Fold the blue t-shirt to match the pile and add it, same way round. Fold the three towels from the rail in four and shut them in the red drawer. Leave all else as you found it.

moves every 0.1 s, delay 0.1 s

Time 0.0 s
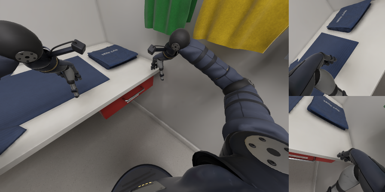C546 R519576369500600500462500593096t515488623i521606624m504606625r487607622l472604602e595565323 L430564327500600500538500407096t515512623i521394624m504394625r487393622l472396602e377540257 E478546

hold
E510497
E535490
E568480
E599471
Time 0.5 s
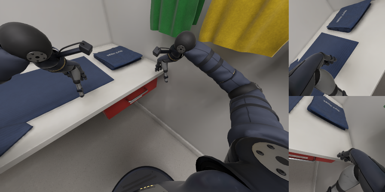C544 R529576367500600500469500595096t515488623i521606624m504606625r487607622l472604602e602565315 L437565331500600500531500405096t515512623i521394624m504394625r487393622l472396602e380541266 E482545

E615466
E614466
E593472
E559482
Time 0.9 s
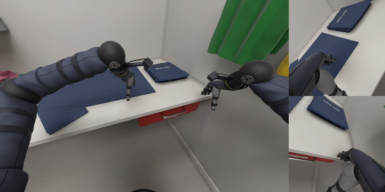C537 R588579338500600500515500599096t515488623i521606624m504606625r487607622l472604602e630569258 L490568347500600500485500401096t515512623i521394624m504394625r487393622l472396602e409544314 E509537

hold
hold
hold
hold
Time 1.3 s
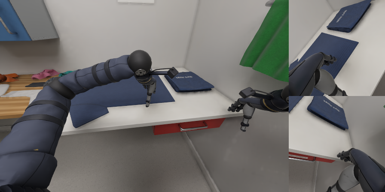C534 R604580323500600500530500595096t515488623i521606624m504606625r487607622l472604602e633570238 L508569347500600500470500405096t515512623i521394624m504394625r487393622l472396602e423545326 E517534

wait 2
E498500
E485495
E461486
E429475
E397463
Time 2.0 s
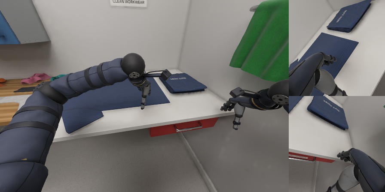C531 R590581336500600500517500599096t515488623i521606624m504606625r487607622l472604602e630571255 L492570347500600500483500401096t515512623i521394624m504394625r487393622l472396602e411546315 E510532

E370454
E352447
E343444
E344444
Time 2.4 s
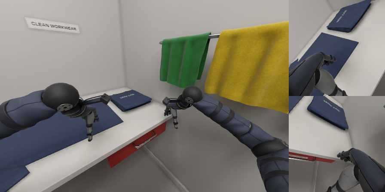C521 R526586365500600500467500595096t515488623i521606624m504606625r487607622l472604602e600575314 L435574327500600500533500405096t515512623i521394624m504394625r487393622l472396602e379550260 E481521

E355448
E376455
E404466
E439478
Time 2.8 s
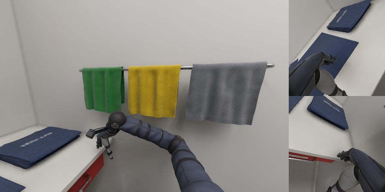C509 R442591355500600500419500559096t515488623i521606624m504606625r487607622l472604602e532580355 L389580272500600500581500441096t515512623i521394624m504394625r487393622l472396602e381556185 E446509

hold
hold
hold
hold
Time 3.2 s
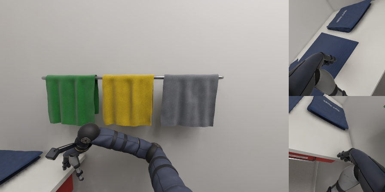C505 R423592344500600500411500546096t515488623i521606624m504606625r487607622l472604602e511582359 L383581255500600500589500454096t515512623i521394624m504394625r487393622l472396602e388557167 E437506

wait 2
R500497498t500501501i500499501m500498500r500498500l500499501 L500499492t500499500i500501500m500502500r500502500l500501501
R500495496t500505502i500497501r500494500l500496502 L499498483t500495502i500503501r500506500l500504502
R500492493t500523504i500487503m500491500r500493500l500495503 L499497475t500479504i500511503m500506501r500507500l500504502
R499491493t500508501i500493501m500493500r500495500 L499496471t500492501i500508501m500507500r500506500l500503502
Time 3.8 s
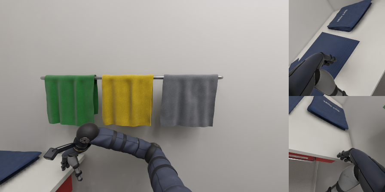C505 R423592343500600500411500546096t515490624i521604625m504605625r488604622l472603603e510581359 L383581251500600500589500454096t515511624i521396625m504395625r488396622l472397603e389557164 E437506

R499490493m500490500r500495500l500494503 L499496469t500498500i500505500m500511500r500505500l500505503
R499490492t500499498i500497499m500492500r500491500 L499496468t500501498i500504499m500511500r500509500
R500490491t500503500i500498500m500499500r500494500l501495502 L499496467t500495500i500504500m500501500r500505500l500505502
R500490492t500515501i500492501m500497500r500495500l501496502 L499496466t500487501i500506501m500501500r500504500l500504502
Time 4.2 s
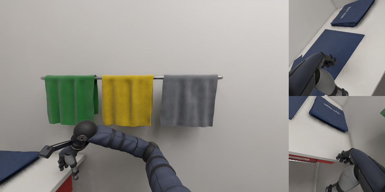C505 R422587340500600500411500546078t515501625i521594626m504593625r488594622l472595607e507580358 L382579236500600500589500454078t515500625i521406626m504408626r488406622l472404607e393559148 E437506

R499490493t500502500i500499500m500496500r500497500l500498501 L499496468t500500499i500501500m500503500r500503500l500501500
R499491493t500507499i500492499m500488500r500491500l500492502 L498496471t500495499i500508499m500511500r500509500l501507502
R499492494t500505499i500493499m500488500r500489500l500489501 L499497475t500495499m500512500r500512500l501509502
R500494495i500491499m500495500r500495500l500494500 L499497480t500491500i500509500m500506500r500505500l500509501
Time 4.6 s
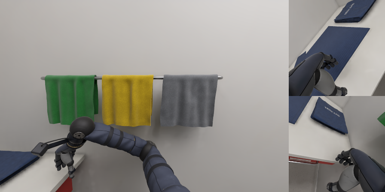C505 R422583337500600500411500546066t515508625i521590626m504588625r488589622l472591609e504578358 L382577225500600500589500454069t515495625i521411626m504411626r488411622l472408608e397561139 E437506

R500496497t500503500m500496500r500496500l500497500 L500499489t500497500i500505500m500505500r500505500l500506500
Rt500503500i500498500r500498500l500499500 Lt500497500i500504500r500502500
Rt501513498i500494500m500494499 L500500500t500492499i500504499m500504499l500501500
Rt500501500i500498500m500499500 Lt500499500i500501500m500501500
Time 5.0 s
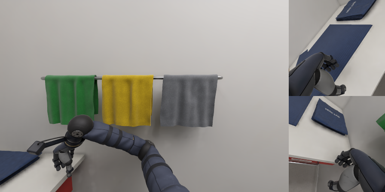C505 R422582336500600500411500546052t515514625i521581625m504580625r488581622l472583609e503577358 L381577219500600500589500454053t515488625i521420625m504420626r488419622l473418609e400561134 E437506

Rt500497500 Lt500493499i500505500m500502499 B500500501
Lt500503500i500499500m500499500 B500500507
B500500520
L500500499 B500500536
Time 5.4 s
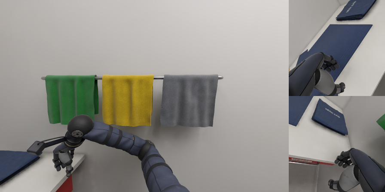C505 R422582336500600500411500546049t515515624i521579625m504579625r488580622l473582609e503577358 L381577219500600500589500454044t515482624i521423625m504422625r488420622l473418609e400561134 E437506

B500500549
R499499498 L500500498 B500500559
R499500499 B500500567
R499500499 L500500499 B500500572
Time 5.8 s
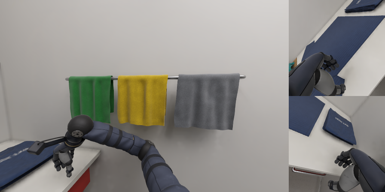C505 R422582336500600500411500546050t515514624i521579625m504579625r488580622l473582609e499577357 L381577219500600500589500454050t515486624i521421625m504421625r488420622l473418609e403561131 E437506

B500500575
B500500574
B500500569
B500500561
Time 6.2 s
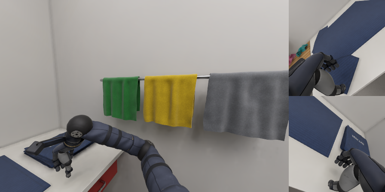C505 R421582336500600500411500546050t515514624i521579625m504579625r488580622l473582609e499577358 L381577219500600500589500454050t515486624i521421625m504421625r488420622l473418609e403561131 E437506

R501500501 B500500552
B500500540
R501500501 B500500526
L500499502 B500500511
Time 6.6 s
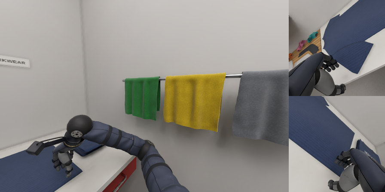C505 R422582336500600500411500546050t515514624i521579625m504579625r488580622l473582609e501577358 L381577219500600500589500454050t515486624i521421625m504421625r488420622l473418609e401561133 E437506

R502500502
hold
hold
hold
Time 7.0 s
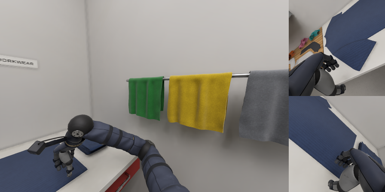C505 R422582336500600500411500546050t515514624i521579625m504579625r488580622l473582609e503577358 L381577219500600500589500454050t515486624i521421625m504421625r488420622l473418609e400561134 E437506

hold
hold
hold
R500500500e502498500 Le501498499
Re502497500 L500501500
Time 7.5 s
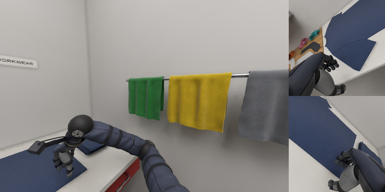C505 R422582336500600500411500546050t515514624i521579625m504579625r488580622l473582609e503577358 L381577219500600500589500454050t515486624i521421625m504421625r488420622l473418609e400561134 E437506

hold
Re504496500 Le502496498
R500501500e505494501 Le501494497
Re505494500 Le502493497
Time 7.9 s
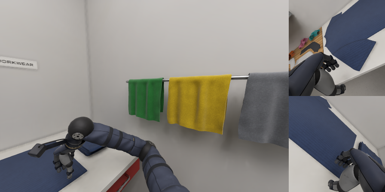C505 R422585336500600500411500546050t515514624i521579625m504579625r488580622l473582609e504578358 L381580219500600500589500454050t515486624i521421625m504421625r488420622l473418609e401562133 E437506

Re505495500 Le502494497
Re505493500 Le502493497
Re506492500 Le502492496
Re506491500 Le503490496
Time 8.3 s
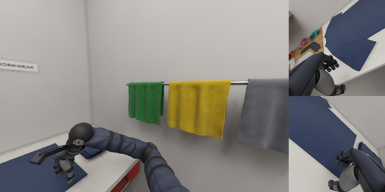C505 R422590336500600500411500546050t515514624i521579625m504579625r488580622l473582609e506581358 L381584219500600500589500454050t515486624i521421625m504421625r488420622l473418609e401564132 E437506

Re506491500 Le503489496
Re506490500 Le503489496
Re507489500 Le503489496
Re507488500 Le503488496
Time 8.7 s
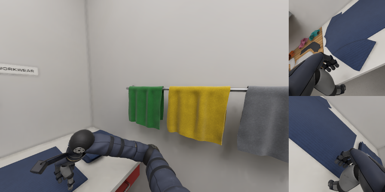C505 R422597336500600500411500546050t515514624i521579625m504579625r488580622l473582609e509583358 L381592219500600500589500454050t515486624i521421625m504421625r488420622l473418609e403566130 E437506

Re507488499 Le503488496
Re507487499 Le503487496
Re508486499 Le503485496
Re508486499 Le503485496
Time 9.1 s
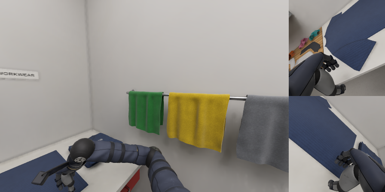C505 R422605336500600500411500546050t515514624i521579625m504579625r488580622l473582609e511587358 L381599219500600500589500454050t515486624i521421625m504421625r488420622l473418609e403570129 E437506

Re507485499 Le503485497
Re507485499 Le503485497
Re506485499 Le503484497
Re506486499 Le502485498
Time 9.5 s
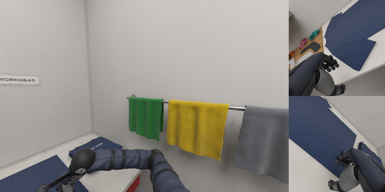C505 R422616336500600500411500546050t515514624i521579625m504579625r488580622l473582609e515590357 L381610219500600500589500454050t515486624i521421625m504421625r488420622l473418609e405572127 E437506

Re505487498 Le502487498
Re505486498 L500500500e502486499
Re505485498 Le502485499
Re505484498 Le501484499
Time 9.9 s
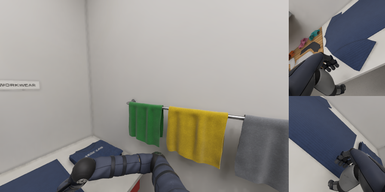C505 R422625336500600500411500546050t515514624i521579625m504579625r488580622l473582609e517593356 L381620219500600500589500454050t515486624i521421625m504421625r488420622l473418609e405575126 E437506

Re504484498 Le501484499
Re504485498 Le501485500
Re504486498 Le501486500
Re503486498 Le501487500
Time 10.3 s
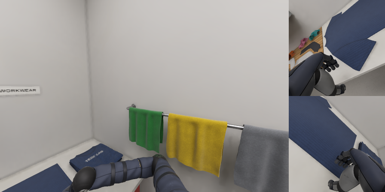C505 R422633336500600500411500546050t515514624i521579625m504579625r488580622l473582609e518596356 L381628219500600500589500454050t515486624i521421625m504421625r488420622l473418609e406579126 E437506

Re503487498 Le501487501
Re502487497 Le501487501
Re502486497 Le501486501
Re502485497 Le500485501
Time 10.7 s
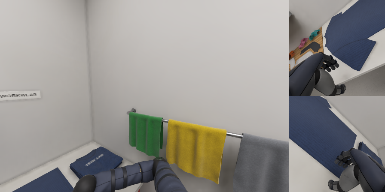C505 R422642336500600500411500546050t515514624i521579625m504579625r488580622l473582609e519599355 L381637219500600500589500454050t515486624i521421625m504421625r488420622l473418609e406582127 E437506

Re502486497 Le500486502
Re502487497 Le500487502
Re501487497 Le500487502
Re501487497 Le500487502
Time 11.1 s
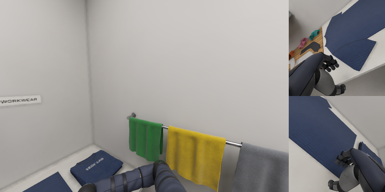C505 R422652336500600500411500546050t515514624i521579625m504579625r488580622l473582609e520602353 L381647219500600500589500454050t515486624i521421625m504421625r488420622l473418609e406584127 E437506

Re501487497 Le500488502
Re501488497 Le500488502
R500499500e500489497 Le501489502
Re500490497 L500499500e501491502
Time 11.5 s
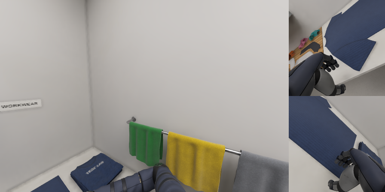C505 R422660336500600500411500546050t515514624i521579625m504579625r488580622l473582609e520605352 L381655219500600500589500454050t515486624i521421625m504421625r488420622l473418609e406587129 E437506

Re500492497 Le500492502
Re500493498 Le500493502
Re500493498 Le500494501
Re500494498 Le500495501
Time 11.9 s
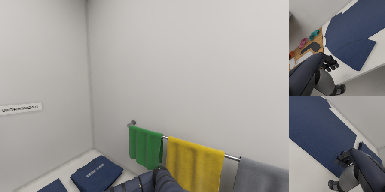C505 R422665336500600500411500546050t515514624i521579625m504579625r488580622l473582609e520607351 L381660219500600500589500454050t515486624i521421625m504421625r488420622l473418609e406590129 E437506

hold
Re500496499 Le500496501
hold
R500499500
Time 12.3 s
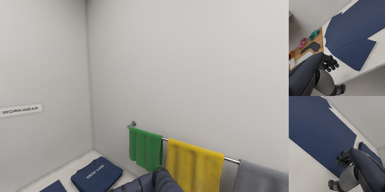C505 R422668336500600500411500546050t515514624i521579625m504579625r488580622l473582609e520608350 L381663219500600500589500454050t515486624i521421625m504421625r488420622l473418609e406592130 E437506

hold
hold
hold
E505504
E523518
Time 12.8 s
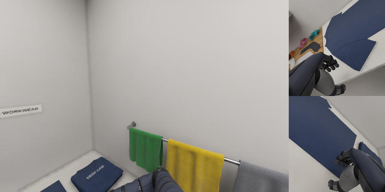C505 R422669336500600500411500546050t515514624i521579625m504579625r488580622l473582609e521608350 L381663219500600500589500454050t515486624i521421625m504421625r488420622l473418609e406592130 E437506

E554541
E588566
E617588
E635601
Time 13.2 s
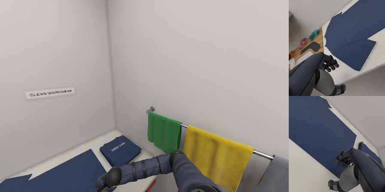C519 R459663354500600500429500571050t515514624i521579625m504579625r488580622l473582609e557603338 L385658255500600500571500429050t515486624i521421625m504421625r488420622l473418609e382586162 E455519

E639604
E629597
E605579
E570553
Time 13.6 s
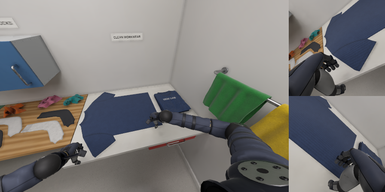C543 R534653359500600500477500597050t515514624i521579625m504579625r488580622l473582609e608593293 L418648314500600500523500403050t515486624i521421625m504421625r488420622l473418609e366576237 E487543

hold
hold
hold
hold
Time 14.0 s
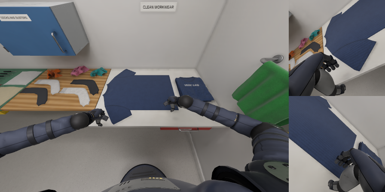C548 R550651355500600500490500599050t515514624i521579625m504579625r488580622l473582609e616591281 L430646325500600500510500401050t515486624i521421625m504421625r488420622l473418609e369574255 E494549

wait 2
R501500500r500499500 Lm500501500r500501500l500501500
R503502503 L503503503
R507505506500501500500t500501500r500499500l500499500 L506507506500501500500t500499500m500500501r500501500
R509508509500502500500i500499500m500499500 L508511509500502500500t500494500i500502500m500501500
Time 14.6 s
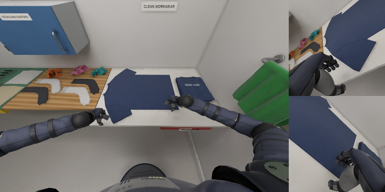C548 R552652356500600500491500600050t515514624i521579625m504579625r488579622l473581609e616591280 L431647327500600500509500400050t515486624i521421625m504421625r488421622l473419609e370575258 E494549

R511509511500502500500i500499500r500499500l500499500 L509512510500502500500t500498500r500501500l500501500
R512510512500502500500t500506500i500497500m500498500 L511513511500502500500t500495499i500503500m500502499
R513511513500502500500t500502500i500498500r500498500l500499500 L511514512500502500500t500501500i500500501m500501500r500502500l500502500
R513511514500503500500t500506500i500497500m500498500 L511515513500502500500i500501500l500501500
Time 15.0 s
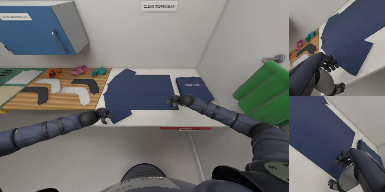C548 R556655360500600500493500600045t515517624i521577625m504578625r488579622l473581609e615591281 L435652331500600500507500400044t515481624i521423625m504422625r488421622l473419609e372578261 E494549

R514511514t499500500i500500501m500499500l500498500 L511516513501503500500t500501500m500499500l500501500
R514511514501502500500t500499500i500500501r500499500 L512516512m500501500l500501500
R513511513501503500500t500498500i500499500m500499500r500499500 L511515512500502500500t500501500m499500500r500501500e512507513
R512510512i500499499 L511513512500502500500t500496500i500502500m500501500l500501500
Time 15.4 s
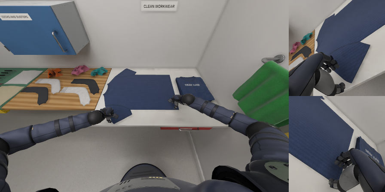C548 R563661367500600500498500600043t515518624i521576626m504576625r488577622l472579609e613593282 L440660337500600500503500400044t515482624i521424625m504423625r488423622l473421609e378584268 E494549

R511509511500502500500r500499500l500499500 L509512511500502500500t500499500i500501500m500502500r500501500l500501500
R510508510 L508512508500502500500t500494500i500503500
R508506508500501500500 L507509507t500501500i500500501
R505504504 Li500499500
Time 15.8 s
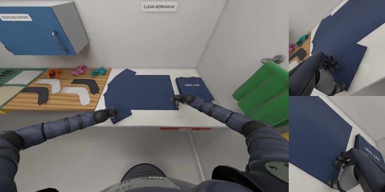C548 R567665371500600500500500600043t515518624i521575625m504576625r488576622l472578609e612593283 L444665341500600500500500400039t515479624i521426625m504425625r488424622l473422609e383587271 E494549

R501501501 Li500499500
hold
L500500500
hold
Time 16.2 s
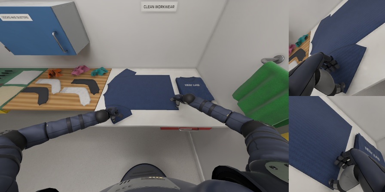C548 R567666372500600500500500600043t515518624i521575625m504576625r488576622l472578609e611593284 L444665341500600500500500400042t515481624i521425625m504425625r488424622l473422609e383588272 E494549

R501502500 L500502501
R501503500 L500503500
R500504500 L500503500
R500503500 L500503499
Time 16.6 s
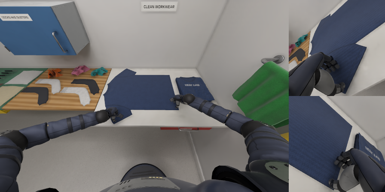C548 R567667372500600500500500600043t515518624i521575625m504576625r488576622l472578609e611594284 L444666341500600500500500400042t515481624i521425625m504425625r488424622l473422609e383588272 E494549

R500503500 L500503500
R500503500 L500503500
R499503499 L500503500
R499503500 L500504499
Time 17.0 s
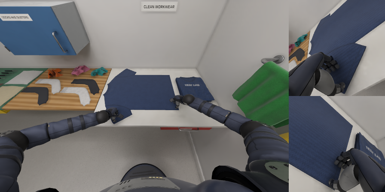C548 R567668372500600500500500600043t515518624i521575625m504576625r488576622l472578609e611594284 L444668341500600500500500400042t515481624i521425625m504425625r488424622l473422609e384589272 E494549

R499503500 L500504500
R500503500 L500503500
R500504500 L500503500
L500503500
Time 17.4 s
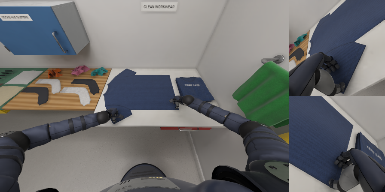C548 R567670372500600500500500600043t515518624i521575625m504576625r488576622l472578609e610595284 L444669341500600500500500400042t515481624i521425625m504425625r488424622l473422609e384590272 E494549

L500503500
R500501500
L500502500
R500501499 L500503500
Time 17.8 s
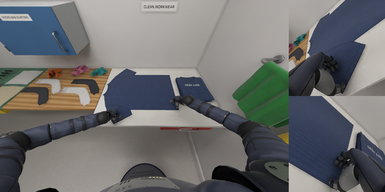C548 R567670372500600500500500600043t515518624i521575625m504575625r488576622l472578609e610595284 L444670341500600500500500400042t515481624i521425625m504425625r488424622l473422609e385590272 E494549

R500501500 L500503500
R500502500 L500504499
hold
Lt500500501m500499501
hold
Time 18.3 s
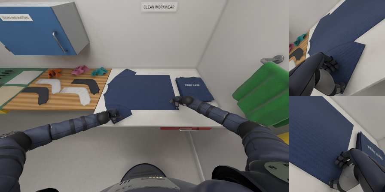C548 R567670372500600500500500600043t515518624i521576625m504576625r488576622l472578609e610596284 L444670342500600500500500400042t515482625i521425625m504425625r488424622l473422609e385590272 E494549

hold
Ri500500501 Li501499500
hold
Rt500503500i500497500m500497500r500497500l500497500 L499503499t500497500i500502500m500502500r500504500l500503500
R500502500t501515497i500492498m500496499r500494500l500494500 Lt501489498i500505499m500503499r500507500l500506500
Rt502530492i500484496m500492498r500494500 Lt502478494i499511498m500506498l500506500
Rt503534488i499482495m500490497r500495500l500495500 Lt503473492i499514497m500508498r500505500l500505500
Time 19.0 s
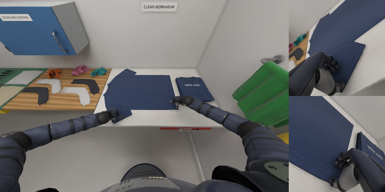C548 R567671372500600500500500600023t516532622i521568624m504571624r488571622l472573609e610596284 L444671341500600500500500400028t515471623i521430624m504428624r488430622l472427609e385590272 E494549

R500501500t503525490i499485496m500490498r500495500l500495500 Lt502477492i499513497m500508498r500503500l500504500
R500501500t501509497i500493499r500494500l500494500 L500502499t501484494i500511497m500507499r500504500l500504500
R500501501t500500502i500496500m500497501r500494500l500494500 L500502500t500497500i500505499r500505500l500505500
Rt499496503i500497500r500494500l500495500 L500502500t499504503i500502501m500502501l500505500
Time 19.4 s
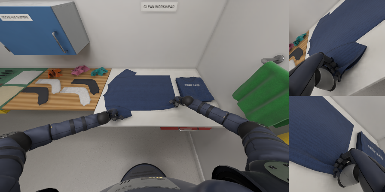C548 R567671372500600500500500600000t517546618i521561623m504563623r488565622l472566609e609596284 L444671341500600500500500400000t517453618i520438623m504437623r488434622l472432609e385591272 E494549

R500502500t499493503i500499500m500499501r500495500l500496500 L500503500t499507504i500501501r500504500l500504500
R500503500t499493503i500499501r500496500l500496500 Lt499508503m500500501r500504500l500504500
Rt499493503i500501501m500500501 Lt499507503i501499501m500500501r500504500l500503500
Rt499494502i500502501m500501501 Lt499506502i501498501
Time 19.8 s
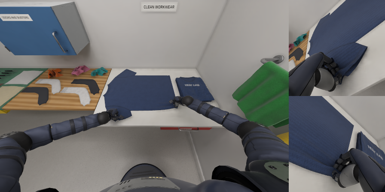C548 R567671372500600500500500600006t516539622i520559624m504561624r488560622l472561609e609596284 L444671342500600501500501400007t516461621i520440623m504438623r488439622l472438609e385591272 E494549

R500504499m500501501r500499500 L500504499t500505502m500499501
Rt500495501i501503501m500502501r500501500l500502500 L500505499t500505501i500497501m500498501r500499500l500499500
Rt500493501i501505501m500503501r500505500l500505500 Lt500508502i500495502m500497502r500495500l500495500
Rt500492502i500506502m500504502r500507500l500508500 Lt500510502i500494502m500496502r500493500l500493500
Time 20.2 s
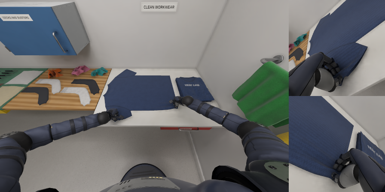C548 R567671372500600500500500600011t515535623i521560624m504562624r488560622l472562609e609596284 L444671342500600501500501400010t515463622i521439624m504438624r488440622l472438609e385591272 E494549

Rt500492501i500506501m500504501r500506500 L499504499t500509502m500496501
Rt500493501i500506501m500504501 Lt500509502i500494501m500496501
R501505501t500498501i500503501m500502501r500497500l501496500 L499505500t500503501i500498501m500499501r500503500l500504500
Rt501508499i500497500m500498500r500493500l501493500 Lt500494499i500503500m500502500r500507500l500507500
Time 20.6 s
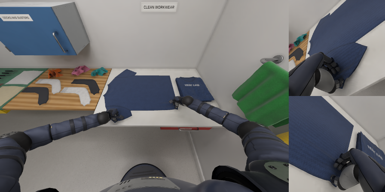C548 R567671372500600500500500600021t515528624i521564625m504565625r488566622l472568609e609596284 L444671342500600501500501400020t515470624i521435625m504435625r488434622l472432609e385591272 E494549

Rt502520495i500491498m500495499 Lt501485496i500508498m500504499
R501505500t503531488i500485495m500492497l500497500 L499505500t502478492i500511496m500506498
Rt503529486i499485494m500492497 Lt502479492i500511496m500506498l500502500
R500503499t503525486i499485494m500492497r500499500l500498500 Lt503476487i499514494m500508497r500501500
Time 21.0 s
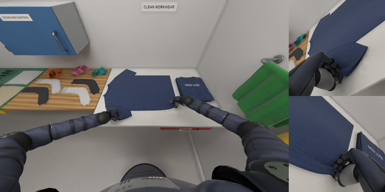C548 R567671372500600500500500600000t517543621i521558623m504559623r488559622l473562609e609596284 L444671342500600500500500400000t516456620i521442623m504440623r488441622l472439609e385591272 E494549

Rt503523488i499486495m500494499r500499500
Rt503521490i500486495r500498500l500497500 L500504499t503479489i499515495m500505499r500502500l500502500
Rt502517492i500488496m500496499r500498500 Lt503483492i500513496m500502500
R501504500t501512495i500490497m500497499r500497500l500497500 Lt502486494i500512497r500503500l500502500
L499505500t502484493i500513496m501503500l500502500
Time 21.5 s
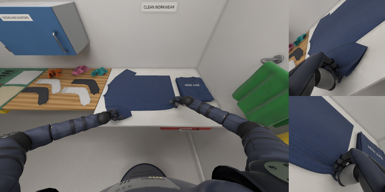C548 R567671372500600500500500600000t516543621i520558624m504557624r488556622l472558609e609596284 L444671342500600501500501400000t516455621i521441624m504444623r488443622l472441609e385591272 E494549

R501505500t502518492i500487496m501495499 Lt502481491i499515495m501504499r500502500l500502500
Rt503523488i500484494m501494498 Lt503476487i499517493m500505498r500502500l500502500
Rt504531481i499479491m501491496 Lt504469482i498522491m500508497
R500505500t504533480i499478491m500491496r500499500l500499500 Lt505468480i499523490l500501500
Rm500491496 Li497523490m501508497r500501500l500501500
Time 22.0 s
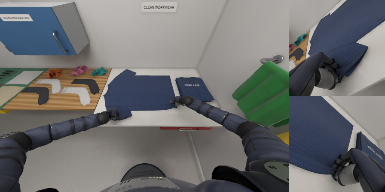C548 R567671372500600501500499600000t517545621i525556624m505556624r488555622l472557609e609596284 L444671342500600501500501400000t517454621i524442625m504446623r488446622l472444609e385591272 E494549

Rt505532480m500490496r500498500l500498500 L500505499t505468480i496524489m501508496r500502500l500502500
Ri500477490 L499505499499500501500t506469480
Rt508532480i502476489m501489495 Lt505468480m500509496
Rr500499500l500499500 L499505500r500501500l501501500
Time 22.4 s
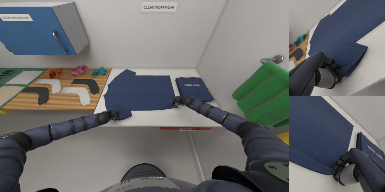C548 R567671372500600501500499600000t515546621i522557625m504556624r488553622l472555609e609596284 L445671342500600501500501400000t515453621i521441625m504446623r488447622l472445609e385591272 E494549

Rt506533479m501489495r500499500l500499500
L498505500i499526488r500501500l500501500
R499506500r500499500 Lm502510496
Rl500499500 L498505499t506468479
R500504497i498476489 L498504496
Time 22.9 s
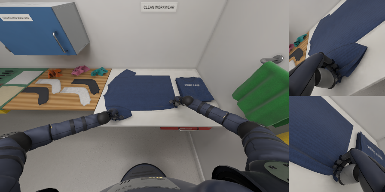C548 R567671373500600501500499600000t515546621i521557625m504556624r488552622l472554609e609596284 L445671342500600501500501400000t515453621i521441626m504446624r488448622l472447609e385591272 E494549

R500503493 L498502493r500501500
R500501489m501488494 L498500489
R500499486t506533479r500499500 L499498487
R501498485499501500500i497475488 L500496486l500501500
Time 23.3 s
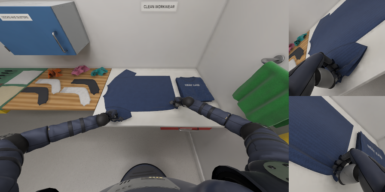C548 R567670368500600500500500600000t515547621i522557625m504556625r488551622l472553609e612595281 L444670337500600500500500400000t515453621i521441626m504445624r488449622l472447609e383590269 E494549

R501496485 L500495486499500500500
R500497484 L500496484
R500498482 L499497482
R500498481 L499498480
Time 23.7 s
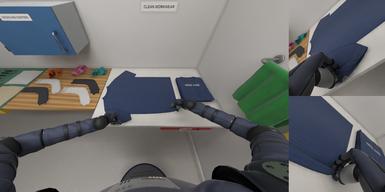C548 R567669361500600500501500600000t515547621i523557626m504556625r488551622l472553609e615594277 L444668330500600499500499400000t515453621i521441626m504445624r488449622l472448609e380590265 E494549

R500498480 L500498480
R500499479 L500499479e494497492
R500500479 L500499479
R500499479 L500498479
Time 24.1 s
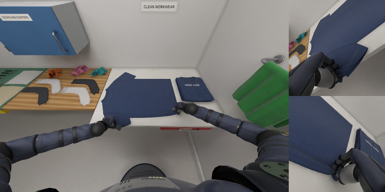C548 R567668353500600500501500600000t515547621i523557626m504556625r488551622l472553609e618592274 L444668323500600499500499400000t515453621i521441626m504445624r488449622l472448609e378589262 E494549

R500499478 L500499478
R500500477 L499499477
R500500478 L500499478
R498499483e502507483 L500500483
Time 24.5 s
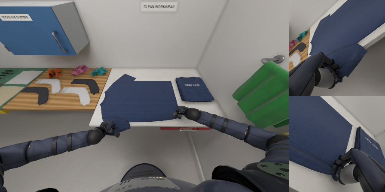C548 R567668343500600500501500600000t515547621i523557626m504556625r488551622l472553609e623590268 L444667312500600499500499400000t515453621i521441626m504445624r488449622l472448609e375589256 E494549

R499499488e496520476 L500500488
R495500492500499500500e487535467 L500500490
R499500492500499500500e478545457 L500500490
R506501491499501500500e480535463 L499500487
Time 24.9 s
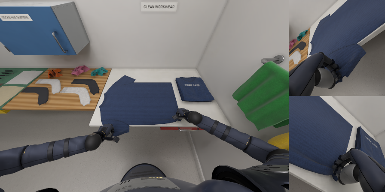C548 R565668339500600500500500600000t515547621i523557626m504556625r488550622l472553609e621598259 L444667308500600499500499400000t515453621i521441626m504445624r488449622l472448609e374589254 E494549

R507501494e491515482 L500500483
Re497503496 L500500486
hold
hold
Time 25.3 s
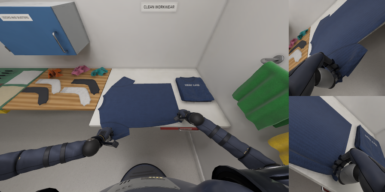C548 R568668337500600499501501600000t515547621i523557626m504556625r488550622l472553609e616607249 L444667303500600499500499400000t515453621i521441626m504445624r488449622l472448609e373589251 E494549

L500500500
hold
hold
hold
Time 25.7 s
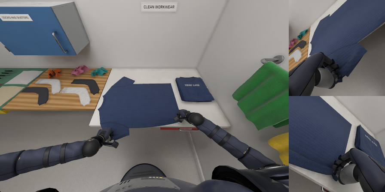C548 R568668337500600499501501600000t515547621i523557626m504556625r488550622l472553609e615607249 L444667303500600499500499400000t515453621i521441626m504445624r488449622l472448609e373588251 E494549

hold
L499500500
hold
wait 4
R500498500499500500500 L500494500
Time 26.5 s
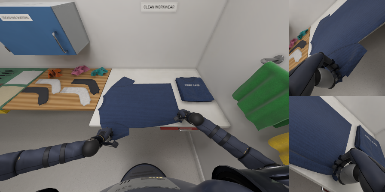C548 R568668337500600499501501600000t515547621i523557626m504556625r488550622l472553609e615607249 L443667303500600499500499400000t515453621i521441626m504445624r488449622l472448609e373588251 E494549

R500496501498500500500 L500488501499500501500
R500495501498500499500 L500485503
R500495502498500499500 L500484504
R500494502498500500500 L500483505
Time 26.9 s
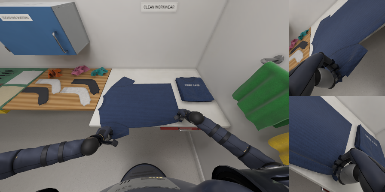C548 R567667338500600497501503600000t515547621i523557626m504556625r488550622l472553609e616607251 L443662303499600499500499400000t515453621i521441626m504445624r488449622l472448609e372586251 E494549

R501494503497500500500 L500481507499500500500
R500493504497500500500 L500481509e497489508
R500493504497500500500 L500481510499500500500
R500493504497500500500 L500481512499500500500
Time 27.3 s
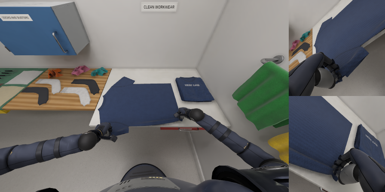C548 R568664339500600492501508600000t515547621i523557626m504556625r488550622l472553609e616606254 L444654307499600498500498400000t515453621i521441626m504446624r488449622l472448609e371582254 E494549

R500493505497500500500 L500480515499500500500
R499493507496500500500 L500479519499500500500
R500494508496500500500 L500479522499500500500
R500494510496500500500 L499481526499500500500
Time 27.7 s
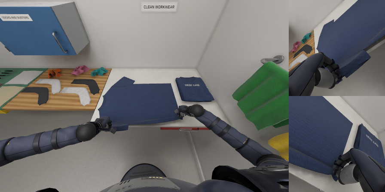C548 R567661341500599488501512599000t515547621i523557626m504556625r488550622l472553609e616605257 L444647312499600496500496400000t515453621i521441626m504446624r488449622l472448609e371580257 E494549

R500493511496500500500 L499482530499500500500
R500493511496500500500 L500484531499500500500
R500495512496500500500 L500486533499500500500
R499495513496500500500 L500488535499500500500e508494520
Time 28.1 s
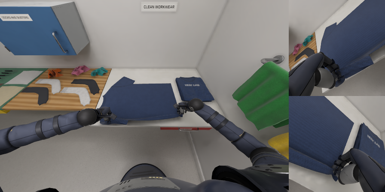C548 R568658345500598481501519598000t515547621i523557626m504556625r488550622l472553609e613605265 L443638326499600494500494400000t515453621i521441626m504446624r488449622l472448609e374577265 E494549

R499495513496500500500 L499489537499500500500e509493521
R500496513496500500500 L499492538499500500500e511495521
R500498514496500500500 L499495539499500500500
R500499514497500500500 L500498539499500500500
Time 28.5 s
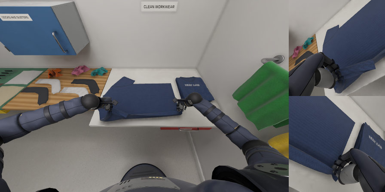C548 R567656351500597475501525597000t515547621i523557626m504556625r488550622l472553609e609605271 L443634342500600492500492400000t515453621i521441626m504446624r488449622l472448609e379575274 E494549

R500500514497500500500 L499501539499500500500
R499500514496500500500 L499504538
R499500514496500500500 L499506538500500500500
R500501513496500500500 L499508536499500500500
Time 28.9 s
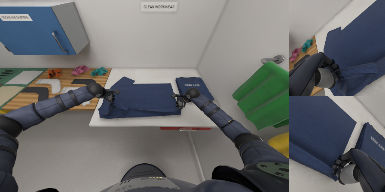C548 R567657356500596471501529596000t515547621i523557626m504556625r488550622l472553609e606605276 L443635357500600490500490400000t515453621i521441626m504446624r488449622l472448609e384575281 E494549

R500502511496500500500 L500509533e520500519
R500503511496500500500e493494515 L500511531
R500503511497500500500e495493515 L499513529500500500500
R500504510497500500500 L499516527499500500500
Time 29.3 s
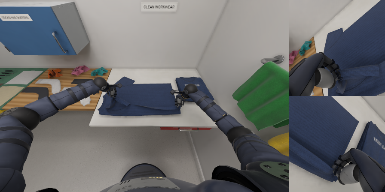C548 R567658361500594465501535594000t515547621i523557626m504556625r488550622l472553609e602604283 L443639371500599489500489401000t515453621i521441626m504446624r488449622l472448609e393576289 E494549

R499505508497500500500 L499518525
R499505507497500500500 L500519520
R500505506497500500500 L500519515500499500500
R500505504497499500500 L499518512
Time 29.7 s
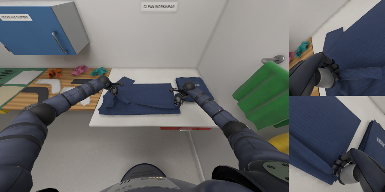C548 R567659365500592460501540592000t515547621i523557626m504556625r488550622l472553609e599602288 L442646382500599487499487401000t515453621i521441626m504446624r488449622l472448609e403579295 E494549

R500505503497500500500 L499518510499500501500
R501506503497500499500 L500518509
R500506503497500499500 L501517508
R500505503497500500500 L500517506500500500500
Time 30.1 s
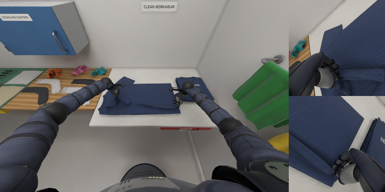C548 R567662366500590456500544590000t515547621i523557626m504556625r488550622l472553609e596602291 L442654387499599486500486401000t515453621i521441626m504446624r488449622l472448609e411582298 E494549

R500505502498500500500 L499516504
R500504501498500500500 L499515503
R500504501 L500513502500500500500
L500508501
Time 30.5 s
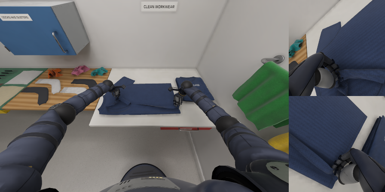C548 R567664367500588452500548588000t515547621i523557626m504556625r488550622l472553609e593602294 L442662389499599485500485401000t515453621i521441626m504446624r488449622l472448609e418586299 E494549

R500501500
hold
hold
hold
hold
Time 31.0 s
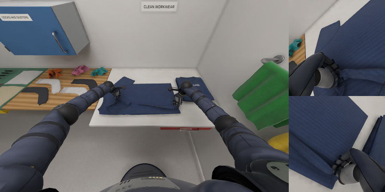C548 R567664367500588452500548588000t515547621i523557626m504556625r488550622l472553609e593602294 L442663389499599486500486401000t515453621i521441626m504446624r488449622l472448609e419586299 E494549

hold
R500501500t505529482i497477489m500489495r500501500 L500502500501500500500t505470482i499524489l500499500
R500502500501500500500t503514493i497487494m500495497r500504500l500504500 L500503501502500500500t503486493i499515494m500504498r500496500l500496500
R500502500502500500500t501494502i499499499m500502500r500509500l500506500 L500504501503500500500t500505502i500503499m500497501r500492500l501493500
R500502501502500500500t501487504i500502500m501504501r500509500l500508500 L500503501503500500500t500513503i500499500m500495501r500492500l500492500
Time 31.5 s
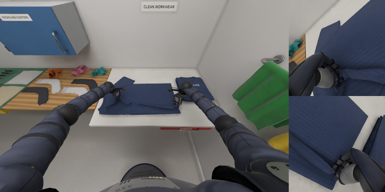C548 R567665367500588453500547588000t514546621i521558626m504557625r488554622l472556609e593602293 L442665389499599488500488401000t515454621i521441626m504445624r488446622l472444609e419587299 E494549

R500502501502500500500t501481504i500506500m500507501r500509500l500507500 L500503501503500500500t500517503i500496500m500492501r500492500l500492500
R500501501502500500500t501487502i500504500m500504500r500504500l500505500 L500502502503500500500t500514502i500496500m500495500r500496500l500496500
R500501501502500500500t500491500i500507500m500506500r500506500l500508500 L500502501503500500500t500509501i500494500m500494500r500494500l500494500
R500500502502500500500t500499500i500502500m500502500r500503500l500504500 L500501501504500500500t500503500i500497500m500497500
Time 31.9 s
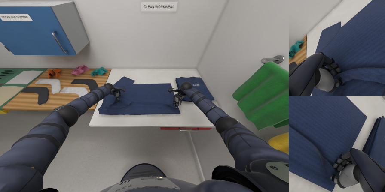C548 R567666368500590455500545590018t515530625i521562625m504562625r488562622l472563609e593602292 L442666390499600492500492400017t515470624i521438625m504438625r488439622l472437609e418588298 E494549

R500500501503500500500t500496500i500506500m500506500r500506500l500507500 L500501502t500503500i500495500m500495500r500494500l500494500
R500499501503500500500i500503500m500503500l500504500 L500501502502500500500
R500500501503500500500t500494500i500506500m500506500r500506500l500506500 L500500502502500500500t500505500i500494500m500494500r500494500l500494500
R500499502503500500500t500497500i500502500m500502500r500502500l500502500 L500500502502500500500t500503500i500497500m500497500r500497500l500497500
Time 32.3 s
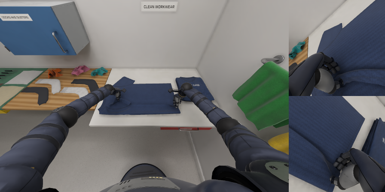C548 R567666369500591460500540591029t515525625i521569625m504568625r488569622l472571609e595603291 L442666391499600496499496400027t515474624i521432625m504432625r488431622l472430609e417589297 E494549

R499499502503500500500t500494500i500505500m500506500r500505500l500506500 L500500503502500500500t500506500i500494500m500494500r500494500l500494500
R500499503503500500500t500497500i500502500m500503500r500503500l500503500 L500500503502500500500t500504500i500497500m500497500r500497500l500497500
R500499503503500500500t500494500i500506500m500506500r500506500l500506500e506496499 L500500503502500500500t500507500i500494500m500494500r500494500l500494500
R500498503503500500500e507494500 L500500503
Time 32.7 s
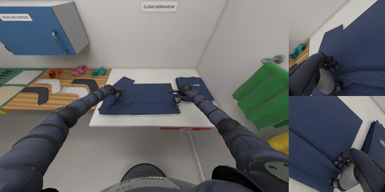C548 R567666370501593464500536593038t515520625i521573625m504574625r488574622l472576609e596602291 L442666393499600499500499400038t515480624i521427625m504426625r488426622l472424609e418589297 E494549

R500498502502500500500 L501500501501500500500
hold
L499500500l500499500
hold
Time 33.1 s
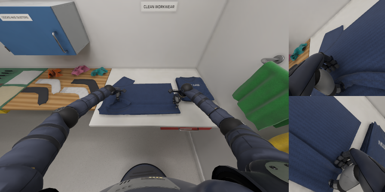C548 R567665371501594465500535594045t515517625i521577625m504577625r488577622l472579609e597602291 L442666393499600500500500400045t515483624i521424625m504423625r488423622l472421609e418589298 E494549

hold
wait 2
R501498501504500500500 L501500500
R501496504508500500500 L501501502501500500500
R502495505512500500500 L501501503502500500500
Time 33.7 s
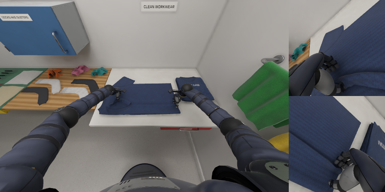C548 R567665371501594467500533594045t515517625i521577625m504577625r488577622l472579609e598602290 L442666393499600500500500400045t515483624i521424625m504423625r488423622l472421609e418589298 E494549

R502495506514500500500 L501502503502500500500
R503495506514500500500 L501502503502500500500
R502494507513500500500 L501502503502500500500
R501495506512500500500 L501502503502500500500
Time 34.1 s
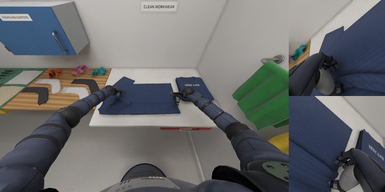C548 R568663374501599486500514599045t515517625i521577625m504577625r488577622l472579609e602603285 L443667395499600502500502400045t515483624i521424625m504423625r488423622l472421609e420590298 E494549

R501496504510500500500 L501501502502500500500
R501498502506500500500 L501500501
hold
hold
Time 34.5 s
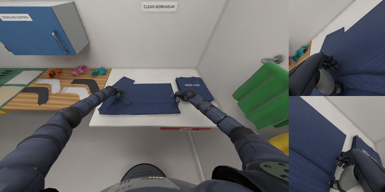C548 R568661377501600500500500600045t515517625i521577625m504577625r488577622l472579609e604604281 L443667396499600505500505400045t515483624i521424625m504423625r488423622l472421609e421590298 E494549

R500500500
hold
L500500500
hold
B504500500
B513500500
B526500501
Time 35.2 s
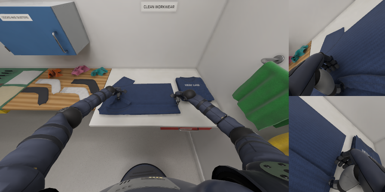C548 R568661377501600500500500600045t515517625i521577625m504577625r488577622l472579609e604604281 L443667396499600505500505400045t515483624i521424625m504423625r488423622l472421609e421590298 E494549

B538500501
B549500500
B556500500
B561500500
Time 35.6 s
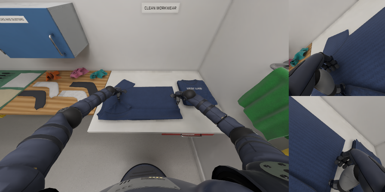C548 R568661377501600500500500600045t515517625i521577625m504577625r488577622l472579609e604604284 L443667396499600505500505400045t515483624i521424625m504423625r488423622l472421609e421590301 E494549

B563500500
B561500500
B556500500
B549500500
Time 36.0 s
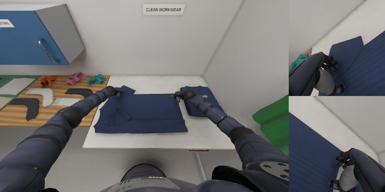C548 R568662377501600500500500600045t515517625i521577625m504577625r488577622l472579609e604603283 L443668395499600505500505400045t515483624i521424625m504423625r488423622l472421609e421590300 E494549

B540500500
B528500500
B514500500
hold
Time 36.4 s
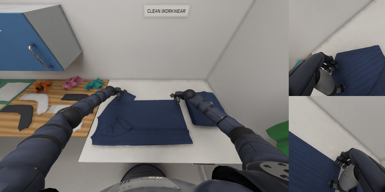C549 R568662376501600499500501600045t515517625i521577625m504577625r488577622l472579609e604603280 L443668395500600505500505400045t515483624i521424625m504423625r488423622l472421609e421590297 E494549

hold
hold
hold
hold
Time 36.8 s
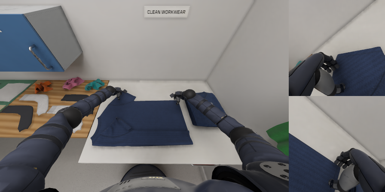C548 R568661377501600500500500600045t515517625i521577625m504577625r488577622l472579609e604604282 L443667396499600505500505400045t515483624i521424625m504423625r488423622l472421609e421590299 E494549

hold
hold
hold
hold
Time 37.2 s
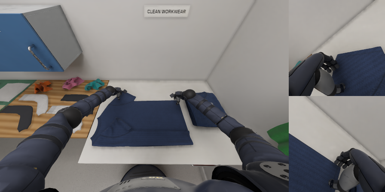C548 R568661377501600500500500600045t515517625i521577625m504577625r488577622l472579609e604604281 L443667396499600505500505400045t515483624i521424625m504423625r488423622l472421609e421590298 E494549

hold
Re502504500 Le495504500
R500499500e503507501 L500499500e491506500
Re504509501 Le490508500
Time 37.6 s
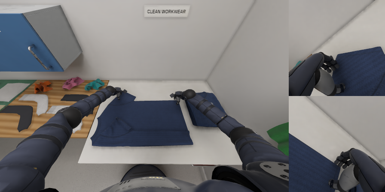C548 R568660377501600500500500600045t515517625i521577625m504577625r488577622l472579609e605604281 L443666396500600505500505400045t515483624i521424625m504423625r488423622l472421609e419590298 E494549

Re504509501 Le490508499
Re504511501 Le490510499
R500499500e504512502 L500499500e489510500
Re505513502 Le489511500
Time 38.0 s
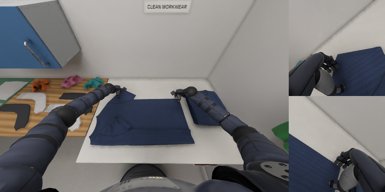C548 R568653377501600500500500600045t515517625i521577625m504577625r488577622l472579609e607602282 L443659396499600505500505400045t515483624i521424625m504423625r488423622l472421609e415588298 E494549

Re505514502 Le490512500
Re504514503 Le490512500
Re504514503 Le491512500
Re504514503 Le492512500
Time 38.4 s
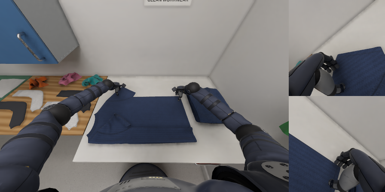C548 R568644377501600500500500600045t515517625i521577625m504577625r488577622l472579609e609599283 L443650396499600505500505400045t515483624i521424625m504423625r488423622l472421609e411584298 E494549

Re503514503 Le493512500
Re503514503 Le493511501
Re503514504 Le493512501
Re502513504 Le495512500
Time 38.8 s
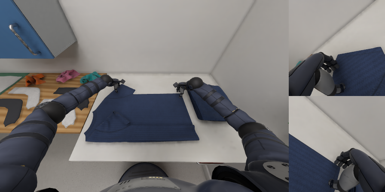C548 R568635377501600500500500600045t515517625i521577625m504577625r488577622l472579609e610596284 L443641396499600505500505400045t515483624i521424625m504423625r488423622l472421609e407580298 E494549

R500500500e502511503 L500500500e496510501
Re501510502 Le497508501
Re501508502 Le497507501
hold
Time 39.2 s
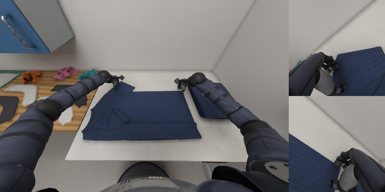C548 R568628377501600500500500600045t515517625i521577625m504577625r488577622l472579609e611593285 L443635396499600505500505400045t515483624i521424625m504423625r488423622l472421609e406577298 E494549

R500501500e500504501 L500501500e499503501
Le500503501
hold
hold
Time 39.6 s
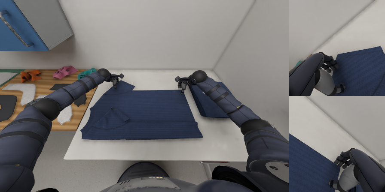C548 R568626377501600500500500600045t515517625i521577625m504577625r488577622l472579609e611592285 L443633396499600505500505400045t515483624i521424625m504423625r488423622l472421609e406576298 E494549

hold
R501502500t500501500i500499500m500499500r500499500l501499500 L502500503500502500500t500499500i500501500m500501500r500501500l500501500
R502505501t500503500r500498500l501498500 L504500507499504500500m500500501r500502500l500502500
R503506502t500502500i500498500m500498500 L505500510499506500500t500493499i500504499m500502499
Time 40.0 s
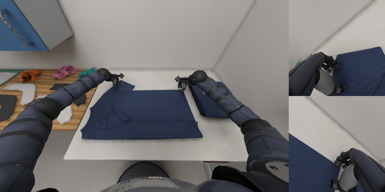C548 R569627377501600500500500600044t515517625i521576625m504576625r488577622l472579609e611592285 L444632397500600505498505400044t515483624i521424625m504424625r488423622l472421609e406576298 E494549

R504507502t500503500i500497500m500497500r500497500l500497500 L506501511499507500500t500497500i500503500m500503500r500503500l500503500
R504507501t500507499i500496500 L506500512499508500500t500493499i500504499m500503499
R504508501t500503500m500497500r500497500 L507500513498508500500t501484497i500509499m500505499r500503500l500503500
R504507502t500506499i500497500l500498500 L506500513498508500500t500498500i500501500m500501500
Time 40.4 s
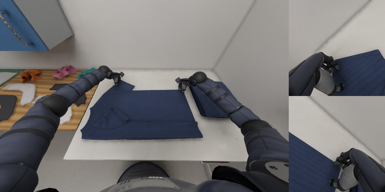C548 R570630378501600500500500600034t515523624i521572625m504573625r488573622l473575609e611593285 L446633402500600502486502401030t515474623i521430625m504427625r488427622l472424609e415575303 E494549

R504507503t501512497i500493499m500496499r500498500l500497500 L506500512499508500500t501492499i500505500m500503500r500502500l500503500
R503506502500500501500t500502500i500498500m500499500l500498500 L505500510499507500500t499507502i500497501m500501501
R502504501t500496501i500501500m500499500 L504500508499505500500
L503500504
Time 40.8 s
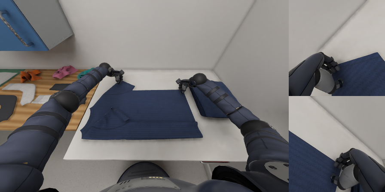C548 R572633379500600500500500600027t515527624i521569625m504570625r488571622l473573609e611593284 L449633406500600500476500403029t515474624i521430625m504429625r488429622l472427609e426573306 E494549

R501501500 Li500499500
hold
hold
hold
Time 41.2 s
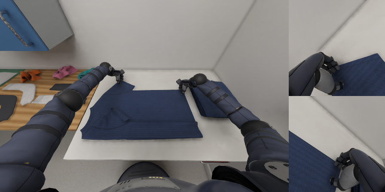C548 R572633379500600500500500600032t515524624i521571625m504570625r488571622l473573609e611593284 L449633407500600500475500403032t515476624i521430625m504429625r488429622l472427609e427573307 E494549

R500501500 L500502500
R500502500 L500503500
R499503500 L500503500
R499503500 L500503500
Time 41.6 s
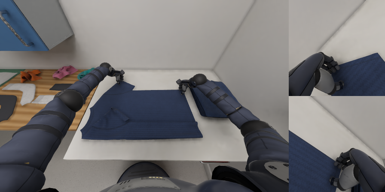C548 R572634379500600500500500600032t515524624i521571625m504570625r488571622l473573609e611593284 L449634407500600500475500403032t515476624i521430625m504429625r488429622l472427609e427573307 E494549

R500503500 L500503500
R500503499 L500503500
R500502499 L500503500
R500501500
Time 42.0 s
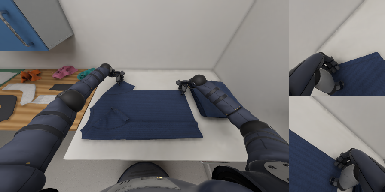C548 R572635379500600500500500600032t515524624i521571625m504570625r488571622l473573609e611594284 L449635407500600500475500403032t515476624i521430625m504429625r488429622l472427609e428574307 E494549

R500502500 L499502500
R500503500 L499503500
R500503500 L500504500
R500504500t500503500i500497500m500497500r500497500l500497500 L500505499t500498500i500503500m500503500r500503500l500503500
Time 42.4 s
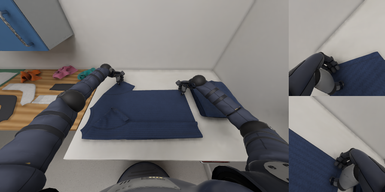C548 R572635379500600500500500600032t515524624i521571625m504570625r488571622l473573609e611594284 L449635407500600500475500403032t515476624i521430625m504430625r488429622l472427609e429574307 E494549

R500505499t500512497i500494499m500497499r500494500l500494500 Lt501488497i500505499m500503499r500506500l500505500
R500505498t502526492i500487497m500494498 L499506498t503475493i500512497m500506498l500505500
R500505498t504538483i499481493m500490496r500495500l500496500 L499506497t505463484i499518494m500509497r500504500l500504500
R500504498t505534482i499481493m500490497l500497500 L498505497t505465482i499519493m500511497r500503500l500503500
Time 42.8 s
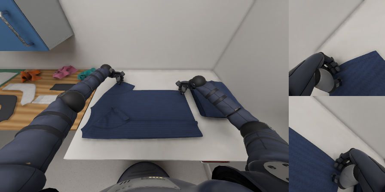C548 R572636378500600500500500600001t517546618i521559623m504563623r488565622l472567609e611594284 L449636407500600500475500403001t517454618i521441622m504437623r488435622l472433609e427575307 E494549

R500502497t503523487i499485494m500492498r500497500l500497500 L499504497t503477487i500515495m500509498r500504500l500503500
R500503497i500483494m500494499r500497500l500497500 L498504496l500504500
R500503497t504522487i500481493m501493498r500497500l500496500 L499505496t504478487i499518493m501506498r500504500l500504500
R500504497t504523487i500480493m501493498r500496500l500496500 L499506497t504478487i498519493m501507498r500504500l500504500
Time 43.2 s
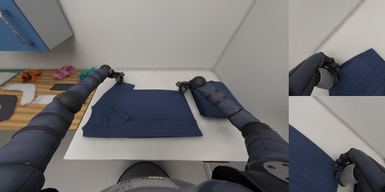C548 R572636378500600500500500600000t516549618i521561623m504558622r488561622l472564609e611594283 L449636406501600501475501403000t516450618i522440623m504442622r488438622l472436609e425575306 E494549

R500504497t504523486i498479492m500493498l500496500 L499506497r500504500l500503500
R500505497t503524486m500492498r500497500 L497506497t505477486i499521492m500508498l500503500
Rt504524485i498478491m500492497r500497500l500497500 L498506497499501501500t505476485i499522491r500502500
R501505499t505525485i501477491m501492497 L498507497m500508497r500502500l501502500
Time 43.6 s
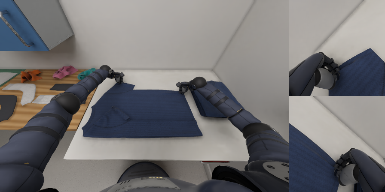C548 R572636377500600501500499600000t515549618i518561624m504557623r488558622l472559609e612594282 L449636405501600501475501403000t514450618i519440624m504443623r488443622l472441609e423576306 E494549

Ri502476491m501491497 L498507499t506475485i502523491m501509497r500502500l501502500
R501505500m501491496r500499500l500499500 Lt507475484m501509496
R500505500t505526484i500475490m501490496r500498500l500498500 L499506499t506474484i501524490r500502500l500502500
Rt504526484i492480491m501489495r500497500l500497500 Li499524490m500510496
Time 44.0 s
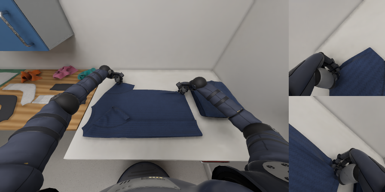C548 R572636376500600501500499600000t516551618i528555624m504557624r488555622l472557610e612594282 L448636405500600501475501403000t516450619i522441625m505443624r488445622l473443609e422576305 E494549

Lt505473483l500502500
Rt505526483i494479490 Lr500501500
Rt505526483m500487494r500499500 Li497523489m501511495r500502500
R500505500l500499500 Lt506472482l500501500
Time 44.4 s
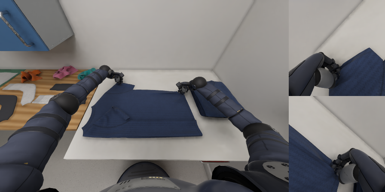C548 R572636376500600501500499600000t515552619i524557625m504558625r488553622l472555609e612594283 L448636405500600501474501403000t515450619i522442625m504444624r488447622l473445609e422576305 E494549

hold
Ri496477489r500499500
Li497524489l500501500
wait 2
Lm500511495r500501500
Lt506471481
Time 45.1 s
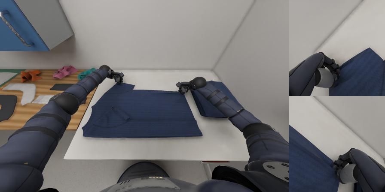C548 R571636376500600501500499600000t514552619i522557625m503558625r488552622l472554609e612594282 L449636405501600501474501403000t515450620i521442625m504445625r488449622l473447609e422576305 E494549

Rt507526482m502486494 Li498525488
hold
Lm501512494l500501500
Rl501499500
hold
hold
hold
Ri497476489
hold
hold
Rt507527482i497476488r500499500
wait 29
R501504500500500500500 L499501500500499501500
R501502500501500500500 L499495499
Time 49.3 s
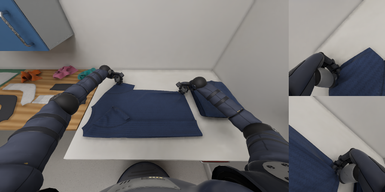C548 R571636376500600501500499600000t514552619i522557626m503558625r488551622l473553609e613594282 L448635405500600501474501403000t514449620i521442625m504445625r488449622l473447609e421576305 E494549

R501500499 L500488497501499500500
R501497498502501500500 L501483496502499499500
R501495497503501500500 L500482494503498500500
R500494497503500500500 L500481493503498500500
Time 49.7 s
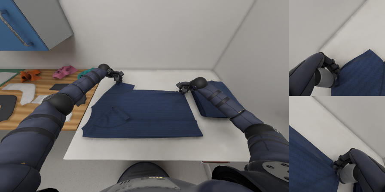C548 R572635375500600503500497600000t514552619i522557626m503558625r488551622l473553609e613594280 L448631403500600503476503403000t514449619i521442625m504445625r488449622l473447609e416575303 E494549

R500493497503500500500 L500480491503499499500
R500493496503500500500 L500480490503499499500
R500493495503500500500 L500480488503498500500
R500493495503500500500 L501479485503498500500
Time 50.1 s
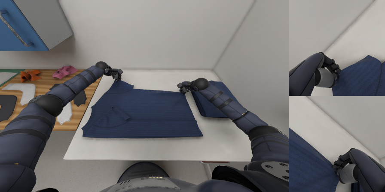C548 R572632374500600507500493600000t514552619i522557626m503558625r488551622l473553609e615593278 L448623400501600508478508403000t514449619i521442625m504445625r488449622l473447609e408573300 E494549

R501492493503500500500 L501479481503498499500
R501492492504500500500 L500479478503499499500e477493488
R500492491504500500500 L500479474503499500500e476492486
R500493489504500500500 L501480472503498500500e477495484
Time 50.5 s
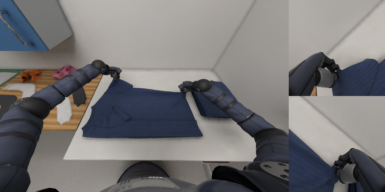C548 R572628371500599513500487599000t514552619i522557626m503558625r488551622l473553609e619591274 L449613391501599513481513403000t514449619i521442625m504445625r488449622l473447609e396570294 E494549

R500493489504500500500 L501482470503498499500e479497484
R501494489504500500500 L501485468503498499500e479497483
R501494488504500500500 L501486466504498499500
R500495486503500500500 L501487464504498500500
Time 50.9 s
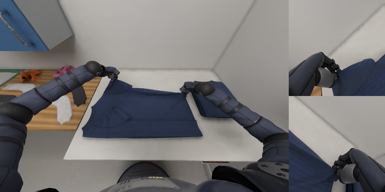C548 R572626367500598519500481598000t514552619i522557625m503558625r488551622l473553609e623589269 L449605378501598519484519403000t514449619i521442625m504445625r488449622l473447609e387569286 E494549

R500495486503500500500 L501489462504498500500
R501496487504500500500 L502493462503498499500
R501498487504500500500 L501498462503498499500
R501499486504500500500 L501501462503498500500
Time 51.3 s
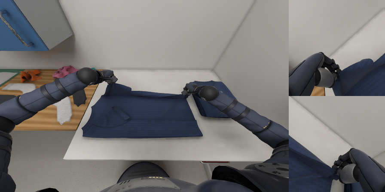C548 R572624362500597524500476597000t514552619i522557625m503558625r488551622l473553609e625587265 L450601364502597524487524404000t514449619i521442625m504445625r488449622l473447609e381569280 E494549

R500500486504500500500 L501503462504498500500e487501481
R499500487504500500500e504499487 L501504463504498499500
R497500488504499500500e497516482 L501505465503498499500
R497499489504499500500e486537476 L501506467503498500500
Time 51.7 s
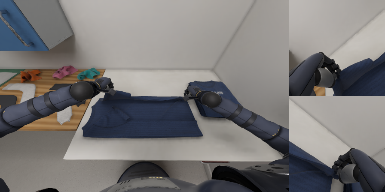C548 R572623356500595530500470595000t514552619i522557625m503558625r488551622l473553609e628587258 L450602346502595531491531405000t514449619i521442625m504445625r488449622l473447609e374571269 E494549

R494498493505499500500e465563472 L501508472503498500500
R498500494504500500500e442579468 L501510476503499500500
R505504491502501500500m502486493e423579467 L500512478502499500500
R506507489502501500500e410567472 L500514478503498500500
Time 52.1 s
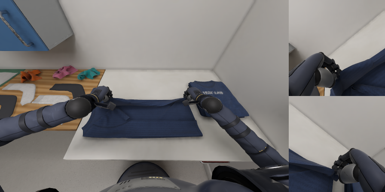C548 R570623353499593536499464593000t514552619i522557625m503558625r488551622l473553609e614609248 L450605336501594535493535407000t514449619i521442625m504445625r488449622l473447609e372573265 E494549

R504508490503501499500e417547479 L501517478503498499500
R501508492503501499500e452522484 L501518481503498499500
R500506494503500499500e484506486 L501518485503498500500
R501505495503500500500e498501486 L501518488503499500500
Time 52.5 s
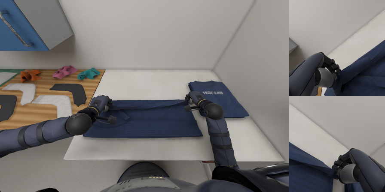C548 R573626349500592539500461592000t514552619i522557626m503558626r488551622l473553609e584629237 L451613326501592540496540408000t514449619i521442625m503444625r488449622l473447609e372579259 E494549

R501505496504500500500 L501518489503499500500
R500505497503500500500 L500518490503498500500
R500505497503499500500 L500518492503498499500
R501506498503499501500 L500517495
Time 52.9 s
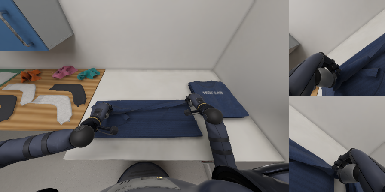C548 R573628347500590543500457590000t514552619i522557626m503558626r488551622l473553609e583629232 L451620322500590544498544410000t514449619i521442625m503444625r488449622l473447609e372583255 E494549

R501505498 L501516496502499500500
R500505499502500501500e502498493 L500515497502499500500
R500504499502500500500 L500513498502499500500
hold
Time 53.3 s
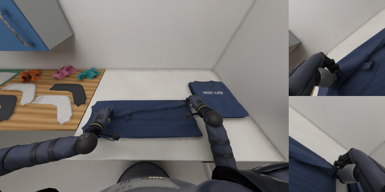C548 R573630347499589546500454589000t514552619i522557626m503558626r488551622l473553609e584628229 L451626320500589546499546411000t514449619i521442625m503444625r488449622l473447609e373586253 E494549

hold
L500500500
hold
R500500500
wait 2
R500501500497500500500 L500501499497500500500
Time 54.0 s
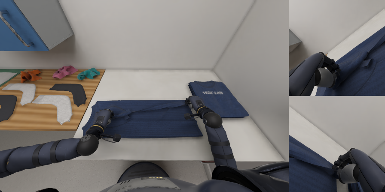C548 R573631346499588547499453588000t514552619i522557626m503558626r488551622l473553609e584628228 L451628320500588547500547412000t514449619i521442625m504444625r488449622l473447609e373587253 E494549

R500501500495500500500t506520488i497480491m502488495r500501500l499501500 L500502499494500500500t505478487i498521491m501509495r500499500l500498500
R500501500494501500500t503502499i498491496m502495497r499505500l499505500e499502511 L500502500494500500500t503496498i499510496m501503498r500495500l500495500
R500501500493501499500t501486504i498501499m501501499r500509500l500506500 L500502499494500500500t501514504i498500499m500497500r500492500l499492500
R499500499493501499500t500479505i496507500m500504499r500509500l500507500e498502512 L500502498493500500500t500520505i498496500m500494500r500491500l500492500
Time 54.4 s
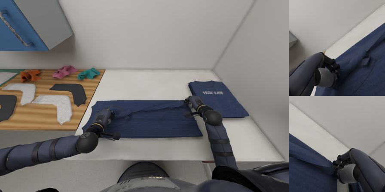C548 R573631346500592539500461592000t513550619i523556625m504559626r487555622l472557609e584628232 L451629319500592539500539408000t514451620i522442625m504443625r488444622l472443609e373586254 E494549

R500499499493500499500t502479506i497505500m500502499l500506500 L500502498493500500500t501520505i498497500m500496500r500495500
R500500499493500500500t501483503i498508500m500506500r500506500l500507500 L500502499493500500500t500514502i499494500m500494500r500494500l500493500
R500500500494500500500t500494501i499505501r500505500l500506500e509497511 L500502498493500500500t500505500i500496500m500497500l500495500
R500500499494500500500t500496500i500505501m500505501r500506500l500507500e513495511 L500502498493500500500t500504500i500495500m500495500r500494500l500494500
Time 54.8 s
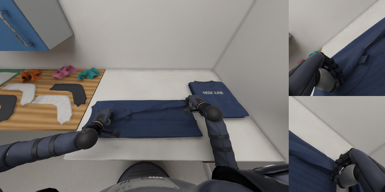C548 R573631345500595530500470595022t515528625i521564625m504564625r488564622l472565609e586628237 L451630318500596530500530404020t515472625i520437625m504436625r488437622l472434609e373585256 E494549

R500499498493500500500i500503500m500503500e516493512 L500502497493500500500t500502500
R500499498493500500500t500497499i500504499m500504500r500505500l500505500e515493512 L500501497493500500500t500504500i500495500m500495500r500495500l500495500
R500500498493500500500t500498500i500502500m500502500r500502500l500502500e515493512 L501501497494500500500
R500499498493500500500t500495500i500505500m500505500r500505500l500505500e515492512 L500501498494500500500t500505500i500495500m500495500r500495500l500495500
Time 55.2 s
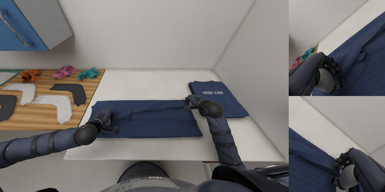C548 R573631344500598520500480598028t515525624i521568625m504568625r488569622l472571609e593625242 L451631317500598520500520402029t515475624i521431625m504431625r488431622l472429609e373584258 E494549

R500499498493500500500e514491511 L500501497493500500500
R500500498493500500500t500495500i500505500m500505500r500505500l500505500e513491511 L500501496493500500500t500505500i500495500m500495500r500495500l500495500
R500500498494500500500e512492510 L500501496494500500500i500497500l500497500
R500500499496500500500 L500501498496500500500
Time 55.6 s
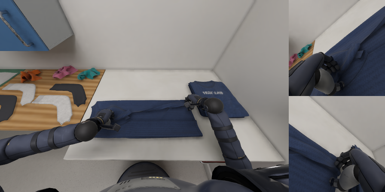C548 R573631343501599511500489599038t515520625i521573625m504573625r488574622l472576610e598622246 L451632315500599511500511401039t515480624i521426625m504426625r488426622l472424609e373583259 E494549

hold
hold
hold
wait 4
B499500500
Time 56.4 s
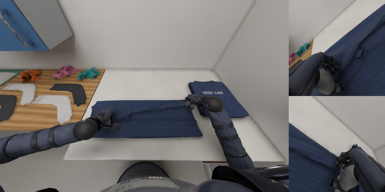C548 R573631343501600509500491600039t515520625i521574625m504574625r488575622l472576610e599621247 L451632315500600509500509400040t515481624i521426625m504425625r488425622l472423609e374583260 E494549

B498500500
B497500500
B497500500
B497500500
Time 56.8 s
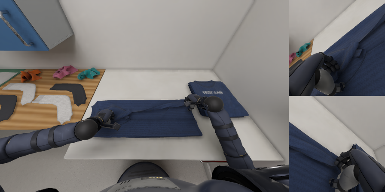C548 R573631343501600509500491600039t515520625i521574625m504574625r488575622l472576610e599621247 L451632315500600509500509400040t515481624i521426625m504425625r488425622l472423609e373583260 E494549

B497500500
B497500500
B496500500
B496500500
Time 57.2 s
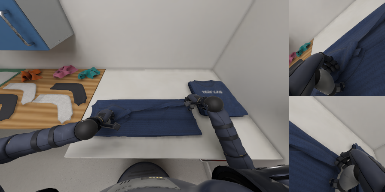C548 R573631343501600509500491600039t515520625i521574625m504574625r488575622l472576610e599621247 L451632315500600509500509400040t515481624i521426625m504425625r488425622l472423609e373583260 E494549

B495500500
B495500500
B495500500
B495500500
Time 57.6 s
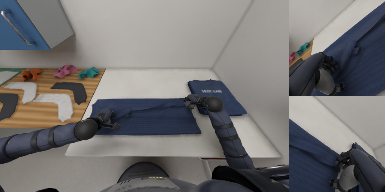C548 R573631343501600509500491600039t515520625i521574625m504574625r488575622l472576610e599621247 L451632315500600509500509400040t515481624i521426625m504425625r488425622l472423609e373583260 E494549

B495500500
B495500500
B495500500
B494500500
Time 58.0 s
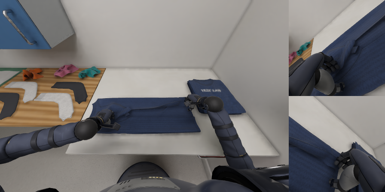C548 R573631343501600509500491600039t515520625i521574625m504574625r488575622l472576610e599621247 L451632315500600509500509400040t515481624i521426625m504425625r488425622l472423609e374583260 E494549

B494500500
B494500500
B495500500
B495500500
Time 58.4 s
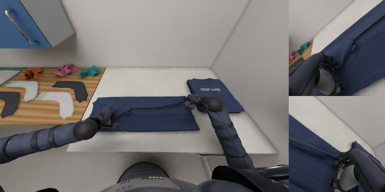C548 R573631343501600509500491600039t515520625i521574625m504574625r488575622l472576610e599621247 L451632315500600509500509400040t515481624i521426625m504425625r488425622l472423609e373583260 E494549

B495500500
B495500500
B495500500
B495500500
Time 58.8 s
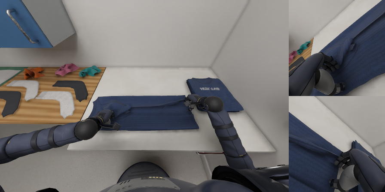C548 R573631343501600509500491600039t515520625i521574625m504574625r488575622l472576610e599621247 L451632315500600509500509400040t515481624i521426625m504425625r488425622l472423609e374583260 E494549

B495500500
B496500500
B496500500
B496500500
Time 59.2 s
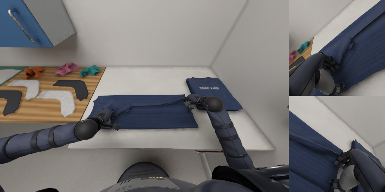C548 R573631343501600509500491600039t515520625i521574625m504574625r488575622l472576610e599621247 L451632315500600509500509400040t515481624i521426625m504425625r488425622l472423609e374583260 E494549

B497500500
B497500500
hold
B498500500
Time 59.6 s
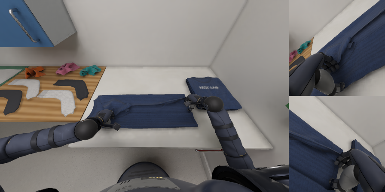C548 R573631343501600509500491600039t515520625i521574625m504574625r488575622l472576610e599621247 L451632315500600509500509400040t515481624i521426625m504425625r488425622l472423609e373583260 E494549

B498500500
hold
B499500500
hold
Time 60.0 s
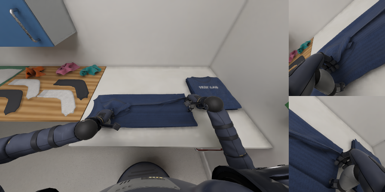C548 R573631343501600509500491600039t515520625i521574625m504574625r488575622l472576610e599621247 L451632315500600509500509400040t515481624i521426625m504425625r488425622l472423609e373583260 E494549

B498500500
B495500500
B492500500
hold
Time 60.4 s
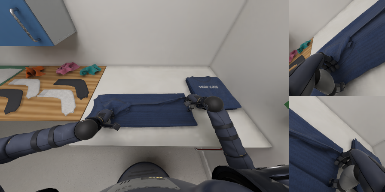C548 R573632343501600509500491600039t515520625i521574625m504574625r488575622l472576610e599621247 L451632315500600509500509400040t515481624i521426625m504425625r488425622l472423609e373583260 E494549

hold
hold
hold
hold
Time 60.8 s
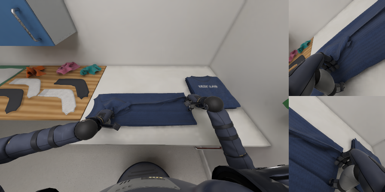C548 R573632343501600509500491600039t515520625i521574625m504574625r488575622l472576610e599621247 L451632315500600509500509400040t515481624i521426625m504425625r488425622l472423609e374583259 E494549

hold
hold
R500500500
hold
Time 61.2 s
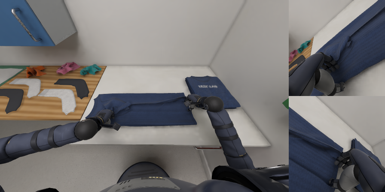C548 R573631343501600509500491600039t515520625i521574625m504574625r488575622l472576610e599621247 L451632315500600509500509400040t515481624i521426625m504425625r488425622l472423609e373583260 E494549

hold
R498491503t500503500r500497500l500497500e508493510 L502492507t500499500r500502500l500502500
R495483507499500500500t500504500i500496500m500496500r500496500e516487520 L503484515499500500500t501492499i500503500m500502500r500504500l500504500
R494481510498500500500t501509499m500498500r500494500l500495500e518483525 L504482519498500500500t500496500m500503500l500503500
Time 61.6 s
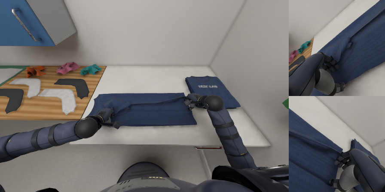C548 R572629344501600509500491600038t515521625i521574625m504574625r488573622l472575610e600620249 L451629317500600509500509400040t515480624i521426625m504425625r488426622l472424609e374582261 E494549

R495484511t500504500m500497500r500497500l501498500e516482525 L504484519498500500500t501492499i500504500r500505500l500504500
R495486512498500501500t500506499i500497500r500495500l501495500e514482523 L504486519498500500500t501480495i500511498m500506499r500503500
R495488513t501515496i500491498m500495499r500498500l500497500e512482523 L503489520t500497500i500504500m500505500r500504500l500504500
R495492515499500500500t500501500i500499500m500499500e510483521 L503493521499500500500i500502500m500505500
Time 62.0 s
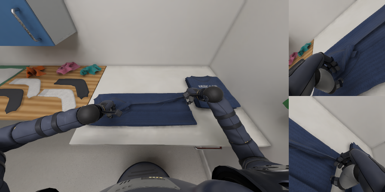C548 R570622349500600506501494600023t515531623i521567625m504570625r488567622l473569610e608611261 L453623326500600506500506400015t516464622i521435624m504432625r488431622l472429609e377580269 E494549

R494496517498500500500t501509498i500494499m500496499r500498500l500498500e508485520 L504497522499500500500t500502501i500501500m500501500r500503500l500504500
R495499521t499494502i500500501m500498500e504485522 L504499525498500500500t499502501i500501500m500502500
R495500524499500501500t500502500i500498500m500499500r500497500l500497500e502486523 L505501528t500494499i500503500r500503500l500503500
R496502527498500500500t501514495i500492498m500495499e502484524 L505502530499500500500t502482494i500509497m500506498l500502500
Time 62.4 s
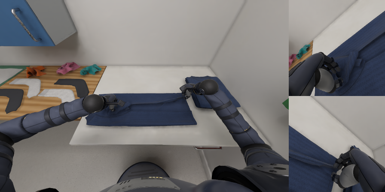C548 R567621358500600503501497600018t515533623i521564625m504566625r488565622l472567610e610605271 L455622337500600503500503400019t515468624i521436625m504434625r488435622l472433609e381580275 E494549

R496502528498500500500t500500501i500497500m500496500r500497500l500496500e498486524 L504502529498500500500t500499501i500503501m500504501r500504500l500503500
R497502525t499496502m500496501e496489521 L503502525t500504501i500498500m500500501
R497503519499500500500t499492503i500501501m500497501r500497500e498491516 L503504520499500500500t500497500i500502500m500502500l500502500
R497505512t500503499i500498500m500499500e499494510 L503505512499500500500t500502500i500501500m500501499
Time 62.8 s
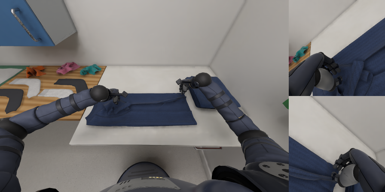C548 R566622367500600501501499600012t515535624i521561625m504562625r488562622l472564610e609600278 L456623346500600501500501400012t516465623i521438625m504437626r488438622l472436609e385580280 E494549

R498507506t500499500i500499500m500498500r500499500e498499503 L502507506t501490497i500506499m500505499
R498512502t501506498i500498499m500498499e497504498 L501511503t499506502i500499501m500501500
R499516500t501512496i500495498m500496499e497506496 L501514501t500498500i500501500
R499518500t500497501i500502501m500501500 L501515500t501489496i500506498m501503499
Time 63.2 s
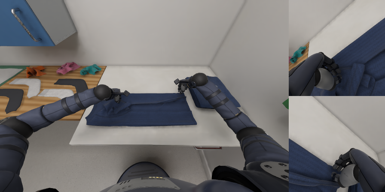C548 R565627370500600500501500600003t516540622i521557624m504559624r488561622l472563610e608600280 L457628349500600500500500400006t516462623i521441625m504440625r488439622l472437609e388582282 E494549

R499516500t500498500i500500501m501500500 L501514500t499505502i500498501m500500501
R499512499t499491503i500503501m500502501 L501509499
R499506498 L501505497
R499502493 L502502493
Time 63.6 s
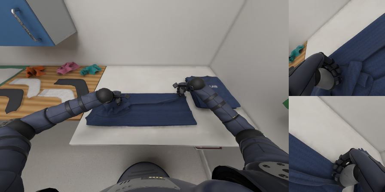C548 R565632370500600500501500600010t515535624i521559625m504560625r488561622l472563610e608602279 L458632349500600500500500400011t515466625i521440625m504440625r488439622l472437609e388584281 E494549

R498501488 L503501489t500501500
R498501485 L504500484
R498500483 L504500482
R498500481499500500500 L504500481
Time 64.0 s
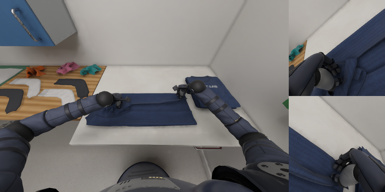C548 R564633364500600501501499600012t515534624i521560625m504560625r488561622l472563610e611602275 L459632343500600500500500400012t515466625i521439626m504440625r488439622l472437609e387585279 E494549

R497500481e506502488 L505500481
R497500481e505502488 L505500481
R497500482e506500489 L505500481
R498500482e507499489 L506500480
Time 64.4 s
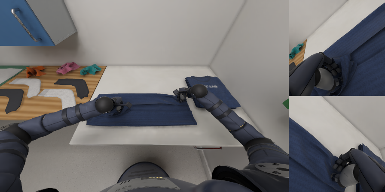C548 R563633356500600500501500600011t515534624i521560625m504560625r488561622l472563610e613602270 L461632335500600500500500400012t515466625i521439626m504440625r488439622l472437609e386586277 E494549

R497500481 L506500479
R497500482 L505500480
R497500484 L504500482
R498500487 L502500485e498499498
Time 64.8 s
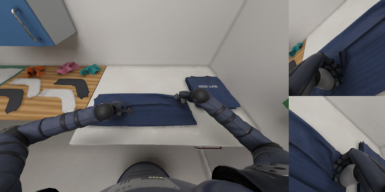C548 R562633348500600500501500600011t515534624i521560625m504560625r488561622l472563610e616601266 L463632326500600500500500400012t515466625i521439626m504440625r488439622l472437609e386588276 E494549

R498499490 L501499489
R497495493 L499496493
R496490495 L497494494
R495482497 L496489496
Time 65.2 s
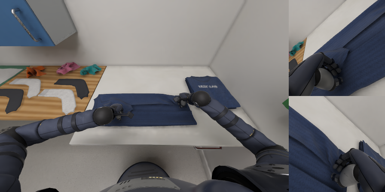C548 R560631345500600500501500600011t515534624i521560625m504560625r488561622l472563610e617600265 L463631322500600500500500400012t515466625i521439626m504440625r488439622l472437609e385587275 E494549

R495476497e499498509 L496484497
R495471498e497497512 L495480498
R494467499e496496516 L494478499
R493463501e494494521 L493476501
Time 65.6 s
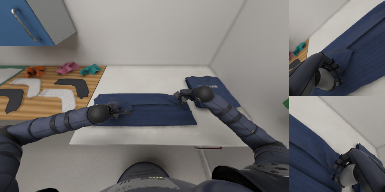C548 R558619344500600500501500600011t515534624i521560625m504560625r488561622l472563610e616599270 L461623322500600500500500400012t515466625i521439626m504440625r488439622l472437609e383583275 E494549

R493464502e493494523 L492476503
R495476502 L494484502
hold
L500499500
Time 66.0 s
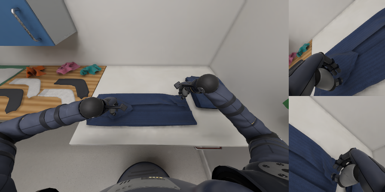C548 R556608344500600500501500600011t515534624i521560625m504560625r488561622l472563610e614597276 L459616322500600500500500400012t515466625i521439626m504440625r488439622l472437609e381579275 E494549

hold
hold
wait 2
L501500501
hold
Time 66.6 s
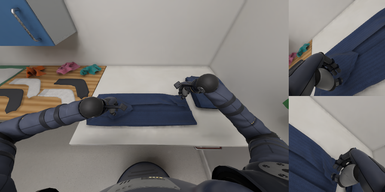C548 R556609344500600500501500600011t515534624i521560625m504560625r488561622l472563610e614597277 L459616322500600500500500400012t515466625i521439626m504440625r488439622l472437609e381579275 E494549

hold
hold
B500500505
B500500518
R499500500 L499500500 B500500536
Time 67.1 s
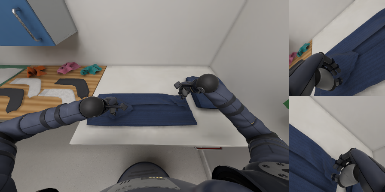C548 R556609344500600500501500600011t515534624i521560625m504560625r488561622l472563610e614597276 L459616323500600500500500400012t515466625i521439626m504440625r488439622l472437609e381579276 E494549

R498499500500499500500 B500500552
R497499500 L497501499 B500500561
B500500562
B500500555
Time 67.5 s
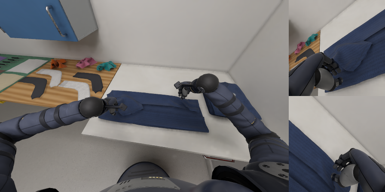C548 R556609344500600500500500600011t515534624i521560625m504560625r488561622l472563610e615597274 L458616322500600500500500400012t515466625i521439626m504440625r488439622l472437609e383579278 E494549

B500500541
L502499500 B500500523
R502500500
hold
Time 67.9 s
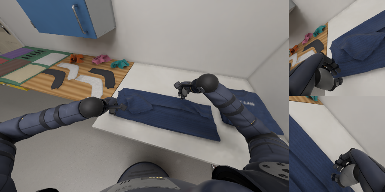C548 R556609345500600500500500600011t515534624i521560625m504560625r488561622l472563610e614597277 L459616322500600500500500400012t515466625i521439626m504440625r488439622l472437609e381579275 E494549

L501500500
R500500499
hold
hold
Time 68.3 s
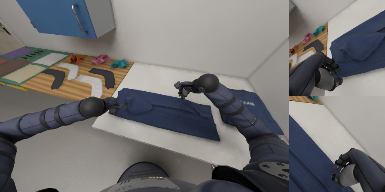C548 R556609344500600500500500600011t515534624i521560625m504560625r488561622l472563610e614597276 L459616322500600500500500400012t515466625i521439626m504440625r488439622l472437609e381579275 E494549

hold
L497496511500503500500t500502500i500499500m500498500r500499500l500499500
L493493522500507500500t500503500i500497500m500496500r500497500l500497500
L491491530500510500500
L491492534500511500500t501503500i500497500m500497500r500497500l500497500
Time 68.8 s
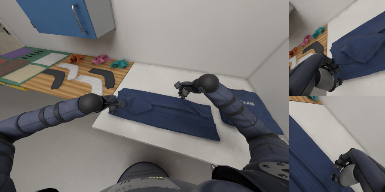C548 R556609344500600500500500600011t515534624i521560625m504560625r488561622l472563610e614597276 L457614328500600500493500400016t514468625i521438626m504437625r488437622l472435609e380577275 E494549

L492492539500512500500t501503500i500497500m500497500r500497500l500498500
L494494541500513499500t500503500i500497500l500497500
L497496543501514499500t500504500i500496500m500497500r500497500l500497500
L499498544501515500500m500497500r500497500l500497500e510494515
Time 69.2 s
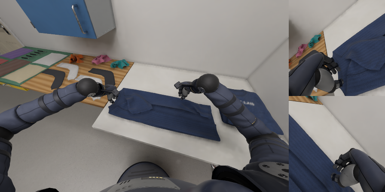C548 R556609344500600500500500600011t515534624i521560625m504560625r488561622l472563610e614597276 L454612343500600499477499403022t515471625i521435626m504434625r488434622l472432609e380574277 E494549

L502501543501516500500e513494518
L504504542500516500500
L507508541500516500500
L509512540501516500500
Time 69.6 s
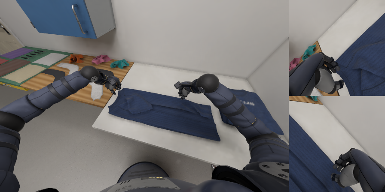C548 R556609344500600500500500600011t515534624i521560625m504560625r488561622l472563610e614597276 L455612361500600499455499410028t515474625i521432626m504432625r488431622l472429609e386572285 E494549

L510515537501515500500
L510516533501513500500
L511515528501511500500
L510513522500510500500
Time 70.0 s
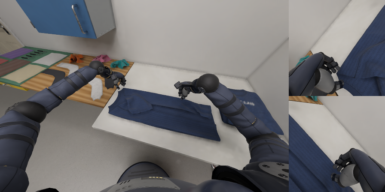C548 R556609344500600500500500600011t515534624i521560625m504560625r488561622l472563610e614597276 L459617378500600500437500422028t515474625i521432626m504431625r488431622l472429609e398574294 E494549

L506508512
L502503504501502500500
hold
hold
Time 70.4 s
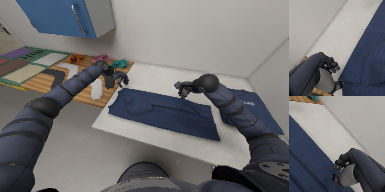C548 R556609344500600500500500600011t515534624i521560625m504560625r488561622l472563610e614597276 L461621384500600500430500429028t515474625i521432626m504431625r488431622l472429609e406575298 E494549

hold
hold
hold
R496500499500500502500
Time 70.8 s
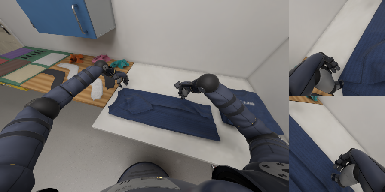C548 R556609344500600500500500600011t515534624i521560625m504560625r488561622l472563610e614597276 L461621384500600500430500429028t515474625i521432626m504431625r488431622l472429609e406575298 E494549

R490501499499499504500e499500501
R484501499499498507500e500499501
R478501499499498511500e500499502
R471501496497497515500e499501502
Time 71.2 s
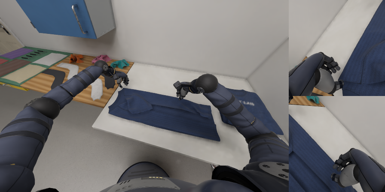C548 R551609344492600499498501600011t515534624i521560625m504560625r488561622l472563610e614597277 L461622384500600500430500429028t515474625i521432626m504431625r488431622l472429609e406575298 E494549

R465500494496497518500e498501502
R459497492494497521500e497500504
R454495489492497525500e497500504
R451491486490498528500e497501503
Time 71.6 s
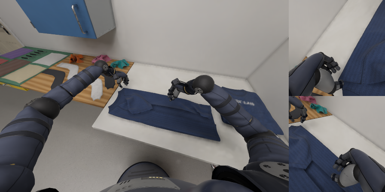C548 R534608341466593491492507599011t515534624i521560625m504560625r488561622l472563610e612597279 L461621384500600500430500429028t515474625i521432626m504431625r488431622l472429609e406575298 E494549

R448486483487499531500e496501504
R447480480483500533500e496501505
R449473479479501535500e495500506
R452467479474501537500e495500506
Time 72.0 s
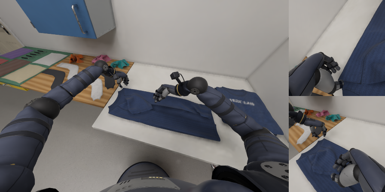C548 R513602334433570476486520597011t515534624i521560625m504560625r488561622l472563610e611597280 L461621384500600500430500429028t515474625i521432626m504431625r488431622l472429609e406575298 E494549

R456461481470502538500e495500506
R462456485465504539500e495500506
R470453491460505539500e494500507
R478453500455505538500e494500507
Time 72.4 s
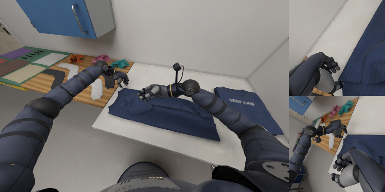C548 R493584325409511461470548583011t515534624i521560625m504560625r488561622l472563610e609597283 L461621384500600500430500429028t515474625i521432626m504431625r488431622l472429609e406575298 E494549

R485456510451505537500e493500508
R492462521448506536500e493500508
R498473530445507534500e493500508
R503486539443507533500e493499508
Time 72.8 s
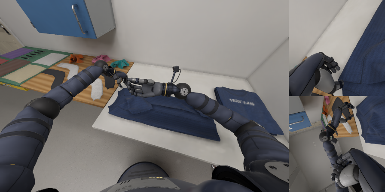C548 R487561332424435494438569536011t515534624i521560625m504560625r488561622l472563610e605597288 L461621384500600500430500429028t515474625i521432626m504431625r488431622l472429609e406575298 E494549

R507501544442508531500
R509516547441510529500
R509525544441511530500e490500509
R508524539443511532500e487499512
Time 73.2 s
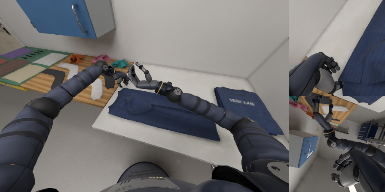C548 R491563354461434564411546493011t515534624i521560625m504560625r488561622l472563610e601597291 L461621384500600500430500429028t515474625i521432626m504431625r488431622l472429609e406575298 E494549

R505519531446511535500e482501514
R501518522448511536500e479501516
R497521513450511535500e478500516
R494524505453512533500e478499515
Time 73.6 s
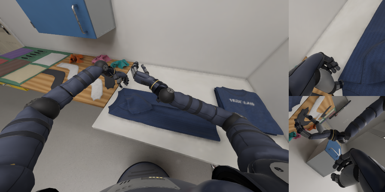C548 R494573367493484598400495492011t515534624i521560625m504560625r488561622l472563610e595597296 L461621384500600500430500429028t515474625i521432626m504431625r488431622l472429609e406575298 E494549

R492527498455513531500e478498514
R491527491457514528500e478498513
R490527484460515524500e479498512
R490525479462515521500e479497511
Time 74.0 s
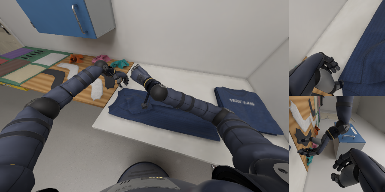C548 R491589365503555583417455533011t515534624i521560625m504560625r488561622l472563610e584596303 L461621384500600500430500429028t515474625i521432626m504431625r488431622l472429609e406575298 E494549

R491523476465516518500e480496510
R493519474469516514500e481496510
R494517473472516511500e482496509
R495514473475515508500e483495508
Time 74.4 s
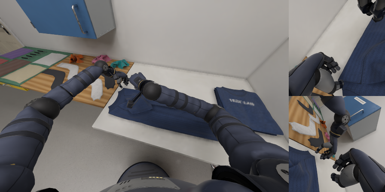C548 R487600353500589546440463571011t515534624i521560625m504560625r488561622l472563610e576595307 L461621384500600500430500429028t515474625i521432626m504431625r488431622l472429609e406575298 E494549

R497511474478514505500e484495507
R498508476481513504500e486496506
R500506478484512502500e488496506
R500505481486510501500e489496505
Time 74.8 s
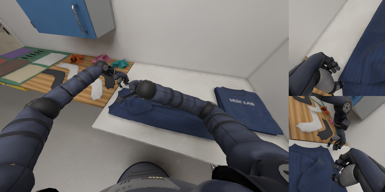C548 R486605341499599517460484590011t515534624i521560625m504560625r488561622l472563610e571593309 L461621384500600500430500429028t515474625i521432626m504431625r488431622l472429609e406575298 E494549

R501503484489508500500e491497504
R501502487492507500500e493497503
R501501491494505499500e494498502
R501501494496503499500e496499501
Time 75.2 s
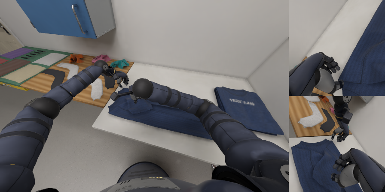C548 R487606334499600503471497596011t515534624i521560625m504560625r488561622l472563610e567592311 L461621384500600500430500429028t515474625i521432626m504431625r488431622l472429609e406575298 E494549

Re498499500
hold
R500500500500500500500
hold
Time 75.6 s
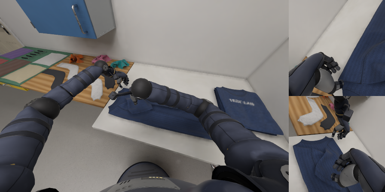C548 R487607333500600500473500596011t515534624i521560625m504560625r488561622l472563610e567592311 L461622384500600500430500429028t515474625i521432626m504431625r488431622l472429609e406575298 E494549

hold
R487503501t500498500i500502500m500501500r500501500l500501500 L500500500
R474506501t500496500i500503500m500503500r500503500l500503500e479494506 L500501500t500501500
R465509502t500497500e476485511 L499503499
R462511503t500496500i500504500m500504500r500504500l500504500e473485510 L499504499
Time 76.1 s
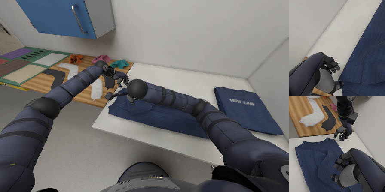C548 R481608333500600500473500596014t515532624i521561625m504561625r488562622l472564610e562591312 L461622384500600500430500429028t515474625i521432626m504431625r488431622l472429609e406575298 E494549

R461513503e469493504 L500505499
R461514503t500496500i500504500m500504500r500504500l500504500 L501505500i500499500m500499500l500499500
R463515503r500503500 L500506499
R467517503t500496500i500504500m500504500r500504500l500503500 L500506499
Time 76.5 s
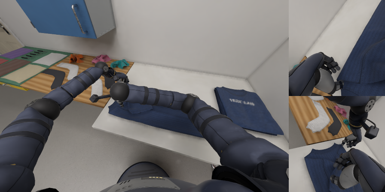C548 R463614335501600500473500596024t515527624i521566625m504566625r488567622l472569610e546588313 L461624383500600500430500429029t515475625i521431626m504431625r488431622l472429609e406577298 E494549

R474518503e481498498 L499507499
R480518502e487492501 L500507500
R485518503e491490503 L500508500
R488518503e493491503 L501508499
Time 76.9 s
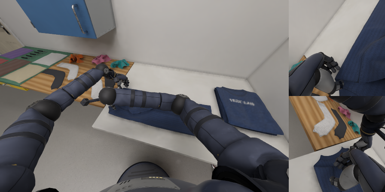C548 R452622336501600500472500596030t515524624i521569625m504570625r488570622l472571610e539585313 L461627383500600500430500429030t515475625i521431626m504431626r488431622l472429609e406578297 E494549

R491518502e495491503 L500509499
R493516501e496492502 L500507500
R496514501e497497500 L500507500
R498512500e499502499 L500506499
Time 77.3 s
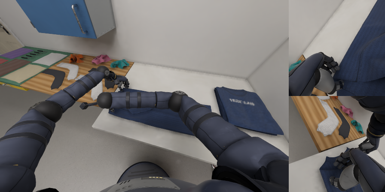C548 R449629337500600500472500596030t515524624i521569625m504570625r488570622l472571610e537582314 L461630383500600500430500429030t515475625i521431626m504431626r488431622l472429609e407579297 E494549

R500507500 L500504499
R500502500 L500501500
hold
hold
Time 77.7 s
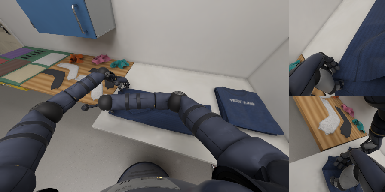C548 R448631337500600500473500596030t515524624i521569625m504570625r488570622l472571610e537583314 L461632383500600500430500429030t515475625i521431626m504431626r488431622l472429609e407580297 E494549

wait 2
R500501500 L500501500
R500503500 L500502500
R500504500 L500503500
R500505500 L500504500
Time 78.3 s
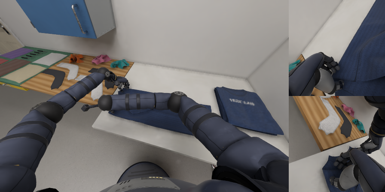C548 R448632337500600500473500596030t515524624i521569625m504570625r488570622l472571610e536583314 L461632383500600500430500429030t515475625i521431626m504431626r488431622l472429609e407580297 E494549

R500505500 L500504499
R500504500 L500503499
R500503500 L500503500
hold
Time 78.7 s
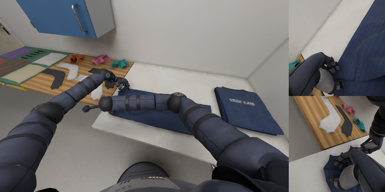C548 R448634337500600500473500596030t515524624i521569625m504570625r488570622l472571610e536584313 L461634383500600500430500429030t515475625i521431626m504431625r488431622l472429609e407581297 E494549

R501501500 L501501500
R500502500 L501501500
R500502500t501500500 L500502500
R500502500 L500502500
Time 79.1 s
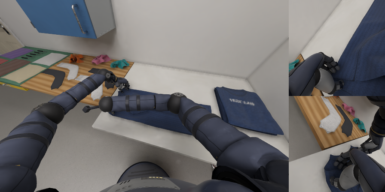C548 R448635337500600500473500596030t515524624i521569625m504570625r488570622l472571610e536585313 L461634383500600500430500429029t515475625i521431626m504431625r488431622l472429609e407581297 E494549

Rt501501500i500501500r500495500l500496500 L499502499t500495499i500503500m500501500r500506500l500506500
R500503501t502516497i500494499m500496499 L498502498t501485496i500508498m500504499
R500503502t503532489i500485496m501491497 L497503498t503473491i500514496m501507498
R499503503t505542480i499478493m501488496l500498500 L497503498t505463483i499521493m501511496r500502500l501503500
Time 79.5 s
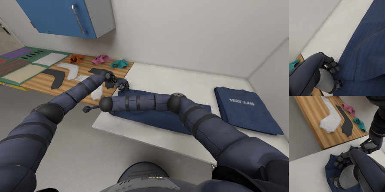C548 R448635338500600500473500596011t516538621i521563624m504566624r488565622l472568610e536585313 L461635383500600500430500429010t516461621i521438624m504435624r488436622l472434609e407582296 E494549

R499502503i499482493m501489496r500497500l500497500 L497502498t504469483i499518493m501510496r500502500
R499501502t504521488i499484494m500491498r500496500l500495500 L497502497t503480489i499515494m500508498r500503500l500503500
R500501502i500483494r500496500 L497502497t503480488i500517493m500506499r500504500l500504500
R500503502t505519489i500482493m500491497r500497500l500496500 L497503497i500518493m500505499r500504500l500504500
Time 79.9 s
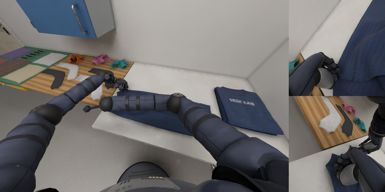C548 R448636339500600500472500596000t515551617i520560623m504560623r488561621l472563610e536585313 L459635382500600500430500428000t516446616i521442623m505444622r488439622l472438609e405582295 E494549

R499504503t505521488i499480492m500490496r500496500l500497500 L497503497t503487493i499517494m500504499r500504500l500504500
R499505503l500497500 L497503497t498514508i499499502m499498504r500506500l500505500
Ri499479492m501491497r500497500l501497500 L497503498t499513508i499500502m499498504r500506500l500505500
Rt506521487m502490497 Lt499510507i500502501m500500503r500506499l500505500
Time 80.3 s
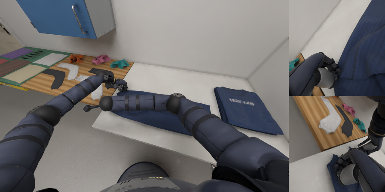C548 R447636340500600501472499596000t514552617i518560624m503558623r488557621l472559610e536585313 L459635381500600501430501429000t515454622i521441625m504444624r488445622l472443609e404582295 E494549

Rt506522486i502478491r500498500l500498500 Lt500502503i500505500m500504501r500506499l500505500
Rm501489495r500498500l500498500 L499505500t500497501i500506500r500506500l500506500
Rt506522486i500478490m500488495r500498500l500498500 Lt500496500i500506500m500505500
Rr500498500 L498506500i500506499m500505500
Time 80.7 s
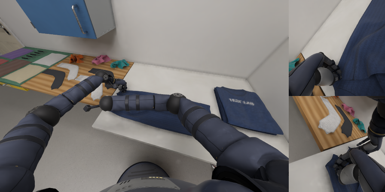C548 R447636340500600501473499596000t515553617i522558624m504558624r488555622l472557610e535585313 L459635381500600501430501428000t515456625i521445626m504448625r488452622l472449610e403582295 E494549

Rt505522486l500498500 Lt500497499i500507498m500505500
Ri499478490m502489495r500499500 Lt501486495i499510497m500505498
Rt506522486r500499500 Lt503469486i498518493m501508496
Rt506522486i499477490 Lt507455473i497526487m502512493
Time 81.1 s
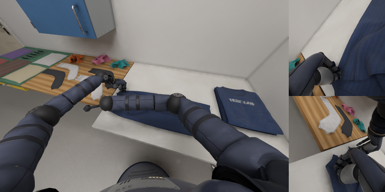C548 R447636340500600501472499596000t514555617i519559625m504557625r488553621l472555610e536585313 L458635381500600501430501428000t514454625i521448626m504452625r488453622l472451609e404582295 E494549

Rm501488494r500499500 Lt508454471i497528485m502513492
Rl500499500 Lt508457473
Rt506521486i497479490m500490495r500499500 Lm503512493
Rr500499500l500498500
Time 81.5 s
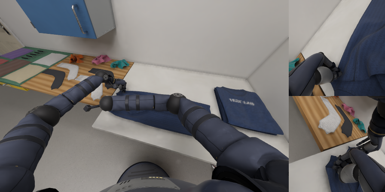C548 R447636340500600501473499596000t514558616i523552623m504553623r488552621l472554610e536585313 L459635381500600501430501428000t513450623i522450626m503452625r488453622l472451609e404582295 E494549

Li496526486
R500504500m502491496
hold
hold
Rm501491496
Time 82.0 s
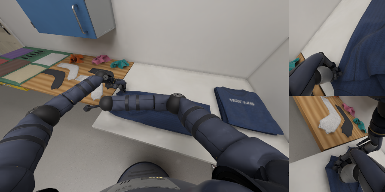C548 R447636340500600501473499596000t514559616i522552623m504553623r488551621l472553610e535585313 L458635381500600501430501428000t513447622i522450626m503453624r488453622l472451609e404582295 E494549

hold
Rt501486509i499501502m500498502r500496500l500496500 Lm503511494
Lt508463475
Ri499499501m500497501
Rt501491505i499495500m500494500
Ri499494499m500499499 Lt508463475
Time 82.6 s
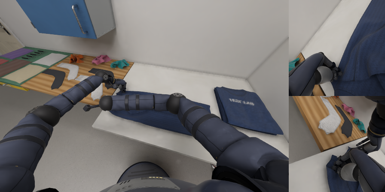C548 R447635340500600501472499596000t514556620i523555626m503552626r488548621l472549610e535585313 L458635381500600501430501428000t513446622i522450626m503453625r488453622l472451609e404582295 E494549

Ri499492498
Rt502503499i497487496m501492497
Rt504519490i496479491m502487495
Rt507533478i495471486m502483492
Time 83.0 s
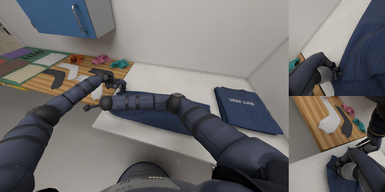C548 R447635340500600501472499596000t514555621i522554627m503550626r488547621l472549610e535585313 L458635381500600501430501428000t513446622i522450626m503454625r488453622l472451609e404582295 E494549

Rt507534477i495471485
Rm501485492
Ri495473486
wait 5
L500505500t507470481i496521489m502508495r500498500l500499500
L501505501t504486493i497513495m502504498
L502505502t502512501i499497499m500492500r500490500l500492500
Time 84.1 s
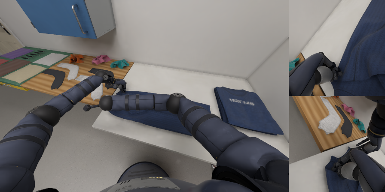C548 R447635340500600501472499596000t514557621i522551626m504548626r488547621l472549610e535585313 L458635381500600501430501428000t513446622i522450626m503454625r488453622l472451609e404582295 E494549

L502505503t502517503i500492501m500493501l499492500
L502505504t501517503i500494499m500489501r500492500l500494500
L503505503t501518504i500489500m500487502r500495500l500494500
L503505503t501520504i499487500m500482502r500494500l501493500
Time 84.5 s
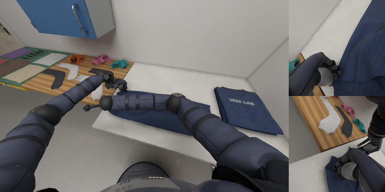C548 R447635340500600501473499596000t514557621i522551626m504547626r488547621l472549610e536585313 L459635382500600500430500428000t514448620i522447624m504450623r488443622l472443609e405582296 E494549

L503504503t501521505i499484501m501484502r500496500l500497500
L503503503t501520504i499484501m502480501r500493500l500493500
L502504503t501520501i498480500m502478500r500489500l500490500
L501504502t501522501i498482500m502480500
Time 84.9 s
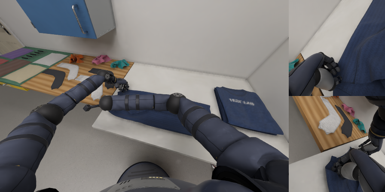C548 R447635340500600501473499596000t514557621i522551626m504547625r488547621l472549610e536585313 L460635383500600501430500429012t514463623i521436624m505436624r488438622l472437609e406582296 E494549

Lt501522501i499485500m501485501l500493500
L500504501i500489501m499499501
Lt501486498i501506501m498504501r500497500l500496500
Lt499497501i501501502m498500501r499500500l500499500
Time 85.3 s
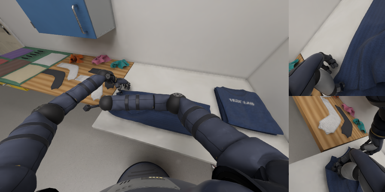C548 R447635340500600501472499596000t514558621i522551626m504547625r488547621l472549610e535585313 L461635383500600500430500429051t516482623i520416624m505417624r488428622l472426609e407582297 E494549

Lt499497501i501509501m499506501r500501500
Li501504500m500510500l500501500
Li501505500m500510500
Li500504500
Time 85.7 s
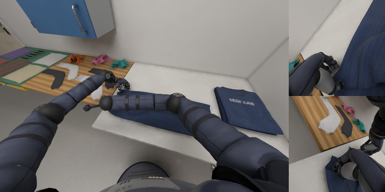C548 R447635340500600501472499596000t514558621i522551626m504547625r488547621l472549610e535585313 L461635383500600500430500429035t515475624i521425625m504426625r488428622l472425609e407582297 E494549

Lt501488497i500507499m500502499r500502500l500503500
L499503500t500503501i500502500m499500500r500499500l500500499
L500499500500499499500t500505501m500499500
L501495500501498498500t499510502l500498500
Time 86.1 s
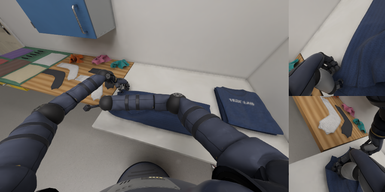C548 R447635340500600501472499596000t514558621i522551626m504547625r488547621l472549610e536585313 L461635383500600500430500428028t515472623i521430625m504429625r488429622l472427609e407582297 E494549

L501492500502497498500t500508501i500499500
L501492500502495497500t500503500
L504495499503492497500t500499500
L506499498503490497500
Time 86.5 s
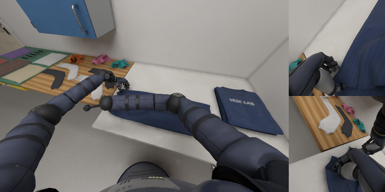C548 R447635340500600501472499596000t514558621i522551626m504547625r488547621l472549610e536585313 L462632383503600503435504424038t515481625i521428625m504428625r488428622l472425609e404582295 E494549

L507500498504490497500
L507500498503492498500
L504501498501495499500
L501501500
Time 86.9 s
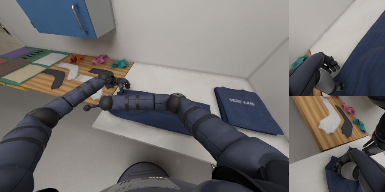C548 R447635340500600501472499596000t514558621i522551626m504547625r488547621l472549610e536585313 L464632382506600508445510417036t515479625i521428625m504428625r488428622l472425609e402584293 E494549

hold
hold
R501505499499500500500t507531479i496475487m502487493 L500500501500504500500t500501500i500498500m500499500r500498500l500499500
R501504499t505520488i496480491m501492495r500501501l500501500 L500499501499508501500t500502500i500497500m500498500r500497500l500498500
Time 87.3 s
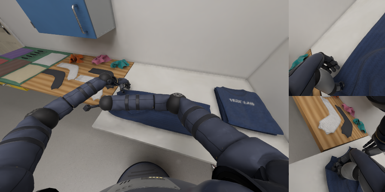C548 R447635340500600501472499596000t514558621i522551626m504547625r488547621l472549610e536585313 L465632381506600508446510417036t515479625i521428625m504428625r488427622l472425609e402584293 E494549

R501503499499499500500t502495500i499496497m501504498r499508501l501506500 L499498501499509501500m500498500
R501501499t502486504i499499500m501504500r500504500l500504500 L500498500499509501500t500503500i500498500m500497500r500498500l500497500
R500499500t501477504i499510500m500511501r500511500l499510500 L500499500499509501500m500498500
R500498500499499499500t501482505i498504499m500506501r500503500l500505500 L500499500499510501500t500503500i500498500m500498500r500498500l500497500
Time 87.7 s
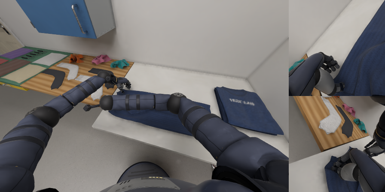C548 R447635340500600500472500596000t514556619i523553626m504549624r488553621l472554610e536585313 L464631381505600506434508425042t515481625i521425625m504424625r488424622l472422609e404583294 E494549

R500497500t501477505i498514499m500510501r500508500l500509500 L500499500499510501500
R500495500500498500500t501481506i499505500m500508502r500501500l501502500 L500499500499509501500m500499500
R501494499500496501500t501474507i500509501m500511502r500507500l500507500 L500499500499511501500i500499500m500499500r500499500
R501494499500493501500t500481505i499502501r500503500l500503500 L500500499499513501500
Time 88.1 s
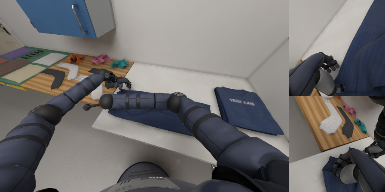C548 R448633339500600499468501595005t515539623i522560625m504558625r488560622l473562610e537584314 L464631381504600504423506436045t515483625i521423625m504423625r488423622l472420609e406582296 E494549

R502494497500490500500t500488501i499506500m500509500r500508500l500507500 L501500500499515501500
R503493495501488500500t500496500i499502500m500504500r500503500l500503500 L500501500499516501500
R505494494501487500500t500492500i500507500m500508500r500507500l500507500 L500500500500516500500e512494508
R505494494500486501500t500497500i500503500m500504500r500503500l500503500 L499500500500516501500
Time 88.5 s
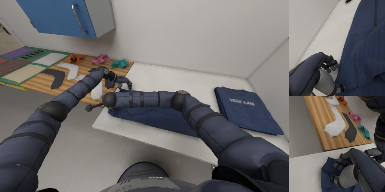C548 R449631338500600500455500589021t515529624i521565625m504565625r488566622l472567610e541583315 L464631381504600502412504453046t515483625i521423625m504423625r488422622l472420609e410581298 E494549

R504496495500487501500t500493500i500507500m500507500r500506500l500507499 L499499500500515501500
R503498496500488501500t500497500i500503500m500503500r500503500l500503499 L501500499499513500500
R503500497501489500500t500495500i500505500m500504500r500505500l500505500 L500501500500511500500
R503500497500489500500t500496500m500503500e510495503 L500501500500509501500
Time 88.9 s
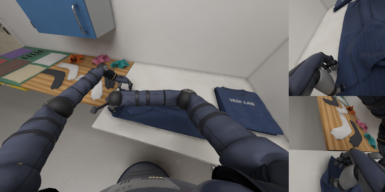C548 R450630336499600501438499578034t515523624i521572625m504572625r487572622l472574609e548582316 L464631381504600501403504474046t515483625i521423625m504423625r488422622l472420609e417578302 E494549

R503501498500489500500t500496500i500503500m500503500r500503500l500503500 L500501500500508501500
R503502498500489501500t500496500i500503500m500503500r500503500l500503500 L500501500500507500500
R503504498500489501500 L500502500500507500500
R502505498500489500500t500497500i500503500m500503500r500503500l500503500 L500502500500508500500
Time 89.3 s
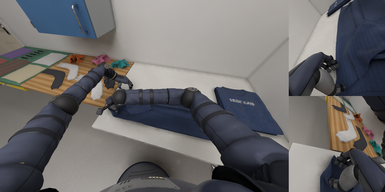C548 R451630335498600501427498568042t515519624i521575625m504575625r487576622l472578609e551580317 L464631381504600500401504484046t515483625i521423625m504423625r488422622l472420609e421577304 E494549

R501506499500490500500 L500502500500508500500
R501506499500491501500 L500502500500507500500
R501504499500494501500 L500501500500504500500
hold
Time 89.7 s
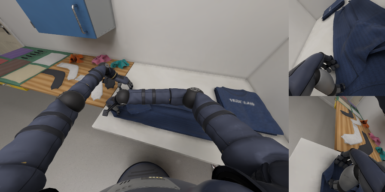C548 R452633335497600501418497557046t515516624i521577625m504577625r487578622l472580609e554581317 L464632381504600500400504495046t515483625i521423625m504423625r488422622l472420609e429574307 E494549

hold
hold
R496500501
R493500502
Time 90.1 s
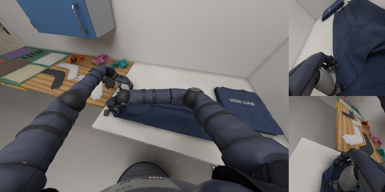C548 R451633335497600501418497557046t515516624i521577625m504577625r487578622l472580609e553581317 L464632381504600500400504495046t515483625i521423625m504423625r488422622l472420609e429574307 E494549

R489500502501499500500
R486499502
R484498502
R483497502e482495500
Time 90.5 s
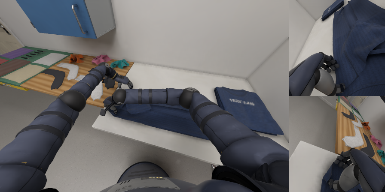C548 R446632336497600501417497556046t515516624i521577625m504577625r487578622l472580609e548580317 L464632381504600500400504495046t515483625i521423625m504423625r488422622l472420609e429574307 E494549

R484496503
R485495503
R491492502
R498490501
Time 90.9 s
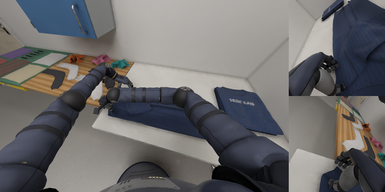C548 R440631337498600501417497556046t515516624i521577625m504577625r487578622l472580609e543579317 L464633381504600500400504495046t515483625i521423625m504423625r488422622l472420609e429574307 E494549

R502487500
R504486500
R506485500
R506487499
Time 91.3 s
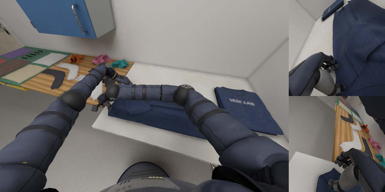C548 R441625337497600502417497556046t515516624i521577625m504577625r487578622l472580609e543577318 L464632381504600500400504495046t515483625i521423625m504423625r488422622l472420609e429574307 E494549

R504492500
hold
hold
hold
R505500496500500499500 L500500499
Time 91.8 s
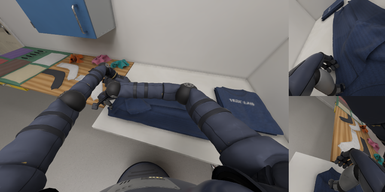C548 R442623337497600502417497556046t515516624i521577625m504577625r487578622l472580609e545575318 L464632381504600500400504495046t515483625i521423625m504423625r488422622l472420609e429574307 E494549

R511501493 L500499498
R515503492499500499500 L500499498
R516505491 L501499498
R514507492499500499500 L501499498
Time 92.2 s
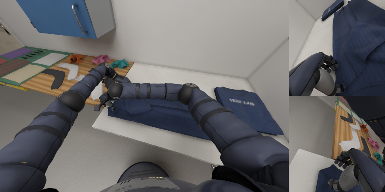C548 R446623335498600501417498556046t515516624i521577625m504577625r487578622l472580609e548576319 L464632381504600500400504495046t515483625i521423625m504423625r488422622l472420609e428575306 E494549

R511509494499500498500e509501500 L500499498
R507511495e505501500 L500500498
R505513497
R503515498499500499500 L500501499
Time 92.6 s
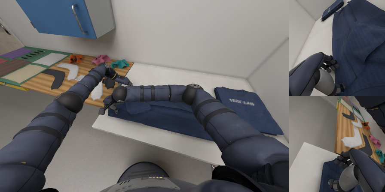C548 R451628332500600500417500556046t515516624i521577625m504577625r487578622l472580609e553577318 L464632380504600500400504495046t515483625i521423625m504423625r488422622l472420609e426576306 E494549

R502513499 L500500499
R500508499
R500503500 L500500499
hold
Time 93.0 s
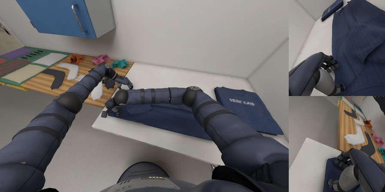C548 R452632332501600499417501556046t515516624i521577625m504577625r487578622l472580609e553579318 L464632379504600500400504495046t515483625i521423625m504423625r488422622l472420609e425576305 E494549

hold
hold
R500501499 L500502500
L500503500
R500502500 L501504500
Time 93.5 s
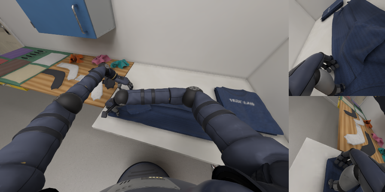C548 R452632331501600499417501556046t515516624i521577625m504577625r487578622l472580609e553579317 L464633379504600500400504495046t515483625i521423625m504423625r488422622l472420609e425576305 E494549

L501504500500501500500
R500501500 L500504499
R500501499 L500503500
R500502499 L500504500
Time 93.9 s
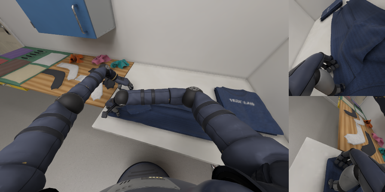C548 R452633332501600499417501556046t515516624i521577625m504577625r487578622l472580609e553580317 L464635379504600500400504496046t515483625i521423625m504423625r488422622l472420609e427577306 E494549

R500502500 L500504500
R500503501
R500504501 L500504500
R500504500
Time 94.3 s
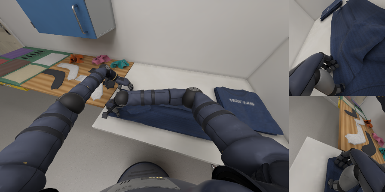C548 R452634332501600499417501556046t515516624i521577625m504577625r487578622l472580609e552581317 L465635380504600500400504496046t515483625i521423625m504423625r488422622l472420609e427577306 E494549

Rt500503500i500497500m500497500r500497500l500497500 Lt500498499i500503500m500503500r500503500l500503500
R501502500t501508499m500498500r500494500l500494500 Lt501492499m500502500r500506500l500506500
R502503500t501516497i500493499m501497499 L501504500t501484497i500507499m500503499
R503504499t502521496i500490498m501495499r500496500l500496500 L502503499t502479496i499510499m500505499r500504500
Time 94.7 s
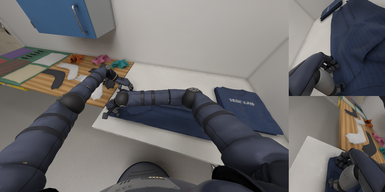C548 R452635331501600499417501556039t515521624i521575625m504575625r487574622l472576609e553581317 L465635380503600500400503496040t515480624i521425625m504425625r488426622l472424609e427576306 E494549

R503504498i500491498m500495499r500497500l500497500 L502503499t501483496i499510498m500505499r500503500l500503500
R502503498t501512498i500493499m500495500r500496500l500497500 L501503500t501489498i500508499m500505500r500504500l500504500
R502503499t500507498i500494499m500495499r500495500l500495500 L501503500t500493499i500507499m500505500r500505500l500505500
R502503499t500506499i500494500m500495500r500495500l500495500 L501503500t500494499i500506499m500505500r500504500l500505500
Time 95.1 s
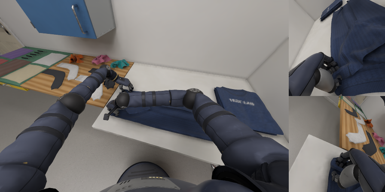C548 R453636331501600500417501556014t516539621i521565624m504570624r487569622l472572609e554582317 L466635380504600500400504496015t516462620i521434624m504430624r488431622l472429609e428577306 E494549

R503503499t500505499i500494500m500495500r500496500l500495500 L501503500t500494499i500506499m500505500r500504500l500504500
R503503499t501505499i500495499m500496500r500497500 L501504500t501494498i500506499m500504500r500504500l501504500
R503504499t501505499i500495499m500495500r500496500l501496500 L501504500t501493498i500506499m500504500r500504500l501503500
R503504498t501505499i500495499r500496500 L501504500i500506499m500504500r500503500l500503500
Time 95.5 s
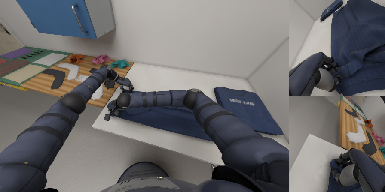C548 R454636330501600500417501556005t516543620i521561623m504565624r487564622l472566609e555582317 L467635380504600500400504496008t516459621i521438624m504435624r488436622l472434609e428577306 E494549

R504504498t500505498i499495499m500496500l500497500 L501504500t501493498i500506499m500504500r500502500
Rt500506498i499494498m500496499r500497500l500497500 L501504500t501492498i500506499r500502500l500502500
R503505499i500493498 L501504500i500506498m500504499r500502500l500502500
R503504499 L501504500t501491497i499507498m500504499r500503500l500503500
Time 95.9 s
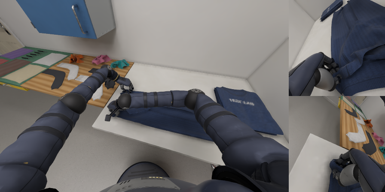C548 R455636330500600500417500556002t516544620i521560624m504562624r487560622l472562609e556582317 L467635380504600500400504496005t516459621i521440624m504438624r488440622l472437609e429577306 E494549

R503504499t501506498m500497500r500499500l500499500 Lt501490496m500504499
R502504499r500499500l500499500 L501505500
Rt501506498m500498500 Lm500504499l500501500
Ri499492498m500497499r500498500l500499500 Lr500501500
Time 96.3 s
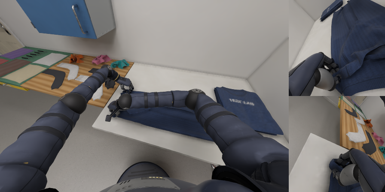C548 R455636330500600500417500556000t516545620i521560624m504559624r487558622l472560609e556582317 L468635380504600500400504496004t516458621i520441624m504439624r488442622l472440609e429577306 E494549

Rt501507497l500499500 Li500507498
Ll500501500
Rl500499500 Lt501490496
Lm500504499
hold
Ri500491498 Lt501489496
R502504500
R502502500r500499500 L500502500r500501500
R502499500t501508497m500498500l500499500 L500500500
R502495500 L501497500m501504499
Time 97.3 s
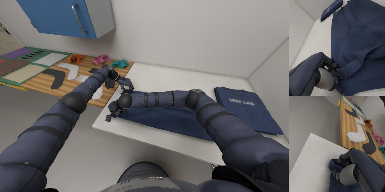C548 R455636329500600500417500556000t516544620i521559625m504559623r487557622l472559609e556582317 L468635380504600500400504496003t516458622i521441624m504439624r488443622l472441609e429577306 E494549

R502492499t501509497i499491497m500497500r500499500 L502493499i500508498l500501500
R504489499l500499500 L504490499
R505488499r500498500 L505488498500499500500t501489496m500504499
R506486498t501510496i500490497m501497499l500498500 L507486498r500501500
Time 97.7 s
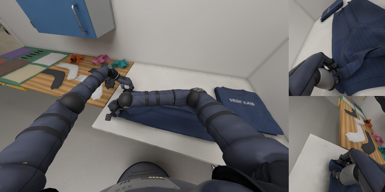C548 R457632329501600499417501556000t516545621i521559625m504558624r487556622l472558609e558580317 L469632379504600500400504496002t516458622i521441625m504440624r488443622l472442609e426576306 E494549

R506485498 L507486498i499508497m500504499l500501500
R508484498 L509484498t501488495
R511483497 L511483497500499501500i499509497m500505498r500501500
R515480496t501511496m500496499 L515481497500498501500
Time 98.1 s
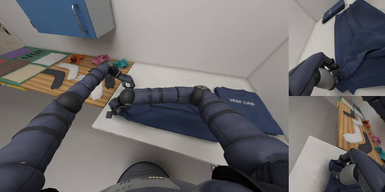C548 R460626328501600499417501556000t516544621i521559625m505558624r487555622l472556609e562577318 L472626378503600500400503495002t516458622i521441625m504441625r488444622l472443609e424575305 E494549

R518478496r500499500 L518479496500498502500
R521478495i499489496e521487501 L522478495500498502500l500501500
R524479494t501511495m500496498l500499500e523486500 L524478494499498501500
R525480494500501500500r500499500e524487499 L524480494499498501500
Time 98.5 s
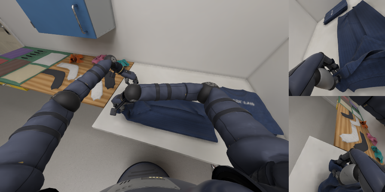C548 R468616326501600500417501556000t516545622i521559625m504557625r487554622l472556609e570572318 L480617376501600500400501492002t515458622i521442625m504441624r488445622l472443609e425573306 E494549

R525481494e524487498 L525481494500498501500
R526482494e525489496 L526482494500498500500t502487495
R527483493500501500500 L526483494500498500500
R527485493 L526485494500498500500
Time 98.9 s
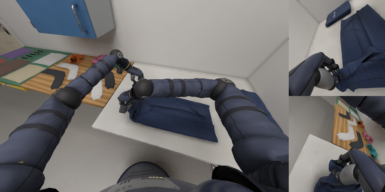C548 R479608324500600500418500557000t516545621i521559625m504557625r487553622l472555609e581567317 L491609374500600499401500489002t515458622i521442625m504441624r488445622l472444609e428570308 E494549

R527487493499501499500 L526486494500498500500r500501500e508491503
R526488493499501499500 L525489494500497500500
R525490493 L524490494
R523491494500501500500 L523492494500498500500
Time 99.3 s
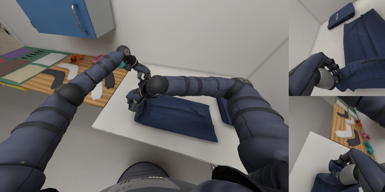C548 R491603320501600500419501558000t516545621i521559625m504557625r487553622l472555609e592564313 L502603371500600499401499485002t515458622i521441625m504441624r488446622l472444609e432566309 E494549

R522493494 L522493494500498500500
R521494495500501500500 L521494494501498500500
R519495495 L519494495
R517495495 L518495495500499499500
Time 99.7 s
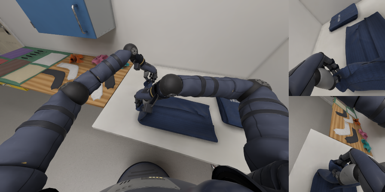C548 R499600319500600500419500559000t516545621i521559625m504557625r487553622l472555609e599563309 L510601369499600500402499483002t515458622i521441625m504441624r488446622l472444609e435566310 E494549

R516496496500501499500 L516497496500498499500
R515498496 L515498496500498500500
R512498496 L512498497
R507499498 L507498498
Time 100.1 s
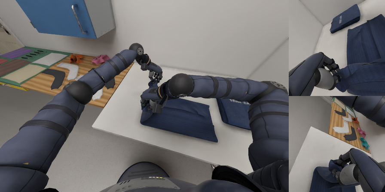C548 R506598317501600500420501560000t516545621i521559625m504557625r487553622l472555609e605561305 L517599367500600500402500481002t515458622i521441625m504441624r488446622l472444609e439565310 E494549

hold
R500500500499500500500
hold
hold
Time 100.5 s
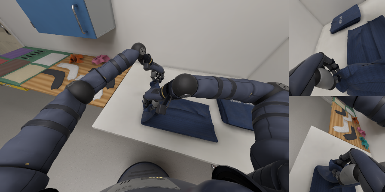C548 R508598316501600500420501560000t516545621i521559625m504557625r487553622l472555609e607561303 L519599366500600500402500480002t515458622i521441625m504441624r488446622l472444609e440565310 E494549

hold
hold
hold
R498500500 L499500500
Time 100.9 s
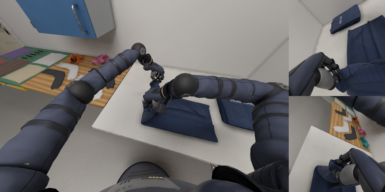C548 R508598316501600499420501560000t516545621i521559625m504557625r487553622l472555609e607561303 L519599366500600500402500480002t515458622i521441625m504441624r488446622l472444609e440565310 E494549

L498500500500499500500 B500500498
L498500500 B500500496
R499500500 L498500500 B500500494
R498500500500499500500e500498501 L497500501 B500500492
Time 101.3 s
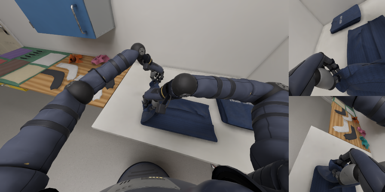C548 R508598316501600499420501560000t516545621i521559625m504557625r487553622l472555609e607561304 L518599366500600500402500479002t515458622i521441625m504441624r488446622l472444609e439565310 E494549

R497500499e499498502 L495499501500499500500 B500500491
R495499499500499500500e496498504 L493499501 B500500489
R493500500500498500500 L491500501500498500500 B500500488
R493500500 L489499501500498500500 B500500486
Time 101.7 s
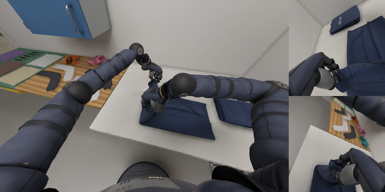C548 R506598316501600499419501558000t516545621i521559625m504557625r487553622l472555609e605560305 L516598367500600500402500478002t515458622i521441625m504441624r488446622l472444609e437565310 E494549

R492500500500498500500 L488500501500498500500 B500500486
R491500500500497500500 L487500501500497500500 B500500484
R490499500500497500500 L485500501500497500500e485498498 B500500483
R490499500500497500500 L484499501500497500500 B500500481
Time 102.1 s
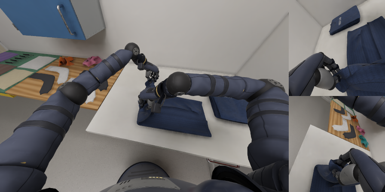C548 R502598317501600499417501555000t516545621i521559625m504557625r487553622l472555609e602561308 L511599367500600500403500475002t515458622i521441625m504441624r488446622l472444609e433566309 E494549

R489500499500497500500 L483499501500497500500 B500500481
R488500499500496500500 L482500500500496500500 B500500480
R487500499500496500500 L480500500500496500500 B500500479
R486500499500496501500 L479500500500496500500 B500500477
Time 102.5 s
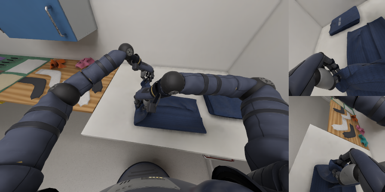C548 R497598316501600499414501551000t516545621i521559625m504557625r487553622l472555609e597561310 L502599368500600500405500469002t515458622i521441625m504441624r488446622l472444609e424566308 E494549

R485500499500496501500 L478500500500496500500 B500500477
R485500499501496500500 L478500499500496500500 B500500477
R485499498501496500500 L477500499500496500500 B500500476
R484499498500496500500 L476500498499495500500 B500500475
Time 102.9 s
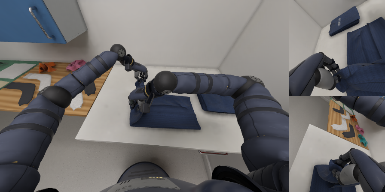C548 R490598316501600500411501545000t516545621i521559625m504557625r487553622l472555609e591562314 L493599367500600500407500463002t515458622i521441625m504441624r488446622l472444609e416567305 E494549

R484500497500495500500 L476500498499495500500 B500500475
R484500497500495500500 L475500498500496500500 B500500475
R484500497500495500500 L474500497500495500500 B500500475
R483500496500495500500 L474499496500495500500e479498490 B500500475
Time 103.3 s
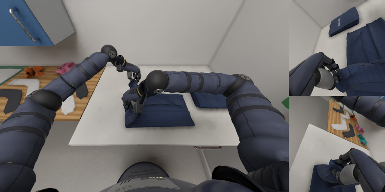C548 R484598315501600500408501540000t516545621i521559625m504557625r487553622l472555609e585562317 L483599366500600500409500458002t515458622i521441625m504441624r488446622l472444609e409568301 E494549

R483500496500495500500 L475499496500495500500 B500500475
R484499496500495500500 L475499496500495500500 B500500476
R484500496500495500500 L475501495500495500500 B500500476
R484500495500496500500 L475500495500495500500 B500500476
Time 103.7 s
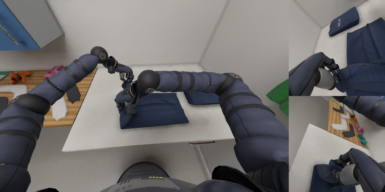C548 R476598313501600500405501531000t516545621i521559625m504557625r487553622l472555609e577562319 L471599364500600500413500450002t515458622i521441625m504441624r488446622l472444609e399569296 E494549

R484500495500496500500 L476500495500496500500 B500500476
R485500495500495501500 L476500494500496500500 B500500477
R485500495500495501500 L477500494499495500500 B500500478
R485500494500496500500e485498503 L477499494499495500500 B500500479
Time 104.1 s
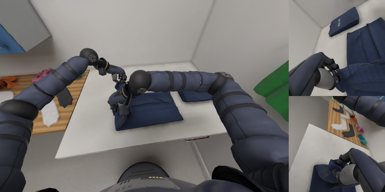C548 R470598311501600500403501525000t516545621i521559625m504557625r487553622l472555609e571563320 L461599362500600500417500444002t515458622i521441625m504441624r488446622l472444609e392569291 E494549

R486499495500496500500e486496503 L478499493500496500500 B500500480
R487499494500496500500 L479500493500496501500 B500500481
R487500494500496500500 L480501493500496501500 B500500483
R488500495500496500500 L482499494500496500500e487495488 B500500484
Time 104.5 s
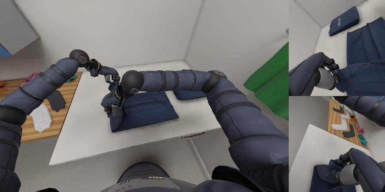C548 R464598309501600500402501519000t516545621i521559625m504557625r487553622l472555609e565562321 L452599359500600500421499439002t515458622i521441625m504441624r488446622l472444609e386569285 E494549

R489500495500496500500 L483500494500497500500 B500500485
R490499495500497500500 L484499494500497500500 B500500485
R491499495500497500500 L485500494500497500500 B500500487
R492500496500498500500 L487500495500497500500 B500500489
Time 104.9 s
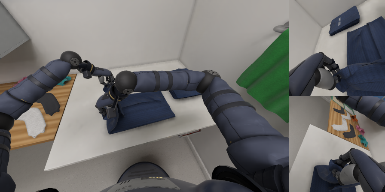C548 R459598307501600500401501514000t516545621i521559625m504557625r487553622l472555609e560562322 L445599357500600500424500435002t515458622i521441625m504441624r488446622l472444609e381568280 E494549

R492500496500498500500 L488500495500497500500 B500500491
R493500496500498500500 L488500495 B500500492
R494500497500498500500 L490499496500498500500 B500500493
R495500497500498500500 L493499496 B500500495
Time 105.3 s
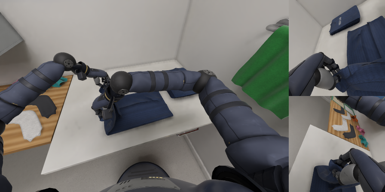C548 R456598306501600500401501511000t516545621i521559625m504557625r487553622l472555609e557562322 L440599355500600500426500433002t515458622i521441625m504441624r488446622l472444609e378568276 E494549

R496500498 L495500497500499500500 B500500496
R497500498500499501500 L495500498500499500500
R498500498 L495500498
R498499498500499500500 L496500498500499500500
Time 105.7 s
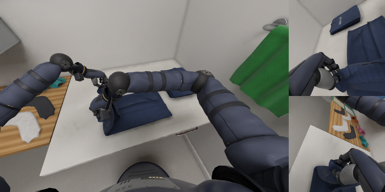C548 R455598305501600500400501509000t516545621i521559625m504557625r487553622l472555609e556562322 L438599354500600500427500432002t515458622i521441625m504441624r488446622l472444609e377567275 E494549

hold
hold
hold
hold
hold
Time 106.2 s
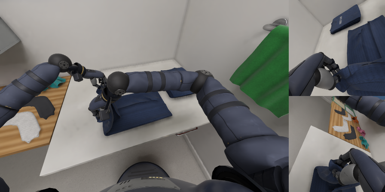C548 R454598305501600500400501509000t516545621i521559625m504557625r487553622l472555609e555562322 L437599353500600500428500431002t515458622i521441625m504441624r488446622l472444609e376567274 E494549

hold
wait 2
Re497512498
Re494527495
Re492537492
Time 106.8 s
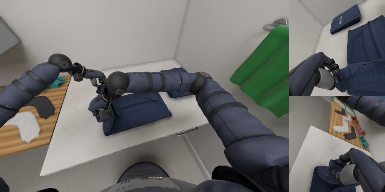C548 R454598305501600500400501509000t516545621i521559625m504557625r487553622l472555609e554567321 L437599353500600500427500431002t515458622i521441625m504441624r488446622l472444609e376567274 E494549

Re489539489
Re487539487
Re485537485
Re483536483
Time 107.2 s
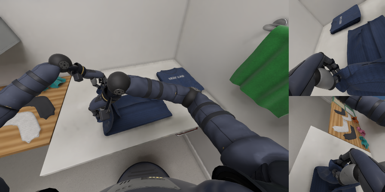C548 R454598305501600500400501509000t516545621i521559625m504557625r487553622l472555609e549584316 L437599353500600500427500431002t515458622i521441625m504441624r488446622l472444609e376567274 E494549

Re482533482
Re487521487
hold
hold
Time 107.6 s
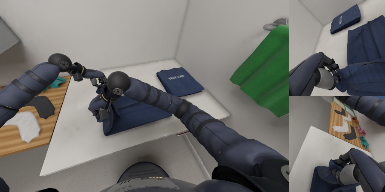C548 R454598305501600500400501509000t516545621i521559625m504557625r487553622l472555609e545593311 L437599353500600500427500431002t515458622i521441625m504441624r488446622l472444609e376567274 E494549

hold
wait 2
R505500501500501500500 L505500501
R511500503 L510499503500499500500
R516500505500502500500 L514499504500498500500
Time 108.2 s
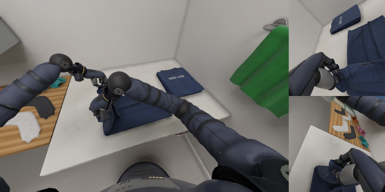C548 R456598305501600500400501509000t516545621i521559625m504557625r487553622l472555609e546593311 L439599354500600500428500431002t515458622i521441625m504441624r488446622l472444609e377568275 E494549

R518500506 L516499505
R519500505500502500500e522497503 L518500505500498500500
R520500506500502500500e527492506 L518500506
R522500507500502500500e527494504 L520500506501498500500
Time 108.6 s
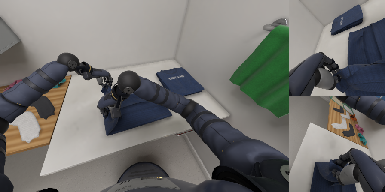C548 R463598308501600500401501512000t516545621i521559625m504557625r487553622l472555609e552593311 L445599356500600500430500429002t515458622i521441625m504441624r488446622l472444609e380568278 E494549

R524501508500503500500 L522500506501498500500
R525501508500503501500 L524499507500498500500
R527501508500503501500 L525499507500498500500
R528502509499503502500 L526501508500498502500
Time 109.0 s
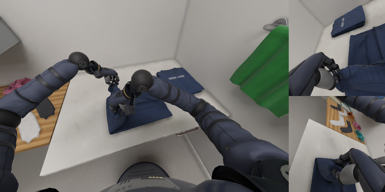C548 R473599311500600500401500516000t516545621i521559625m504557625r487553622l472555609e563592311 L455599359500600500432500427002t515458622i521441625m504441624r488446622l472444609e385569284 E494549

R529503510499503502500 L528503509499498503500
R531505511498504503500 L529505509499498504500
R532507511498504503500 L530506509499498504500
R532508510499504503500 L531508509499498504500
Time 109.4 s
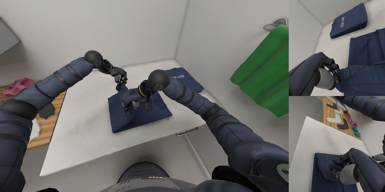C548 R486600315496600499402496521000t516545621i521559625m504557625r487554622l472555609e577595307 L467600362495600498434496425002t515458622i521441625m504441624r488446622l472444609e393569292 E494549

R531508510499504504500 L531508510500498504500e527497518
R531510511498504504500 L529510509500498504500m500505499e527496517
R531511511498504503500e528509475 L529510509499498505500
R529512510498504503500e526510474 L528512509499498505500
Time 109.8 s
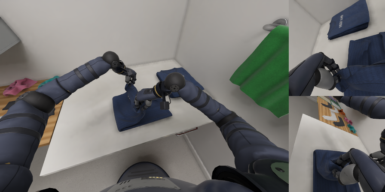C548 R501605320489599497404491528000t516545621i521559625m504557625r487554622l472555609e595598295 L481605367488599496437490423002t515458622i521442625m504442625r488446622l472444609e408567302 E494549

R528514510498504503500 L528513509499498505500i500510497
R528516510499504503500 L527515508499498505500t502486495
R526516509499504503500 L526516508499498506500l500501500
R524516508498503503500 L524516508499498506500m501505498r500501500
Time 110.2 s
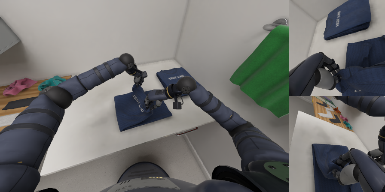C548 R512611324484599495407487534000t516545621i521559625m504557625r487554622l472555609e605599284 L492611370480598494440483422002t515458623i521442625m504442625r488446622l472444609e423568307 E494549

R522516508498503503500 L522516507499498505500t502485494i499510496
R520515507499503503500 L519515506500499504500m500506498l500501500
R518515506499503504500t501511496 L517515505500500504500r500501500
R517515505498502504500 L515514505499500504500
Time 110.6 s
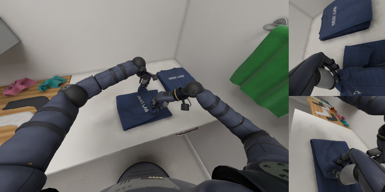C548 R521618328479597494409482538000t516545621i521559625m504557625r487554622l472555609e612599276 L500618373474596492443478421001t515458623i521442625m504442625r488447622l472445609e436568309 E494549

R515514505498502503500 L514514505499500503500
R513513505499502503500i499488496 L513513504499500503500e521496501
R511512504499501503500t501511495 L511512504500500503500e518492501
R510511503499501502500 L509510504500500502500e518495501
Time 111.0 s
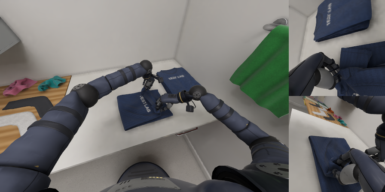C548 R526623329474596492411479540000t516545622i521559626m504557625r487554622l472555609e615599272 L505623375469595490444474421001t515459623i521442625m503442625r488447622l472445609e443568309 E494549

R509510503499501501500m500495498 L508510502500500502500
R505506502499501501500
hold
hold
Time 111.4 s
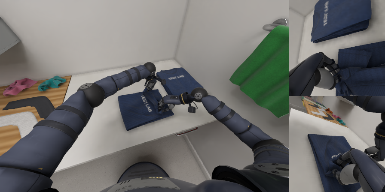C548 R528626330472596491412478541000t516545622i521559626m504557625r487554622l472555609e616599269 L508626375467594490445472421001t515459623i521442625m503442625r488447622l472445609e449567309 E494549

R500500499r500499499
L500500500
Rt501510496i500489496m500496498 L500501500499500500500
R499501499t501507498i500491497m500497499 L500502500499500499500t501489496i499508497m501504498r500499500l500499500
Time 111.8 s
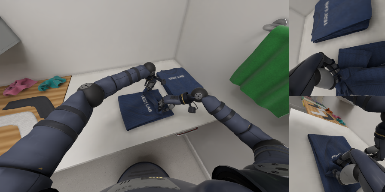C548 R529626330472596491412478541000t516545622i521559626m504557625r487553622l472555609e616599269 L508626376467594490445472421001t515459623i521442625m503442625r488447622l472445609e449567310 E494549

R498503498500500499500t501505498m500498499 L500502501t500500499i500503499m501501499r500496500l500495500
R498504498501500498500t500502499i499494498m501499499r500501500l500501500 L500503501501500498500t500506501i500499500m500499500r500494500l500493500
R499503498501500498500t500494501i499499499m500502500r500506500l500506500 L500503500t500509501i500496500m500496500r500492500l500493500
R499502498500500498500t499488503i499503500m500505501r500509500l499508500 L500503500500500498500t500509501i500495500m500495500l501495500
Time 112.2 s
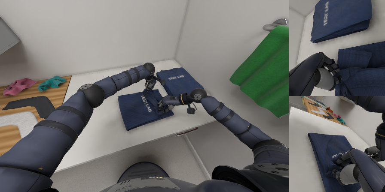C548 R528628330474596492411479541000t516544622i521559626m504557624r487554621l472556609e616599269 L508628376469595490444474421006t515463623i521442625m504442625r488442622l472440609e449568309 E494549

R499502499500500498500t500488502m500505501l500507500 L500502500500500498500t500509501i500495500r500495500l501495500
Rt500489501i500506500m500506500r500507500l501507500 L500501500t500505500m500497500r500496500l500496500
R500501500501500498500t500495500i500503500m500503500r500503500l501504500 L501500500501500498500t500504500i500496500m500496500r500495500l500495500
Rt500495500i500505500m500505500r500505500l500505500 L502500500501500497500m500496500
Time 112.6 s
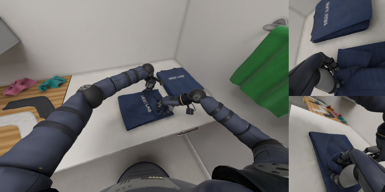C548 R528628329476597493411481541019t515530624i521564625m504564625r487564621l473566609e616599269 L508628376472595491443476421022t515472624i521436625m504436625r488435622l472433609e448569309 E494549

R500500500501500497500l500504500 L501500500501500497500t500503500i500496500m500495500r500496500l500496500
R501499500501500497500t500495500i500505500m500505500r500505500l500505500 L501500501501500497500t500503500i500497500r500497500l500496500
R502500500501500497500 L502500501501500497500t500504500i500496500m500496500r500496500l500495500
R503500500501500496500t500495500i500505500m500505500r500505500l500505500 L504500501501500497500t500504500i500496500m500497500r500496500l500496500
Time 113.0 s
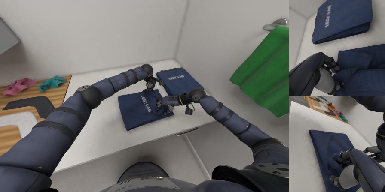C548 R529628330480598494410484541027t515526624i521568625m504568625r487568621l472570609e616599270 L509628376476597492442479421029t515475624i521432625m504431625r488431622l473429609e446570309 E494549

R504500500501500496500 L505500501501500497500t500504500i500496500m500496500r500496500l500496500
R504499500501500497500t500495500i500505500m500505500r500505500l500505500 L505500501501500497500t500504500i500496500m500496500r500496500l500497500
R505499500501500497500 L506500502501500496500
R507499501502501496500 L507499503501501495500
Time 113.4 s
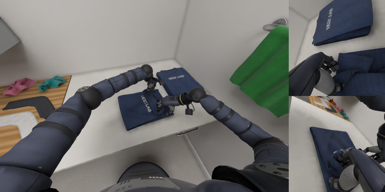C548 R530628330485599495410488541038t515521624i521573625m504573625r487574621l472576609e616598270 L511629377480598493442482421038t515479624i521427625m504426625r487426622l473424609e446571309 E494549

R509500502502502494500 L509499503502502494500l500499500e499498501
R512500503502502493500 L512499503502502494500e501495501
R514499504502502493500 L514498504502502494500e504497500
R515499504502502494500 L515498504502502493500
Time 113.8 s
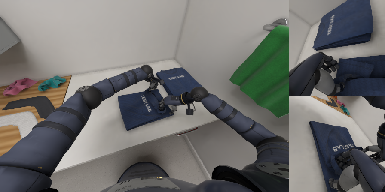C548 R535628331493600498410495543040t515519624i521575625m504574625r487575621l472577609e618596270 L516628378488599496438489422040t515481624i521426625m504426625r487425622l473423609e446570309 E494549

R515499504501503494500 L514498504502502493500
R515498503501504496500 L513498504502503493500
R515497503501504498500 L513497504502502493500
R515496503500504500500 L513496503502502494500e504499500
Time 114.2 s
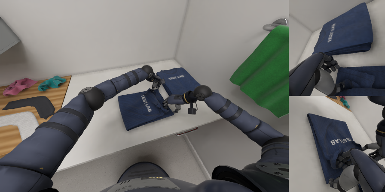C548 R542628332500600500412500547040t515519624i521575625m504574625r487575621l472577609e620593270 L522627380498600499435498424040t515481624i521426625m504426625r487425622l473423609e449572309 E494549

R514496503500504500500 L513495502502502494500e502495501
R511495502500504500500 L509494502502502494500e499497501
R507494501500505500500 L506493501502502494500e495500500
R503492500500506500500 L502491500501502496500
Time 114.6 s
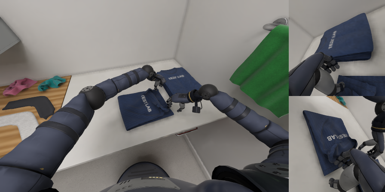C548 R547625334500600500415500552040t515519624i521575625m504574625r487575621l472577609e623589267 L527625381507600502433506426040t515481624i521426625m504426625r487425622l473423609e449571309 E494549

R500490499500506500500 L499488500501502498500
R497486498500506500500 L498485499
R496484497500507500500 L498482498500502500500
R493481496500507500500 L496478497500502500500
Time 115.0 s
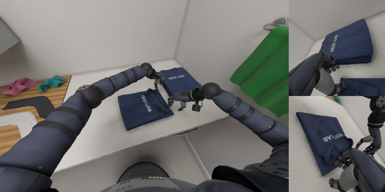C548 R547620333500600500421500561040t515519624i521575625m504574625r487575621l472577609e625587267 L527618381510600503431509428040t515481624i521426625m504426625r487425622l473423609e446568309 E494549

R491479495500507500500 L494476496500502500500e488484503
R487476494500506500500 L491474496e485481503
R486476494500506500500 L490474496500501500500
R490485496 L493484496
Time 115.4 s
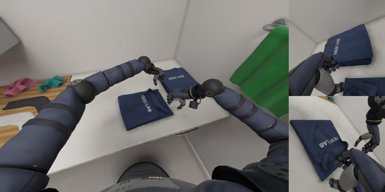C548 R542610331500600501427499569040t515519624i521575625m504574625r487575621l472577609e623587272 L524608379510599503429509430040t515481624i521426625m504426625r487425622l473423609e441562311 E494549

R496494499 L497494499
hold
hold
hold
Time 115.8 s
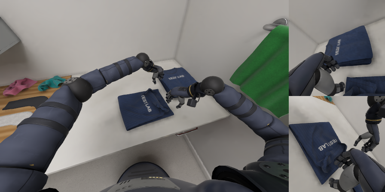C548 R541609330500600500428500569040t515519624i521575625m504574625r487575621l472577609e622588273 L523606379510599502429509430040t515481624i521426625m504426625r487425622l473423609e439561311 E494549

hold
L500500499500501500500
hold
hold
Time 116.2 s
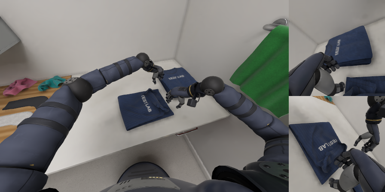C548 R541609330500600500428500569040t515519624i521575625m504574625r487575621l472577609e622588273 L523606379510599502429509430040t515481624i521426625m504426625r487425622l473423609e440562311 E494549

hold
hold
hold
hold
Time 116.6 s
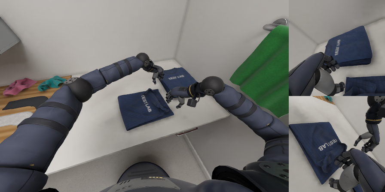C548 R541609330500600500428500569040t515519624i521575625m504574625r487575621l472577609e622588273 L523606379510599502429509430040t515481624i521426625m504426625r487425622l473423609e440562311 E494549

hold
hold
hold
hold
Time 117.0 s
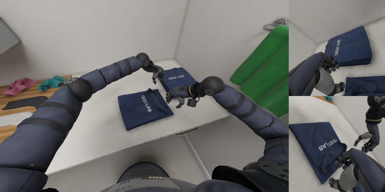C548 R541609330500600500428500569040t515519624i521575625m504574625r487575621l472577609e622588273 L523606379510599502429509430040t515481624i521426625m504426625r487425622l473423609e440562311 E494549

R499500499500501500500 L498500500t500501500i500499500
R493501499500504500500 L491500498500501500500
R486502498501507500500t500498500i500501500m500501500r500501500l500501500 L483501495501503499500t500502500m500499500r500499500l500499500
R480502497502509500500 L475502493501505499500
R477503496502510500500t500498500i500502500m500502500r500502500l500502500 L471502491501506499500t500502500i500498500m500498500r500498500l500498500
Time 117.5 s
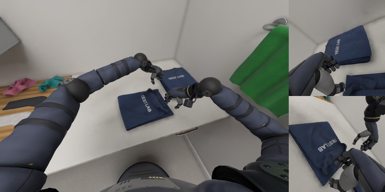C548 R537609330500600501433499574042t515518624i521575625m504575625r487576621l472577609e618591276 L519607378510599503427510433042t515482624i521425625m504425625r487425622l473423609e432563310 E494549

R475503496502512501500l500502500 L468502490501506499500l500498500
R474503496502513501500t500498500i500502500m500503500r500503500l500503500 L466502490501507499500t500502500i500498500m500497500r500497500l500497500
R471504495502514501500m500502500r500502500 L464502490501508499500m500498500l500498500
R470504495502515500500t500497500i500502500m500502500r500502500l500502500 L462503489501508499500t500502500i500498500m500498500r500497500l500498500e466506487
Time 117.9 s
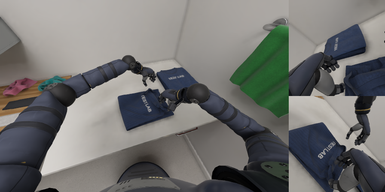C548 R528611329499600504445496584045t515517624i521577625m504577625r487577621l472580609e610598281 L507607374512599504421512439045t515483624i521423625m504423625r487423622l472420609e421566307 E494549

R468504495502515500500 L460503488501508499500e465504485
R468504495502516501500t500497500i500503500m500502500r500502500l500502500 L459503488501508499500t501503500i500497500m500498500r500498500l500498500e467507483
R468504495503516501500 L459503488501508499500m500498500e469507482
R468504494503515500500t500498500i500503500m500503500r500503500l500503500 L460503488501509498500t500503500i500497500m500497500r500498500l500497500e471506481
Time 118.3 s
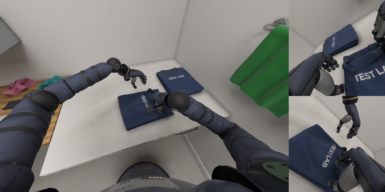C548 R515612327499600507466493594050t515514624i521579625m504579625r487579621l472582609e593607289 L490609369514599505415514449049t515485624i521421625m504421625r487420622l472418609e406568300 E494549

R468504494503515500500 L461503488501509498500l500498500
R468503495502514501500t500498500i500502500m500502500r500503500l500502500e457504513 L462502489501508499500t500502500i500498500m500498500r500498500l500498500
R471502494502510502500e478473535 L469502491501506500500
R481502496501509500500e497442552 L477502493501505500500
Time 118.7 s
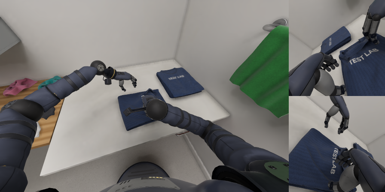C548 R499614324500599511490489599055t514512624i521582625m504582625r487583621l472585609e572607299 L472610364517598505409517462056t515488624i521418625m504418625r487418622l472415609e393572291 E494549

R490503500500509499500e497438546 L481502494500504499500
R488503499500509500500t501499500i500501500m500502500l500501500e486446535 L479501494500504499500t500501500i500499500m500499500r500498500l500499500
R481503496501510501500e474449530 L474502493501505499500
R479502497501511501500t500498500i500502500r500501500l501501500e468453524 L473502492501505499500t500502500i500498500m500498500l500499500
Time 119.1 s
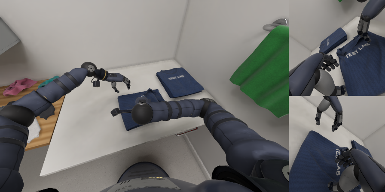C548 R493616323501599513503487599057t515511624i521583625m504583625r487584621l472586609e565583315 L462610361518598505407519468057t515489624i521417625m504417625r487416622l472414609e388573286 E494549

R481502498501510500500i500501500e468462516 L476502493501505500500
R487502498500506500500t500499500e477477508 L484501495500504500500
R495500499500503500500e490490503 L493500498
hold
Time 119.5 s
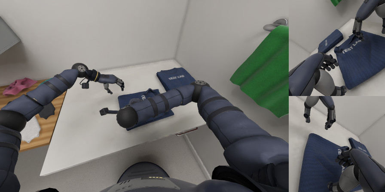C548 R486617322503599514514485598060t515510624i521584625m504584625r487584621l473587609e556572320 L454611359519598505406520474060t515491624i521416625m504416625r487416622l472414609e386573283 E494549

hold
hold
hold
hold
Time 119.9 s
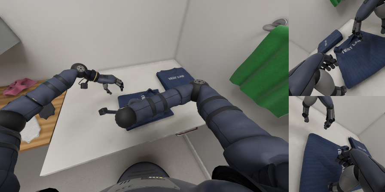C548 R486617322503599514515485598060t515510624i521584625m504584625r487584621l473587609e556572320 L454611359519598505405520474060t515491624i521416625m504416625r487416622l472414609e385573283 E494549

R500501500e501499499 L501500499e500498499
Re501497499 Le500496499
Re501495499 L500501500e500495499
Re501495499 Le501495499
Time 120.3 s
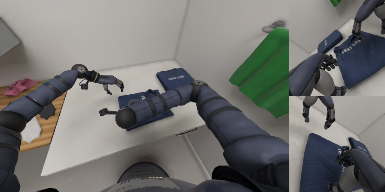C548 R486618323503599514515486598060t515510624i521584625m504584625r487584621l473587609e556573320 L454613358519598505405520474060t515491624i521416625m504416625r487416622l472413609e385574283 E494549

Re501493498 Le501493499
Re501492498 Le501492499
Re501492498 Le502491499
Re501491497 Le502491499
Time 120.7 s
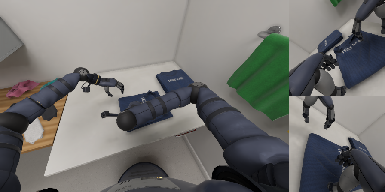C548 R486624323503599514515485598060t515510624i521584625m504584625r487584621l473587609e556575319 L454619359519598505405520474060t515491624i521416625m504416625r487416622l472414609e386576283 E494549

Re501490497 Le503490499
Re501489497 Le503489499
Re501489497 Le503488499
Re501489496 Le504489499
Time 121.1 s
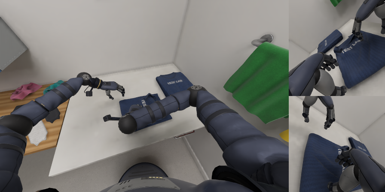C548 R486632323503599514515485598060t515510624i521584625m504584625r487584621l473587609e556578317 L454627359519598505405520474060t515491624i521416625m504416625r487416622l472414609e387579282 E494549

Re500489496 Le504488499
Re500488496 Le504488499
Re500488496 Le505488499
Re500488496 Le505488499
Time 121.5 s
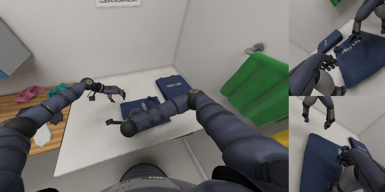C548 R486640323503599514515485598060t515510624i521584625m504584625r487584621l473587609e556583316 L454635359519598505405520474060t515491624i521416625m504416625r487416622l472413609e389583282 E494549

Re500488496 Le505488499
Re500489496 Le505488499
Re500489496 Le506489500
Re499489496 Le506489500
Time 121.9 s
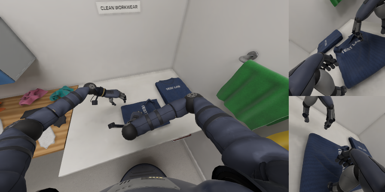C548 R486649323503599514515485598060t515510624i521584625m504584625r487584621l473587609e556587314 L454644359519598505406520474060t515491624i521416625m504416625r487416622l472413609e391587282 E494549

Re499489496 Le506489499
Re499489495 Le507489500
Re499488495 Le507488500
Re498488495 Le508488500
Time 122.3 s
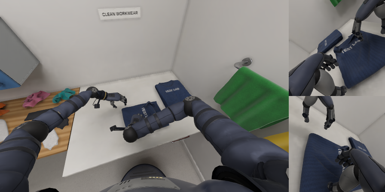C548 R486659322503599514515485598060t515510624i521584625m504584625r487584621l473587609e555590312 L454653359519598505406520474060t515491624i521416625m504416625r487416622l472413609e395591282 E494549

Re498488495 Le508489500
Re499490496 L501499499e506491500
R500499500e499493497 Le504493500
Re500494498 L500499500e504495500
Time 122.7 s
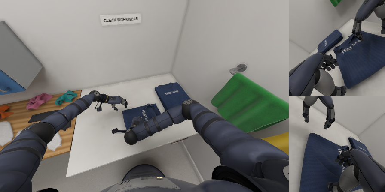C548 R486666323503599514515485598060t515510624i521584625m504584625r487584621l473587609e554594310 L454661358519598505406520474060t515491624i521416625m504416625r487416622l472414609e398594282 E494549

Le503496500
hold
hold
hold
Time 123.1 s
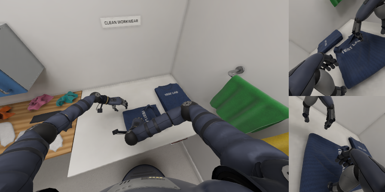C548 R486669323503599514515485598060t515510624i521584625m504584625r487584621l473587609e554595310 L454663359519598505405520474060t515491624i521416625m504416625r487416622l472414609e399596282 E494549

hold
R501499499 L501499500
R503499498 L503499499 B502500503
R504499496500501500500 L505500497500501500500 B504500507
R504500494 L505500495 B507500511
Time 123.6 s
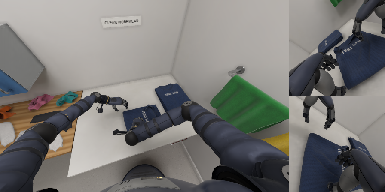C548 R487668322503599515515485598060t515510624i521584625m504584625r487584621l473587609e554595310 L455663358519598505405520475060t515491624i521416625m504416625r487416622l472414609e398596282 E494549

R505500492500501500500 L507500494500501500500 B509500514
R507500491500502500500 L510500493500502500500 B511500517
R510500490500503500500 L513500492500503500500 B512500519
R513500489500503500500e507501498 L516500492500503500500 B513500521
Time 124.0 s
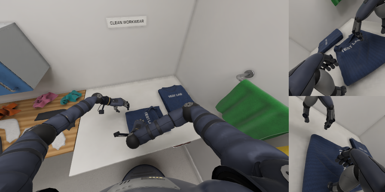C548 R489668318503599514518485597060t515510624i521584625m504584625r487584621l473587609e556596308 L458663355519598505405520477060t515491624i521416625m504416625r487416622l472414609e399596281 E494549

R514500488500503500500e507501498 L519500492500503500500 B514500522
R514500488500504500500e508503497 L520499492500504500500 B514500523
R515501488500504500500e509504496 L520500492500504500500 B514500523
R515500489500504500500 L520499493500504500500 B513500521
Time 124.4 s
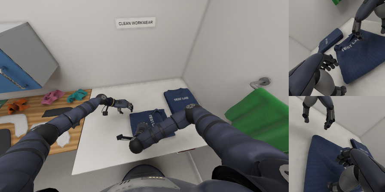C548 R496669313503599515523485596060t515510624i521584625m504584625r487584621l473587609e560599307 L467664351519598503404519482060t515491624i521416625m504416625r487416622l472414609e400597282 E494549

R515500489500504500500 L521499493500504500500 B512500519
R515500490500504500500 L521499494500504500500 B511500517
R513499491500504500500 L519499495500504500500 B509500514
R511499493500503500500 L516500497500503500500 B507500511
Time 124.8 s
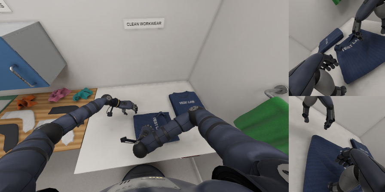C548 R502669308504599514529485595060t515510624i521584625m504584625r487584621l473587609e564601306 L476664349519598502403519488060t515491624i521416625m504416625r487416622l472414609e404598284 E494549

R509500495500503500500 L512500498500503500500 B505500507
R507500497 L510499499
R505500499500502500500 L508499500500502499500
R505500500 L507500500
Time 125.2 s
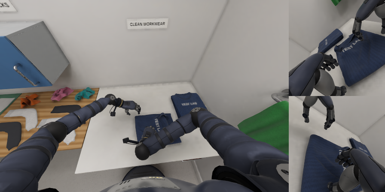C548 R505669307505599514532485594060t515510624i521584625m504584625r487584621l473587609e566601305 L480664348520598501402520492060t515491624i521416625m504416625r487416622l472414609e407599285 E494549

R504500500 L505500500500501500500
hold
hold
hold
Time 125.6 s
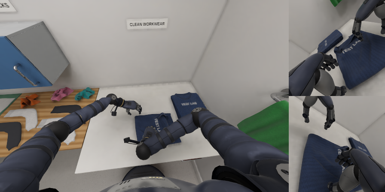C548 R506669307505599514533485593060t515510624i521584625m504584625r487584621l473587609e567601305 L481664349520598501402520492060t515491624i521416625m504416625r487416622l472414609e408599286 E494549

hold
R496500499500504500500 L501500499
R492500499501507500500 L502500499500501500500
R489501498501510499500 L502501499
R487501499501511499500 L502502500500501500500
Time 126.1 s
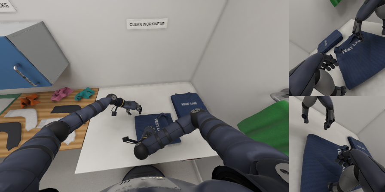C548 R505669307505599514537485591060t515510624i521584625m504584625r487584621l473587609e564603304 L482664348520598501402520493060t515491624i521416625m504416625r487416622l472414609e408599286 E494549

R486501499500512499500e473502500 L502503499500502499500
R486501499500513499500e463487511 L503503499
R486502500501515499500e459482512 L503505499500502500500
R486502500501516499500e462485507 L502506499
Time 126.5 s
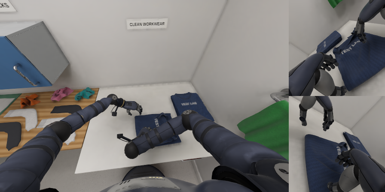C548 R498670307510599514555483582060t515510624i521584625m504584625r487584621l473587609e548601305 L483665348521598501402521495060t515491624i521416625m504416625r487416622l472414609e410600287 E494549

R487503499501516499500e466490502 L502507498500502500500
R488503498501516499500e470494498 L502508499
R490504499501517499500e474497495 L502509499500502499500
R492505499501517499500e478498494 L502509499500502499500
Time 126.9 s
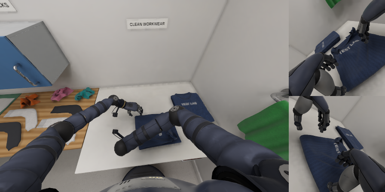C548 R494671306514598513571481568060t515510624i521584625m504584625r487584621l473587609e538599305 L484668348521598500402521498060t515491624i521416625m504416625r487416622l472414609e412601287 E494549

R493506499501517499500e481500494 L501510499500502500500
R495506500501516499500e484502493 L501511500501502500500
R497506500500512499500 L501511500
R499507500500508499500 L501511500500501500500
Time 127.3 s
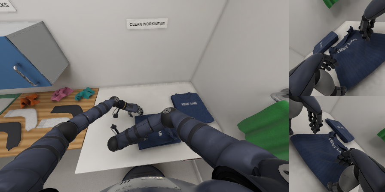C548 R491674306518598511585479548060t515510624i521584625m504584625r487584621l473587609e530599303 L484673347521598500402521501060t515491624i521416625m504416625r487416622l472414609e415603287 E494549

R500510500500504500500 L500512500
R500513500e500510492 L500513500
R500514500e501511491 L500514500
R501514500e500510491 L500514500
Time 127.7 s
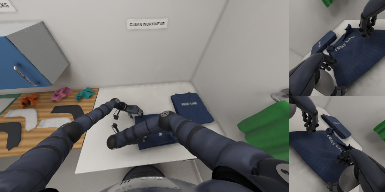C548 R491679306520598509589478541060t515510624i521584625m504584625r487584621l473587609e528603298 L484678347522598500402522502060t515491624i521416625m504416625r487416622l472414609e420605287 E494549

R500512500e500509492 L500513500
R500511500e500509492 L501511499
R500506500 L500506499
hold
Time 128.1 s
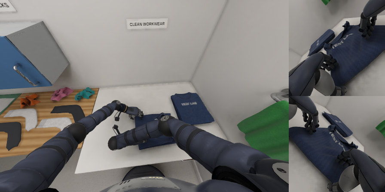C548 R491684306520598509588478541060t515510624i521584625m504584625r487584621l473587609e528606295 L484684347522598500402522502060t515491624i521416625m504416625r487416622l472414609e424606287 E494549

R500500500 L500500500
hold
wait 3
R500500500 L500501500
R500501500
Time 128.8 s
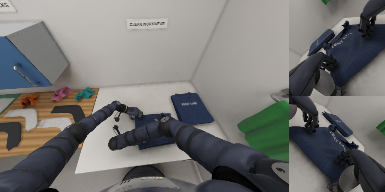C548 R491684306520598509588478541060t515510624i521584625m504584625r487584621l473587609e528606295 L484684347521598500402521502060t515491624i521416625m504416625r487416622l472414609e424606287 E494549

R501502500 L501501500
R501503500 L501501500
hold
L500501500
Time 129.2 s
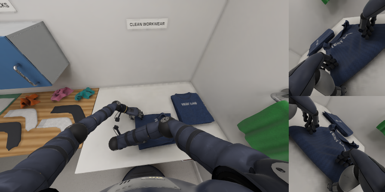C548 R491685306520598509588478541060t515510624i521584625m504584625r487584621l473587609e528606295 L485684347521598500402521502060t515491624i521416625m504416625r487415622l472414609e425607287 E494549

R500501500
L500501500
R500502500
R500502500
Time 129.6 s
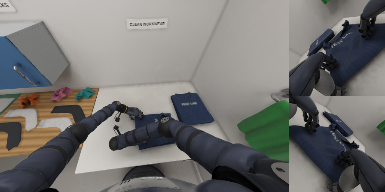C548 R491685306520598509588478541060t515510624i521584625m504584625r487584621l473587609e528607295 L485685347521598500402521502060t515491624i521416625m504416625r487415622l472414609e425607287 E494549

R501502500 L500501500
R501502500
R501503500
R501503500t500503500i500497500m500497500r500497500l500497500 L501501500t500497500i500503500m500503500r500503500l500503500
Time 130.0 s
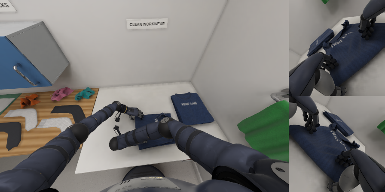C548 R491686306520598509588478541060t515510624i521584625m504584625r487584621l473587609e528607294 L484685347521598500402521502060t515491624i521416625m504416625r487415622l472414609e425607287 E494549

R501503500t500506500m500499500r500494500l500494500 Lt500493500m500501500r500506500l500506500
R503503501t501512500i500494500m500497500 L502501500t500496500i500504500m500503500r500503500l500502500
R504502501t501519498i500491499m500496499r500496500l500496500 L502501500t500497500m500501500r500505500l500504500
Rm500495499r500496500l500497500 L503501500t500492500i500505500m500503500r500504500l500504500
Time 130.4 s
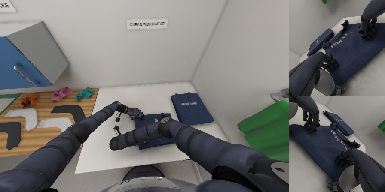C548 R492687307519598509589479541049t515517624i521579625m504582625r487579621l473581609e529607295 L485686348522598500402522502053t515486624i521419625m504418625r487420622l472418609e426607288 E494549

R502500501t501516497i500490499m500492499r500494500l500495500 L503500500t500496500i500505500m500505500
R502500501t501512497i500491499m500492499r500493500l500494500 Lt500496500i500505500m500505500r500505500l500504500
R502501501t500510498i500491499m500492500r500494500l500494500 L502500500t500498500i500504500m500505500l500503500
R502501501t500508498i500492499m500493500r500494500l500494500 L503501500t500497500i500504500m500505500r500506500l500504500
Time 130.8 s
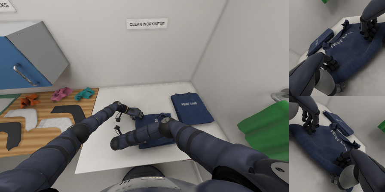C548 R493687307520598509588478541020t517536621i521568624m504573624r487572621l473575609e529607295 L486686347521598500402521502042t515481624i521425625m504423625r487425622l472423609e427607288 E494549

R503501501t500506499m500494500r500495500l500494500 L503502500t500497500i500504500m500505500l500504500
R503501501t500506499i500494499m500495500r500495500l500495500 L502502500t500497500i500504500m500505500r500506500l500504500
R502502500t500506499i500494499m500495500r500495500l500495500 L502501500t500497500i500504500m500505500l500505500
R501501500t500506498i500493498m500495499r500496500l500496500 L502501500t500496500i500504500m500505500r500506500l500505500
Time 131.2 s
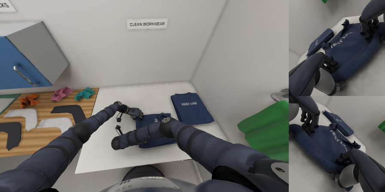C548 R494687307520598509588478541011t517540621i521564624m504567624r487567622l473568609e530607295 L487686347521598500402521502035t515478624i521429625m504428625r487430622l472427609e428607288 E494549

R502501501t500507498i500493499m500495499r500496500l500496500 L502501500t500496500i500504500m500505500l500505500
R502502501i500493499r500496500 L503501500t500492500i500504500m500505500r500506500l500506500
R502502501t500507498l500498500 L503501500t500496500i500504500m500505500
R503502501t500508497i499492498m501496499r500497500l500498500 L502502500t500493500i500508500m500505500r500506499l500506500
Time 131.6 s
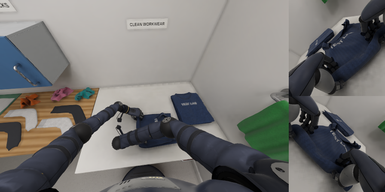C548 R494688308520598509588478541007t517541621i521562624m504563624r487562622l473563609e531607295 L488687348522598500402522502023t515473624i521434625m504434626r487437622l472435609e429607288 E494549

Rt500509497l500498500 L502502500i500504500m500506500
R503502501m500496499r501498500l500498500 L502501500i500505500m500506500r500506500l500506500
R503502501i500492498r501498500 L502502500t499494500i500506500m500506500r500505500l501506500
R503502501t500510497 L502502500t499493499m500507499r500505500l501506500
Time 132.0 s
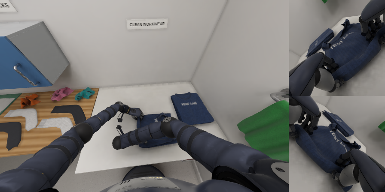C548 R495688308520598509588478541006t517541621i520561624m504562624r487560622l473561609e531607296 L489687348522598500402522502017t516470625i521438626m504438626r487442622l472440610e430607288 E494549

R502502501m500496499l500499500 Lt499492499i500507499m500508498r500506500l500506500
Ri500492497r500498499 L500503500t499497499i500508499m500508499r500506500l500506500
Rt500511496i500491497l500498500 Lm500503499r500506500l500505500
Rm501496499r500497499 Lt500489497i499505498m501503498r501503499l500501499
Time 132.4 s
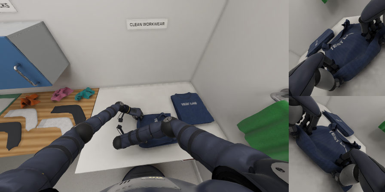C548 R495688309520598509588478541005t517541622i521561625m504561624r488559622l472560609e532607296 L490687348522598500402522502011t516469626i521443626m504443626r487448622l472448610e430607288 E494549

Rr500498500 Lt500479494i499508496m501505497
Lt501473491i499511495m501507497
Rm500496499 Lt501475491
R501502501
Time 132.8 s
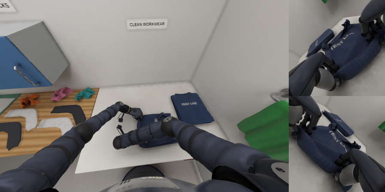C548 R496687309520598509588478541005t518541622i521561625m504561624r488558622l472558609e532607296 L490687348522598500402522502007t517465625i521443626m505445626r488450622l472449609e430607288 E494549

hold
Ri499490497
Li499513495
R501501501
R502498501500498500500t500512495 L499501501
R504495502500497500500m500495498e508501502 L500497502500499500500
R505493503500496500500r500498500e511502503 L501494502
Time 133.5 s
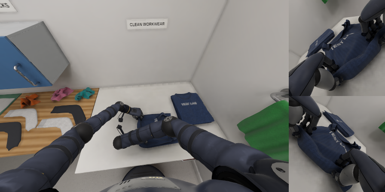C548 R496687309520598510588478543004t517541622i521560625m504560625r488558622l472558609e532607297 L490686348522598500402522502006t517465624i521443626m505445625r488450622l472449609e430607288 E494549

R505491503500495500500m500496499e512501504 L501493503
R505489504500495500500l500499500e512499505 L502491504500499501500
R506488505500495500500e513498506 L502489504
R506488505501494500500i500490497e514497507 L502488504500499500500
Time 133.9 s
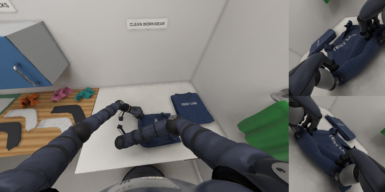C548 R498682310519598511584478550004t517541622i521561625m504559625r488556622l472558609e539607299 L491682349521598500402521500004t517463624i521443626m505445626r488450622l472449609e427606289 E494549

R507487505501494500500e513493510 L502487504
R508485505500493500500e511488513 L503486505500499500500
R509484507500493500500t499512495m500496498e511485514 L504485505500498500500
R510484507501492499500e511483514 L504484506500496499500
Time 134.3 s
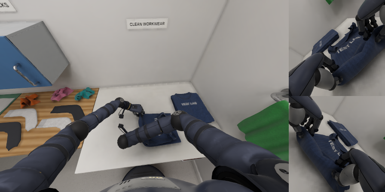C548 R502676313517598513579478558004t518541622i521560625m504559625r488556622l472557609e544602304 L492676351521598500402521498004t517463624i521443626m505445626r488450622l472449609e425604290 E494549

R512483508501492498500e511482515 L503483507500495498500
R513482510501491498500e514482515 L503482508500494497500
R514481512501491498500e516482514 L504481508500494497500
R515480513502490498500e518480513 L504479509501494498500
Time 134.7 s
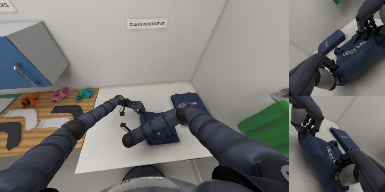C548 R506669316517597517571476566004t518541622i521560625m504559624r488556622l472557609e548597309 L493669354524597502403524491004t516463624i521443626m505445626r488450622l472449609e422603290 E494549

R517479513502490498500i499489497e519478513 L504478509501494498500
R517478514502490499500 L505478509500494498500
R517478515502490498500r500499499 L504478509500493497500
R517478514502490498500t499513495m501496499l500499500 L505477509501493497500
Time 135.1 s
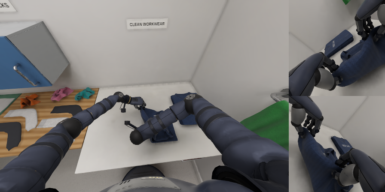C548 R514659323517596523558472576004t518541622i520560626m504559624r488556622l472557609e559585315 L496659358527596505406528481004t516463624i521443626m505445626r488450622l472449609e418600290 E494549

R516477514503491498500i500489496 L504477508501493496500
R516476514504492498500e517474508 L504476507502492495500
R516476514505493497500t499514495r500499500e515474507 L504475507502492495500
R516475514505493497500m500496498e517474505 L505475507503492495500
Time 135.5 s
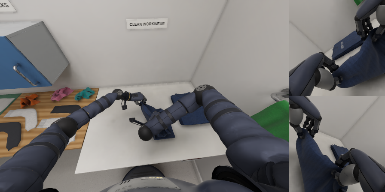C548 R521648330516594530547466581003t518541622i521560626m504559625r488555621l472556609e567574318 L498649362532594511410534472004t516463624i521443626m505445626r488450622l472449609e414598290 E494549

R516475514506493497500e518474504 L505475506503491494500
R516475514506493497500m500495498l500499500e517473503 L505475505502491494500
R516475514506493497500 L505475505502492494500
R515475514506493497500 L506475505503492494500e491490502
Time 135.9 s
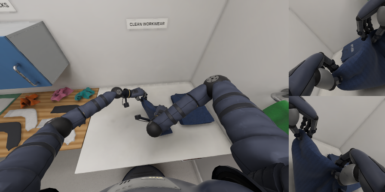C548 R528637336516590540537457582003t518541623i521560626m504558625r488554621l472556609e574563319 L500638365538590518418543462004t516463624i521443626m505445626r488450622l472449609e410596289 E494549

R515475514505493498500i499488496 L505475505503491495500e490489502
R515475514505493498500 L505475505503491495500e491489502
R514476513506493497500e528486492 L505476503502492495500
R513477512506494497500e531498488 L505477503503492494500
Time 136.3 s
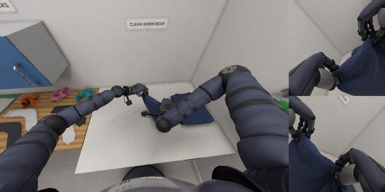C548 R534627343515586548526449582003t518541623i520560626m504558625r488554621l472556609e584554317 L502627367542587527427550454004t516463624i521443626m505445626r488450622l472449609e406591290 E494549

R513477511507496498500e533503486 L506477502504492494500
R512477511508496499500e530501486 L506477501505493494500
R511478510508497499500e526500487 L505477501506493494500
R510479510507497498500e523500487 L504480501505493495500
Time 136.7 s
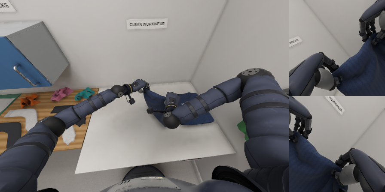C548 R539617348514580558520441578003t518541623i520561626m504558625r488554621l472556609e596554312 L505617368546580538437559451004t516463624i521443626m505445626r488450622l472449609e406596288 E494549

R510479510507497498500e523500486 L504479501505493495500
R510480509507497499500e520500486 L505480501505493495500
R509481508507497499500e520501486 L505481501505493495500
R508482508507497499500e519505485 L505482500505493495500
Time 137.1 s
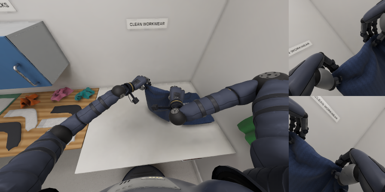C548 R543608352513574566516433572003t518542622i520561626m504558625r488554621l472556609e605554306 L507609369547574548446567449004t516463624i521443626m505445626r488450622l472449609e412605283 E494549

R508483508507497499500e518505485 L505483500504493495500
R508483508506498499500r500499500e516503486 L504483500504494496500
R507483507506498499500 L504484500504495496500
R506485506505498499500 L504485500504495496500
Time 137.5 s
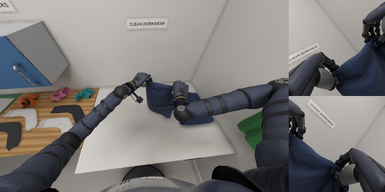C548 R546601355512569572512427567003t518542622i520561626m504558625r488554621l472556609e611555301 L508602370547569555454573449004t516463624i521443626m505445626r488450622l472449609e418611280 E494549

R505486505505498499500 L504487499504495497500
R505487505505498499500 L503488499504495497500
R504489504504498499500 L503489499503496497500
R502494502
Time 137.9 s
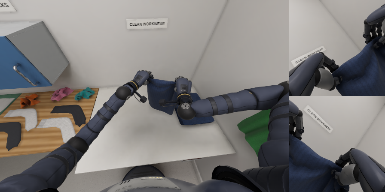C548 R549595358511563577509422562003t518542622i520561626m504558625r488553621l472556609e615553297 L510596370546563562462578450004t516463624i521443626m505445626r488450622l472449609e425616277 E494549

R501498501 L500497500
hold
hold
hold
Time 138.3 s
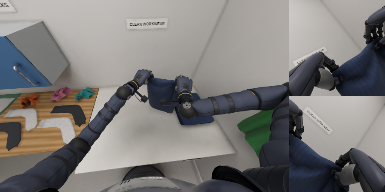C548 R549595358511562577509422562003t518542622i520561626m504558625r488553621l472556609e616553296 L510595370546562563463578450004t515463624i521443626m505445626r488450622l472449609e428617276 E494549

R500499499
hold
R500498499 L500500499
hold
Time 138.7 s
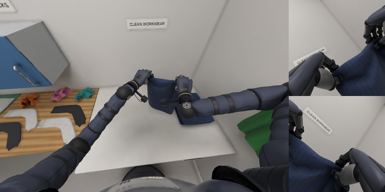C548 R549594358511562577509422562003t518542622i520561626m504558625r488553621l472556609e616553296 L510595370546562563463578450004t515463624i521443626m505445626r488450622l472449609e427617276 E494549

hold
L500499499
hold
hold
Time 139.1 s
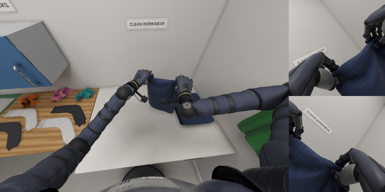C548 R549594358511562577509422562003t518542622i520561626m504558625r488553621l472556609e616553296 L510595370546562563463578450004t516463624i521443626m505445626r488450622l472449609e427617276 E494549

hold
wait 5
R499500499e505511495
Re507524490
Re508529487
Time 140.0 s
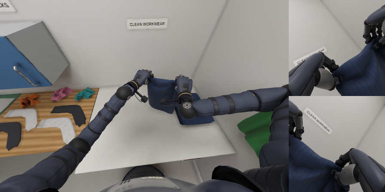C548 R549594358511563577509422562003t518542622i520561626m504558625r488553621l472556609e616555295 L510595370546562563463578450004t515463624i521443626m505445626r488450622l472449609e428617276 E494549

R501500500e507526487
Re506525487
Re504526487
Re503527486
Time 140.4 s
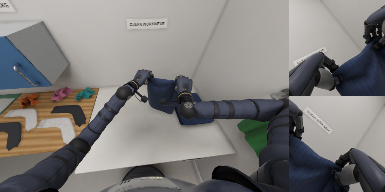C548 R549594358511563577509422562003t518542622i520561626m504558625r488553621l472556609e619569289 L510595370546562563463578450004t515463624i521443626m505445626r488450622l472449609e427617276 E494549

Re503525486
Re501524487
R500500499501500500500e499525487
Re498526486
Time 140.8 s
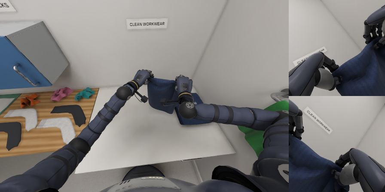C548 R549594358511563577509422562003t518542622i520561626m504558625r488553621l472556609e620577285 L510595370546562563463578450004t515463624i521443626m505445626r488450622l472449609e427617276 E494549

Re496527485
R499499500e495528485
Re493528484
Re491529483
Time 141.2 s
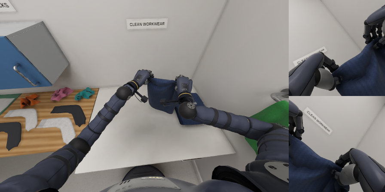C548 R549594358511562578509422562003t518542622i520561626m504558625r488553621l472556609e618588278 L510595370546562563463578450004t515463624i521443626m505445626r488450622l472449609e427617276 E494549

Re489531482
Re486532481
Re482533480
Re479533479
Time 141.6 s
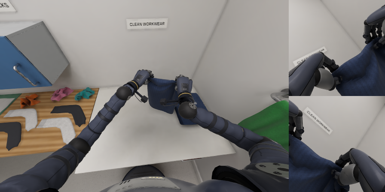C548 R549594358510562577509422562003t518542622i520561626m504558625r488553621l472556609e611605269 L510595370546562563463578450004t515463624i521443626m505445626r488450622l472449609e427617276 E494549

Re475533478
Re471533478
Re467532478
Re465529479
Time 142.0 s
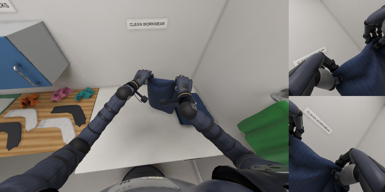C548 R549594358511562577509422562003t518542622i520561626m504558625r488553621l472556609e603615262 L510595370546562563463578450004t515463624i521443626m505445626r488450622l472449609e427617276 E494549

R500499500e475518485
Re490507494
hold
hold
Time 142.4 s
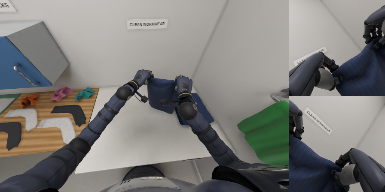C548 R549594358511562578508422562003t518542622i520561626m504558625r488553621l472556609e593623256 L510595370546562563463578450004t515463624i521443626m505445626r488450622l472449609e428617276 E494549

hold
hold
hold
hold
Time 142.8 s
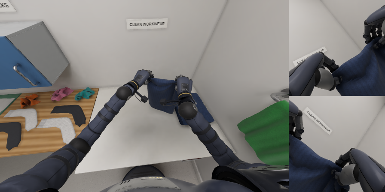C548 R549594358511562578509422561003t518542622i520561626m504558625r488553621l472556609e593623256 L510595370546562563463578450004t515463624i521443626m505445626r488450622l472449609e428617276 E494549

hold
L500499500
R500499499e500504503 Le498502503
R500499499e500507506 Le499505505
Re500509508 Le500507505
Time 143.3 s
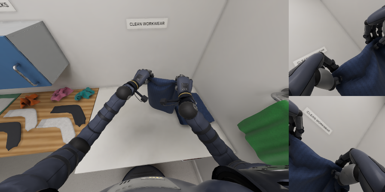C548 R549593358511562578509422562003t518542622i520561626m504558625r488553621l472556609e593623257 L510593370546562563463578450004t515463624i521443626m505445626r488450622l472449609e427616277 E494549

Re500510509 Le501508505
Re500511511 Le500509506
Re499513513 Le500510508
Re499514514 Le501511508
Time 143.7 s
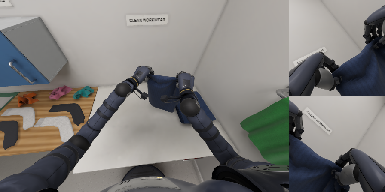C548 R549587358511562578509422562003t518542622i520561626m504558625r488553621l472556609e593622262 L510587370546562563463578450004t515463624i521443626m505445626r488450622l472449609e427614280 E494549

Re498514516 Le501512509
R500499500e498515517 L500498500e501512510
Re498515518 Le502512510
Re497514519 Le502512510
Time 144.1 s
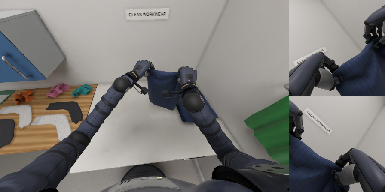C548 R549578358510562578509422562003t518542622i520561626m504558625r488553621l472556609e592619269 L510579370546562563463578450004t515463624i521443626m505445626r488450622l472449609e428611284 E494549

Re497514519 Le501512510
Re496514519 Le501511510
Re496513519 Le502511510
Re496512519 Le502511510
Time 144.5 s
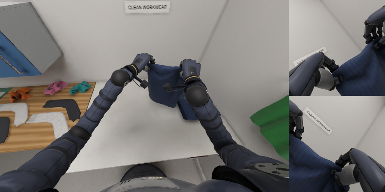C548 R549569358511562578509422562003t518542622i520561626m504558625r488553621l472556609e590616277 L510570370546562563463578450004t515463624i521443626m505445626r488450622l472449609e428607288 E494549

Re495511519 Le502510510
Re495511519 Le502510510
Re495510519 L499500499e502510510
Re495509519 Le502509510
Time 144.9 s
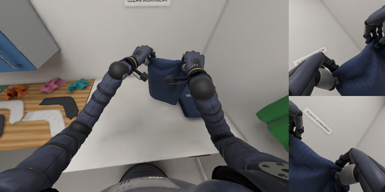C548 R549560358511562578509422562003t518542622i520561626m504558625r488553621l472556609e588612285 L510561370546563563463578450004t515463624i521443626m505445626r488450622l472449609e429602292 E494549

Re496507517 Le502508509
R500500500e497506513 L500500500e502506507
Re497505509 Le502505505
R500500499e498504507 Le501503504
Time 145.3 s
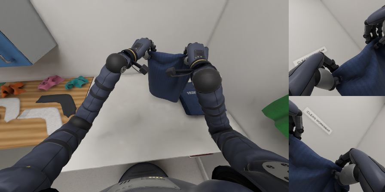C548 R549554358511562578509422562003t518542622i520561626m504558625r488553621l472556609e587608291 L510554370546562563463578450004t515463624i521443626m505445626r488450622l472449609e430598295 E494549

Re499503505
hold
hold
hold
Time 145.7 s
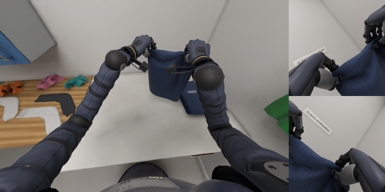C548 R549552358511562578509422562003t518542622i520561626m504558625r488553621l472556609e586607292 L510553370546562563463578450004t515463624i521443626m505445626r488450622l472449609e430597296 E494549

hold
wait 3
R499500500 L499500499
R498500500 L498500499500499500500 B500500498
R497500500500499500500 L497500499 B501500495
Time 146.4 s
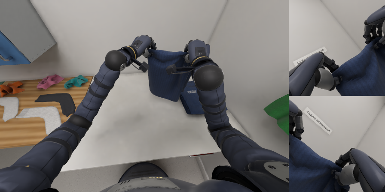C548 R549552358511562578509422562003t518542622i520561626m504558625r488553621l472556609e586607292 L510553370546562563463578450004t515463624i521443626m505445626r488450622l472449609e430597296 E494549

R496500499 L496500499 B501500491
R496500500500499500500 L495500499500499500500 B502500489
R494499500 L493500498 B502500486
R491499500500498500500 L490499497500498500500 B502500484
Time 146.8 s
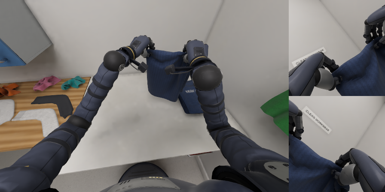C548 R546552358509562578508422562003t518542622i520561626m504558625r488553621l472556609e585607293 L508553369545562564463578449004t515463624i521443626m505445626r488450622l472449609e428598295 E494549

R488500501500497500500 L487500497500497500500 B502500483
R486500501501497500500 L485500497500497499500 B503500481
R484500501501497500500 L483500497500497500500 B503500480
R483500502500496500500 L482500497500496500500 B503500478
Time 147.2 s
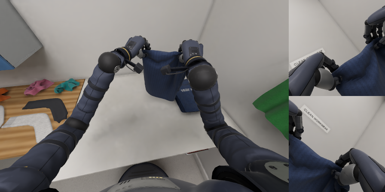C548 R541552359506562578505421562003t518542622i520561626m504558625r488553621l472556609e582607295 L501553368543562566466578448004t515463624i521443626m505445626r488450622l472449609e425599293 E494549

R481499502500496500500 L480500496500496500500 B503500477
R480499501500496500500 L479500495500496500500 B503500476
R479500501500496500500 L478499495500496500500 B503500477
R478500501500495500500 L477499495500495500500 B503500477
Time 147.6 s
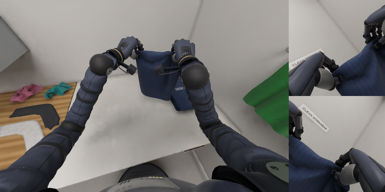C548 R532552360501562578501422562003t518542622i520561626m504558625r488553621l472556609e577607297 L492553366538562568469578446004t515463624i521443626m505445626r488450622l472449609e420601291 E494549

R478500501500495500500 L476500495500495500500 B503500477
R478500500500495500500 L477500494500495500500 B503500477
R479499500500495500500e491498506 L478499494500496500500 B503500478
R479499500500496500500e491497506 L479500493500496500500 B503500479
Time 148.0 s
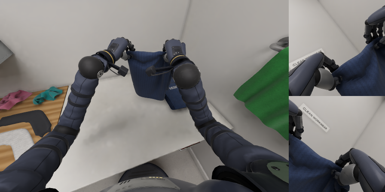C548 R524552360496562578497422562003t518542622i520561626m504558625r488553621l472556609e572607299 L484553364534562570473578444004t515463624i521443626m505445626r488450622l472449609e416602287 E494549

R480500500500496500500 L479500494500495500500 B503500480
R480500499500496500500 L480500494500496500500 B503500482
R481500499500496500500 L481499494500496500500 B502500484
R483499499501496500500 L482500494500496500500 B502500487
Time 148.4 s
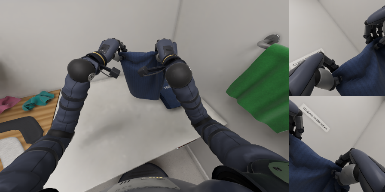C548 R515552360492562578494422562003t518542622i520561626m504558625r488553621l472556609e568606301 L475553362530562572476578442004t515463624i521443626m505445626r488450622l472449609e411603284 E494549

R485499499501496500500 L484500494500497500500 B502500489
R487499499500497500500 L486499495500497500500 B501500491
R489500500500498500500 L490500497 B500500494
R491500499 L492500497500498500500 B500500497
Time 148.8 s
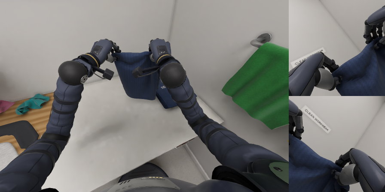C548 R508552360488562577490422561003t518542622i520561626m504558625r488553621l472556609e564606301 L468553360526562574479578441004t515463624i521443626m505445626r488450622l472449609e407604281 E494549

R493500499500498500500 L493499497
R495500500 L494499498500499500500
R497500500 L496500499500499500500
R498499500 L498500499
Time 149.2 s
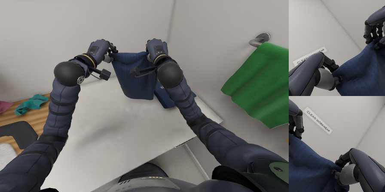C548 R506552360487562577489422561003t518542622i520561626m504558625r488553621l472556609e563606302 L465553359525562574480578441004t515463624i521443626m505445626r488450622l472449609e406604280 E494549

R499499499
hold
hold
R500500500
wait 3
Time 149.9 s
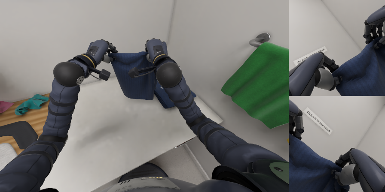C548 R505552360487562577489422561003t518542622i520561626m504558625r488553621l472556609e563606302 L465553359525562574480578441004t515463624i521443626m505445626r488450622l472449609e406604280 E494549

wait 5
R503498506 L503498504501499500500
R506496512501499500500 L506496510
R509495516502499501500 L509495514502498499500
R510495518502498501500 L510495515502498499500
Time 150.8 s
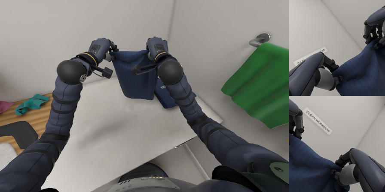C548 R507551364486562578489421561003t518542622i520561626m504558625r488553621l472556609e564605302 L466552362524562575481579441004t515463624i521443626m505445626r488450622l472449609e408604282 E494549

R510495520502498501500 L511494516502498500500
R511494521503499500500 L511494517503497500500
R512495523503499500500 L512495518503497499500
R513495524503498501500 L512494519503497499500
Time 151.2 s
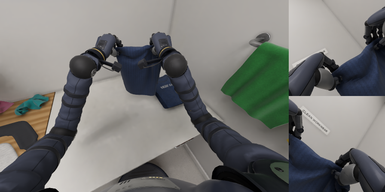C548 R511549372484559579488419558003t518542622i520561626m504558625r488553621l472556609e568604302 L471549369522559578484581443004t515463624i521443626m505445626r488450622l472449609e414603286 E494549

R513495526503498501500 L514494521503497499500
R513496526503498501500 L515495521503497499500e512492511
R514496527503498501500 L515496522503497499500e506488512
R514496528504497501500 L514496522504497499500e504486512
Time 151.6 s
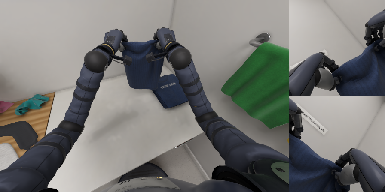C548 R516547384481556581487417554003t518542622i520561626m504558625r488553621l472556609e573601303 L477547378519556581487583446004t515463624i521443626m505445626r488450622l472449609e421600291 E494549

R515497529504497501500 L515496523504497499500e504485512
R516498529503498501500 L516497524504497499500e502482512
R517499530503498501500 L517499524503497499500e504480513
R516499530503498501500 L516499523503497499500e510484512
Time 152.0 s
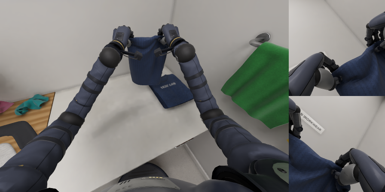C548 R523546398477551582486414550003t518542622i520561626m504558625r488553621l472556609e579597304 L484546390516551585491586450004t515463624i521443626m505445626r488450622l472449609e423591298 E494549

R516500530503499501500 L516500523502497500500
R515501530 L517500524502498500500
R516501530 L518501524502498500500
R516501529501500500500 L517501523501498500500
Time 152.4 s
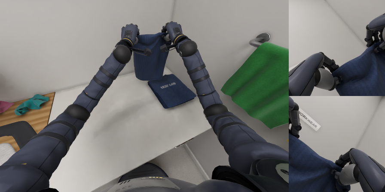C548 R530546411475549583487413547003t518542622i520561626m504558625r488553621l472556609e581592307 L491546401513549586493587452004t515463624i521443626m505445626r488450622l472449609e432587302 E494549

R515502528502500500500 L517502523501498499500
R515503528 L516502522501498499500
R515503527 L516503521502498500500e519486507
R514503526501501500500 L516504521502498500500e515481508
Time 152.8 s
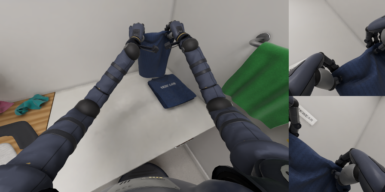C548 R537547424475548584486412546003t518542622i520561626m504558625r488553621l472556609e583585310 L499547411510548587494588453004t515463624i521443626m505445626r488450622l472449609e442583305 E494549

R513504525 L515504520501498500500e515480507
R513505525501500501500 L514504519e517480507
R513504523 L514504517501499500500e516480506
R512504521501500500500 L514504516501498499500e517479504
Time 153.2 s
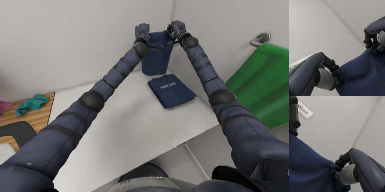C548 R542549433475547585487412545003t518542622i520561626m504558625r488553621l472556609e583580312 L504549419509547588495588453004t515463624i521443626m505445626r488450622l472449609e447576307 E494549

R510504519502500500500 L512504515501498499500e518478504
R510504518 L511504514501499500500e518479502
R509504516 L510504512501499500500e519480501
R509503514 L508504510e519482500
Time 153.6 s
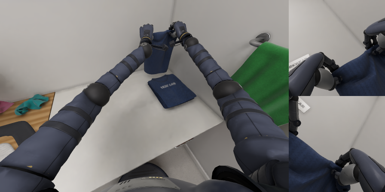C548 R546551442475546585487411544003t518542622i520561626m504558625r488553621l472556609e583569315 L509551425507546589496589455004t515463624i521443626m505445626r488450622l472449609e455567309 E494549

R506502508 L505501506
R503499502
hold
hold
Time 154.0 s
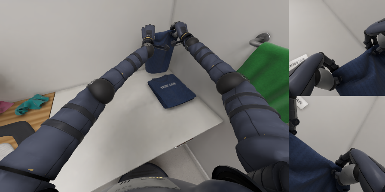C548 R548552445475546585487411544003t518542622i520561626m504558625r488553621l472556609e583561317 L511552428507545589497589455004t515462624i521443626m505445626r488450622l472449609e461562309 E494549

L499500499
hold
R499501500
hold
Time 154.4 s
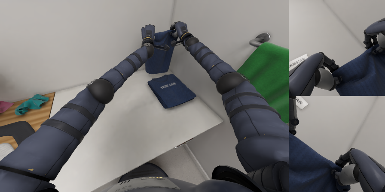C548 R548552445475546585487411544003t518542622i520561626m504558625r488553621l472556609e583561317 L511552428506545589497589455004t515462624i521443626m505445626r488450622l472449609e461562309 E494549

hold
hold
hold
hold
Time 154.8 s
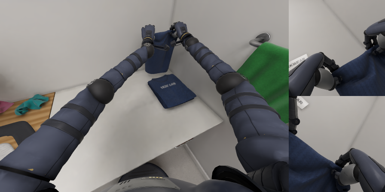C548 R548552445475546585487411544003t518542622i520561626m504558625r488553621l472556609e583561317 L511552428506545589497589455004t515462624i521443626m505445626r488450622l472449609e461562309 E494549

hold
hold
hold
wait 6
R502501496 L501500496
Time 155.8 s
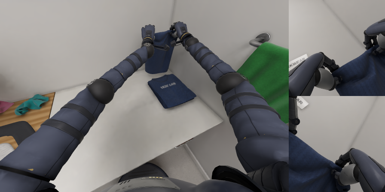C548 R548552445475546585487411544003t518542622i520561626m504558625r488553621l472556609e583561317 L511552428506545589497589455004t515462624i521443626m505445626r488450622l472449609e461562309 E494549

R503502493499500500500 L503502492499500500500e492505501
R505503490 L503503490e489503502
R505503489499500499500 L504504489499500500500e489504501
R506504488499501499500 L504505488498500500500e489504501
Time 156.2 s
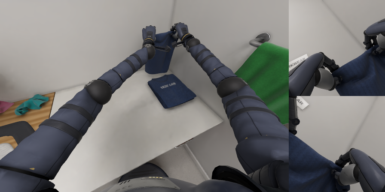C548 R550554441475547585487412545003t518542622i520561626m504558625r488553621l472556609e587567315 L513553424506547588497589454004t515462624i521443626m505445626r488450622l472449609e457564309 E494549

R505504488499500500500 L505506487498500500500e489501502
R506506487498500499500 L505505487498499500500e490497502
R507506486 L506507487498500500500e491496502
R507508485498500499500 L506508486497500501500e491498501
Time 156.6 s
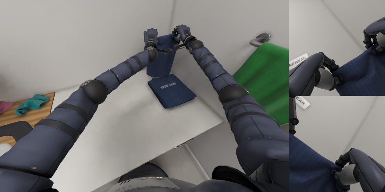C548 R552556436476550584486413548003t518542622i520561626m504558625r488553621l472556609e591574311 L515556419506549587497587451004t515463624i521443626m505445626r488450622l472449609e452563310 E494549

R507509486498500500500 L506509485497500500500e490496501
R506511486497500500500 L507511485497500500500e492495501
R506513485497500499500 L507512485e493495501
R507514485498500499500 L507514485497500500500e495496501
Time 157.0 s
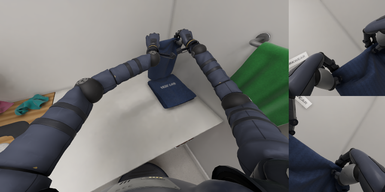C548 R555560430476552582486415550003t518542622i520561626m504558625r488553621l472556609e594579307 L518561413506552585497585448004t515463624i521443626m505445626r488450622l472449609e450562310 E494549

R507515485498500499500 L506515485497500500500e495496501
R507515484497500499500 L507515484497500501500e496500500
R507516484497500499500 L507516484497500500500e497505499
R507516484497500499500 L507516484497500500500
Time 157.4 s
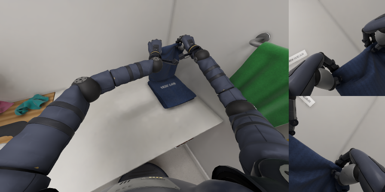C548 R558568423478556580484417554003t518542622i520561626m504558625r488553621l472556609e600585300 L521568406505556583496583444004t515463624i521443626m505445626r488450622l472449609e448562310 E494549

R507516484t499514494 L507515484497500500500
R507516484497500499500 L508515483496500500500
R507515484497499499500 L508515484496500500500
R507514484497499499500 L507514484497500501500
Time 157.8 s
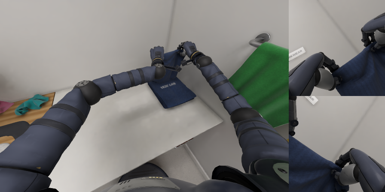C548 R562575416478560577483420557003t519542622i520561626m504558625r488553621l472556609e605589294 L524575399505560580496580440004t515463624i521443626m505445626r488450622l472449609e448566310 E494549

R507515485497499499500 L507515484497500501500
R507515485497499499500 L507514484497500500500
R506514485497499500500 L507514485497500500500e502505499
R506514485497500500500 L507514485497500500500e502504499
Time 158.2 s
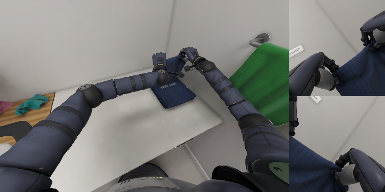C548 R564582409478563574482422560003t519542622i520560626m504558625r488553621l472556609e610590288 L527582392505564577496577437004t515463624i521443626m505445626r488450622l472449609e448569309 E494549

R507514486497500499500 L506513486497500500500
R506513487498499499500 L506513486
R506511487498499499500 L506512487498500500500
R505512488497500499500 L506512487497500500500
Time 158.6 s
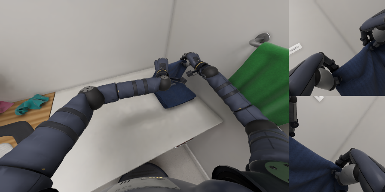C548 R567587404478566572481424563003t519542622i520560626m504558625r488553621l472556609e613591284 L530587387505566575496575434004t515463624i521443626m505445626r488450622l472449609e449571309 E494549

R505511489 L505511488497500500500
R505511489498499499500 L504510490498500500500
R504510490498499499500 L504510490498500500500
R504508491 L504509491
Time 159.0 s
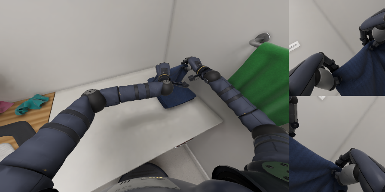C548 R569592399478568570479427565003t519542623i520560626m504558625r488553621l472556609e617591278 L532592382505569572496573431004t515463624i521443626m505445626r488450622l472449609e450575308 E494549

R503507493499500500500 L504507492499500500500
R502504496499500500500 L502504495499500500500
hold
hold
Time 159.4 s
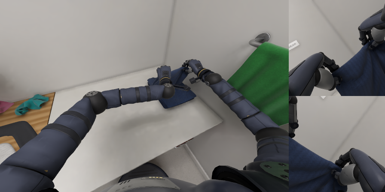C548 R570595397478569569479428566003t518542623i520560626m504558625r488553621l472556609e618591276 L533594380505570572495572431004t515463624i521443626m505445626r488450622l472449609e451576307 E494549

hold
hold
hold
R501499500
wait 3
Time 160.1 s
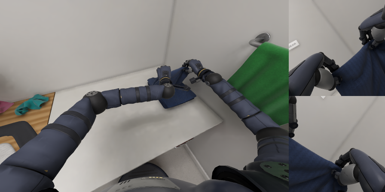C548 R570594397478569569479428566003t518542623i520560626m504558625r488553621l472556609e618591276 L533594380505570572495572431004t515463624i521443626m505445626r488450622l472449609e451576307 E494549

hold
Re493511499
Re486521499
Re482526499
Re479527500
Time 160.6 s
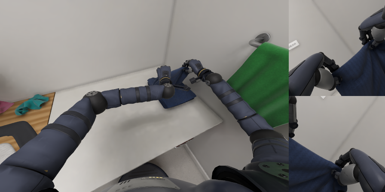C548 R570594397478569569479428566003t518542623i520560626m504558625r488553621l472556609e614597276 L533594380505570572495572431004t515463624i521443626m505445626r488450622l472449609e451576307 E494549

Re474528501
Re470528502
R500499500e466527504
Re463526506
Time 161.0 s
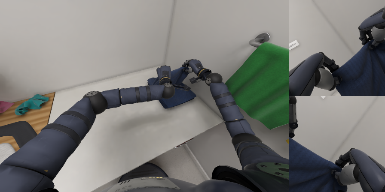C548 R570594397478569569479428566003t518542623i520560626m504558625r488553621l472556609e605606276 L533594380505570572495572431004t515463624i521443626m505445626r488450622l472449609e451576307 E494549

Re468520505
hold
hold
hold
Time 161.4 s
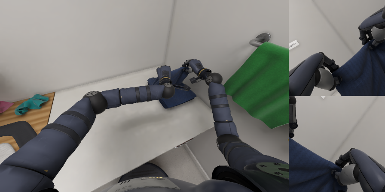C548 R571594397478569569479428566003t518542623i520560626m504558625r488553621l472556609e594614278 L533594380505570572495572431004t515463624i521443626m505445626r488450622l472449609e451576307 E494549

R500500499
hold
hold
hold
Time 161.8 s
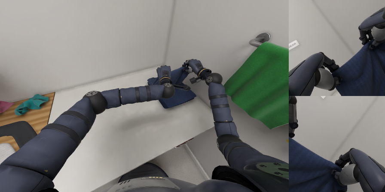C548 R570594397478569569479428566003t518542623i520560626m504558625r488553621l472556609e594614278 L533594380505570572495572431004t515463624i521443626m505445626r488450622l472449609e451576307 E494549

hold
hold
hold
R501503497 L501503497
R503506493499500499500 L503507493499500500500
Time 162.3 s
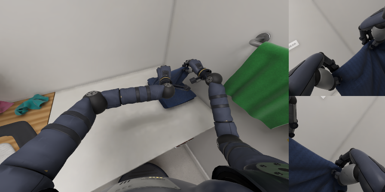C548 R570594397478569569479428566003t518542623i520560626m504558625r488553621l472556609e594614277 L533594380505570572495572431004t515463624i521443626m505445626r488450622l472449609e451576307 E494549

R505509491498499499500 L505509490498500500500
R506511490 L505510489498500500500
R506512489498500499500e503504488 L505512489498500500500
R506513488497500499500e502505487 L505514488498499500500
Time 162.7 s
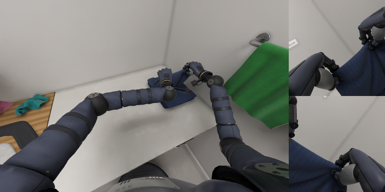C548 R572599393478571567478430567003t518542623i520560626m504558625r488553621l472556609e596615272 L535599376505571570495570429004t515463624i521443626m505445626r488450622l472449609e452579306 E494549

R506514487 L505514487498499500500
R507516487498499499500 L506515486498500500500
R507516487497499499500 L507516486497500501500
R507516487 L507517486497500501500
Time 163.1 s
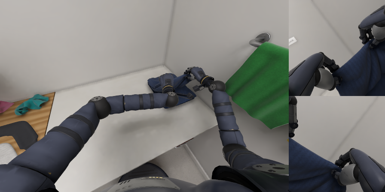C548 R575605387479574564476432570003t518541623i520560626m504558625r488553621l472556609e599617266 L538605370504574568496568427004t515463624i521443626m505445626r488450622l472449609e455583304 E494549

R507517486497500499500 L506517487497499500500
R507517487497499499500 L505517487497499500500
R507517487496499499500 L506517486496499500500
R507517488496499499500 L506517487496499500500
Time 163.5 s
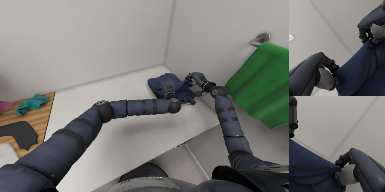C548 R578613381479576561475436572003t518541623i520560626m504558625r488553621l472556609e602617260 L540613364503577564496564424004t515463624i521443626m505445626r488450622l472449609e458587302 E494549

R506517488495499498500 L506517488495499500500
R506516489495500498500 L505516488495499500500
R505515490495500498500 L505515489495499500500e506513491
R505515490496499498500 L504515490495499500500e506514490
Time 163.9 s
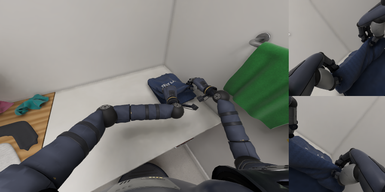C548 R581620376481581555473441576003t518541623i520560626m504558625r488553621l472556609e604616255 L543620359502581559497559419004t516463624i521443626m505445626r488450622l472449609e461592299 E494549

R505514491496499498500 L504514491496500500500
R505513492496500499500 L504512492497500500500
R504511493497500499500 L503510493497499500500
R503509495498500499500 L502509494497499500500
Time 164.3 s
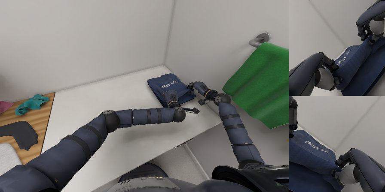C548 R583625373482584551471446579003t518541623i520560626m504558625r488553621l472556609e605616253 L544625355502584555498555416004t516463624i521443626m505445626r488450622l472449609e462595296 E494549

R502505497 L501505496
R500502499499500500500i500488496
hold
R500499500 L500500500
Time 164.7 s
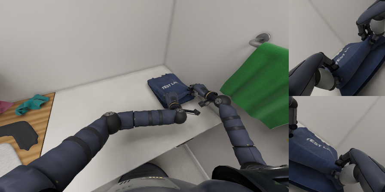C548 R584628371482585549471448580003t518541623i520560626m504558625r488554621l472556609e606616252 L545628354501585553498553415004t516463624i521443626m505445626r488450622l472449609e464596295 E494549

hold
hold
hold
hold
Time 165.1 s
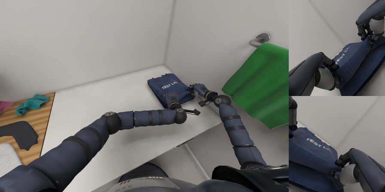C548 R584628371482585549471448580003t519541623i520560626m504558625r488554621l472556609e606616252 L545628354501585553498553415004t516463624i521443626m505445626r488450622l472449609e464596295 E494549

hold
hold
hold
hold
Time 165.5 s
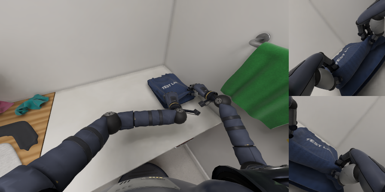C548 R584628371482585549471448580003t519541623i520560626m504558625r488554621l472556609e606616252 L545628354501585553498553415004t516463624i521443626m505445626r488450622l472449609e464596295 E494549

R501505498 L500504497498500500500
R502509495 L501509495497500500500
R503510495 L502510494496500500500
R502507496t499513495 L502507495496500501500m500506497r500501500
R502504497t498512496i500490497m500496499 L501504497t501485495i499510497m500504498r500499500l500498501
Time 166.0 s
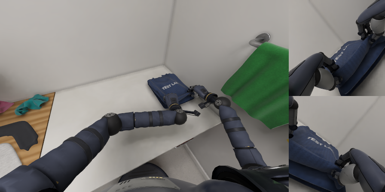C548 R584631370482585549471448580003t519541623i521560626m504558625r488554621l472556609e606616249 L546631352501587549498549413004t516463624i521443626m505445626r488450622l472449609e465597294 E494549

R501501498t498511496 L501502498t500496499i499502499m500499499r500493500l499493501
R501500499t498507497i500493497m500498499r500501500l500501500 Lt499503500i500498499m500495499r500492500l500492500
Rt497499500i500497499m500500499r500504500l500505500 L500500499t499503500i500497499m499495500r500491500l500493500
Rt497494501i500500499m500502500r500506500l500506500 Lt499503500l500494500
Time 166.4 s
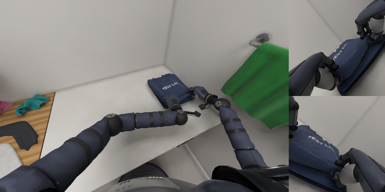C548 R585632369482585549471448580004t518540623i521559625m504558625r487555622l472556609e606616249 L546632351500588548498548412009t516465624i521440626m504442625r488444622l472442609e465597294 E494549

R500500499t497491501i500503500m500504500r500508500l500507500 Lt499505500i500497499m500496500r500494500l500493500
Rt497491500i500504500m500505500l500506500 L500500499t499505500i500497499m500497500l501495500
Rt498493500
Rt499498500m500501500 Lt500501500i500499500
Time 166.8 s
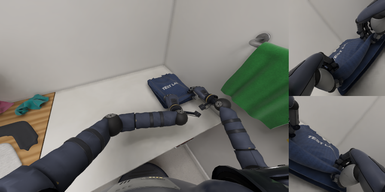C548 R585632369482585549471448580017t515530624i521562625m504563625r487563622l472564609e606616248 L546632351500588548498548412019t515470624i521437625m504437625r488437622l472435609e465597294 E494549

Rt500498500i500503500m500503500r500503500l500503500 Lt500502500i500498501m500497500r500497500l500497500
Rm500502500l500503500 Lt500501500
R500500499t500496500i500505500m500505500r500505500l500505500 Lt500504500i500496500m500495500r500495500l500495500
Rr500504500 Li500497500
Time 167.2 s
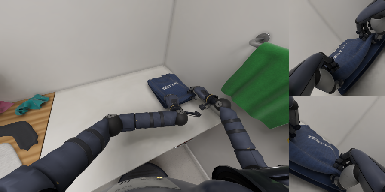C548 R585632369482585549471448580023t515528624i521565625m504566625r487566622l472568609e606616248 L546632351500588548498548412023t515472624i521434625m504434625r488434622l473432609e465597294 E494549

L500500499
hold
Rt501497500i500503500m500503500r500503500l500503500 Lt500503500i500497500m500497500r500497500l500496500
R500500499
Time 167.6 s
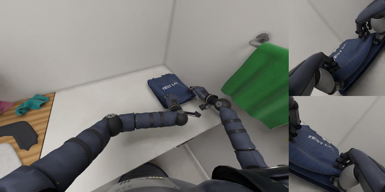C548 R585632368482585549471448580029t515525624i521569625m504569625r487569622l472571609e606616248 L546632351500588548498548412029t515475624i521432625m504431625r488431622l473429609e465597294 E494549

Rl500503500 L500500499
Rt500499500
Rt500496500i500503500m500503500r500503500l500503500 Lt501504500i500497500m500497500r500497500l500497500
R500500499
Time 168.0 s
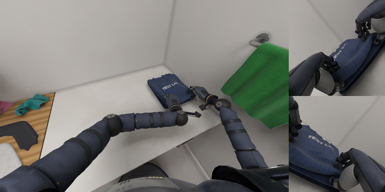C548 R585632368482585549471448580034t515523624i521571625m504571625r487572622l472574609e606616248 L546632350500588548498548412034t514477624i521429625m504429625r488428622l473426609e465598294 E494549

R501500498i500503500m500503500r500503500l500503500 L500499498i500497500m500497500r500497500
R502499497 L500499496
R502499495t500499500i500501500m500501500r500502500l500502500 L499499494499500500500t500501500i500498500m500498500r500498500l500499500
R503499491i500501500m500501500r500501500 L499499491498500500500r500499500
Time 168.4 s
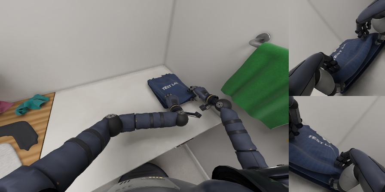C548 R586632367482585549471448580041t515519624i521575625m504575625r487575622l472577609e607616246 L546632349500588548498548412041t515481624i521426625m504425625r488425622l473423609e465598293 E494549

R505499488t500498500i500501500m500501500r500501500e502500488 L498498487498500500500t500502500r500499500l500498500
R506499486i500501500e502500486 L498497485498500500500
R505499485i500501500m500501500r500501500l500501500 L498497483498500500500i500499500m500499500r500499500e496501501
R504498484i500501500r500501500 L497497483498500500500
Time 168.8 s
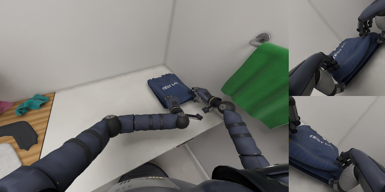C548 R588631362482585549471448580043t515518624i521576625m504576625r487576622l472578609e608615241 L546631344501589545498545411044t515483624i521424625m504424625r488424622l473421609e463599293 E494549

R503498484 L496497483498500500500
R499498484 L494496484497500500500
R496497483499500499500 L492495484496500500500
R492496482498500499500 L487494483495500500500
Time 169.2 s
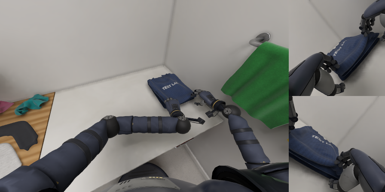C548 R588631356482585549471448580044t515517624i521576625m504576625r487577622l472579610e608614236 L544630337501591542498542409045t515483624i521424625m504423625r488423622l473421609e462600293 E494549

R489496481 L483493482494500500500
R485496481498500500500 L479491482495500500500e484501502
R484495481 L477491482495500501500e482501502
R484495481498499499500 L476491482495500501500e482502501
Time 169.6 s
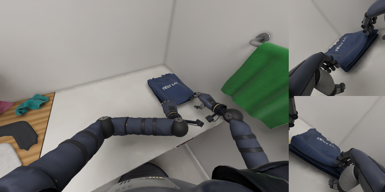C548 R583629347483587547471450582044t515517624i521577625m504576625r487577622l472579610e606615227 L536626328501594535498535406045t515483624i521423625m504423625r488423622l473421609e454602293 E494549

R483496482498499499500 L476492483495500500500e482503500
R483496484498500499500 L475492484496499500500e482503499
R483496485497500499500 L475493484496498501500e483503499
R483496486497499499500 L473493485497498501500
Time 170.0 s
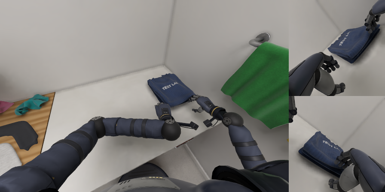C548 R577627340484588545470452583044t515517624i521577625m504576625r487577622l472579610e604616223 L527623322501596529498529404045t515483624i521423625m504423625r488423622l473421609e447603293 E494549

R483497487 L472493486497499500500
R483497488498499500500 L473494487497499500500
R483497489497499499500 L475494487497499500500e479486510
R482496489497499499500 L474493488498499500500e475452531
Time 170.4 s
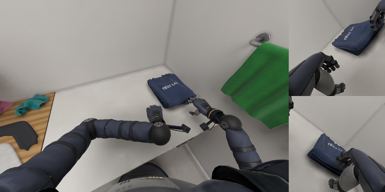C548 R569626334485590541468456584044t515517624i521577625m504576625r487577622l472579610e601618220 L514620315500597524500524403045t515483624i521423625m504423625r488423622l473421609e437602294 E494549

R480496489498499499500 L468493489498498501500e472440533
R479497489498499499500 L463493488497498501500e471452520
R477497489497499499500 L462493487496498500500e469466509
R482496492 L471494490497499500500e475476504
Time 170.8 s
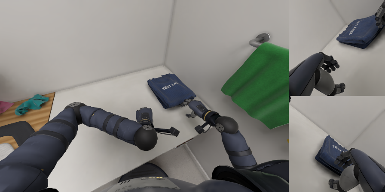C548 R561625329486592538466460585044t515517624i521577625m504576625r487577622l472579610e596620220 L500617309500598522502522402045t515483624i521423625m504423625r488423622l473421609e424582303 E494549

R491498497 L486497495
hold
R501500500
hold
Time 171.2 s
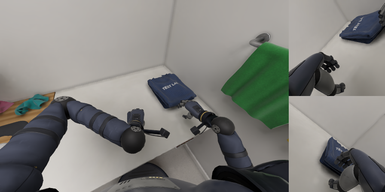C548 R557624327486592536466461585044t515517624i521577625m504576625r487577622l472579610e595621220 L495616307500598520503520402045t515483624i521423625m504423625r488423622l473421609e421579303 E494549

hold
hold
R499501500 L499500501
hold
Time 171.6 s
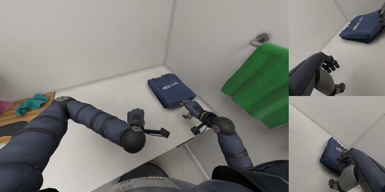C548 R557624327486592537466461585044t515517624i521577625m504576625r487577622l472579610e595621220 L495616307500598520503520402045t515483624i521423625m504423625r488423622l473421609e421579303 E494549

hold
hold
B496500496
B485500483
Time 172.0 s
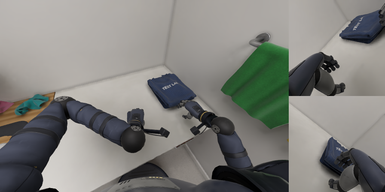C548 R557624327486592536466461586044t515517624i521577625m504576625r487577622l472579610e595621220 L494616307500598520503520402045t515483624i521423625m504423625r488423622l473421609e421579303 E494549

B470501465
R502498495 L502498496 B456502449
L503498495 B447503440
B443503437
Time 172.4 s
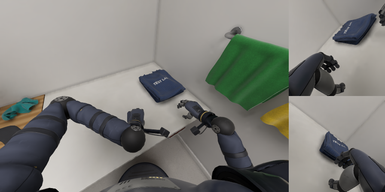C548 R557624327486592536466461586044t515517624i521577625m504576625r487577622l472579610e595621225 L495616307500598519503520402045t515483624i521423625m504423625r488423622l473421609e418579304 E494549

B445503440
B453502449
B466501462
B482501480
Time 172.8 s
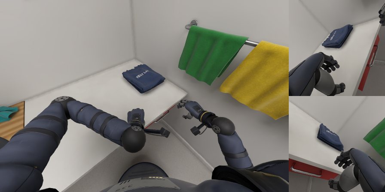C548 R557624328486592537466460585044t515517624i521577625m504576625r487577622l472579610e595621224 L495616308499598520503520402045t515483624i521423625m504423625r488423622l473421609e419579305 E494549

hold
R498502505 L497502504
R498501503
hold
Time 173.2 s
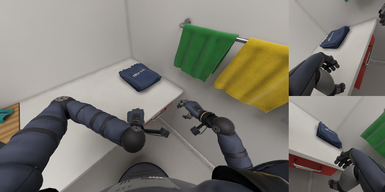C548 R557624327486592536466461586044t515517624i521577625m504576625r487577622l472579610e595621219 L494617307499598520503520402045t515483624i521423625m504423625r488423622l473421609e421579302 E494549

hold
hold
L500500501
L500500501
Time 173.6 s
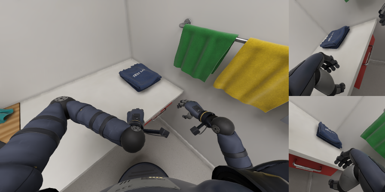C548 R557624327486592536466461585044t515517624i521577625m504576625r487577622l472579610e595621220 L494616307499598520503520402045t515483624i521423625m504423625r488423622l473421609e421579303 E494549

hold
hold
R500504500502499501500
R500512500505497503500
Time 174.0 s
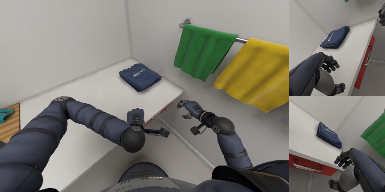C548 R557625328485592537466460585044t515517624i521577625m504576625r487577622l472579610e595621220 L494616308499598520503520402045t515483624i521423625m504423625r488423622l473421609e421579303 E494549

R499518499507495504500
R499521499509495505500
R499524500511494505500
R497527501512493506500
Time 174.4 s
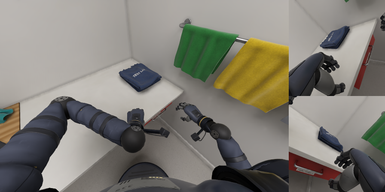C548 R556632328477586546463449578044t515517624i521577625m504576625r487577622l472579610e597618213 L494616308499598520503520402045t515483624i521423625m504423625r488423622l473421609e421579303 E494549

R494523503511493507500
R496520503509495506500
R496518504507497505500e560448553
R501519503507498504500t500501500i500499500r500499500e546451561
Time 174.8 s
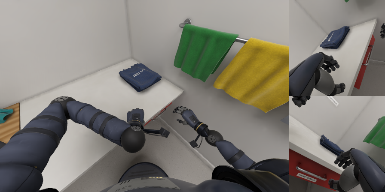C548 R553642329465575556462434565044t515517624i521577625m504576625r487577622l472579610e622598225 L494616308499598520503520402045t515483624i521423625m504423625r488423622l473421609e420579303 E494549

R502521503509496504500e523473551
R499525503510495505500l500499500e503499534
R491527504509494507500m500499500
R488526505508494507500m501500500r500499500
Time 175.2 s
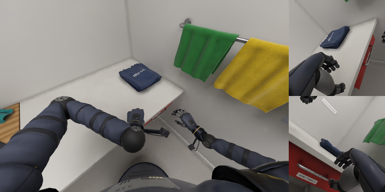C548 R553650331458566562463425554043t515518624i521576625m504576625r487576622l472579610e627592239 L494616308499598520503520402045t515483624i521423625m504423625r488423622l473421609e421579303 E494549

R487525507508494507500t500505500i500497500m500499500
R486524508508495506500t500499500i499500500m500501500l501499500
R486521509507495505500t500505500i500497500m500498500
R487518509506496504500t500499500i500499500m500500501
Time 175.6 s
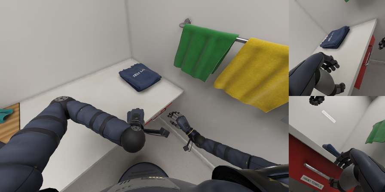C548 R546662335445552566467415540041t515520624i521574625m504576625r487576622l473578610e617605248 L494616308499598520503520402045t515483624i521423625m504423625r488423622l473421609e421579303 E494549

R488516508505496504500i501500500m500498500
R490513506504497504500i500501500m500499500
R494507504
hold
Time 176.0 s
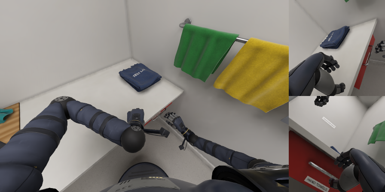C548 R542667337440545566470411534040t515520624i521574625m504574625r487575622l473577610e610612253 L494616307499598520503520402045t515483624i521423625m504423625r488423622l473421609e421579303 E494549

hold
R500500500
Rr500499500l500499500
R497503502502500501500t500505500i500497500m500498500
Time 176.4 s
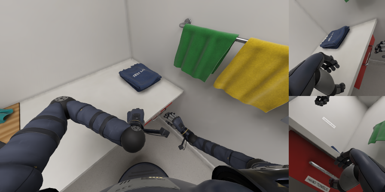C548 R542667337440545566470411534040t515519624i521574625m504574625r487575622l473577610e610612253 L494616308499598520503520402045t515483624i521423625m504423625r488423622l473421609e421579303 E494549

R494505504503500502500t500502500i500498500r500497500l500498500
R491507506504500503500t500505500i500497500r500498500
R490508508504500504500t500501500m500498500r500497500l500498500
R490509509505500505500t500505499i500497499l500498500
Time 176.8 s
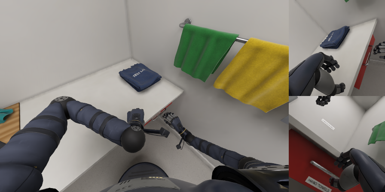C548 R539669339439540568473408529034t515523624i521571625m504572625r487573622l473575609e605615255 L494616308499598520503520402045t515483624i521423625m504423625r488423622l473421609e421579303 E494549

R489508510505500505500t500499500i500499500m500498500
R488507510504500503500t500503500i500498500l500498500
R488506511502500501500t500497501i500502501
R490504511t500499500i500501500
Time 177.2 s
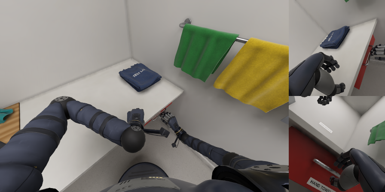C548 R534672344436532570478405523030t515525624i521569625m504570625r487571622l473573609e593622261 L494616308499598520503520402045t515483624i521423625m504423625r488423622l473421609e421579303 E494549

R491503510t500498500
R492502508500500500500
R493502507
hold
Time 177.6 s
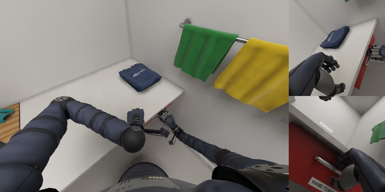C548 R530673348436532570478405523032t515523624i521570625m504570625r487571622l473573609e588623265 L494616308499598520503520402045t515483624i521423625m504423625r488423622l473421609e421579303 E494549

hold
hold
R500500500
hold
Rt500504500i500496500m500495500r500495500l500496500
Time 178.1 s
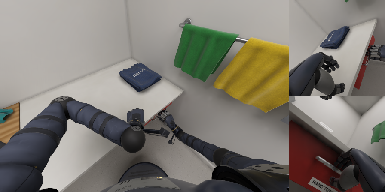C548 R530673349436532570478405523032t515523624i521571625m504570625r487571622l473573609e588623265 L494616308499598520503520402045t515483624i521423625m504423625r488423622l473421609e421579303 E494549

hold
Rt500504500i500496500m500495500r500495500l500495500
Rt500504500i500496500m500495500r500495500l500495500
Ri500496500m500495500r500495500l500495500
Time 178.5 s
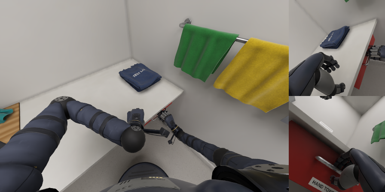C548 R530673349436532570478405523022t515528624i521566625m504564625r487565622l473567610e588623265 L494616308499598520503520402045t515483624i521423625m504423625r488423622l473421609e421579303 E494549

Rt500503500i500496500m500495500r500495500l500494500
Rt500503500i500496500m500495500r500494500l500494500
Rt500504500i500496500m500495500r500495500l500494500
Ri500495500m500495500r500494500l500494500
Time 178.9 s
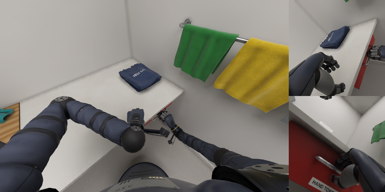C548 R530673349436532570478405523014t515531624i521561625m504559625r487560622l472561610e588623265 L494616308499598520503520402045t515483624i521423625m504423625r488423622l473421609e421579303 E494549

Rt500504500i500495500m500494500r500500499l500494500
Rt499504500i500495500m500499499l500499499
Rt499504500i500495500
Rt500504500i500499500m500501499
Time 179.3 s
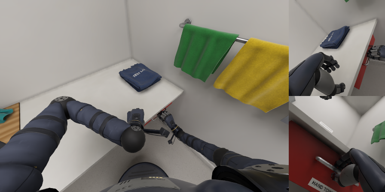C548 R530673349436532570478405523005t515536624i521556626m504556625r487559621l472557609e588623265 L494616308499598520503520402045t515483624i521423625m504423625r488423622l473421609e421579303 E494549

Rt500504500i500500499
Rt500504500
Rt500501500i500497499
Rt502515494i499489497m500495498r500498500
Rt504529486i499481493m500491496r501496499l501499500
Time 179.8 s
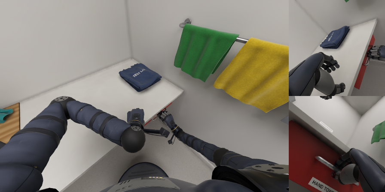C548 R530673349436532570478405523003t515539625i521557626m504557625r487560621l472558609e588623265 L494616308499598520503520402045t515483624i521423625m504423625r488423622l473421609e421579303 E494549

Rt506537478i498476489m501488494r501494498l501498500
Rt505535479m501490495r501494498
Rl500496499
Rt505531481l501494498
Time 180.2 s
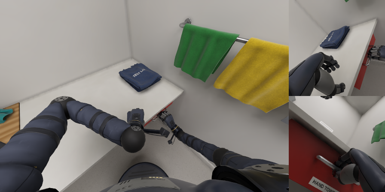C548 R530674348437532570478405523000t515545622i522552625m505550622r488554620l472560610e588623265 L494616307499598520503520402045t515483624i521423625m504423625r488423622l473421609e421579303 E494549

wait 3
Rt505532482
hold
hold
R502498498t505534480l501497499
R505498494
R508497491i497480490
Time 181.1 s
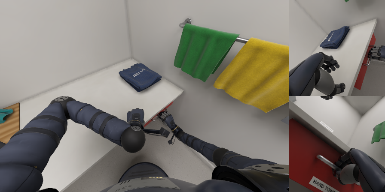C548 R531674348436532570478405523000t515545622i522552625m504549622r488554620l472560609e588623264 L494616307499598520503520402045t515483624i521423625m504423625r488423622l473421609e421579303 E494549

R510497489
R511497488
R512497487
R513498486
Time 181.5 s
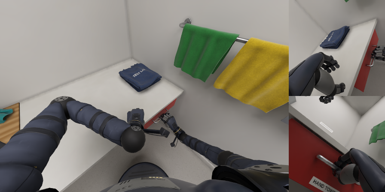C548 R535674343437532570478405523000t515545622i522552625m504549622r488554620l472560609e593622261 L494616307499598520503520402045t515483624i521423625m504423625r488423622l473421609e421579303 E494549

R514498485
R515498484
R515498484
R516498483
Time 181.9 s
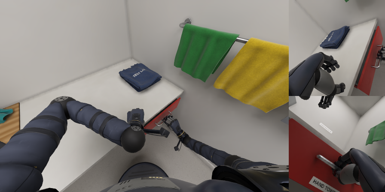C548 R540674338437532570478405523000t515545622i523552625m504549622r488554620l472560609e596621257 L494616307500598520503520402045t515483624i521423625m504423625r488423622l473421609e421579303 E494549

R516498483
R516498483
R516498483
R517498483
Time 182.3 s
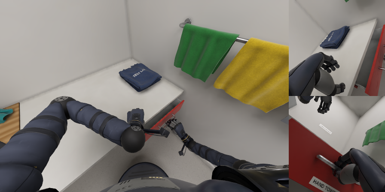C548 R546674330436532570478405523000t515545622i523552625m504549622r488554620l472560609e602619252 L494616307499598520503520402045t515483624i521423625m504423625r488423622l473421609e421579303 E494549

R517498483
R517498483
R517498484
R516498484
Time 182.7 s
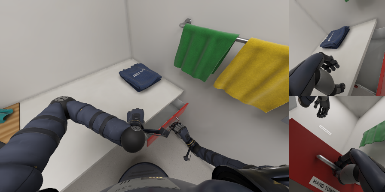C548 R553674322436532570478405523000t516545622i523552625m504549622r488554620l473560609e606616247 L494616307500598520503520402045t515483624i521423625m504423625r488423622l473421609e421579303 E494549

R516498485
R515498486
R514498487
R514498488
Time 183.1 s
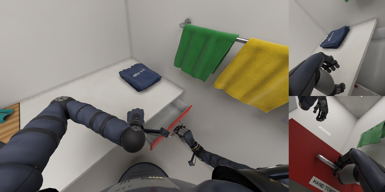C548 R558674316436532570478405523000t516545622i523552625m504549622r488554620l473560609e609614244 L494616308500598520503520402045t515483624i521423625m504423625r488423622l473421609e421579303 E494549

R513498489
R512498490
R511498491
R509498494
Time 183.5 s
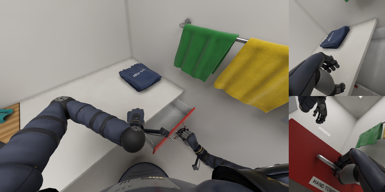C548 R562674312436532570478405523000t516545622i523552625m504549622r488554620l473560609e610613242 L494616308500598520503520402045t515483624i521423625m504423625r488423622l473421609e421579303 E494549

hold
Rl500497499
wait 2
R503498500
R505498498
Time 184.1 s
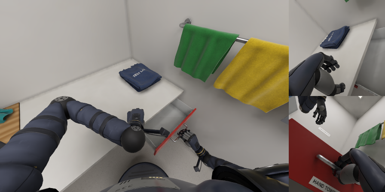C548 R563674311436532570478405523000t516545622i523552625m504549622r488554620l473560609e611613241 L494616308499598520503520402045t515483624i521423625m504423625r488423622l473421609e421579303 E494549

R506498497
R506498496
R506498496
R506498496
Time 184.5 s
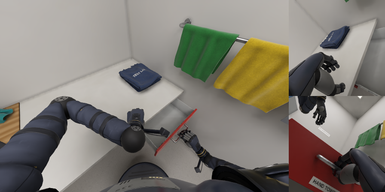C548 R564674309436532570478405523000t516545622i523552625m504549622r488554620l473560609e611612241 L494616308499598520503520402045t515483624i521423625m504423625r488423622l473421609e421579303 E494549

R506498496
R506498496
R506498496
R506499496
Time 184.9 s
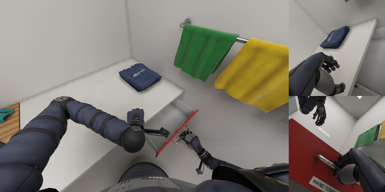C548 R566674307436532570478405523000t516545622i523552625m504549622r488554620l473560609e612612240 L494616307499598520503520402045t515483624i521423625m504423625r488423622l473421609e421579303 E494549

R506499496
R506498496m500495497
R506498496
R506498496
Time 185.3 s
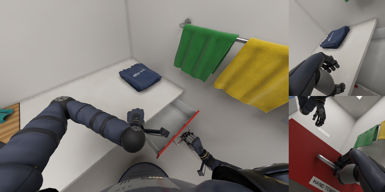C548 R568674305436532570478405523000t516545622i523552625m504549622r488554620l473560609e612611239 L495616308500598520503520402045t515483624i521423625m504423625r488423622l473421609e421579303 E494549

R506498496
R506498495
R506498496
R506499496
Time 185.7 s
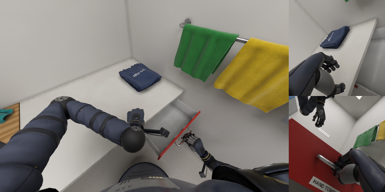C548 R569674303436532570478405523000t516545622i523552625m504549622r488554620l473560609e613611238 L494616307499598520503520402045t515483624i521423625m504423625r488423622l473421609e421579303 E494549

R506498496
R506498495
R506499496
R506499496
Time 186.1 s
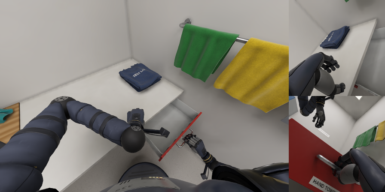C548 R571674301436532570478405523000t516545622i523552625m504549622r488554620l473560609e613610237 L494616307499598520503520402045t515483624i521423625m504423625r488423622l473421609e421579303 E494549

R505498496
R506498495
R506499495
R506499495
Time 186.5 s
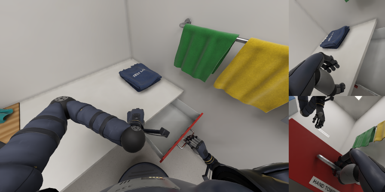C548 R572674300436532570478405523000t516545622i523552625m504549622r488554620l473560609e614610236 L494616307499598520503520402045t515483624i521423625m504423625r488423622l473421609e421579303 E494549

R505498496
R505499496i496479489
R505499496
R506499495
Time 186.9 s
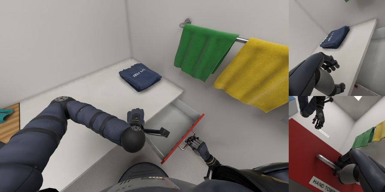C548 R574674298436532570478405523000t516545622i523552625m504549622r488554620l473560609e614610236 L494616307499598520503520402045t515483624i521423625m504423625r488423622l473421609e421579303 E494549

R506498495
R506499495
R505499496
R505499496
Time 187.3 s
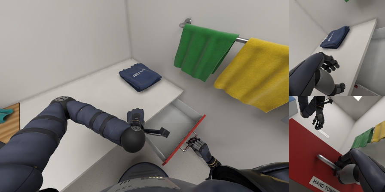C548 R576674296436532570478405523000t516545622i523552625m504549622r488554620l473560609e614609235 L494616308499598520503520402045t515483624i521423625m504423625r488423622l473421609e421579303 E494549

R505499495
R506499495
R506499495
R505499495
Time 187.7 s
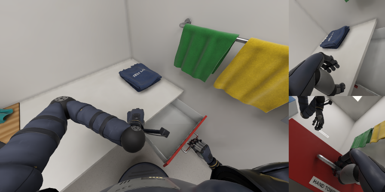C548 R577674294436532570478405523000t515545622i522552625m504549622r488554620l473560609e614609234 L494616308499598520503520402045t515483624i521423625m504423625r488423622l473421609e421579303 E494549

R505499495
R505499495
R505499495
R505499495
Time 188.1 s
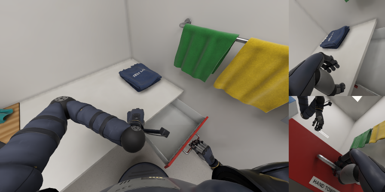C548 R579674292436532570478405523000t515545622i522552625m504549622r488554620l472560609e615609234 L494616307499598520503520402045t515483624i521423625m504423625r488423622l473421609e421579303 E494549

R505499495
R505499495
R505499495
R505499495
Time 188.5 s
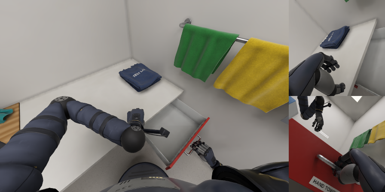C548 R580674290436532570478405523000t515545622i522552625m504549622r488554620l472560609e615608233 L494616308499598520503520402045t515483624i521423625m504423625r488423622l473421609e421579303 E494549

R505499495
R505499495
R505499495
R505499495
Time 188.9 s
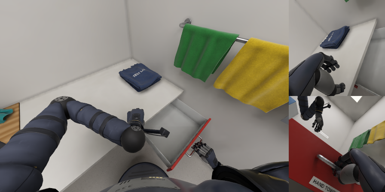C548 R582674288436532570478405523000t515545622i522552625m504549622r488554620l472560609e615608233 L494616308499598520503520402045t515483624i521423625m504423625r488423622l473421609e421579303 E494549

R505499494
R505499494
R505499495
R505499495
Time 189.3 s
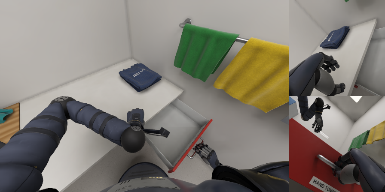C548 R584674286436532570478405523000t515545622i522552625m504549622r488554620l472560609e615608232 L494616307499598520503520402045t515483624i521423625m504423625r488423622l473421609e421579303 E494549

R505499495
R505499495
R505499495r500498499l501497499
hold
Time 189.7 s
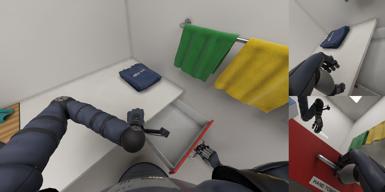C548 R585674285436532570478405523000t515545622i523553625m504549622r488554620l472561609e615608231 L495616307500598520503520402045t515483624i521423625m504423625r488423622l473421609e421579303 E494549

R500499499
Rl501497500
R501499499t506532481
hold
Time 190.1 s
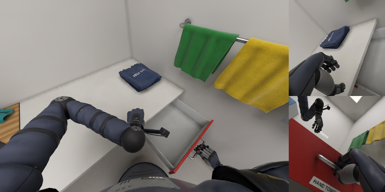C548 R584674286436532570478405523000t515546622i523553625m504549622r488554620l473561609e615608232 L494616308499598520503520402045t515483624i521423625m504423625r488423622l473421609e420579303 E494549

Rl500496499
hold
R500500500
hold
hold
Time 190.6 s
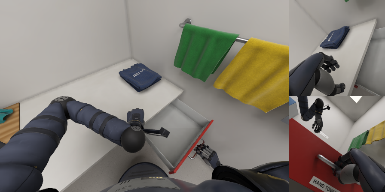C548 R584674286436532570478405523000t515546622i523553625m504549622r488554620l473561609e615608232 L494616308499598520503520402045t515483624i521423625m504423625r488423622l473421609e421579303 E494549

hold
R500500500
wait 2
Rt505530481m501495498
Rt504525485i497483492m501496498r500499500
Rt501509495i499494498m500499499l500499500
Rt499498500i501502501m499501500r500501500l500501500
Rt499496500i502503501m499503500r500503500l500502500
Rt499496500i501503500l500503500
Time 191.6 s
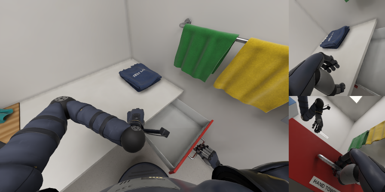C548 R584674286436532570478405523000t515544622i523555626m504550622r488554620l473562610e615608232 L494616308499598520503520402045t515483624i521423625m504423625r488423622l473421609e421579303 E494549

hold
Rt500496500i500503499m500504500r500502500l500504500
Rt500494501i499504500m500506502r500503501l500501500
Rt500493502i498504500m500507502r500504501l500499500
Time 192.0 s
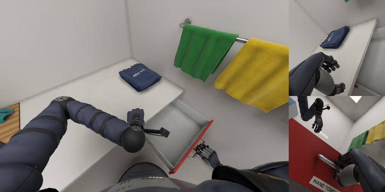C548 R584674286436532570478405523001t515540622i524558625m503553622r488557620l473565610e615608232 L494616308499598520503520402045t515483624i521423625m504423625r488423622l473421609e421579303 E494549

Rt500494502m500505502
Rt500493501i499504500m500507501r500505501l500502500
Rt500495501i499503500
hold
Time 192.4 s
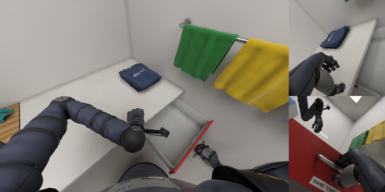C548 R584674286436532570478405523015t515532623i522562625m503562625r488562621l473565610e615608232 L494616308499598520503520402045t515483624i521423625m504423625r488423622l473421609e421579303 E494549

Rr500502500
Rt501496500i500504500m501504500r500504500l500503500
hold
Rt500497500i500503500
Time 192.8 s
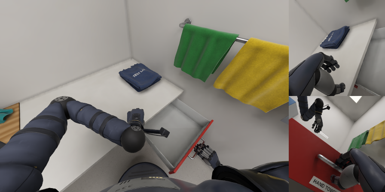C548 R584674286436532570478405523023t515528624i521566625m504566625r488566622l473568610e615608232 L494616308499598520503520402045t515483624i521423625m504423625r488423622l473421609e421579303 E494549

hold
Rt500497500i500503500m500503500r500504500l499504500
hold
hold
hold
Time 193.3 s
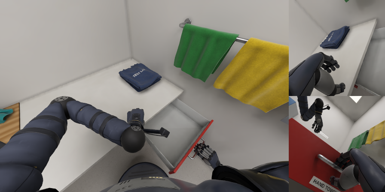C548 R584674286436532570478405523030t515525624i521569625m504570625r488570622l472572610e615608232 L494616308499598520503520402045t515483624i521423625m504423625r488423622l473421609e421579303 E494549

Rt500497500i500502500m500502500r500502500l500502500
R503498497
R506496493t500497500i500503500m500503500r500503500l500503500
R510495488
R512493484t500497500i500503500m500503500r500503500l500503500
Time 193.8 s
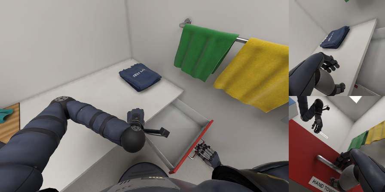C548 R586674284436532570478405523036t515521624i521572625m504572625r488573622l472575610e615607231 L494616308499598520503520402045t515483624i521423625m504423625r488423622l473421609e421579303 E494549

R510491484500503500500
R506488487499507500500t500496500i500503500m500503500r500503500l500503500
R503483489499510500500
R501478490499512500500t500497500i500503500m500503500r500503500l500503500
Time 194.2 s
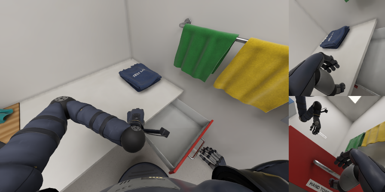C548 R590669278441533574480405526043t515518624i521576625m504576625r488577622l472579610e620600225 L494616308499598520503520402045t515483624i521423625m504423625r488423622l473421609e421579303 E494549

R499474491498512499500
R498471492498512499500t500498500i500502500m500502500r500502500
R497469495499513500500
R496468498499513500500i500501500
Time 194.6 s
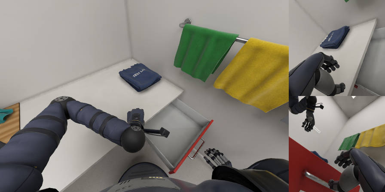C548 R590658275456535582484407532048t515515624i521578625m504579625r488579622l472581610e628586221 L494616308499598520503520402045t515483624i521423625m504423625r488423622l473421609e421579303 E494549

R495466502500513500500
R493463506500513500500e512473509
R491459511501512500500
R489457515501512500500e511476521
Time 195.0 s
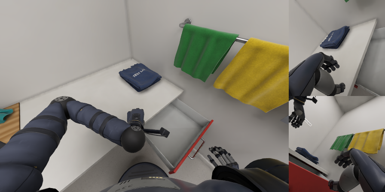C548 R588643277473537589490407535049t515515624i521579625m504579625r488580622l472581610e633574224 L494616308499598520503520402045t515483624i521423625m504423625r488423622l473421609e421579303 E494549

R488458517501513501500e510479525
R487459518500513501500e507483525
R487462518501511500500e504488521
R487466518501509500500
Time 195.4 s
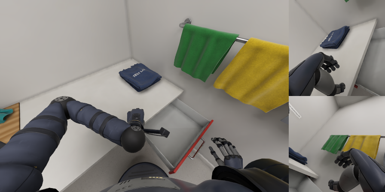C548 R584625284490537593497407537049t515515624i521579625m504579625r488580622l472581610e636566234 L494616308499598520503520402045t515483624i521423625m504423625r488423622l473421609e421579303 E494549

R487470518
R487472519502500500500
R486474520503497500500
R485476521502496500500
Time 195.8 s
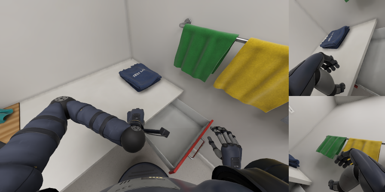C548 R579612292495535594498406535049t515515624i521579625m504579625r488580622l472581610e637561242 L494616308499598520503520402045t515483624i521423625m504423625r488423622l473421609e421579303 E494549

R484478522502496501500
R483479523502497501500
R482481524502497500500
R482483523502496500500
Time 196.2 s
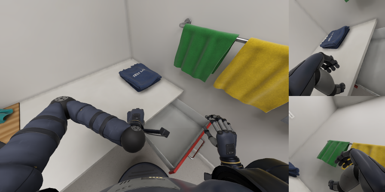C548 R571602302490533594498406533049t515515624i521579625m504579625r488580622l472581610e637558246 L494616308499598520503520402045t515483624i521423625m504423625r488423622l473421609e421579303 E494549

R488489515
hold
hold
hold
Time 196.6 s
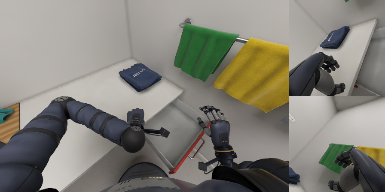C548 R567599307487531594497405531049t515515624i521579625m504579625r488580622l472581610e637559246 L494616308499598520503520402045t515483624i521423625m504423625r488423622l473421609e421579303 E494549

hold
hold
R500500501
R501500501
hold
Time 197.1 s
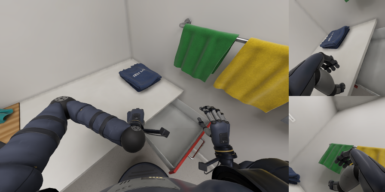C548 R567599307487531594497405531049t515515624i521579625m504579625r488580622l472581610e637559247 L494616308499598520503520402045t515483624i521423625m504423625r488423622l473421609e421579303 E494549

hold
hold
B500500497
B500500488
B500500474
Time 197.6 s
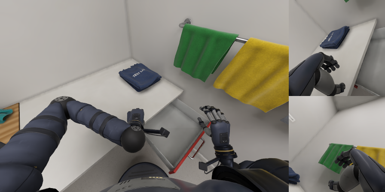C548 R568599307487531594497405531049t515515624i521579625m504579625r488580622l472581610e638558247 L495616308500598520503520402045t515483624i521423625m504423625r488423622l473421609e421579303 E494549

R501500499 B500500459
B500500447
L502500500 B500500438
R501500499 B500500431
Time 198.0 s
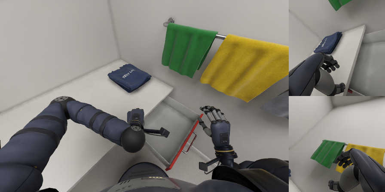C548 R568599307487531594497405531049t515515624i521579625m504579625r488580622l472581610e637558247 L495616308499598520503520402045t515483624i521423625m504423625r488423622l473421609e421579303 E494549

B501500426
B501500425
B501500427
B501500432
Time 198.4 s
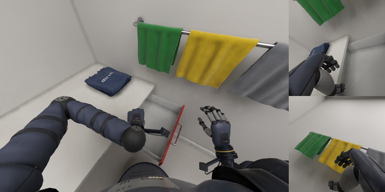C548 R568599307487531594497405531049t515515624i521579625m504579625r488580622l472581610e636558251 L495616308499598520503520402045t515483624i521423625m504423625r488423622l473421609e419579301 E494549

B501500440
R499500500 B501500450
B501500463
L499500500 B501500477
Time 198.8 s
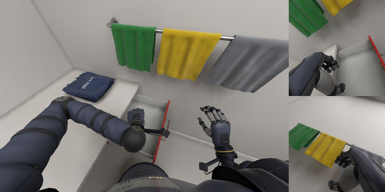C548 R568599307487531594497405531049t515515624i521579625m504579625r488580622l472581610e637558249 L495616308499598520503520402045t515483624i521423625m504423625r488423622l473421609e420579302 E494549

R499500501 L498500500
R498500501
hold
hold
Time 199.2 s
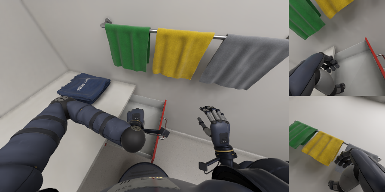C548 R568599307487531594497405531049t515515624i521579625m504579625r488580622l472581610e637559247 L494616308499598520503520402045t515483624i521423625m504423625r488423622l473421609e421579303 E494549

hold
hold
E504490
E511468
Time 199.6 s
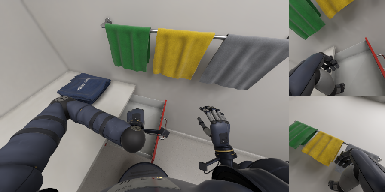C548 R567599307487531594497405531049t515515624i521579625m504579625r488580622l472581610e637559246 L494616308499598520503520402045t515483624i521423625m504423625r488423622l473421609e421579303 E494549

E519443
E522432
E519444
hold
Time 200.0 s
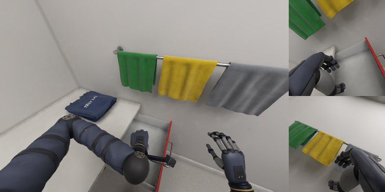C536 R573604300494531595499405531049t515515624i521579625m504579625r488580622l472581610e638564234 L500621305501598520495520402045t515483624i521423625m504423625r488423622l473421609e426584306 E498536

hold
hold
hold
hold
hold
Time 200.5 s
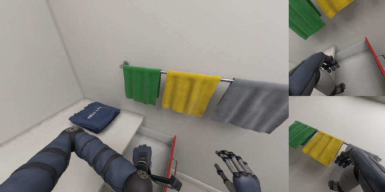C531 R575606297497531595500405531049t515515624i521579625m504579625r488580622l472581610e638566229 L503623305501598520493520402045t515483624i521423625m504423625r488423622l473421609e429586308 E500532

L499499501
L496494506503501499500
L492489513507502499500t500501500i500499500m500499500r500499500l500499500
L490485518509503499500
L488482520510503498500
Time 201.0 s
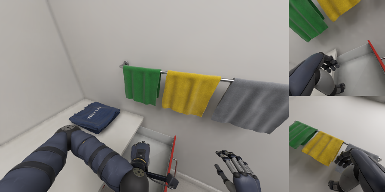C531 R575606297497531595500405531049t515515624i521579625m504579625r488580622l472581610e638566229 L500619310503596528490528404046t515483624i521423625m504422625r488422622l473420609e423582308 E500532

L487480522511503498500t500501500r500499500
L486479523512504498500i500499500l500499500e472477496
L485477525513504498500
L484475527514504498500t500501500m500499500r500499500l500499500
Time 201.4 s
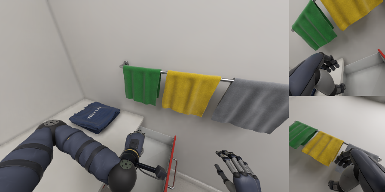C531 R575606297497531595500405531049t515515624i521579625m504579625r488580622l472581610e638565229 L494609320508590544486544411047t515484624i521422625m504422625r488422622l473420609e412573306 E500532

L484473528514504497500
L484472529515505497500t500501500i500499500r500499500l500499500e465482483
L483471530516505497500t500501500e467481481
L483470530516505497500
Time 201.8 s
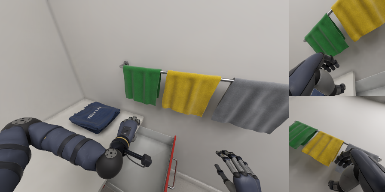C531 R575605297497531595500405531049t515515624i521579625m504579625r488580622l472581610e638565230 L488597334515578561483563424049t515485624i521421625m504421625r487421622l473419609e397565299 E500532

L483469531515505496500
L483469531514506495500
L483468531513506495500e474489476
L483467531512506495500
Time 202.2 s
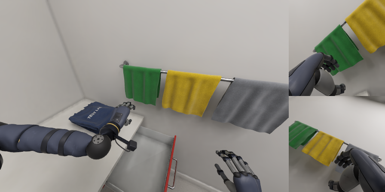C531 R575606297497531595500405531049t515515624i521579625m504579625r488580622l472581610e639565229 L481583347525562574482578440049t515485624i521421625m504421625r487421622l473419609e385560289 E500532

L483467531511507495500
L484468530511507494500
L484467529511506494500
L485469528511506495500e492499490
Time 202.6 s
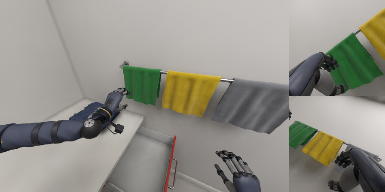C531 R575606297497531595500405531049t515515624i521579625m504579625r488580622l472581610e638566229 L475569361536547580483588456049t515485624i521421625m504421625r487421622l473419609e378559282 E500532

L486469527511506495500e496500494
Re500500500 L487469526511506495500e499504498
L488471525510505495500e501506501
L488473523509505496500
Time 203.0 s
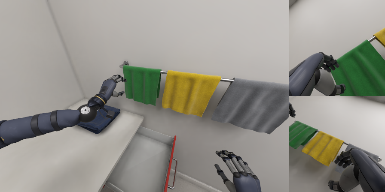C531 R575606297497531595500405531049t515515624i521579625m504579625r488580622l472581610e638565229 L470556371545534583485594470049t515485624i521421625m504421625r487421622l473419609e377559280 E500532

L490475521508505496500
L491476519508504496500
L492479516507503496500
L493483514506503497500
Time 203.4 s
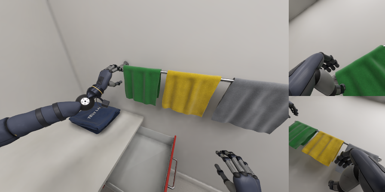C531 R575606297497531595500405531049t515515624i521579625m504579625r488580622l472581610e638565229 L466544380553520583489598483049t515485624i521421625m504421625r487421622l473419609e379563283 E500532

L496490508
L499496503
hold
hold
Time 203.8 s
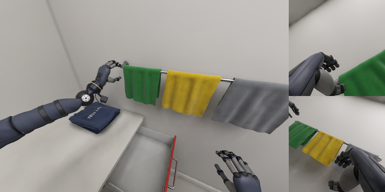C531 R575606297497531595500405531049t515515624i521579625m504579625r488580622l472581610e638565229 L465541383554517582490599486049t515485624i521421625m504421625r487421622l473419609e380564284 E500532

L500500499
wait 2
R499499501500499501500
R497499502501498501500
R494499503501497502500
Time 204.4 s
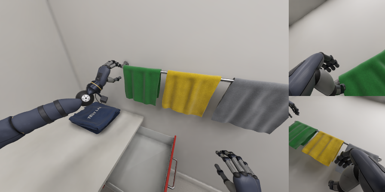C531 R575605297496531595500405531049t515515624i521579625m504579625r488580622l472581610e638565229 L465542382554517582491599486049t515485624i521421625m504421625r487421622l473419609e380564284 E500532

R491498504501495503500
R489497505502493504500
R487497506502492504500
R485496508501491505500
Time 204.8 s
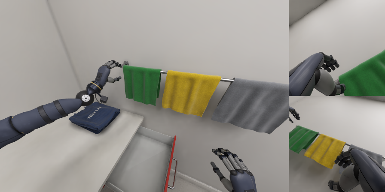C531 R571605299488529595502404529049t515515624i521579625m504579625r488580622l472581610e638567228 L465542382554517582491599486049t515485624i521421625m504421625r487421622l473419609e380564284 E500532

R482496508501489506500e499507500
R480495509502487506500
R478495510502486506500
R476495509501485506500
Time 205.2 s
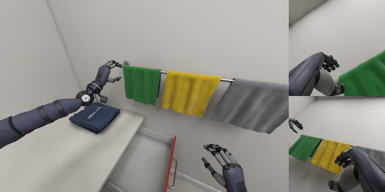C531 R562603303469524592505404527049t515515624i521579625m504579625r488580622l472581610e637573227 L465542382554517582491599486049t515485624i521421625m504421625r487421622l473419609e380565284 E500532

R474494509500484506500e498512503
R472493510500483505500e497514505
R471493511499482504500e496515506
R471494511498481504500e495516509
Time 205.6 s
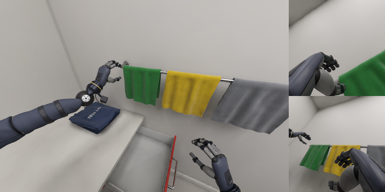C531 R551600306449521583507404528049t515515624i521579625m504579625r488580622l472581610e636578227 L465542382554517582491599486049t515485624i521421625m504421625r487421622l473419609e380565284 E500532

R470494511497481503500e495516511
R469494512496482501500e494518513
R469494512495482499500e494517515
R469495513494482498500e493516519
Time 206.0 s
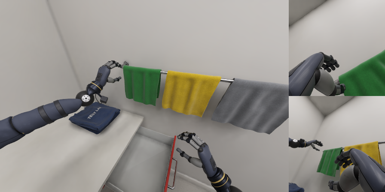C531 R535598311426522563501406534049t515515624i521579625m504579625r488580622l472581610e633587233 L465542382554517582491599486049t515485624i521421625m504421625r487421622l473419609e380565284 E500532

R469496514493483497500
R469498514491485495500
R470500515490486493500
R470501516489488491500e489512531
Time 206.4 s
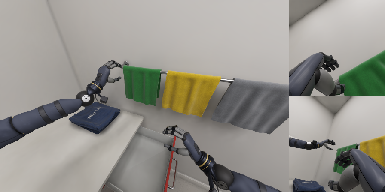C531 R523597316415531544489410542049t515515624i521579625m504579625r488580622l472581610e630593241 L465542382554517582491599486049t515485624i521421625m504421625r487421622l473419609e380565284 E500532

R469504517488490489500e486511534
R470505517487493488500e485507537
R472506518488496486500e484502540
R473505520488498485500l500501500e482498542
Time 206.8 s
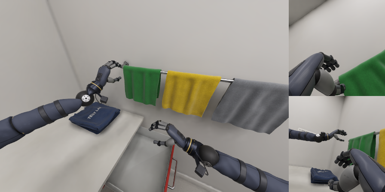C531 R509599323417552522467423555049t515515624i521579625m504579625r488580622l472581610e623597260 L465542382554517582491599486049t515485624i521421625m504421625r487421622l473419609e380565284 E500532

R476503523489502484500e481493543
R480500525491505484500e480488543
R484497527493509484500e479483542
R487492529494512485500e478478541
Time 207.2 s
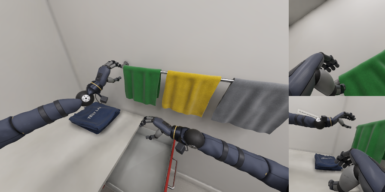C531 R500601331430570515454440566049t515515624i521579625m504579625r488580622l472582610e617594274 L465542382554517582491599486049t515485624i521421625m504421625r487421622l473419609e380564284 E500532

R491486530497515486500e479473538
R494481530499518488500e478469536
R497477530502520489500e477466533
R499474529505521491500e475463530
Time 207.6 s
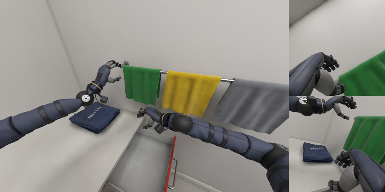C531 R497595346452584525461454580049t515515624i521579625m504579625r488580622l472582610e605579294 L465542382554517582491599486049t515485624i521421625m504421625r487421622l473419609e380564284 E500532

R501472527507521492500e475462526
R503471524509522492500e474462523
R504471521512521492500e475460519
R505471518515521493500e473459516 Le500499500
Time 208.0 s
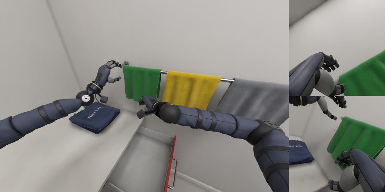C531 R498584358473584547482448583049t515515624i521579625m504579625r488580622l472582610e595563304 L465542382554517582491599486049t515485624i521421625m504421625r487421622l473419609e380564284 E500532

R506471514517520493500e472461513
R506470511519518494500e474461509
R506469508520516494500e473462506
R507469505521515495500e475464503
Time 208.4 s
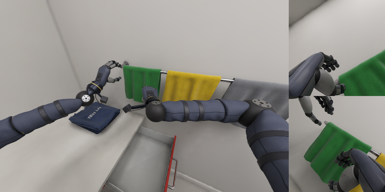C531 R501572365494572569497431572049t515515624i521579625m504579625r488580622l472582610e586550307 L465542382554517582491599486049t515485624i521421625m504421625r487421622l473419609e380564284 E500532

R507469502521513496500e476469501
R505469500520510496500e479472499
R504471498519509497500e481477499
R504474496517507498500e483480498
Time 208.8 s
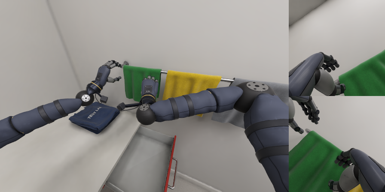C531 R505557367513548587503412548049t515515624i521579625m504579625r488580622l472582610e576536308 L465542382554517582491599486049t515485624i521421625m504421625r487421622l473419609e380564284 E500532

R503477495515505498500e485482497
R503479495514504499500e487483496
R502483495512503499500e489488497
R502488496508503499500e492492498
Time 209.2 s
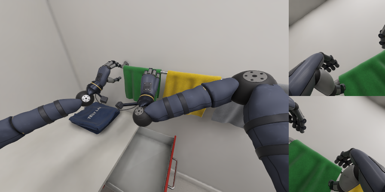C531 R507545365522524595504403523049t515515624i521579625m504579625r488580622l472582610e569527307 L465542382554517582491599486049t515485624i521421625m504421625r487421622l473419609e380564284 E500532

R501492497505502500500e495494498
R501496499503501500500
hold
hold
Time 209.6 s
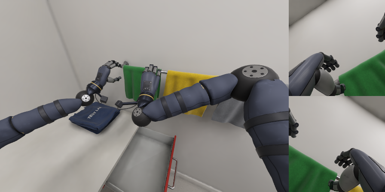C531 R507542364524517596504401516049t515515624i521579625m504579625r488580622l472582610e568525306 L465542382554517582491599486049t515485624i521421625m504421625r487421622l473419609e380564284 E500532

hold
Re503505502
Re510520507
R500500500e515534510
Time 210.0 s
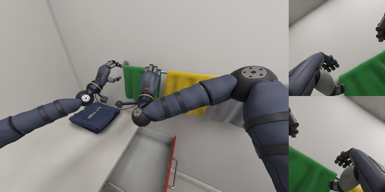C531 R507542364524517596504401517049t515515624i521579625m504579625r488580622l472582610e569529307 L465542382554517582491599486049t515485624i521421625m504421625r487421622l473419609e380564284 E500532

Re515542510
Re513543508
Re510544506
Re507544504
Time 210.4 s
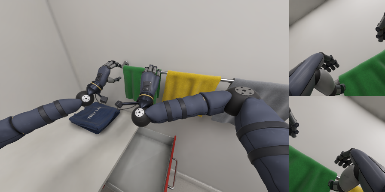C531 R507542364524518595504402517049t515515624i521579625m504579625r488580622l472582610e574547311 L465542382554517582491599486049t515485624i521421625m504421625r487421622l473419609e380564284 E500532

R500500499e505546502
Re502547500 Le500498500
R500500500e498546498
R500499500501499500500e496546495
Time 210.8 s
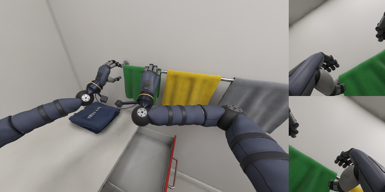C531 R507542364524518595504402517049t515515624i521579625m504579625r488580622l472582610e575562311 L465541382554517582491599486049t515485624i521421625m504421625r487421622l473419609e380564284 E500532

Re493547493
Re489546491
R499500500e485545489
Re485537489
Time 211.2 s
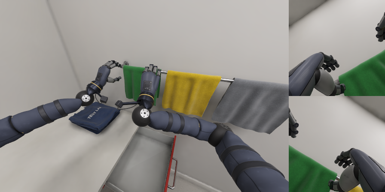C531 R507542364524517596504402517049t515515624i521579625m504579625r488580622l472582610e571586307 L465542382554517582491599486049t515485624i521421625m504421625r487421622l473419609e380564284 E500532

R500500500
hold
hold
hold
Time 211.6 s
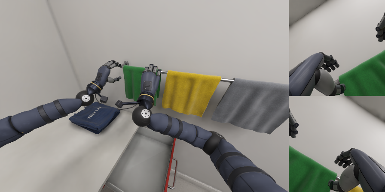C531 R507542364524517596504401517049t515515624i521579625m504579625r488580622l472582610e569591306 L465542382554517582491599486049t515485624i521421625m504421625r487421622l473419609e380564284 E500532

Le501509500
Le503522500
Le505529500
Le507531500
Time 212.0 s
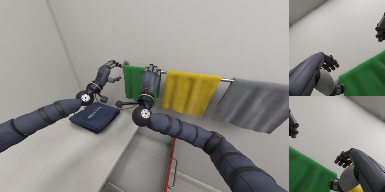C531 R507542364523517596504401516049t515515624i521579625m504579625r488580622l472582610e569591306 L465542382554517582491598486049t515485624i521421625m504421625r487421622l473419609e381571284 E500532

Le509530501
Le510528501
Le511526501
L500500500e511523501
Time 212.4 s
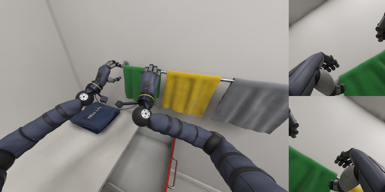C531 R507542364523517596504401516049t515515624i521579625m504579625r488580622l472582610e569591306 L465542382554517582490598486049t515485624i521421625m504421625r487421622l473419609e385583284 E500532

Le510519501
Le509515501
Le508513501
hold
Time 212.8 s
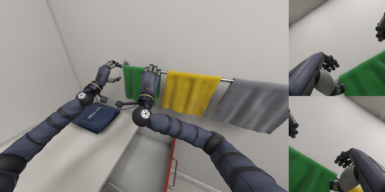C531 R507542364523517596504401516049t515515624i521579625m504579625r488580622l472582610e569591306 L465542382554517582490599486049t515485624i521421625m504421625r487421622l473419609e389590284 E500532

Le506510500
hold
hold
hold
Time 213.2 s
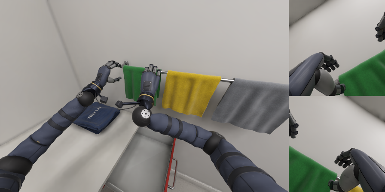C531 R507542364523517596504401516049t515515624i521579625m504579625r488580622l472582610e569591306 L465542382554517582490599486049t515485624i521421625m504421625r487421622l473419609e391592285 E500532

R502500504 L502500505
R505500509 L504500510
R507500514 L507500514
R508500516 L508500516
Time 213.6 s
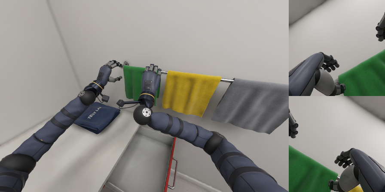C531 R508542367523517596504401516049t515515624i521579625m504579625r488580622l472582610e570591306 L466542385554517582491599486049t515485624i521421625m504421625r487421622l473419609e392592286 E500532

R509499518 L509500517
R509499518 L508499518
R509500519 L509500519
R509500519 L509500519
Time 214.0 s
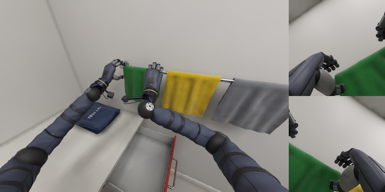C531 R512542375524517596504401517049t515515624i521579625m504579625r488580622l472582610e573590305 L470542394554517582490599486049t515485624i521421625m504421625r487421622l473419609e401592293 E500532

R509500518500501501500 L509499518
R508500516 L507499517
R506499514500500500500 L506499514
R506499511e505495501 L505500511
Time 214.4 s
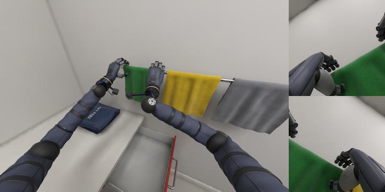C531 R516542383524517595505402517049t515515624i521579625m504579625r488580622l472582610e573589306 L473542401554517582491599486049t515485624i521421625m504421625r487421622l473419609e408592298 E500532

R504499506 L503500506
L501500502
hold
hold
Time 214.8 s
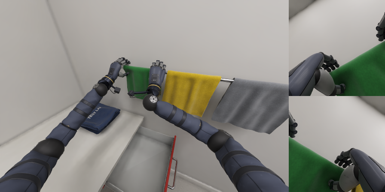C531 R517542384524517596504401517049t515515624i521579625m504579625r488580622l472582610e574588306 L474542403554517582490599486049t515485624i521421625m504421625r487421622l473419609e410592299 E500532

hold
hold
L502500500
hold
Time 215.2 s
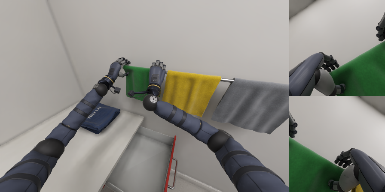C531 R517542384524517596504401517049t515515624i521579625m504579625r488580622l472582610e574588306 L474542403554517582491599486049t515485624i521421625m504421625r487421622l473419609e410592299 E500532

hold
hold
hold
hold
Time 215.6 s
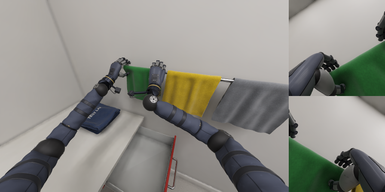C531 R517542384524517596504401517049t515515624i521579625m504579625r488580622l472582610e574588306 L474542403554517582491599486049t515485624i521421625m504421625r487421622l473419609e410592299 E500532

Rt500501500i500499500r500499500l500501500 Lt500499500i500501500m500501500r500501500
Rt500505500i500495500m500496500r500495500l500497500 Lt500498500r500506500l500506500
Lt500493500i499503500m500502500
Rt500502500i500499500m500500501r500495500l500493500 Lt500496500i500504500m500504500r500503500l500502500
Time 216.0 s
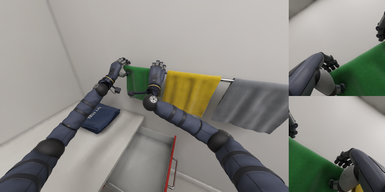C531 R517542384524517596504401517043t515518624i521575625m504576625r488576622l472580610e574588306 L474542403554517582491599486046t515483624i521422625m504422625r488425622l473423610e410592299 E500532

Rt501506499i500497499m500499500r500495500l500493500 Lt500496500i500502500m500502500r500503500l500503500
Rt500501500i500498500r500495500 Lt500492499i500505499m500503499r500504500l500504500
Rt500506500i500496500m500498500l500496500 Lt500498500i500502500m500501500
Rt500502501i500496501m500496501 Lt500494499i500504500m500502500r500503500l500503500
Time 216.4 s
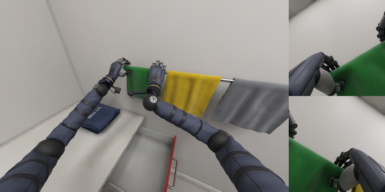C531 R517542384524517596504401517038t515521624i521573625m504575625r488570622l472573610e574588306 L474542403554517582491599486035t515476624i521427625m504426625r488429622l472427610e410592299 E500532

Rt500503500m500496500 Lt500499501i500504501m500504501r500501500
Rt500501500i500498500m500495500 Lt500501500i500499500m501500500r500502500l500502500
Rt500504499i500497499m500499499r500496500l500496500 Lt500496500i500502500m500502500r500503500l500503500
Rt500499500r500499500l500499500 Lt500499500m500502500r500499500l500499500
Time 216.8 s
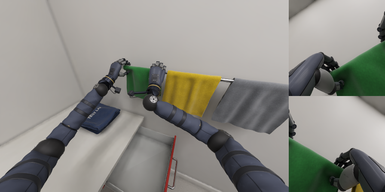C531 R517542384524517596504401517031t515524624i521569625m504570625r488569622l472571610e574588306 L474542403554517582491599486033t515476624i521428625m504428625r488432622l472429610e410592299 E500532

Rt500504500i500496500m500499500r500495500l500495499 Lt500499500m500503500l500499500
Rt500508499i500495499m500498500 Lt500501500r500498500
Rt501512498i500494499m500497500 Li500501500m500501500r500501500l500501500
Rt501511497i500493498m500496499r500497500l500497500 Lt500496500i500505500m500505500r500505500l500505500
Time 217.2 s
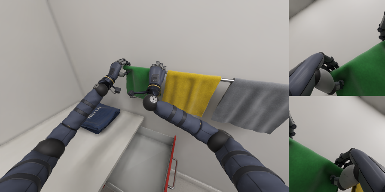C531 R517542384524517596504401517022t515531623i521565625m504569625r488565622l473566609e574588306 L474542403554517582491599486030t515475624i521431625m504430625r488430622l472429610e410592299 E500532

Rm500496499r500497500 Lm500505500
Rl500497500 Lt500499500i500501500m500501500r500504500
Ri499493499 Lt500495499i500503499m500501499r500506500l500505500
Rm500499500r500498499 Lt501490498i500506499m500503499l500505500
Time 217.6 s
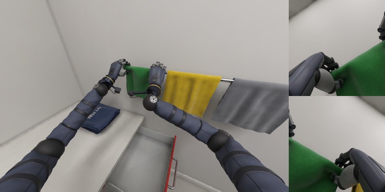C531 R517542384524517596505401517018t516532623i521565625m504566624r488563622l473563609e574588306 L474542403554517582491599486024t515472624i521434625m504434625r488436622l472434610e410592299 E500532

Rt500507498 Lt501487497i500508498m500504499
Rt500508498i500493498m500498500r500497499
Rl500499500 Lt501491497i499507498m500503499r500503499l500501500
Ri500492498
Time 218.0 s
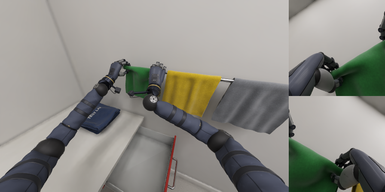C531 R517542384524517596504401517018t515532623i521564625m504565624r488563622l473563609e574588306 L474542403554517582490599486017t516467623i521436625m504436625r487438622l472438610e410592299 E500532

Rr500497500
hold
Rt501509498m500498500l500499500
Rr500497499
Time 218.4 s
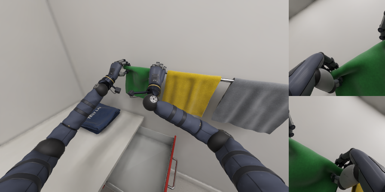C531 R517542384524517596504401517018t515532623i521564625m504564624r487562623l473562609e574588306 L474542403554517582490599486016t516467623i521436625m504436625r487439622l472438610e410592299 E500532

hold
Ri500491498r500496499
Rt501510498l500499500
hold
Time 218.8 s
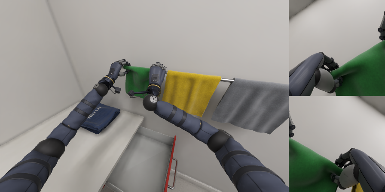C531 R517542384524517596504401517017t516532624i521564626m504564625r487562623l473561609e574588306 L474542403554517582490599486016t515467623i521436625m504436625r487439622l472438610e410592299 E500532

Rm500497499 Lt501491498
Rr501496499l500499500
Rt501511497i499490497
Rr500495499 Ll500501500
Rl500499500
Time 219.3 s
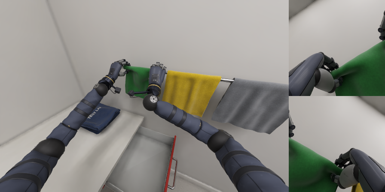C531 R517542384524517596504402517017t515532624i521564626m504563625r487562623l473560609e574588306 L474542403554517582490599486016t515467623i521436625m504436625r487439622l472439610e410592299 E500532

R499501499r500495498l500500501 L499499498
R499500498r501495498
R498500497l500499500 L499499497
R498500496l500498499 L498499496
L498499495i500508498m500503499
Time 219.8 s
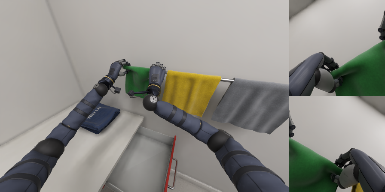C531 R516542384524517596504402517017t515532624i521564626m504563625r487561623l472561610e574588305 L474542403554517582490599486016t515467623i521436625m504436625r487439622l472439610e409591298 E500532

R497500495 Ll501501499
R497500494 L497498494t501491497r500503499
R497500493 L497498493l500502499
L497498493l500501500
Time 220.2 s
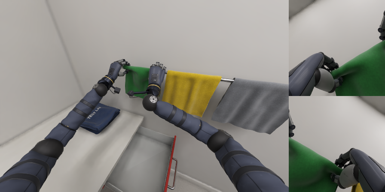C531 R516542383524517596504402517017t515532624i521564626m504564625r487562623l472560609e574588305 L474542402554517582490598486016t516467623i521435626m504436625r487438622l473439609e408591297 E500532

R496499492 L497498492r501504499
R496499491 L496498491
L496497491
R495498490 L496497490
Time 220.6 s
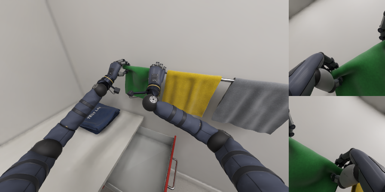C531 R516542383524518595504402517017t515532624i521564626m504564625r487562623l472560609e574588305 L474542401554518582490598485017t516467623i521435626m504435625r487438623l472438609e407591297 E500532

R495498489m500496499l500499500
R494498489 L495497490
R494498489r501494498 L495497489r501506498
R494498489 L495497489
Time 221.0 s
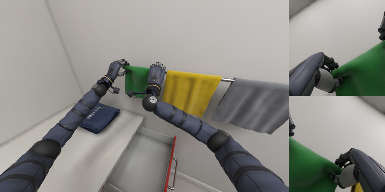C531 R516542382524518595505402517018t516532624i521565626m504565626r487563623l472560609e573588304 L473541400554518582490598485018t516467623i521434626m504434626r487437623l472439609e406591296 E500532

R494498489t500508498i500490498m500496499 L495498490500500499500l500501500
R494499489t500507498 L496499491
R495500492t500509497m500495498l500499500 L497501494r500505498
R498501498500500500500t501509498i500493498m500496499 L499501499l500501500
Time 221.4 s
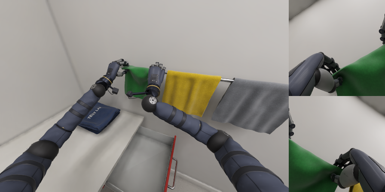C531 R515541380524517596504401516010t515536623i521558625m504563625r488560622l472560609e574589306 L473541399554517582491599486008t516462622i521441624m504438624r488442622l473440609e405591297 E500532

R502501502t501507498i500495498m500497499 L502501502
R502501500l500499500 L502500500m500501500
R501501499t500507498i499495499
L500501499t500496499m500502500
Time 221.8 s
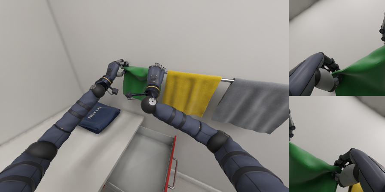C531 R515541379524517596504401516005t516539622i521557624m504560624r488557621l472558609e574589306 L472541398554517582491599486006t516461621i521441624m504439624r488443621l473441609e404591296 E500532

R500500500m500498500l500499500 L499501499i500503499l500501500
R499500499t501507498i500494498m500497500 L499500498
R499500499 L498500498t500496499i500504499
R499500498t501508498i500493498l500499500 L498500498l500501500
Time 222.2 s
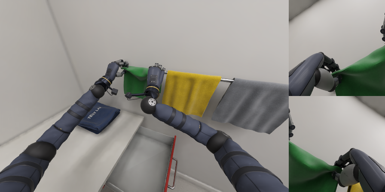C531 R514541379524517596504401517004t516539623i521557625m504559625r488557621l472557609e573589306 L472541397554517582491599485006t516461622i521441624m504439624r488443621l473442609e403591296 E500532

R499499498m500498499 L498500498
R499499498 L499499498t500495499m500502500
R499499498t501509497m500497499l500499500 L499499498
R499500498i499492498r500499500 L500499498
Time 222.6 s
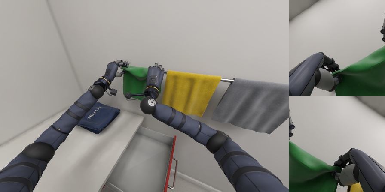C531 R514541378524517596504401517003t516539623i521557625m504558624r488557621l473557609e573589306 L471541396554517582491599485005t516461622i521441624m504440625r488443621l473442609e402591295 E500532

Lt500495499i500505499m500503499l500501500
Rl500499500
Rt501510497i500492497r500499500 Lt500494498i500506499
Lm500503499
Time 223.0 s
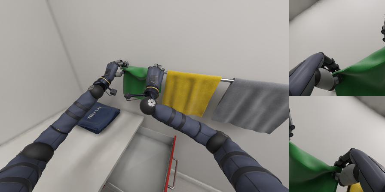C531 R514541378524517596504401517003t516538623i521556626m504557624r488556621l473555609e573589306 L471541396554517582491599485005t516460623i521441625m504441625r488443621l473443609e402591295 E500532

Rm500497499l500499500 Li499506498
Rr500499500 Lt500493498i499506498
hold
Lm501503499
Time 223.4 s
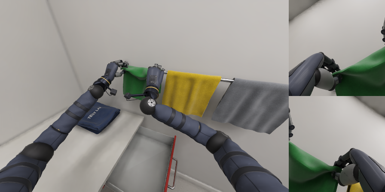C531 R514541378524517596504401517003t516539624i521556626m504557624r488556622l473555609e573589306 L471541396554517582491599485004t516461623i520442625m503441625r488443621l473443609e402591295 E500532

Rr500499499l500499500 Li500507498
hold
hold
Lt500492497m500504499
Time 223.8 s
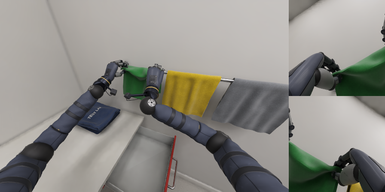C531 R514541378524517596504401517003t516539624i521556626m504557624r488555621l473554609e573589306 L471541396554517582491599485004t516461623i521442625m504441625r488443621l473443609e402591295 E500532

hold
hold
hold
hold
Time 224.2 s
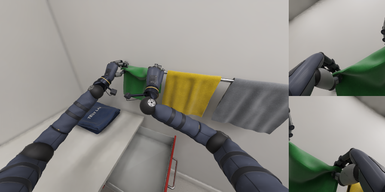C531 R514541378524517596504401517003t516539624i521556626m504557624r488555621l473554609e573589306 L471540396554517582491599485004t516461623i521442625m504442625r488443621l473443609e402591295 E500532

hold
hold
hold
hold
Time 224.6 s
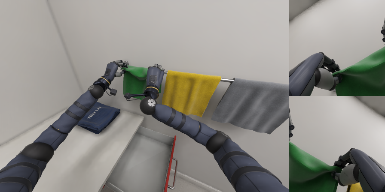C531 R514541378524517596504401517003t516539624i521556626m504557624r488555621l473554609e573589306 L471540396554517582491599485004t516461623i521442625m504442625r488443621l473443609e402591295 E500532

hold
hold
hold
hold
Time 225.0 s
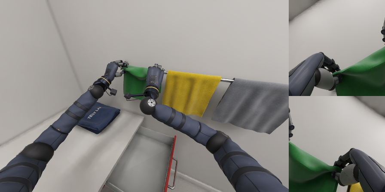C531 R514541378524517596504401517003t516539624i521556626m504557624r488555621l473554609e573589306 L471541396554517582491599485004t516461623i521442625m504442625r488443621l473443609e402591295 E500532

hold
hold
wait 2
R499495496 L498495497
R498490493499500500500t501514495i499490496m501497499l500499500 L497491493t500489496i500509497m500504498r500501500l500501500
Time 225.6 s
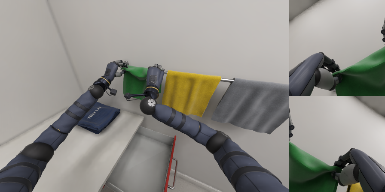C531 R514541378524517596504401517003t516539624i521556626m504557624r488555621l473554609e573589306 L471540396554517582491599485004t516461623i521442625m504442625r488443621l473443609e402590295 E500532

R497487490e497491504 L495488490499500501500t501488496
R496486488499500500500i499489496 L494487489
R496485486498500500500t501514495m500496499 L493484487499500501500r500501500
R495485485l500499500 L494485486498500501500t500487495m500504498l500501500
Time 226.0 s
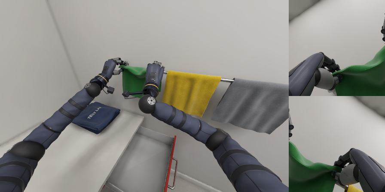C531 R512536373524519595504402518002t516539624i521556626m505556625r488555621l473553609e571586307 L469535392554519582490598484003t517460623i522442625m504442625r488444621l473444609e394583293 E500532

R495484484498500501500 L493484484498500501500
R494485482t501515494 L492485483r500501500
R494485480498500500500 L492485481499500501500
R494485479498500500500l500499500e491488505 L491485480498500502500l500501500
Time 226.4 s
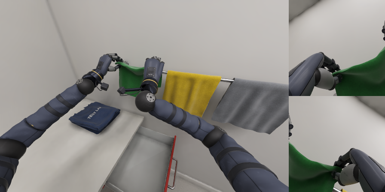C531 R510529366523521595505402521002t516539624i521556626m504556625r488555621l473552609e567583309 L466529385554521582489598482003t516460623i522442625m504442625r488445621l473445609e386574288 E500532

R493485478498500501500 L491485478i499510497r500501500
R492485477 L491485477499501501500
R491486476498500500500 L490487477498501501500
R491488476498500500500 L489488477498500501500m501505498r500501500
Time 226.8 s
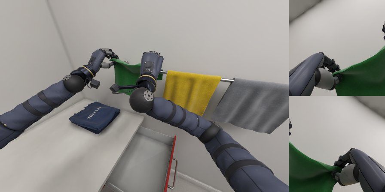C531 R507524358523524594506403523002t516539624i521556626m504556625r488555621l473551609e563580310 L463524377554523581487597480003t516460623i521443626m504442625r488446621l473446609e380567283 E500532

R491491475 L490491476
R491494476498501501500 L491494476499500501500
R490497478e484491502 L490497478498500502500r500501500
R490499479498500500500 L490499479498500502500
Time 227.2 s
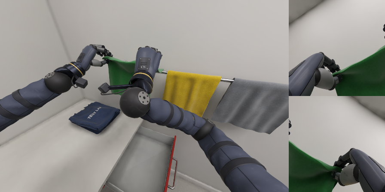C531 R503520346523527593507404526002t516539624i521556626m504556625r488555621l473551609e554575312 L458520366553526580486596478003t516461623i521443626m504443625r488446621l473446609e372559272 E500532

R491500479498500500500 L490500480498500501500
R491500480498500501500e488488502 L491501481498500501500r500501500
R491501482498500501500e493482503 L492501482
R492502484498500500500e490489501 L493501484499501501500
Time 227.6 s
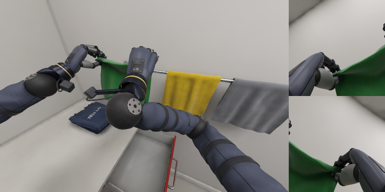C531 R498520338523529593507404528002t516539624i521556626m504556625r488555621l473551609e549570312 L454520358552529580484596475003t516461623i521443626m504443625r487447621l473446609e367557263 E500532

R493502486498500500500i499489496e484503498 L494502486499501501500r500501499
R494502489e482511496 L494502489499500501500
R497501493e487508496 L496501493
hold
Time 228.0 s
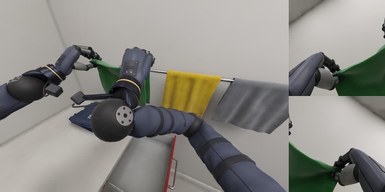C531 R496521333523531592507405530002t516539624i521556626m504556625r488555621l473551609e544571312 L451521352552531579483595474003t516461623i521443626m504443625r487448621l473446609e365556258 E500532

hold
hold
hold
hold
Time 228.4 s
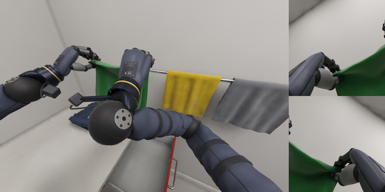C531 R496521332523531592507405530002t516539624i521555626m504556625r488555621l473551609e543572311 L451521352552531579483595474003t516461623i521443626m504443625r487448620l473446609e365556257 E500532

hold
R500500500
L500499500
hold
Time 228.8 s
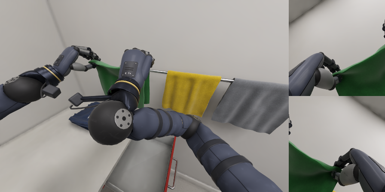C531 R496521332523531592507405530002t516539624i521555626m504556625r488555621l473551609e543573311 L451521352552531579483595474003t516461623i521443626m504443625r487448620l473446609e365556257 E500532

hold
hold
hold
hold
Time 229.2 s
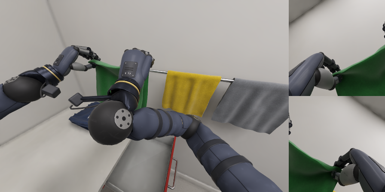C531 R495521332523531592507405530002t516539624i521555626m504556625r488555621l473551609e543573311 L451521352552531579483595474003t516461623i521443626m504443625r487448620l473446609e365556257 E500532

hold
hold
hold
hold
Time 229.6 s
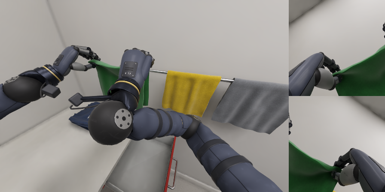C531 R495521332523531592507405530002t516539624i521555626m504556625r488555621l473551609e543573311 L450521352552531579483595474003t516461623i521443626m504443625r487448620l473446609e365556257 E500532

hold
hold
hold
B500500503
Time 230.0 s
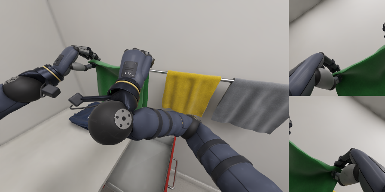C531 R495521332523531592507405530002t516539624i521555626m504556625r488555621l473551609e543573311 L450521352552531579483595474003t516461623i521443626m504443625r487448620l473446609e365556257 E500532

B500500510
B500500520
L499500499 B500500529
B500500537
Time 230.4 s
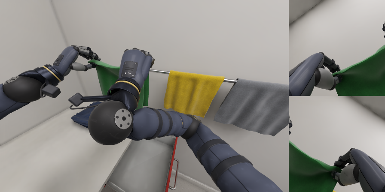C531 R495521332523531592507405530002t516539624i521555626m504556625r488555621l473551609e541573312 L450521352552531579483595474003t516461623i521443626m504443625r487448620l473446609e364556255 E500532

L498500499 B500500545
R499500499 B500500553
B500500559
B500500565
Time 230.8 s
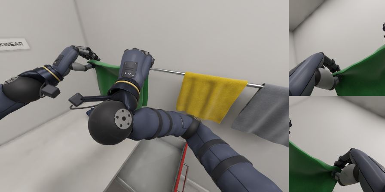C531 R495521332523531592507405530002t516539624i521556626m504556625r488555621l473551609e540573312 L450521352552531579483595474003t516461623i521443626m504443625r487448620l473446609e364556253 E500532

R499499500 L499500499 B500500570
B500500575
B500500579
B500500582
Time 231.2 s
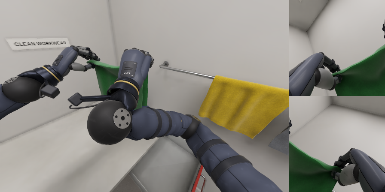C531 R495521332523531592507405530002t516539624i521556626m504556625r488555621l473551609e542572311 L450521352552531579483595474003t516461623i521443626m504443625r487448620l473446609e365556256 E500532

L500499499 B500500583
B500500583
B500500583
B500500582
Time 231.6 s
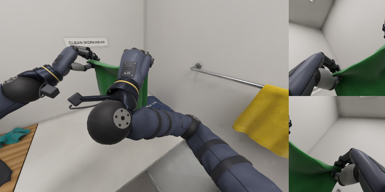C531 R495521332523531592507405530002t516539624i521556626m504556625r488555621l473551609e539572312 L450521352552531579483595474003t516461623i521443626m504443625r487448620l473446609e364556252 E500532

R500500499 B500500580
B500500577
B500500573
Lm500505498 B500500568
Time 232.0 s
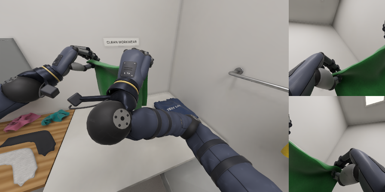C531 R495521332523531592507405530002t517539624i521556626m504555625r488555621l473551609e540572312 L450521352552531579483595474003t515461623i521443626m504443625r487448620l473446609e364556253 E500532

B500500562
B500500555
R502500500 L502500500t502486495 B500500548
B500500540
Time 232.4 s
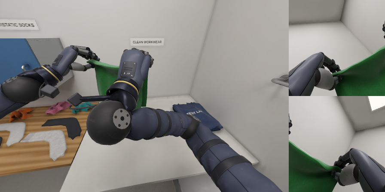C531 R495521332523531592507405530002t517539624i521556626m504555625r488555621l473551609e541573312 L450521352552531579483595474003t515461623i521443626m504442625r487448620l473446609e364556254 E500532

Li499510496 B500500532
B500500524
R502500500 L502500500 B500500515
hold
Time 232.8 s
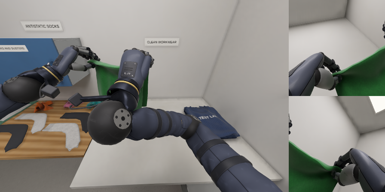C531 R495521332523531592507405530002t517539624i521556626m504555625r488555621l473551609e543573311 L450521352552531579483595474003t515461623i521443625m504442625r487448620l473446609e365556257 E500532

hold
hold
B500500500
hold
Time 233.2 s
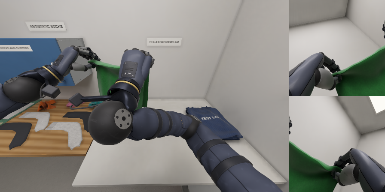C531 R495521332523531592507405530002t517539624i521556626m504555625r488555621l473551609e542573311 L450521352552531579483595474003t515461623i521443625m504442625r487448620l473446609e365556257 E500532

hold
hold
hold
hold
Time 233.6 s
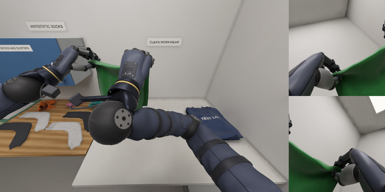C531 R495521332523531592507405530002t517539624i521556626m504555625r488555621l473551609e543573311 L450521352552531579483595474003t515461623i521443625m504442625r487448620l473446609e365556257 E500532

R500501500 L500501500
R502506504499499500500e510500502 L502506502499499500500
R505513508499497500500e519502502 L505513504499497501500
R509518512498496500500e521511500 L507518506498496501500
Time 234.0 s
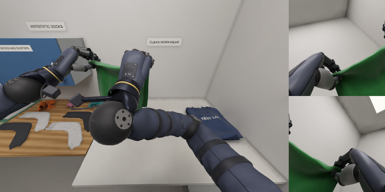C531 R496523333522532592507405531002t517539624i521556626m504555625r488555621l473551609e547573312 L451523352551532580483595473003t515461623i521443625m504442625r487448620l473446609e366557258 E500532

R510521514497496500500e519523497 L508520507498496501500
R510522516497496500500e518528494 L508522508498496501500
R509524516498495500500e523526493 L509525508498496501500
R510527517497495500500e527524492 L509527509497495501500
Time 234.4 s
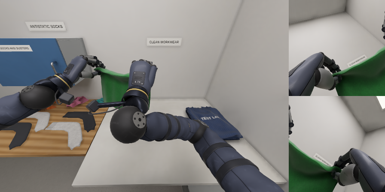C531 R499531339517535592505406535002t517539624i521556626m504555625r488555621l473551609e552581310 L453531355547535581483594470003t515461623i521443625m504442625r487448620l473446609e366559260 E500532

R512529519497495501500e529523490 L510528510497494501500
R513530520497494501500e531523488 L511529511497494501500
R512531520497494500500e532521487 L511531511496494501500
R512531521497494500500 L511532511496494502500
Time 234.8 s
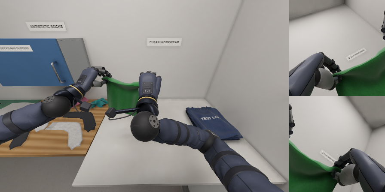C531 R503543347510539592503408539002t517539624i521556626m504555625r488555621l473551609e565591306 L457543359540538583485592465003t514461623i521443625m504442625r487448620l473446609e369563266 E500532

R512531521496494500500 L511532510497494502500
R513531521496494500500 L511532511497494501500
R513532521496494501500e531511483 L510532511496494501500
R513532521497494501500 L510531511496494502500
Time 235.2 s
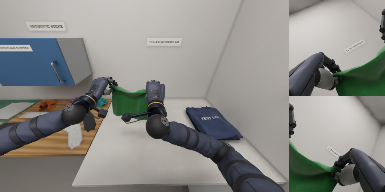C531 R509559357501544590498410544002t517539624i521556626m504555625r488555621l473551609e582600298 L462559365531544584487590458003t514461623i521444625m504442625r487448620l473446609e375571275 E500532

R513531521497494500500 L511530511497494502500e513513516
R512530520497494500500 L511530510497494501500e516513517
R512528519497494500500 L510529510497494501500e515514515
R511527518497495500500 L509528509497495501500e514515512
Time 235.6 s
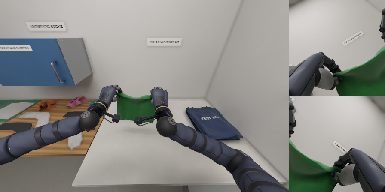C531 R514572366493548587495413548002t517539624i521556626m504555625r488555621l473551609e592602291 L466572369522549584489587452003t514461623i521444625m504442625r487448620l473446609e381577282 E500532

R510525517497495500500 L508526509498495501500e514513511
R509523516497495500500 L508523508498495501500
R509522515497496500500 L508521507498496501500
R508519513498497500500 L507519507498496501500
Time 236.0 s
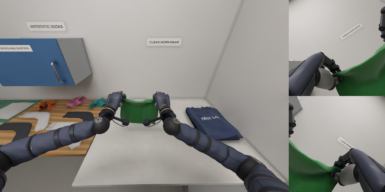C531 R517582372487552585491415551001t517539624i521556626m504555625r488555621l473551609e597603287 L469582373516552584491586449003t514461623i521444625m504442625r487448620l473446609e385581285 E500532

R506516510498497500500 L505516506498497501500
R504509506 L503509503
hold
R499499499
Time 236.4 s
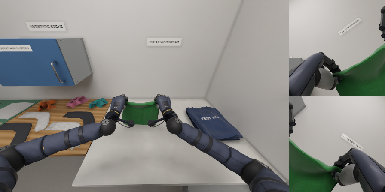C531 R520589376484554582489416553001t517539624i521556626m504555625r488555621l473551609e599603285 L471589375512554583492584447003t514461623i521444625m504442625r487448620l473446609e389585287 E500532

hold
hold
hold
hold
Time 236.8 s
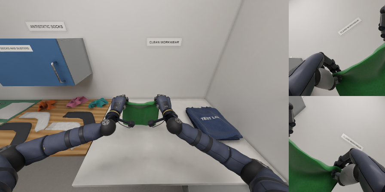C531 R520589376484554582489416553001t517539624i521556626m504555625r488555621l473551609e599603285 L471589375512554583492584447003t514461623i521444625m504442625r487448620l473446609e389585288 E500532

hold
hold
R500499500
hold
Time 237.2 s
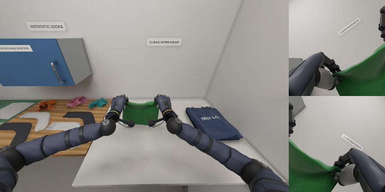C531 R520589376484554582489416553001t517539624i521556626m504555625r488555621l473551609e599603285 L471589375512554583492584447003t514461623i521444625m504442625r487448620l473446609e389585288 E500532

hold
hold
E500509
E500530
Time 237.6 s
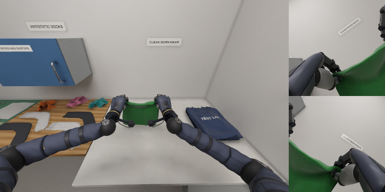C531 R520588377484554582489416553001t517539624i521556626m504555625r488555621l473551609e599603285 L471589375512554583492584447003t514461623i521444625m504442625r487448620l473446609e389585288 E500532

E500551
E500558
E500544
hold
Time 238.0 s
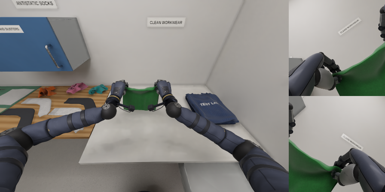C542 R520584378484554582489416553001t517539624i521556626m504555625r488555621l473551609e599599287 L471584377512554583492584447003t514461623i521444625m504442625r487448620l473446609e389580289 E500543

hold
hold
hold
hold
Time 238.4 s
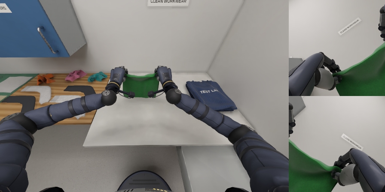C545 R520583379484554582489416553001t517539624i521556626m504555625r488555621l473551609e599598288 L471583378512554583492584447003t514461623i521444625m504442625r487448620l473446609e389579290 E500546

hold
R500504498 L499504498499499500500
R500509496498500500500 L499509496498499500500
R500512494e504501497 L499512494497500500500
R501513493497500500500e505501496 L499513493497500500500
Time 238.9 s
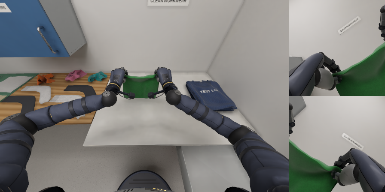C545 R520585378484556582489417555001t517539624i521556626m504555625r488555621l473551609e599598287 L471586377512556582492583445003t514461623i521444625m504442625r487448620l473446609e389580290 E500546

R501515492497500499500 L499514492497500500500
R501516492497500499500 L499515491497500500500e498501497
R501516491496500499500 L499516490497500501500
R501516489496500499500 L499516490496500501500
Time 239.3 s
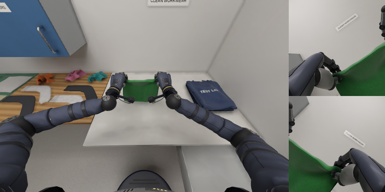C545 R520592375484559579489419558001t517539624i521556626m504555625r488555621l473551609e600599285 L470592373512559580492581441003t514461623i521444625m504442625r487448620l473446609e388581288 E500546

R500517487496499499500 L499517488496500500500
R500517486496499500500 L499516486496499500500
R501517485496500500500 L500517484496499501500
R501517484496500499500 L501517484496500501500
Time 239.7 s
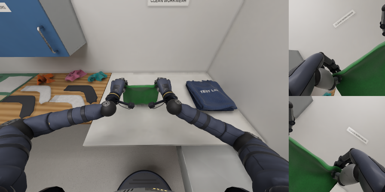C545 R520600368484564575488423563001t517539624i521556626m504555625r488555621l473551609e603602280 L470600367510564576492576436003t514461623i521444625m504443625r487448620l473446609e387584285 E500546

R501517482496500499500e505502492 L501517482495500501500
R500517480495500499500 L501517480495500501500
R500517479495500499500 L501518479495500501500e497503494
R500517479495500499500 L501518479495500500500e497503494
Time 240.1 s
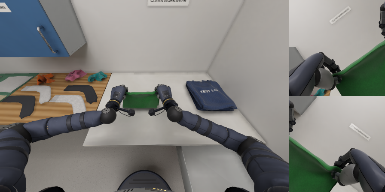C545 R520607361485569571487427567001t517539624i521556626m504555625r488555621l473551609e604603277 L470607359510569572491572432003t514461624i521444625m504443625r487448620l473446609e386586283 E500546

R501518479496500499500 L501517479495500500500e498505494
R501518480496500499500 L501518479496500501500e498506494
R500518479495500499500 L501518480496500501500
R500518479495500499500 L501518479496500501500
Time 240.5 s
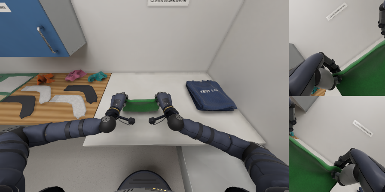C545 R521616351486574566486433573001t517539624i521555626m504555625r488555621l473551609e606606271 L471616349509574566490567427003t514462624i521444625m504443625r487448620l473446609e385588280 E500546

R500518480496500499500m500497499 L501518479496500501500
R501518480496500499500 L501518479496500500500
R501518480496500499500 L501518480496500500500
R500517480496500499500i499489496e503503490 L501517481496500501500
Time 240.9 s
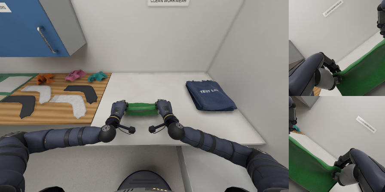C545 R521623343487577562485437576001t517539624i521555626m504554625r488555621l473551609e607608267 L471623341509577563490563423003t514462624i521444625m504443625r487448620l473446609e385591277 E500546

R500517481497500499500t500516494e503502491 L501517481496500501500
R501516481497500499500 L501516481496500500500
R501516482496500499500 L501515482496500500500
R500515483496500499500i499489496 L501515482497500501500e500505496
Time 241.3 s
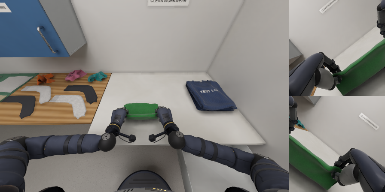C545 R521631333488581557484441579001t517538624i521555626m504554625r488555621l473551609e608610261 L471631332508581558489558419003t514462624i521444625m504443625r487448620l473446609e385595273 E500546

R500515484 L501515483497500501500
R501514484498500500500 L501514484497500500500
R501513485497500500500 L501513485497500500500
R500512486 L500511486
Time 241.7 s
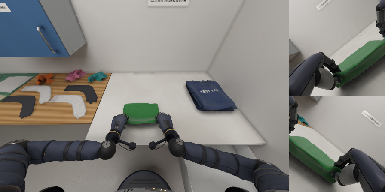C545 R521637327489583554484444582001t517538624i521555626m504554625r488555621l473551609e609611257 L472637325508584554489555417003t514462624i521444625m504443625r487448620l473446609e385597271 E500546

R500511487498500499500 L500511487498500500500
R500510488498500499500 L500510489498500500500
R500509490498500500500i499489496 L501509490498500501500
R500508491498500500500e501500497 L501508491
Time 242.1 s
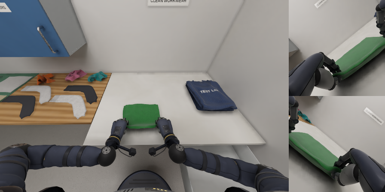C545 R521641322489585552483447583001t517538624i521555626m504554625r488555621l473551609e609612254 L472641320508585553489553416003t514462624i521444625m504443625r487448620l473446609e385599269 E500546

R500504495e501499500 L500505494499500500500
R500501498
hold
hold
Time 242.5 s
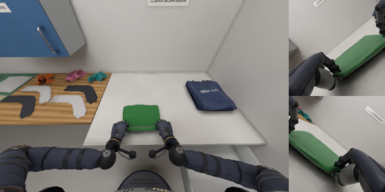C545 R521643320489585551483448584001t517538624i521555626m504554625r488555621l473551609e609612253 L472643318507585552489552415003t514462624i521444625m504443625r487448620l473446609e385600268 E500546

hold
Rt500515495i499490497 Lt503486495i499508497r500499500
Rt499507498i500496498m500501500r500502501l499505500 L500500500499500500500t502493498i500503499m500502499r500496501l499497500
R500500500499500499500t498499499i500502499m500504500r500504501l499508500 Lt501501500i500498500m500499500r500493501l499494500
Rt498497500i500504499m500505500r500505501l499510500 L500499500499501501500t501506500i500495500m500496500r500491501l500493500
R500499500499500500500t498493500i500506499m500507500r500506500l500507500 Lt501507500i500494500m500495500l500493500
R500499499499500500500t499493501i500506500m500505501l500506500 L500499500499500500500t501506500i500494500m500495500r500496500l500495500
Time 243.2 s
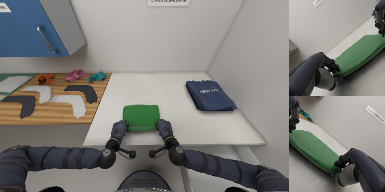C545 R522643320490586550483449584006t516537624i521557625m504558625r488558622l472558609e609612254 L472642318507586551488551415008t514464624i521442625m504441625r487441621l472441609e385600268 E500546

R500499499499500500500t500494500i500506500m500505500r500505500l500506500 Lt500504500m500496500r500496500l500495500
R500499499498500500500t500496500m500504500r500505500l500506500 L500499499499500500500t500504500i500496500m500496500r500495500l500494500
Rt500496500i500504500m500504500r500505500l500505500 Li500497500m500496500
R500500499499500499500t500496500i500504500m500504500r500504500l500504500 L500499499499500500500t500505500i500495500m500495500r500495500l500495500
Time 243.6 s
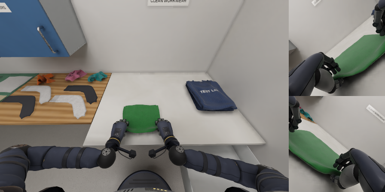C545 R521642320490587548483451585021t515529624i521565625m504565625r488565621l472567609e609612254 L472642318507587549488550414021t515471624i521435625m504435625r487434621l473433609e385599268 E500546

R500500498499500499500t500496500i500504500m500504500r500504500l500504500 L499500499498500500500
R501499498498500500500t500496500i500504500r500504500l500504500 L499500499498501501500t500505500i500496500m500496500r500496500l500496500
R504499497497499499500m500503500l500504500 L497499497497502501500
R507498496495497498500t500496500i500504500m500504500r500504500l500504500 L494497494495503501500t500504500i500497500m500497500r500497500l500496500
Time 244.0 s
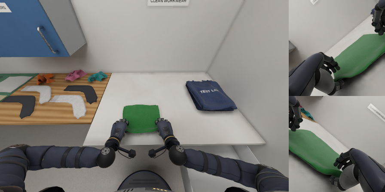C545 R522642319491588546483453586030t515524624i521570625m504569625r488570621l472572609e610611254 L472642318507588547486548413031t515476624i521430625m504430625r487430622l473428609e384598268 E500546

R510496493494496498500m500503500 L489496491493503501500e486483498
R513495492493496499500t501496500i500503500m500503500r500503500l500503500 L487495489493504501500t500503500i500497500m500497500r500496500l500497500e484479496
R514494492493497499500 L486495491493504501500
R514494493493496498500t500497500i500503500m500503500r500502500l500503500 L487494495493504502500t500503500i500497500m500497500r500497500l500497500
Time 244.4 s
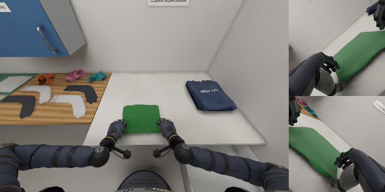C545 R527641316491592538477461589038t515520624i521573625m504573625r488574622l472576609e617604255 L467640313508592538481539410038t515480624i521427625m504427625r487426622l473424609e378590266 E500546

R513494496493494497500t500498500r500502500 L488493501493506502500
R512492500493491497500t500497500i500503500m500503500r500503500l500502500 L490492505492509503500t500503500i500497500m500497500r500498500l500497500
R512490504492490497500t500498500 L489491507492510503500
R513488507492490497500t500498500i500502500m500502500r500502500l500502500 L488489507492510503500t500502500i500498500m500498500r500498500l500498500
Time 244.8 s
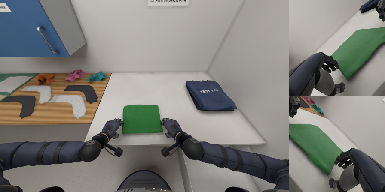C545 R532638314491596527466472590044t515517624i521576625m504577625r488577622l473579609e624594257 L462638314507596527471528409044t515483624i521424625m504424625r487423622l473421609e372579264 E500546

R513487509492490496500l500502500 L486487508492510503500r500498500
R513486511492490496500t500497500i500502500m500502500r500502500l500503500 L486485509492510503500t500502500i500498500m500498500r500497500l500498500
R513485514492490497500t500498500r500502500 L485484510492510503500
R513484514493491497500 L486484510493509503500
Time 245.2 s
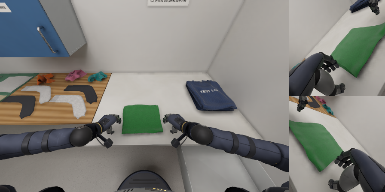C545 R538632318494599515452484586048t515515624i521578625m504579625r488579621l473581609e628582260 L456632317506599515456516412048t515484624i521422625m504422625r487421622l473419609e367568262 E500546

R508489509495494498500 L491489506496506501500
L497496502498502500500
hold
hold
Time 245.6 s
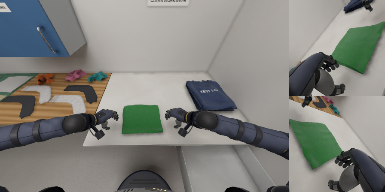C545 R540629321495600508445490583049t515515624i521579625m504579625r488580621l473582609e629578262 L453629319505600509450510414049t515485624i521421625m504421625r487420622l473418609e367564261 E500546

R495500500500497500500 L505500507500503500500
R490500499500494500500 L511500515500507500500
R486500500500491499500 L515500520499509501500
R485501500499490499500t500499500 L516500522499510501500t500501500i500499500
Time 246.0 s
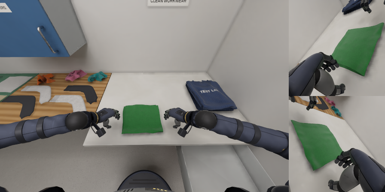C545 R538629321495600508440490580050t515515624i521579625m504579625r488580621l473582609e628580265 L456629323505600508444510418049t515485624i521421625m504421625r487420622l473418609e369565267 E500546

R484500500499489499500e493500515 L518500523500511501500e513497528
R482500499499488499500 L519500524500512501500e515496529
R481499499499487499500 L520499525499513501500
R480500499499486499500i500501500m500501500r500501500 L520500525499514501500m500499500l500499500
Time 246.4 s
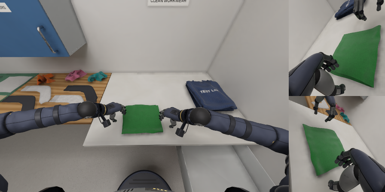C545 R530629320495600506428493569050t515514624i521579625m504579625r488580621l473582609e624580271 L464629333505600506431508428050t514486624i521421625m504421625r487420622l473418609e375564279 E500546

R479499500499485500500 L521499525499514501500
R478500499499485500500 L522499524499515501500
R478500499499485499500 L521500523499516501500
R477500499499484499500l500501500 L521501522499516501500r500499500
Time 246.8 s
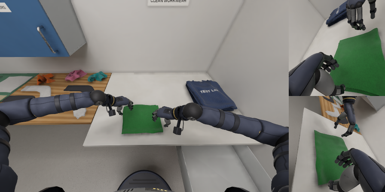C545 R522629320495600503416494553051t515514624i521580625m504580625r488580621l473582609e620581277 L472628342504600503418505442051t514486624i521420625m504420625r487420622l473418609e382563288 E500546

R477499500499484499500 L520500521500516501500
R477500500500484499500 L520500519500516501500
R476501499500485499500 L521501517500514501500
R475503499500486499500 L522503516500512500500
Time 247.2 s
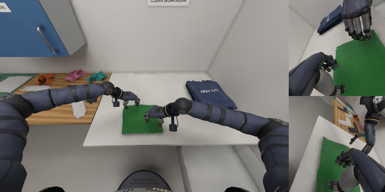C545 R511629320497600501404496529051t515514624i521580625m504580625r488580621l473583609e610582288 L482629352503600501406503466051t514486624i521420625m504420625r487419621l473417609e396564300 E500546

R474506499500487500500 L522506515500511500500
R474508500500487500500 L520509513500511500500e527508514
R478510500500488500500 L518509510500511500500
R483511499500489500500 L514510507500510500500
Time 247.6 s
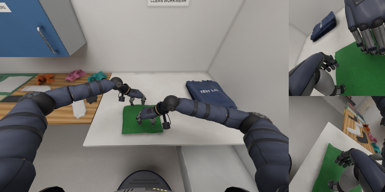C545 R502631319497600501401497512051t515514624i521580625m504580625r488580621l473583609e602584294 L490631357503600500402503480051t514486624i521420625m504420625r487419621l473417609e405568305 E500546

R490511499500491500500 L508511503500507500500
R496510500500494500500 L503510502501505500500
R499511500500497500500 L501511500
R500511499 L500511500
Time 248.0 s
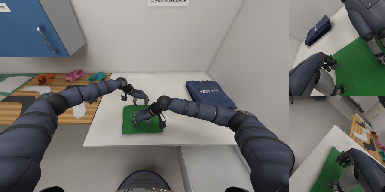C545 R497637319498600500400498498051t515514624i521580625m504580625r488580621l473583609e597587297 L494637359503600500400503492051t514486624i521420625m504420625r487419621l473417609e412573307 E500546

R500511500 L500511500
R500511500 L500511500
R500510499 L500510500
R500508500 L500508500
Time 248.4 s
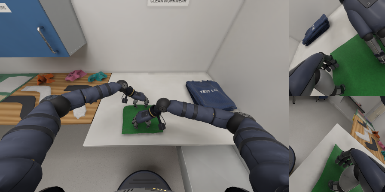C545 R497642319498600500400498498051t515514624i521580625m504580625r488580621l473583609e596589296 L494641359503600500400503492051t514486624i521420625m504420625r487419621l473417609e413575307 E500546

R500504500 L500505500
hold
R500500500
hold
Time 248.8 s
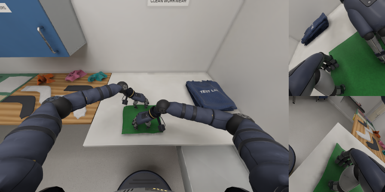C545 R497643319498600500400498498051t515514624i521580625m504580625r488580621l473583609e596590295 L494643359503600500400503492051t514486624i521420625m504420625r487419621l473417609e414576307 E500546

hold
R500502500 L500501500
R500503500 L500502500
R500504500 L500503499
R500504500 L500502500
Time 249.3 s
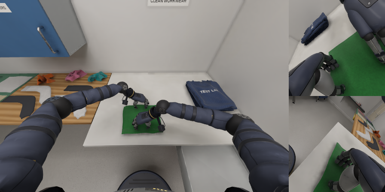C545 R497644319498600500400498498051t515514624i521580625m504580625r488580621l473583609e596590295 L494644359503600500400503492051t514486624i521420625m504420625r487419621l473417609e414577307 E500546

R500503499 L500502500
R500503499
R500503500 L500502500
R500504500 L500502500
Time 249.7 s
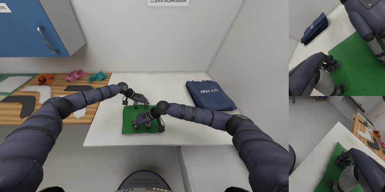C545 R497645319498600500400498498051t515514624i521580625m504580625r488580621l473583609e596591295 L494645359503600500400503492051t514486624i521420625m504420625r487419621l473417609e414577307 E500546

R500504500t500499500 L500502500
R500504500t500502500i500498500m500497500r500497500l500497500 L500502500t501498500i500502500m500503500r500503500l499503500
Rt500507500i500497500m500499500r500494500l500494500 L500503500t501493500i500503500m500501500r500506500l499506500
Rt501514499i500494500m500497500 L500504500t501487499i500506500m500503500
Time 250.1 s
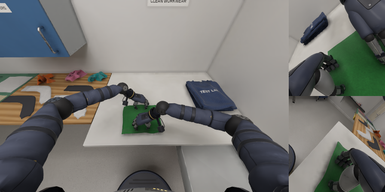C545 R496646320498600500400498498050t515514624i521578625m504579625r488578622l473580609e595591295 L494646360503600501400503492048t515484624i521422625m504421625r487422622l472421609e414578307 E500546

Rt501519497i500491499m500496499l500496500 L500505500t501482497i500509499m500504499r500505500l500504500
Rt501516497i500492499m500495499r500497500l500497500 Lt501486498m500505499r500504500l500503500
Rt501507499m500495500r500496500l500495500 L499504500t500494500m500504500r500505500l500504500
R501503500t500500501i500497500r500495500l500495500 Lt500501501i500502500m500503500r500505500l500505500
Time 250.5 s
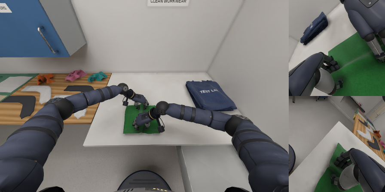C545 R496646320498600500400498498027t515531622i521571624m504574624r488574621l473575609e595591295 L494646360503600501400503492027t516469622i521429624m504426624r487427622l472425609e414578307 E500546

R501503500t500496502i500499501r500495500l500495500 Lt500503501m500502501r500504500l500505500
R501504500m500498501r500496500l500496500 Lt499504501i500501501r500503500
Rt500496501r500497500 L499504500t499505501i500500501r500502500l500502500
Rt500496501r500498500l500498500 Lr500502500
Rt500495501i500501500r500501500l500501500 Lt500505501i500499500r500499500l500499500
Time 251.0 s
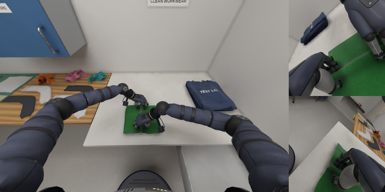C545 R496646320497600501400497498026t515530623i521570625m504571625r488567622l473569609e595592295 L494646360503600501400503492028t515472623i521430625m504428625r487433622l472431609e415578307 E500546

Rt500492501i500503500m500502500r500505500l500505500 Lt500507501i500497500m500498500r500495500l500495500
Rt500490501i500505500m500503500r500508500l500508500 Lt500509501i500496500r500493500l500493500
Rt500490501m500503500 Lm500497500l500494500
R501503500t500491502i500504501m500503501 Lt500508501i500496501m500498501
Rt500496501m500501501r500497500l500497500 Lt500503501i500501501m500501501r500502500l500502500
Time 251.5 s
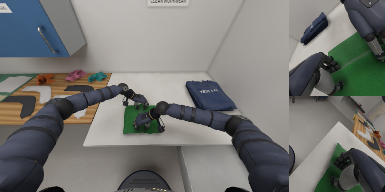C545 R496646320497600500400497498034t515524623i521573625m504573625r488574622l473576609e595591295 L494646360503600501400503492035t515477624i521427625m504426625r487426622l472424609e414578307 E500546

Rt501505500i500498500m500499500r500494500l500494500 Lt500495500i500502500m500501500r500505500l500506500
Rt501513497i500494499m500496499 Lt501488498i500506499m500503499r500505500
Rt502518496i500491498m500495499 Lt501482496i500509498m500504499r500504500l500504500
R501504501r500498500l500498500 Lm500504499l500502500
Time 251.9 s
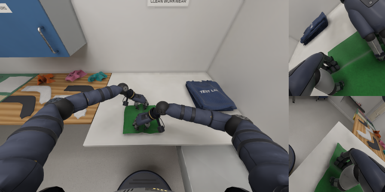C545 R496646319497600500400497498027t515529623i521571625m504572625r488569622l473571609e595591295 L494646360503600501400503492028t516472623i521430625m504428624r487430622l472429609e414578307 E500546

Rt501509498i500494499m500496500r500498500l500498500 L499503500t501490498i500506499m500504500r500503500l500503500
R501503500t500506499i500495500r500497500l500497500 Lt500494499i500506499m500504500r500503500l500503500
R501504500m500497500r500497500 Lt500495499r500503500l500503500
Rt500502500r500497500l500497500 L498504500t500498500i500504499r500503500l500503500
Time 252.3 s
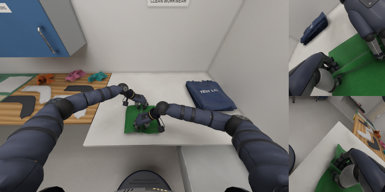C545 R496646319497600500400497498014t516538621i521566624m504568624r488567621l473569609e595592295 L494646360503600501400503492014t516462621i521434624m504432624r487434622l472432609e414578307 E500546

Rt500499501i500498500m500498500r500497500l500497500 Lt500501501i499502500m500502500r500503500l500503500
Rt500497501i500499500 Lt499503501
Rt500496501r500498500l500498500 Lt499504501i500501500
Rt500498501r500498500 L498505501t500502501i500502500r500501500l500501500
Rt500503499i500497499m500498500 Lt500497499i500504499m500502500r500501500
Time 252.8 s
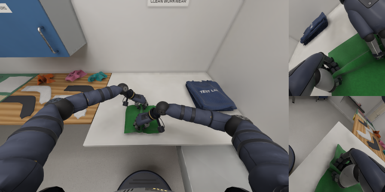C545 R496646320497600500400497498015t516536622i521565625m504566624r488563622l473564609e595592295 L494646360503600501400503492015t516465622i521435625m504434624r487437622l473436609e414578307 E500546

Rt500507499i500495499m500497500 Lt500493498i500505499
Rt501509498i500494499m500497500 Lt501490497i500506499m500503500r500501500l500501500
Rt501509497m500497499 Li500506498
Rt501509497i500493498m500496499r500498500l499498500 Lt501491497i499507498m500503499r500501500
Rt501509497i500492498 Lm500504499r500501500l500501500
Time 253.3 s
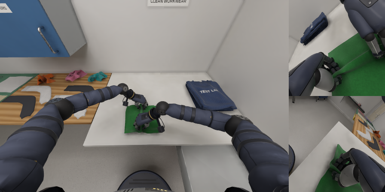C545 R496646320497600501400497498010t516539622i521564625m504564624r488562622l472563609e595592295 L494646360503600501400503492011t516462622i521437624m504435624r487438622l473437609e414578307 E500546

hold
Rl500499500
hold
hold
Rm501496499
R501505500 Lr500501500
hold
R501504500
Rr500499500
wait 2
R501500500 L499499501
R501494500 L499494501
R500489500 L499489501500500501500t501492497
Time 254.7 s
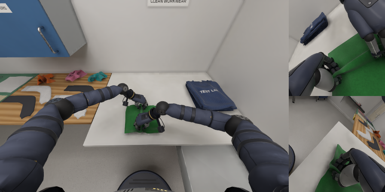C545 R496646319497600500400497498009t516539622i521563625m504563624r488561622l472562609e596591295 L494645359503600501400503492010t516461622i520437624m504436624r487440622l473437609e414578307 E500546

R500484500500500499500t500509497i500493498r500498499 L500484501500500501500
R500482499l500499500 L501481500500500501500
R500480499 L501480500
R499479499r500499500 L500480501t501492498
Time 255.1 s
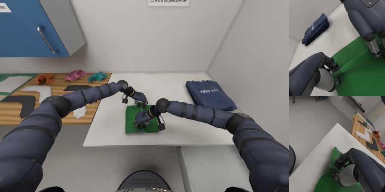C545 R496639319498600500400498498008t517540622i521563625m504563625r487560622l472561609e596588297 L494639359501600500400501492009t516461621i520437624m504436624r487440622l473437609e413574308 E500546

R499479500 L500478501
R499478499 L501478500499500501500i500507498l500501500
R499477499499500499500m500496499 L501477501r500501500e499484503
R500477499 L501477501t501491497m500504499
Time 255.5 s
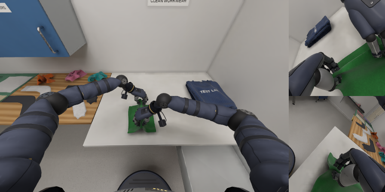C545 R496631319498600500400498498008t516540622i521563625m504563625r487560622l472561609e596585298 L494631359501600500400501492009t516461622i520437624m504436624r487440622l473438609e412570308 E500546

R499477499 L500476501
R499477499500499499500 L500477501500500501500
R499478499i500493498 L500478500i500508498
R499479500 L501479501l500501500
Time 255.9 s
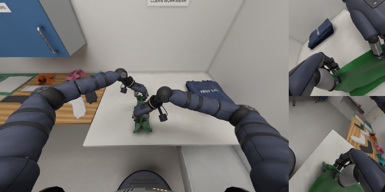C545 R496621319500600500400500498008t516540622i521563625m504563625r487560622l472561609e596580300 L494621360500600500400500492009t516461622i521437624m504437625r487441622l473438609e412564309 E500546

R500480499 L501480501
R500482499t500510497 L501481501r500501500
R500484499 L500483501
R499486499500500499500r500498500 L500485501500500501500
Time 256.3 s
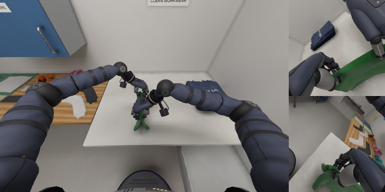C545 R496612319500600500400500497008t516539622i521562625m504563625r487560622l472561609e595576302 L495612360500600500400500492009t516461622i521437625m504437624r487441622l473439609e411560309 E500546

R499488500i500492498m500496499l500499500e499490504 L500487501e501489501
R500493500
Rt501511496 L500498500t500490497
Ri499492498m500495499r500498499l500499500
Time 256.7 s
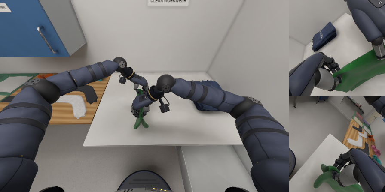C545 R496607319501600500400501497008t516539623i521562625m504562625r487559622l472560609e595573304 L495607360499600500400499493009t516461622i521437625m504437624r487441622l473439609e411557310 E500546

Lm500504499
Li499509498l500501500
R500500499t501512496l500499500 Lr500501500
Ri500492498r500498500 Lt501490496
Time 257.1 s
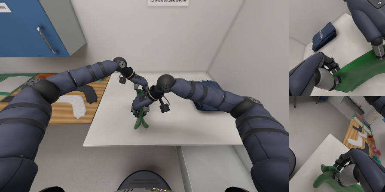C545 R496607319501600500400501497008t516539623i520562625m504562625r487559622l472559609e595573303 L495607360499600500400499493008t516460622i521437625m504438625r487441622l473440609e411557310 E500546

Rm500495498 Lm500504499l500501500
Ri500491497 Lt501489496i500509497r500501500
Rt501513495r501498499l500499500
hold
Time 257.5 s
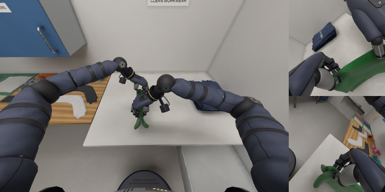C545 R496607319501600500400501497008t516539623i521561625m504562625r487558622l473559609e595573303 L495607360499600500400499493007t516460622i521437625m504439625r487442622l473441609e411557310 E500546

hold
hold
hold
hold
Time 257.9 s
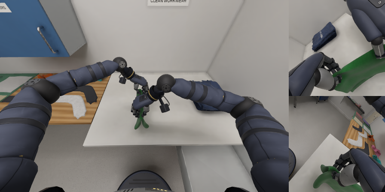C545 R496607319501600500400501497008t516539623i521561625m504561625r488558622l473558609e595573303 L495607360499600500400499492007t516460622i522438625m504439625r487443622l473441609e411557310 E500546

hold
hold
B500500496
B500500489
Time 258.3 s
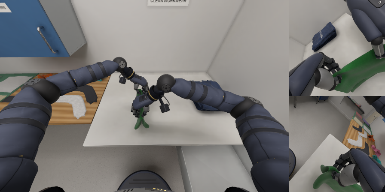C545 R496607319501600500400501497008t516539623i521561625m504562625r488558622l473558609e595573303 L495607360499600500400499492007t516460622i522438625m504439625r487443622l473441609e412557310 E500546

B500500479
B500500470
L502500501 B500500463
B500500456
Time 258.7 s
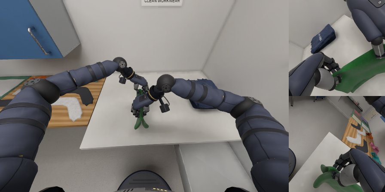C545 R496607319501600500400501497008t516539623i521561625m504561625r488558622l473558609e595573303 L495607360499600500400499492007t516460622i522438625m504439625r487443622l473441609e412557310 E500546

R501500499 L501500500i499510497 B500500448
L501500500 B500500441
B500500436
B500500431
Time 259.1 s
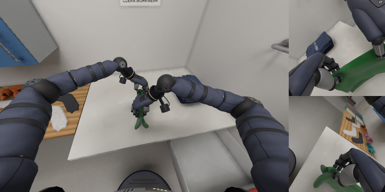C545 R496607319501600500400501497008t515539623i521561625m504562625r488558622l473558609e597573301 L495607360499600500400499492007t516460622i521438625m504439625r487443622l473441609e414557312 E500546

R501501499 B500500426
B500500422
R501500499 L501499500 B500500420
R501500499500501500500 B500500417
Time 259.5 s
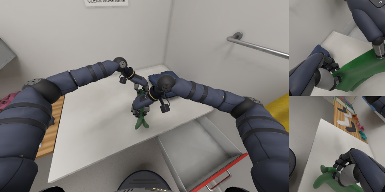C545 R496608319501600500400501497007t515539623i521561625m504562625r488558622l473558609e598573300 L495608360499600499400499492007t517460622i521438625m504439625r487443622l473441609e415557312 E500546

B500500416
B500500415
R500500499 L500500500 B500500416
B500500417
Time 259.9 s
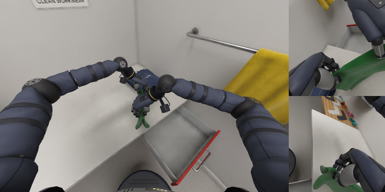C545 R496607319501600500400501498007t515539623i521561625m504561625r488558622l473558609e598573300 L495607360499600500400499492006t517460622i521438625m504439625r487443622l473441609e415557313 E500546

B500500420
Lr500501500 B500500423
B500500427
B500500431
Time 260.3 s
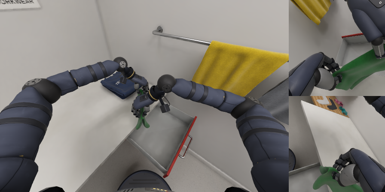C545 R496607319501600500400501498007t515539623i521560625m504561625r488558622l473558609e598573300 L495607360499600500400499492006t517460622i521438625m504439625r487443622l473441609e414557312 E500546

B500500436
R499500499 B500500443
L499500500 B500500450
B500500457
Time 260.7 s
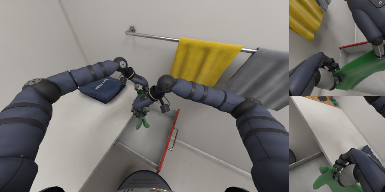C545 R496607319501600500400501498007t515539623i521560625m504561625r488558622l473558609e595573303 L495607360499600500400499492006t517460622i521438625m504439625r487444622l473441609e412557310 E500546

R499500499 L498500500 B500500464
B500500473
R499500499 B500500481
R499500499500499500500 B500500490
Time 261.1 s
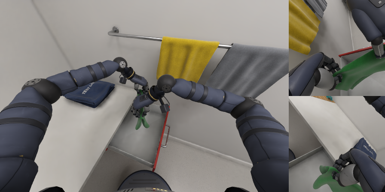C545 R496607319501600500400501498007t515539623i521560625m504561625r488558622l473558609e595573303 L495608360499600500400499492006t517460622i521438625m504439625r487444622l473441609e412557310 E500546

R498500499 L498499500
hold
hold
hold
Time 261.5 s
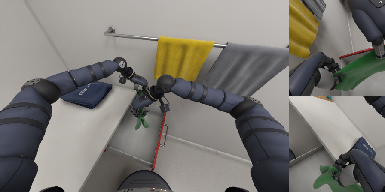C545 R496607319501600500400501497007t515539623i521560625m504561625r488558622l473558609e595573303 L495607360499600500400499492006t518460622i521438625m504439625r487444622l473441609e411557310 E500546

hold
hold
hold
hold
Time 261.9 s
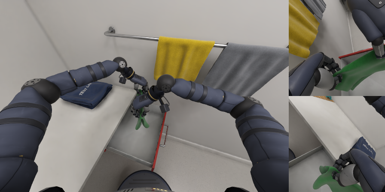C545 R496607319501600500400501497007t515539623i521560625m504561625r488558622l473558609e595573303 L495607360499600500400499492006t518460622i521438625m504439625r487444622l473441609e411557310 E500546

R500500500 L500500500
hold
hold
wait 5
R503505496500502500500 L507505496500502500500
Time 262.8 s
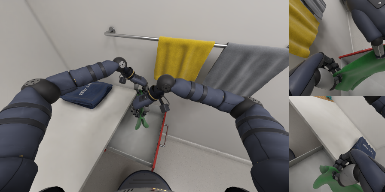C545 R496607319501600500400501497007t515539623i521560625m504561625r488558622l473558609e595573303 L495607360499600500400499492006t517460622i521438625m504439625r487444622l473441609e411557310 E500546

R507510493500503500500 L514510493500503500500
R510513492500504500500 L519513491500504500500
R510514492500505500500 L520514491500505500500
R510516491500505500500 L520517490500505500500
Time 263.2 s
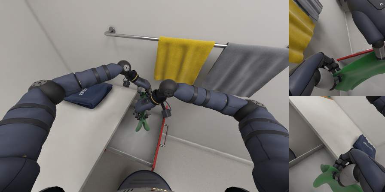C545 R499613316501600500400501503006t515539623i521560625m504561625r488558622l473558609e599576300 L502613356499600500400499498006t517460622i521438625m504439625r487444622l473441609e416560311 E500546

R510518490500506500500 L521518489500505500500
R510519490500506501500 L521519489500506499500
R511520490500506501500 L522519489500507499500
R511521491500507500500r500498500 L522520490500507500500e518509503
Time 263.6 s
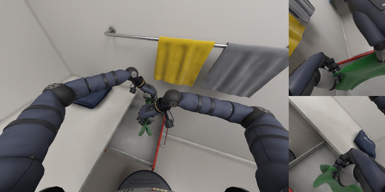C545 R503621312500600500401500511006t515539623i521560625m504561625r488558622l473558609e605580294 L511621352499600499400499507006t517460622i521438625m504439625r487444622l473441609e422565313 E500546

R511522492500507500500 L521521490501507500500e517509502
R510522492500507500500 L519523491501507500500e518512501
R509523492500507500500 L517524491500507499500e517514500
R508524493500508500500 L515524493500507499500
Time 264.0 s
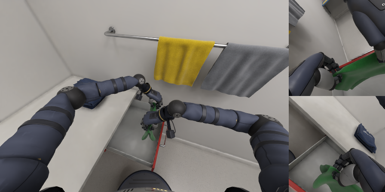C545 R507629309500600500402500521006t515539623i521560625m504561625r488558622l473558609e608583290 L518629348499600500401499516006t518460622i521438625m504440625r487444622l473441609e428569313 E500546

R507525494500508500500 L512524495500507500500
R505525496500506500500 L509525496500506500500
R504526497500504500500 L506526497500504500500
R504528497 L505527498
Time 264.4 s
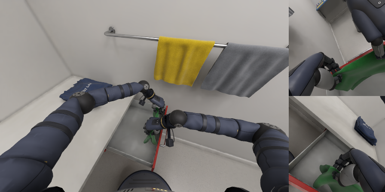C545 R510640307500600500405500530006t515539623i521560625m504561625r488558622l473558609e611588284 L523640346500600500403500525006t518459622i521438625m504440625r487444622l473441609e436575313 E500546

R504529498 L504528499
R503528499 L504528499
R503527499 L503527500
R502524499 L502524500
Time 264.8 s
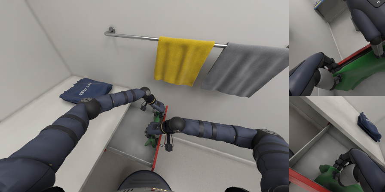C545 R512653307500600500405500531006t514539623i521560625m504561625r488558622l473558609e611594279 L525654345499600500403500526006t518459622i521438625m504440625r487444622l473441609e442584310 E500546

R500521500 L500520500e507508497
R496516501e495506501 L497515501e503505498
R492513502e492506504 L493512503e500505497
R487510503e488507506 L488510504e495505497
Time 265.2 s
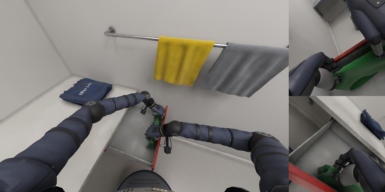C545 R511661307500600500405500531006t514539623i521560625m504561625r488558622l473558609e609596279 L524661346500600500403500526006t518459622i521438625m504440625r487444622l473441609e443587309 E500546

R484508504 L484508504e492504498
R484505504 L485505504e491502499
R486504504 L486504504e492501499
R487503504 L488503504
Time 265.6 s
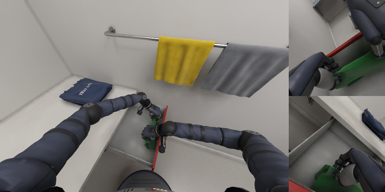C545 R505663309500600500405500531006t515539623i521560625m504561625r488558622l473558609e604600282 L517664347500600500403500526006t518459622i521438625m504440625r487444622l473441609e440588308 E500546

R488502503 L488502504
R488502503 L488502503
R489501503 L489501503
R489501502 L490501503
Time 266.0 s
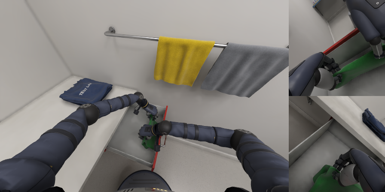C545 R500665310500600500405500531006t515539623i521560625m504561625r488558622l473558609e599602284 L513665349500600500403500526006t518459622i521438625m504440625r487444622l473441609e437589308 E500546

R490501503 L491501503
R491500502 L491501503
R493499502 L493500503
R496500501 L496500502
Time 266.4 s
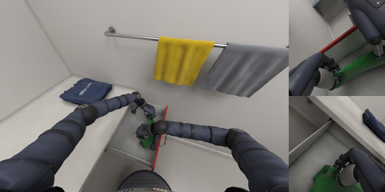C545 R496665311500600500405500531006t514539623i521560625m504561625r488558622l473558609e596603285 L509665350500600500403500526006t518459622i521438625m504440625r487444622l473441609e436589307 E500546

R498500500
L500500500
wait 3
R498501500 L498500501
R496502501 L496501501501501501500
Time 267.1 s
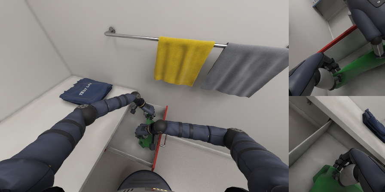C545 R496665312500600500405500531006t514539623i521560625m504561625r488558622l473558609e595603286 L508665350500600500403500526006t518459622i521438625m504440625r487444622l473441609e435589307 E500546

R494502501 L495502501501501502500
R494501501 L495502502501500502500
R495502501500500499500 L495502502501500502500
R495502501 L495502502501500502500
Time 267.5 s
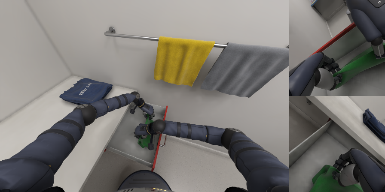C545 R494666312500600500405500531006t514539623i521560625m504561625r488558622l473558609e593604286 L506666351497600501404497527006t518460622i521438625m504440625r487444622l473441609e435589307 E500546

R495502501 L495502501501500502500
R494502501 L495502501501500502500
R494502501 L496502502500500502500l500501500
R495502501 L496502502500500502500
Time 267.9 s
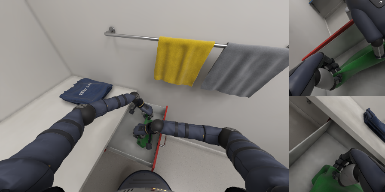C545 R491667313501600500405501531006t514539623i521560625m504561625r488558622l473558609e591605287 L504667351494600502404494527006t518460622i521438625m504440625r487444622l473441609e434589307 E500546

R495503501 L496502502501500502500
R495503501500500499500 L495502501501500502500
R495502501 L495502501501500502500
R495502501 L495502502501500502500
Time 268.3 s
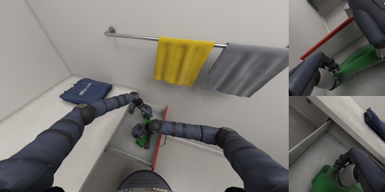C545 R489668314502600500405502531006t515539623i521560625m504561625r488558622l473558609e587606288 L502668352491600503404491527006t518460622i521438625m504440624r487444622l473442609e434588307 E500546

R495503501 L496503502501500502500
R495503501 L496503501501500502500
R495503501 L496503501501500502500t499489496
R495503500500501499500 L495502502500500502500
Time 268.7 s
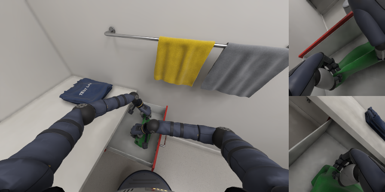C545 R487669314502600500405502531006t515539623i521560625m504561625r488558622l473558609e585607289 L500669353488599505404488526006t518460622i521438625m504440624r487444622l473442609e433588307 E500546

R495503500 L496502502500500502500m501503499
R495503501 L496503501501500502500
R495503501 L496503502501500502500
R495503501500500499500 L496503502501500502500m500503499
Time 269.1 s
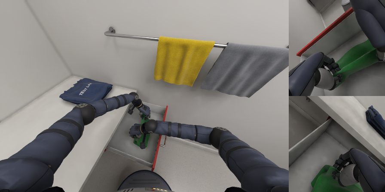C545 R485671315503600499405503532006t514539623i521560625m504561625r488558622l473558609e583607289 L498670353486599505405485526006t518460623i521438625m504440624r487444622l473442609e434588307 E500546

R495503501 L496503501501500502500
R495503501 L496503501501500502500e501496502
R495503501499500499500 L496503502501500502500
R495503501 L497503502501500502500
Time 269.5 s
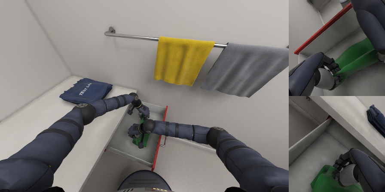C545 R483672315504600499405504532006t514539623i521560625m504561625r488558622l473558609e580608290 L496672354483598506405482526006t518460623i521438625m504440624r487444622l473442609e434587308 E500546

R496504501 L496504501500500502500
R496504500 L496504501500500502500
R496504500500500499500 L496504501501500502500
R495504500 L497504501501500502500
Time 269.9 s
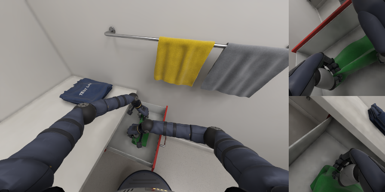C545 R481674316505600499405505532006t514539623i521560625m504561625r488558622l473558609e577609290 L494674355480598507406479526006t518460623i521438625m504440624r487444622l473442609e435588308 E500546

R495504501500500499500 L496504501501500502500
R495504501 L496504501501500502500
R496504501 L496504502501500502500
R496503500499500499500 L497504501500500502500
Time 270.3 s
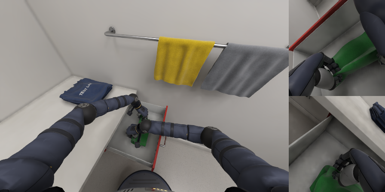C545 R480675317506600498405506532006t514539623i521560625m504561625r488558622l473558609e575609290 L493675355478597508406476526006t517460623i521438625m504440624r487444622l473442609e435588308 E500546

R496504500 L497504501500500502500
R496504501500500499500 L497504501501500502500
R496504501 L497504502
R496504501500500499500 L497504501501500501500
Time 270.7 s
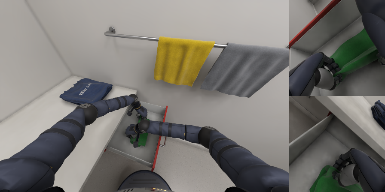C545 R478677317508600498405508532006t514539623i521560625m504561625r488558622l473558609e572610291 L491677356474596509407473525006t517460623i521438625m504440624r487444622l473442609e436589308 E500546

R496504500 L496504501501500502500
R495504500 L496504501
R496504501500500499500 L497504502500500502500
R496504501 L497504502500500502500
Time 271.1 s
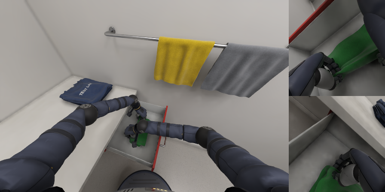C545 R476679317508600498405509531006t514539623i521560625m504561625r488558622l473558609e569610291 L489679356473596510408471525006t517460623i521439625m504440624r487444622l473442609e437589307 E500546

R496504501 L496505501501500502500
R495504500499500499500 L496505501
R495504500 L496505501501500501500
R496504501 L497504502500500502500
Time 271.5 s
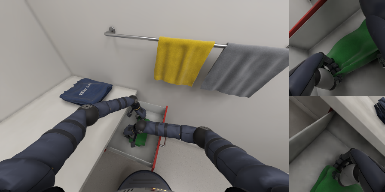C545 R474681318510599497406510531006t514539623i521560625m504561625r488558622l473558609e567610291 L488681357471595510408469525006t517460623i521439625m504440624r487444622l473442609e437590307 E500546

R496505500 L497505502500500502500
R496505500500500499500 L497505501
R497504500 L496505501501500501500
R497503500
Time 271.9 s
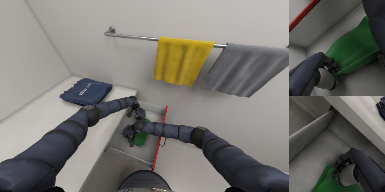C545 R473683318511599497406511531006t514539623i521560625m504561625r488558622l473558609e564611291 L486682357469594511409467525006t517460623i521439625m504440624r487444622l473442609e438591307 E500546

hold
R500501500 L499502501
L499502501500500501500
hold
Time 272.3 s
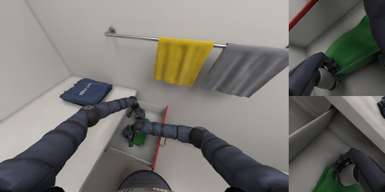C545 R473683319511599497406512531006t515539623i521560625m504561625r488558622l473558609e564611291 L486683357469594511409467525006t517461623i521439625m504440624r487444622l473442609e439591307 E500546

hold
R499500500 L498502501
R498500500t502512496i500493498 L497502501500500500500
R497500500t502508498i500495499m500496499r500499499l500501500 L496501502t499492497i499507498m500502500r500499500l499499500
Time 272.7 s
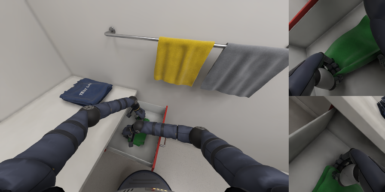C545 R472683319511599497406511531006t514539623i521560625m504561625r488558622l473558609e563611292 L486683357468594511409467525006t517461623i521439625m504440624r487444622l473442609e438591307 E500546

R497499500t501498500i500499500m500500499r500503499l500505500 L496501502t498502500i500502500m500498501r500495500l499495500
R498498500t501492501i500503500m500502500r500505499l500507500 L497500502500500499500t498508501i500498500m500497501r500493500l500493500
R499498500t501491501i500504500m501503500r500506499l500507500 L497499501t498509501i500496500m500495501r500493500l500493500
R499497501500500501500t501490501i500506500m501505500r500507500l500507500 L498498500t498510501i500494500m500493501r500494500l500494500
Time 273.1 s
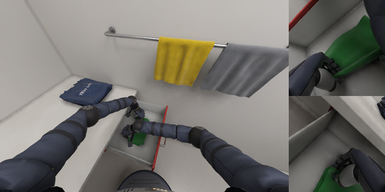C545 R472683319511599497406512531014t514533624i521562625m504563625r487562622l473563609e563611292 L485682358470595511409468525013t516467624i521438625m504439625r487438622l473436609e438591307 E500546

R500496501t501492500i500505500m500504500r500505500 L499498500499500500500t499508500i500494500m500493500
R500496501t500493500i500505500m500505500r500505500l500505500 L499497500499500499500t499506500i500492500m500491500r500495500l500495500
R500496501t500497500l500504500 L500497500t500502500i500493500m500492500
R500495500t500497500i500504500m500505500r500504500l500505500 L499496500t500503500i499491500m500491500r500495500l500494500
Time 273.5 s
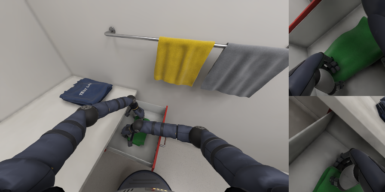C545 R471681319510599497406511531030t515524624i521569625m504569625r487569621l473571609e563610292 L484681358471595510408469525032t515476624i521430625m504429625r487431622l473429609e436590307 E500546

R501495500500501501500t500497500i500504500m500504500r500504500l500505500 L500496500499500499500t500504500i499492500m500492500r500495500l500495500
R500494500t500497500i500504500m500504500r500504500 L500494500i500497500m500496500l500496500
R500492499500500502500t500496500i500504500m500504500r500504500l500504500 L501492499499500498500t500504500m500500501r500496500l500496500
R501488500501499502500e507495504 L500488500m500502500
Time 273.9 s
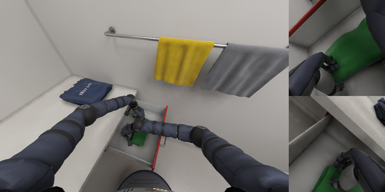C545 R471679319509600497406510532037t515521624i521573625m504573625r487573621l473575609e564610292 L484679358472595509408470525042t514479624i521424625m504422625r487427622l473424609e435590307 E500546

R502486500501500502500t500496500i500503500m500503500r500503500l500503500e509494505 L500486500499500498500t501503500i500499500m500501500r500496500l500497500
R502484499500500502500 L501483500499500498500
R503481499500500502500i500503500m500502500r500503500l500502500 L502480499499500497500t500503500m500498500l500498500e489488504
R505477499501500502500r500502500 L504477499499500496500t500502500r500499500
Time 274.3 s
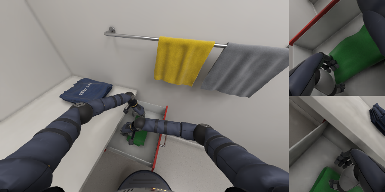C545 R472671318505600498405506532045t515517624i521576625m504577625r487577621l473579609e569607294 L485671357475597508407474526045t515483624i521423625m504423625r487422622l473421609e430586308 E500546

R508473497501500502500t500498500m500502500r500502500l500502500 L508473498498500494500t500502500i500498500m500498500r500498500l500498500
R512469496501500502500 L512469496498500494500
R515465496500500502500t500498500i500502500m500502500r500502500l500502500 L514465496498500494500t500502500m500499500l500498500
R516465495500500502500m500501500r500501500 L514464496498500494500m500499500
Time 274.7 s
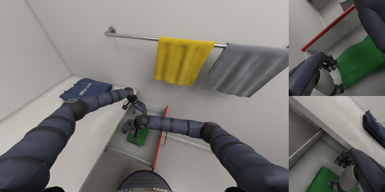C545 R476660317503600500405503532048t515515624i521578625m504579625r487579621l473581609e575605294 L489660356483598506405482526048t515485624i521422625m504422625r487421622l473419609e426582309 E500546

R514465496500500502500 L513465496497500493500t500501500e492487503
R511468497 L511468496498500495500e493486503
R509470497 L508470497498500496500e494487502
R507471498 L507471498498500496500
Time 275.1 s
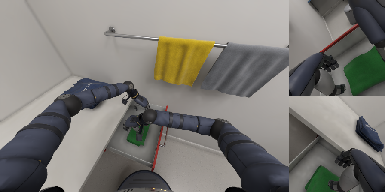C545 R482644316500600500405500532050t515515624i521580625m504579625r487580621l473582609e584599296 L495644354491600503404491527050t515486624i521421625m504421625r487421622l473418609e422575310 E500546

R507471498 L506471499499500497500
R506472498 L506473498499500497500
R505473498 L506473498499500497500
R504474499 L504474499499500497500
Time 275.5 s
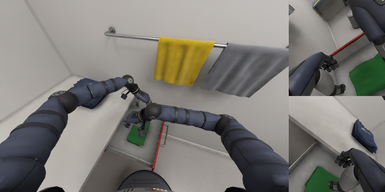C545 R484632315500600500405500532050t515515624i521580625m504579625r487580621l473582609e586594298 L498633354496600502404496527050t515486624i521421625m504421625r487421622l473418609e420571311 E500546

R503476499 L502476499499500497500
R501485500 L501485500499500498500
R500495500
hold
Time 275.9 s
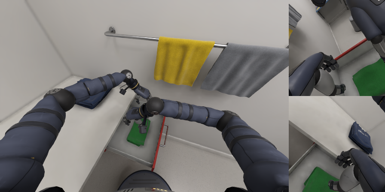C545 R485625315500600500405500532050t515515624i521580625m504579625r487580621l473582609e587591300 L498626354499600500404499527050t515486624i521421625m504421625r487421622l473418609e419569311 E500546

hold
R500500500
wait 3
B500500495
B500500482
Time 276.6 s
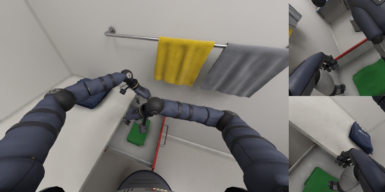C545 R485625315500600499405501532050t515515624i521580625m504579625r487580621l473582609e587591300 L498626354499600500404499527050t515486624i521421625m504421625r487421622l473418609e419569311 E500546

L501500499 B500500464
R502500500 L503500499 B500500449
R503500500 B500500439
L502500500 B500500436
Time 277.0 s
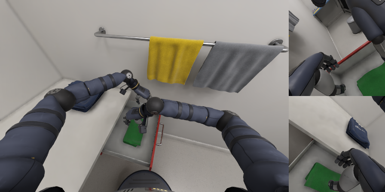C545 R485625315501600499405501532050t515515624i521580625m504579625r487580621l473582609e587591300 L499626353499600500404499527050t515486624i521421625m504421625r487421622l473418609e419569311 E500546

B500500440
B500500451
B500500467
L498500500 B500500485
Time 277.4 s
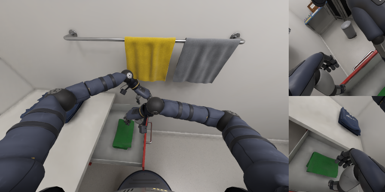C545 R485625315500600499405500532050t515515624i521580625m504579625r487580621l473582609e587591299 L499626353499600500404499527050t515486624i521421625m504421625r487421622l473418609e420569312 E500546

R498500500 L497500500
hold
hold
hold
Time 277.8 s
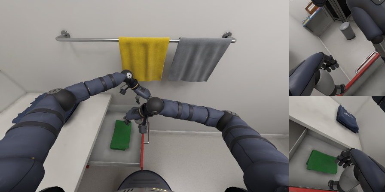C545 R485625315500600499405501532050t515515624i521580625m504579625r487580621l473582609e587591300 L498626354499600500404499527050t515486624i521421625m504421625r487421622l473418609e419569311 E500546

hold
R504497501501501502500 L497496498500497498500
R508493503502503503500 L493492496501494496500
R511491503503504504500 L490489494501493495500
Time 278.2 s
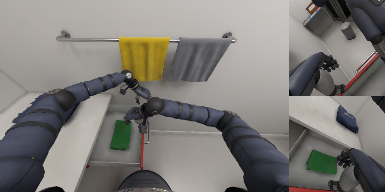C545 R486625315499600500405499532050t515515624i521580625m504579625r487580621l473582609e587591299 L498626353500600500403500526050t515486624i521421625m504421625r487421622l473418609e417569310 E500546

R512490504504505505500 L490488494501493495500
R513489504504505506500 L490487494501492494500
R514489505503505506500 L490487494501491493500
R514487505504505506500 L489486494501490493500
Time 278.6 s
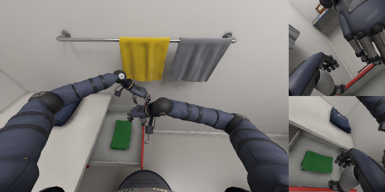C545 R491620317491599506409489539050t515515624i521580625m504579625r487580621l473582609e597591294 L494620351509600503401508513050t515486624i521421625m504421625r487421622l473418609e404569305 E500546

R515487505504506506500 L488485494501489493500
R515486506504506506500 L488483493501489492500
R516485506505506507500 L488483493501489492500
R516483507505507507500 L488482494502489492500e475494481
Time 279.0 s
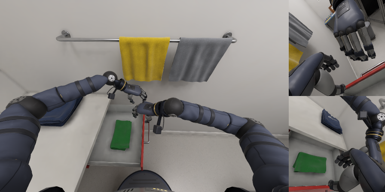C545 R497615320484598512413480545050t515515624i521580625m504579625r487580621l473582609e603590290 L490614348518598506402518499050t515486624i521421625m504421625r487421622l473418609e396568299 E500546

R516483507505507507500 L488481494502488492500e476491481
R515482507505507508500 L488481495502487491500
R515482507505507508500 L489481495501487491500
R514481509505507508500 L489479496501487491500
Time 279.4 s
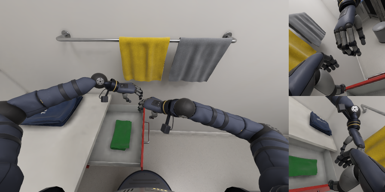C545 R503607323475594521421467551050t515515624i521580625m504579625r487580621l473582609e611589283 L485606346528595513406530483050t515486624i521421625m504421625r487421622l473418609e385566291 E500546

R514480509506507508500 L489478497502487491500
R513479509506508508500 L490478497502486490500
R512479509506508509500 L491478497502486490500
R511479511506508509500 L491477498502486490500
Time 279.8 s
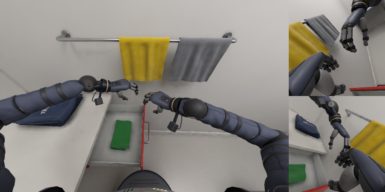C545 R509597328466588534433452557050t515515624i521580625m504579625r487580621l473582609e617589276 L480595345538589524418545464050t515486624i521421625m504421625r487421622l473418609e376562280 E500546

R510478511506508508500 L492477499502486490500
R508477511507508508500 L493477500503487491500
R507477512508508507500 L494477500505488491500
R506477512509509506500 L494476501508488492500
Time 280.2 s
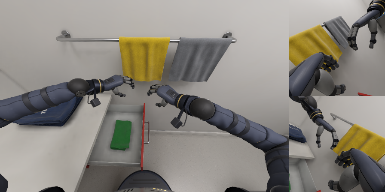C545 R513587333460579546447439559050t515515624i521580625m504579625r487580621l473582609e618591273 L477585345544582536434557451050t515486624i521421625m504421625r487421622l473418609e372563273 E500546

R506477511510509506500e494509500 L495476501510489493500
R505476511511509505500 L495476502511489493500
R505476512511509505500 L496476503511489493500
R505476511511509505500 L497476504511489493500
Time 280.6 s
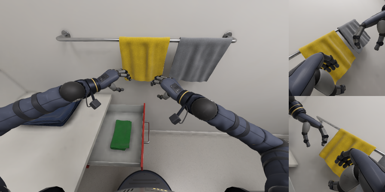C545 R515576339461568563460426555050t515515624i521580625m504579625r487580621l473582609e614595274 L475574346545571554449570451050t515486624i521421625m504421625r487421622l473418609e372571270 E500546

R505476511511508505500 L497476504511489493500e507520501
R504475511511508505500 L498477504511489494500
R503475511510508505500 L498477505511490494500
R503476511510508505500 L499477505511490494500
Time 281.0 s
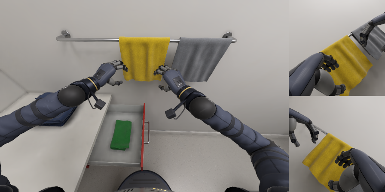C545 R517566344465554577472416546050t515515624i521580625m504579625r487580621l473582609e608601276 L474564349542557571464582456050t515486624i521421625m504421625r487421622l473418609e375580271 E500546

R503476511510508504500 L499477506510490494500
R502477511509508504500 L500478506509491494500
R502477510509508504500 L500479506509491495500
R502478510509507504500e483505510 L500480506509491495500
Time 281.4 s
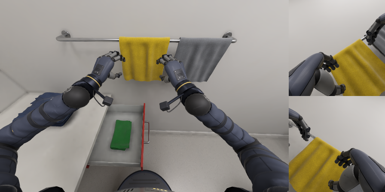C545 R519555349471541587482409537050t515515624i521580625m504579625r487580621l473582609e599605280 L473553352536542584477591464050t515486624i521421625m504421625r487421622l473418609e382588276 E500546

R501478509509506504500e484503510 L501480506509491495500
R500479509508506504500 L502481507508492495500
R500480509507506504500 L502482507508493496500
R500482508507506503500 L501484507507493496500e518508513
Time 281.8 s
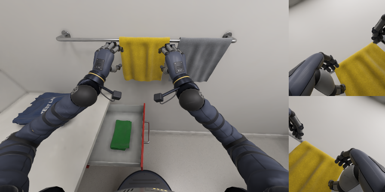C545 R520545353478528593491404527050t515515624i521580625m504579625r487580621l473582609e592607285 L473544355527529592488596473050t515486624i521421625m504421625r487421622l473418609e391595282 E500546

R500483507507505503500 L501485506506494496500
R499484507506504503500 L502486505506495496500
R500486506505504502500 L502487505505495497500
R500492503503503501500 L502492503503497498500
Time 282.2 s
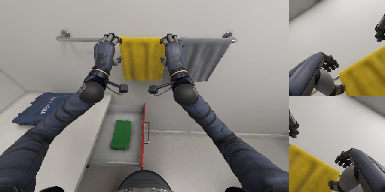C545 R520538357484519597497402518050t515515624i521580625m504579625r487580621l473582609e586607288 L473538358521519596496598481050t515486624i521421625m504421625r487421622l473418609e398597286 E500546

R500497501 L501497501
hold
hold
hold
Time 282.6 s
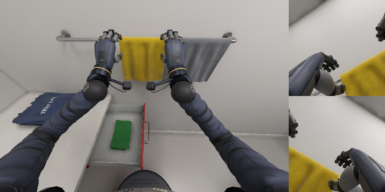C545 R520536357485517597497401517050t515515624i521580625m504579625r487580621l473582609e585607288 L474536358519517597497599483050t515486624i521421625m504421625r487421622l473418609e399598287 E500546

hold
hold
R501501500
hold
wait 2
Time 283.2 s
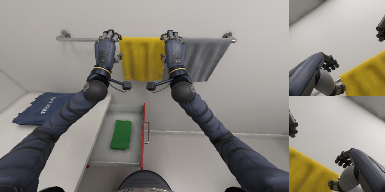C545 R520536357485517597497401517050t515515624i521580625m504579625r487580621l473582609e585607288 L474536358519517597497599483050t515486624i521421625m504421625r487421622l473418609e399598287 E500546

R500500505 L501500505
R501500510 L501500511
R502499514e501495504 L502500515
R502499517e501495504 L503500517
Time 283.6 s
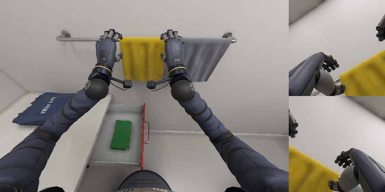C545 R520536361485517597497401517050t515515624i521580625m504579625r487580621l473582609e585606289 L474536362519517597497599483050t515486624i521421625m504421625r487421622l473418609e401597288 E500546

R502500519500501500500e499495504 L503500519
R502500519e498496504 L502500520
R502500519e498496505 L502500521501501500500
R503499520e498496505 L503500521
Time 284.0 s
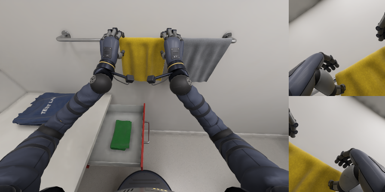C545 R521537369486517598497401517050t515515624i521580625m504579625r487580621l473582609e584605291 L475536371520517597497599484050t515486624i521421625m504421625r487421622l473418609e404597291 E500546

R503499519e497496505 L503499520
R502499517500501500500e497497505 L503499518
R502500515e497497504 L502500515
R501500512e498498503 L501500512
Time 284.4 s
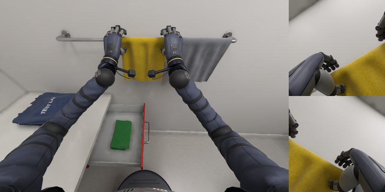C545 R522536377487517598498402517050t515515624i521580625m504579625r487580621l473582609e583603293 L476536379520516597497599484050t515486624i521421625m504421625r487421622l473418609e407596293 E500546

R501500507e499499501 L501500507500501500500
Re499500500
hold
R500500499
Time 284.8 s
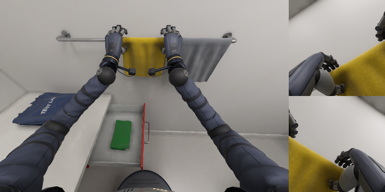C545 R523536379487517598498402517050t515515624i521580625m504579625r487580621l473582609e583603293 L477536381521517596497599484050t515486624i521421625m504421625r487421622l473418609e407596294 E500546

hold
hold
hold
hold
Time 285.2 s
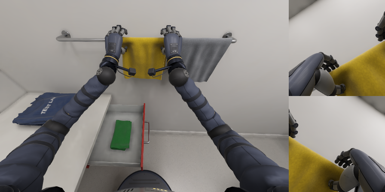C545 R523536379487517598498402517050t515515624i521580625m504579625r487580621l473582609e583603293 L476536381521517596497599484050t515486624i521421625m504421625r487421622l473418609e407596294 E500546

Rt500505500i500495500m500495500r500495500l499496500 Lt500495500i500504500m500505500r500504500l500504500
Lt500496500i500502500m500501500r500505500l500506500
Rl500496500 Lt501491499i500504500m500502500r500505500l500506500
Rt500504500m500499500r500495500l500495500 Lt500499500i500500501r500505500l500505500
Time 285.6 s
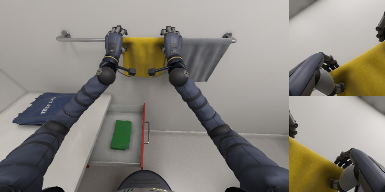C545 R523536379487517598498402517041t515519624i521575625m504575625r487575621l472578609e583603293 L476536381521517596496599484043t515481624i521424625m504423625r487425622l473423609e407596294 E500546

Rt500499500i500501500r500499500l500498500 Lt500495499i500503500m500503499
Rt500504500i500498500m500498500r500495500l500495500 Lt500502500i500499500m500500501r500499500l500499500
Rt500504500i500496500m500495500r500497500 Lt500496500i500502500m500501500r500502500l500502500
Lt500498500i500504500m500503500
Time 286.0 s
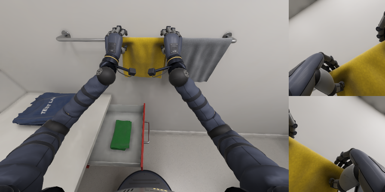C545 R523536379487517598498402517037t515521624i521573625m504572625r487570621l473573609e583603293 L476536381521517596496599484040t515479624i521425625m504424626r487427622l473425609e407596294 E500546

Rt500503500i500496500 Lt500496501m500506500
Rt500504499i500499500r500497500l500496500 Li500504500
Rt500501500i500498500r500500501l500500499 Lt500499500i500501500m500499500r500503500l500503500
Rt500504500m500498500r500496500l500496500 Lt500493498i500505499m500501499r500505500l500505500
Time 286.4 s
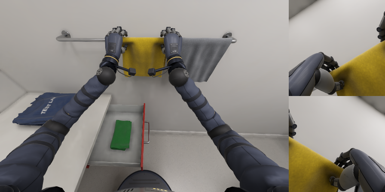C545 R523536379487517598498402517030t515525624i521570625m504570625r487568622l473570609e583603293 L476536381521517596496599484032t515476625i521430625m504429625r487430622l473428609e407596294 E500546

Rt500502500i500497500m500496500 Lt500495500i500505500m500505500
Rt500504500i500496500m500495500 Lm500505500r500503500
Li500503501m500504501
Ri501500500m500499500r500496500l500497500 Lt500498500i500501500m500501500r500504500l500504500
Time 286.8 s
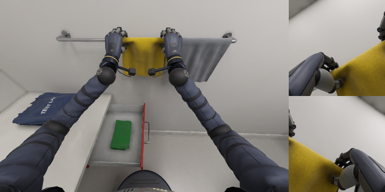C545 R523536379487517598498402517023t515528624i521567625m504565625r487566621l473567609e583603293 L477536381521516596497599484023t516472625i521434626m504433625r487435622l473432609e407596294 E500546

Rt500507498i500497499m500498499r500495500l500496500 Lt500492498i500505499m500502499r500505500l500505500
Rt501511497i500494499m500497499l500496500 Lt501487497i500507498m500504499l500505500
Rt501512497 Lt501488497i500507498
Lt501490497i500507498
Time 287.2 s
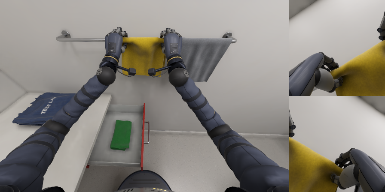C545 R523536379487517598498402517017t515532623i521565625m504563625r487562622l473563609e583603293 L477536381521517596496599484016t516467624i521436625m504436625r487438622l473438609e407596294 E500546

Ri500494498m500497499r500498500l500499500 Lt500490497m500503499r500503499l500501500
Rt501510497r500497500 Li500508498
Rl500499500
Lt501490497
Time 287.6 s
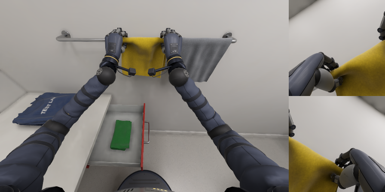C545 R523536379487517598498402517017t515532623i521565625m504563625r487562622l473562609e583603293 L476536381521517596496599484016t516467624i521436625m504436625r487439622l473439609e407596294 E500546

hold
Ri499494499 Ll500501500
hold
hold
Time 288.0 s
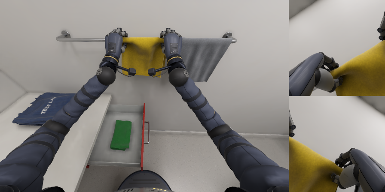C545 R523536379487517598498402517017t515532623i521565625m504563625r487561622l473562609e583603293 L476536381521517596496599484015t516467624i521436625m504437625r487439622l473439610e407596294 E500546

hold
hold
R500499499m500497499
R500499498
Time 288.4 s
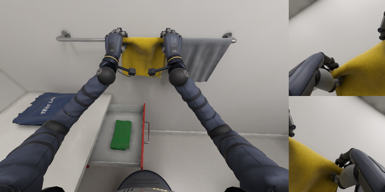C545 R523536379487517598498402517017t515532623i521565625m504563625r487561622l473562609e583603293 L476536381521517596496599484015t516467624i521436625m504437625r487439622l473439610e407596294 E500546

Rl500499500
hold
hold
hold
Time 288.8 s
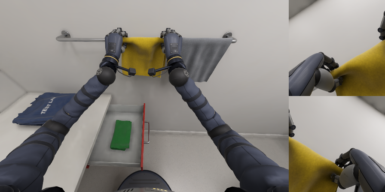C545 R523536379487517598498402517017t515532623i521565625m504563625r487561622l473561609e583603293 L477537381521517596496599484015t516466624i521436625m504437625r487439622l473439610e407596294 E500546

hold
hold
L500499498
R500499497 L500499497
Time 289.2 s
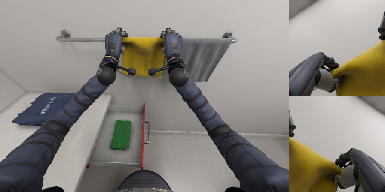C545 R523536379487517598497402517017t515532623i521565625m504563625r487561622l473561609e583603293 L476537381521517596496599484015t516466624i521436625m504437625r487439622l473439610e407596294 E500546

R500499496
R499498495 L500499496l500501499
R499498494 L500498495
L500498494
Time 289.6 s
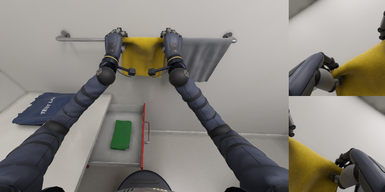C546 R523536378487518598498402518017t515532623i521565625m504563625r487562623l473561609e583603292 L476537380520517596496599484015t516466624i521436625m504437625r487439622l473439609e407596293 E500546

R499498493t501511497 L500498493500500500500
R499498492 L500498493t500490497l500500501
R499498491m500496499r501497499 L500498492
R499497491i500493498l500499500 L500497491l500501500
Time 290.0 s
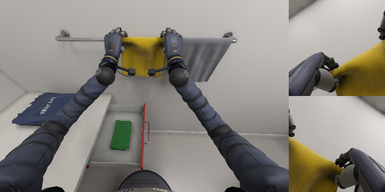C546 R523537377487518598498402518017t515533624i521565626m504564625r487562623l473561610e583603292 L476537379520517596496599483015t516466623i522436626m504436625r487439622l473438610e407595293 E500546

R499497490 L500497491l500502499
Rr500496499 L500497490r501504499
R499497489501500501500l500498499 L499497489
L500496488t501490497m500504499l500501500
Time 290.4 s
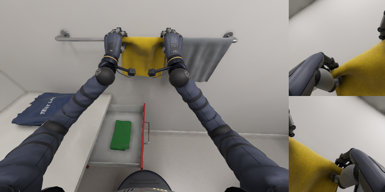C546 R523536377487518598498402518018t515532624i521566626m504564626r487563623l472561610e583603291 L476537379520518596496598483016t515466623i522435626m504436625r487438623l472438609e406595292 E500546

R499497488r501494498 L500496488
R499497488501500500500l500499500 L500496487
R499497488t501510497 L500496487i499510497
R499497488t500506499i500495499m501495499 L500496486
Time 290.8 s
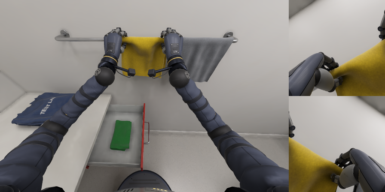C546 R523536376487517598498402517019t515532624i521566626m504565626r487564624l472560609e583603291 L476537378520518596496598483017t516466624i522434626m504435626r487437623l472438610e406595292 E500546

R499497489t500507498i500494498m501495498 L500496486
R499498490t501509498m500494498 L500496487l500502500
R499499493t501511497i500494499m500494498 L500498490
R500500498t501509498 L500500497r500503499
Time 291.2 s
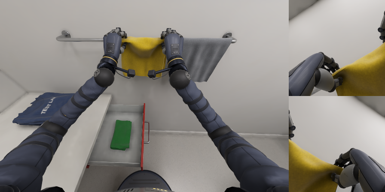C545 R522535374487517598498401516010t516536623i521561624m504562625r488560622l472560609e583604293 L476535376521517596496599484011t516465623i521440624m504437625r488441622l472440609e406596294 E500546

R500501501t500506498i500497500m500497499r500498499l500499500 L500501501l500501500
R500501500t500506498i500497499m500497499
Ri500496499m500496499 L500501499r500501500
R500500499 L500500499m500502499
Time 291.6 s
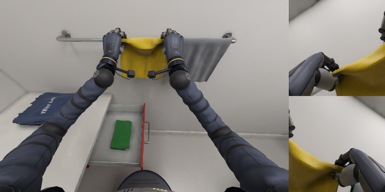C545 R522535373487517598498401516004t516540622i521559624m504559625r488557621l473559609e583604292 L476535375520517596496599484006t516460622i521441624m504438625r488443621l472441609e405596293 E500546

R500500499t500506498 L500500499t500495498i500505499l500501500
R500500498 L500500499r500501500
R500500498i500496499 L500500498
R500500498 L500500497
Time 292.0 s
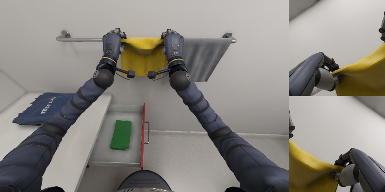C545 R522535372487517598498401517004t516540622i521559624m504558625r488557621l473559609e583604292 L476535374520517596496599484006t516460622i521441625m504439624r488444621l472442609e405596293 E500546

R500500498 L500500497r500501500
R500499498m500497499 L500500498
hold
Lt500494499
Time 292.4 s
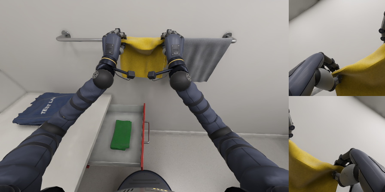C545 R522535371487517598498401517004t516540622i521558625m504558625r488557621l473559609e583604292 L476535373521517596496599484005t516460622i521441625m504439624r488444621l473442609e405596292 E500546

R500500499
Rt500507498 Lm500502500
Lt500494498i500505499m500503500r500501500l500501500
Li500506499
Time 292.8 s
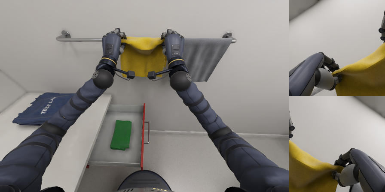C545 R522535371487517598498401517003t516540622i521558625m504558625r488557621l473559609e583604292 L476535373520517596496599484005t516460623i521441625m504439625r488444621l473442609e405596292 E500546

Lt500493498
Ri499495499 Li499507498m500503499r500501500l500501500
R500500501
Rm500497499 Lt500492497m500504499l500501500
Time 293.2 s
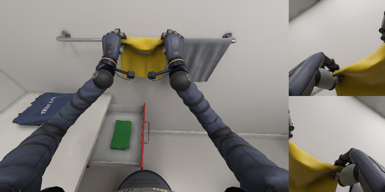C545 R522535371487517598498401517003t516540623i521558625m504558625r488557621l473559609e583604292 L476535373520517596496599484005t516460623i521441625m504440625r487446621l473443609e405596292 E500546

Rt501508497 Lr500501499
R500500500 Ll500501500
Ri500495498m500497499 Li500507498
hold
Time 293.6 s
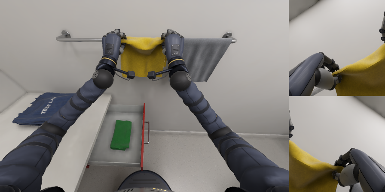C545 R522535372487517598498401517003t516540623i521558625m504558625r488557621l473559609e583604292 L476535373520517596496599484004t516460623i521442625m503441625r487446621l473444609e405596292 E500546

Ll500501500
Lt501491497
hold
hold
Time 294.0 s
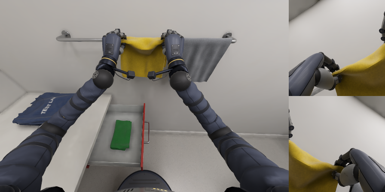C545 R522535372487517598498401517003t516540623i521558625m504558625r488557621l473559609e583604292 L476535373520517596496599484004t516460623i521442625m503441625r487446621l473445609e405596292 E500546

hold
hold
hold
hold
R500499499e502498501 L500499499
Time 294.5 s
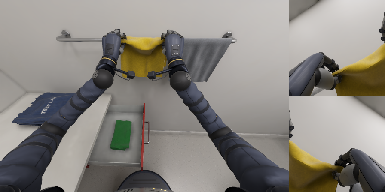C545 R522535372487517598498401517003t516540623i521558625m504558625r488557621l473559609e583604292 L476535373520517596496599484004t516460623i521442625m503441625r487446621l473445609e405596292 E500546

R500495496t501511497i500494498m501496499l500499500e503496503 L499495496499500500500t501488496i500509497m501504498e495493502
R500490492t501512496i500493498r500499500e503494505 L498489492t501487495e493489503
R501485489e502491506 L498484489m501504498e494489504
R501482486t501512495i499492497m500495498e502490507 L498482487e495489504
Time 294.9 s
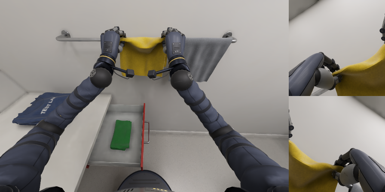C545 R522532369487517598498401517003t516540623i521558625m504558625r488557621l473558609e584603293 L476532371521518596496598483004t516460623i522442625m504441625r487446621l473445609e403593293 E500546

R501480485r500499500l500499500e502488509 L498480485e495487505
R501478484 L498477484
R501476484m500495498 L498476484
R501475483r500499500 L498475483
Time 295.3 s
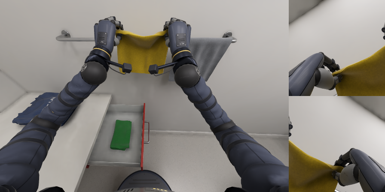C545 R523522362487517598498401517002t516540623i520558625m504557625r488555621l473557609e585596297 L475522364521518596496598483004t516460623i522442625m504441625r487446621l473445609e401586296 E500546

R501474482 L498474482
R501473482l500499500 L498473482
R500472482r500499500 L498472483e498477508
R500473482 L498472483e498475508
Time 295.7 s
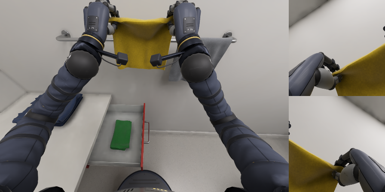C545 R523512356487517598498401517002t516540623i520558625m504557625r488555621l473557609e584590301 L474512358521518596496598483004t516460623i522442625m504441625r487446621l473445609e401581299 E500546

R500473483 L498473483e500477508
R501474483r500499500 L499474483e502479508
R501475484 L499475484e502479507
R500477485 L499477485e501480506
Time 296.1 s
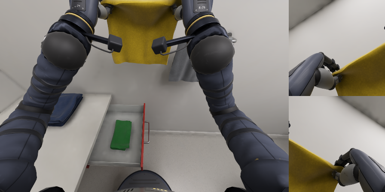C545 R523500348487517598498401517002t516540623i520558625m504557625r488554621l473556609e581578308 L473500350520518596496598483004t516460623i522442625m504441625r487446621l473445609e401569303 E500546

R499479486r500499500 L499479487
R499481488 L499481488
R500483490 L499483490
R501486491r500499500 L500486491
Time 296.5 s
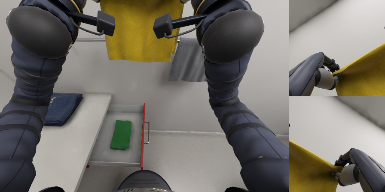C545 R523492342487517598498401517002t516540623i520558625m504557625r488553621l473556609e578570311 L473491345520518596496598483004t516460623i522442625m504441625r487446621l473445609e402561305 E500546

R501492495 L500492495
R500497498
Rr500499500
hold
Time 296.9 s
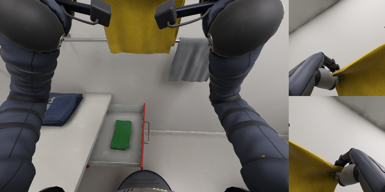C545 R523490341487517598498401517002t516540623i520558625m504557625r488552621l473556609e577567312 L473489343520518596496598483004t516460623i522442625m504441625r487446621l473445609e403559305 E500546

L500500500
Rr500499500
hold
hold
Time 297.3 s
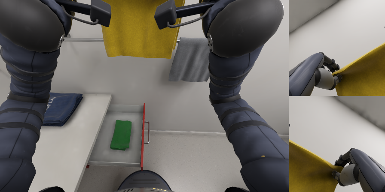C545 R523490341487517598498401517002t516540623i520558625m504557625r488551621l473556609e577568312 L473489344520518596496598483004t516460623i522442625m504441625r487446621l473445609e403560305 E500546

hold
hold
hold
hold
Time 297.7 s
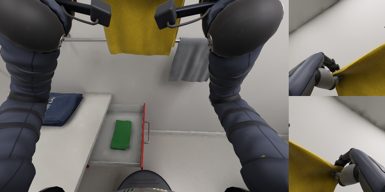C545 R523490341487517598498401517002t516540623i520558625m504557625r488551621l473556609e577568312 L473489344520518596496598483004t516460623i522442625m504441625r487446621l473445609e403560305 E500546

hold
hold
hold
hold
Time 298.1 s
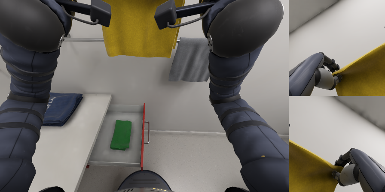C545 R523490341487517598498401517002t516540623i520558625m504557625r488551621l473556609e577568312 L473489344520518596496598483004t516460623i522442625m504441625r487446621l473445609e403560305 E500546

hold
hold
hold
hold
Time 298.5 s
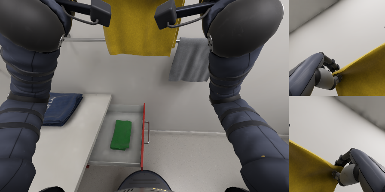C545 R523490341487517598498401517002t516540623i520558625m504557625r488551621l473556609e577568312 L473489344520518596496598483004t516460623i522442625m504441625r487446621l473445609e403560305 E500546

hold
hold
hold
hold
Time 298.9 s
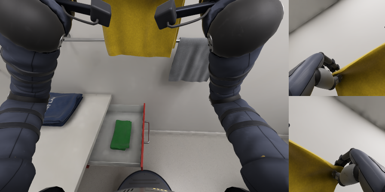C545 R523490341487517598498401517002t516540623i520558625m504557625r488551621l473556609e577568312 L473489344520518596496598483004t516460623i522442625m504441625r487446621l473445609e403560305 E500546

hold
hold
hold
hold
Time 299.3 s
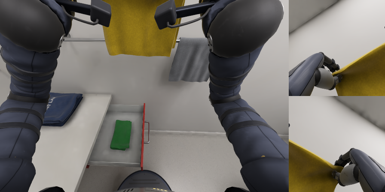C545 R523490341487517598498401517002t516540623i520558625m504557625r488551621l473556609e577568312 L473489344520518596496598483004t516460623i522442625m504441625r487446621l473445609e403560305 E500546

hold
hold
hold
hold
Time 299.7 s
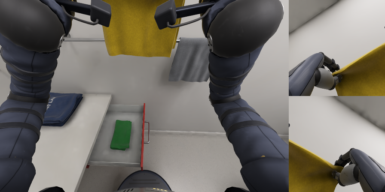C545 R523490341487517598498401517002t516540623i520558625m504557625r488551621l473556609e577568312 L473489344520518596496598483004t516460623i522442625m504441625r487446621l473445609e403560305 E500546

hold
hold
hold
hold
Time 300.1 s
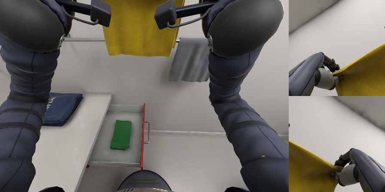C545 R523490341487517598498401517002t516540623i520558625m504557625r488551621l473556609e577568312 L473489344520518596496598483004t516460623i522442625m504441625r487446621l473445609e403560305 E500546

hold
hold
hold
B500500502
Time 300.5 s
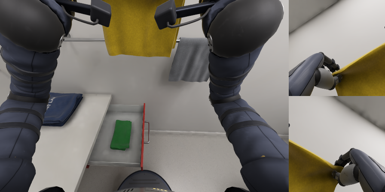C545 R523490341487517598498401517002t516540623i520558625m504557625r488551621l473556609e577568312 L473489344520518596496598483004t516460623i522442625m504441625r487446621l473445609e403560305 E500546

B500500508
B500500516
B500500523
R498500500 B500500530
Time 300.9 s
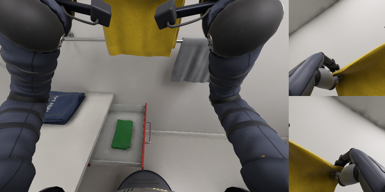C545 R523490341487517598498401517002t516540623i520558625m504557625r488551621l473556609e577568312 L473489344520518596496598483004t516460623i522442625m504441625r487446621l473445609e403560305 E500546

B500500537
L499499499 B500500543
B500500549
R499500499 B500500555
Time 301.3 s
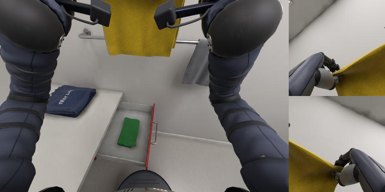C545 R523490341487517598498401517002t516540623i520558625m504557625r488551621l473556609e577568312 L473489343520518596496598483004t516460623i522442625m504441625r487446621l473445609e403559305 E500546

B500500560
Rr500501500 L498500499 B500500565
R499499500 B500500570
B500500574
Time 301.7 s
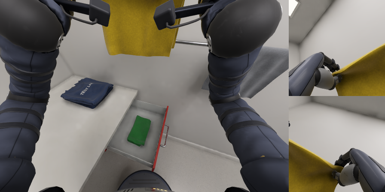C545 R523490341487517598498401517002t516540623i520558625m504557625r488551621l473556609e579568310 L472489343520518596496598483003t516460623i522442625m504441625r487446621l473445609e405559308 E500546

Rr500499500 B500500577
B500500580
R500500499 B500500582
B500500584
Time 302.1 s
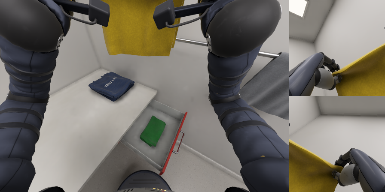C545 R523490341487517598498401517002t516540623i520558625m504557625r488551621l473556609e579568310 L472489343520518596496598483003t516460623i522442625m504441625r487446621l473445609e405560308 E500546

Rr500501500 B500500585
B500500586
B500500587
Rr500499500 B500500586
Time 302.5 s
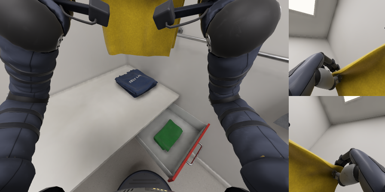C545 R522490341487517598498401517002t516540623i520558625m504557625r488552621l473556609e576568312 L472489343520518596496598483003t515460623i522442625m504441625r487446621l473445609e402560305 E500546

B500500585
B500500583
Rr500501500 B500500580
B500500577
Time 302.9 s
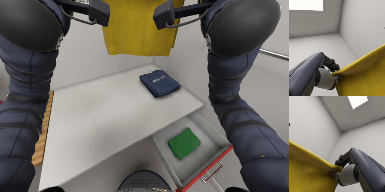C545 R522490341487517598498401517002t516540623i520558625m504557625r488551621l473556609e577568312 L472489343521518596496598483003t515460623i522442625m504441625r487446621l473445609e403560305 E500546

B500500574
Rr500499500 B500500570
B500500565
B500500560
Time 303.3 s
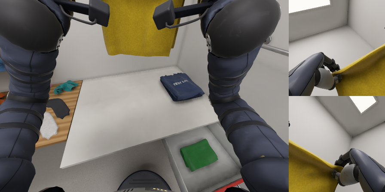C545 R522490341487517598498401517002t516540623i520558625m504556625r488551621l473556609e579568310 L472489343521518596496598483003t515460623i522442625m504441625r487446621l473445609e405560307 E500546

Rr500501500 L501500500 B500500555
B500500549
B500500543
Rr500499500 B500500537
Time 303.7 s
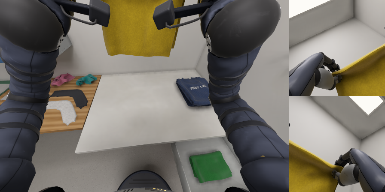C545 R522490341487517598498401517002t516541623i520558625m504556625r488552621l473556609e577568312 L472489343520518596496598483003t515460623i522442625m505441625r487446621l473445609e403560305 E500546

R502500499 B500500530
B500500523
Rr500501500 L502499500 B500500516
R502500500 B500500509
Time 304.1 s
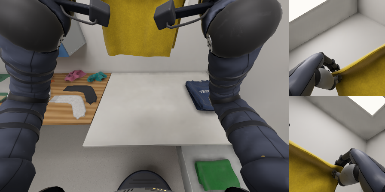C545 R523490341487517598498401517002t516541623i520558625m504556625r488551621l473556609e577568312 L473489343521518596496598483003t515460623i522442625m505441625r487446621l473445609e403560306 E500546

Re504497499
Rr500499500
hold
hold
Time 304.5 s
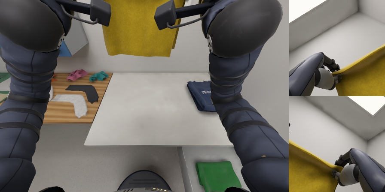C545 R523490341487517598498401517002t516541623i520558625m504556625r488551621l473556609e578567312 L473489344520518596496598483003t515460623i522442625m505441625r487446621l473445609e403559305 E500546

Rr500501500
hold
hold
Rr500499500
hold
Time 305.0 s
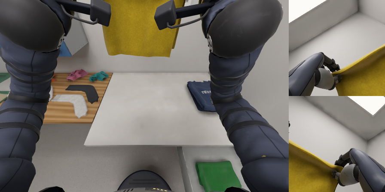C545 R523490341487517598498401517002t516541623i520558625m504556625r488552621l473556609e578567312 L473489344520518596496598483003t515460623i522442625m505441625r487446621l473445609e403559305 E500546

hold
Rr500501500
hold
hold
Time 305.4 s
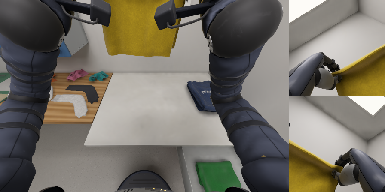C545 R523490341487517598498401517002t516541623i520558625m504556625r488552621l473556609e578567312 L473489344520518596496598483003t515460623i522442625m505441625r487446621l473445609e403559305 E500546

Rr500499500
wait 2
Rr500501500
hold
R500502501 L500502500
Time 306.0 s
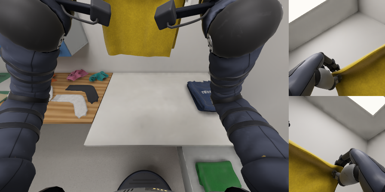C545 R523490341487517598498401517002t516541623i520558625m504556625r488552621l473556609e578567312 L473489344520518596496598483003t515460623i522442625m505441625r487446621l473445609e403559305 E500546

R500508503499500500500r500499500 L500508503499500500500
R500515506498500500500 L500515506498500500500
R500519508498500499500 L500519508498500501500
R500522510497500499500r500501500 L500522509497500501500
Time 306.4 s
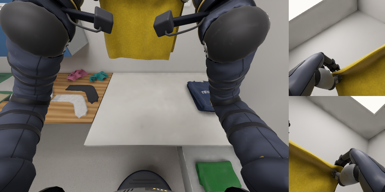C545 R523494343487519597498402519002t516540623i520558625m504556625r487551621l473556609e578570311 L473494345520519596496598481003t515460623i522442625m505441625r487446621l473445609e402562305 E500546

R500524510497499500500 L500524510497499500500
R500526511497499500500 L500526510497499500500
R500527512497500499500r500499500 L500528511497500501500e493515491
R500529513496500499500e509519489 L500529512496500501500
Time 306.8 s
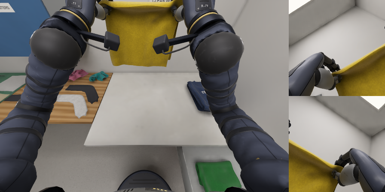C545 R523507348487524596497403523002t516540623i520558625m504556625r487552621l473556609e581581307 L473506350520524595495597476004t515460623i522442625m505441625r487446621l473445609e400571301 E500546

R499530513496500499500e509519489 L499531512496499501500
R499532513496499500500r500501500e508521487 L500532512496499501500
R500533514496499500500 L500534513496500501500
R500534515495500499500 L500534514496500501500
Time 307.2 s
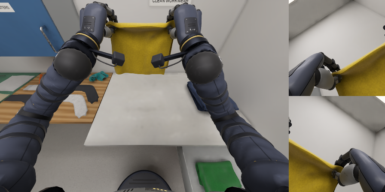C545 R523520354486529595496404529002t516540623i520558625m504556625r487552621l473556609e585590301 L473520356519530594494595471004t515460623i522442625m505441625r487446621l473445609e398579297 E500546

R500534515495500499500r500499500 L499535514495500501500
R500534515496500499500 L499535514495499500500
R500535515496499499500e507517484 L500535514496499500500
R500536515496499500500r500501500e507515485 L501535514496500501500i499509497
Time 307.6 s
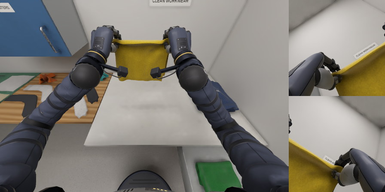C545 R523536361486536592494407535002t517540623i520558625m504556625r487551621l473556609e587598295 L472536362518536592494593464004t515460623i522442625m505441625r487446621l473445609e397587293 E500546

R500536515495500500500e506514486 L500535514496500501500t502487495e497512489
R499535515495500499500 L499535514496499501500e498512490
R499534515496499499500r500499500 L499535514496499501500
R500534514496499499500r500499499 L500534514495500501500m500505499
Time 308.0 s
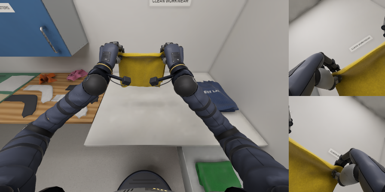C545 R522551367486542590493409541002t517540623i520558625m504556625r487552621l473556609e589604289 L472551368516542589493591459004t515460623i522443625m505441625r487446621l473445609e397593288 E500546

R500533514496500499500 L501533514495500501500
R500531514496500500500 L500532513496499501500l500501500
R499530513496500500500 L499531512497499501500t502486495i499509497e501509493
R499529512496500499500 L500529511497500500500
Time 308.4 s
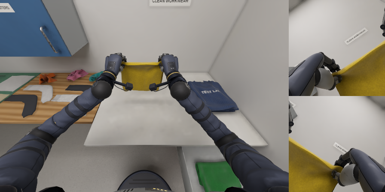C545 R522563372486547587493412546002t517540623i520558625m504556625r487551620l473556609e589608285 L472563373515547587492588454003t515461623i522443625m504442625r487446621l473445610e398597286 E500546

R500528512497499499500 L500527511496500500500
R500525511497499500500e502504495 L500526510496500501500i499509497
R500524510497500500500e501503497 L500524510497500501500
R500521509497500499500e499503497 L500522509t502485495
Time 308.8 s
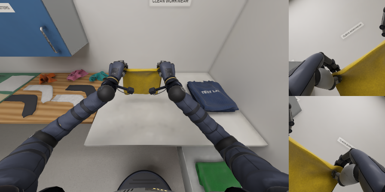C545 R522575377486551585492414550002t517540623i520558625m504556625r487551620l473556609e589610282 L472575377515552584491586449004t515461623i521443625m504442625r487446621l473446609e398600284 E500546

R500519508497500499500e498503497 L500519507498500500500m500505498l500501500
R500515506e498503498 L500516505498499500500
R500509503499500500500 L500508503i499510497
L500502501t502484494
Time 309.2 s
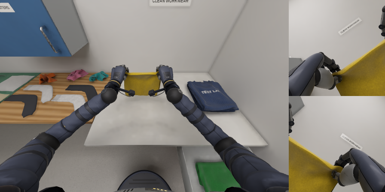C545 R522583380486554583491416553002t517540623i520558625m504556625r487551620l473556609e588611281 L472583380514554583491584447003t515461624i521443625m504442625r487446621l473447609e400603282 E500546

R500499500
Li499510496l500501499
hold
hold
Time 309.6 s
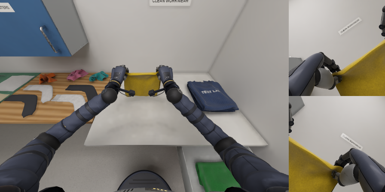C545 R522583381486554583491416553002t517540623i520558625m504556625r487551620l473556609e588612281 L472583380514554583491584447003t514461624i521443626m504442625r487446621l473447609e400603283 E500546

R500499500 L500499500
R499499500 L499499500l500499500
L499499500
hold
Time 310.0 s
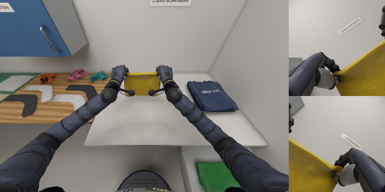C545 R522583381486554583491416553002t517540623i520558625m504556625r487551620l473556609e588612281 L472583381514554583491584447003t514461624i521443626m504442625r487446621l473447608e400603282 E500546

hold
Ll499499500
hold
hold
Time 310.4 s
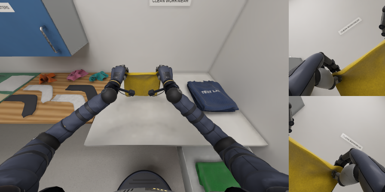C545 R522583381486554583491416553002t517540623i520558625m504556625r487551620l473556609e588612281 L472583381514554583491584447003t514461624i521443626m504442625r487446621l473446608e400603282 E500546

hold
hold
R501504498499500500500 L500504498499500501500
R501509496498500500500 L500509496498500501500
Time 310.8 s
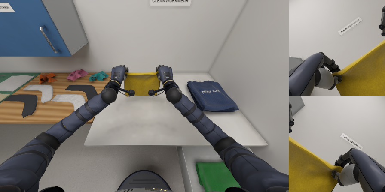C545 R522583380486555583491416554002t517540623i520558625m504556625r487551620l473556609e588612281 L472583380514554583491584447003t514461624i521443626m504442625r487446621l472446609e400603282 E500546

R500512494498500500500 L500513494497500500500
R500513493498500499500 L500513493497500500500
R500515492497500499500 L500514492497501501500
R501515491496500500500 L500515492497501501500e495500494
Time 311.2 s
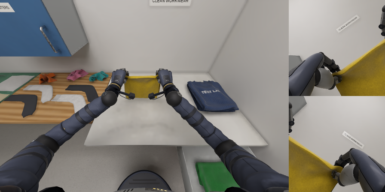C545 R522588378487557581490418556002t517540623i520558625m504556625r487551620l473556609e589613279 L472588378514557581490582444003t514461624i521443625m504442625r487446621l472446609e400604281 E500546

R501516490496500500500 L499517491496500501500e495500494
R501517490496500499500 L500517489496500501500
R500517489496499499500 L500517487496500501500
R500517487496499499500 L499516487496500501500
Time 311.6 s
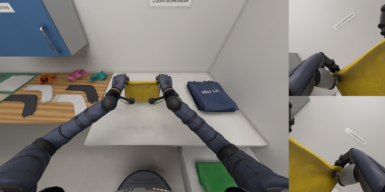C545 R522597373487562577489422561002t517540623i520558624m504556625r487551620l473556609e590616274 L472597373513562577489578439003t514461624i521443625m504442625r487446621l472446609e397606277 E500546

R500517484496500499500 L499517485496500501500
R500517483496500499500t500513495 L500517483495500501500
R500517482496500499500e506503488 L500517481495500501500
R501517481496500499500e507503487 L500517480496500501500m500505498
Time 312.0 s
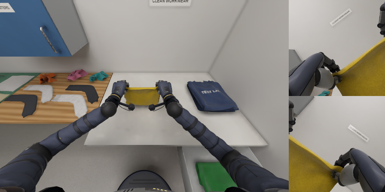C545 R522604366487567573488426566002t517540623i520558624m504555625r487551620l473556609e592618268 L472604366513567573488574434003t514461624i521444625m504442625r487446621l472446609e395607272 E500546

R501517479495500499500e505504486 L500518480496500501500
R500517479495500499500e504505485 L500518479495500500500
R500518479495500499500e504504485 L500517479495500500500
R500518479495500499500e505504485 L500517479495500501500
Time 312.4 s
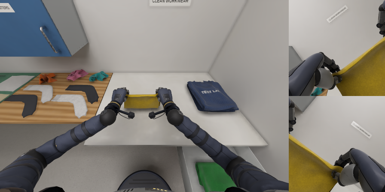C545 R522612357488572569487430571002t517540623i520558624m504555625r487551620l473556609e594620262 L472612357512572568487569429003t514461624i521444625m504442625r487446621l472446609e393609266 E500546

R500518479496500500500e504504485 L500518479496500501500
R500518480496500500500e504504484 L499518479496499501500
R500519480496500499500e503503484 L500518479496500501500
R500518479496500499500e503503484 L500518480496500501500
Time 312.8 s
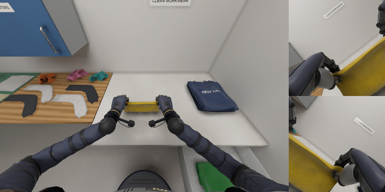C545 R522619349488575565487434574002t517540623i520558624m504555624r487551620l473556609e596621257 L472619349511576564487565425003t514461624i521444625m504442625r487446621l472446609e392611262 E500546

R500518479496500499500e503503484 L500518480496500501500
R500517480496500499500e503502484 L500517480496500501500
R500516481496500499500e503501485 L500516480496500501500
R500516481496500499500e503501485 L500516481496500501500
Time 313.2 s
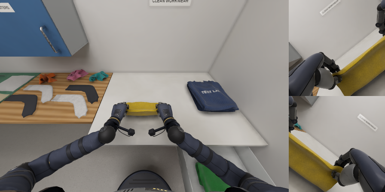C545 R522627340489579560486439578002t516539623i520557624m504555624r487551620l473556609e597622250 L472627340510579560486561422003t514461624i521444625m504442625r487446621l472446609e391612256 E500546

R500516482497500499500e502501485 L499516482496500500500
R500515483497500500500e502501486 L500516483497500500500
R500515484497500500500e502501487 L500515483497500501500
R501514484497500499500e502501487 L500513484497500501500
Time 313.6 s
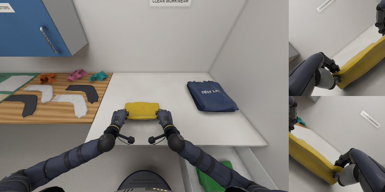C545 R522634331490582556486443581002t516539623i520557624m504555624r487551620l473556609e598623242 L472634331510583556485556419003t514461624i521444625m504443625r487446621l472446609e390613250 E500546

R501513485e502500488 L500512485
R500512486498500500500e502499489 L500512486498500500500
R500511487497500500500 L500511487498500500500
R500510489 L499510488498500501500
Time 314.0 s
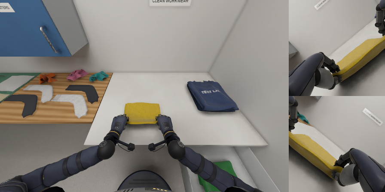C545 R522639326490584554486445583002t516539623i520557624m504555624r487551621l473556609e599623238 L472639326509584553485554417003t514461624i521444625m504443625r487447621l472446609e389613246 E500546

R500509490498500499500i500493498 L499509490498500501500
R500508491 L500508491498500500500
R500504494
R501502498 L500501498
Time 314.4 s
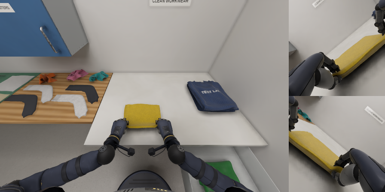C545 R522643322491585552485447584002t517539623i520557624m504555624r487551621l473556609e599623234 L472642321509585551485552416003t514461624i521444625m504443625r487447621l472446609e389614243 E500546

Ri500493498
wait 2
Rt500514495
Rt500513495
R500500500499501500500t500511496i500494498 L500500500t502488496i500507498m500504499r500499500l500498501e499498504
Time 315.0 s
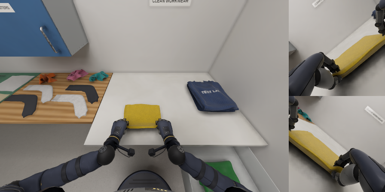C545 R522643322491585552485447584002t517539623i521557625m504555624r487551621l473556609e599623234 L472642321509585551485552416003t514461624i521444625m504443625r487447621l472446609e389614243 E500546

Ri500495498 L500500500499500500500t501497499i500501500m500500499r500496501l500495501
R500499500499500500500t499507498i500496499m500499500r500502501l500501500 L500500500t501503500i500497500m500498500r500494501l500493500
R500499500499500500500t499499500i500501500m500504500r500508501l500505500 L501500500499500500500t500505500i500497500m500497500r500494501l500494500
R500499499499500500500t498494501i500504501m500506501r500510501l500507500 Lt500507500i500495499m500495500r500495500l500494500
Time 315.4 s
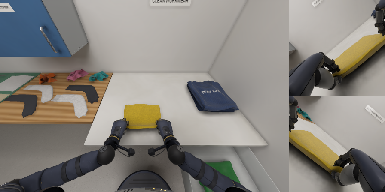C545 R522643322491586551486449585003t517539624i521557625m504555625r487552621l473557609e599623234 L472643321509586550485551415007t515464624i521442626m504441625r487442621l472440609e389613244 E500546

R499500499499500500500t498493501m500506501r500508500l500506500 L501499499499500500500i500496500m500497500r500496500
R500500499499500500500t498490500i500506500m500506500r500507500l500507500 L500499499498500500500t500505500i500495500m500496500r500496500l500495500
R500499499498500500500t500495500i500503500m500503500r500504500l500504500 Lt500504500i500496500m500496500r500495500l500496500
R500499499t500495500i500505500m500505500r500505500l500505500 L500500500499499501500t500504500i500496500m500496500r500495500l500496500
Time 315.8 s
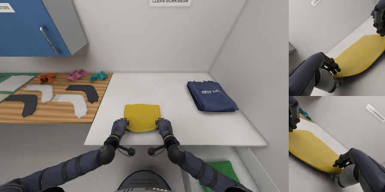C545 R522643321491586550486450585015t515532625i521562625m504562625r487562621l473564609e599623234 L472642321509587549485550415018t515470624i521437625m504437625r487437621l473435609e389613245 E500546

R500499499499500500500i500504500r500504500 Li500497500m500496500r500496500l500496500
R499499498499500500500t500496500i500505500m500505500r500505500l499505500 L500500499499500500500t500504500i500496500m500496500r500496500l500496500
R500499498498500499500 L499500499498501500500i500496500m500496500r500497500l500496500
R502498498497499499500t500496500i500504500m500504500r500504500l500504500 L496499497497502501500t501504500m500497500r500497500l500497500
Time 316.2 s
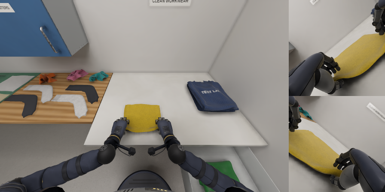C545 R522642321491587548486451586025t515527624i521567625m504567625r487568621l473569609e599623235 L472643321508587548485548414027t514474624i521433625m504432625r487432621l473430609e389613245 E500546

R506497496495497499500t500497500i500503500m500503500r500503500l500503500 L493498494495503501500t501504500i500496500m500497500r500496500l500496500
R511496493494496499500t500496500i500503500m500503500r500503500l500503500 L490496491494503501500m500497500r500497500
R514495491493496498500t500496500i500503500m500503500r500503500l500503500 L487495490493503501500t500504500i500497500m500496500r500497500l500497500
R514495491493497498500i500503500m500503500r500503500l500503500 L487494492493503501500i500498500r500498500l500498500
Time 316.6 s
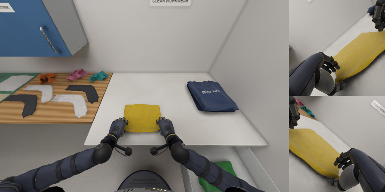C545 R525641318491591540481459589035t515522624i521572625m504572625r487572622l472574609e605619237 L468642317508591541481541411036t515479624i521427625m504428625r487427622l473425609e383607245 E500546

R513495493493496498500t500497500i500503500m500503500r500503500l500503500 L487494496493504502500t500503500i500497500m500497500r500497500l500497500
R512494497493494498500 L488493501493507503500i500498500
R512492500492491497500t500497500i500503500m500503500r500503500l500503500 L489492505492509503500t500502500i500498500m500498500r500498500l500497500
R512490503492490497500r500502500 L489491507492510503500
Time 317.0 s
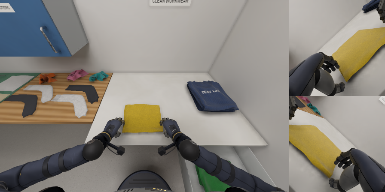C545 R531639315492595530473469591041t515519624i521575625m504575625r487576622l473578609e614611242 L463639316508595530472531409042t515482624i521425625m504424625r487424622l473422609e376598249 E500546

R513489506492490497500t500497500i500503500m500503500r500503500l500503500 L488489507492510503500t500503500i500498500m500498500r500498500l500498500
R514487508492490497500 L486486508492510503500t500502500i500498500r500498500
R514486511492490497500t501497500i500502500m500502500r500502500l500502500 L486485509492510503500t500503500i500497500m500498500r500497500l500498500
R514484513492490497500 L485484510492510503500
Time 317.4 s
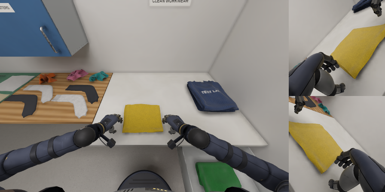C545 R536634317493598518458481589047t514516624i521578625m504578625r487579622l473581609e622600250 L458634319507598518458519411047t515484624i521423625m504422625r487422622l473420609e371585254 E500546

R513484514493491497500r500501500 L486485510493509503500
R508489509495494499500 L491490507495505502500
L497496502498502500500
hold
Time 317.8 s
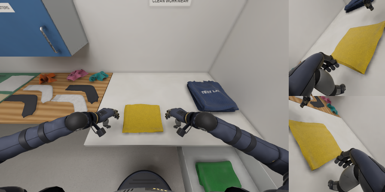C545 R541629322494599508448490585050t515514624i521579625m504579625r487580621l473582609e625593255 L453629322505600508448510415050t515486624i521421625m504421625r487420622l473418609e369579255 E500546

hold
hold
hold
R500501500 L501500500
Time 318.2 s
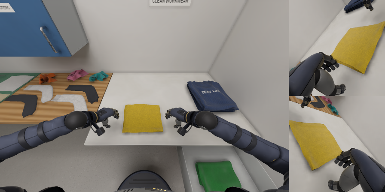C545 R541629322494599508448490585050t515514624i521579625m504579625r487580621l473582609e625593255 L453629322505599509448510415050t515486624i521421625m504421625r487420622l473418609e368579256 E500546

R500501500 L501501500
hold
hold
hold
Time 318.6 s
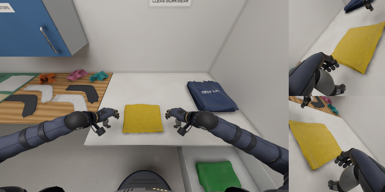C545 R541629322494599508448490585050t515514624i521579625m504579625r487580621l473582609e625593255 L453629322505599509448510415050t515486624i521421625m504421625r487420622l473418609e369579256 E500546

R496500500500497499500 L507499507500503500500
R491500500500493499500 L513499514499507501500
R489500500499491499500 L517500520499509501500
R488499500499490499500i500501500 L518500522499510501500m500499500
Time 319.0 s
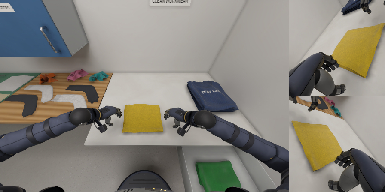C545 R538629322495600507441491581050t515514624i521579625m504579625r487580621l473582609e623594258 L458629327505600507441509420050t515486624i521421625m504421625r487420622l473418609e372583262 E500546

R486499499499488499500 L520499522500512501500
R484499499500487499500 L521499523500513501500
R483500500500487499500 L523499524499513501500
R482500500499486499500m500501500r500501500l500501500 L524499524499513501500i500499500r500499500l500499500
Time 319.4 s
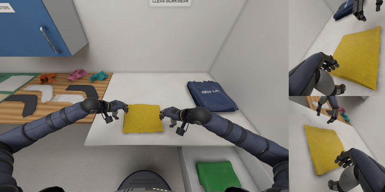C545 R531629321496600506428493568050t515514624i521580625m504579625r487580621l473582609e620595263 L467629337504600505427507432051t515486624i521421625m504420625r487420622l473418609e380586274 E500546

R482500500498485499500 L524500524499514500500
R481499499499485499500e490500519 L523500523499515501500
R480500499499485499500 L523499523500516501500e525498529
R479500500499484499500t500499500 L523499521500516501500t500501500e526497528
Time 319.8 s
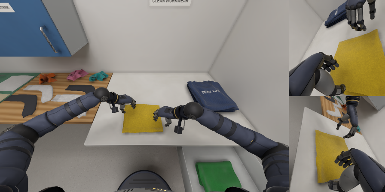C545 R523629321497600503414495551051t515514624i521580625m504580625r487580621l473582609e615596271 L477629347504600503414505450051t515486624i521420625m504420625r487419621l473417609e391587287 E500546

R479500500499483499500 L522500520499516501500
R479500500499484499500 L522500518499516501500
R477501500499485499500 L522501516500515500500
R475503500500486500500 L523503515500512500500
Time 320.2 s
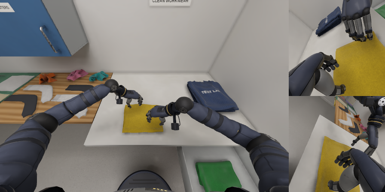C545 R514629321498600501404498529052t515513624i521580625m504580625r487580621l473582609e607597280 L486629354503600501404503471052t515487624i521420625m504420625r487419621l473417609e403587297 E500546

R474506499500487500500 L522506514500511501500
R475508500500488500500 L521508512500511501500
R478510500500488500500 L518510510500510500500
R483510500500488500500 L514511507501509500500
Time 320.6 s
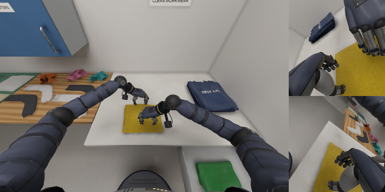C545 R503633321498600500401498510052t515513624i521580625m504580625r487580621l473582609e598600287 L495633360502600499401502487052t515487624i521420625m504420625r487419621l473417609e415587303 E500546

R490511500500491500500 L508510504501508500500
R495511500500494500500 L503510501500505500500
R499511499 L500511500500502500500
R500511499 L500511500
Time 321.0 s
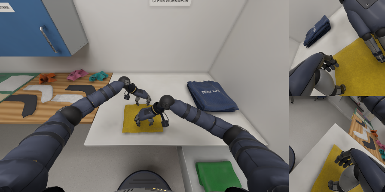C545 R500637321498600500400498500052t515513624i521580625m504580625r487580621l473582609e595601288 L497637361502600500400502495052t515487624i521420625m504420625r487419621l473417609e420589304 E500546

R500511500 L500511500
R500511500 L500511500
R500510500 L500510500
R500508500 L500509500
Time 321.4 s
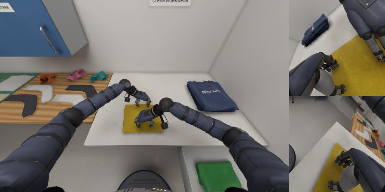C545 R500642321498600500400498500052t515513624i521580625m504580625r487580621l473582609e595603287 L497642361502600500400502495052t515487624i521420625m504420625r487419621l473417609e421591303 E500546

R500504500
hold
R500500500
L500500500
hold
R500501500 L500501500
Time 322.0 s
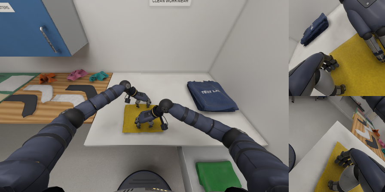C545 R500643321498600500400498500052t515513624i521580625m504580625r487580621l473582609e594603286 L497643361502600500400502495052t515487624i521420625m504420625r487419621l473417609e421591303 E500546

R500503500 L500503500
R500504499 L500504499
R500504499 L500503499
R500504500 L500503500
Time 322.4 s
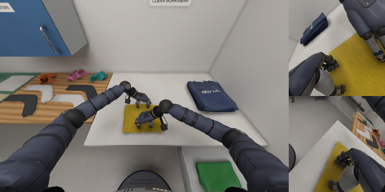C545 R500644321498600500400498500052t515513624i521580625m504580625r487580621l473582609e594603286 L498644361502600500400502495052t515487624i521420625m504420625r487419621l473417609e422592303 E500546

R500504500 L500504500
R500504500 L500504500
R500504500 L500504500
R500504500 L500504500
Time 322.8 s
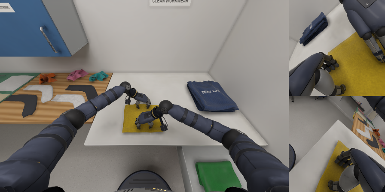C545 R500646321498600500400498500052t515513624i521580625m504580625r487580621l473582609e594604286 L498646361502600500400502495052t515487624i521420625m504420625r487419621l473417609e422592303 E500546

R500504500t500503500i500498500m501498500r500497500l500497500 L500504500t500497500i500503500m501502500r500503500l500503500
R500504500t500507500i499497500r500494500l500494500 L500504500t501493500r500506500l500506500
Rt500514499i499494500m500497500 Lt501486499i500506500m500503500
R500505500t501519497i499491499m500495499r500496500l500496500 Lt501481497i500509499m500505499r500504500l499504500
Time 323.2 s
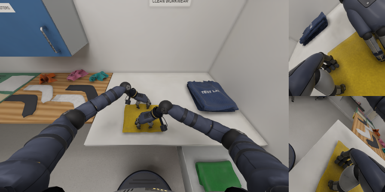C545 R500646321498600500400498500048t515515624i521578625m504579625r487576622l473578609e594604286 L498646361502600500400502495048t515484624i521422625m504422625r487423622l473422609e422592303 E500546

Rt501517497i500491499m500494499r500496500l500496500 Lt501483497i500509499m500505499r500504500l499503500
R501504500t501512497i500491498m500493499r500495500l500495500 Lt501488498i500509499m500506500r500505500l500505500
Rt500504500i500494500m500495500r500494500l500495500 L499504500t500496499i500505499r500506500l500505500
Rt500498501i500497500r500495500l500495500 Lt499501501i500504500m500503501r500506500l500506500
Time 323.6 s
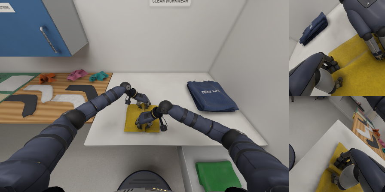C545 R500646321498600500400498500021t516534621i521568624m504571624r487570621l473572609e594604286 L498646361502600500400502495022t516466622i521431624m504429624r487430622l473428609e422593303 E500546

R501504499t500496502r500496500l500496500 Lt499503501i500502500r500505500l500505500
R501505500m500498501r500496500l500496500 Lt499505502i500501501
Rt500495502m500499501 L499504500m500501500r500503500l500503500
Ri500500501l500498500
Rr500499500 L499505500r500502500
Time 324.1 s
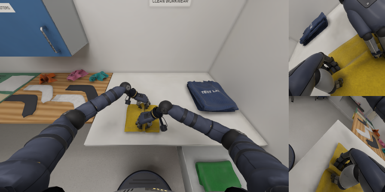C545 R500646322497600501400497500022t516531623i520567625m504569625r487564622l473567609e594604286 L498646361503600500400503495023t516470623i521432625m504431624r487435622l472434609e422593303 E500546

Rt499495501i500501501r500501500l499501500 Lt500504501i500499500m500500501r500499500l500499500
Rt499493501i501503500m500501500r500505500l499505500 Lt499506501i500498500m500499501r500496500l500495500
Rt499492501i501504500m500502500r500507500l500507500 Lt499508501i500497500m500498501r500494500l500493500
Rt500492501i500504500r500506500 Li500496500r500495500l500494500
Rt500492501i500504501m500502501 Lt500508501m500497500
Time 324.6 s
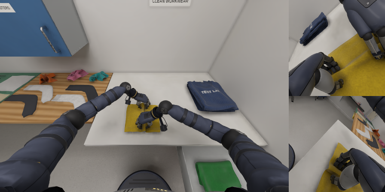C545 R500646322498600501400498500026t515528623i521568625m504570624r487570621l472572609e594604286 L498646361503600500400503495027t515473623i521431625m504431625r487430622l473428609e422593303 E500546

Rt500496501i500500501m500499501r500498500l500498500 L499504500t500503501i500498500m500499500r500502500l500503500
R501505500t500504500i500499500m500500501r500495500l500495500 Lt501495500i500503500m500501500r500506500l500506500
Rt501511498i500495499m500498500 Lt501487498i500507499m500503500
Rt502517496i500492498m500497499r500496500l500496500 L499505500t501483496i499509499m500505500
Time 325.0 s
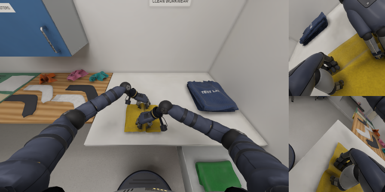C545 R500646322498600501400498500027t515527624i521569625m504570625r487568622l473570609e594604286 L498646361502600500400502495028t515473624i521431625m504430625r487433622l473431609e422593303 E500546

R501504500m500496499 Lt501486496m500504499r500502500l500502500
Ri500494498m500497499r500498500l500497500 Lt501489497i500507499m500504500r500503500l500503500
R501504499t501507498i500494499m500497500r500498500 Lm500504499r500503500l500503500
Rr500498500l500498500 Li500507499r500503500l500503500
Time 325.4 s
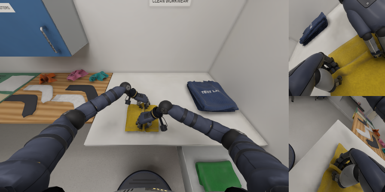C545 R500646321498600501400498500012t516538621i521564624m504566624r487564621l473566609e594604286 L498646361503600500400503495012t516462622i521436625m504435624r487437622l473435609e422593303 E500546

R501505499m500497500 Lt501492497i500507498m500504499r500503500l500503500
Rt500507498i500493499r500498500l500498500
Rm500497500 Li499507498m500504500
Rt501508498 Lt500492498r500502499
Ri499493498m500497499r500498500l500499500 L499505500
Rt501509497m500497499l500498500 Li500507498m500504499l500501500
Ri500492498m500496499r500498500 Lt500491497i500508498r500502500
R501506500t501509497 Ll500501500
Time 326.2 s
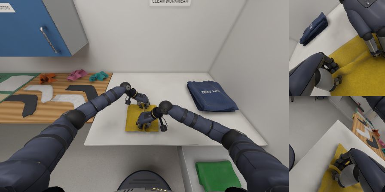C545 R500646321497600501400497500010t516539622i521563625m504564624r487561622l473562609e594604286 L498646361503600500400503495010t516462622i521438625m504437625r487439622l473438609e422593303 E500546

Ll500501500
Lt500490497m501504499r500502500
hold
R502505500t501510497
L498504500i500508498m500505499r500502499l500501500
Rr500499500
Ri499492498l500499500 Lt500489496r500503499
L499505501l500501500
hold
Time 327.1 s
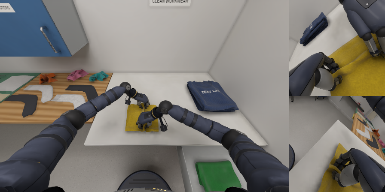C545 R500646322497600501400497500009t516539622i521563625m504563624r487560622l473561609e594604286 L498646361503600500400503495009t516462623i521438625m504438625r487441622l473440609e422593303 E500546

R501506500m501496499
Rr500499500 Li500508498
hold
Ri500491497 Lm500505499
R501505500 L499504500r501502500
R501501500 L499500500i499508497
R501496499i500492498 L499495501t500488496i499508497l499501500
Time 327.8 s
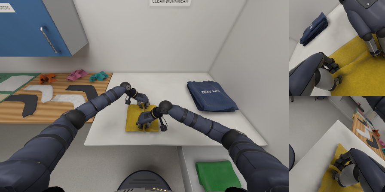C545 R500646321498600500400498500009t516539622i521562625m504563624r487559622l473561609e594604286 L498645361503600500400503495008t516462623i521439625m504439625r487442622l473441609e422593303 E500546

R501490500t501510496 L499490501r500502500
R500485500500500499500 L500485501500500501500
R499481499i500492498r500499500l499499500 L500481500i500508498m500504498
R499480499 L500480500r500502499
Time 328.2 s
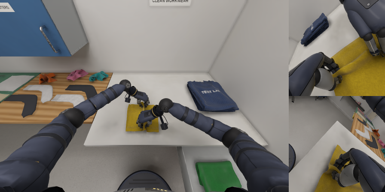C545 R500641321499600500400499500008t516539622i521562625m504563624r487559622l473561609e594603286 L498641361502600500400502495007t516461623i521440625m504439625r487443622l472442609e421591303 E500546

R499479499 L500480501t501488496
R500479500 L501479501l500501500
R499478500 L501478500500500501500
R499477499499500499500 L501477500t500487495m500505498
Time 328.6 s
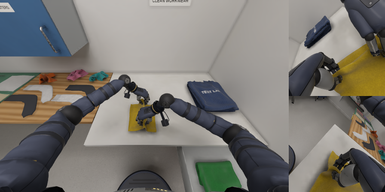C545 R500632321499600500400499500008t516539622i521561625m504563624r487559622l472560609e594600289 L498632361501600500400501495007t516461623i521440625m504440625r487444622l472442609e420588305 E500546

R499476499 L500476500i499509497
R499477499 L500478501r500501500
R500478499 L500478501
R500478500500500499500 L501478501e500486506
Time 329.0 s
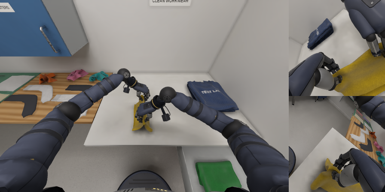C545 R500621321500600500400500500008t516539622i521561625m504563624r487559622l472560609e594595293 L498621361501600500400501495006t516461623i520440625m503440625r487444622l472443609e420582307 E500546

R500479499 L501479500499500501500
R499480499 L501480500
R499482499 L501482501
R499483500 L500483501
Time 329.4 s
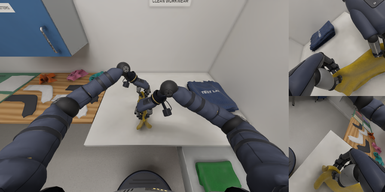C545 R500613321501600500400501500008t516539622i521561625m504563624r487559622l472560609e593591296 L498613361500600499400499495006t516461623i520440625m503440625r487444622l472443609e420578309 E500546

R500486500 L500485501
R500488499 L500488501
R500493499 L501493500
hold
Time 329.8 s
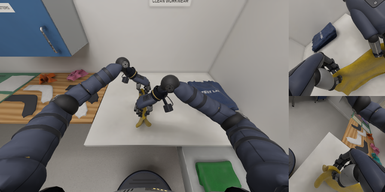C545 R500608321500600500400500500008t516539622i521561625m504563624r487559622l472560609e592589298 L498608361500600499400500495006t516461623i520440625m503440625r487444622l472443609e420575309 E500546

hold
hold
hold
hold
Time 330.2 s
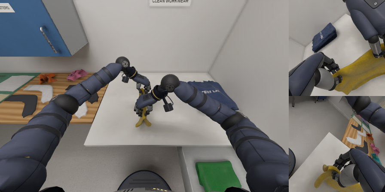C545 R500608321501600500400501500008t516539622i521561625m504563624r487559622l472560609e592589298 L498608361500600499400500495006t516461623i520440625m503440625r487444622l472443609e420575309 E500546

hold
hold
hold
hold
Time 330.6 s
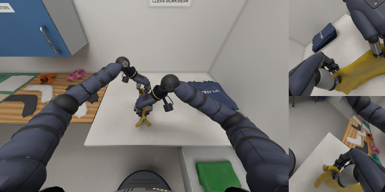C545 R500608321501600500400501500008t516539622i521561625m504563624r487559622l472560609e592589298 L498608361500600499400500495006t516461623i520440625m503440625r487444622l472443609e420575309 E500546

hold
hold
hold
hold
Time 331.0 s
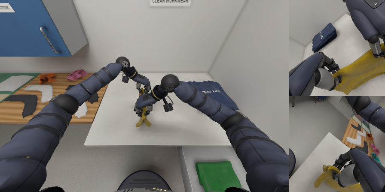C545 R500608321501600500400501500008t516539622i521561625m504563624r487559622l472560609e592589298 L498608361500600499400500495006t516461623i520440625m503440625r487444622l472443609e420575309 E500546

hold
hold
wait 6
B500500496
B500500488
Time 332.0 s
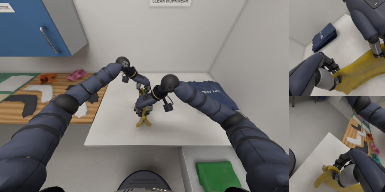C545 R500608321501600500400501500008t516539622i521561625m504563624r487559622l472560609e592589298 L498608361500600499400500495006t516461623i520440625m503440625r487444622l472443609e420575309 E500546

R500500499 B500500479
B500500470
B500500463
B500500455
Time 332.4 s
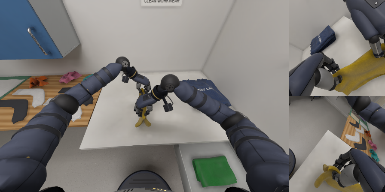C545 R500608321501600500400501500008t516539622i521561625m504563624r487559622l472560609e592589298 L498608361500600499400500495006t516461623i520440625m503440625r487444622l472443609e420575309 E500546

R501501499 L501500500 B500500449
L502500500 B500500442
Rt501511497 B500500437
R501500500 B500500431
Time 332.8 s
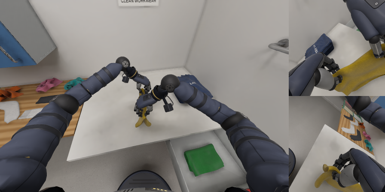C545 R500608321501600500400501500008t515539622i521561625m504563624r487559622l472560609e592589298 L499608361500600499400500495006t517461623i520440625m503440625r487445622l472443609e420575309 E500546

Rm500496499 B500500427
R501500499t502512496r501498499l500499500 B500500423
Ri499492498m500495499 L501500500 B500500420
B500500417
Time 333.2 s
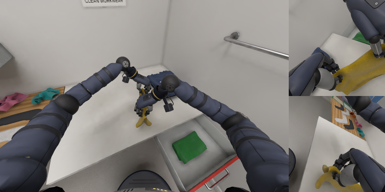C545 R500608321501600500400501500008t514539623i521561625m504563625r487559622l472560609e590589301 L499608361500600499400500495006t518461623i520440625m503441625r487445622l472443609e418575307 E500546

Rr500498500 B500500416
Rt503513495i500492497r500497500l500499500 B500500415
Rm500495498 Lm501504499 B500500416
Ri500492497 B500500417
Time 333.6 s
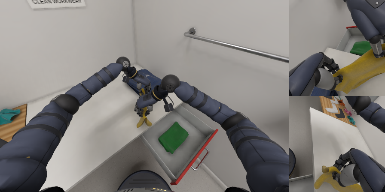C545 R500608321500600500400500500007t514539623i521560625m504562625r488558622l472558609e592589298 L499608361500600499400500495005t519461623i520440625m504441625r487445622l472443609e420575310 E500546

B500500418
B500500421
Ll500501500 B500500425
Lr500501500 B500500429
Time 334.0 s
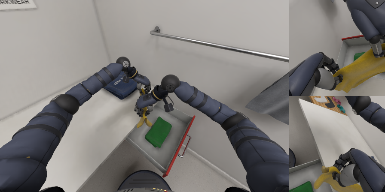C545 R500608321500600500400500500007t513539623i521560625m504562625r488558622l472558609e592589298 L499608361500600499400499495005t520461623i520440625m504441625r487445622l472443609e420575310 E500546

B500500434
B500500440
L499499500 B500500446
B500500453
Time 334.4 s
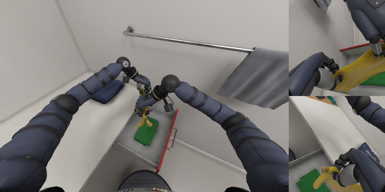C545 R500608321500600500400500500007t513539623i521560625m504562625r488558622l472558609e592589298 L499608361499600499400499495005t520461623i520440625m504441625r487445622l472444609e420575310 E500546

B500500460
L499500500 B500500468
R498499500 L498500500 B500500475
B500500484
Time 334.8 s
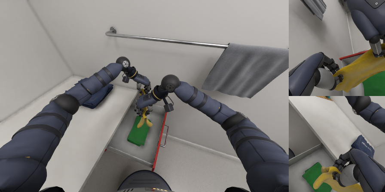C545 R500608321500600500400500500007t513539623i521559625m504562625r488558622l472558609e592589298 L499608362499600499400499495005t520461623i520440625m504441625r487445622l472444609e420575310 E500546

R498500499 L498500500 B500500492
hold
hold
hold
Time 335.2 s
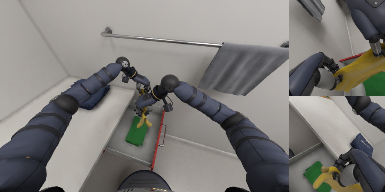C545 R499608321501600500400501500007t513539623i521559625m504562625r488558622l472558609e592589298 L498608361500600499400500495005t520460623i520440625m504441625r487445622l472444609e420575309 E500546

hold
hold
hold
hold
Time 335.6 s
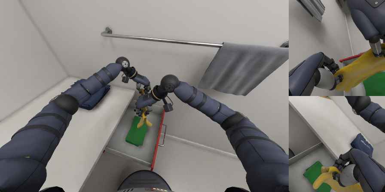C545 R499608321501600500400501500007t513539623i521559625m504562625r488558622l472558609e592589298 L498608361500600499400500495005t520460623i520440625m504441625r487445622l472444609e420575309 E500546

hold
hold
hold
hold
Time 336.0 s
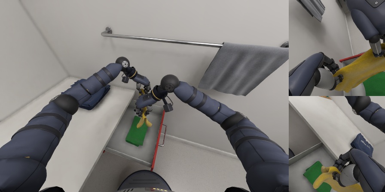C545 R499608321501600500400501500007t513539623i521559625m504562625r488558622l472558609e592589298 L498608361500600499400500495005t520460623i520440625m504441625r487445622l472444609e420575309 E500546

hold
R501504497500501500500 L504504496500501500500
R503508494500503500500 L510508493500503500500
R504511491500504500500 L513511490500504500500
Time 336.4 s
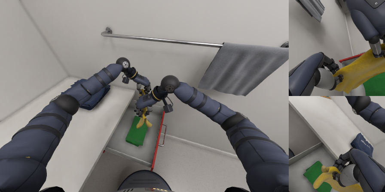C545 R500609320501600500400501501007t513539623i521559625m504562625r488558622l472558609e592590298 L499609360500600499400500496005t520460623i520440625m504441625r487446622l472444609e420576309 E500546

R504512491500505500500 L514512490500504500500
R504513490500505500500 L514513489500505500500
R504514490500505500500 L514514489500505500500
R504515490500505500500 L515516489500505500500
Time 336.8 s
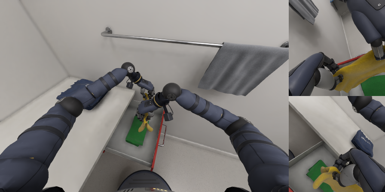C545 R501615316501600500400501508007t513539623i521559625m504562625r488557622l472558609e595593294 L505614356500600499400500503005t520460623i520440625m504441625r487446622l472444609e423579309 E500546

R503516490500505500500 L514517489500505500500
R504518490500505500500 L514517489501506500500
R504518491500506500500 L514518489501506500500
R504519491500507500500 L513519490500506499500
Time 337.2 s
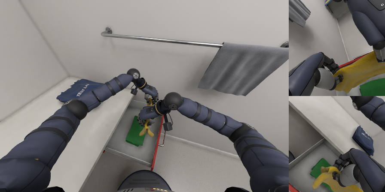C545 R503623312501600500401501517007t513539623i521559625m504562625r488557622l472558609e600597287 L512623351499600500401499512005t520460623i520440625m504441625r487446622l472444609e428584308 E500546

R504520492500507501500 L512520491500507499500
R504521493500506501500 L510521493500507500500
R504522494500506500500 L509521495500506500500
R504523495501505500500 L507522496500505500500
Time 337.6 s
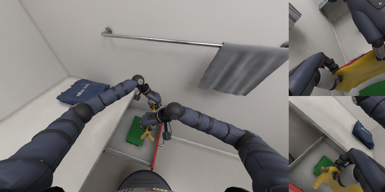C545 R505632309500600500404500527007t513539623i521559625m504562625r488557622l472558609e602601281 L517632348500600500402500522005t520460623i520440625m504441625r487446622l472444609e433588308 E500546

R503523496501504500500 L506523497501504500500
R503525497 L505525498
R503526498 L504527499e506508497
R504526498 L503526500
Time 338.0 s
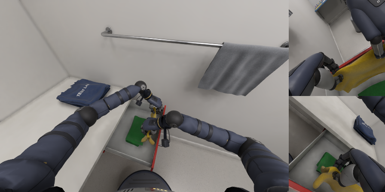C545 R506641308500600500405500530007t513539623i521559625m504562625r488557622l472558609e604604277 L519641347500600500403500525005t520460623i520440625m504441625r487446622l472444609e435591306 E500546

R504526499 L503525500
R502524499 L502523499
R501520499 L501519500
R498516500 L498516501
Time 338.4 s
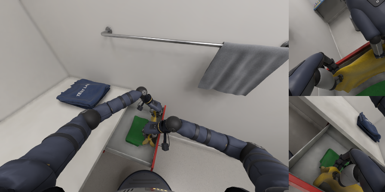C545 R508652307500600500405500530007t513539623i521559625m504562625r488558622l472558609e605607272 L520652346500600500403500525005t520460623i520440625m504441625r487446622l472444609e439595304 E500546

R495514501 L495513502
R490511502 L491511503
R488509503 L489509504
R488507503 L489507504
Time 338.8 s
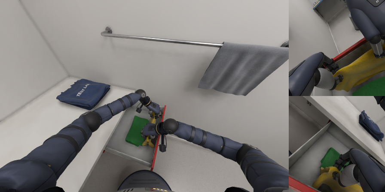C545 R505657308500600500405500530007t513539623i521559625m504562625r488558622l472558609e601610272 L517657347500600500403500525005t520460623i520440625m504441625r487446622l472444609e438597303 E500546

R489505503 L489505503
R489504503 L489503503
R488503503 L489503504
R488502503 L489503504
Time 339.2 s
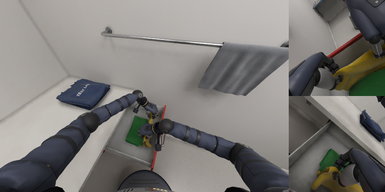C545 R500659310500600500405500530007t513539623i521559625m504562625r488558622l472558609e597612274 L512659349500600501403500525005t520460623i520440625m504441625r487446622l472444609e436598302 E500546

R489502503 L490502503
R489502503 L491501503
R490501503 L491500503
R491500502 L491500503
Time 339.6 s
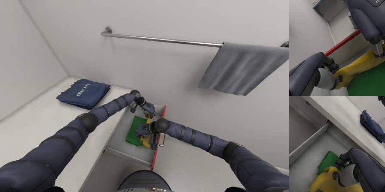C545 R496660311500600500405500530007t513539623i521559625m504562625r488558622l472558609e594613275 L508660350500600501403500525005t520460623i520440625m504441625r487445622l472444609e434598302 E500546

R492500502 L492500503
R494500501
hold
hold
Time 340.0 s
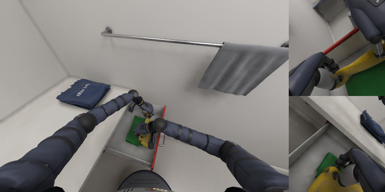C545 R494660312500600500405500530007t513539623i521559625m504562625r488558622l472558609e591614276 L506660351500600500403500525005t520460623i520440625m504441625r487445622l472444609e433598302 E500546

R500499500
hold
L500499500
R497500501 L498500501500500501500
R495501501 L496501502
R494502501499500499500 L496502502500500502500
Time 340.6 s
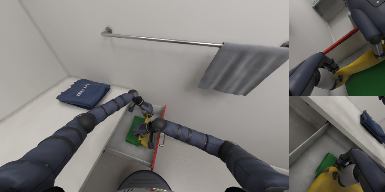C545 R493661312500600500405500530007t513539623i521559625m504562625r488558622l472558609e590614277 L505661351499600500403499525005t520460623i520440625m504441625r487445622l472444609e433598302 E500546

R494502501 L495502502501500502500
R494501501 L496501501501500502500
R495502501 L496501501501500502500
R495502501 L496502502501500502500
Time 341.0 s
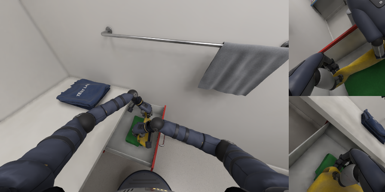C545 R491662313501600500405501530007t513539623i521559625m504562625r488557622l472558609e587615278 L503662352496600501403496525005t520461623i520440625m504441625r487445622l472444609e432598302 E500546

R494502502 L495502502500500502500
R494502502500500499500 L495502502500500502500
R494502501 L495502502501500502500
R494502501 L495502502501500502500
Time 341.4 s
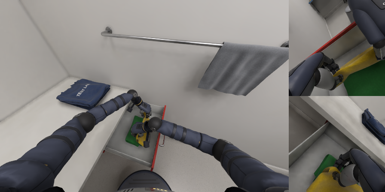C545 R489663314502600500405502530007t513539623i521559625m504562625r488557622l472558609e585615278 L501663352493600502403493525005t520461623i520440625m504441625r487445622l472444609e432597302 E500546

R495502501 L496502502501500502500t497487495
R495502501 L496502502501500503500
R495502501 L496502501
R494503501499500499500 L496502501500500502500
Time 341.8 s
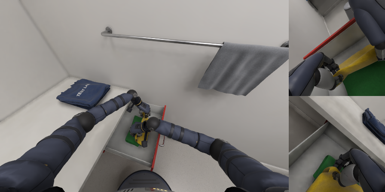C545 R486664314502600499405502530007t513539623i521559625m504562625r488558622l472558609e582616279 L498664353490599503404489525005t520461623i520440625m504441625r487445622l472444609e432597302 E500546

R494503501 L495503502500500502500e500495502
R494502501 L495503502501501502500
R495503501 L495503502501500502500
R495503501 L496503501501500502500
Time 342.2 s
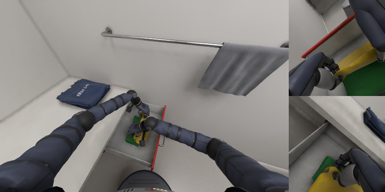C545 R484666315503600498405503530007t513539623i521559625m504562625r488557622l472558609e580616280 L496665354487599504404486525005t520461623i520440625m504441625r487445622l472444609e431596303 E500546

R495503501500500499500 L496503502501500502500
R495503501 L496503502501500502500
R495503501 L496504502500500502500
R495503501 L496503501500500502500
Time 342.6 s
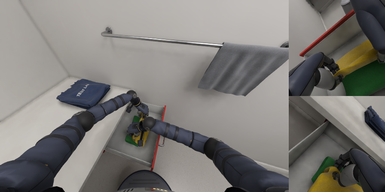C545 R482667316504600498405504530007t513539623i521559625m504562625r488558622l472558609e577617281 L494667355484599505405483525005t520461623i520441625m504441625r487445622l472444609e432596303 E500546

R495503501500500499500 L497503501501500502500
R495503501 L496503501501500502500
R495503501 L496504501501500502500
R496503501 L496504502501500503500
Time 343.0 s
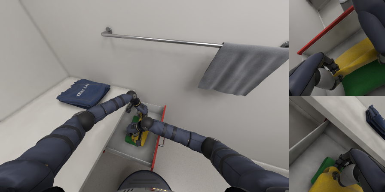C545 R481668316505600498405505530007t513539623i521559625m504562625r488557622l472558609e575617281 L493668355482598506405481525005t520461623i520441625m504441625r487445622l472444609e432596303 E500546

R496504501500500499500 L497504502
R495504501 L497503501500500502500
R495503501 L496504501501500502500
R496503501500500499500 L496504502501500502500
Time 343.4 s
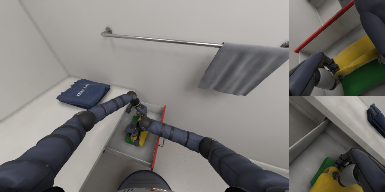C545 R479670317506600498405506530007t513539623i521559625m504562625r488557622l472558609e573617282 L491670355478597506406478525005t520461623i520441625m504441625r487445622l472444609e432596303 E500546

R496504501 L497504501501500502500
R495504501 L497503501
R495504500499500499500 L497504501500500502500
R496504500 L496504501500500502500
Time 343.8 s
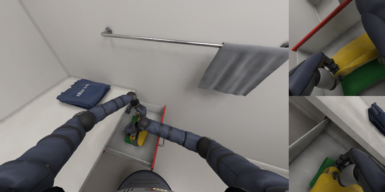C545 R477672317507600497405508530007t513539623i521559625m504562625r488558622l472558609e570618282 L489672356476597507406475524005t520461623i520441625m504441625r487445622l472444609e433596303 E500546

R496504501 L497504501501500502500
R496504501 L496504502501500502500
R495504500500500499500 L497504501
R496504500 L497504501501500502500
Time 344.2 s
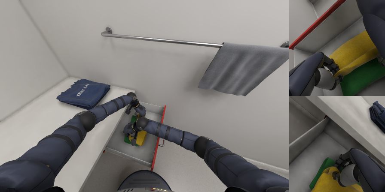C545 R475673318508600497405508530007t513539623i521559625m504562625r488558622l472558609e568618283 L488674357473596508407472524005t520461623i520441625m504441625r487445622l472444609e433596303 E500546

R496504501 L497504501
R495504501500500499500 L496504502
R495504501 L496504502500500501500
R496504501 L497504501500500502500
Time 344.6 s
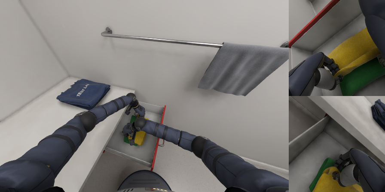C545 R474675318509600497405510530007t513539623i521559625m504562625r488558622l472558609e565618283 L486675357472596509407471524005t520461623i520441625m504442625r487445622l472444609e433597303 E500546

R496504500 L497504501501500502500
R496504500499500499500 L496504501501500502500
R496504500 L496505501
R496505501500500499500 L496505502500500502500
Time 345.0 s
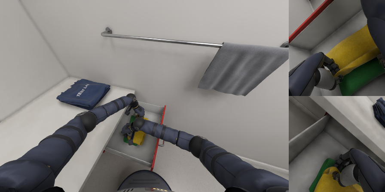C545 R472677319511599496405511530007t513539623i521559625m504562625r488558622l472558609e562618284 L484677358469595510408468524005t520461623i520441625m504442625r487445622l472444609e434597303 E500546

R496505501500500499500 L496505502
R496504500 L497505501
L498504500501500501500
hold
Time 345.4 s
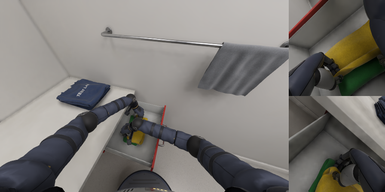C545 R471679319512599496405512530007t513539623i521559625m504562625r488558622l472558609e560618284 L483678358468594510409467524005t520462623i520441625m504442625r487445622l472444609e435597303 E500546

hold
R499500500 L498502501
R498500500t503512496 L497501502499500500500t497486495
R498500500t503509497i500495499m500496499 L496501502499500499500t497491497i500506499m500502499r500499500l500499500
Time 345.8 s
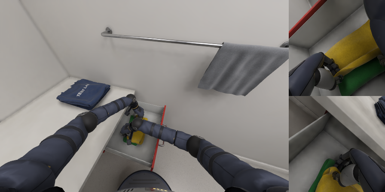C545 R470678319511599496405512530007t513539623i521559625m504562625r488558622l472558609e560618284 L483678358468594510409467524005t520462623i520441625m504442625r487445622l472444609e435597303 E500546

R498499500500500501500t503508498m500497499 L497500501t496500499i501500500m500498500r500494500l500494500
R498499500t503505499i500497499m500498499r500500499l500502500 L498500501t495507501i501496501m500495501r500491500l501493500
R499498500t502497501i500501500m500501500r500505499l500506500 L498499501500500499500t495506501l500493500
R499497500t502491501i500506500m500504500r500508499l500508500 L498498500t496509500i500492500m500493500r500493500l500493500
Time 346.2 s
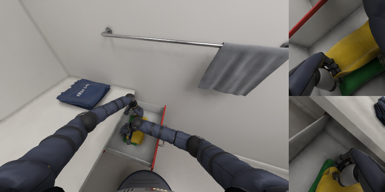C545 R470678319511599496405511530009t513537623i521560625m504562625r488558622l472559609e560618284 L482678359469595510408467524013t517467624i521440625m504439625r487439622l473438609e435597303 E500546

R499497501i500504500m500502500 L498498500t498506500m500494500r500497500l500496500
R500497501501500501500t502488500i499508500m500506500r500508500l500508500 L500497500499500499500t500506499i500490500m500491500r500495500l500494500
R501496501t501493500i500503500m500503500r500503500l500504500 L501497500t501503500i500492500m500492501
R501495500t500493500i500506500m500506500r500506500l500507500 L500497500500499499500t501504500i500490500m500490500r500494500l500494500
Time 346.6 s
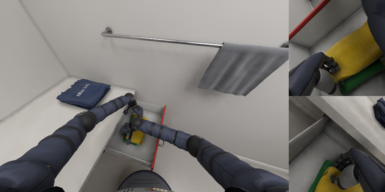C545 R470677319510599497405510530026t515526624i521567625m504567625r488568621l472569609e560618284 L482677359471595509408469524029t514475624i521431625m504431625r487433622l473431609e433597303 E500546

R500495500t500497500i500503500r500503500l500504500 L500496500500499499500t500504500i500491500m500492500r500494500l500494500
R500494500500500501500t500496500i500505500m500505500r500505500l500505500 L500494499499500499500t500504500i500492500m499493500
R501491500500500502500t500497500i500504500r500504500l500504500 L500491500499501498500t500504500i500494500m499495500r500496500l500496500
R502488500501500502500t500497500i500504500m500504500r500504500l500504500 L500488500500500498500i500497500m500499500
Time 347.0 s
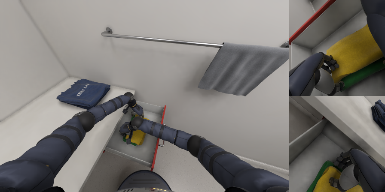C545 R470674319508600497405509530037t515521624i521573625m504573625r487573621l473575609e562617284 L482674359473596508407472524044t515480624i521421625m504421625r487426622l473424609e432596303 E500546

R502486500501500502500t500496500i500504500m500504500r500504500l500504500 L501485500500500498500t500504500i500501500m500501500r500497500l500497500
R501483499501500502500 L501483500499500498500i500503500m501503500
R502481499500500502500t500497500i500502500m500502500r500503500l500502500 L501481500499500497500m500501500r500497500l500497500
R505478498500500502500 L504477499499500496500
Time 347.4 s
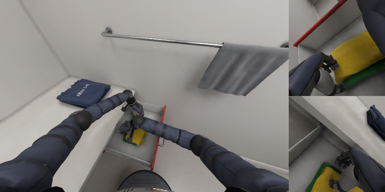C545 R470667319505600498405505530045t515517624i521577625m504577625r487577621l473579609e565617285 L482667359476597508406475524046t515483624i521422625m504422625r487423622l473421609e428594303 E500546

R508474497501500502500t500498500i500502500m500502500l500502500 L507473497498500495500t500502500i500500501e489491503
R513469496501500502500r500501500e519493505 L511469496497499494500e491490503
R516466495500500502500t500498500i500502500m500502500r500501500l500502500 L515466495498500493500i500499500m500499500r500499500l500499500e493491503
R517464495500500502500r500501500 L516464495498500493500i500499500
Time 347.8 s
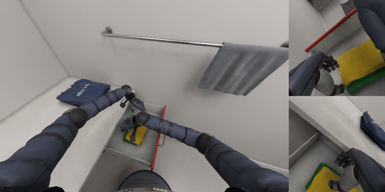C545 R475654318502600499405502530049t515515624i521579625m504579625r487579621l473581609e572614286 L487654357485599505404484525048t514485624i521422626m504422625r487421622l473419609e424591304 E500546

R516465495500500502500 L515465495498500494500m500499500r500499500
R514467495500500501500 L513467497498500495500
R512469496 L511468497498500495500
R510470497 L509469497498500495500
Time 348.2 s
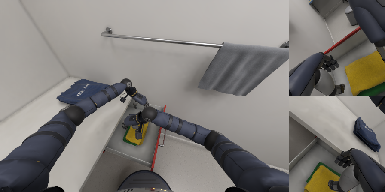C545 R481640316500600500405500530050t515514624i521579625m504579625r487579621l473582609e579610288 L493640355493600502403492525049t514485624i521421626m504421625r487421622l473419609e422588305 E500546

R509470498 L509470497498500496500
R508470497 L508471498499500496500
R507473497 L507473498499500496500
R505483499 L504483499
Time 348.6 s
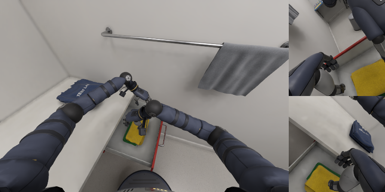C545 R484628315500600500405500530050t515514624i521579625m504579625r487579621l473582609e580607290 L497629354498600501403498525049t514485624i521421626m504421625r487421622l473419609e422585306 E500546

hold
hold
hold
B500500496
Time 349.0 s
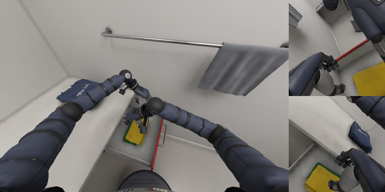C545 R485626315500600500405500530050t515514624i521579625m504579625r487579621l473582609e581605292 L497626354499600500403499525049t514485624i521421626m504421625r487421622l473419609e421584307 E500546

L500500499 B500500485
B500500468
L502500500 B500500453
R502500500 L503500500 B500500441
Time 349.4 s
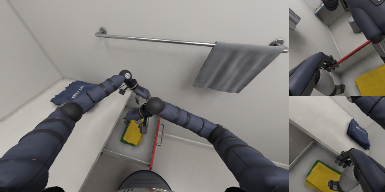C545 R485626315500600500405500530050t515514624i521579625m504579625r487579621l473582609e580605293 L498626354500600500403500525049t514485624i521421626m504421625r487421622l473419609e420584305 E500546

R502500500 B500500433
B500500429
B500500430
B500500435
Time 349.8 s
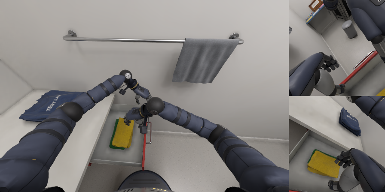C545 R485626315500600500405500530050t515514624i521579625m504579625r487579621l473582609e579605294 L498626354499600500403499525049t514485624i521421626m504421625r487421622l473419609e419584305 E500546

L500500500 B500500444
B500500456
B500500471
L498500500 B500500487
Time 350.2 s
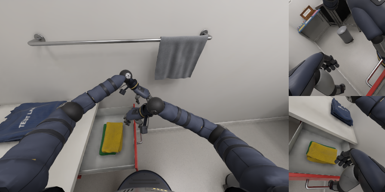C545 R485626315500600500405500530050t515514624i521579625m504579625r487579621l473582609e580605292 L498626354499600500403499525049t514485624i521421626m504421625r487421622l473419609e420584306 E500546

R498500499 L497500500
hold
hold
hold
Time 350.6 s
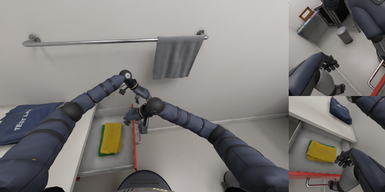C545 R485626314500600500405500530050t515514624i521579625m504579625r487579621l473582609e581606292 L497626354499600500403499525049t514485624i521421626m504421625r487421622l473419609e422584307 E500546

hold
Re497505497
Re491514490
Re486520485
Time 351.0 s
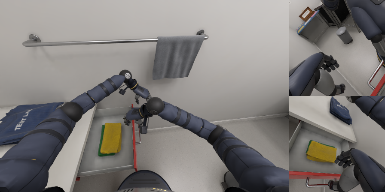C545 R485626315500600500405500530050t515514624i521579625m504579625r487579621l473582609e580606291 L497626354499600500403499525049t514485624i521421626m504421625r487421622l473419609e421584307 E500546

Re483522483
R502500499e484520483
R509499499501501501500e498514484 L500496500500498499500
R517499499502502503500 L499491499500496497500
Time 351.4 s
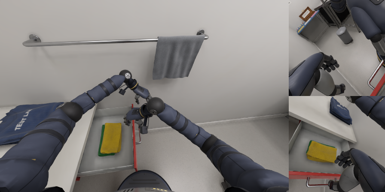C545 R486626314500600500405500530050t515514624i521579625m504579625r487579621l473582609e574615284 L497626354500600500403499525049t514485624i521421626m504421625r487421622l473419609e421584307 E500546

R524498498502503503500 L499488499501495496500
R526497498502503504500 L500488499501495496500
R527497498502503504500 L500487499500495495500
R529497498502503504500 L499486499500494495500
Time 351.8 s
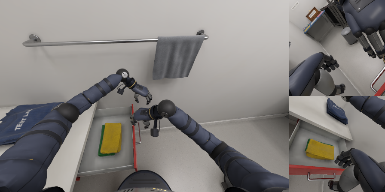C545 R496625314494600503406493534050t515514624i521579625m504579625r487579621l473582609e582617278 L497621354505600501402505518049t514485624i521421626m504421625r487421622l473419609e418585305 E500546

R531496499503504505500 L499485499501494495500
R532495499503504505500 L499485499501493495500
R533494499503504505500 L500484498500493494500
R534493499503504505500 L499484499500492494500
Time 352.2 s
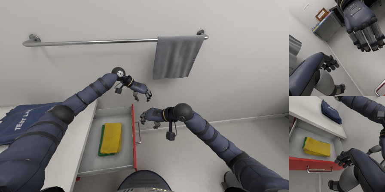C545 R509623314487599508409485539050t515514624i521579625m504579625r487579621l473582609e596616268 L497615353513599503401512508049t514485624i521421626m504421625r487421622l473419609e413585303 E500546

R535493500503504506500 L499483499501492493500
R535492501503505506500e532486467 L499482499501492493500
R535490501503505506500e530484467 L500482499500492493500
R535490502503505506500e529480468 L500481499500492493500
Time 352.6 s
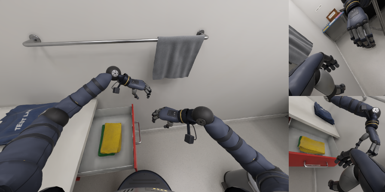C545 R525619314478597515414474544050t515514624i521579625m504579625r487579621l473582609e614609252 L497606353523597506403523495049t514485624i521421626m504421625r487421622l473419609e407586300 E500546

R535489503504505506500e528477468 L500481499501492493500
R534488504504505506500e525476469 L499480499501491493500
R532488504504505507500 L500480498501491493500
R530487506504505507500 L500479499501491493500
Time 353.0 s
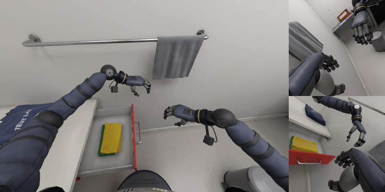C545 R538614315472594521420465548050t515514624i521579625m504579625r487579621l473582609e623601241 L498599353531595510407532485049t514485624i521421626m504421625r487421622l473419609e404586298 E500546

R528486507503506507500 L500479499501491492500
R526486508503506507500 L500480499501490492500
R523485509504506507500 L500479499501490492500e490497494
R521484511504506507500 L501479498501491492500
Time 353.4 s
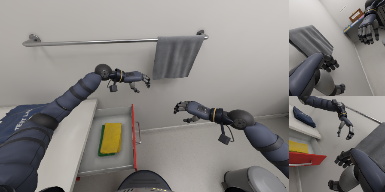C545 R550607319463588530430452553050t515514624i521579625m504579625r487579621l473582609e628593229 L498588353540590518415544471049t514485624i521421626m504421625r487421622l473419609e399586295 E500546

R517484512504505507500 L501479498501491492500
R514484513505505507500 L501480498501490492500
R511483514507506506500 L502479499504488493500
R509482515508507506500 L503480499508487493500
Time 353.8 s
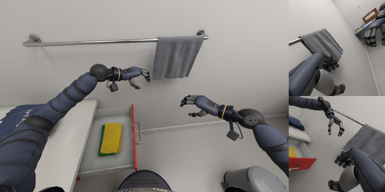C545 R556600324457582538438443554050t515514624i521579625m504579625r487579621l473582609e626595226 L499581352547585525424553461049t514485624i521421626m504421625r487421622l473419609e397586293 E500546

R508481515509508506500 L505480498511487493500
R508479516509508506500 L506480499511486494500
R507477516510507506500 L508479500510486494500
R508476517510507506500 L510480501510486493500
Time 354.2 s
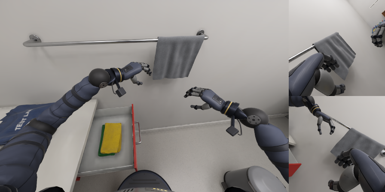C545 R560591332456572553450431552050t515514624i521579625m504579625r487579621l473582609e623600226 L501571353547575546438566456049t514485624i521421626m504421625r487421622l473419609e398590292 E500546

R508476518509507506500 L511481502511487493500
R507475518509507506500 L511481502511487494500
R507474517509507506500 L512481502510487494500
R507473517509507506500 L513481503510487494500
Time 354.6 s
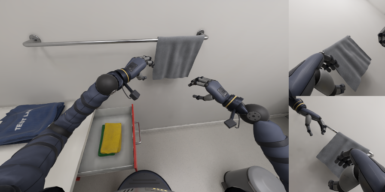C545 R563579341456559568463419546050t515514624i521579625m504579625r487579621l473582609e620604231 L506562354543561567456579457049t514485624i521421626m504421625r487421622l473419609e414601293 E500546

R507472518509507506500 L514482504510487494500
R507472518509506505500 L515483504509487494500e539513503
R506473518508506505500 L515483504509487495500e533505506
R506473518508506505500 L515484504509488495500e528499508
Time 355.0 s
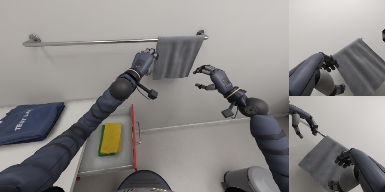C545 R566566349459546579473411538050t515514624i521579625m504579625r487579621l473582609e617607240 L512553357533547582471587461049t514485624i521421626m504421625r487421622l473419609e430606295 E500546

R505472518508506505500 L514484504509489495500e524496508
R506473517508506505500 L514485505509489495500e523493508
R505474517507506505500 L514485505508489495500e526495506
R505475516507506505500 L514486504508490495500
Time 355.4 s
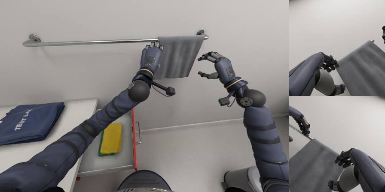C545 R569554357463534586483406530050t515514624i521579625m504579625r487579621l473582609e611612251 L518546359522534591484594469049t514485624i521421626m504421625r487421622l473419609e440604298 E500546

R505475516507505504500 L514487504507491496500
R504476515506505504500 L513488504507491496500e522492505
R504478514506505504500 L512488503507492496500e515485510
R503479513506504503500 L511489503506493496500e512482512
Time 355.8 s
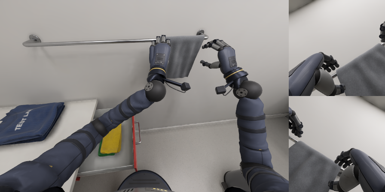C545 R571544364468524592491403522050t515514624i521579625m504579625r487579621l473582609e603614262 L523541361512523597494597477049t514485624i521421626m504421625r487421622l473419609e450601300 E500546

R503480512505504503500 L510490504505493497500e512483510
R503483510504503503500 L510491503505494498500e512486508
R502490506 L506495502503496498500e508492504
R500496502501501500500
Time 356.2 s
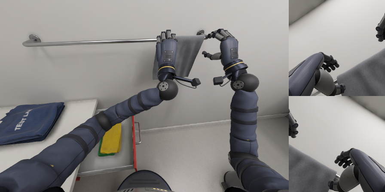C545 R572537368470518594495402517050t515514624i521579625m504579625r487579621l473582609e599613269 L526537362505517598499599483049t514485624i521421626m504421625r487421622l473419609e454596303 E500546

L499499500500500500500
hold
hold
hold
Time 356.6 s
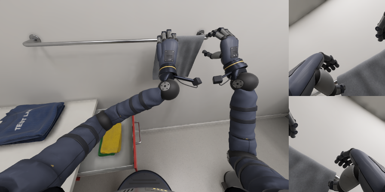C545 R572537368471517594495401516050t515514624i521579625m504579625r487579621l473582609e598613270 L526537362504517598499599483049t514485624i521421626m504421625r487421622l473419609e455595304 E500546

R501500500
R501500499
hold
hold
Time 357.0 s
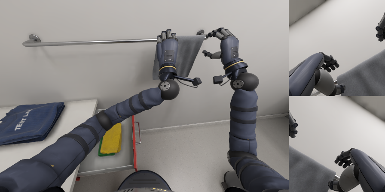C545 R572537368471517594495401516050t515514624i521579625m504579625r487579621l473582609e599613269 L526537362504517598499599483049t514485624i521421626m504421625r487421622l473419609e455595304 E500546

hold
R499500505 L499500504e498496503
R498499510 L499500509e494491506
R497500514 L498500514e491486509
R496500516 L497500516e489483510
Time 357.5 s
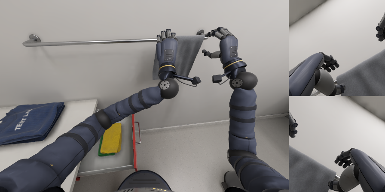C545 R572537370471517594495401516050t515514624i521579625m504579625r487579621l473582609e598613271 L526537364504517599499599483049t514485624i521421626m504421625r487421622l473419609e453593305 E500546

R497500518 L496500518e488482510
R497499519 L496499519e492487507
R496499519 L497500519e496492504
R496500519 L497500519
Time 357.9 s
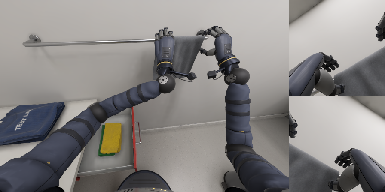C545 R571537379471517594495401516050t515514624i521579625m504579625r487579621l473582609e597609277 L525537373504517599499599483049t514485624i521421626m504421625r487421622l473419609e449586309 E500546

R497500518 L497499518
R497500516 L497499516
R497499514 L497500513
R497500511 L497500511
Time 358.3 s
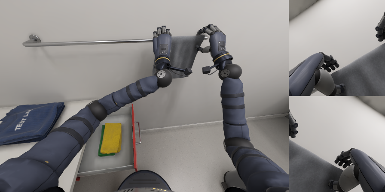C545 R569537385471517594495401516050t515514624i521579625m504579625r487579621l473582609e597607280 L524537379504517598499599483049t514485624i521421626m504421625r487421622l473419609e449585310 E500546

R499500506 L498500506
R500500502 L500500502
hold
hold
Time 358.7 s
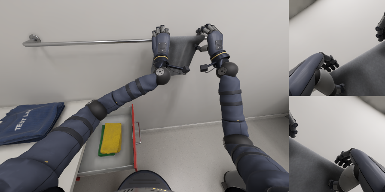C545 R569537389471517594495401516050t515514624i521579625m504579625r487579621l473582609e596606282 L523537383504517598499599483049t514485624i521421626m504421625r487421622l473419609e448584310 E500546

hold
hold
hold
hold
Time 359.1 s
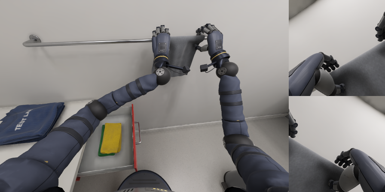C545 R569537389471517594495401516050t515514624i521579625m504579625r487579621l473582609e596606282 L523537382504517598499599483049t514485624i521421626m504421625r487421622l473419609e449584310 E500546

Rt500504500i500497500m500496500r500497500l500498500 Lt501496500i500504500m500503500r500503500l500502500
Ri500499500m500499500r500494500l500494500 Lt501497500i500502500m500501500r500506500l500506500
Rt500508500i500496500m500498500l500494500 Lt501492499i500504499m500502500
Rt500501500i499500500 Lt500499500i500501500m500500501
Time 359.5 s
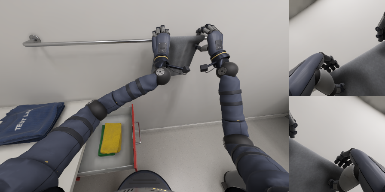C545 R569537389471517594495401516045t515517624i521578625m504577625r487575621l473578609e596606282 L523537382504517598499599483045t515482624i521423626m504423625r487424622l473423609e448584310 E500546

Rt500504500i500497500m500497500r500497500l500496500 Lt500496500i500504500m500501500r500504500l499503500
Rt500499500r500501500l500501500 Lt500501500i500501500m500502500r500499500l499499500
Rt500503500m500499500r500498500l500498500 Lt500497500i500502500r500503500l500503500
Rt500502500i500498500m500497500r500498500l500498500 Lt500499500i500503500m500502500l500502500
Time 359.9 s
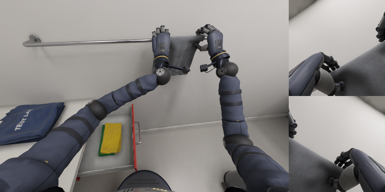C545 R569537389471517594495401516040t515520624i521575625m504575625r487573621l473574609e596606282 L523537382504517598499599483039t515479624i521426625m504424625r487428622l472425609e448584310 E500546

Rt500504500i500495500m500495500r500497500l500497500 Lt500496500i500504500m500505500l500503500
Rm500495500r500498500
Ri500499500m500499500r500497500l500497500 Lt500501500i500501500m500502500r500501500l500502500
Rt500508498i500497499m500499499r500496500l500496500 Lt500496500i500503500r500504500l500504500
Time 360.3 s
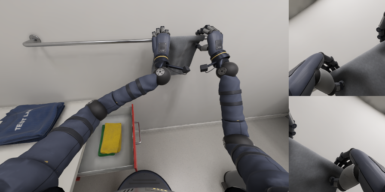C545 R569537389471517594495401516032t515523624i521570625m504570625r487570621l473572609e596606282 L523537382504517598499599483032t515477624i521430625m504429625r487430622l472428609e448584310 E500546

Rt500501500i500499500m500499500 Lt500499500i500501500m500502500r501500500l500500499
Rt500505499i500497500m500497500r500497500l500497500 Lt500497500i500502500m500502500r500504500l500504500
Rt501507499i500496500m500497500 Lt500492498i500504499m500504499r500504500l500504500
Rt501510498i500494499m500496499r500497500l500497500 Lt500489498i500506499m500503499
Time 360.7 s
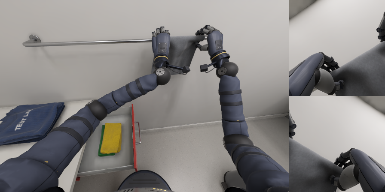C545 R569537389471517594495401516028t515526624i521569625m504569625r487567621l473569609e596606282 L523537382504517598499599483030t515476624i521432625m504430625r488432622l472430609e448584310 E500546

Rr500497500l500497500 Lm500503499r500503500l500503500
Rt500508498i500495499m500496499r500496500l500497500 Lt501492499i500506499m500503500r500503500
Rt500509498 Lt501493498i500506499m500503500l500502500
Ri500495499l500498500 Lt501492498i500507499m500503500r500504499l500502500
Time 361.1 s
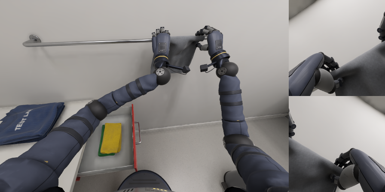C545 R569537389471517594495401516021t515530623i521566625m504566625r487565622l473565609e596606282 L523537382504517598499599483020t515469623i521434625m504433624r487435622l472435609e448584310 E500546

Ri499494499m500497500r500497500 Lm500503500l500502500
Rt501510498 Lt501491498i499508498m500503499r500504499l500502500
Rr500496499l500499500 Lm500504499r500505499
Rt501511497i500493498m500496499l499498500
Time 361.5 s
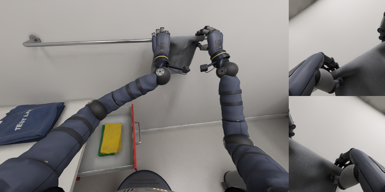C545 R569537389471517594495401516020t515530624i521565625m504565625r487564623l473563609e597606282 L523537383504517598499599483019t516469623i521435626m504435625r487436622l473437609e448584310 E500546

Rr501495499 Li500508498l500501500
Lt501490497
Rr501496499
Rt501512497
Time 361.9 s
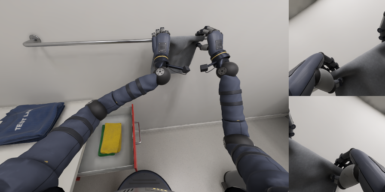C545 R569537389471517594495401516020t515530624i521565625m504564625r487563623l472561609e597605282 L523537383504517598499599483019t516469623i521435626m504435625r487437623l473438609e448584310 E500546

hold
hold
hold
Rm500496499
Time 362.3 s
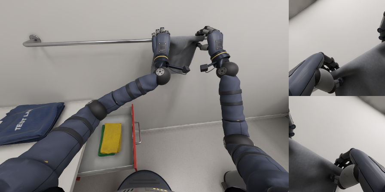C545 R569537389471517594495401516019t515530624i521565625m504564625r488563623l472561609e597605282 L523537383504517598499599483019t516469623i521435626m504435625r487437623l473439609e448584310 E500546

hold
hold
R500500499 L500500499
R500500498 L500500498
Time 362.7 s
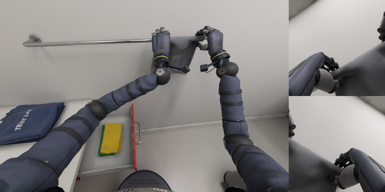C545 R569537389471517594495401516019t515530624i521565625m504564625r488563623l472561609e597606282 L523537383504517598499599483019t516468623i521435626m504435625r487437623l473439609e448584310 E500546

R500500498 L500500497
R500500497
R500500496 L500499496r501505498
R500500496 L500499495
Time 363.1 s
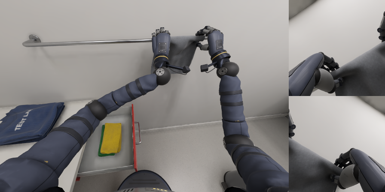C546 R569537388471517594495402516019t515531624i521565625m504565625r488564623l472561609e597606281 L523537382504517598499599483019t516468623i521435626m504435625r487436623l473439609e448584309 E500546

R500499495l500499500 L501499494
R500499494 Lr501504498
R500499494i500492498 L501499493
R500499494 L501499492
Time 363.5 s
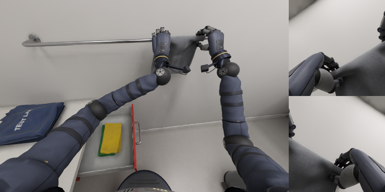C546 R569537387471517594495402517020t515531624i521566625m504565626r488564623l472561609e596606281 L523537381504517598499599483019t516468623i521434626m504434625r487436623l473439609e449584309 E500546

R500499493 L501499492r500504498
R500499493 L501499492
R501499493 L502499492
R501499494 Lr501504499
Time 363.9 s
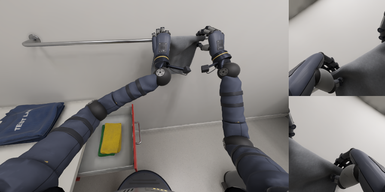C546 R569536386471517594495401516020t515531624i521566625m504565626r488564623l472560609e597607280 L523536380504517598499599483019t516468623i521434626m504433626r487434622l473439609e449585309 E500546

R501500496500500501500m501495498 L501501496
Li500505499l500501500
R499501502m500497499r500498499l500499500 L499501502t500496499i500504499m500502500r500501500
R499501500i500497500 L499500501
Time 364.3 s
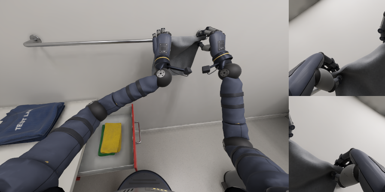C545 R569536385471517594495401516008t516538622i521560624m504562624r488561622l472560609e596607281 L523536379504517599499599483008t516462621i521440624m504437624r488438621l473439609e449585310 E500546

Rt500505499 L499500500l500501500
R500501500 Lt500496499m500502499r500501500
R500501500t500505499i500496499m500497500l500499500 L500501500i500504499l500501500
R500501499t500506498m500496500 L500500499t500496499r500501500
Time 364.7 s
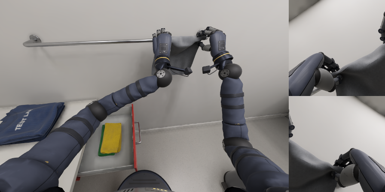C545 R569536384471517594495401516007t516539623i521560625m504561624r488560621l472560609e596608280 L523536378504517598499599483007t516461622i521441624m504438624r488439621l473440609e449586310 E500546

Ri499495499l500498500 L500500499m500502500r500501500e499497502
R500501499t500506498 L500500499l500501500
R500500499t500507498m501495499 L500500499t500496499r500501500
R500500498i500495498m501495498l500499500 L501500498i499504499m500502500
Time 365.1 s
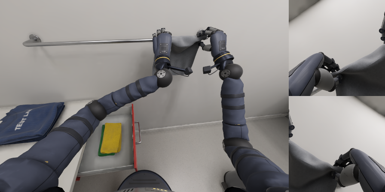C545 R569536383471517594495401516006t515539623i521559625m504561626r488560621l472558609e596608280 L523536378504517599499599483005t516461622i521442624m504440624r488440622l473441609e448585310 E500546

R500500498i500494498 L501500498r500501500l500501500
R500500498l500499500 L501500498t500495499r500501500
R500500498 L500500498i500505499
R500500498 L500500498r500501500l500501500
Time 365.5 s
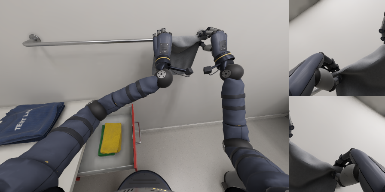C545 R569536382471517594495401516005t515539623i521559625m504560625r488559621l472557609e596608279 L524536377504517598499599483005t516461622i520442625m504440625r488441622l473442609e448585310 E500546

R500500498 L500500498t500494498i500506498m500503499
L500500498i500506498r500501499l500502500
Lr500502499
Lr500501500
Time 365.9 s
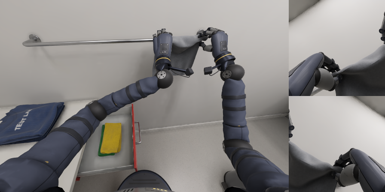C545 R570536382471517594495401516005t515539623i521559625m504559624r488559621l472556609e596609279 L524536376504517598499599483004t516461622i521442625m504441625r488442621l473443609e448585310 E500546

hold
hold
Lr500501500
hold
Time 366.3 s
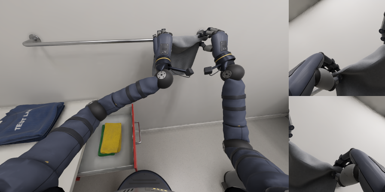C545 R570536382471517594495401516005t515539623i521559625m504558624r488559621l472556609e596609279 L524536376504517598499599483004t516461622i521442625m504441624r488442621l473444609e448585310 E500546

hold
Lr500501500
hold
hold
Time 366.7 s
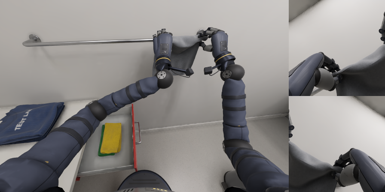C545 R570536382471517594495401516005t515539623i521559625m504558624r488559621l472556609e596609279 L524536376504517598499599483004t516461622i521442625m504441624r488443621l473444609e448585310 E500546

Lr500501500
hold
hold
Lr500501500
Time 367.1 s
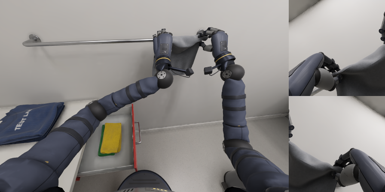C545 R570536382471517594495401516005t515539623i521559625m504558624r488559621l472556609e596609279 L524536376504517598499599483004t516461622i521442625m504441624r488444621l473444609e448585310 E500546

hold
hold
Lr500501499
hold
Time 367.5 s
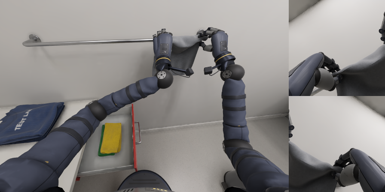C545 R570536382471517594495401516005t515539623i521559625m504558624r488559621l472556609e596609279 L524536376504517598499599483004t516460622i521442625m504441624r488445621l473444609e448585310 E500546

hold
hold
hold
hold
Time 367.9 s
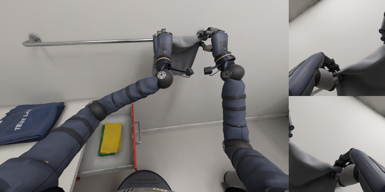C545 R570536382471517594495401516005t515539623i521559625m504558624r488559621l472556609e596609279 L524536376504517598499599483004t516460622i521442625m504441624r488445621l473444609e448585310 E500546

R501495496 L500494496
R502489491t501511496i500493498m500496499 L500488492t500490497i499508498m501503499
R502484488 L500484488
R503481486t501512496i500492498 L500482486t500489496i500508497
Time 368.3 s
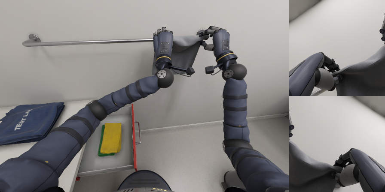C545 R570534380471517594496401516004t515539623i521559625m504558624r488559621l472556609e596608279 L524533374504517598499599483004t516460622i521442625m504442624r488445621l473444609e449584310 E500546

R503479485l500499500e498496505 L500479485i500509497m500504499l500501500e504489504
R504478485 L500478485t500488496e501481507
R503477484t501513495i499491497m500496498 L501477483e499477508
R503475483m500496499l500499500 L500475483i499510497e502476507
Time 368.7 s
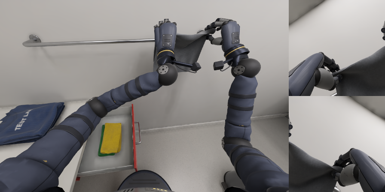C545 R571525374471517594496401516004t515539623i521558625m504557625r488559621l472556609e595607281 L524525368504517598499599483003t516460623i521442625m504442625r488445621l473445609e450580311 E500546

R504473482 L501473482499500500500m500504499l500501500e502472507
R504472481 L501472482e502470507
R503473482 L501472482t500487495m500505498e499464507
R503473483m500496498 L501473482i500511496e501464505
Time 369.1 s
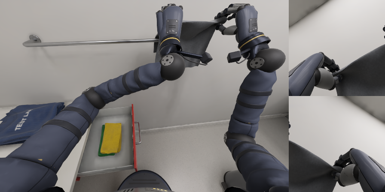C545 R573513366471517594496401516003t515539623i521558625m504557625r488559621l472555609e598600286 L524513360504518598499598482003t516460623i520442626m504443625r488445621l473446609e450564315 E500546

R503473484 L501473483l499501500e501464503
R503474483 L501473483e502467502
R502475483 L501475484e501469500
R502476485 L501477485e499468499
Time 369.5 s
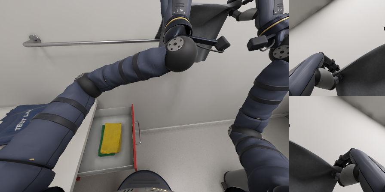C545 R574502359471517594496401516003t515539623i521558625m504557625r488559621l472555609e601593290 L525501353504518598499598482003t516460623i521442626m504443625r488445621l472447609e451550316 E500546

R502478487 L501478487e498468498
R502481488 L500480488e498471497
R501483489 L501483489e501476496
R501486491 L501486491t500487495e500479496
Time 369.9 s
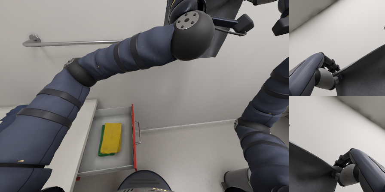C545 R575494354471517594495401516003t515539623i521558625m504557625r488559621l472555609e603587292 L525494348504518598499598483003t517460623i521442626m504443625r488445621l472447609e450540315 E500546

R501492495 L500492495
hold
hold
hold
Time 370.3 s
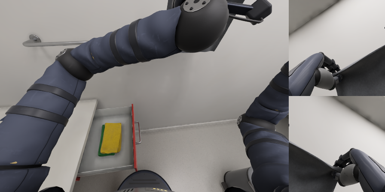C545 R575490351471517594496401516003t515539623i521558625m504557625r488559621l472555609e604584293 L526490345504518598499598482003t517460623i521442626m504443625r488445621l472447609e450535314 E500546

hold
L500499499
hold
hold
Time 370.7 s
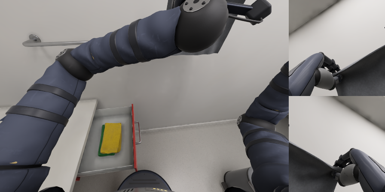C545 R575490351471517594496401516003t515539623i521558625m504557625r488559621l472555609e604584293 L526490345504518598499598482003t517460623i521442626m504443625r488445621l472447609e450535314 E500546

hold
hold
hold
hold
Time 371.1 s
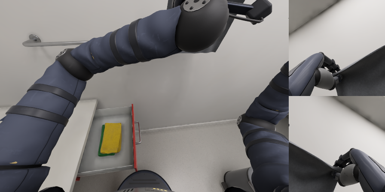C545 R575490351471517594496401516003t515539623i521558625m504557625r488559621l472555609e604584293 L526490345504518598499598482003t517460623i521442626m504443625r488445621l472447609e450535314 E500546

hold
hold
hold
hold
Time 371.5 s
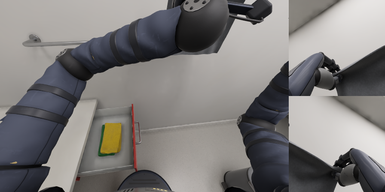C545 R575490351471517594496401516003t515539623i521558625m504557625r488559621l472555609e604584293 L526490345504518598499598482003t517460623i521442626m504443625r488445621l472447609e450535314 E500546

hold
hold
hold
hold
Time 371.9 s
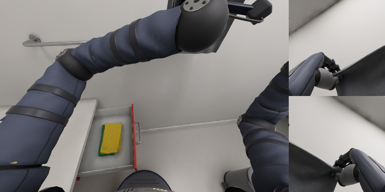C545 R575490351471517594496401516003t515539623i521558625m504557625r488559621l472555609e604584293 L526490345504518598499598482003t517460623i521442626m504443625r488445621l472447609e450535314 E500546

hold
hold
hold
hold
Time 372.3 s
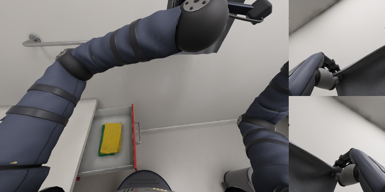C545 R575490351471517594496401516003t515539623i521558625m504557625r488559621l472555609e604584293 L526490345504518598499598482003t517460623i521442626m504443625r488445621l472447609e450535314 E500546

hold
hold
hold
hold
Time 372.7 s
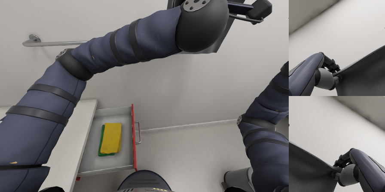C545 R575490351471517594496401516003t515539623i521558625m504557625r488559621l472555609e604584293 L526490345504518598499598482003t517460623i521442626m504443625r488445621l472447609e450535314 E500546

hold
hold
hold
hold
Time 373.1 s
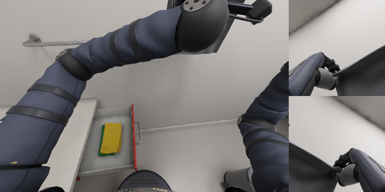C545 R575490351471517594496401516003t515539623i521558625m504557625r488559621l472555609e604584293 L526490345504518598499598482003t517460623i521442626m504443625r488445621l472447609e450535314 E500546

R493504499500501499500 L493504500
R486509498 L486509499499501500500
R481512497499501500500 L480513499
R478513497498501500500 L478514499499501500500
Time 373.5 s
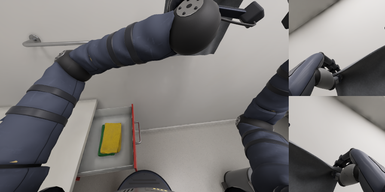C545 R572493351472517594495401517003t515539623i521558625m504557625r488559621l472555609e602586293 L522492345505518598499598482003t517460623i521442626m504443625r488445621l472447609e445538315 E500546

R476516496498502499500 L476516500498502500500e474510501
R475517496498502499500 L475517499498502500500
R473518495498502499500 L473518499498502500500
R472519496497502499500 L472519499497502500500
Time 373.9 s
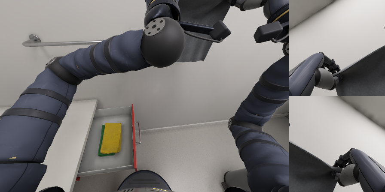C545 R562500349475520595495402519003t515539623i521558625m504557625r488559621l472555609e596591294 L512499345507520598499598480003t517460623i521442626m504443625r488445621l472447609e434544315 E500546

R470520496497502499500 L470520499497502501500
R470520496497502499500 L470520499497502501500e467515493
R470520495 L470520499e465516492
R470520495498502499500 L470520499498502500500e463518489
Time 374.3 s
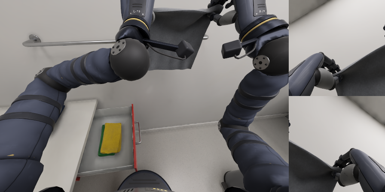C545 R550508348478524595494403523003t515539623i521558625m504556625r488559621l472555609e589596295 L500508344510524596497597476003t517460623i521443626m504443625r488445621l472447609e420551313 E500546

R471520495497502499500 L470520499497502500500e465517486
R471520496497502499500e475512501 L471520499497502500500e465516484
R473518495498502500500e475512500 L472518498498502500500
R474519495498502500500 L474518499498502501500
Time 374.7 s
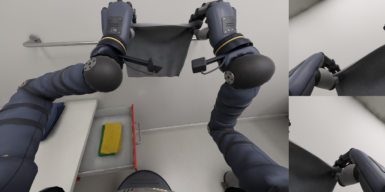C545 R539516346481527594494404526003t515539623i521558625m504556625r488559621l472555609e581601295 L489516344513527595497596473003t517460623i521443626m504443625r488445621l472447609e408557308 E500546

R476515497498501499500 L476515499498501500500
R478515497498501499500 L479515499498501500500
R482513497498501499500e493504499 L482513499
R485510497498501500500e503498501 L484511499499501500500
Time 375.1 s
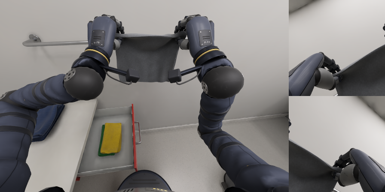C545 R527524344483530594494405530003t515539623i521558625m504556624r488559621l472555609e572605295 L477524344515530594495595470003t517460623i521443626m504443625r488445621l472447609e393563298 E500546

R492506499e505497501 L491506499499501500500
hold
hold
R501500500
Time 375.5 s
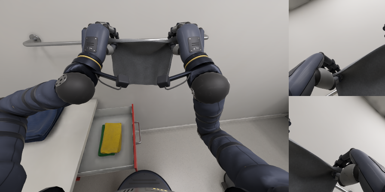C545 R524526344484531594494405531003t515539623i521558625m504556624r488559621l472555609e573605295 L474526343516531594495595469003t517460623i521443626m504443625r488445621l472447609e389564295 E500546

hold
hold
R499499499
L499499500
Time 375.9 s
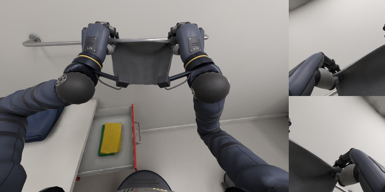C545 R524526344484531594494405531003t515539623i521558625m504556624r488559621l472555609e573605295 L474526343516531594495595469003t517460623i521443626m504443625r488445621l472447609e390564295 E500546

hold
hold
hold
hold
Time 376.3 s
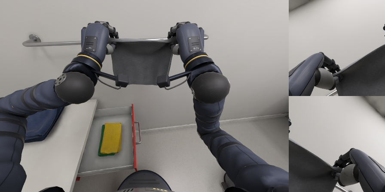C545 R524526344484531594494405531003t515539623i521558625m504556624r488559621l472555609e573605295 L474526343516531594495595469003t517460623i521443626m504443625r488445621l472447609e389564295 E500546

hold
hold
B500500503
B500500508
L500500500 B500500516
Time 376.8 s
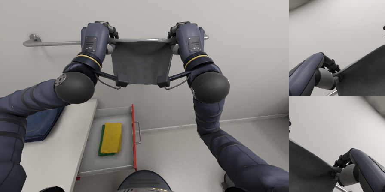C545 R524526344484531594494405531003t515539623i521558625m504556624r488559621l472555609e572605295 L474526343516531594495595469003t517460623i521443626m504443625r488445621l472447609e389564295 E500546

B500500522
R498500500 B500500529
L499500499 B500500535
B500500541
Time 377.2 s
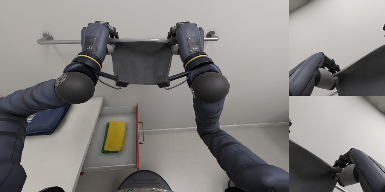C545 R524526344484531594494405531003t515539623i521558625m504556624r488559621l472555609e572605295 L474526343516531594495595469003t517460623i521443626m504443625r488445621l472447609e389564295 E500546

B500500546
L499500500 B500500551
B500500556
B500500561
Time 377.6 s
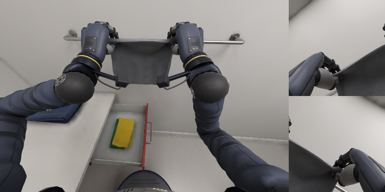C545 R524526344484531594494405531003t515539623i521558625m504556624r488559621l472555609e574605294 L474526343516531594495595469003t517460623i521443626m504443625r488445621l472447609e391564297 E500546

R499499499 L499499499 B500500566
B500500570
B500500573
B500500576
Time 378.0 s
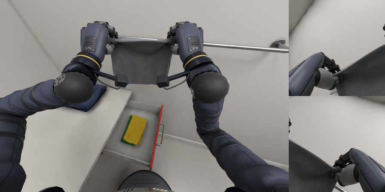C545 R524526344484531594494405531003t516539623i521558625m504556624r488559621l472555609e572604295 L473526343516531594495595469003t516460623i521443626m504443625r488445621l472447609e389564294 E500546

R500500500 B500500579
B500500582
B500500584
B500500586
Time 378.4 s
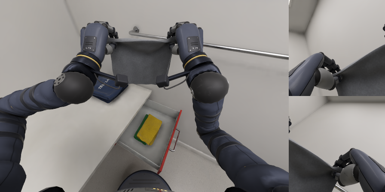C545 R524526344484531594494405531003t516539623i521558625m504556624r488559621l472555609e574605293 L473526343516531594495595469003t516460623i521443626m504443625r488445621l472447609e391564298 E500546

B500500587
Rm500497499 B500500587
B500500587
B500500586
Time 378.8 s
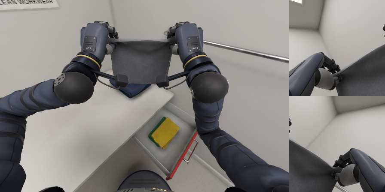C545 R524526344484531594494405531003t516539623i521558625m504556624r488559621l472555609e572605295 L473526343516531594495595469003t516460623i521443626m504443625r488445621l472447609e389564294 E500546

B500500585
B500500584
B500500582
B500500580
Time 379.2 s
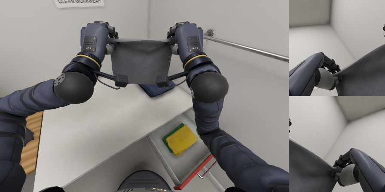C545 R524526344484531594494405531003t516539623i521558625m504556624r488559621l472555609e575605293 L473526343516531594495595469003t515460623i521443626m504443625r488445621l472447609e391564298 E500546

B500500577
B500500573
B500500569
B500500565
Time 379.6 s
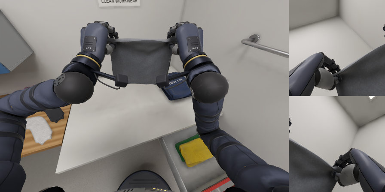C545 R524526344484531594494405531003t516539623i521558625m504556624r488559621l472555609e572605295 L474526343516531594495595469003t515460623i521443626m504443625r488445621l472447609e389564294 E500546

B500500561
B500500556
B500500551
L501500500 B500500546
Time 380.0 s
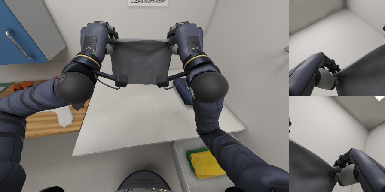C545 R524526344484531594494405531003t516539623i521558625m504556624r488559621l472555609e572605295 L474526343516531594495595469003t515460623i521443626m504443625r488445621l472447609e389564294 E500546

B500500540
R501500499 B500500534
B500500527
B500500521
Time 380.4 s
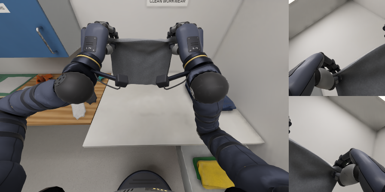C545 R524526344484531594494405531003t516539623i521558625m504556624r488559621l472555609e573605295 L474526343516531594495595469003t515460623i521443626m504443625r488445621l472447609e390564296 E500546

R502500500 B500500515
L502500500 B500500509
hold
hold
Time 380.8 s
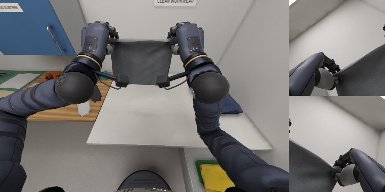C545 R524526344484531594494405531003t516539623i521558625m504556624r488559621l472555609e573605295 L474526343516531594495595469003t515460623i521443626m504443625r488445621l472447609e389564295 E500546

hold
hold
hold
hold
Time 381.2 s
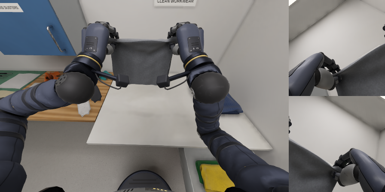C545 R524526344484531594494405531003t516539623i521558625m504556624r488559621l472555609e572605295 L474526343516531594495595469003t515460623i521443626m504443625r488445621l472447609e389564295 E500546

hold
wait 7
R500507504499500500500 L500507504499500500500
R500514509498500500500 L500514509498500500500
R501520513498500500500 L501520514498500501500
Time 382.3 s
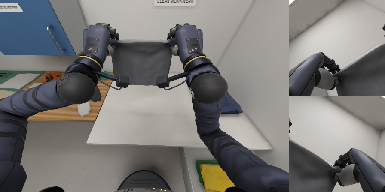C545 R524529346484533593494406532003t516539623i521558625m504556624r488559621l472555609e573607294 L474529345516532593495595468003t515460623i521443626m504443625r488445621l472447609e389566294 E500546

R501522514497500499500 L502523515497501501500
R502525516497501499500 L502525516497501501500
R502527517497501499500 L501527518497500500500e498510495
R501529518496500500500 L501529519496500500500
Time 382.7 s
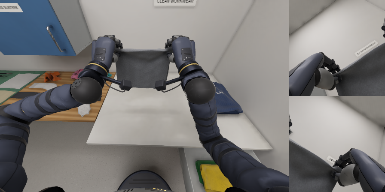C545 R525540352485537592494407536003t516539623i521558625m504556624r488559621l472555609e576613287 L475540352516537592494593464003t515461623i521443626m504443625r488445621l472447609e388571292 E500546

R502530519496500500500 L502530520496501501500
R502531521496501499500 L503532521496501501500
R503532521496501499500 L503532522496501501500
R502532520496501500500e506508488 L502532522496501501500t502486495
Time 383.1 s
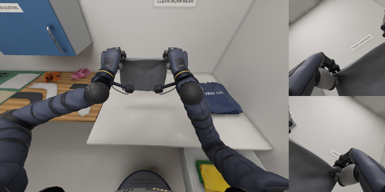C545 R525554361486543589493410542003t516539623i521558625m504556624r488559621l472555609e577617280 L476553361517542589492591459003t515461623i521443626m504443625r488445621l472447609e389577291 E500546

R502532520496501500500e505506489 L502532522496500501500e503509499
R502531520496500499500e502506491 L502532521496500500500e504508500
R502531520496500499500e500506491 L502531520496501500500
R502529519496501499500e499504493 L502530519496501501500
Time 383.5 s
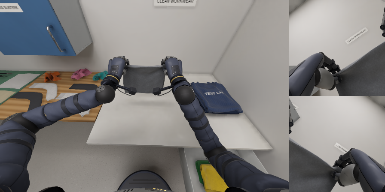C545 R526565368487547587493412547003t516539623i521558625m504556624r488559621l472555609e579619276 L476565369517547587491588454003t515461623i521443626m504443625r488445621l472447609e390580291 E500546

R501528518496501500500e499503495 L501528519496500501500
R501526516497500500500e499503496 L501525517497500501500
R501524515497500499500 L501523515497500501500
R501520513 L502520513497501500500
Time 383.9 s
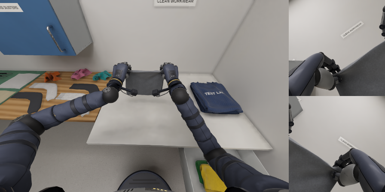C545 R527579377488552584492415552003t516539623i521558625m504556624r488559621l472555609e578621274 L477579378516552584489585449003t515461623i521443625m504443625r488445621l472447609e393584291 E500546

R501516510498500500500 L501517511
R501509505 L500509506499500500500
L500503502
R500500500
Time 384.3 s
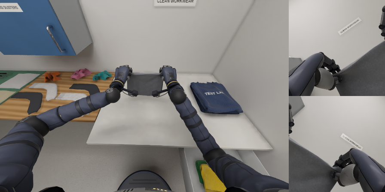C545 R527583379488554583492416553003t516539623i521558625m504556624r488559621l472555609e578621273 L477583381517554582489584447003t515461623i521443625m504443625r488445621l472447609e395586291 E500546

hold
hold
hold
hold
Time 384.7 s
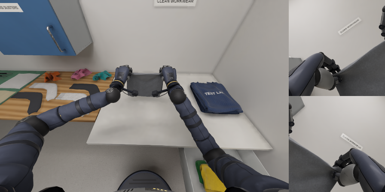C545 R527583380488554583492416553003t516539623i521558625m504556624r488559621l472555609e577621273 L477583381517554582489584447003t515461623i521443625m504443625r488445621l472447609e395586291 E500546

hold
hold
hold
hold
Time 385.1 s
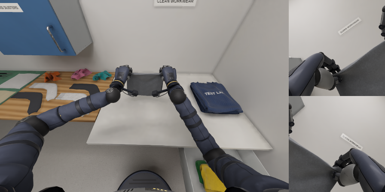C545 R527583380488554583492416553003t516539623i521558625m504556624r488559621l472555609e577621273 L477583381517554582489584447003t515461623i521443625m504443625r488445621l472447609e395586291 E500546

R500504498499500500500 L500504498499500500500
R500509496498501500500 L500509495498500501500
R500513494497501499500t501514495 L499512494497500501500
R500513493497500499500 L499513493
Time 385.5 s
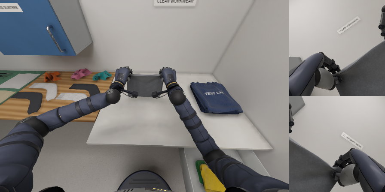C545 R527586379489555583493417555003t516539623i521558625m504556624r488559621l472555609e577622272 L477586380516556581489583446003t515461623i521443625m504443625r488445621l472447609e394587291 E500546

R500514492497500500500i500491497m500497499 L499514492497500500500
R500515492496500500500l500499500 L500515491496500501500
R499516490496500499500 L500515491496500501500e497501497
R499516489496500499500 L499517490497500501500e496501496
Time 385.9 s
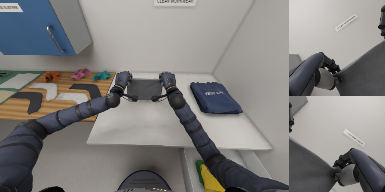C545 R527593375489560579492420560003t516538624i521558625m504555624r488559621l472554609e578624267 L477593376516560578488580441003t515461623i521443625m504443625r488445621l472447609e393588288 E500546

R500517488496500499500 L499517488497500501500
R499517487496500499500 L499517486496500501500
R500517485496500500500 L499516484495500501500
R500517483496500500500 L499517483495500501500
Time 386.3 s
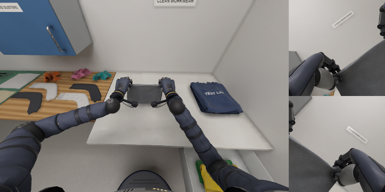C545 R527600370490564576491423564003t516538624i521558625m504555624r488559621l473554609e578626263 L477600371515564575487577438003t515461623i521443625m504443625r488445621l472447609e392590286 E500546

R500517482495500499500e506503484 L500518482496500501500
R499517481495500499500e506503484 L500517481496500501500
R499517480495500499500e505504482 L500517479495500501500
R499518478495500499500e503505481 L500517479495500501500
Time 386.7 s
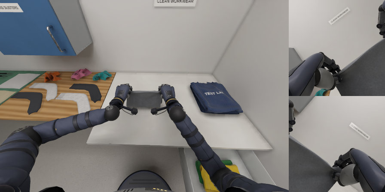C545 R527609360491570571490428569003t516538624i521557625m504555624r488559621l473554609e580629254 L477608362514570570486572432003t515461624i521444625m504443625r488445621l472447609e390592282 E500546

R499517478496500499500e503504480 L499518479496500501500
R500518479495500500500 L499518479496500501500
R500518480495500500500 L499518479495500501500
R499518480496500499500 L500518480496500501500
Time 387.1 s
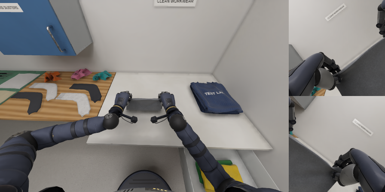C545 R526615352491574567490433573003t516538624i521557625m504555624r488559621l473554609e581630248 L476615354513573567485568428003t515461624i521444625m504443625r488445621l472447609e389594279 E500546

R499518479496500499500 L500518480496500501500
R499518479496500500500 L500518479496500500500e498504493
R499517480496500500500 L499517479496500500500
R499517480496500499500 L499517480496500501500
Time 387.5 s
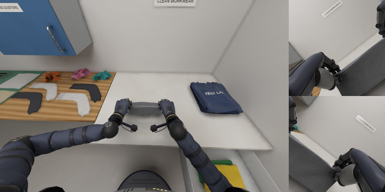C545 R526624342491578562490438577003t516538624i521557625m504555624r488559621l473554609e582631236 L476624344513578562485563424003t515462624i521444625m504443625r488445621l472447609e387597274 E500546

R499517481496500499500 L500517481496500501500
R499516481496500499500 L500516482496500501500
R500515482497500500500 L500516482497500501500
R500515483497500500500e504497482 L500516482497500501500
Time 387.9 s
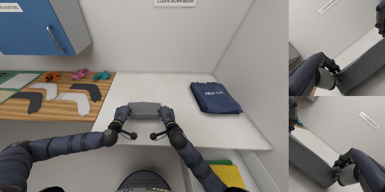C545 R526630335492581558489442580003t516538624i521557625m504555624r488559621l473554609e582631230 L476630336512581558484559421003t515462624i521444625m504443625r488445621l472447609e387599272 E500546

R500515483497500499500e504497484 L500514483497500501500
R499514484497500499500 L499513485497500500500
R499513485 L499513486498500500500
R499512486498500500500 L499512486498500501500e500502496
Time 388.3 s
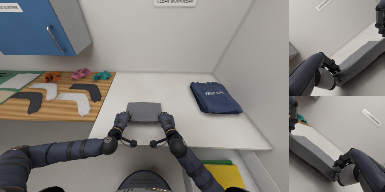C545 R525637327493583555489445583003t516538624i521557625m504555624r488559621l473554609e583629221 L475637329511583554483556419003t515462624i521444625m504443625r488445621l472447609e386602267 E500546

R500511487498500500500 L500511487498500501500
R500510489498500500500 L500510488498500500500
R499509490498500500500 L499510489498500500500
R499507491498500500500 L499507491
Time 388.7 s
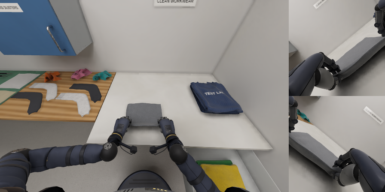C545 R525642322493585552489447584003t516538624i521557625m504555624r488559621l473554609e583628215 L475642323511585552483553417003t515462624i521444625m504443625r488445621l472447609e386603265 E500546

R500505494 L500505495499500501500
hold
hold
hold
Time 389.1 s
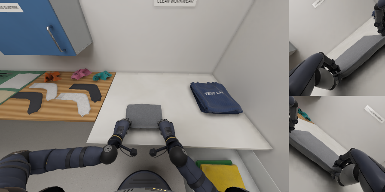C545 R525643320493585551489448585003t516538624i521557625m504555624r488559621l473554609e583628214 L475643322510585551483552417003t515462624i521444625m504443625r488445621l472447609e386603264 E500546

hold
Rt501514495 L500499499499500500500i499509497
R500499500499500499500t500513496i499493498 Lt501489496i499506498m500503499r500499500l500498500
Rt500509497i499495499m500499500l500502500 L501500500499500500500t501497499i500501499m500499500r500496501l500495500
Rt499500499i500501500m500504501r500502500l500506500 L501500500499500500500t500505501i500496500m500496501r500493501l500493500
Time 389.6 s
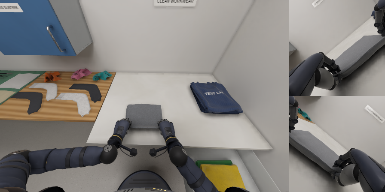C545 R525643320494586551488449585003t516538624i521557625m504555624r488559621l473554609e583628214 L475643322510586551483552416004t515462624i521444625m504443625r488445621l472446609e386603265 E500546

R500500500499500500500t499495500i500504500m500507501r500503501l498509500 L500499500499500500500t500506501i500494500m500495501r500493501l501493500
Rt499495501r500502501l500506500 L500499499499500500500t500507500m500495500l500493500
R501499499499500500500t500491501i500507500m500506500r500504500l500508500 L500500499498500500500t500506500i500495500m500495500r500496500l500493500
Rt500494500i500504500 Lt500503500m500497500
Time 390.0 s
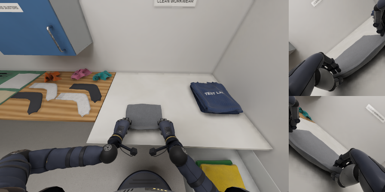C545 R525643320494586550488450586013t515533624i521561625m504561625r488562622l472562609e583628215 L475643322510587549482550415016t515468624i521438625m504438625r488437622l473437609e386603265 E500546

R500499499499499500500t500495500i500505500m500505500r500505500l500506500 L500499500t500504500i500496500m500496500r500496500l500495500
L500499499499499500500t500504500i500496500m500497500r500496500l500496500
R500499499499500500500t500496500i500504500m500505500r500505500l500505500 L500499499t500505500i500496500m500496500r500495500l500495500
R501499499498500499500i500503500 L499499499498500500500i500497500m500497500
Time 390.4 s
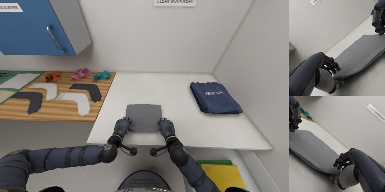C545 R525643320493587549487451586024t515528624i521566625m504566625r488566622l472568609e584628215 L475643321510587548483549414024t515473624i521434625m504434625r488433622l473431609e386603265 E500546

R503499497496499499500t500496500i500504500m500504500r500504500l500504500 L496498497496502501500t500504500i500497500m500496500r500496500l500497500
R506498495494497499500t500496500i500503500m500503500r500503500l500503500 L493497494495503501500t500503500i500496500m500496500r500497500l500497500
R511496493494496499500i500503500m500503500r500503500l500503500 L490496492494504501500t500503500r500497500l500497500
R513495491494496499500t500496500i500503500m500503500r500503500l500503500 L487495490493504502500t500503500i500496500m500497500r500497500l500496500
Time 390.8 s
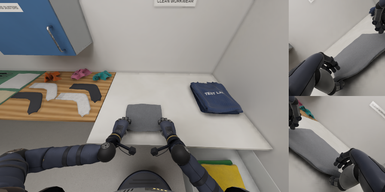C545 R527642318493590544485456588032t515523624i521571625m504571625r488571621l472573609e587627217 L474642320510590543481544412033t515477624i521430625m504429625r487429622l473427609e384601265 E500546

R513495491493497499500i500503500m500503500r500503500l500503500 L486495492493504502500t500503500
R513494493493496498500t500497500i500503500m500503500r500503500l500503500 L486495496493504502500t500503500i500497500m500497500r500497500l500497500
R513493496493494498500 L488493502493506502500
R512492499492491497500t500497500i500503500m500502500r500503500l500502500 L489492505493508503500t500503500i500498500m500497500r500497500l500498500
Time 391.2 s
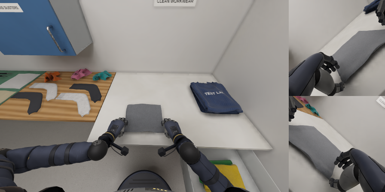C545 R533640314493594534478466591041t515519624i521575625m504575625r488575621l473577609e600622222 L468640316510594532473533410041t514481624i521425625m504425625r487425622l473422609e376590263 E500546

R512490503492490497500i500502500r500502500l500502500 L489490507493510503500
R512489506492490497500t500497500i500503500m500502500r500503500l500503500 L489489508492510503500t501503500i500498500m500498500r500498500l500498500
R514487508492490497500m500502500 L488487509492510504500i500498500
R515486511492490497500t500497500i500502500m500503500r500502500l500502500 L486486509492510504500t500503500i500497500m500498500r500498500l500497500
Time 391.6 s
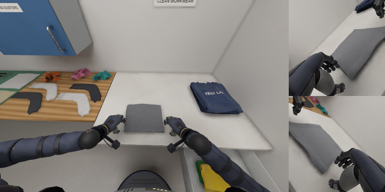C545 R538636315493597521464478591046t515516624i521577625m504577625r488578621l473580610e611614235 L463636319509598520459522411046t515484624i521423625m504423625r487422622l473420609e371579264 E500546

R514485513491490497500 L485485510492510503500t500502500r500498500
R513485514492491497500 L486484511493509503500e492473501
R508489509495494498500 L491489507495506501500
R503496502498498500500
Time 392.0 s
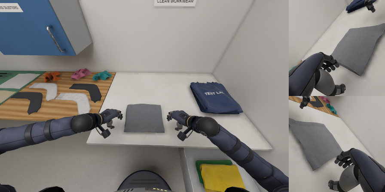C545 R544629320496599510451490587050t514514624i521579625m504579625r488579621l473582610e618606246 L457629323506599509446511416050t515486624i521421625m503421625r487420622l473418609e369569264 E500546

L500500499
R500500499
R499499501 L501500501
R495500501500497500500 L506500507500503501500
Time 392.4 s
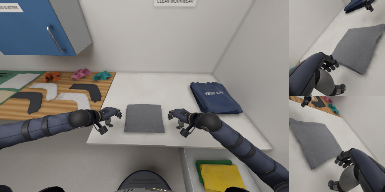C545 R544629320496600509450490586050t514514624i521579625m504580625r488579621l473582610e618606246 L457629323506599508446510417050t515486624i521421625m503421625r487420622l473418609e369569264 E500546

R490500500500493499500 L512500514500507501500
R487500500500491499500 L518500519500509501500
R486500501499490500500i500501500r500501500l500501500 L520500522500510501500m501499500
R485500501499489500500 L521500523499511501500
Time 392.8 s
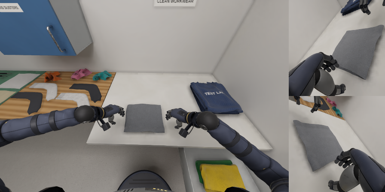C545 R540629320496600508442491581050t514514624i521579625m504580625r488579621l473582610e616607250 L462629329506600507437509423050t515486624i521421625m504421625r487420622l473418609e373570274 E500546

R483500501499488499500 L521500524499513501500
R481500500499486499500 L523499524500514501500
R480500500499486499500 L523499524500514501500t500501500r500499500
R480499501500485499500 L524500524499514501500
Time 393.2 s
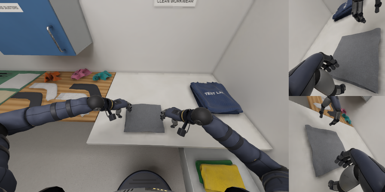C545 R532629321496600505427493569051t514514624i521580625m504580625r488580621l473582610e613608258 L472629339505600505423507436050t515486624i521421625m504420625r487420622l473418609e382570286 E500546

R480499501499485499500 L524500523499515501500
R479500501499485499500 L524499522500516501500
R478500501499484499500m500501500 L523500521500516502500i500499500l500499500
R478500500499483499500 L522500520499516502500e529499523
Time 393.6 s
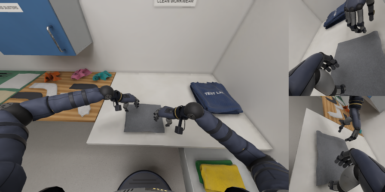C545 R523629321497600503414496551051t514514624i521580625m504580625r488580621l473582610e607608267 L482629349504600503411505455051t515486624i521421625m504420625r487420622l473418609e393570297 E500546

R478500500499484500500 L522500518499516501500e530500521
R477501501499485500500 L523501516500514501500
R475503501500486500500 L523504514501512501500
R474506501500487500500 L522506513501511500500
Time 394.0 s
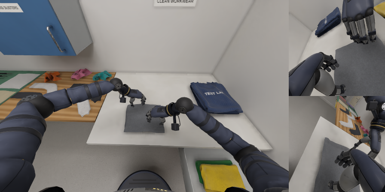C545 R515630321497600501405497532051t514514624i521580625m504580625r488580621l473582610e601609273 L490630356502600501404502473052t515486624i521420625m504420625r487420622l473417609e403570304 E500546

R474508500500488499500 L521508512500511500500
R477510501500488499500 L518510509500511500500
R482510501500488500500 L514511507500510500500
R490510500500491500500 L508511504500507500500
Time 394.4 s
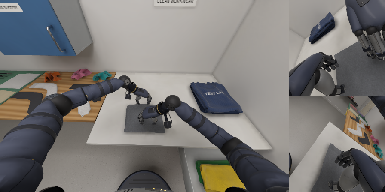C545 R503634321498600500401498511051t514514624i521580625m504580625r488580621l473582610e591610281 L500634361502600500400502492052t515486624i521420625m504420625r487420622l473417609e419575309 E500546

R496510500500494500500 L504510501500505500500
R499511499 L500511500
R500511500 L500511500
R500511500 L499511500
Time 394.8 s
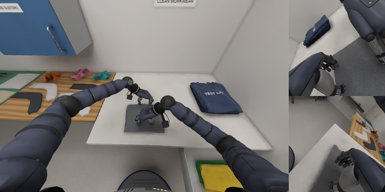C545 R502638321498600500400498503051t514514624i521580625m504580625r488580621l473582610e590611281 L501638362502600500400502498052t515486624i521420625m504420625r487420622l473417609e422578309 E500546

R500511500 L500511500
R500510500 L500510500
R501508500 L500508500
R500505499 L500505500
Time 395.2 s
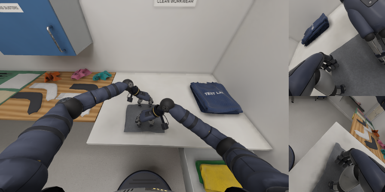C545 R502642322498600500400498503051t514514624i521580625m504580625r488580621l473582610e590612280 L501643362502600500400502498052t515486624i521420625m504420625r487420622l473417609e423580309 E500546

hold
R500500500
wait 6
R500501501
R500502501 L500502500
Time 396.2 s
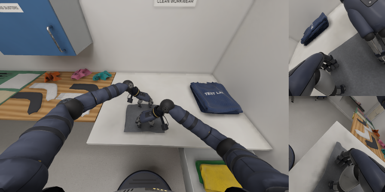C545 R502644322498600500400498503051t514514624i521580625m504580625r488580621l473582610e590612279 L501644362502600500400502498052t515486624i521420625m504420625r487420622l473417609e423581309 E500546

R499503500 L500503500
R499504499 L501504499
R500504500 L500503500
R500504500 L500503500
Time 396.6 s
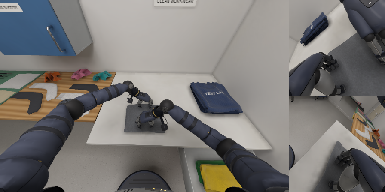C545 R502645322498600500400498503051t514514624i521580625m504580625r488580621l473582610e589613279 L501645362502600500400502498052t515486624i521420625m504420625r487420622l473417609e423581308 E500546

R500504500 L500503500
R500504499 L500503500
R500503499t501499500 L500503500
R500503500i500501500 L500503500m499499500
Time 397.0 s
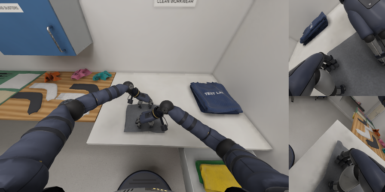C545 R501646322498600500400498503051t514514624i521580625m504580625r488580621l473582610e589613279 L501646362502600500400502498052t515487624i521420625m504420625r487420622l473417609e424582308 E500546

Rt501503500i500499500m500499500r500494500l500494500 L499503500t500497500i500501500m500501500r500506500l500506500
Rt501510499i500495500m500498500 L500503500t501490499i500505500m500503500
Rt502517498i500492500m500496500 Lt501483498i500508499m500504499
R500503500t502518497i500491499m500495499r500498500l500498500 Lt501482497i499509499m500505499r500503500l500503500
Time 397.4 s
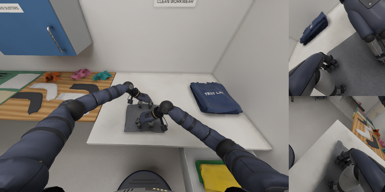C545 R501646322498600500400498503045t515518624i521577625m504579625r488575621l473577610e589613279 L502646362502600500400502498046t515482624i521422625m504422625r487425622l473422609e424582309 E500546

Rt501512498i500493499m500495499r500497500l500497500 L499503500t501488498i500507499m500505499r500504500l500504500
R501503500t500504500m500496500r500495500l500495500 L499503500t500497500i500504500m500504500r500505500l500505500
R500503500t500498501r500495500l500495500 L498504500t500502501r500505500l500505500
R500503500500500500500t500496502m500498501r500496500l500495500 Lt499504502m500502501r500504500l500504500
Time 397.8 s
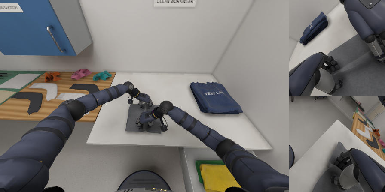C545 R501647322498600500400498503026t515531622i521571624m504573624r488571621l473573610e589613279 L502647362502600500400502498026t516469622i521429624m504427624r487429622l473427609e424583308 E500546

Rt500496501r500497500 L498504501500500501500m500502501r500503500l500504500
R501504500t500496501i500500501r500497500 Lt499505501
Ri500500501m500499500l500498500 L498505500r500503500l499502500
Rt500496501 Li500501501l499502500
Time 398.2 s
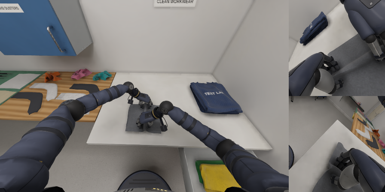C545 R501647322497600501400497503026t515530623i521570625m504571625r488567621l473569610e589613279 L502647362502600500400502498027t516471623i521430625m504429625r487433622l473431609e424582309 E500546

Rr500499500 Li500500501
R501505500t500496501 Lt500503501m500501500l500501500
Lt500503501r500499500l500499500
Rt500493501i500502500m500501500r500504500l500504500 Lt500505501i500498500m500499500r500496500l500495500
Rt500491501i500504500m500503500r500508500l500508500 Lt500507501i500496500m500497501r500492500l500492500
Rt500491501i500505500r500509500l500508500 Lt500508501m500496501r500492500l500492500
R502504500t500491501i500505500m501503501 Lt500508501i500495500
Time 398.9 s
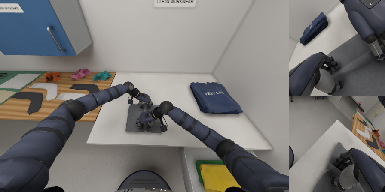C545 R501647322497600501400497503030t515526623i521571625m504572624r488571621l473573610e589613279 L502647362502600501400502498031t515475624i521429625m504428625r487429622l472427609e424582309 E500546

Rt501491501i500505500m501503501r500502500 L500506501t500508501m500496501
Rt501491501i500504501
Rt501492501m500502501 L499505500t499507501i500497501
Rt501500500i500501500m500500501r500495500l500496500 Lt499498500i500500501m499500500r500506500l500506500
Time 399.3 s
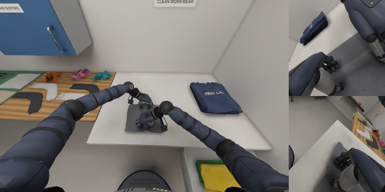C545 R501647322498600501400498503040t515520624i521575625m504575625r488575621l473576610e589613279 L502647362502600501400502498038t516479624i521426625m504426625r487425622l472424609e424582309 E500546

Rt501509499i500496499m500498499 Lt500490499i500504500m500503500
Rt501516498i500493499m500496499 Lt501483497i500508499m500505499
Rt502518497i500492499m500496499 Lt501482496i500509498m500505499r500502500
Rt502514497i500493499m500496499r500498500l500498500 Lt501486496i500508498m500505499r500503500l500502500
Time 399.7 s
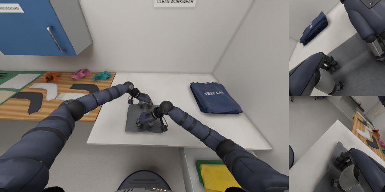C545 R501647322498600501400498503032t515526623i521572625m504573624r488570621l473573610e589613279 L502647362502600501400502498029t516473624i521429625m504428625r487431622l472429609e424582309 E500546

Rt501509498i500494499m500495500r500497500l500496500 Lt500491498i500507499m500505500r500504500l500503500
R500504500t501506499i500494499r500496500l500496500 L498503500l500503500
Rm500496500l499497500 L498504500t500494499m500504500r500503500l500503500
R501504500t501506499i500494500m500496500r500497500l499497500 Lt500493498i499506499m500504499r500503500l500503500
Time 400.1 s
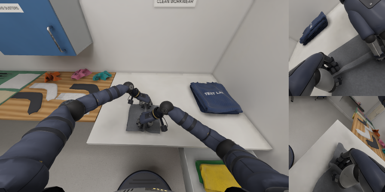C545 R501647322497600501400497503015t516537621i521567624m504568624r488567621l473569610e589613279 L502647362502600501400502498014t516462622i521434625m504433625r487435622l472432609e424583309 E500546

Ri500494499r500497500l500497500 Li499507498m500505499r500503500l500503500
R501505500t501507498i500494499m500496500l500497500 Lt501493497l500503500
Rt501508497i500493498m500495499r500497500l500497500 Lr500502500
Lt501492498
Rt501508498
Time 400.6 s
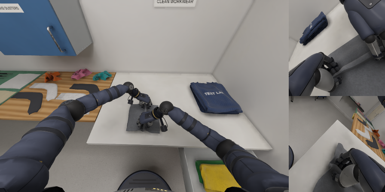C545 R501647322497600501400497503011t515538622i521564624m504564624r488562622l472564610e589613279 L502647362502600501400502498012t516462622i521435624m504435624r487438622l472436609e424583309 E500546

hold
Rr500499500l500499500 L498505501i500507498m500504499l500501500
Rt501508497i499493499m500496499 Lr500501500
Rr500498500l500499500
R502504500 L499504501
Rt501509497l500499500 Lm500504499
Ri500493498
R501505501 Lt500492497
Li500507499m500504499
L499505501
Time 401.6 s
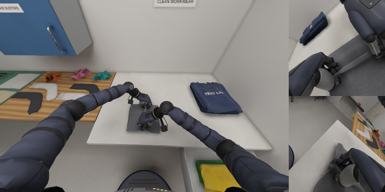C545 R501647322497600501400497503009t515539622i521563624m504563624r488560622l472562610e589613279 L502647362502600501400502498011t516461622i521436625m504435625r487439622l472437609e424583309 E500546

Rm500497500 Lr500501500
Lt501491497i500507498m500505499l500501500
Rr500499500l500499500
R501502501 L498502501i500507498r500501500
R501497500 L498498501
R501492500 L499492501i499507498
R500487500t502510497m501497499r500499500 L500487501t500491497i499508498r500501500l500501500
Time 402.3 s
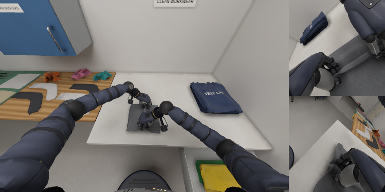C545 R501646322498600501400498503009t515539622i521562624m504562625r488560622l473561610e589613279 L502646362502600500400502498009t516461622i521437625m504437625r487440622l473438609e424582308 E500546

R499483500i500494499 L500483500
R499481499m500497499 L500481500
R499480499500500499500i500493498m500496499r500498500l500499500 L500479500m501504499r500501499
R500479500t502511496 L500478501500500501500
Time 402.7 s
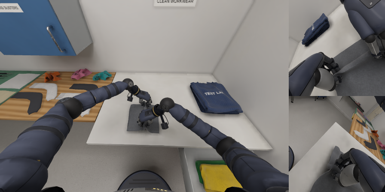C545 R501639322498600501400498503008t515539622i521562625m504562624r488560622l473561610e590611282 L502639362501600500400501498008t517460622i521438625m504437625r487440622l473439609e422578309 E500546

R499477500i500493498 L500478501t500491497
R500477499l500499500 L500478500r500501500l500501500
R500477499499499499500 L501477500m500504498e497486503
R499477499 L500477501i500508498
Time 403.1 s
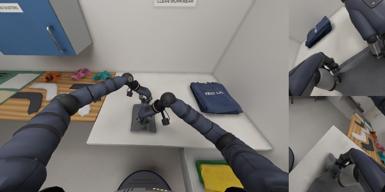C545 R501629322499600501400499503007t515539623i521561624m504561624r488559622l473560610e589607286 L501629362501600500400501498007t517460622i521438625m504437625r487441621l473440609e420573310 E500546

R499477500m500496499 L501477501
R500478499 L501478501
R500479499 L501478500m500505499
R499480499500500499500r500498499 L501479500500500501500
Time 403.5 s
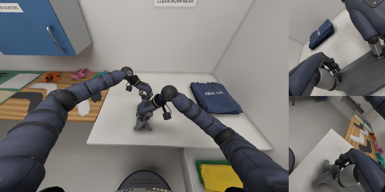C545 R501621322500600500400500503007t515539623i521561625m504560625r488559622l473559610e588605289 L502621362501600500400501498007t518460622i521438625m504438625r487442621l473440609e420569311 E500546

R499481499i499493498 L501481501r500501500
R499482500 L500483501t499490496l500501500
R500484500r500499500l500499500 L500484501
R500486499 L500486501
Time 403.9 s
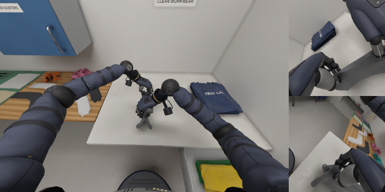C545 R501612322501600500400501503007t514539623i521561625m504560625r488558622l473559610e587601293 L502612362500600500400500498007t518460622i521438625m504438625r487442622l473440609e420565312 E500546

R500490499 L501490500
Le500494501
L500499501
hold
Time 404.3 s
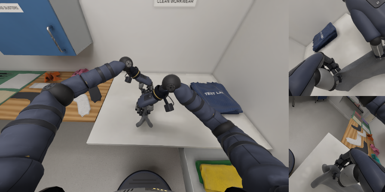C545 R501608322501600500400501503007t514538623i520561625m504560625r487558622l473559609e586599295 L502608362500600500400500498007t518460622i521438625m504438625r487442622l473441609e420563312 E500546

hold
Li500508497
R499500499
hold
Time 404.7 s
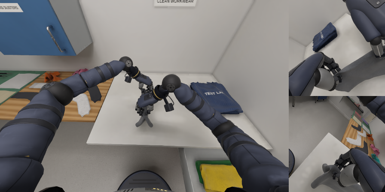C545 R501608322501600500400501503007t514538623i520561625m504560625r487558622l473559609e586599295 L502608362500600500400500498007t518460622i521438625m504438625r487442622l473441609e420562312 E500546

R500500499 Lt499490497i499508498 B500500497
B500500491
B500500482
Lt499489496i499509497m500505498r500501500l500501500 B500500473
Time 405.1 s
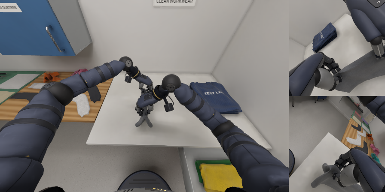C545 R501608321501600500400501503007t514538623i520561625m504560625r487558622l473559609e587599294 L502608362500600500400500498007t518460622i521438625m504438625r487442622l473441609e421562313 E500546

L502500500m500506498 B500500465
Rt503512496 Li500509497 B500500458
R501500499 Lr500501500 B500500450
L501500501 B500500444
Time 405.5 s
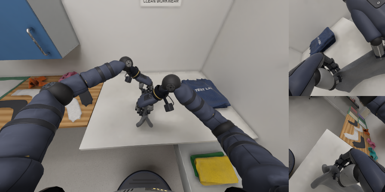C545 R501608321501600500400501503007t514538623i520560624m504560625r487558622l473559609e586599295 L502608362500600500400500498006t518460622i521438625m504439625r487443622l473442609e420562312 E500546

Ri500493498 B500500438
B500500433
R501500499 L501500500 B500500427
Rm500496499r500498500 B500500424
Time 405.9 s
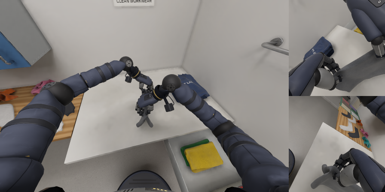C545 R501608321501600500400501503007t513539623i521560625m504560625r487558622l473559609e586599294 L503608362500600500400500498006t519460622i521438625m504439625r487444622l473442609e420562312 E500546

Rt504513496 B500500420
B500500418
R500500499500501500500i500493498l500499500 B500500416
B500500416
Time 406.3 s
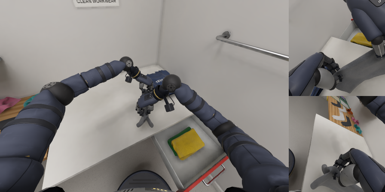C545 R501608321501600500400501503006t512539623i521560625m504560625r487557622l473559609e589599291 L503608362500600500400500498006t520459622i521438625m504440625r487444622l473442609e423562315 E500546

Rt505513495r500498499 B500500415
Rm500495498l500499500 B500500416
Ri499493498 B500500418
B500500421
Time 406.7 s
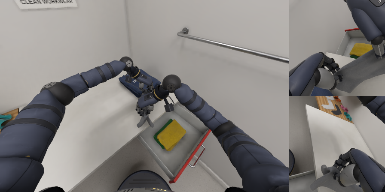C545 R501608321500600500400500504005t511539623i521559625m504560625r487556622l473557609e589599292 L503608362500600500400500498005t520459622i521438625m504440625r487444622l473442609e423562315 E500546

Rm501496499 B500500424
B500500427
B500500432
B500500438
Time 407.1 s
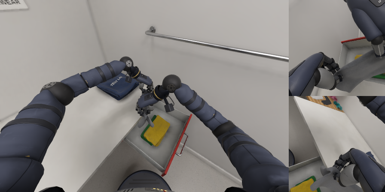C545 R501608321500600500400500504005t511539623i521558625m504559625r487556622l473557609e586599294 L503608362500600500400500498005t521459622i521438625m504440625r487444622l473442609e420562312 E500546

Rt506514495m500495498 B500500445
B500500452
R499500500 B500500459
B500500466
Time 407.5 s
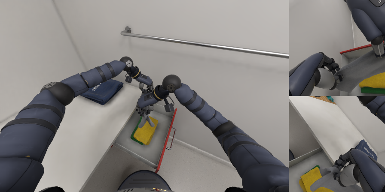C545 R501608321500600500400500504005t510539623i521558624m504559625r487556622l473557609e587599293 L503608362499600500400500498005t521459622i521438625m504440625r487444622l473442609e421562313 E500546

L499500500 B500500474
R499500499500499500500 L498500500 B500500482
R498500499 B500500490
hold
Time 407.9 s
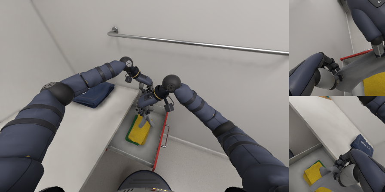C545 R501608321500600500400500503005t510539623i521558624m504559625r487556622l473557609e586599294 L502608362499600500400499498005t521459622i521438625m504440625r487444622l473442609e420563312 E500546

hold
hold
hold
hold
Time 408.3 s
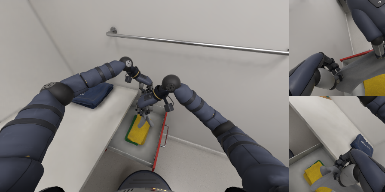C545 R501608321500600500400500503005t510539623i521558624m504559625r487556622l473557609e586599294 L502608362500600500400500498005t521459622i521438625m504440625r487444622l473442609e420563312 E500546

hold
R501504496500502500500 L504504496500502500500
R503508493500503500500 L509508492500503500500
R504511491500504500500 L513510489500504500500
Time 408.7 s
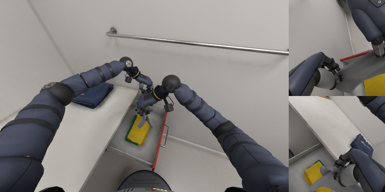C545 R501609321500600500400500504005t510539623i521558624m504559625r487556622l473557609e587600294 L503609362500600500400500499005t521459622i521438625m504440625r487444622l473442609e420563312 E500546

R505511490500505500500 L514511488500504500500
R504512490500505500500 L514513487500505500500
R504514490500505500500 L514514488500506500500
R505515490500506500500 L516515488500506500500
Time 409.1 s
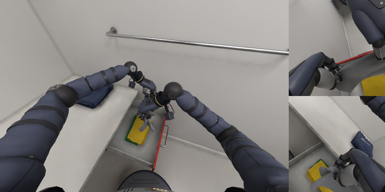C545 R503614317501600500401501511005t510539623i521558624m504559625r487556622l473557609e591604288 L509615356500600500400500506005t521459622i521438625m504440625r487444622l473442609e424567313 E500546

R506516489500507500500 L516516488500506500500
R506517489500507500500 L515516488500506500500
R505518490500506501500 L514517488500507500500
R504518491500507500500 L512518489500507499500
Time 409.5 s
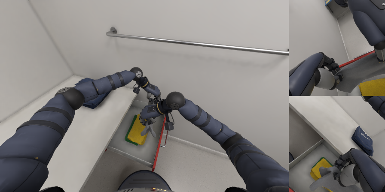C545 R505621313500600500402500520005t510539623i521558624m504559625r487556622l473557609e594607283 L515621352499600500401499514005t521459622i521438625m504440625r487444622l473442609e427570313 E500546

R504519492500507500500 L511520491500507499500e512509500
R504520493500507500500 L509520493500507500500
R504520494500507500500 L509520494500507500500
R505521495500505500500 L507522496
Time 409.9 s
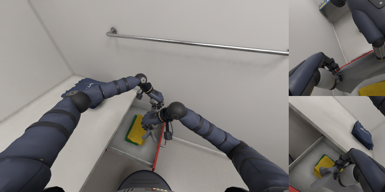C545 R507630309500600500405500531005t510539623i521558624m504559625r487556622l473557609e598611273 L520630347500600500403500526005t521459622i521438625m504440625r487444622l473442609e434576312 E500546

R505523497 L506522497500502500500
R505524498 L504523498
R504524498 L504523499
R504522498 L504523499
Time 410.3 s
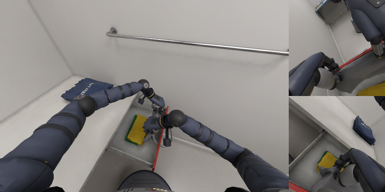C545 R509640308500600500406500533005t510539623i521558624m504559625r487556622l473557609e601613267 L523640346500600500404500529005t521459622i521438625m504440625r487444622l473442609e438581311 E500546

R503521499 L503521499
R501519500i500494498 L501518500
R498517501 L498516501e502505498
R493514502 L494514502
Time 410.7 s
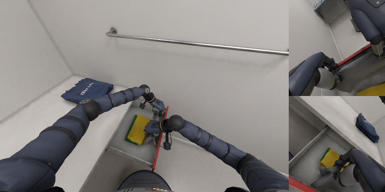C545 R510649308500600500406500533004t510539623i521557624m504559625r487556622l473557609e601615264 L523649346500600500404500528005t521459622i521438625m504440625r487444622l473442609e440585310 E500546

R490512503 L490512504
R489509503 L488509504
R489507503 L489507504
R489505503 L490505503
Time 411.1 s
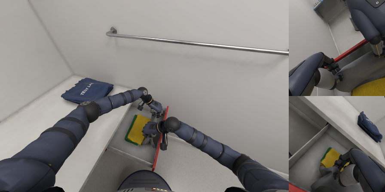C545 R507653309500600500406500533004t510539623i521557624m504559625r487556622l473557609e598616264 L520653347500600500404500528005t521459622i521438625m504440625r487444622l473442609e439586309 E500546

R489504503 L489504504
R489503504 L489503504
R489502504 L489503504
R489501503 L489502504
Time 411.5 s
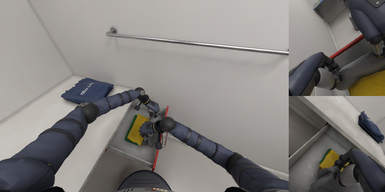C545 R502655310500600500406500533004t510539623i521557624m504559625r487556622l473557609e594618266 L515655349500600500404500528005t521459622i521438625m504440625r487444622l473442609e437587308 E500546

R490501503 L490501504
R490501503 L491501503
R492501503 L492500503
R495500501 L495500502
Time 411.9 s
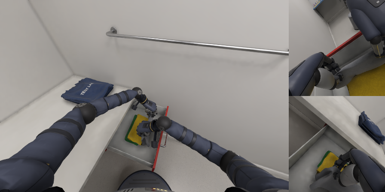C545 R497656312500600500406500533004t510539623i521557624m504559625r487556622l473557609e589620269 L511656351500600500404500528005t521459622i521438625m504440625r487444622l473442609e434588308 E500546

hold
hold
hold
R500500500
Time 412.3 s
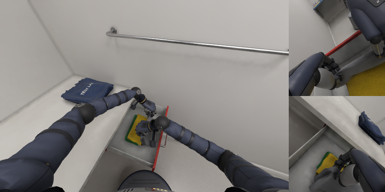C545 R496656312500600500406500533004t510539623i521557624m504559625r487556622l473557609e588620269 L510656351500600500404500528005t521459622i521438625m504440625r487444622l473442609e434588308 E500546

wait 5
R499500500 L499500500
R497501501 L497500501501500501500
R495502501 L495501502501500502500
R494502501 L495502502501500502500
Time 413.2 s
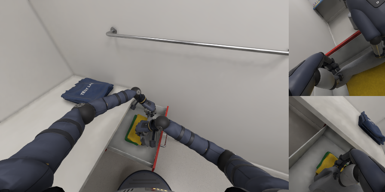C545 R496656313500600500406500533004t510539623i521557624m504559625r487556622l473557609e587620269 L509656351499600501404499528005t521459622i521438625m504440625r487444622l473442609e433587308 E500546

R494501501500500499500 L495502502501500502500
R495501502 L495502502501500502500
R495502502 L495502502501500502500
R494503501 L495502501501500502500
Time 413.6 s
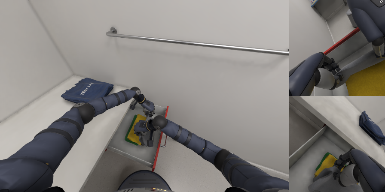C545 R493657314501600500406501533004t510539623i521557624m504559625r487556622l473557609e585620270 L507657352496600502404496528005t521459622i521438625m504440625r487444622l473442609e433587308 E500546

R494502501 L496501501501500502500
R495502501 L495502502501500502500i500509497
R495502502 L495502502500500502500
R495502502500500499500 L495502502500500502500
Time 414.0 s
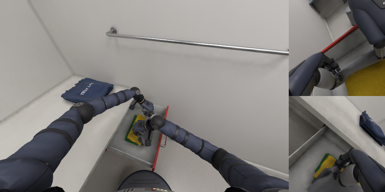C545 R491658314501600500406501533004t510539623i521557624m504559625r487556622l473557609e583621271 L505658353493600503404492528005t521459622i521439625m504440625r487444622l473442609e432587308 E500546

R495502502 L496502502501500502500
R495503501 L496503501501500503500r500501500e500495502
R495503501 L496503501
R495502501 L496502502501500502500
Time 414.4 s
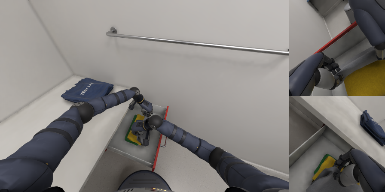C545 R489659315502600500406502533004t510539623i521557624m504559625r487556622l473557609e580621272 L503659353490599504405489528005t521459622i521439625m504440625r487444622l473442609e433586309 E500546

R495502501 L495502502501500502500
R495503501500500499500 L495502501501500502500
R495503501 L496503501501500502500
R495503501 L496503502501500502500
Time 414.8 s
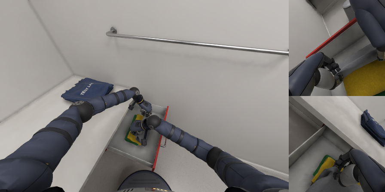C545 R487660316502600500406502533004t510539623i521557624m504559625r487556622l473557609e578622273 L501660354487599505405486528005t521459622i521439625m504440625r487445622l473442609e432585309 E500546

R495503502 L496503502501500502500
R495503502499500499500 L496503502500500502500
R495503501 L496503501500500502500
R496503501 L496503501501500502500
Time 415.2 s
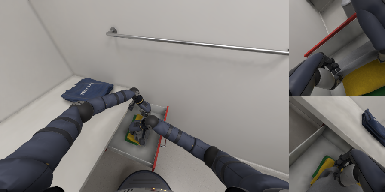C545 R485662316504600499406504533004t510539623i521557624m504559625r487556622l473557609e576622274 L499661355484599506405483528005t521459623i521439625m504440625r487445622l473442609e432585309 E500546

R496503501 L496503501501500502500
R495503501500500499500 L496503502501500503500
R495503501 L496504502
R496503501 L496504502501500502500
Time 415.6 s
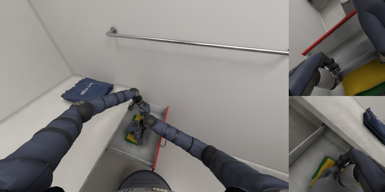C545 R483663317505600499406505533004t510539623i521557624m504559625r487556622l473557609e573622275 L497663356481598507406479527005t521459623i521439625m504440625r487445622l473442609e433585309 E500546

R496504501 L496504501501500502500t496489496
R495504501500500499500 L497503501501500502500
R495504501 L497503501501500502500l500501500
R496504501500500499500 L496504501501500502500
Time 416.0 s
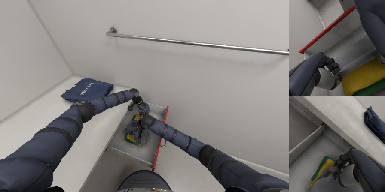C545 R481665318506600498406506533004t510539623i521557624m504559625r487556622l473557609e571622275 L495665356478597508407477527005t521460623i521439625m504440625r487445622l473442609e433586309 E500546

R496504501 L496504501500500502500
R496503501 L496504501500500502500
R496503501499500499500 L497504501501500502500
R496504502 L496504502501500502500
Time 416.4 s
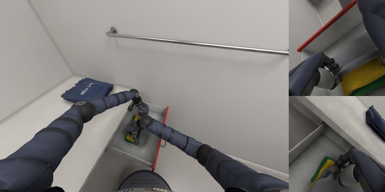C545 R480666318507600498406507533004t510539623i521557624m504559625r487556622l473557609e570622275 L494666357476597508407474527005t521460623i521439625m504440625r487445622l473443609e434586309 E500546

R495504502 L496504502
R495504501 L496504501501500502500
R496503501500500499500 L497504501
R496503501 L496504502501500502500
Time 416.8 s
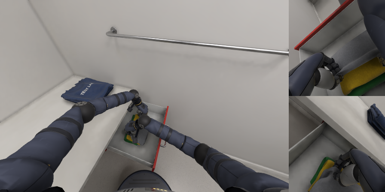C545 R478668319508600497406508533004t510539623i521557624m504559625r487556622l473557609e566622276 L492668357473596510408471526005t521460623i521439625m504440625r487445622l473443609e434586308 E500546

R496504501500500499500 L496504502
R496505501 L496504501500500502500
R496504501500500499500 L496504501
R496504501 L497504501501500501500
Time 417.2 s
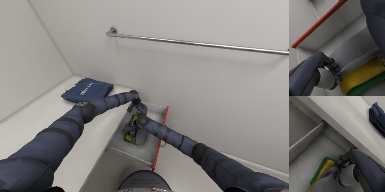C545 R476670320509600497406510533004t510539623i521557624m504559625r487556622l473557609e564622277 L490670358471595510409469526005t521460623i521439625m504440625r487445622l473443609e435587308 E500546

R495504501 L496504501501500501500i499509498
R496504501499500499500 L496504501501500502500
R496504501 L496505502t496488495
R496504501 L497505502500500502500t496487495m501504498r500501500
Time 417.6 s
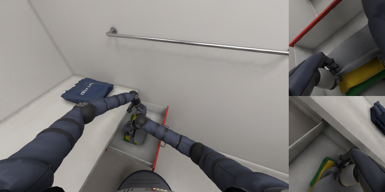C545 R475672320511599496406511533005t510539623i521557624m504559625r487556622l473557609e562622278 L488671358469594511409467526005t521461623i521440625m504441625r487445622l473443609e435587308 E500546

R497503500 L497503501
R499501500
Lm500504499
hold
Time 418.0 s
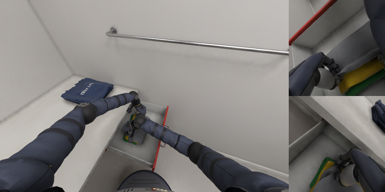C545 R474673320511599496406511532005t510539623i521557624m504559625r487556622l473557609e561622278 L487672359468594511410466526005t521461623i521440625m504441625r487446622l473443609e435588308 E500546

hold
R499500500 L499500501i500509497l500501500
R498500500 L498500501500500499500
R497499500t506509497i499496499m500497499r500499500l500501500 L497500501t496491497i500506498m500503499r500499500l499499500
Rt505499500i500502500m500501500r500504500l499506500 L498500501t495501500i500500499m500498500r500494500l499494500
R499498501t505492501i500505500m500503500r500507500l500506500 L499499501500500499500t494508501i500497500m500496500r500491500l499491500
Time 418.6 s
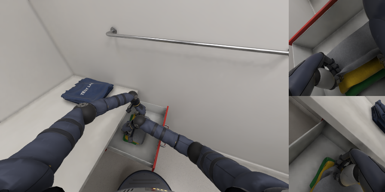C545 R473672321511599496406511532005t510539623i521558625m504560625r487556622l473557609e560622278 L487672359469594511409467526005t521461623i521440625m504441625r487445622l473443609e435588308 E500546

R499498501t505492502i500505501m500504500r501507499l500507500 L499498501t494508500i500497500m500496500l500493500
R499497500t504490501i500507501m500506500r501507499l500507500 L499497501499500499500t496510500i500494501m500494500r500493500l500493500
R499497500501501500500t502491501r500505500 L500496501t497507500m500494500r500496500l500496500
R500496501t501491500i500505500m500505500r500505500l500506500 L500496500500500499500t499506500i500491500m500491500r500494500l500494500
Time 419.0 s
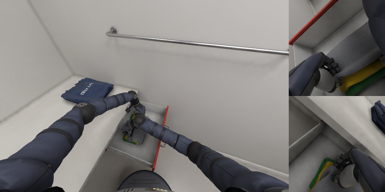C545 R472672321511599496406511532019t515530624i521564626m504564625r488564621l473565610e560622278 L486672359470595511409468526019t515470624i521437625m504437625r487436622l472434609e434587308 E500546

R500496500t499497500 L500497500500500499500t501503500i500492500m500495500r500496500
R500495500500500501500t499497500i500505500m500505500r500505500l500506500 L500496500t501504500i500490500m500495500r500494500l500494500
R500495500 L500495500499500499500t501504500i500491500r500495500l500495500
R501494500500500501500t499497500i500504500m500504500r500504500l500504500 L500494500499500498500t500504500i500493500m500497500
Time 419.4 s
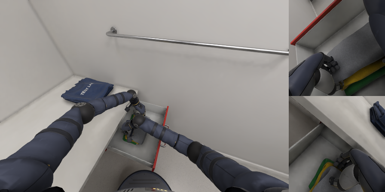C545 R472670321510599497406510533031t516523624i521569626m504569625r488570621l473572610e560622278 L486670359471595510409469526033t515476624i521428625m504429625r487430622l472428609e433587308 E500546

R501491500500500502500i500503500m500503500r500503500l500503500 L500492500499500498500t500504500i500498500m500497500r500496500l500496500
R501488500501500502500t500497500i500503500m500503500r500503500l500503500 L500488499500500498500i500502500e492492503
R502486500501500502500t500497500i500503500m500503500r500503500l500503500 L501485499500500498500t500503500i500501500m500497500r500497500l500497500
R502483499501500502500t500497500i500503500m500503500r500503500l500503500 L501483500499500498500
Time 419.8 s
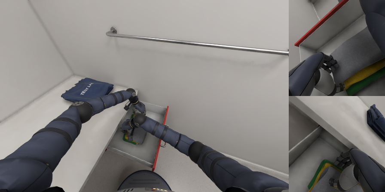C545 R473666321508600497406508533039t515520624i521574626m504574625r488574621l473577610e562621278 L486666359474596509408472527042t515481624i521423625m504425625r487425622l472423609e431585308 E500546

R502481499501500502500t500497500m500503500r500503500 L502481499498500497500t500503500i500499500m500497500r500498500l500498500
R505477498500500502500i500502500 L504477498498500496500
R508472497500500502500t500498500m500502500r500502500l500502500 L507472497498500495500i500499500r500498500l500498500
R513467495501500502500t500498500m500501500 L512467496498500494500
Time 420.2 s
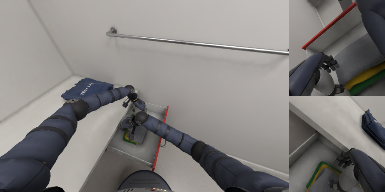C545 R474656320504600499406505533046t515517625i521577626m504578625r488578621l473580610e566620279 L488657359479597508406478527047t514484624i521423625m504422625r487422622l472420609e426581309 E500546

R517465494501500502500t500498500i500502500m500501500r500502500l500502500 L515464494498500493500t501502500i500498500m500499500r500498500l500498500
R518465493500500502500m500501500 L517464494498500493500e494487503
R516467494 L515467495497500494500e497487503
R514471495500500501500 L514472496498500495500
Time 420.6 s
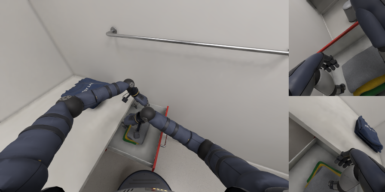C545 R481642318501600500406501534049t515515625i521579626m504579625r488580621l473582610e573618281 L495642356488599505405488528050t515485624i521421625m504421625r487420622l472418609e423576310 E500546

R512475496 L511476496498500496500
R510478496 L509478496498500496500
R509479497 L508478497498500495500
R508481497 L508481497498500495500
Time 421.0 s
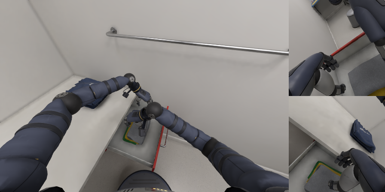C545 R486631316500600500406500534050t515515625i521579626m504579625r488580621l473582610e576616283 L500631355495600502404495528050t515486624i521421625m504421625r487420622l472418609e422574311 E500546

R507484498 L507484498499500496500
R504491498 L505491498
R502497499
hold
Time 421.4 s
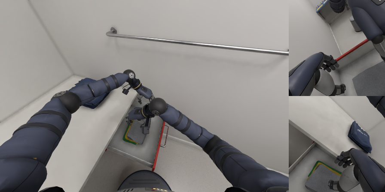C545 R488626315500600500406500534050t515515625i521579626m504579625r488580621l473582610e577614284 L502626354500600501404499528050t515486624i521421625m504421625r487420622l472418609e422573311 E500546

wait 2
L500500500
R504500499i500499500m500499500r500499500l500499500 L499498500499499499500
R512500496501500502500 L496496499499497499500
R519501493501500504500t500503500i500498500r500498500l500498500 L493494498500495499500
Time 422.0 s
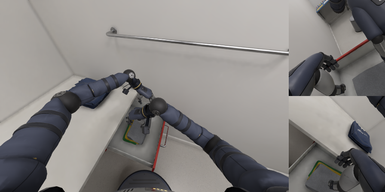C545 R490626315500600500406500534049t515515625i521579626m504579625r488580621l473581610e579615282 L502625354500600500404500527050t515486624i521421625m504421625r487420622l472418609e421573311 E500546

R523501491501501505500t501509499i500496499m500498499 L492492497500494498500
R525501491502501505500t500503500i500498500m500499500r500498500l500498500 L491490496500494498500e482495495
R526502492502501505500t501507499i500495499m500497500 L489491496500493498500e481493495
R528503492502501505500t500499500i500499500m500500501r500497500l500498500 L487490497500493498500
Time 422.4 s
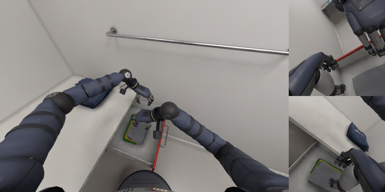C545 R498626312494600503406493534041t515520624i521576625m504577625r488578621l473580610e589615276 L499622353502600500402502520050t515486624i521421625m504421625r487420622l472418609e416572309 E500546

R529504491502501506500t500505500i500497500m500499500r500498500 L486490496499492498500
R530505491502500506500t499499500i500499500m500497500r500497500e534494464 L486490495499491498500
R531506492502500506500t500503500i500498500m500498500l499498500e534491462 L485490494500491497500
R530507492503501507500t500499500m500497500r500497500e536485462 L483490493500491497500
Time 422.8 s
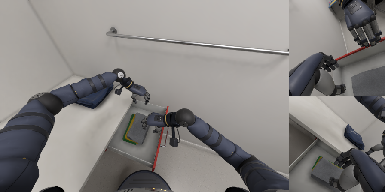C545 R511628308484599506408483535037t515522624i521573625m504575625r488575621l473578610e607613258 L493618351506600500400506506050t515486624i521421625m504421625r487420622l472418609e404569304 E500546

R530508493503502507500t500502500m500499500l500497500e536480462 L481490492499491497500
R530508494502501507500t500507499i500496500m500498500r500497500l500496500e533476464 L481490492499491497500
R530509495502501507500t500500501i500500501m500499500 L480491492500490497500
R529512496503501508500t500504500i500498500m500498500r500496500l500495500 L479493490500489497500
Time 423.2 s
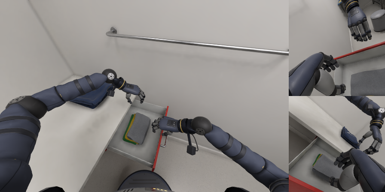C545 R524631305474596511411472535030t515526624i521570625m504573625r488572621l472574610e621603243 L485614347510599501401510493050t515486624i521421625m504421625r487420622l472418609e393568297 E500546

R528513496504501509500t500499501i500497500m500497500l500498500 L477493489500489497500
R529516498504501509500t500503500i500494500m500495500r500495500l500495500 L475493489501489497500
R531520500504502510500m500495500e510484474 L473493487501488496500
R531524501504502510500t500505500i500495500m500495500r500495500l500495500e498502469 L471494485501487496500
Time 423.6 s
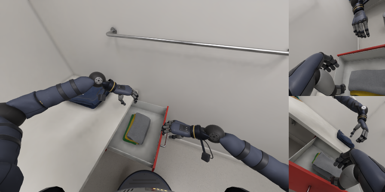C545 R534636304463592515415460535027t515527625i521568625m504570625r488568621l472570610e628593234 L476611344514599504403514478050t515486624i521421625m504421625r487420622l472418609e384567290 E500546

R529528501505502510500m500495500 L470494484501487497500
R527529501505502510500t500504500i500495500m500495500r500495500l500495500 L470494484501488497500
R524530501505502510500t500503500m500495500 L471495484501488496500
R519530502505502509500t500505500i500495500m500495500r500495500l500495500 L473496486501488496500
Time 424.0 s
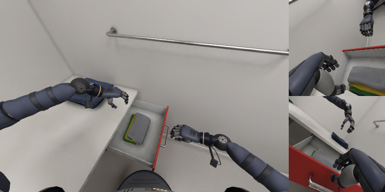C545 R547647305450584523424445535017t515531625i521562626m504563625r488563621l472565610e623599220 L464608337518598509410520461050t515486624i521421625m504421625r487420622l472418609e373564274 E500546

R514529501504501509500t500502500i500498500m500499500r500497500 L476497487501489497500
R508526500504501508500t500507498i500495499m500498499r500497500l500497500 L480498489501490497500
R503523500503501506500t500502499i500498499 L484498490501492498500
R500522500502500504500t500506498i500496498m500497499r500498500l500498500e486514504 L486498492501493499500
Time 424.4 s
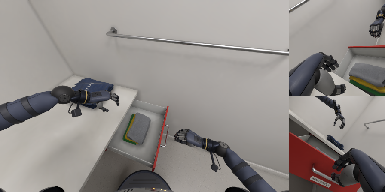C545 R553658305440574529433433533008t515536624i521558626m504560625r488558621l472560610e611611214 L454607332521597514419525447050t515486624i521421625m504421625r487420622l472418609e366561259 E500546

R499520501501500503500t500497500i500501500m500501500e489511507 L487499493500494499500
R498519502501500503500t500502499i500499500m500501500r500496500l500496500e488511507 L489500493500495499500
R497517502501500503500t499498501i500500501m500498501r500497500l500496500e488511507 L491500494501496499500
R495517501501500502500t500501502i500497501r500495500l500495500 L492499495501496499500
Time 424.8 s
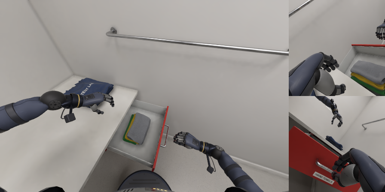C545 R552668306435569532438428531004t516538623i521556625m504559625r488555622l472557610e604618217 L448606328522596517425528439050t515486624i521421625m504421625r487420622l472418609e363558250 E500546

R495515501501500502500i500497501m500496501r500497500 L493499496501496499500
R495514502501500502500t500503501i500495500m500495500 L495500496500496499500
R494512502501500502500t500505500m500495500 L496500497500497500500
R495509501t500506498i500496499m500498499 L497500498500498500500
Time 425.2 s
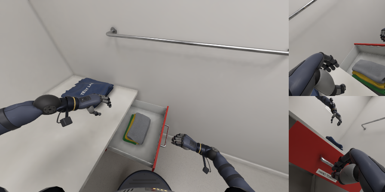C545 R550673307433567533440426530000t515539625i521553626m504555626r488551622l472553610e600621219 L445606327522596519429529436050t515486624i521421625m504421625r487420622l472418609e362556246 E500546

Rt501512496i499494498m500498499 L499500499
Rm500498499
Rt501505499i499496499m500499500
hold
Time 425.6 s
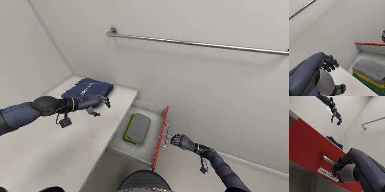C545 R549676307433566533441425529000t514543624i521552626m504551625r488551622l473553610e598622221 L444606326522596519430529435050t515486624i521421625m504421625r487420622l472418609e362556245 E500546

Rt501504499
Rt501504499i500496499
Ri500497499
hold
Rt501504499i500498499
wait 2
Rt501504498
hold
Ri501500500
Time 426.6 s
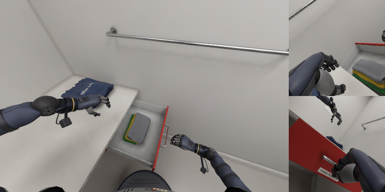C545 R549676307433566533441425529000t514540625i521549625m504551625r488551622l473553610e598622220 L444606326522596519430529435050t515486624i521421625m504421625r487420622l472418609e362556245 E500546

Rt501505498
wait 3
R498500501t501505499
R495499502501500500500
R492499502
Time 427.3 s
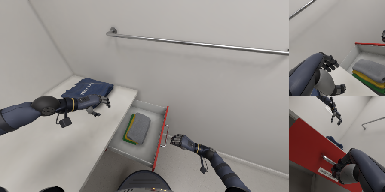C545 R548676307433566533441425529000t514541624i522549625m504551625r488551622l473553610e598622221 L444606326522596519430529435050t515486624i521421625m504421625r487420622l472418609e362556245 E500546

R491500502t500504499
R490500503i500501500
R490500504
R490500504
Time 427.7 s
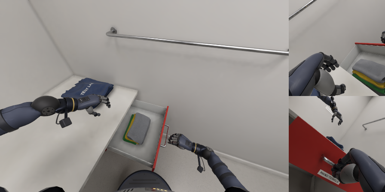C545 R544676308433566533441425529000t514541625i522549625m504551625r488551622l473553610e596624221 L444606326522596519430529435050t515486624i521421625m504421625r487420622l472418609e362556245 E500546

R489499504
R486499505i500501500
R483500506e495503505
R480500507t501504498e495504506
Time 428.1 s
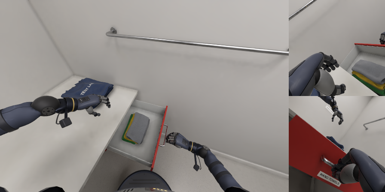C545 R539676311433566533441425529000t514540625i522549625m504549624r488551622l473553610e594625223 L444606326522596520430529435050t515486624i521421625m504421625r487420622l472418609e362556245 E500546

R479500507e493505506
R477500507e491505506
R476500508t501506498i500501500
R474500508
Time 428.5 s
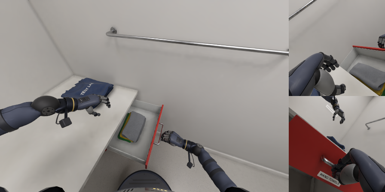C545 R530676314433566534441425529000t514540624i522549625m504548624r488551622l473553610e591627225 L444606326522596520430529435050t515486624i521421625m504421625r487420622l472418609e362556245 E500546

R474500509
R473500509
R472500509
R472500509
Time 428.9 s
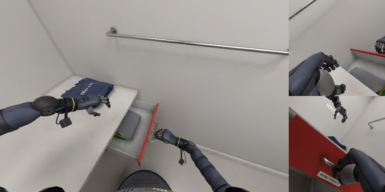C545 R520676317433566534441425529000t514540624i522549625m504548624r488551622l473553610e587629228 L444606326522596519430529435050t515486624i521421625m504421625r487420622l472418609e362556245 E500546

R472500509
R472500509e488505512
R472500509t500505498e488504512
R473500509
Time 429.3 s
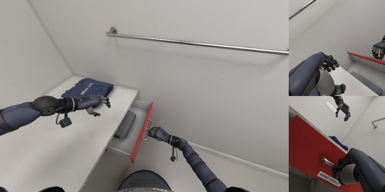C545 R508675321433566533441425529000t514540624i522549625m504549624r488551622l473553610e579632233 L444606326522596519430529435050t515486624i521421625m504421625r487420622l472418609e362556245 E500546

R473500509
R472500510 L500500500
R472500510
R473500509
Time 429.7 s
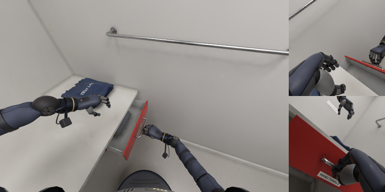C545 R496675326433566533441425529000t514540624i521549625m504548623r488551622l473553610e572633238 L444606326522596519430529435050t515486624i521421625m504421625r487420622l472418609e362556245 E500546

R474500509
R475500509
R475500508
R477500508e487500512
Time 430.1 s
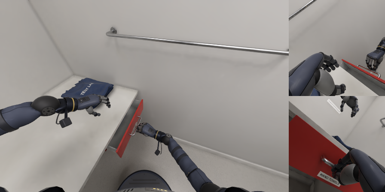C545 R486675329433566533441425529000t514540624i521549625m504548623r488551622l473553610e565634243 L444606326522596519430529435050t515486624i521421625m504421625r487420622l472418609e362556245 E500546

R479500507e488500512
R481500507e487499510
R482500506e487499508
R484500505e488499508
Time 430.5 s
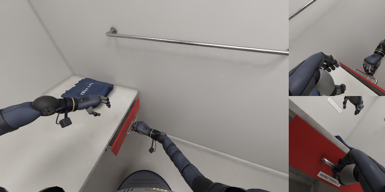C545 R478675332433566533441425529000t514540624i521549625m504548624r488551622l473553610e561634246 L444606326522596520430529435050t515486624i521421625m504421625r487420622l472418609e362556245 E500546

R486500505e490499507
R488500504
R489501504i501502500
R490501503
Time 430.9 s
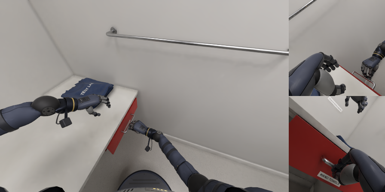C545 R472675334433566533441425529000t514540624i522549625m504549624r488551622l473553610e556633250 L444606326522596519430529435050t515486624i521421625m504421625r487420622l472418609e362556245 E500546

R492500503
R495500502i500502500
hold
hold
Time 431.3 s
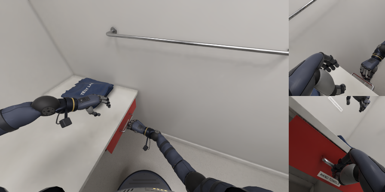C545 R470675335433566533441425529000t514540624i522549625m504549624r488551622l473553610e554633251 L445606326522596519430529435050t515486624i521421625m504421625r487420622l472418609e362556245 E500546

hold
R499500500
R497501501
R495501501
R494501502
R494501502499500500500
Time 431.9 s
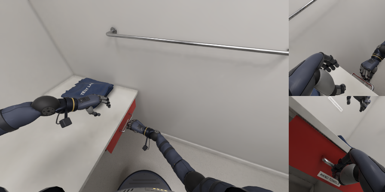C545 R469675335433566534441425529000t514540624i522549625m504549624r488551622l473553610e552633252 L444606326522596519430529435050t515486624i521421625m504421625r487420622l472418609e362556245 E500546

R495501502
R495501501 L499500500
R494500501e499499505
R494500502e501499506
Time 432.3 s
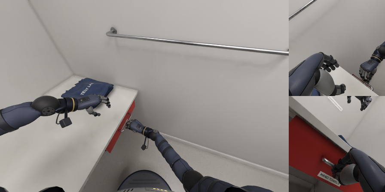C545 R467676336433566533441425530000t514540624i522549625m504549624r488551622l473553610e551633252 L444606326522596519430529435050t515486624i521421625m504421625r487420622l472418609e362556245 E500546

R494501502e500498506 L500500500
R495501502e500498506
R495501502e500498506
R495501502e500499505
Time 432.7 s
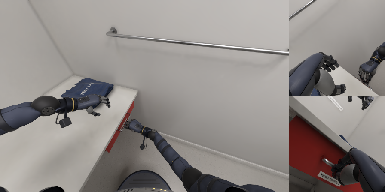C545 R465676336433566533441425530000t514540624i522549625m504549624r488551622l473553610e552632255 L444606326522596520430529435050t515486624i521421625m504421625r487420622l472418609e362556245 E500546

R495501502e500498505
R495501502e500498505
R496501502e500498505
R496500502e500498505
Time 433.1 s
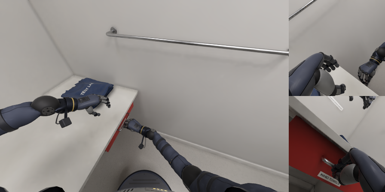C545 R463675337433566533441425529000t514540624i522549625m504549624r488551622l473553610e551631257 L444606326522596519430529435050t515486624i521421625m504421625r487420622l472418609e362556245 E500546

R496500502t500504499i501502500e499498505
R495501502e499498505
R495501502e499498506
R500500500e500500499
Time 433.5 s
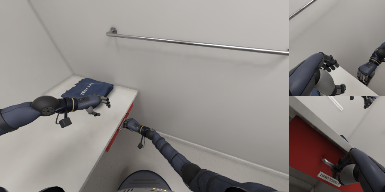C545 R462675338433566533441425529000t514539624i522548625m504547623r488551622l473553610e551631259 L444606326522596520430529435050t515486624i521421625m504421625r487420622l472418609e362556245 E500546

R500501500i500504501
hold
Rt500505498
hold
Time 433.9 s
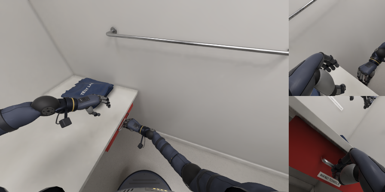C545 R462675337433566533441425529000t514539624i522548625m504548623r488551622l473553610e552631258 L444606326522596519430529435050t515486624i521421625m504421625r487420622l472418609e362556245 E500546

hold
R506501498
R513501495500501499500t500502499i501505501m500504502r500501500l500502500
R519500493t500496500i502512502m500507501r500506500l500505500
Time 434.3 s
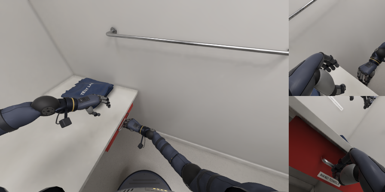C545 R464675337433566533441425530000t513540623i522549625m504550625r488551622l473553610e554632256 L444606326522596519430529435050t515486624i521421625m504421625r487420622l472418609e362556245 E500546

R521497493500500499500t500494500i502509500l500505500
R523496492499500499500t501489500i501516501m500510500r500509500l498510500
R524496492499501499500t501496501i499506499m500504500r500504500l500505500
R525495491499502498500t501492500i499509499m500508500r500508500l500507500e530499489
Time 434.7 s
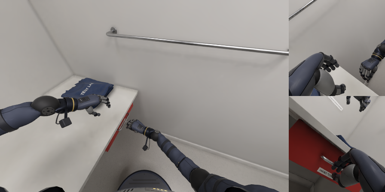C545 R473674334434568533440426531013t514532623i523561626m504559625r488559621l472561610e564633252 L444606326522596519430529435050t515486624i521421625m504421625r487420622l472418609e362556245 E500546

R526493490499502497500t501496500i499504499m500505500l501506500
R528490489498503496500t500494500i499506500m500507500r500508500l500508500
R528488489497504496500
R529484489497504496500t500495500i500504500m500505500r500505500l500505499
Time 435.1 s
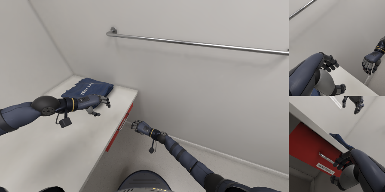C545 R485671329439572534437430535025t514527624i522567626m504566625r488567621l473569610e580630248 L444606326522596519430529435050t515486624i521421625m504421625r487420622l472418609e362556245 E500546

R529481489497504495500i500504499m500504500r500504500l500504500
R528478489497504495500t501496500i500504499m500505500r500505500l500505500
R528476489497504495500t501496501i500504500m500504500r500504500l500504500
R528476488496504495500t500495500i500504500m500505500r500505500l500504500e553447539
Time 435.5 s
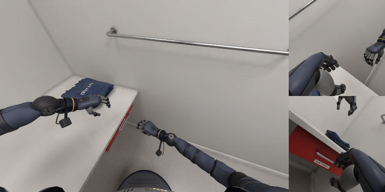C545 R495664325446577535435436541034t515523624i521571625m504571625r488572622l473574609e597622251 L444606326522596519430529435050t515486624i521421625m504421625r487420622l472418609e362556245 E500546

R529476488496505495500t500495500i500504500m500504500r500504500l500504500e542448532
R527478487496505495500m500503500r500503500e532454520
R526478488496506495500i500503500m500502500r500502500l500503500e526460512
R525479489496506495500
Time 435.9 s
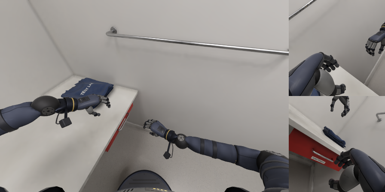C545 R508654320454582534434443549044t515517624i521576625m504576625r488577622l473579609e616601264 L444606326522596519430529435050t515486624i521421625m504421625r487420622l472418609e362556245 E500546

R524479489496507495500t500499500m500501500r500501500
R522478490496507496500m500501500r500501500
R520478490496506496500t500498500m500501500r500501500l500501500
R519479490496506496500r500501500
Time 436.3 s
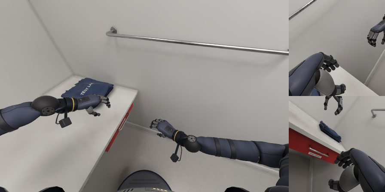C545 R519645315464587534436450559047t515516624i521578625m504578625r488578622l473581609e624587265 L444606326522596519430529435050t515486624i521421625m504421625r487420622l472418609e362556245 E500546

R518480491496506496500i500501500m500501500r500501500
R516482492497505497500
R515483493497505497500m500501500r500501500
R513485493497505497500
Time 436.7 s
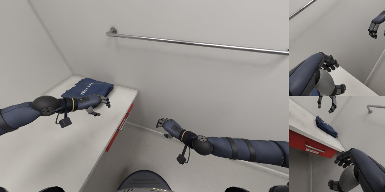C545 R527635311472591532440458568049t515515624i521579625m504579625r488579621l473581609e631575261 L444606326522596519430529435050t515486624i521421625m504421625r487420622l472418609e362556245 E500546

R510487495498504498500e505480501
R506492497e502484504
hold
hold
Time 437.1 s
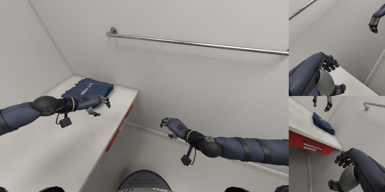C545 R531631309475592531442461571049t515515624i521579625m504579625r487580621l473581609e632570261 L444606326522596519430529435050t515486624i521421625m504421625r487420622l472418609e362556245 E500546

hold
hold
hold
hold
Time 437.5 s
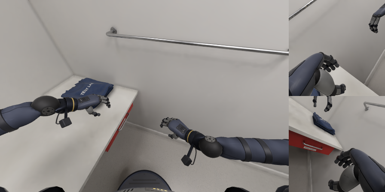C545 R531631309475592531442461571049t515515624i521579625m504579625r487580621l473581609e632570261 L444606326522596519430529435050t515486624i521421625m504421625r487420622l472418609e362556245 E500546

hold
hold
hold
hold
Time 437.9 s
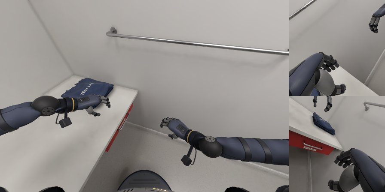C545 R531631309475592531442461571049t515515624i521579625m504579625r487580621l473581609e632570261 L444606326522596519430529435050t515486624i521421625m504421625r487420622l472418609e362556245 E500546

done
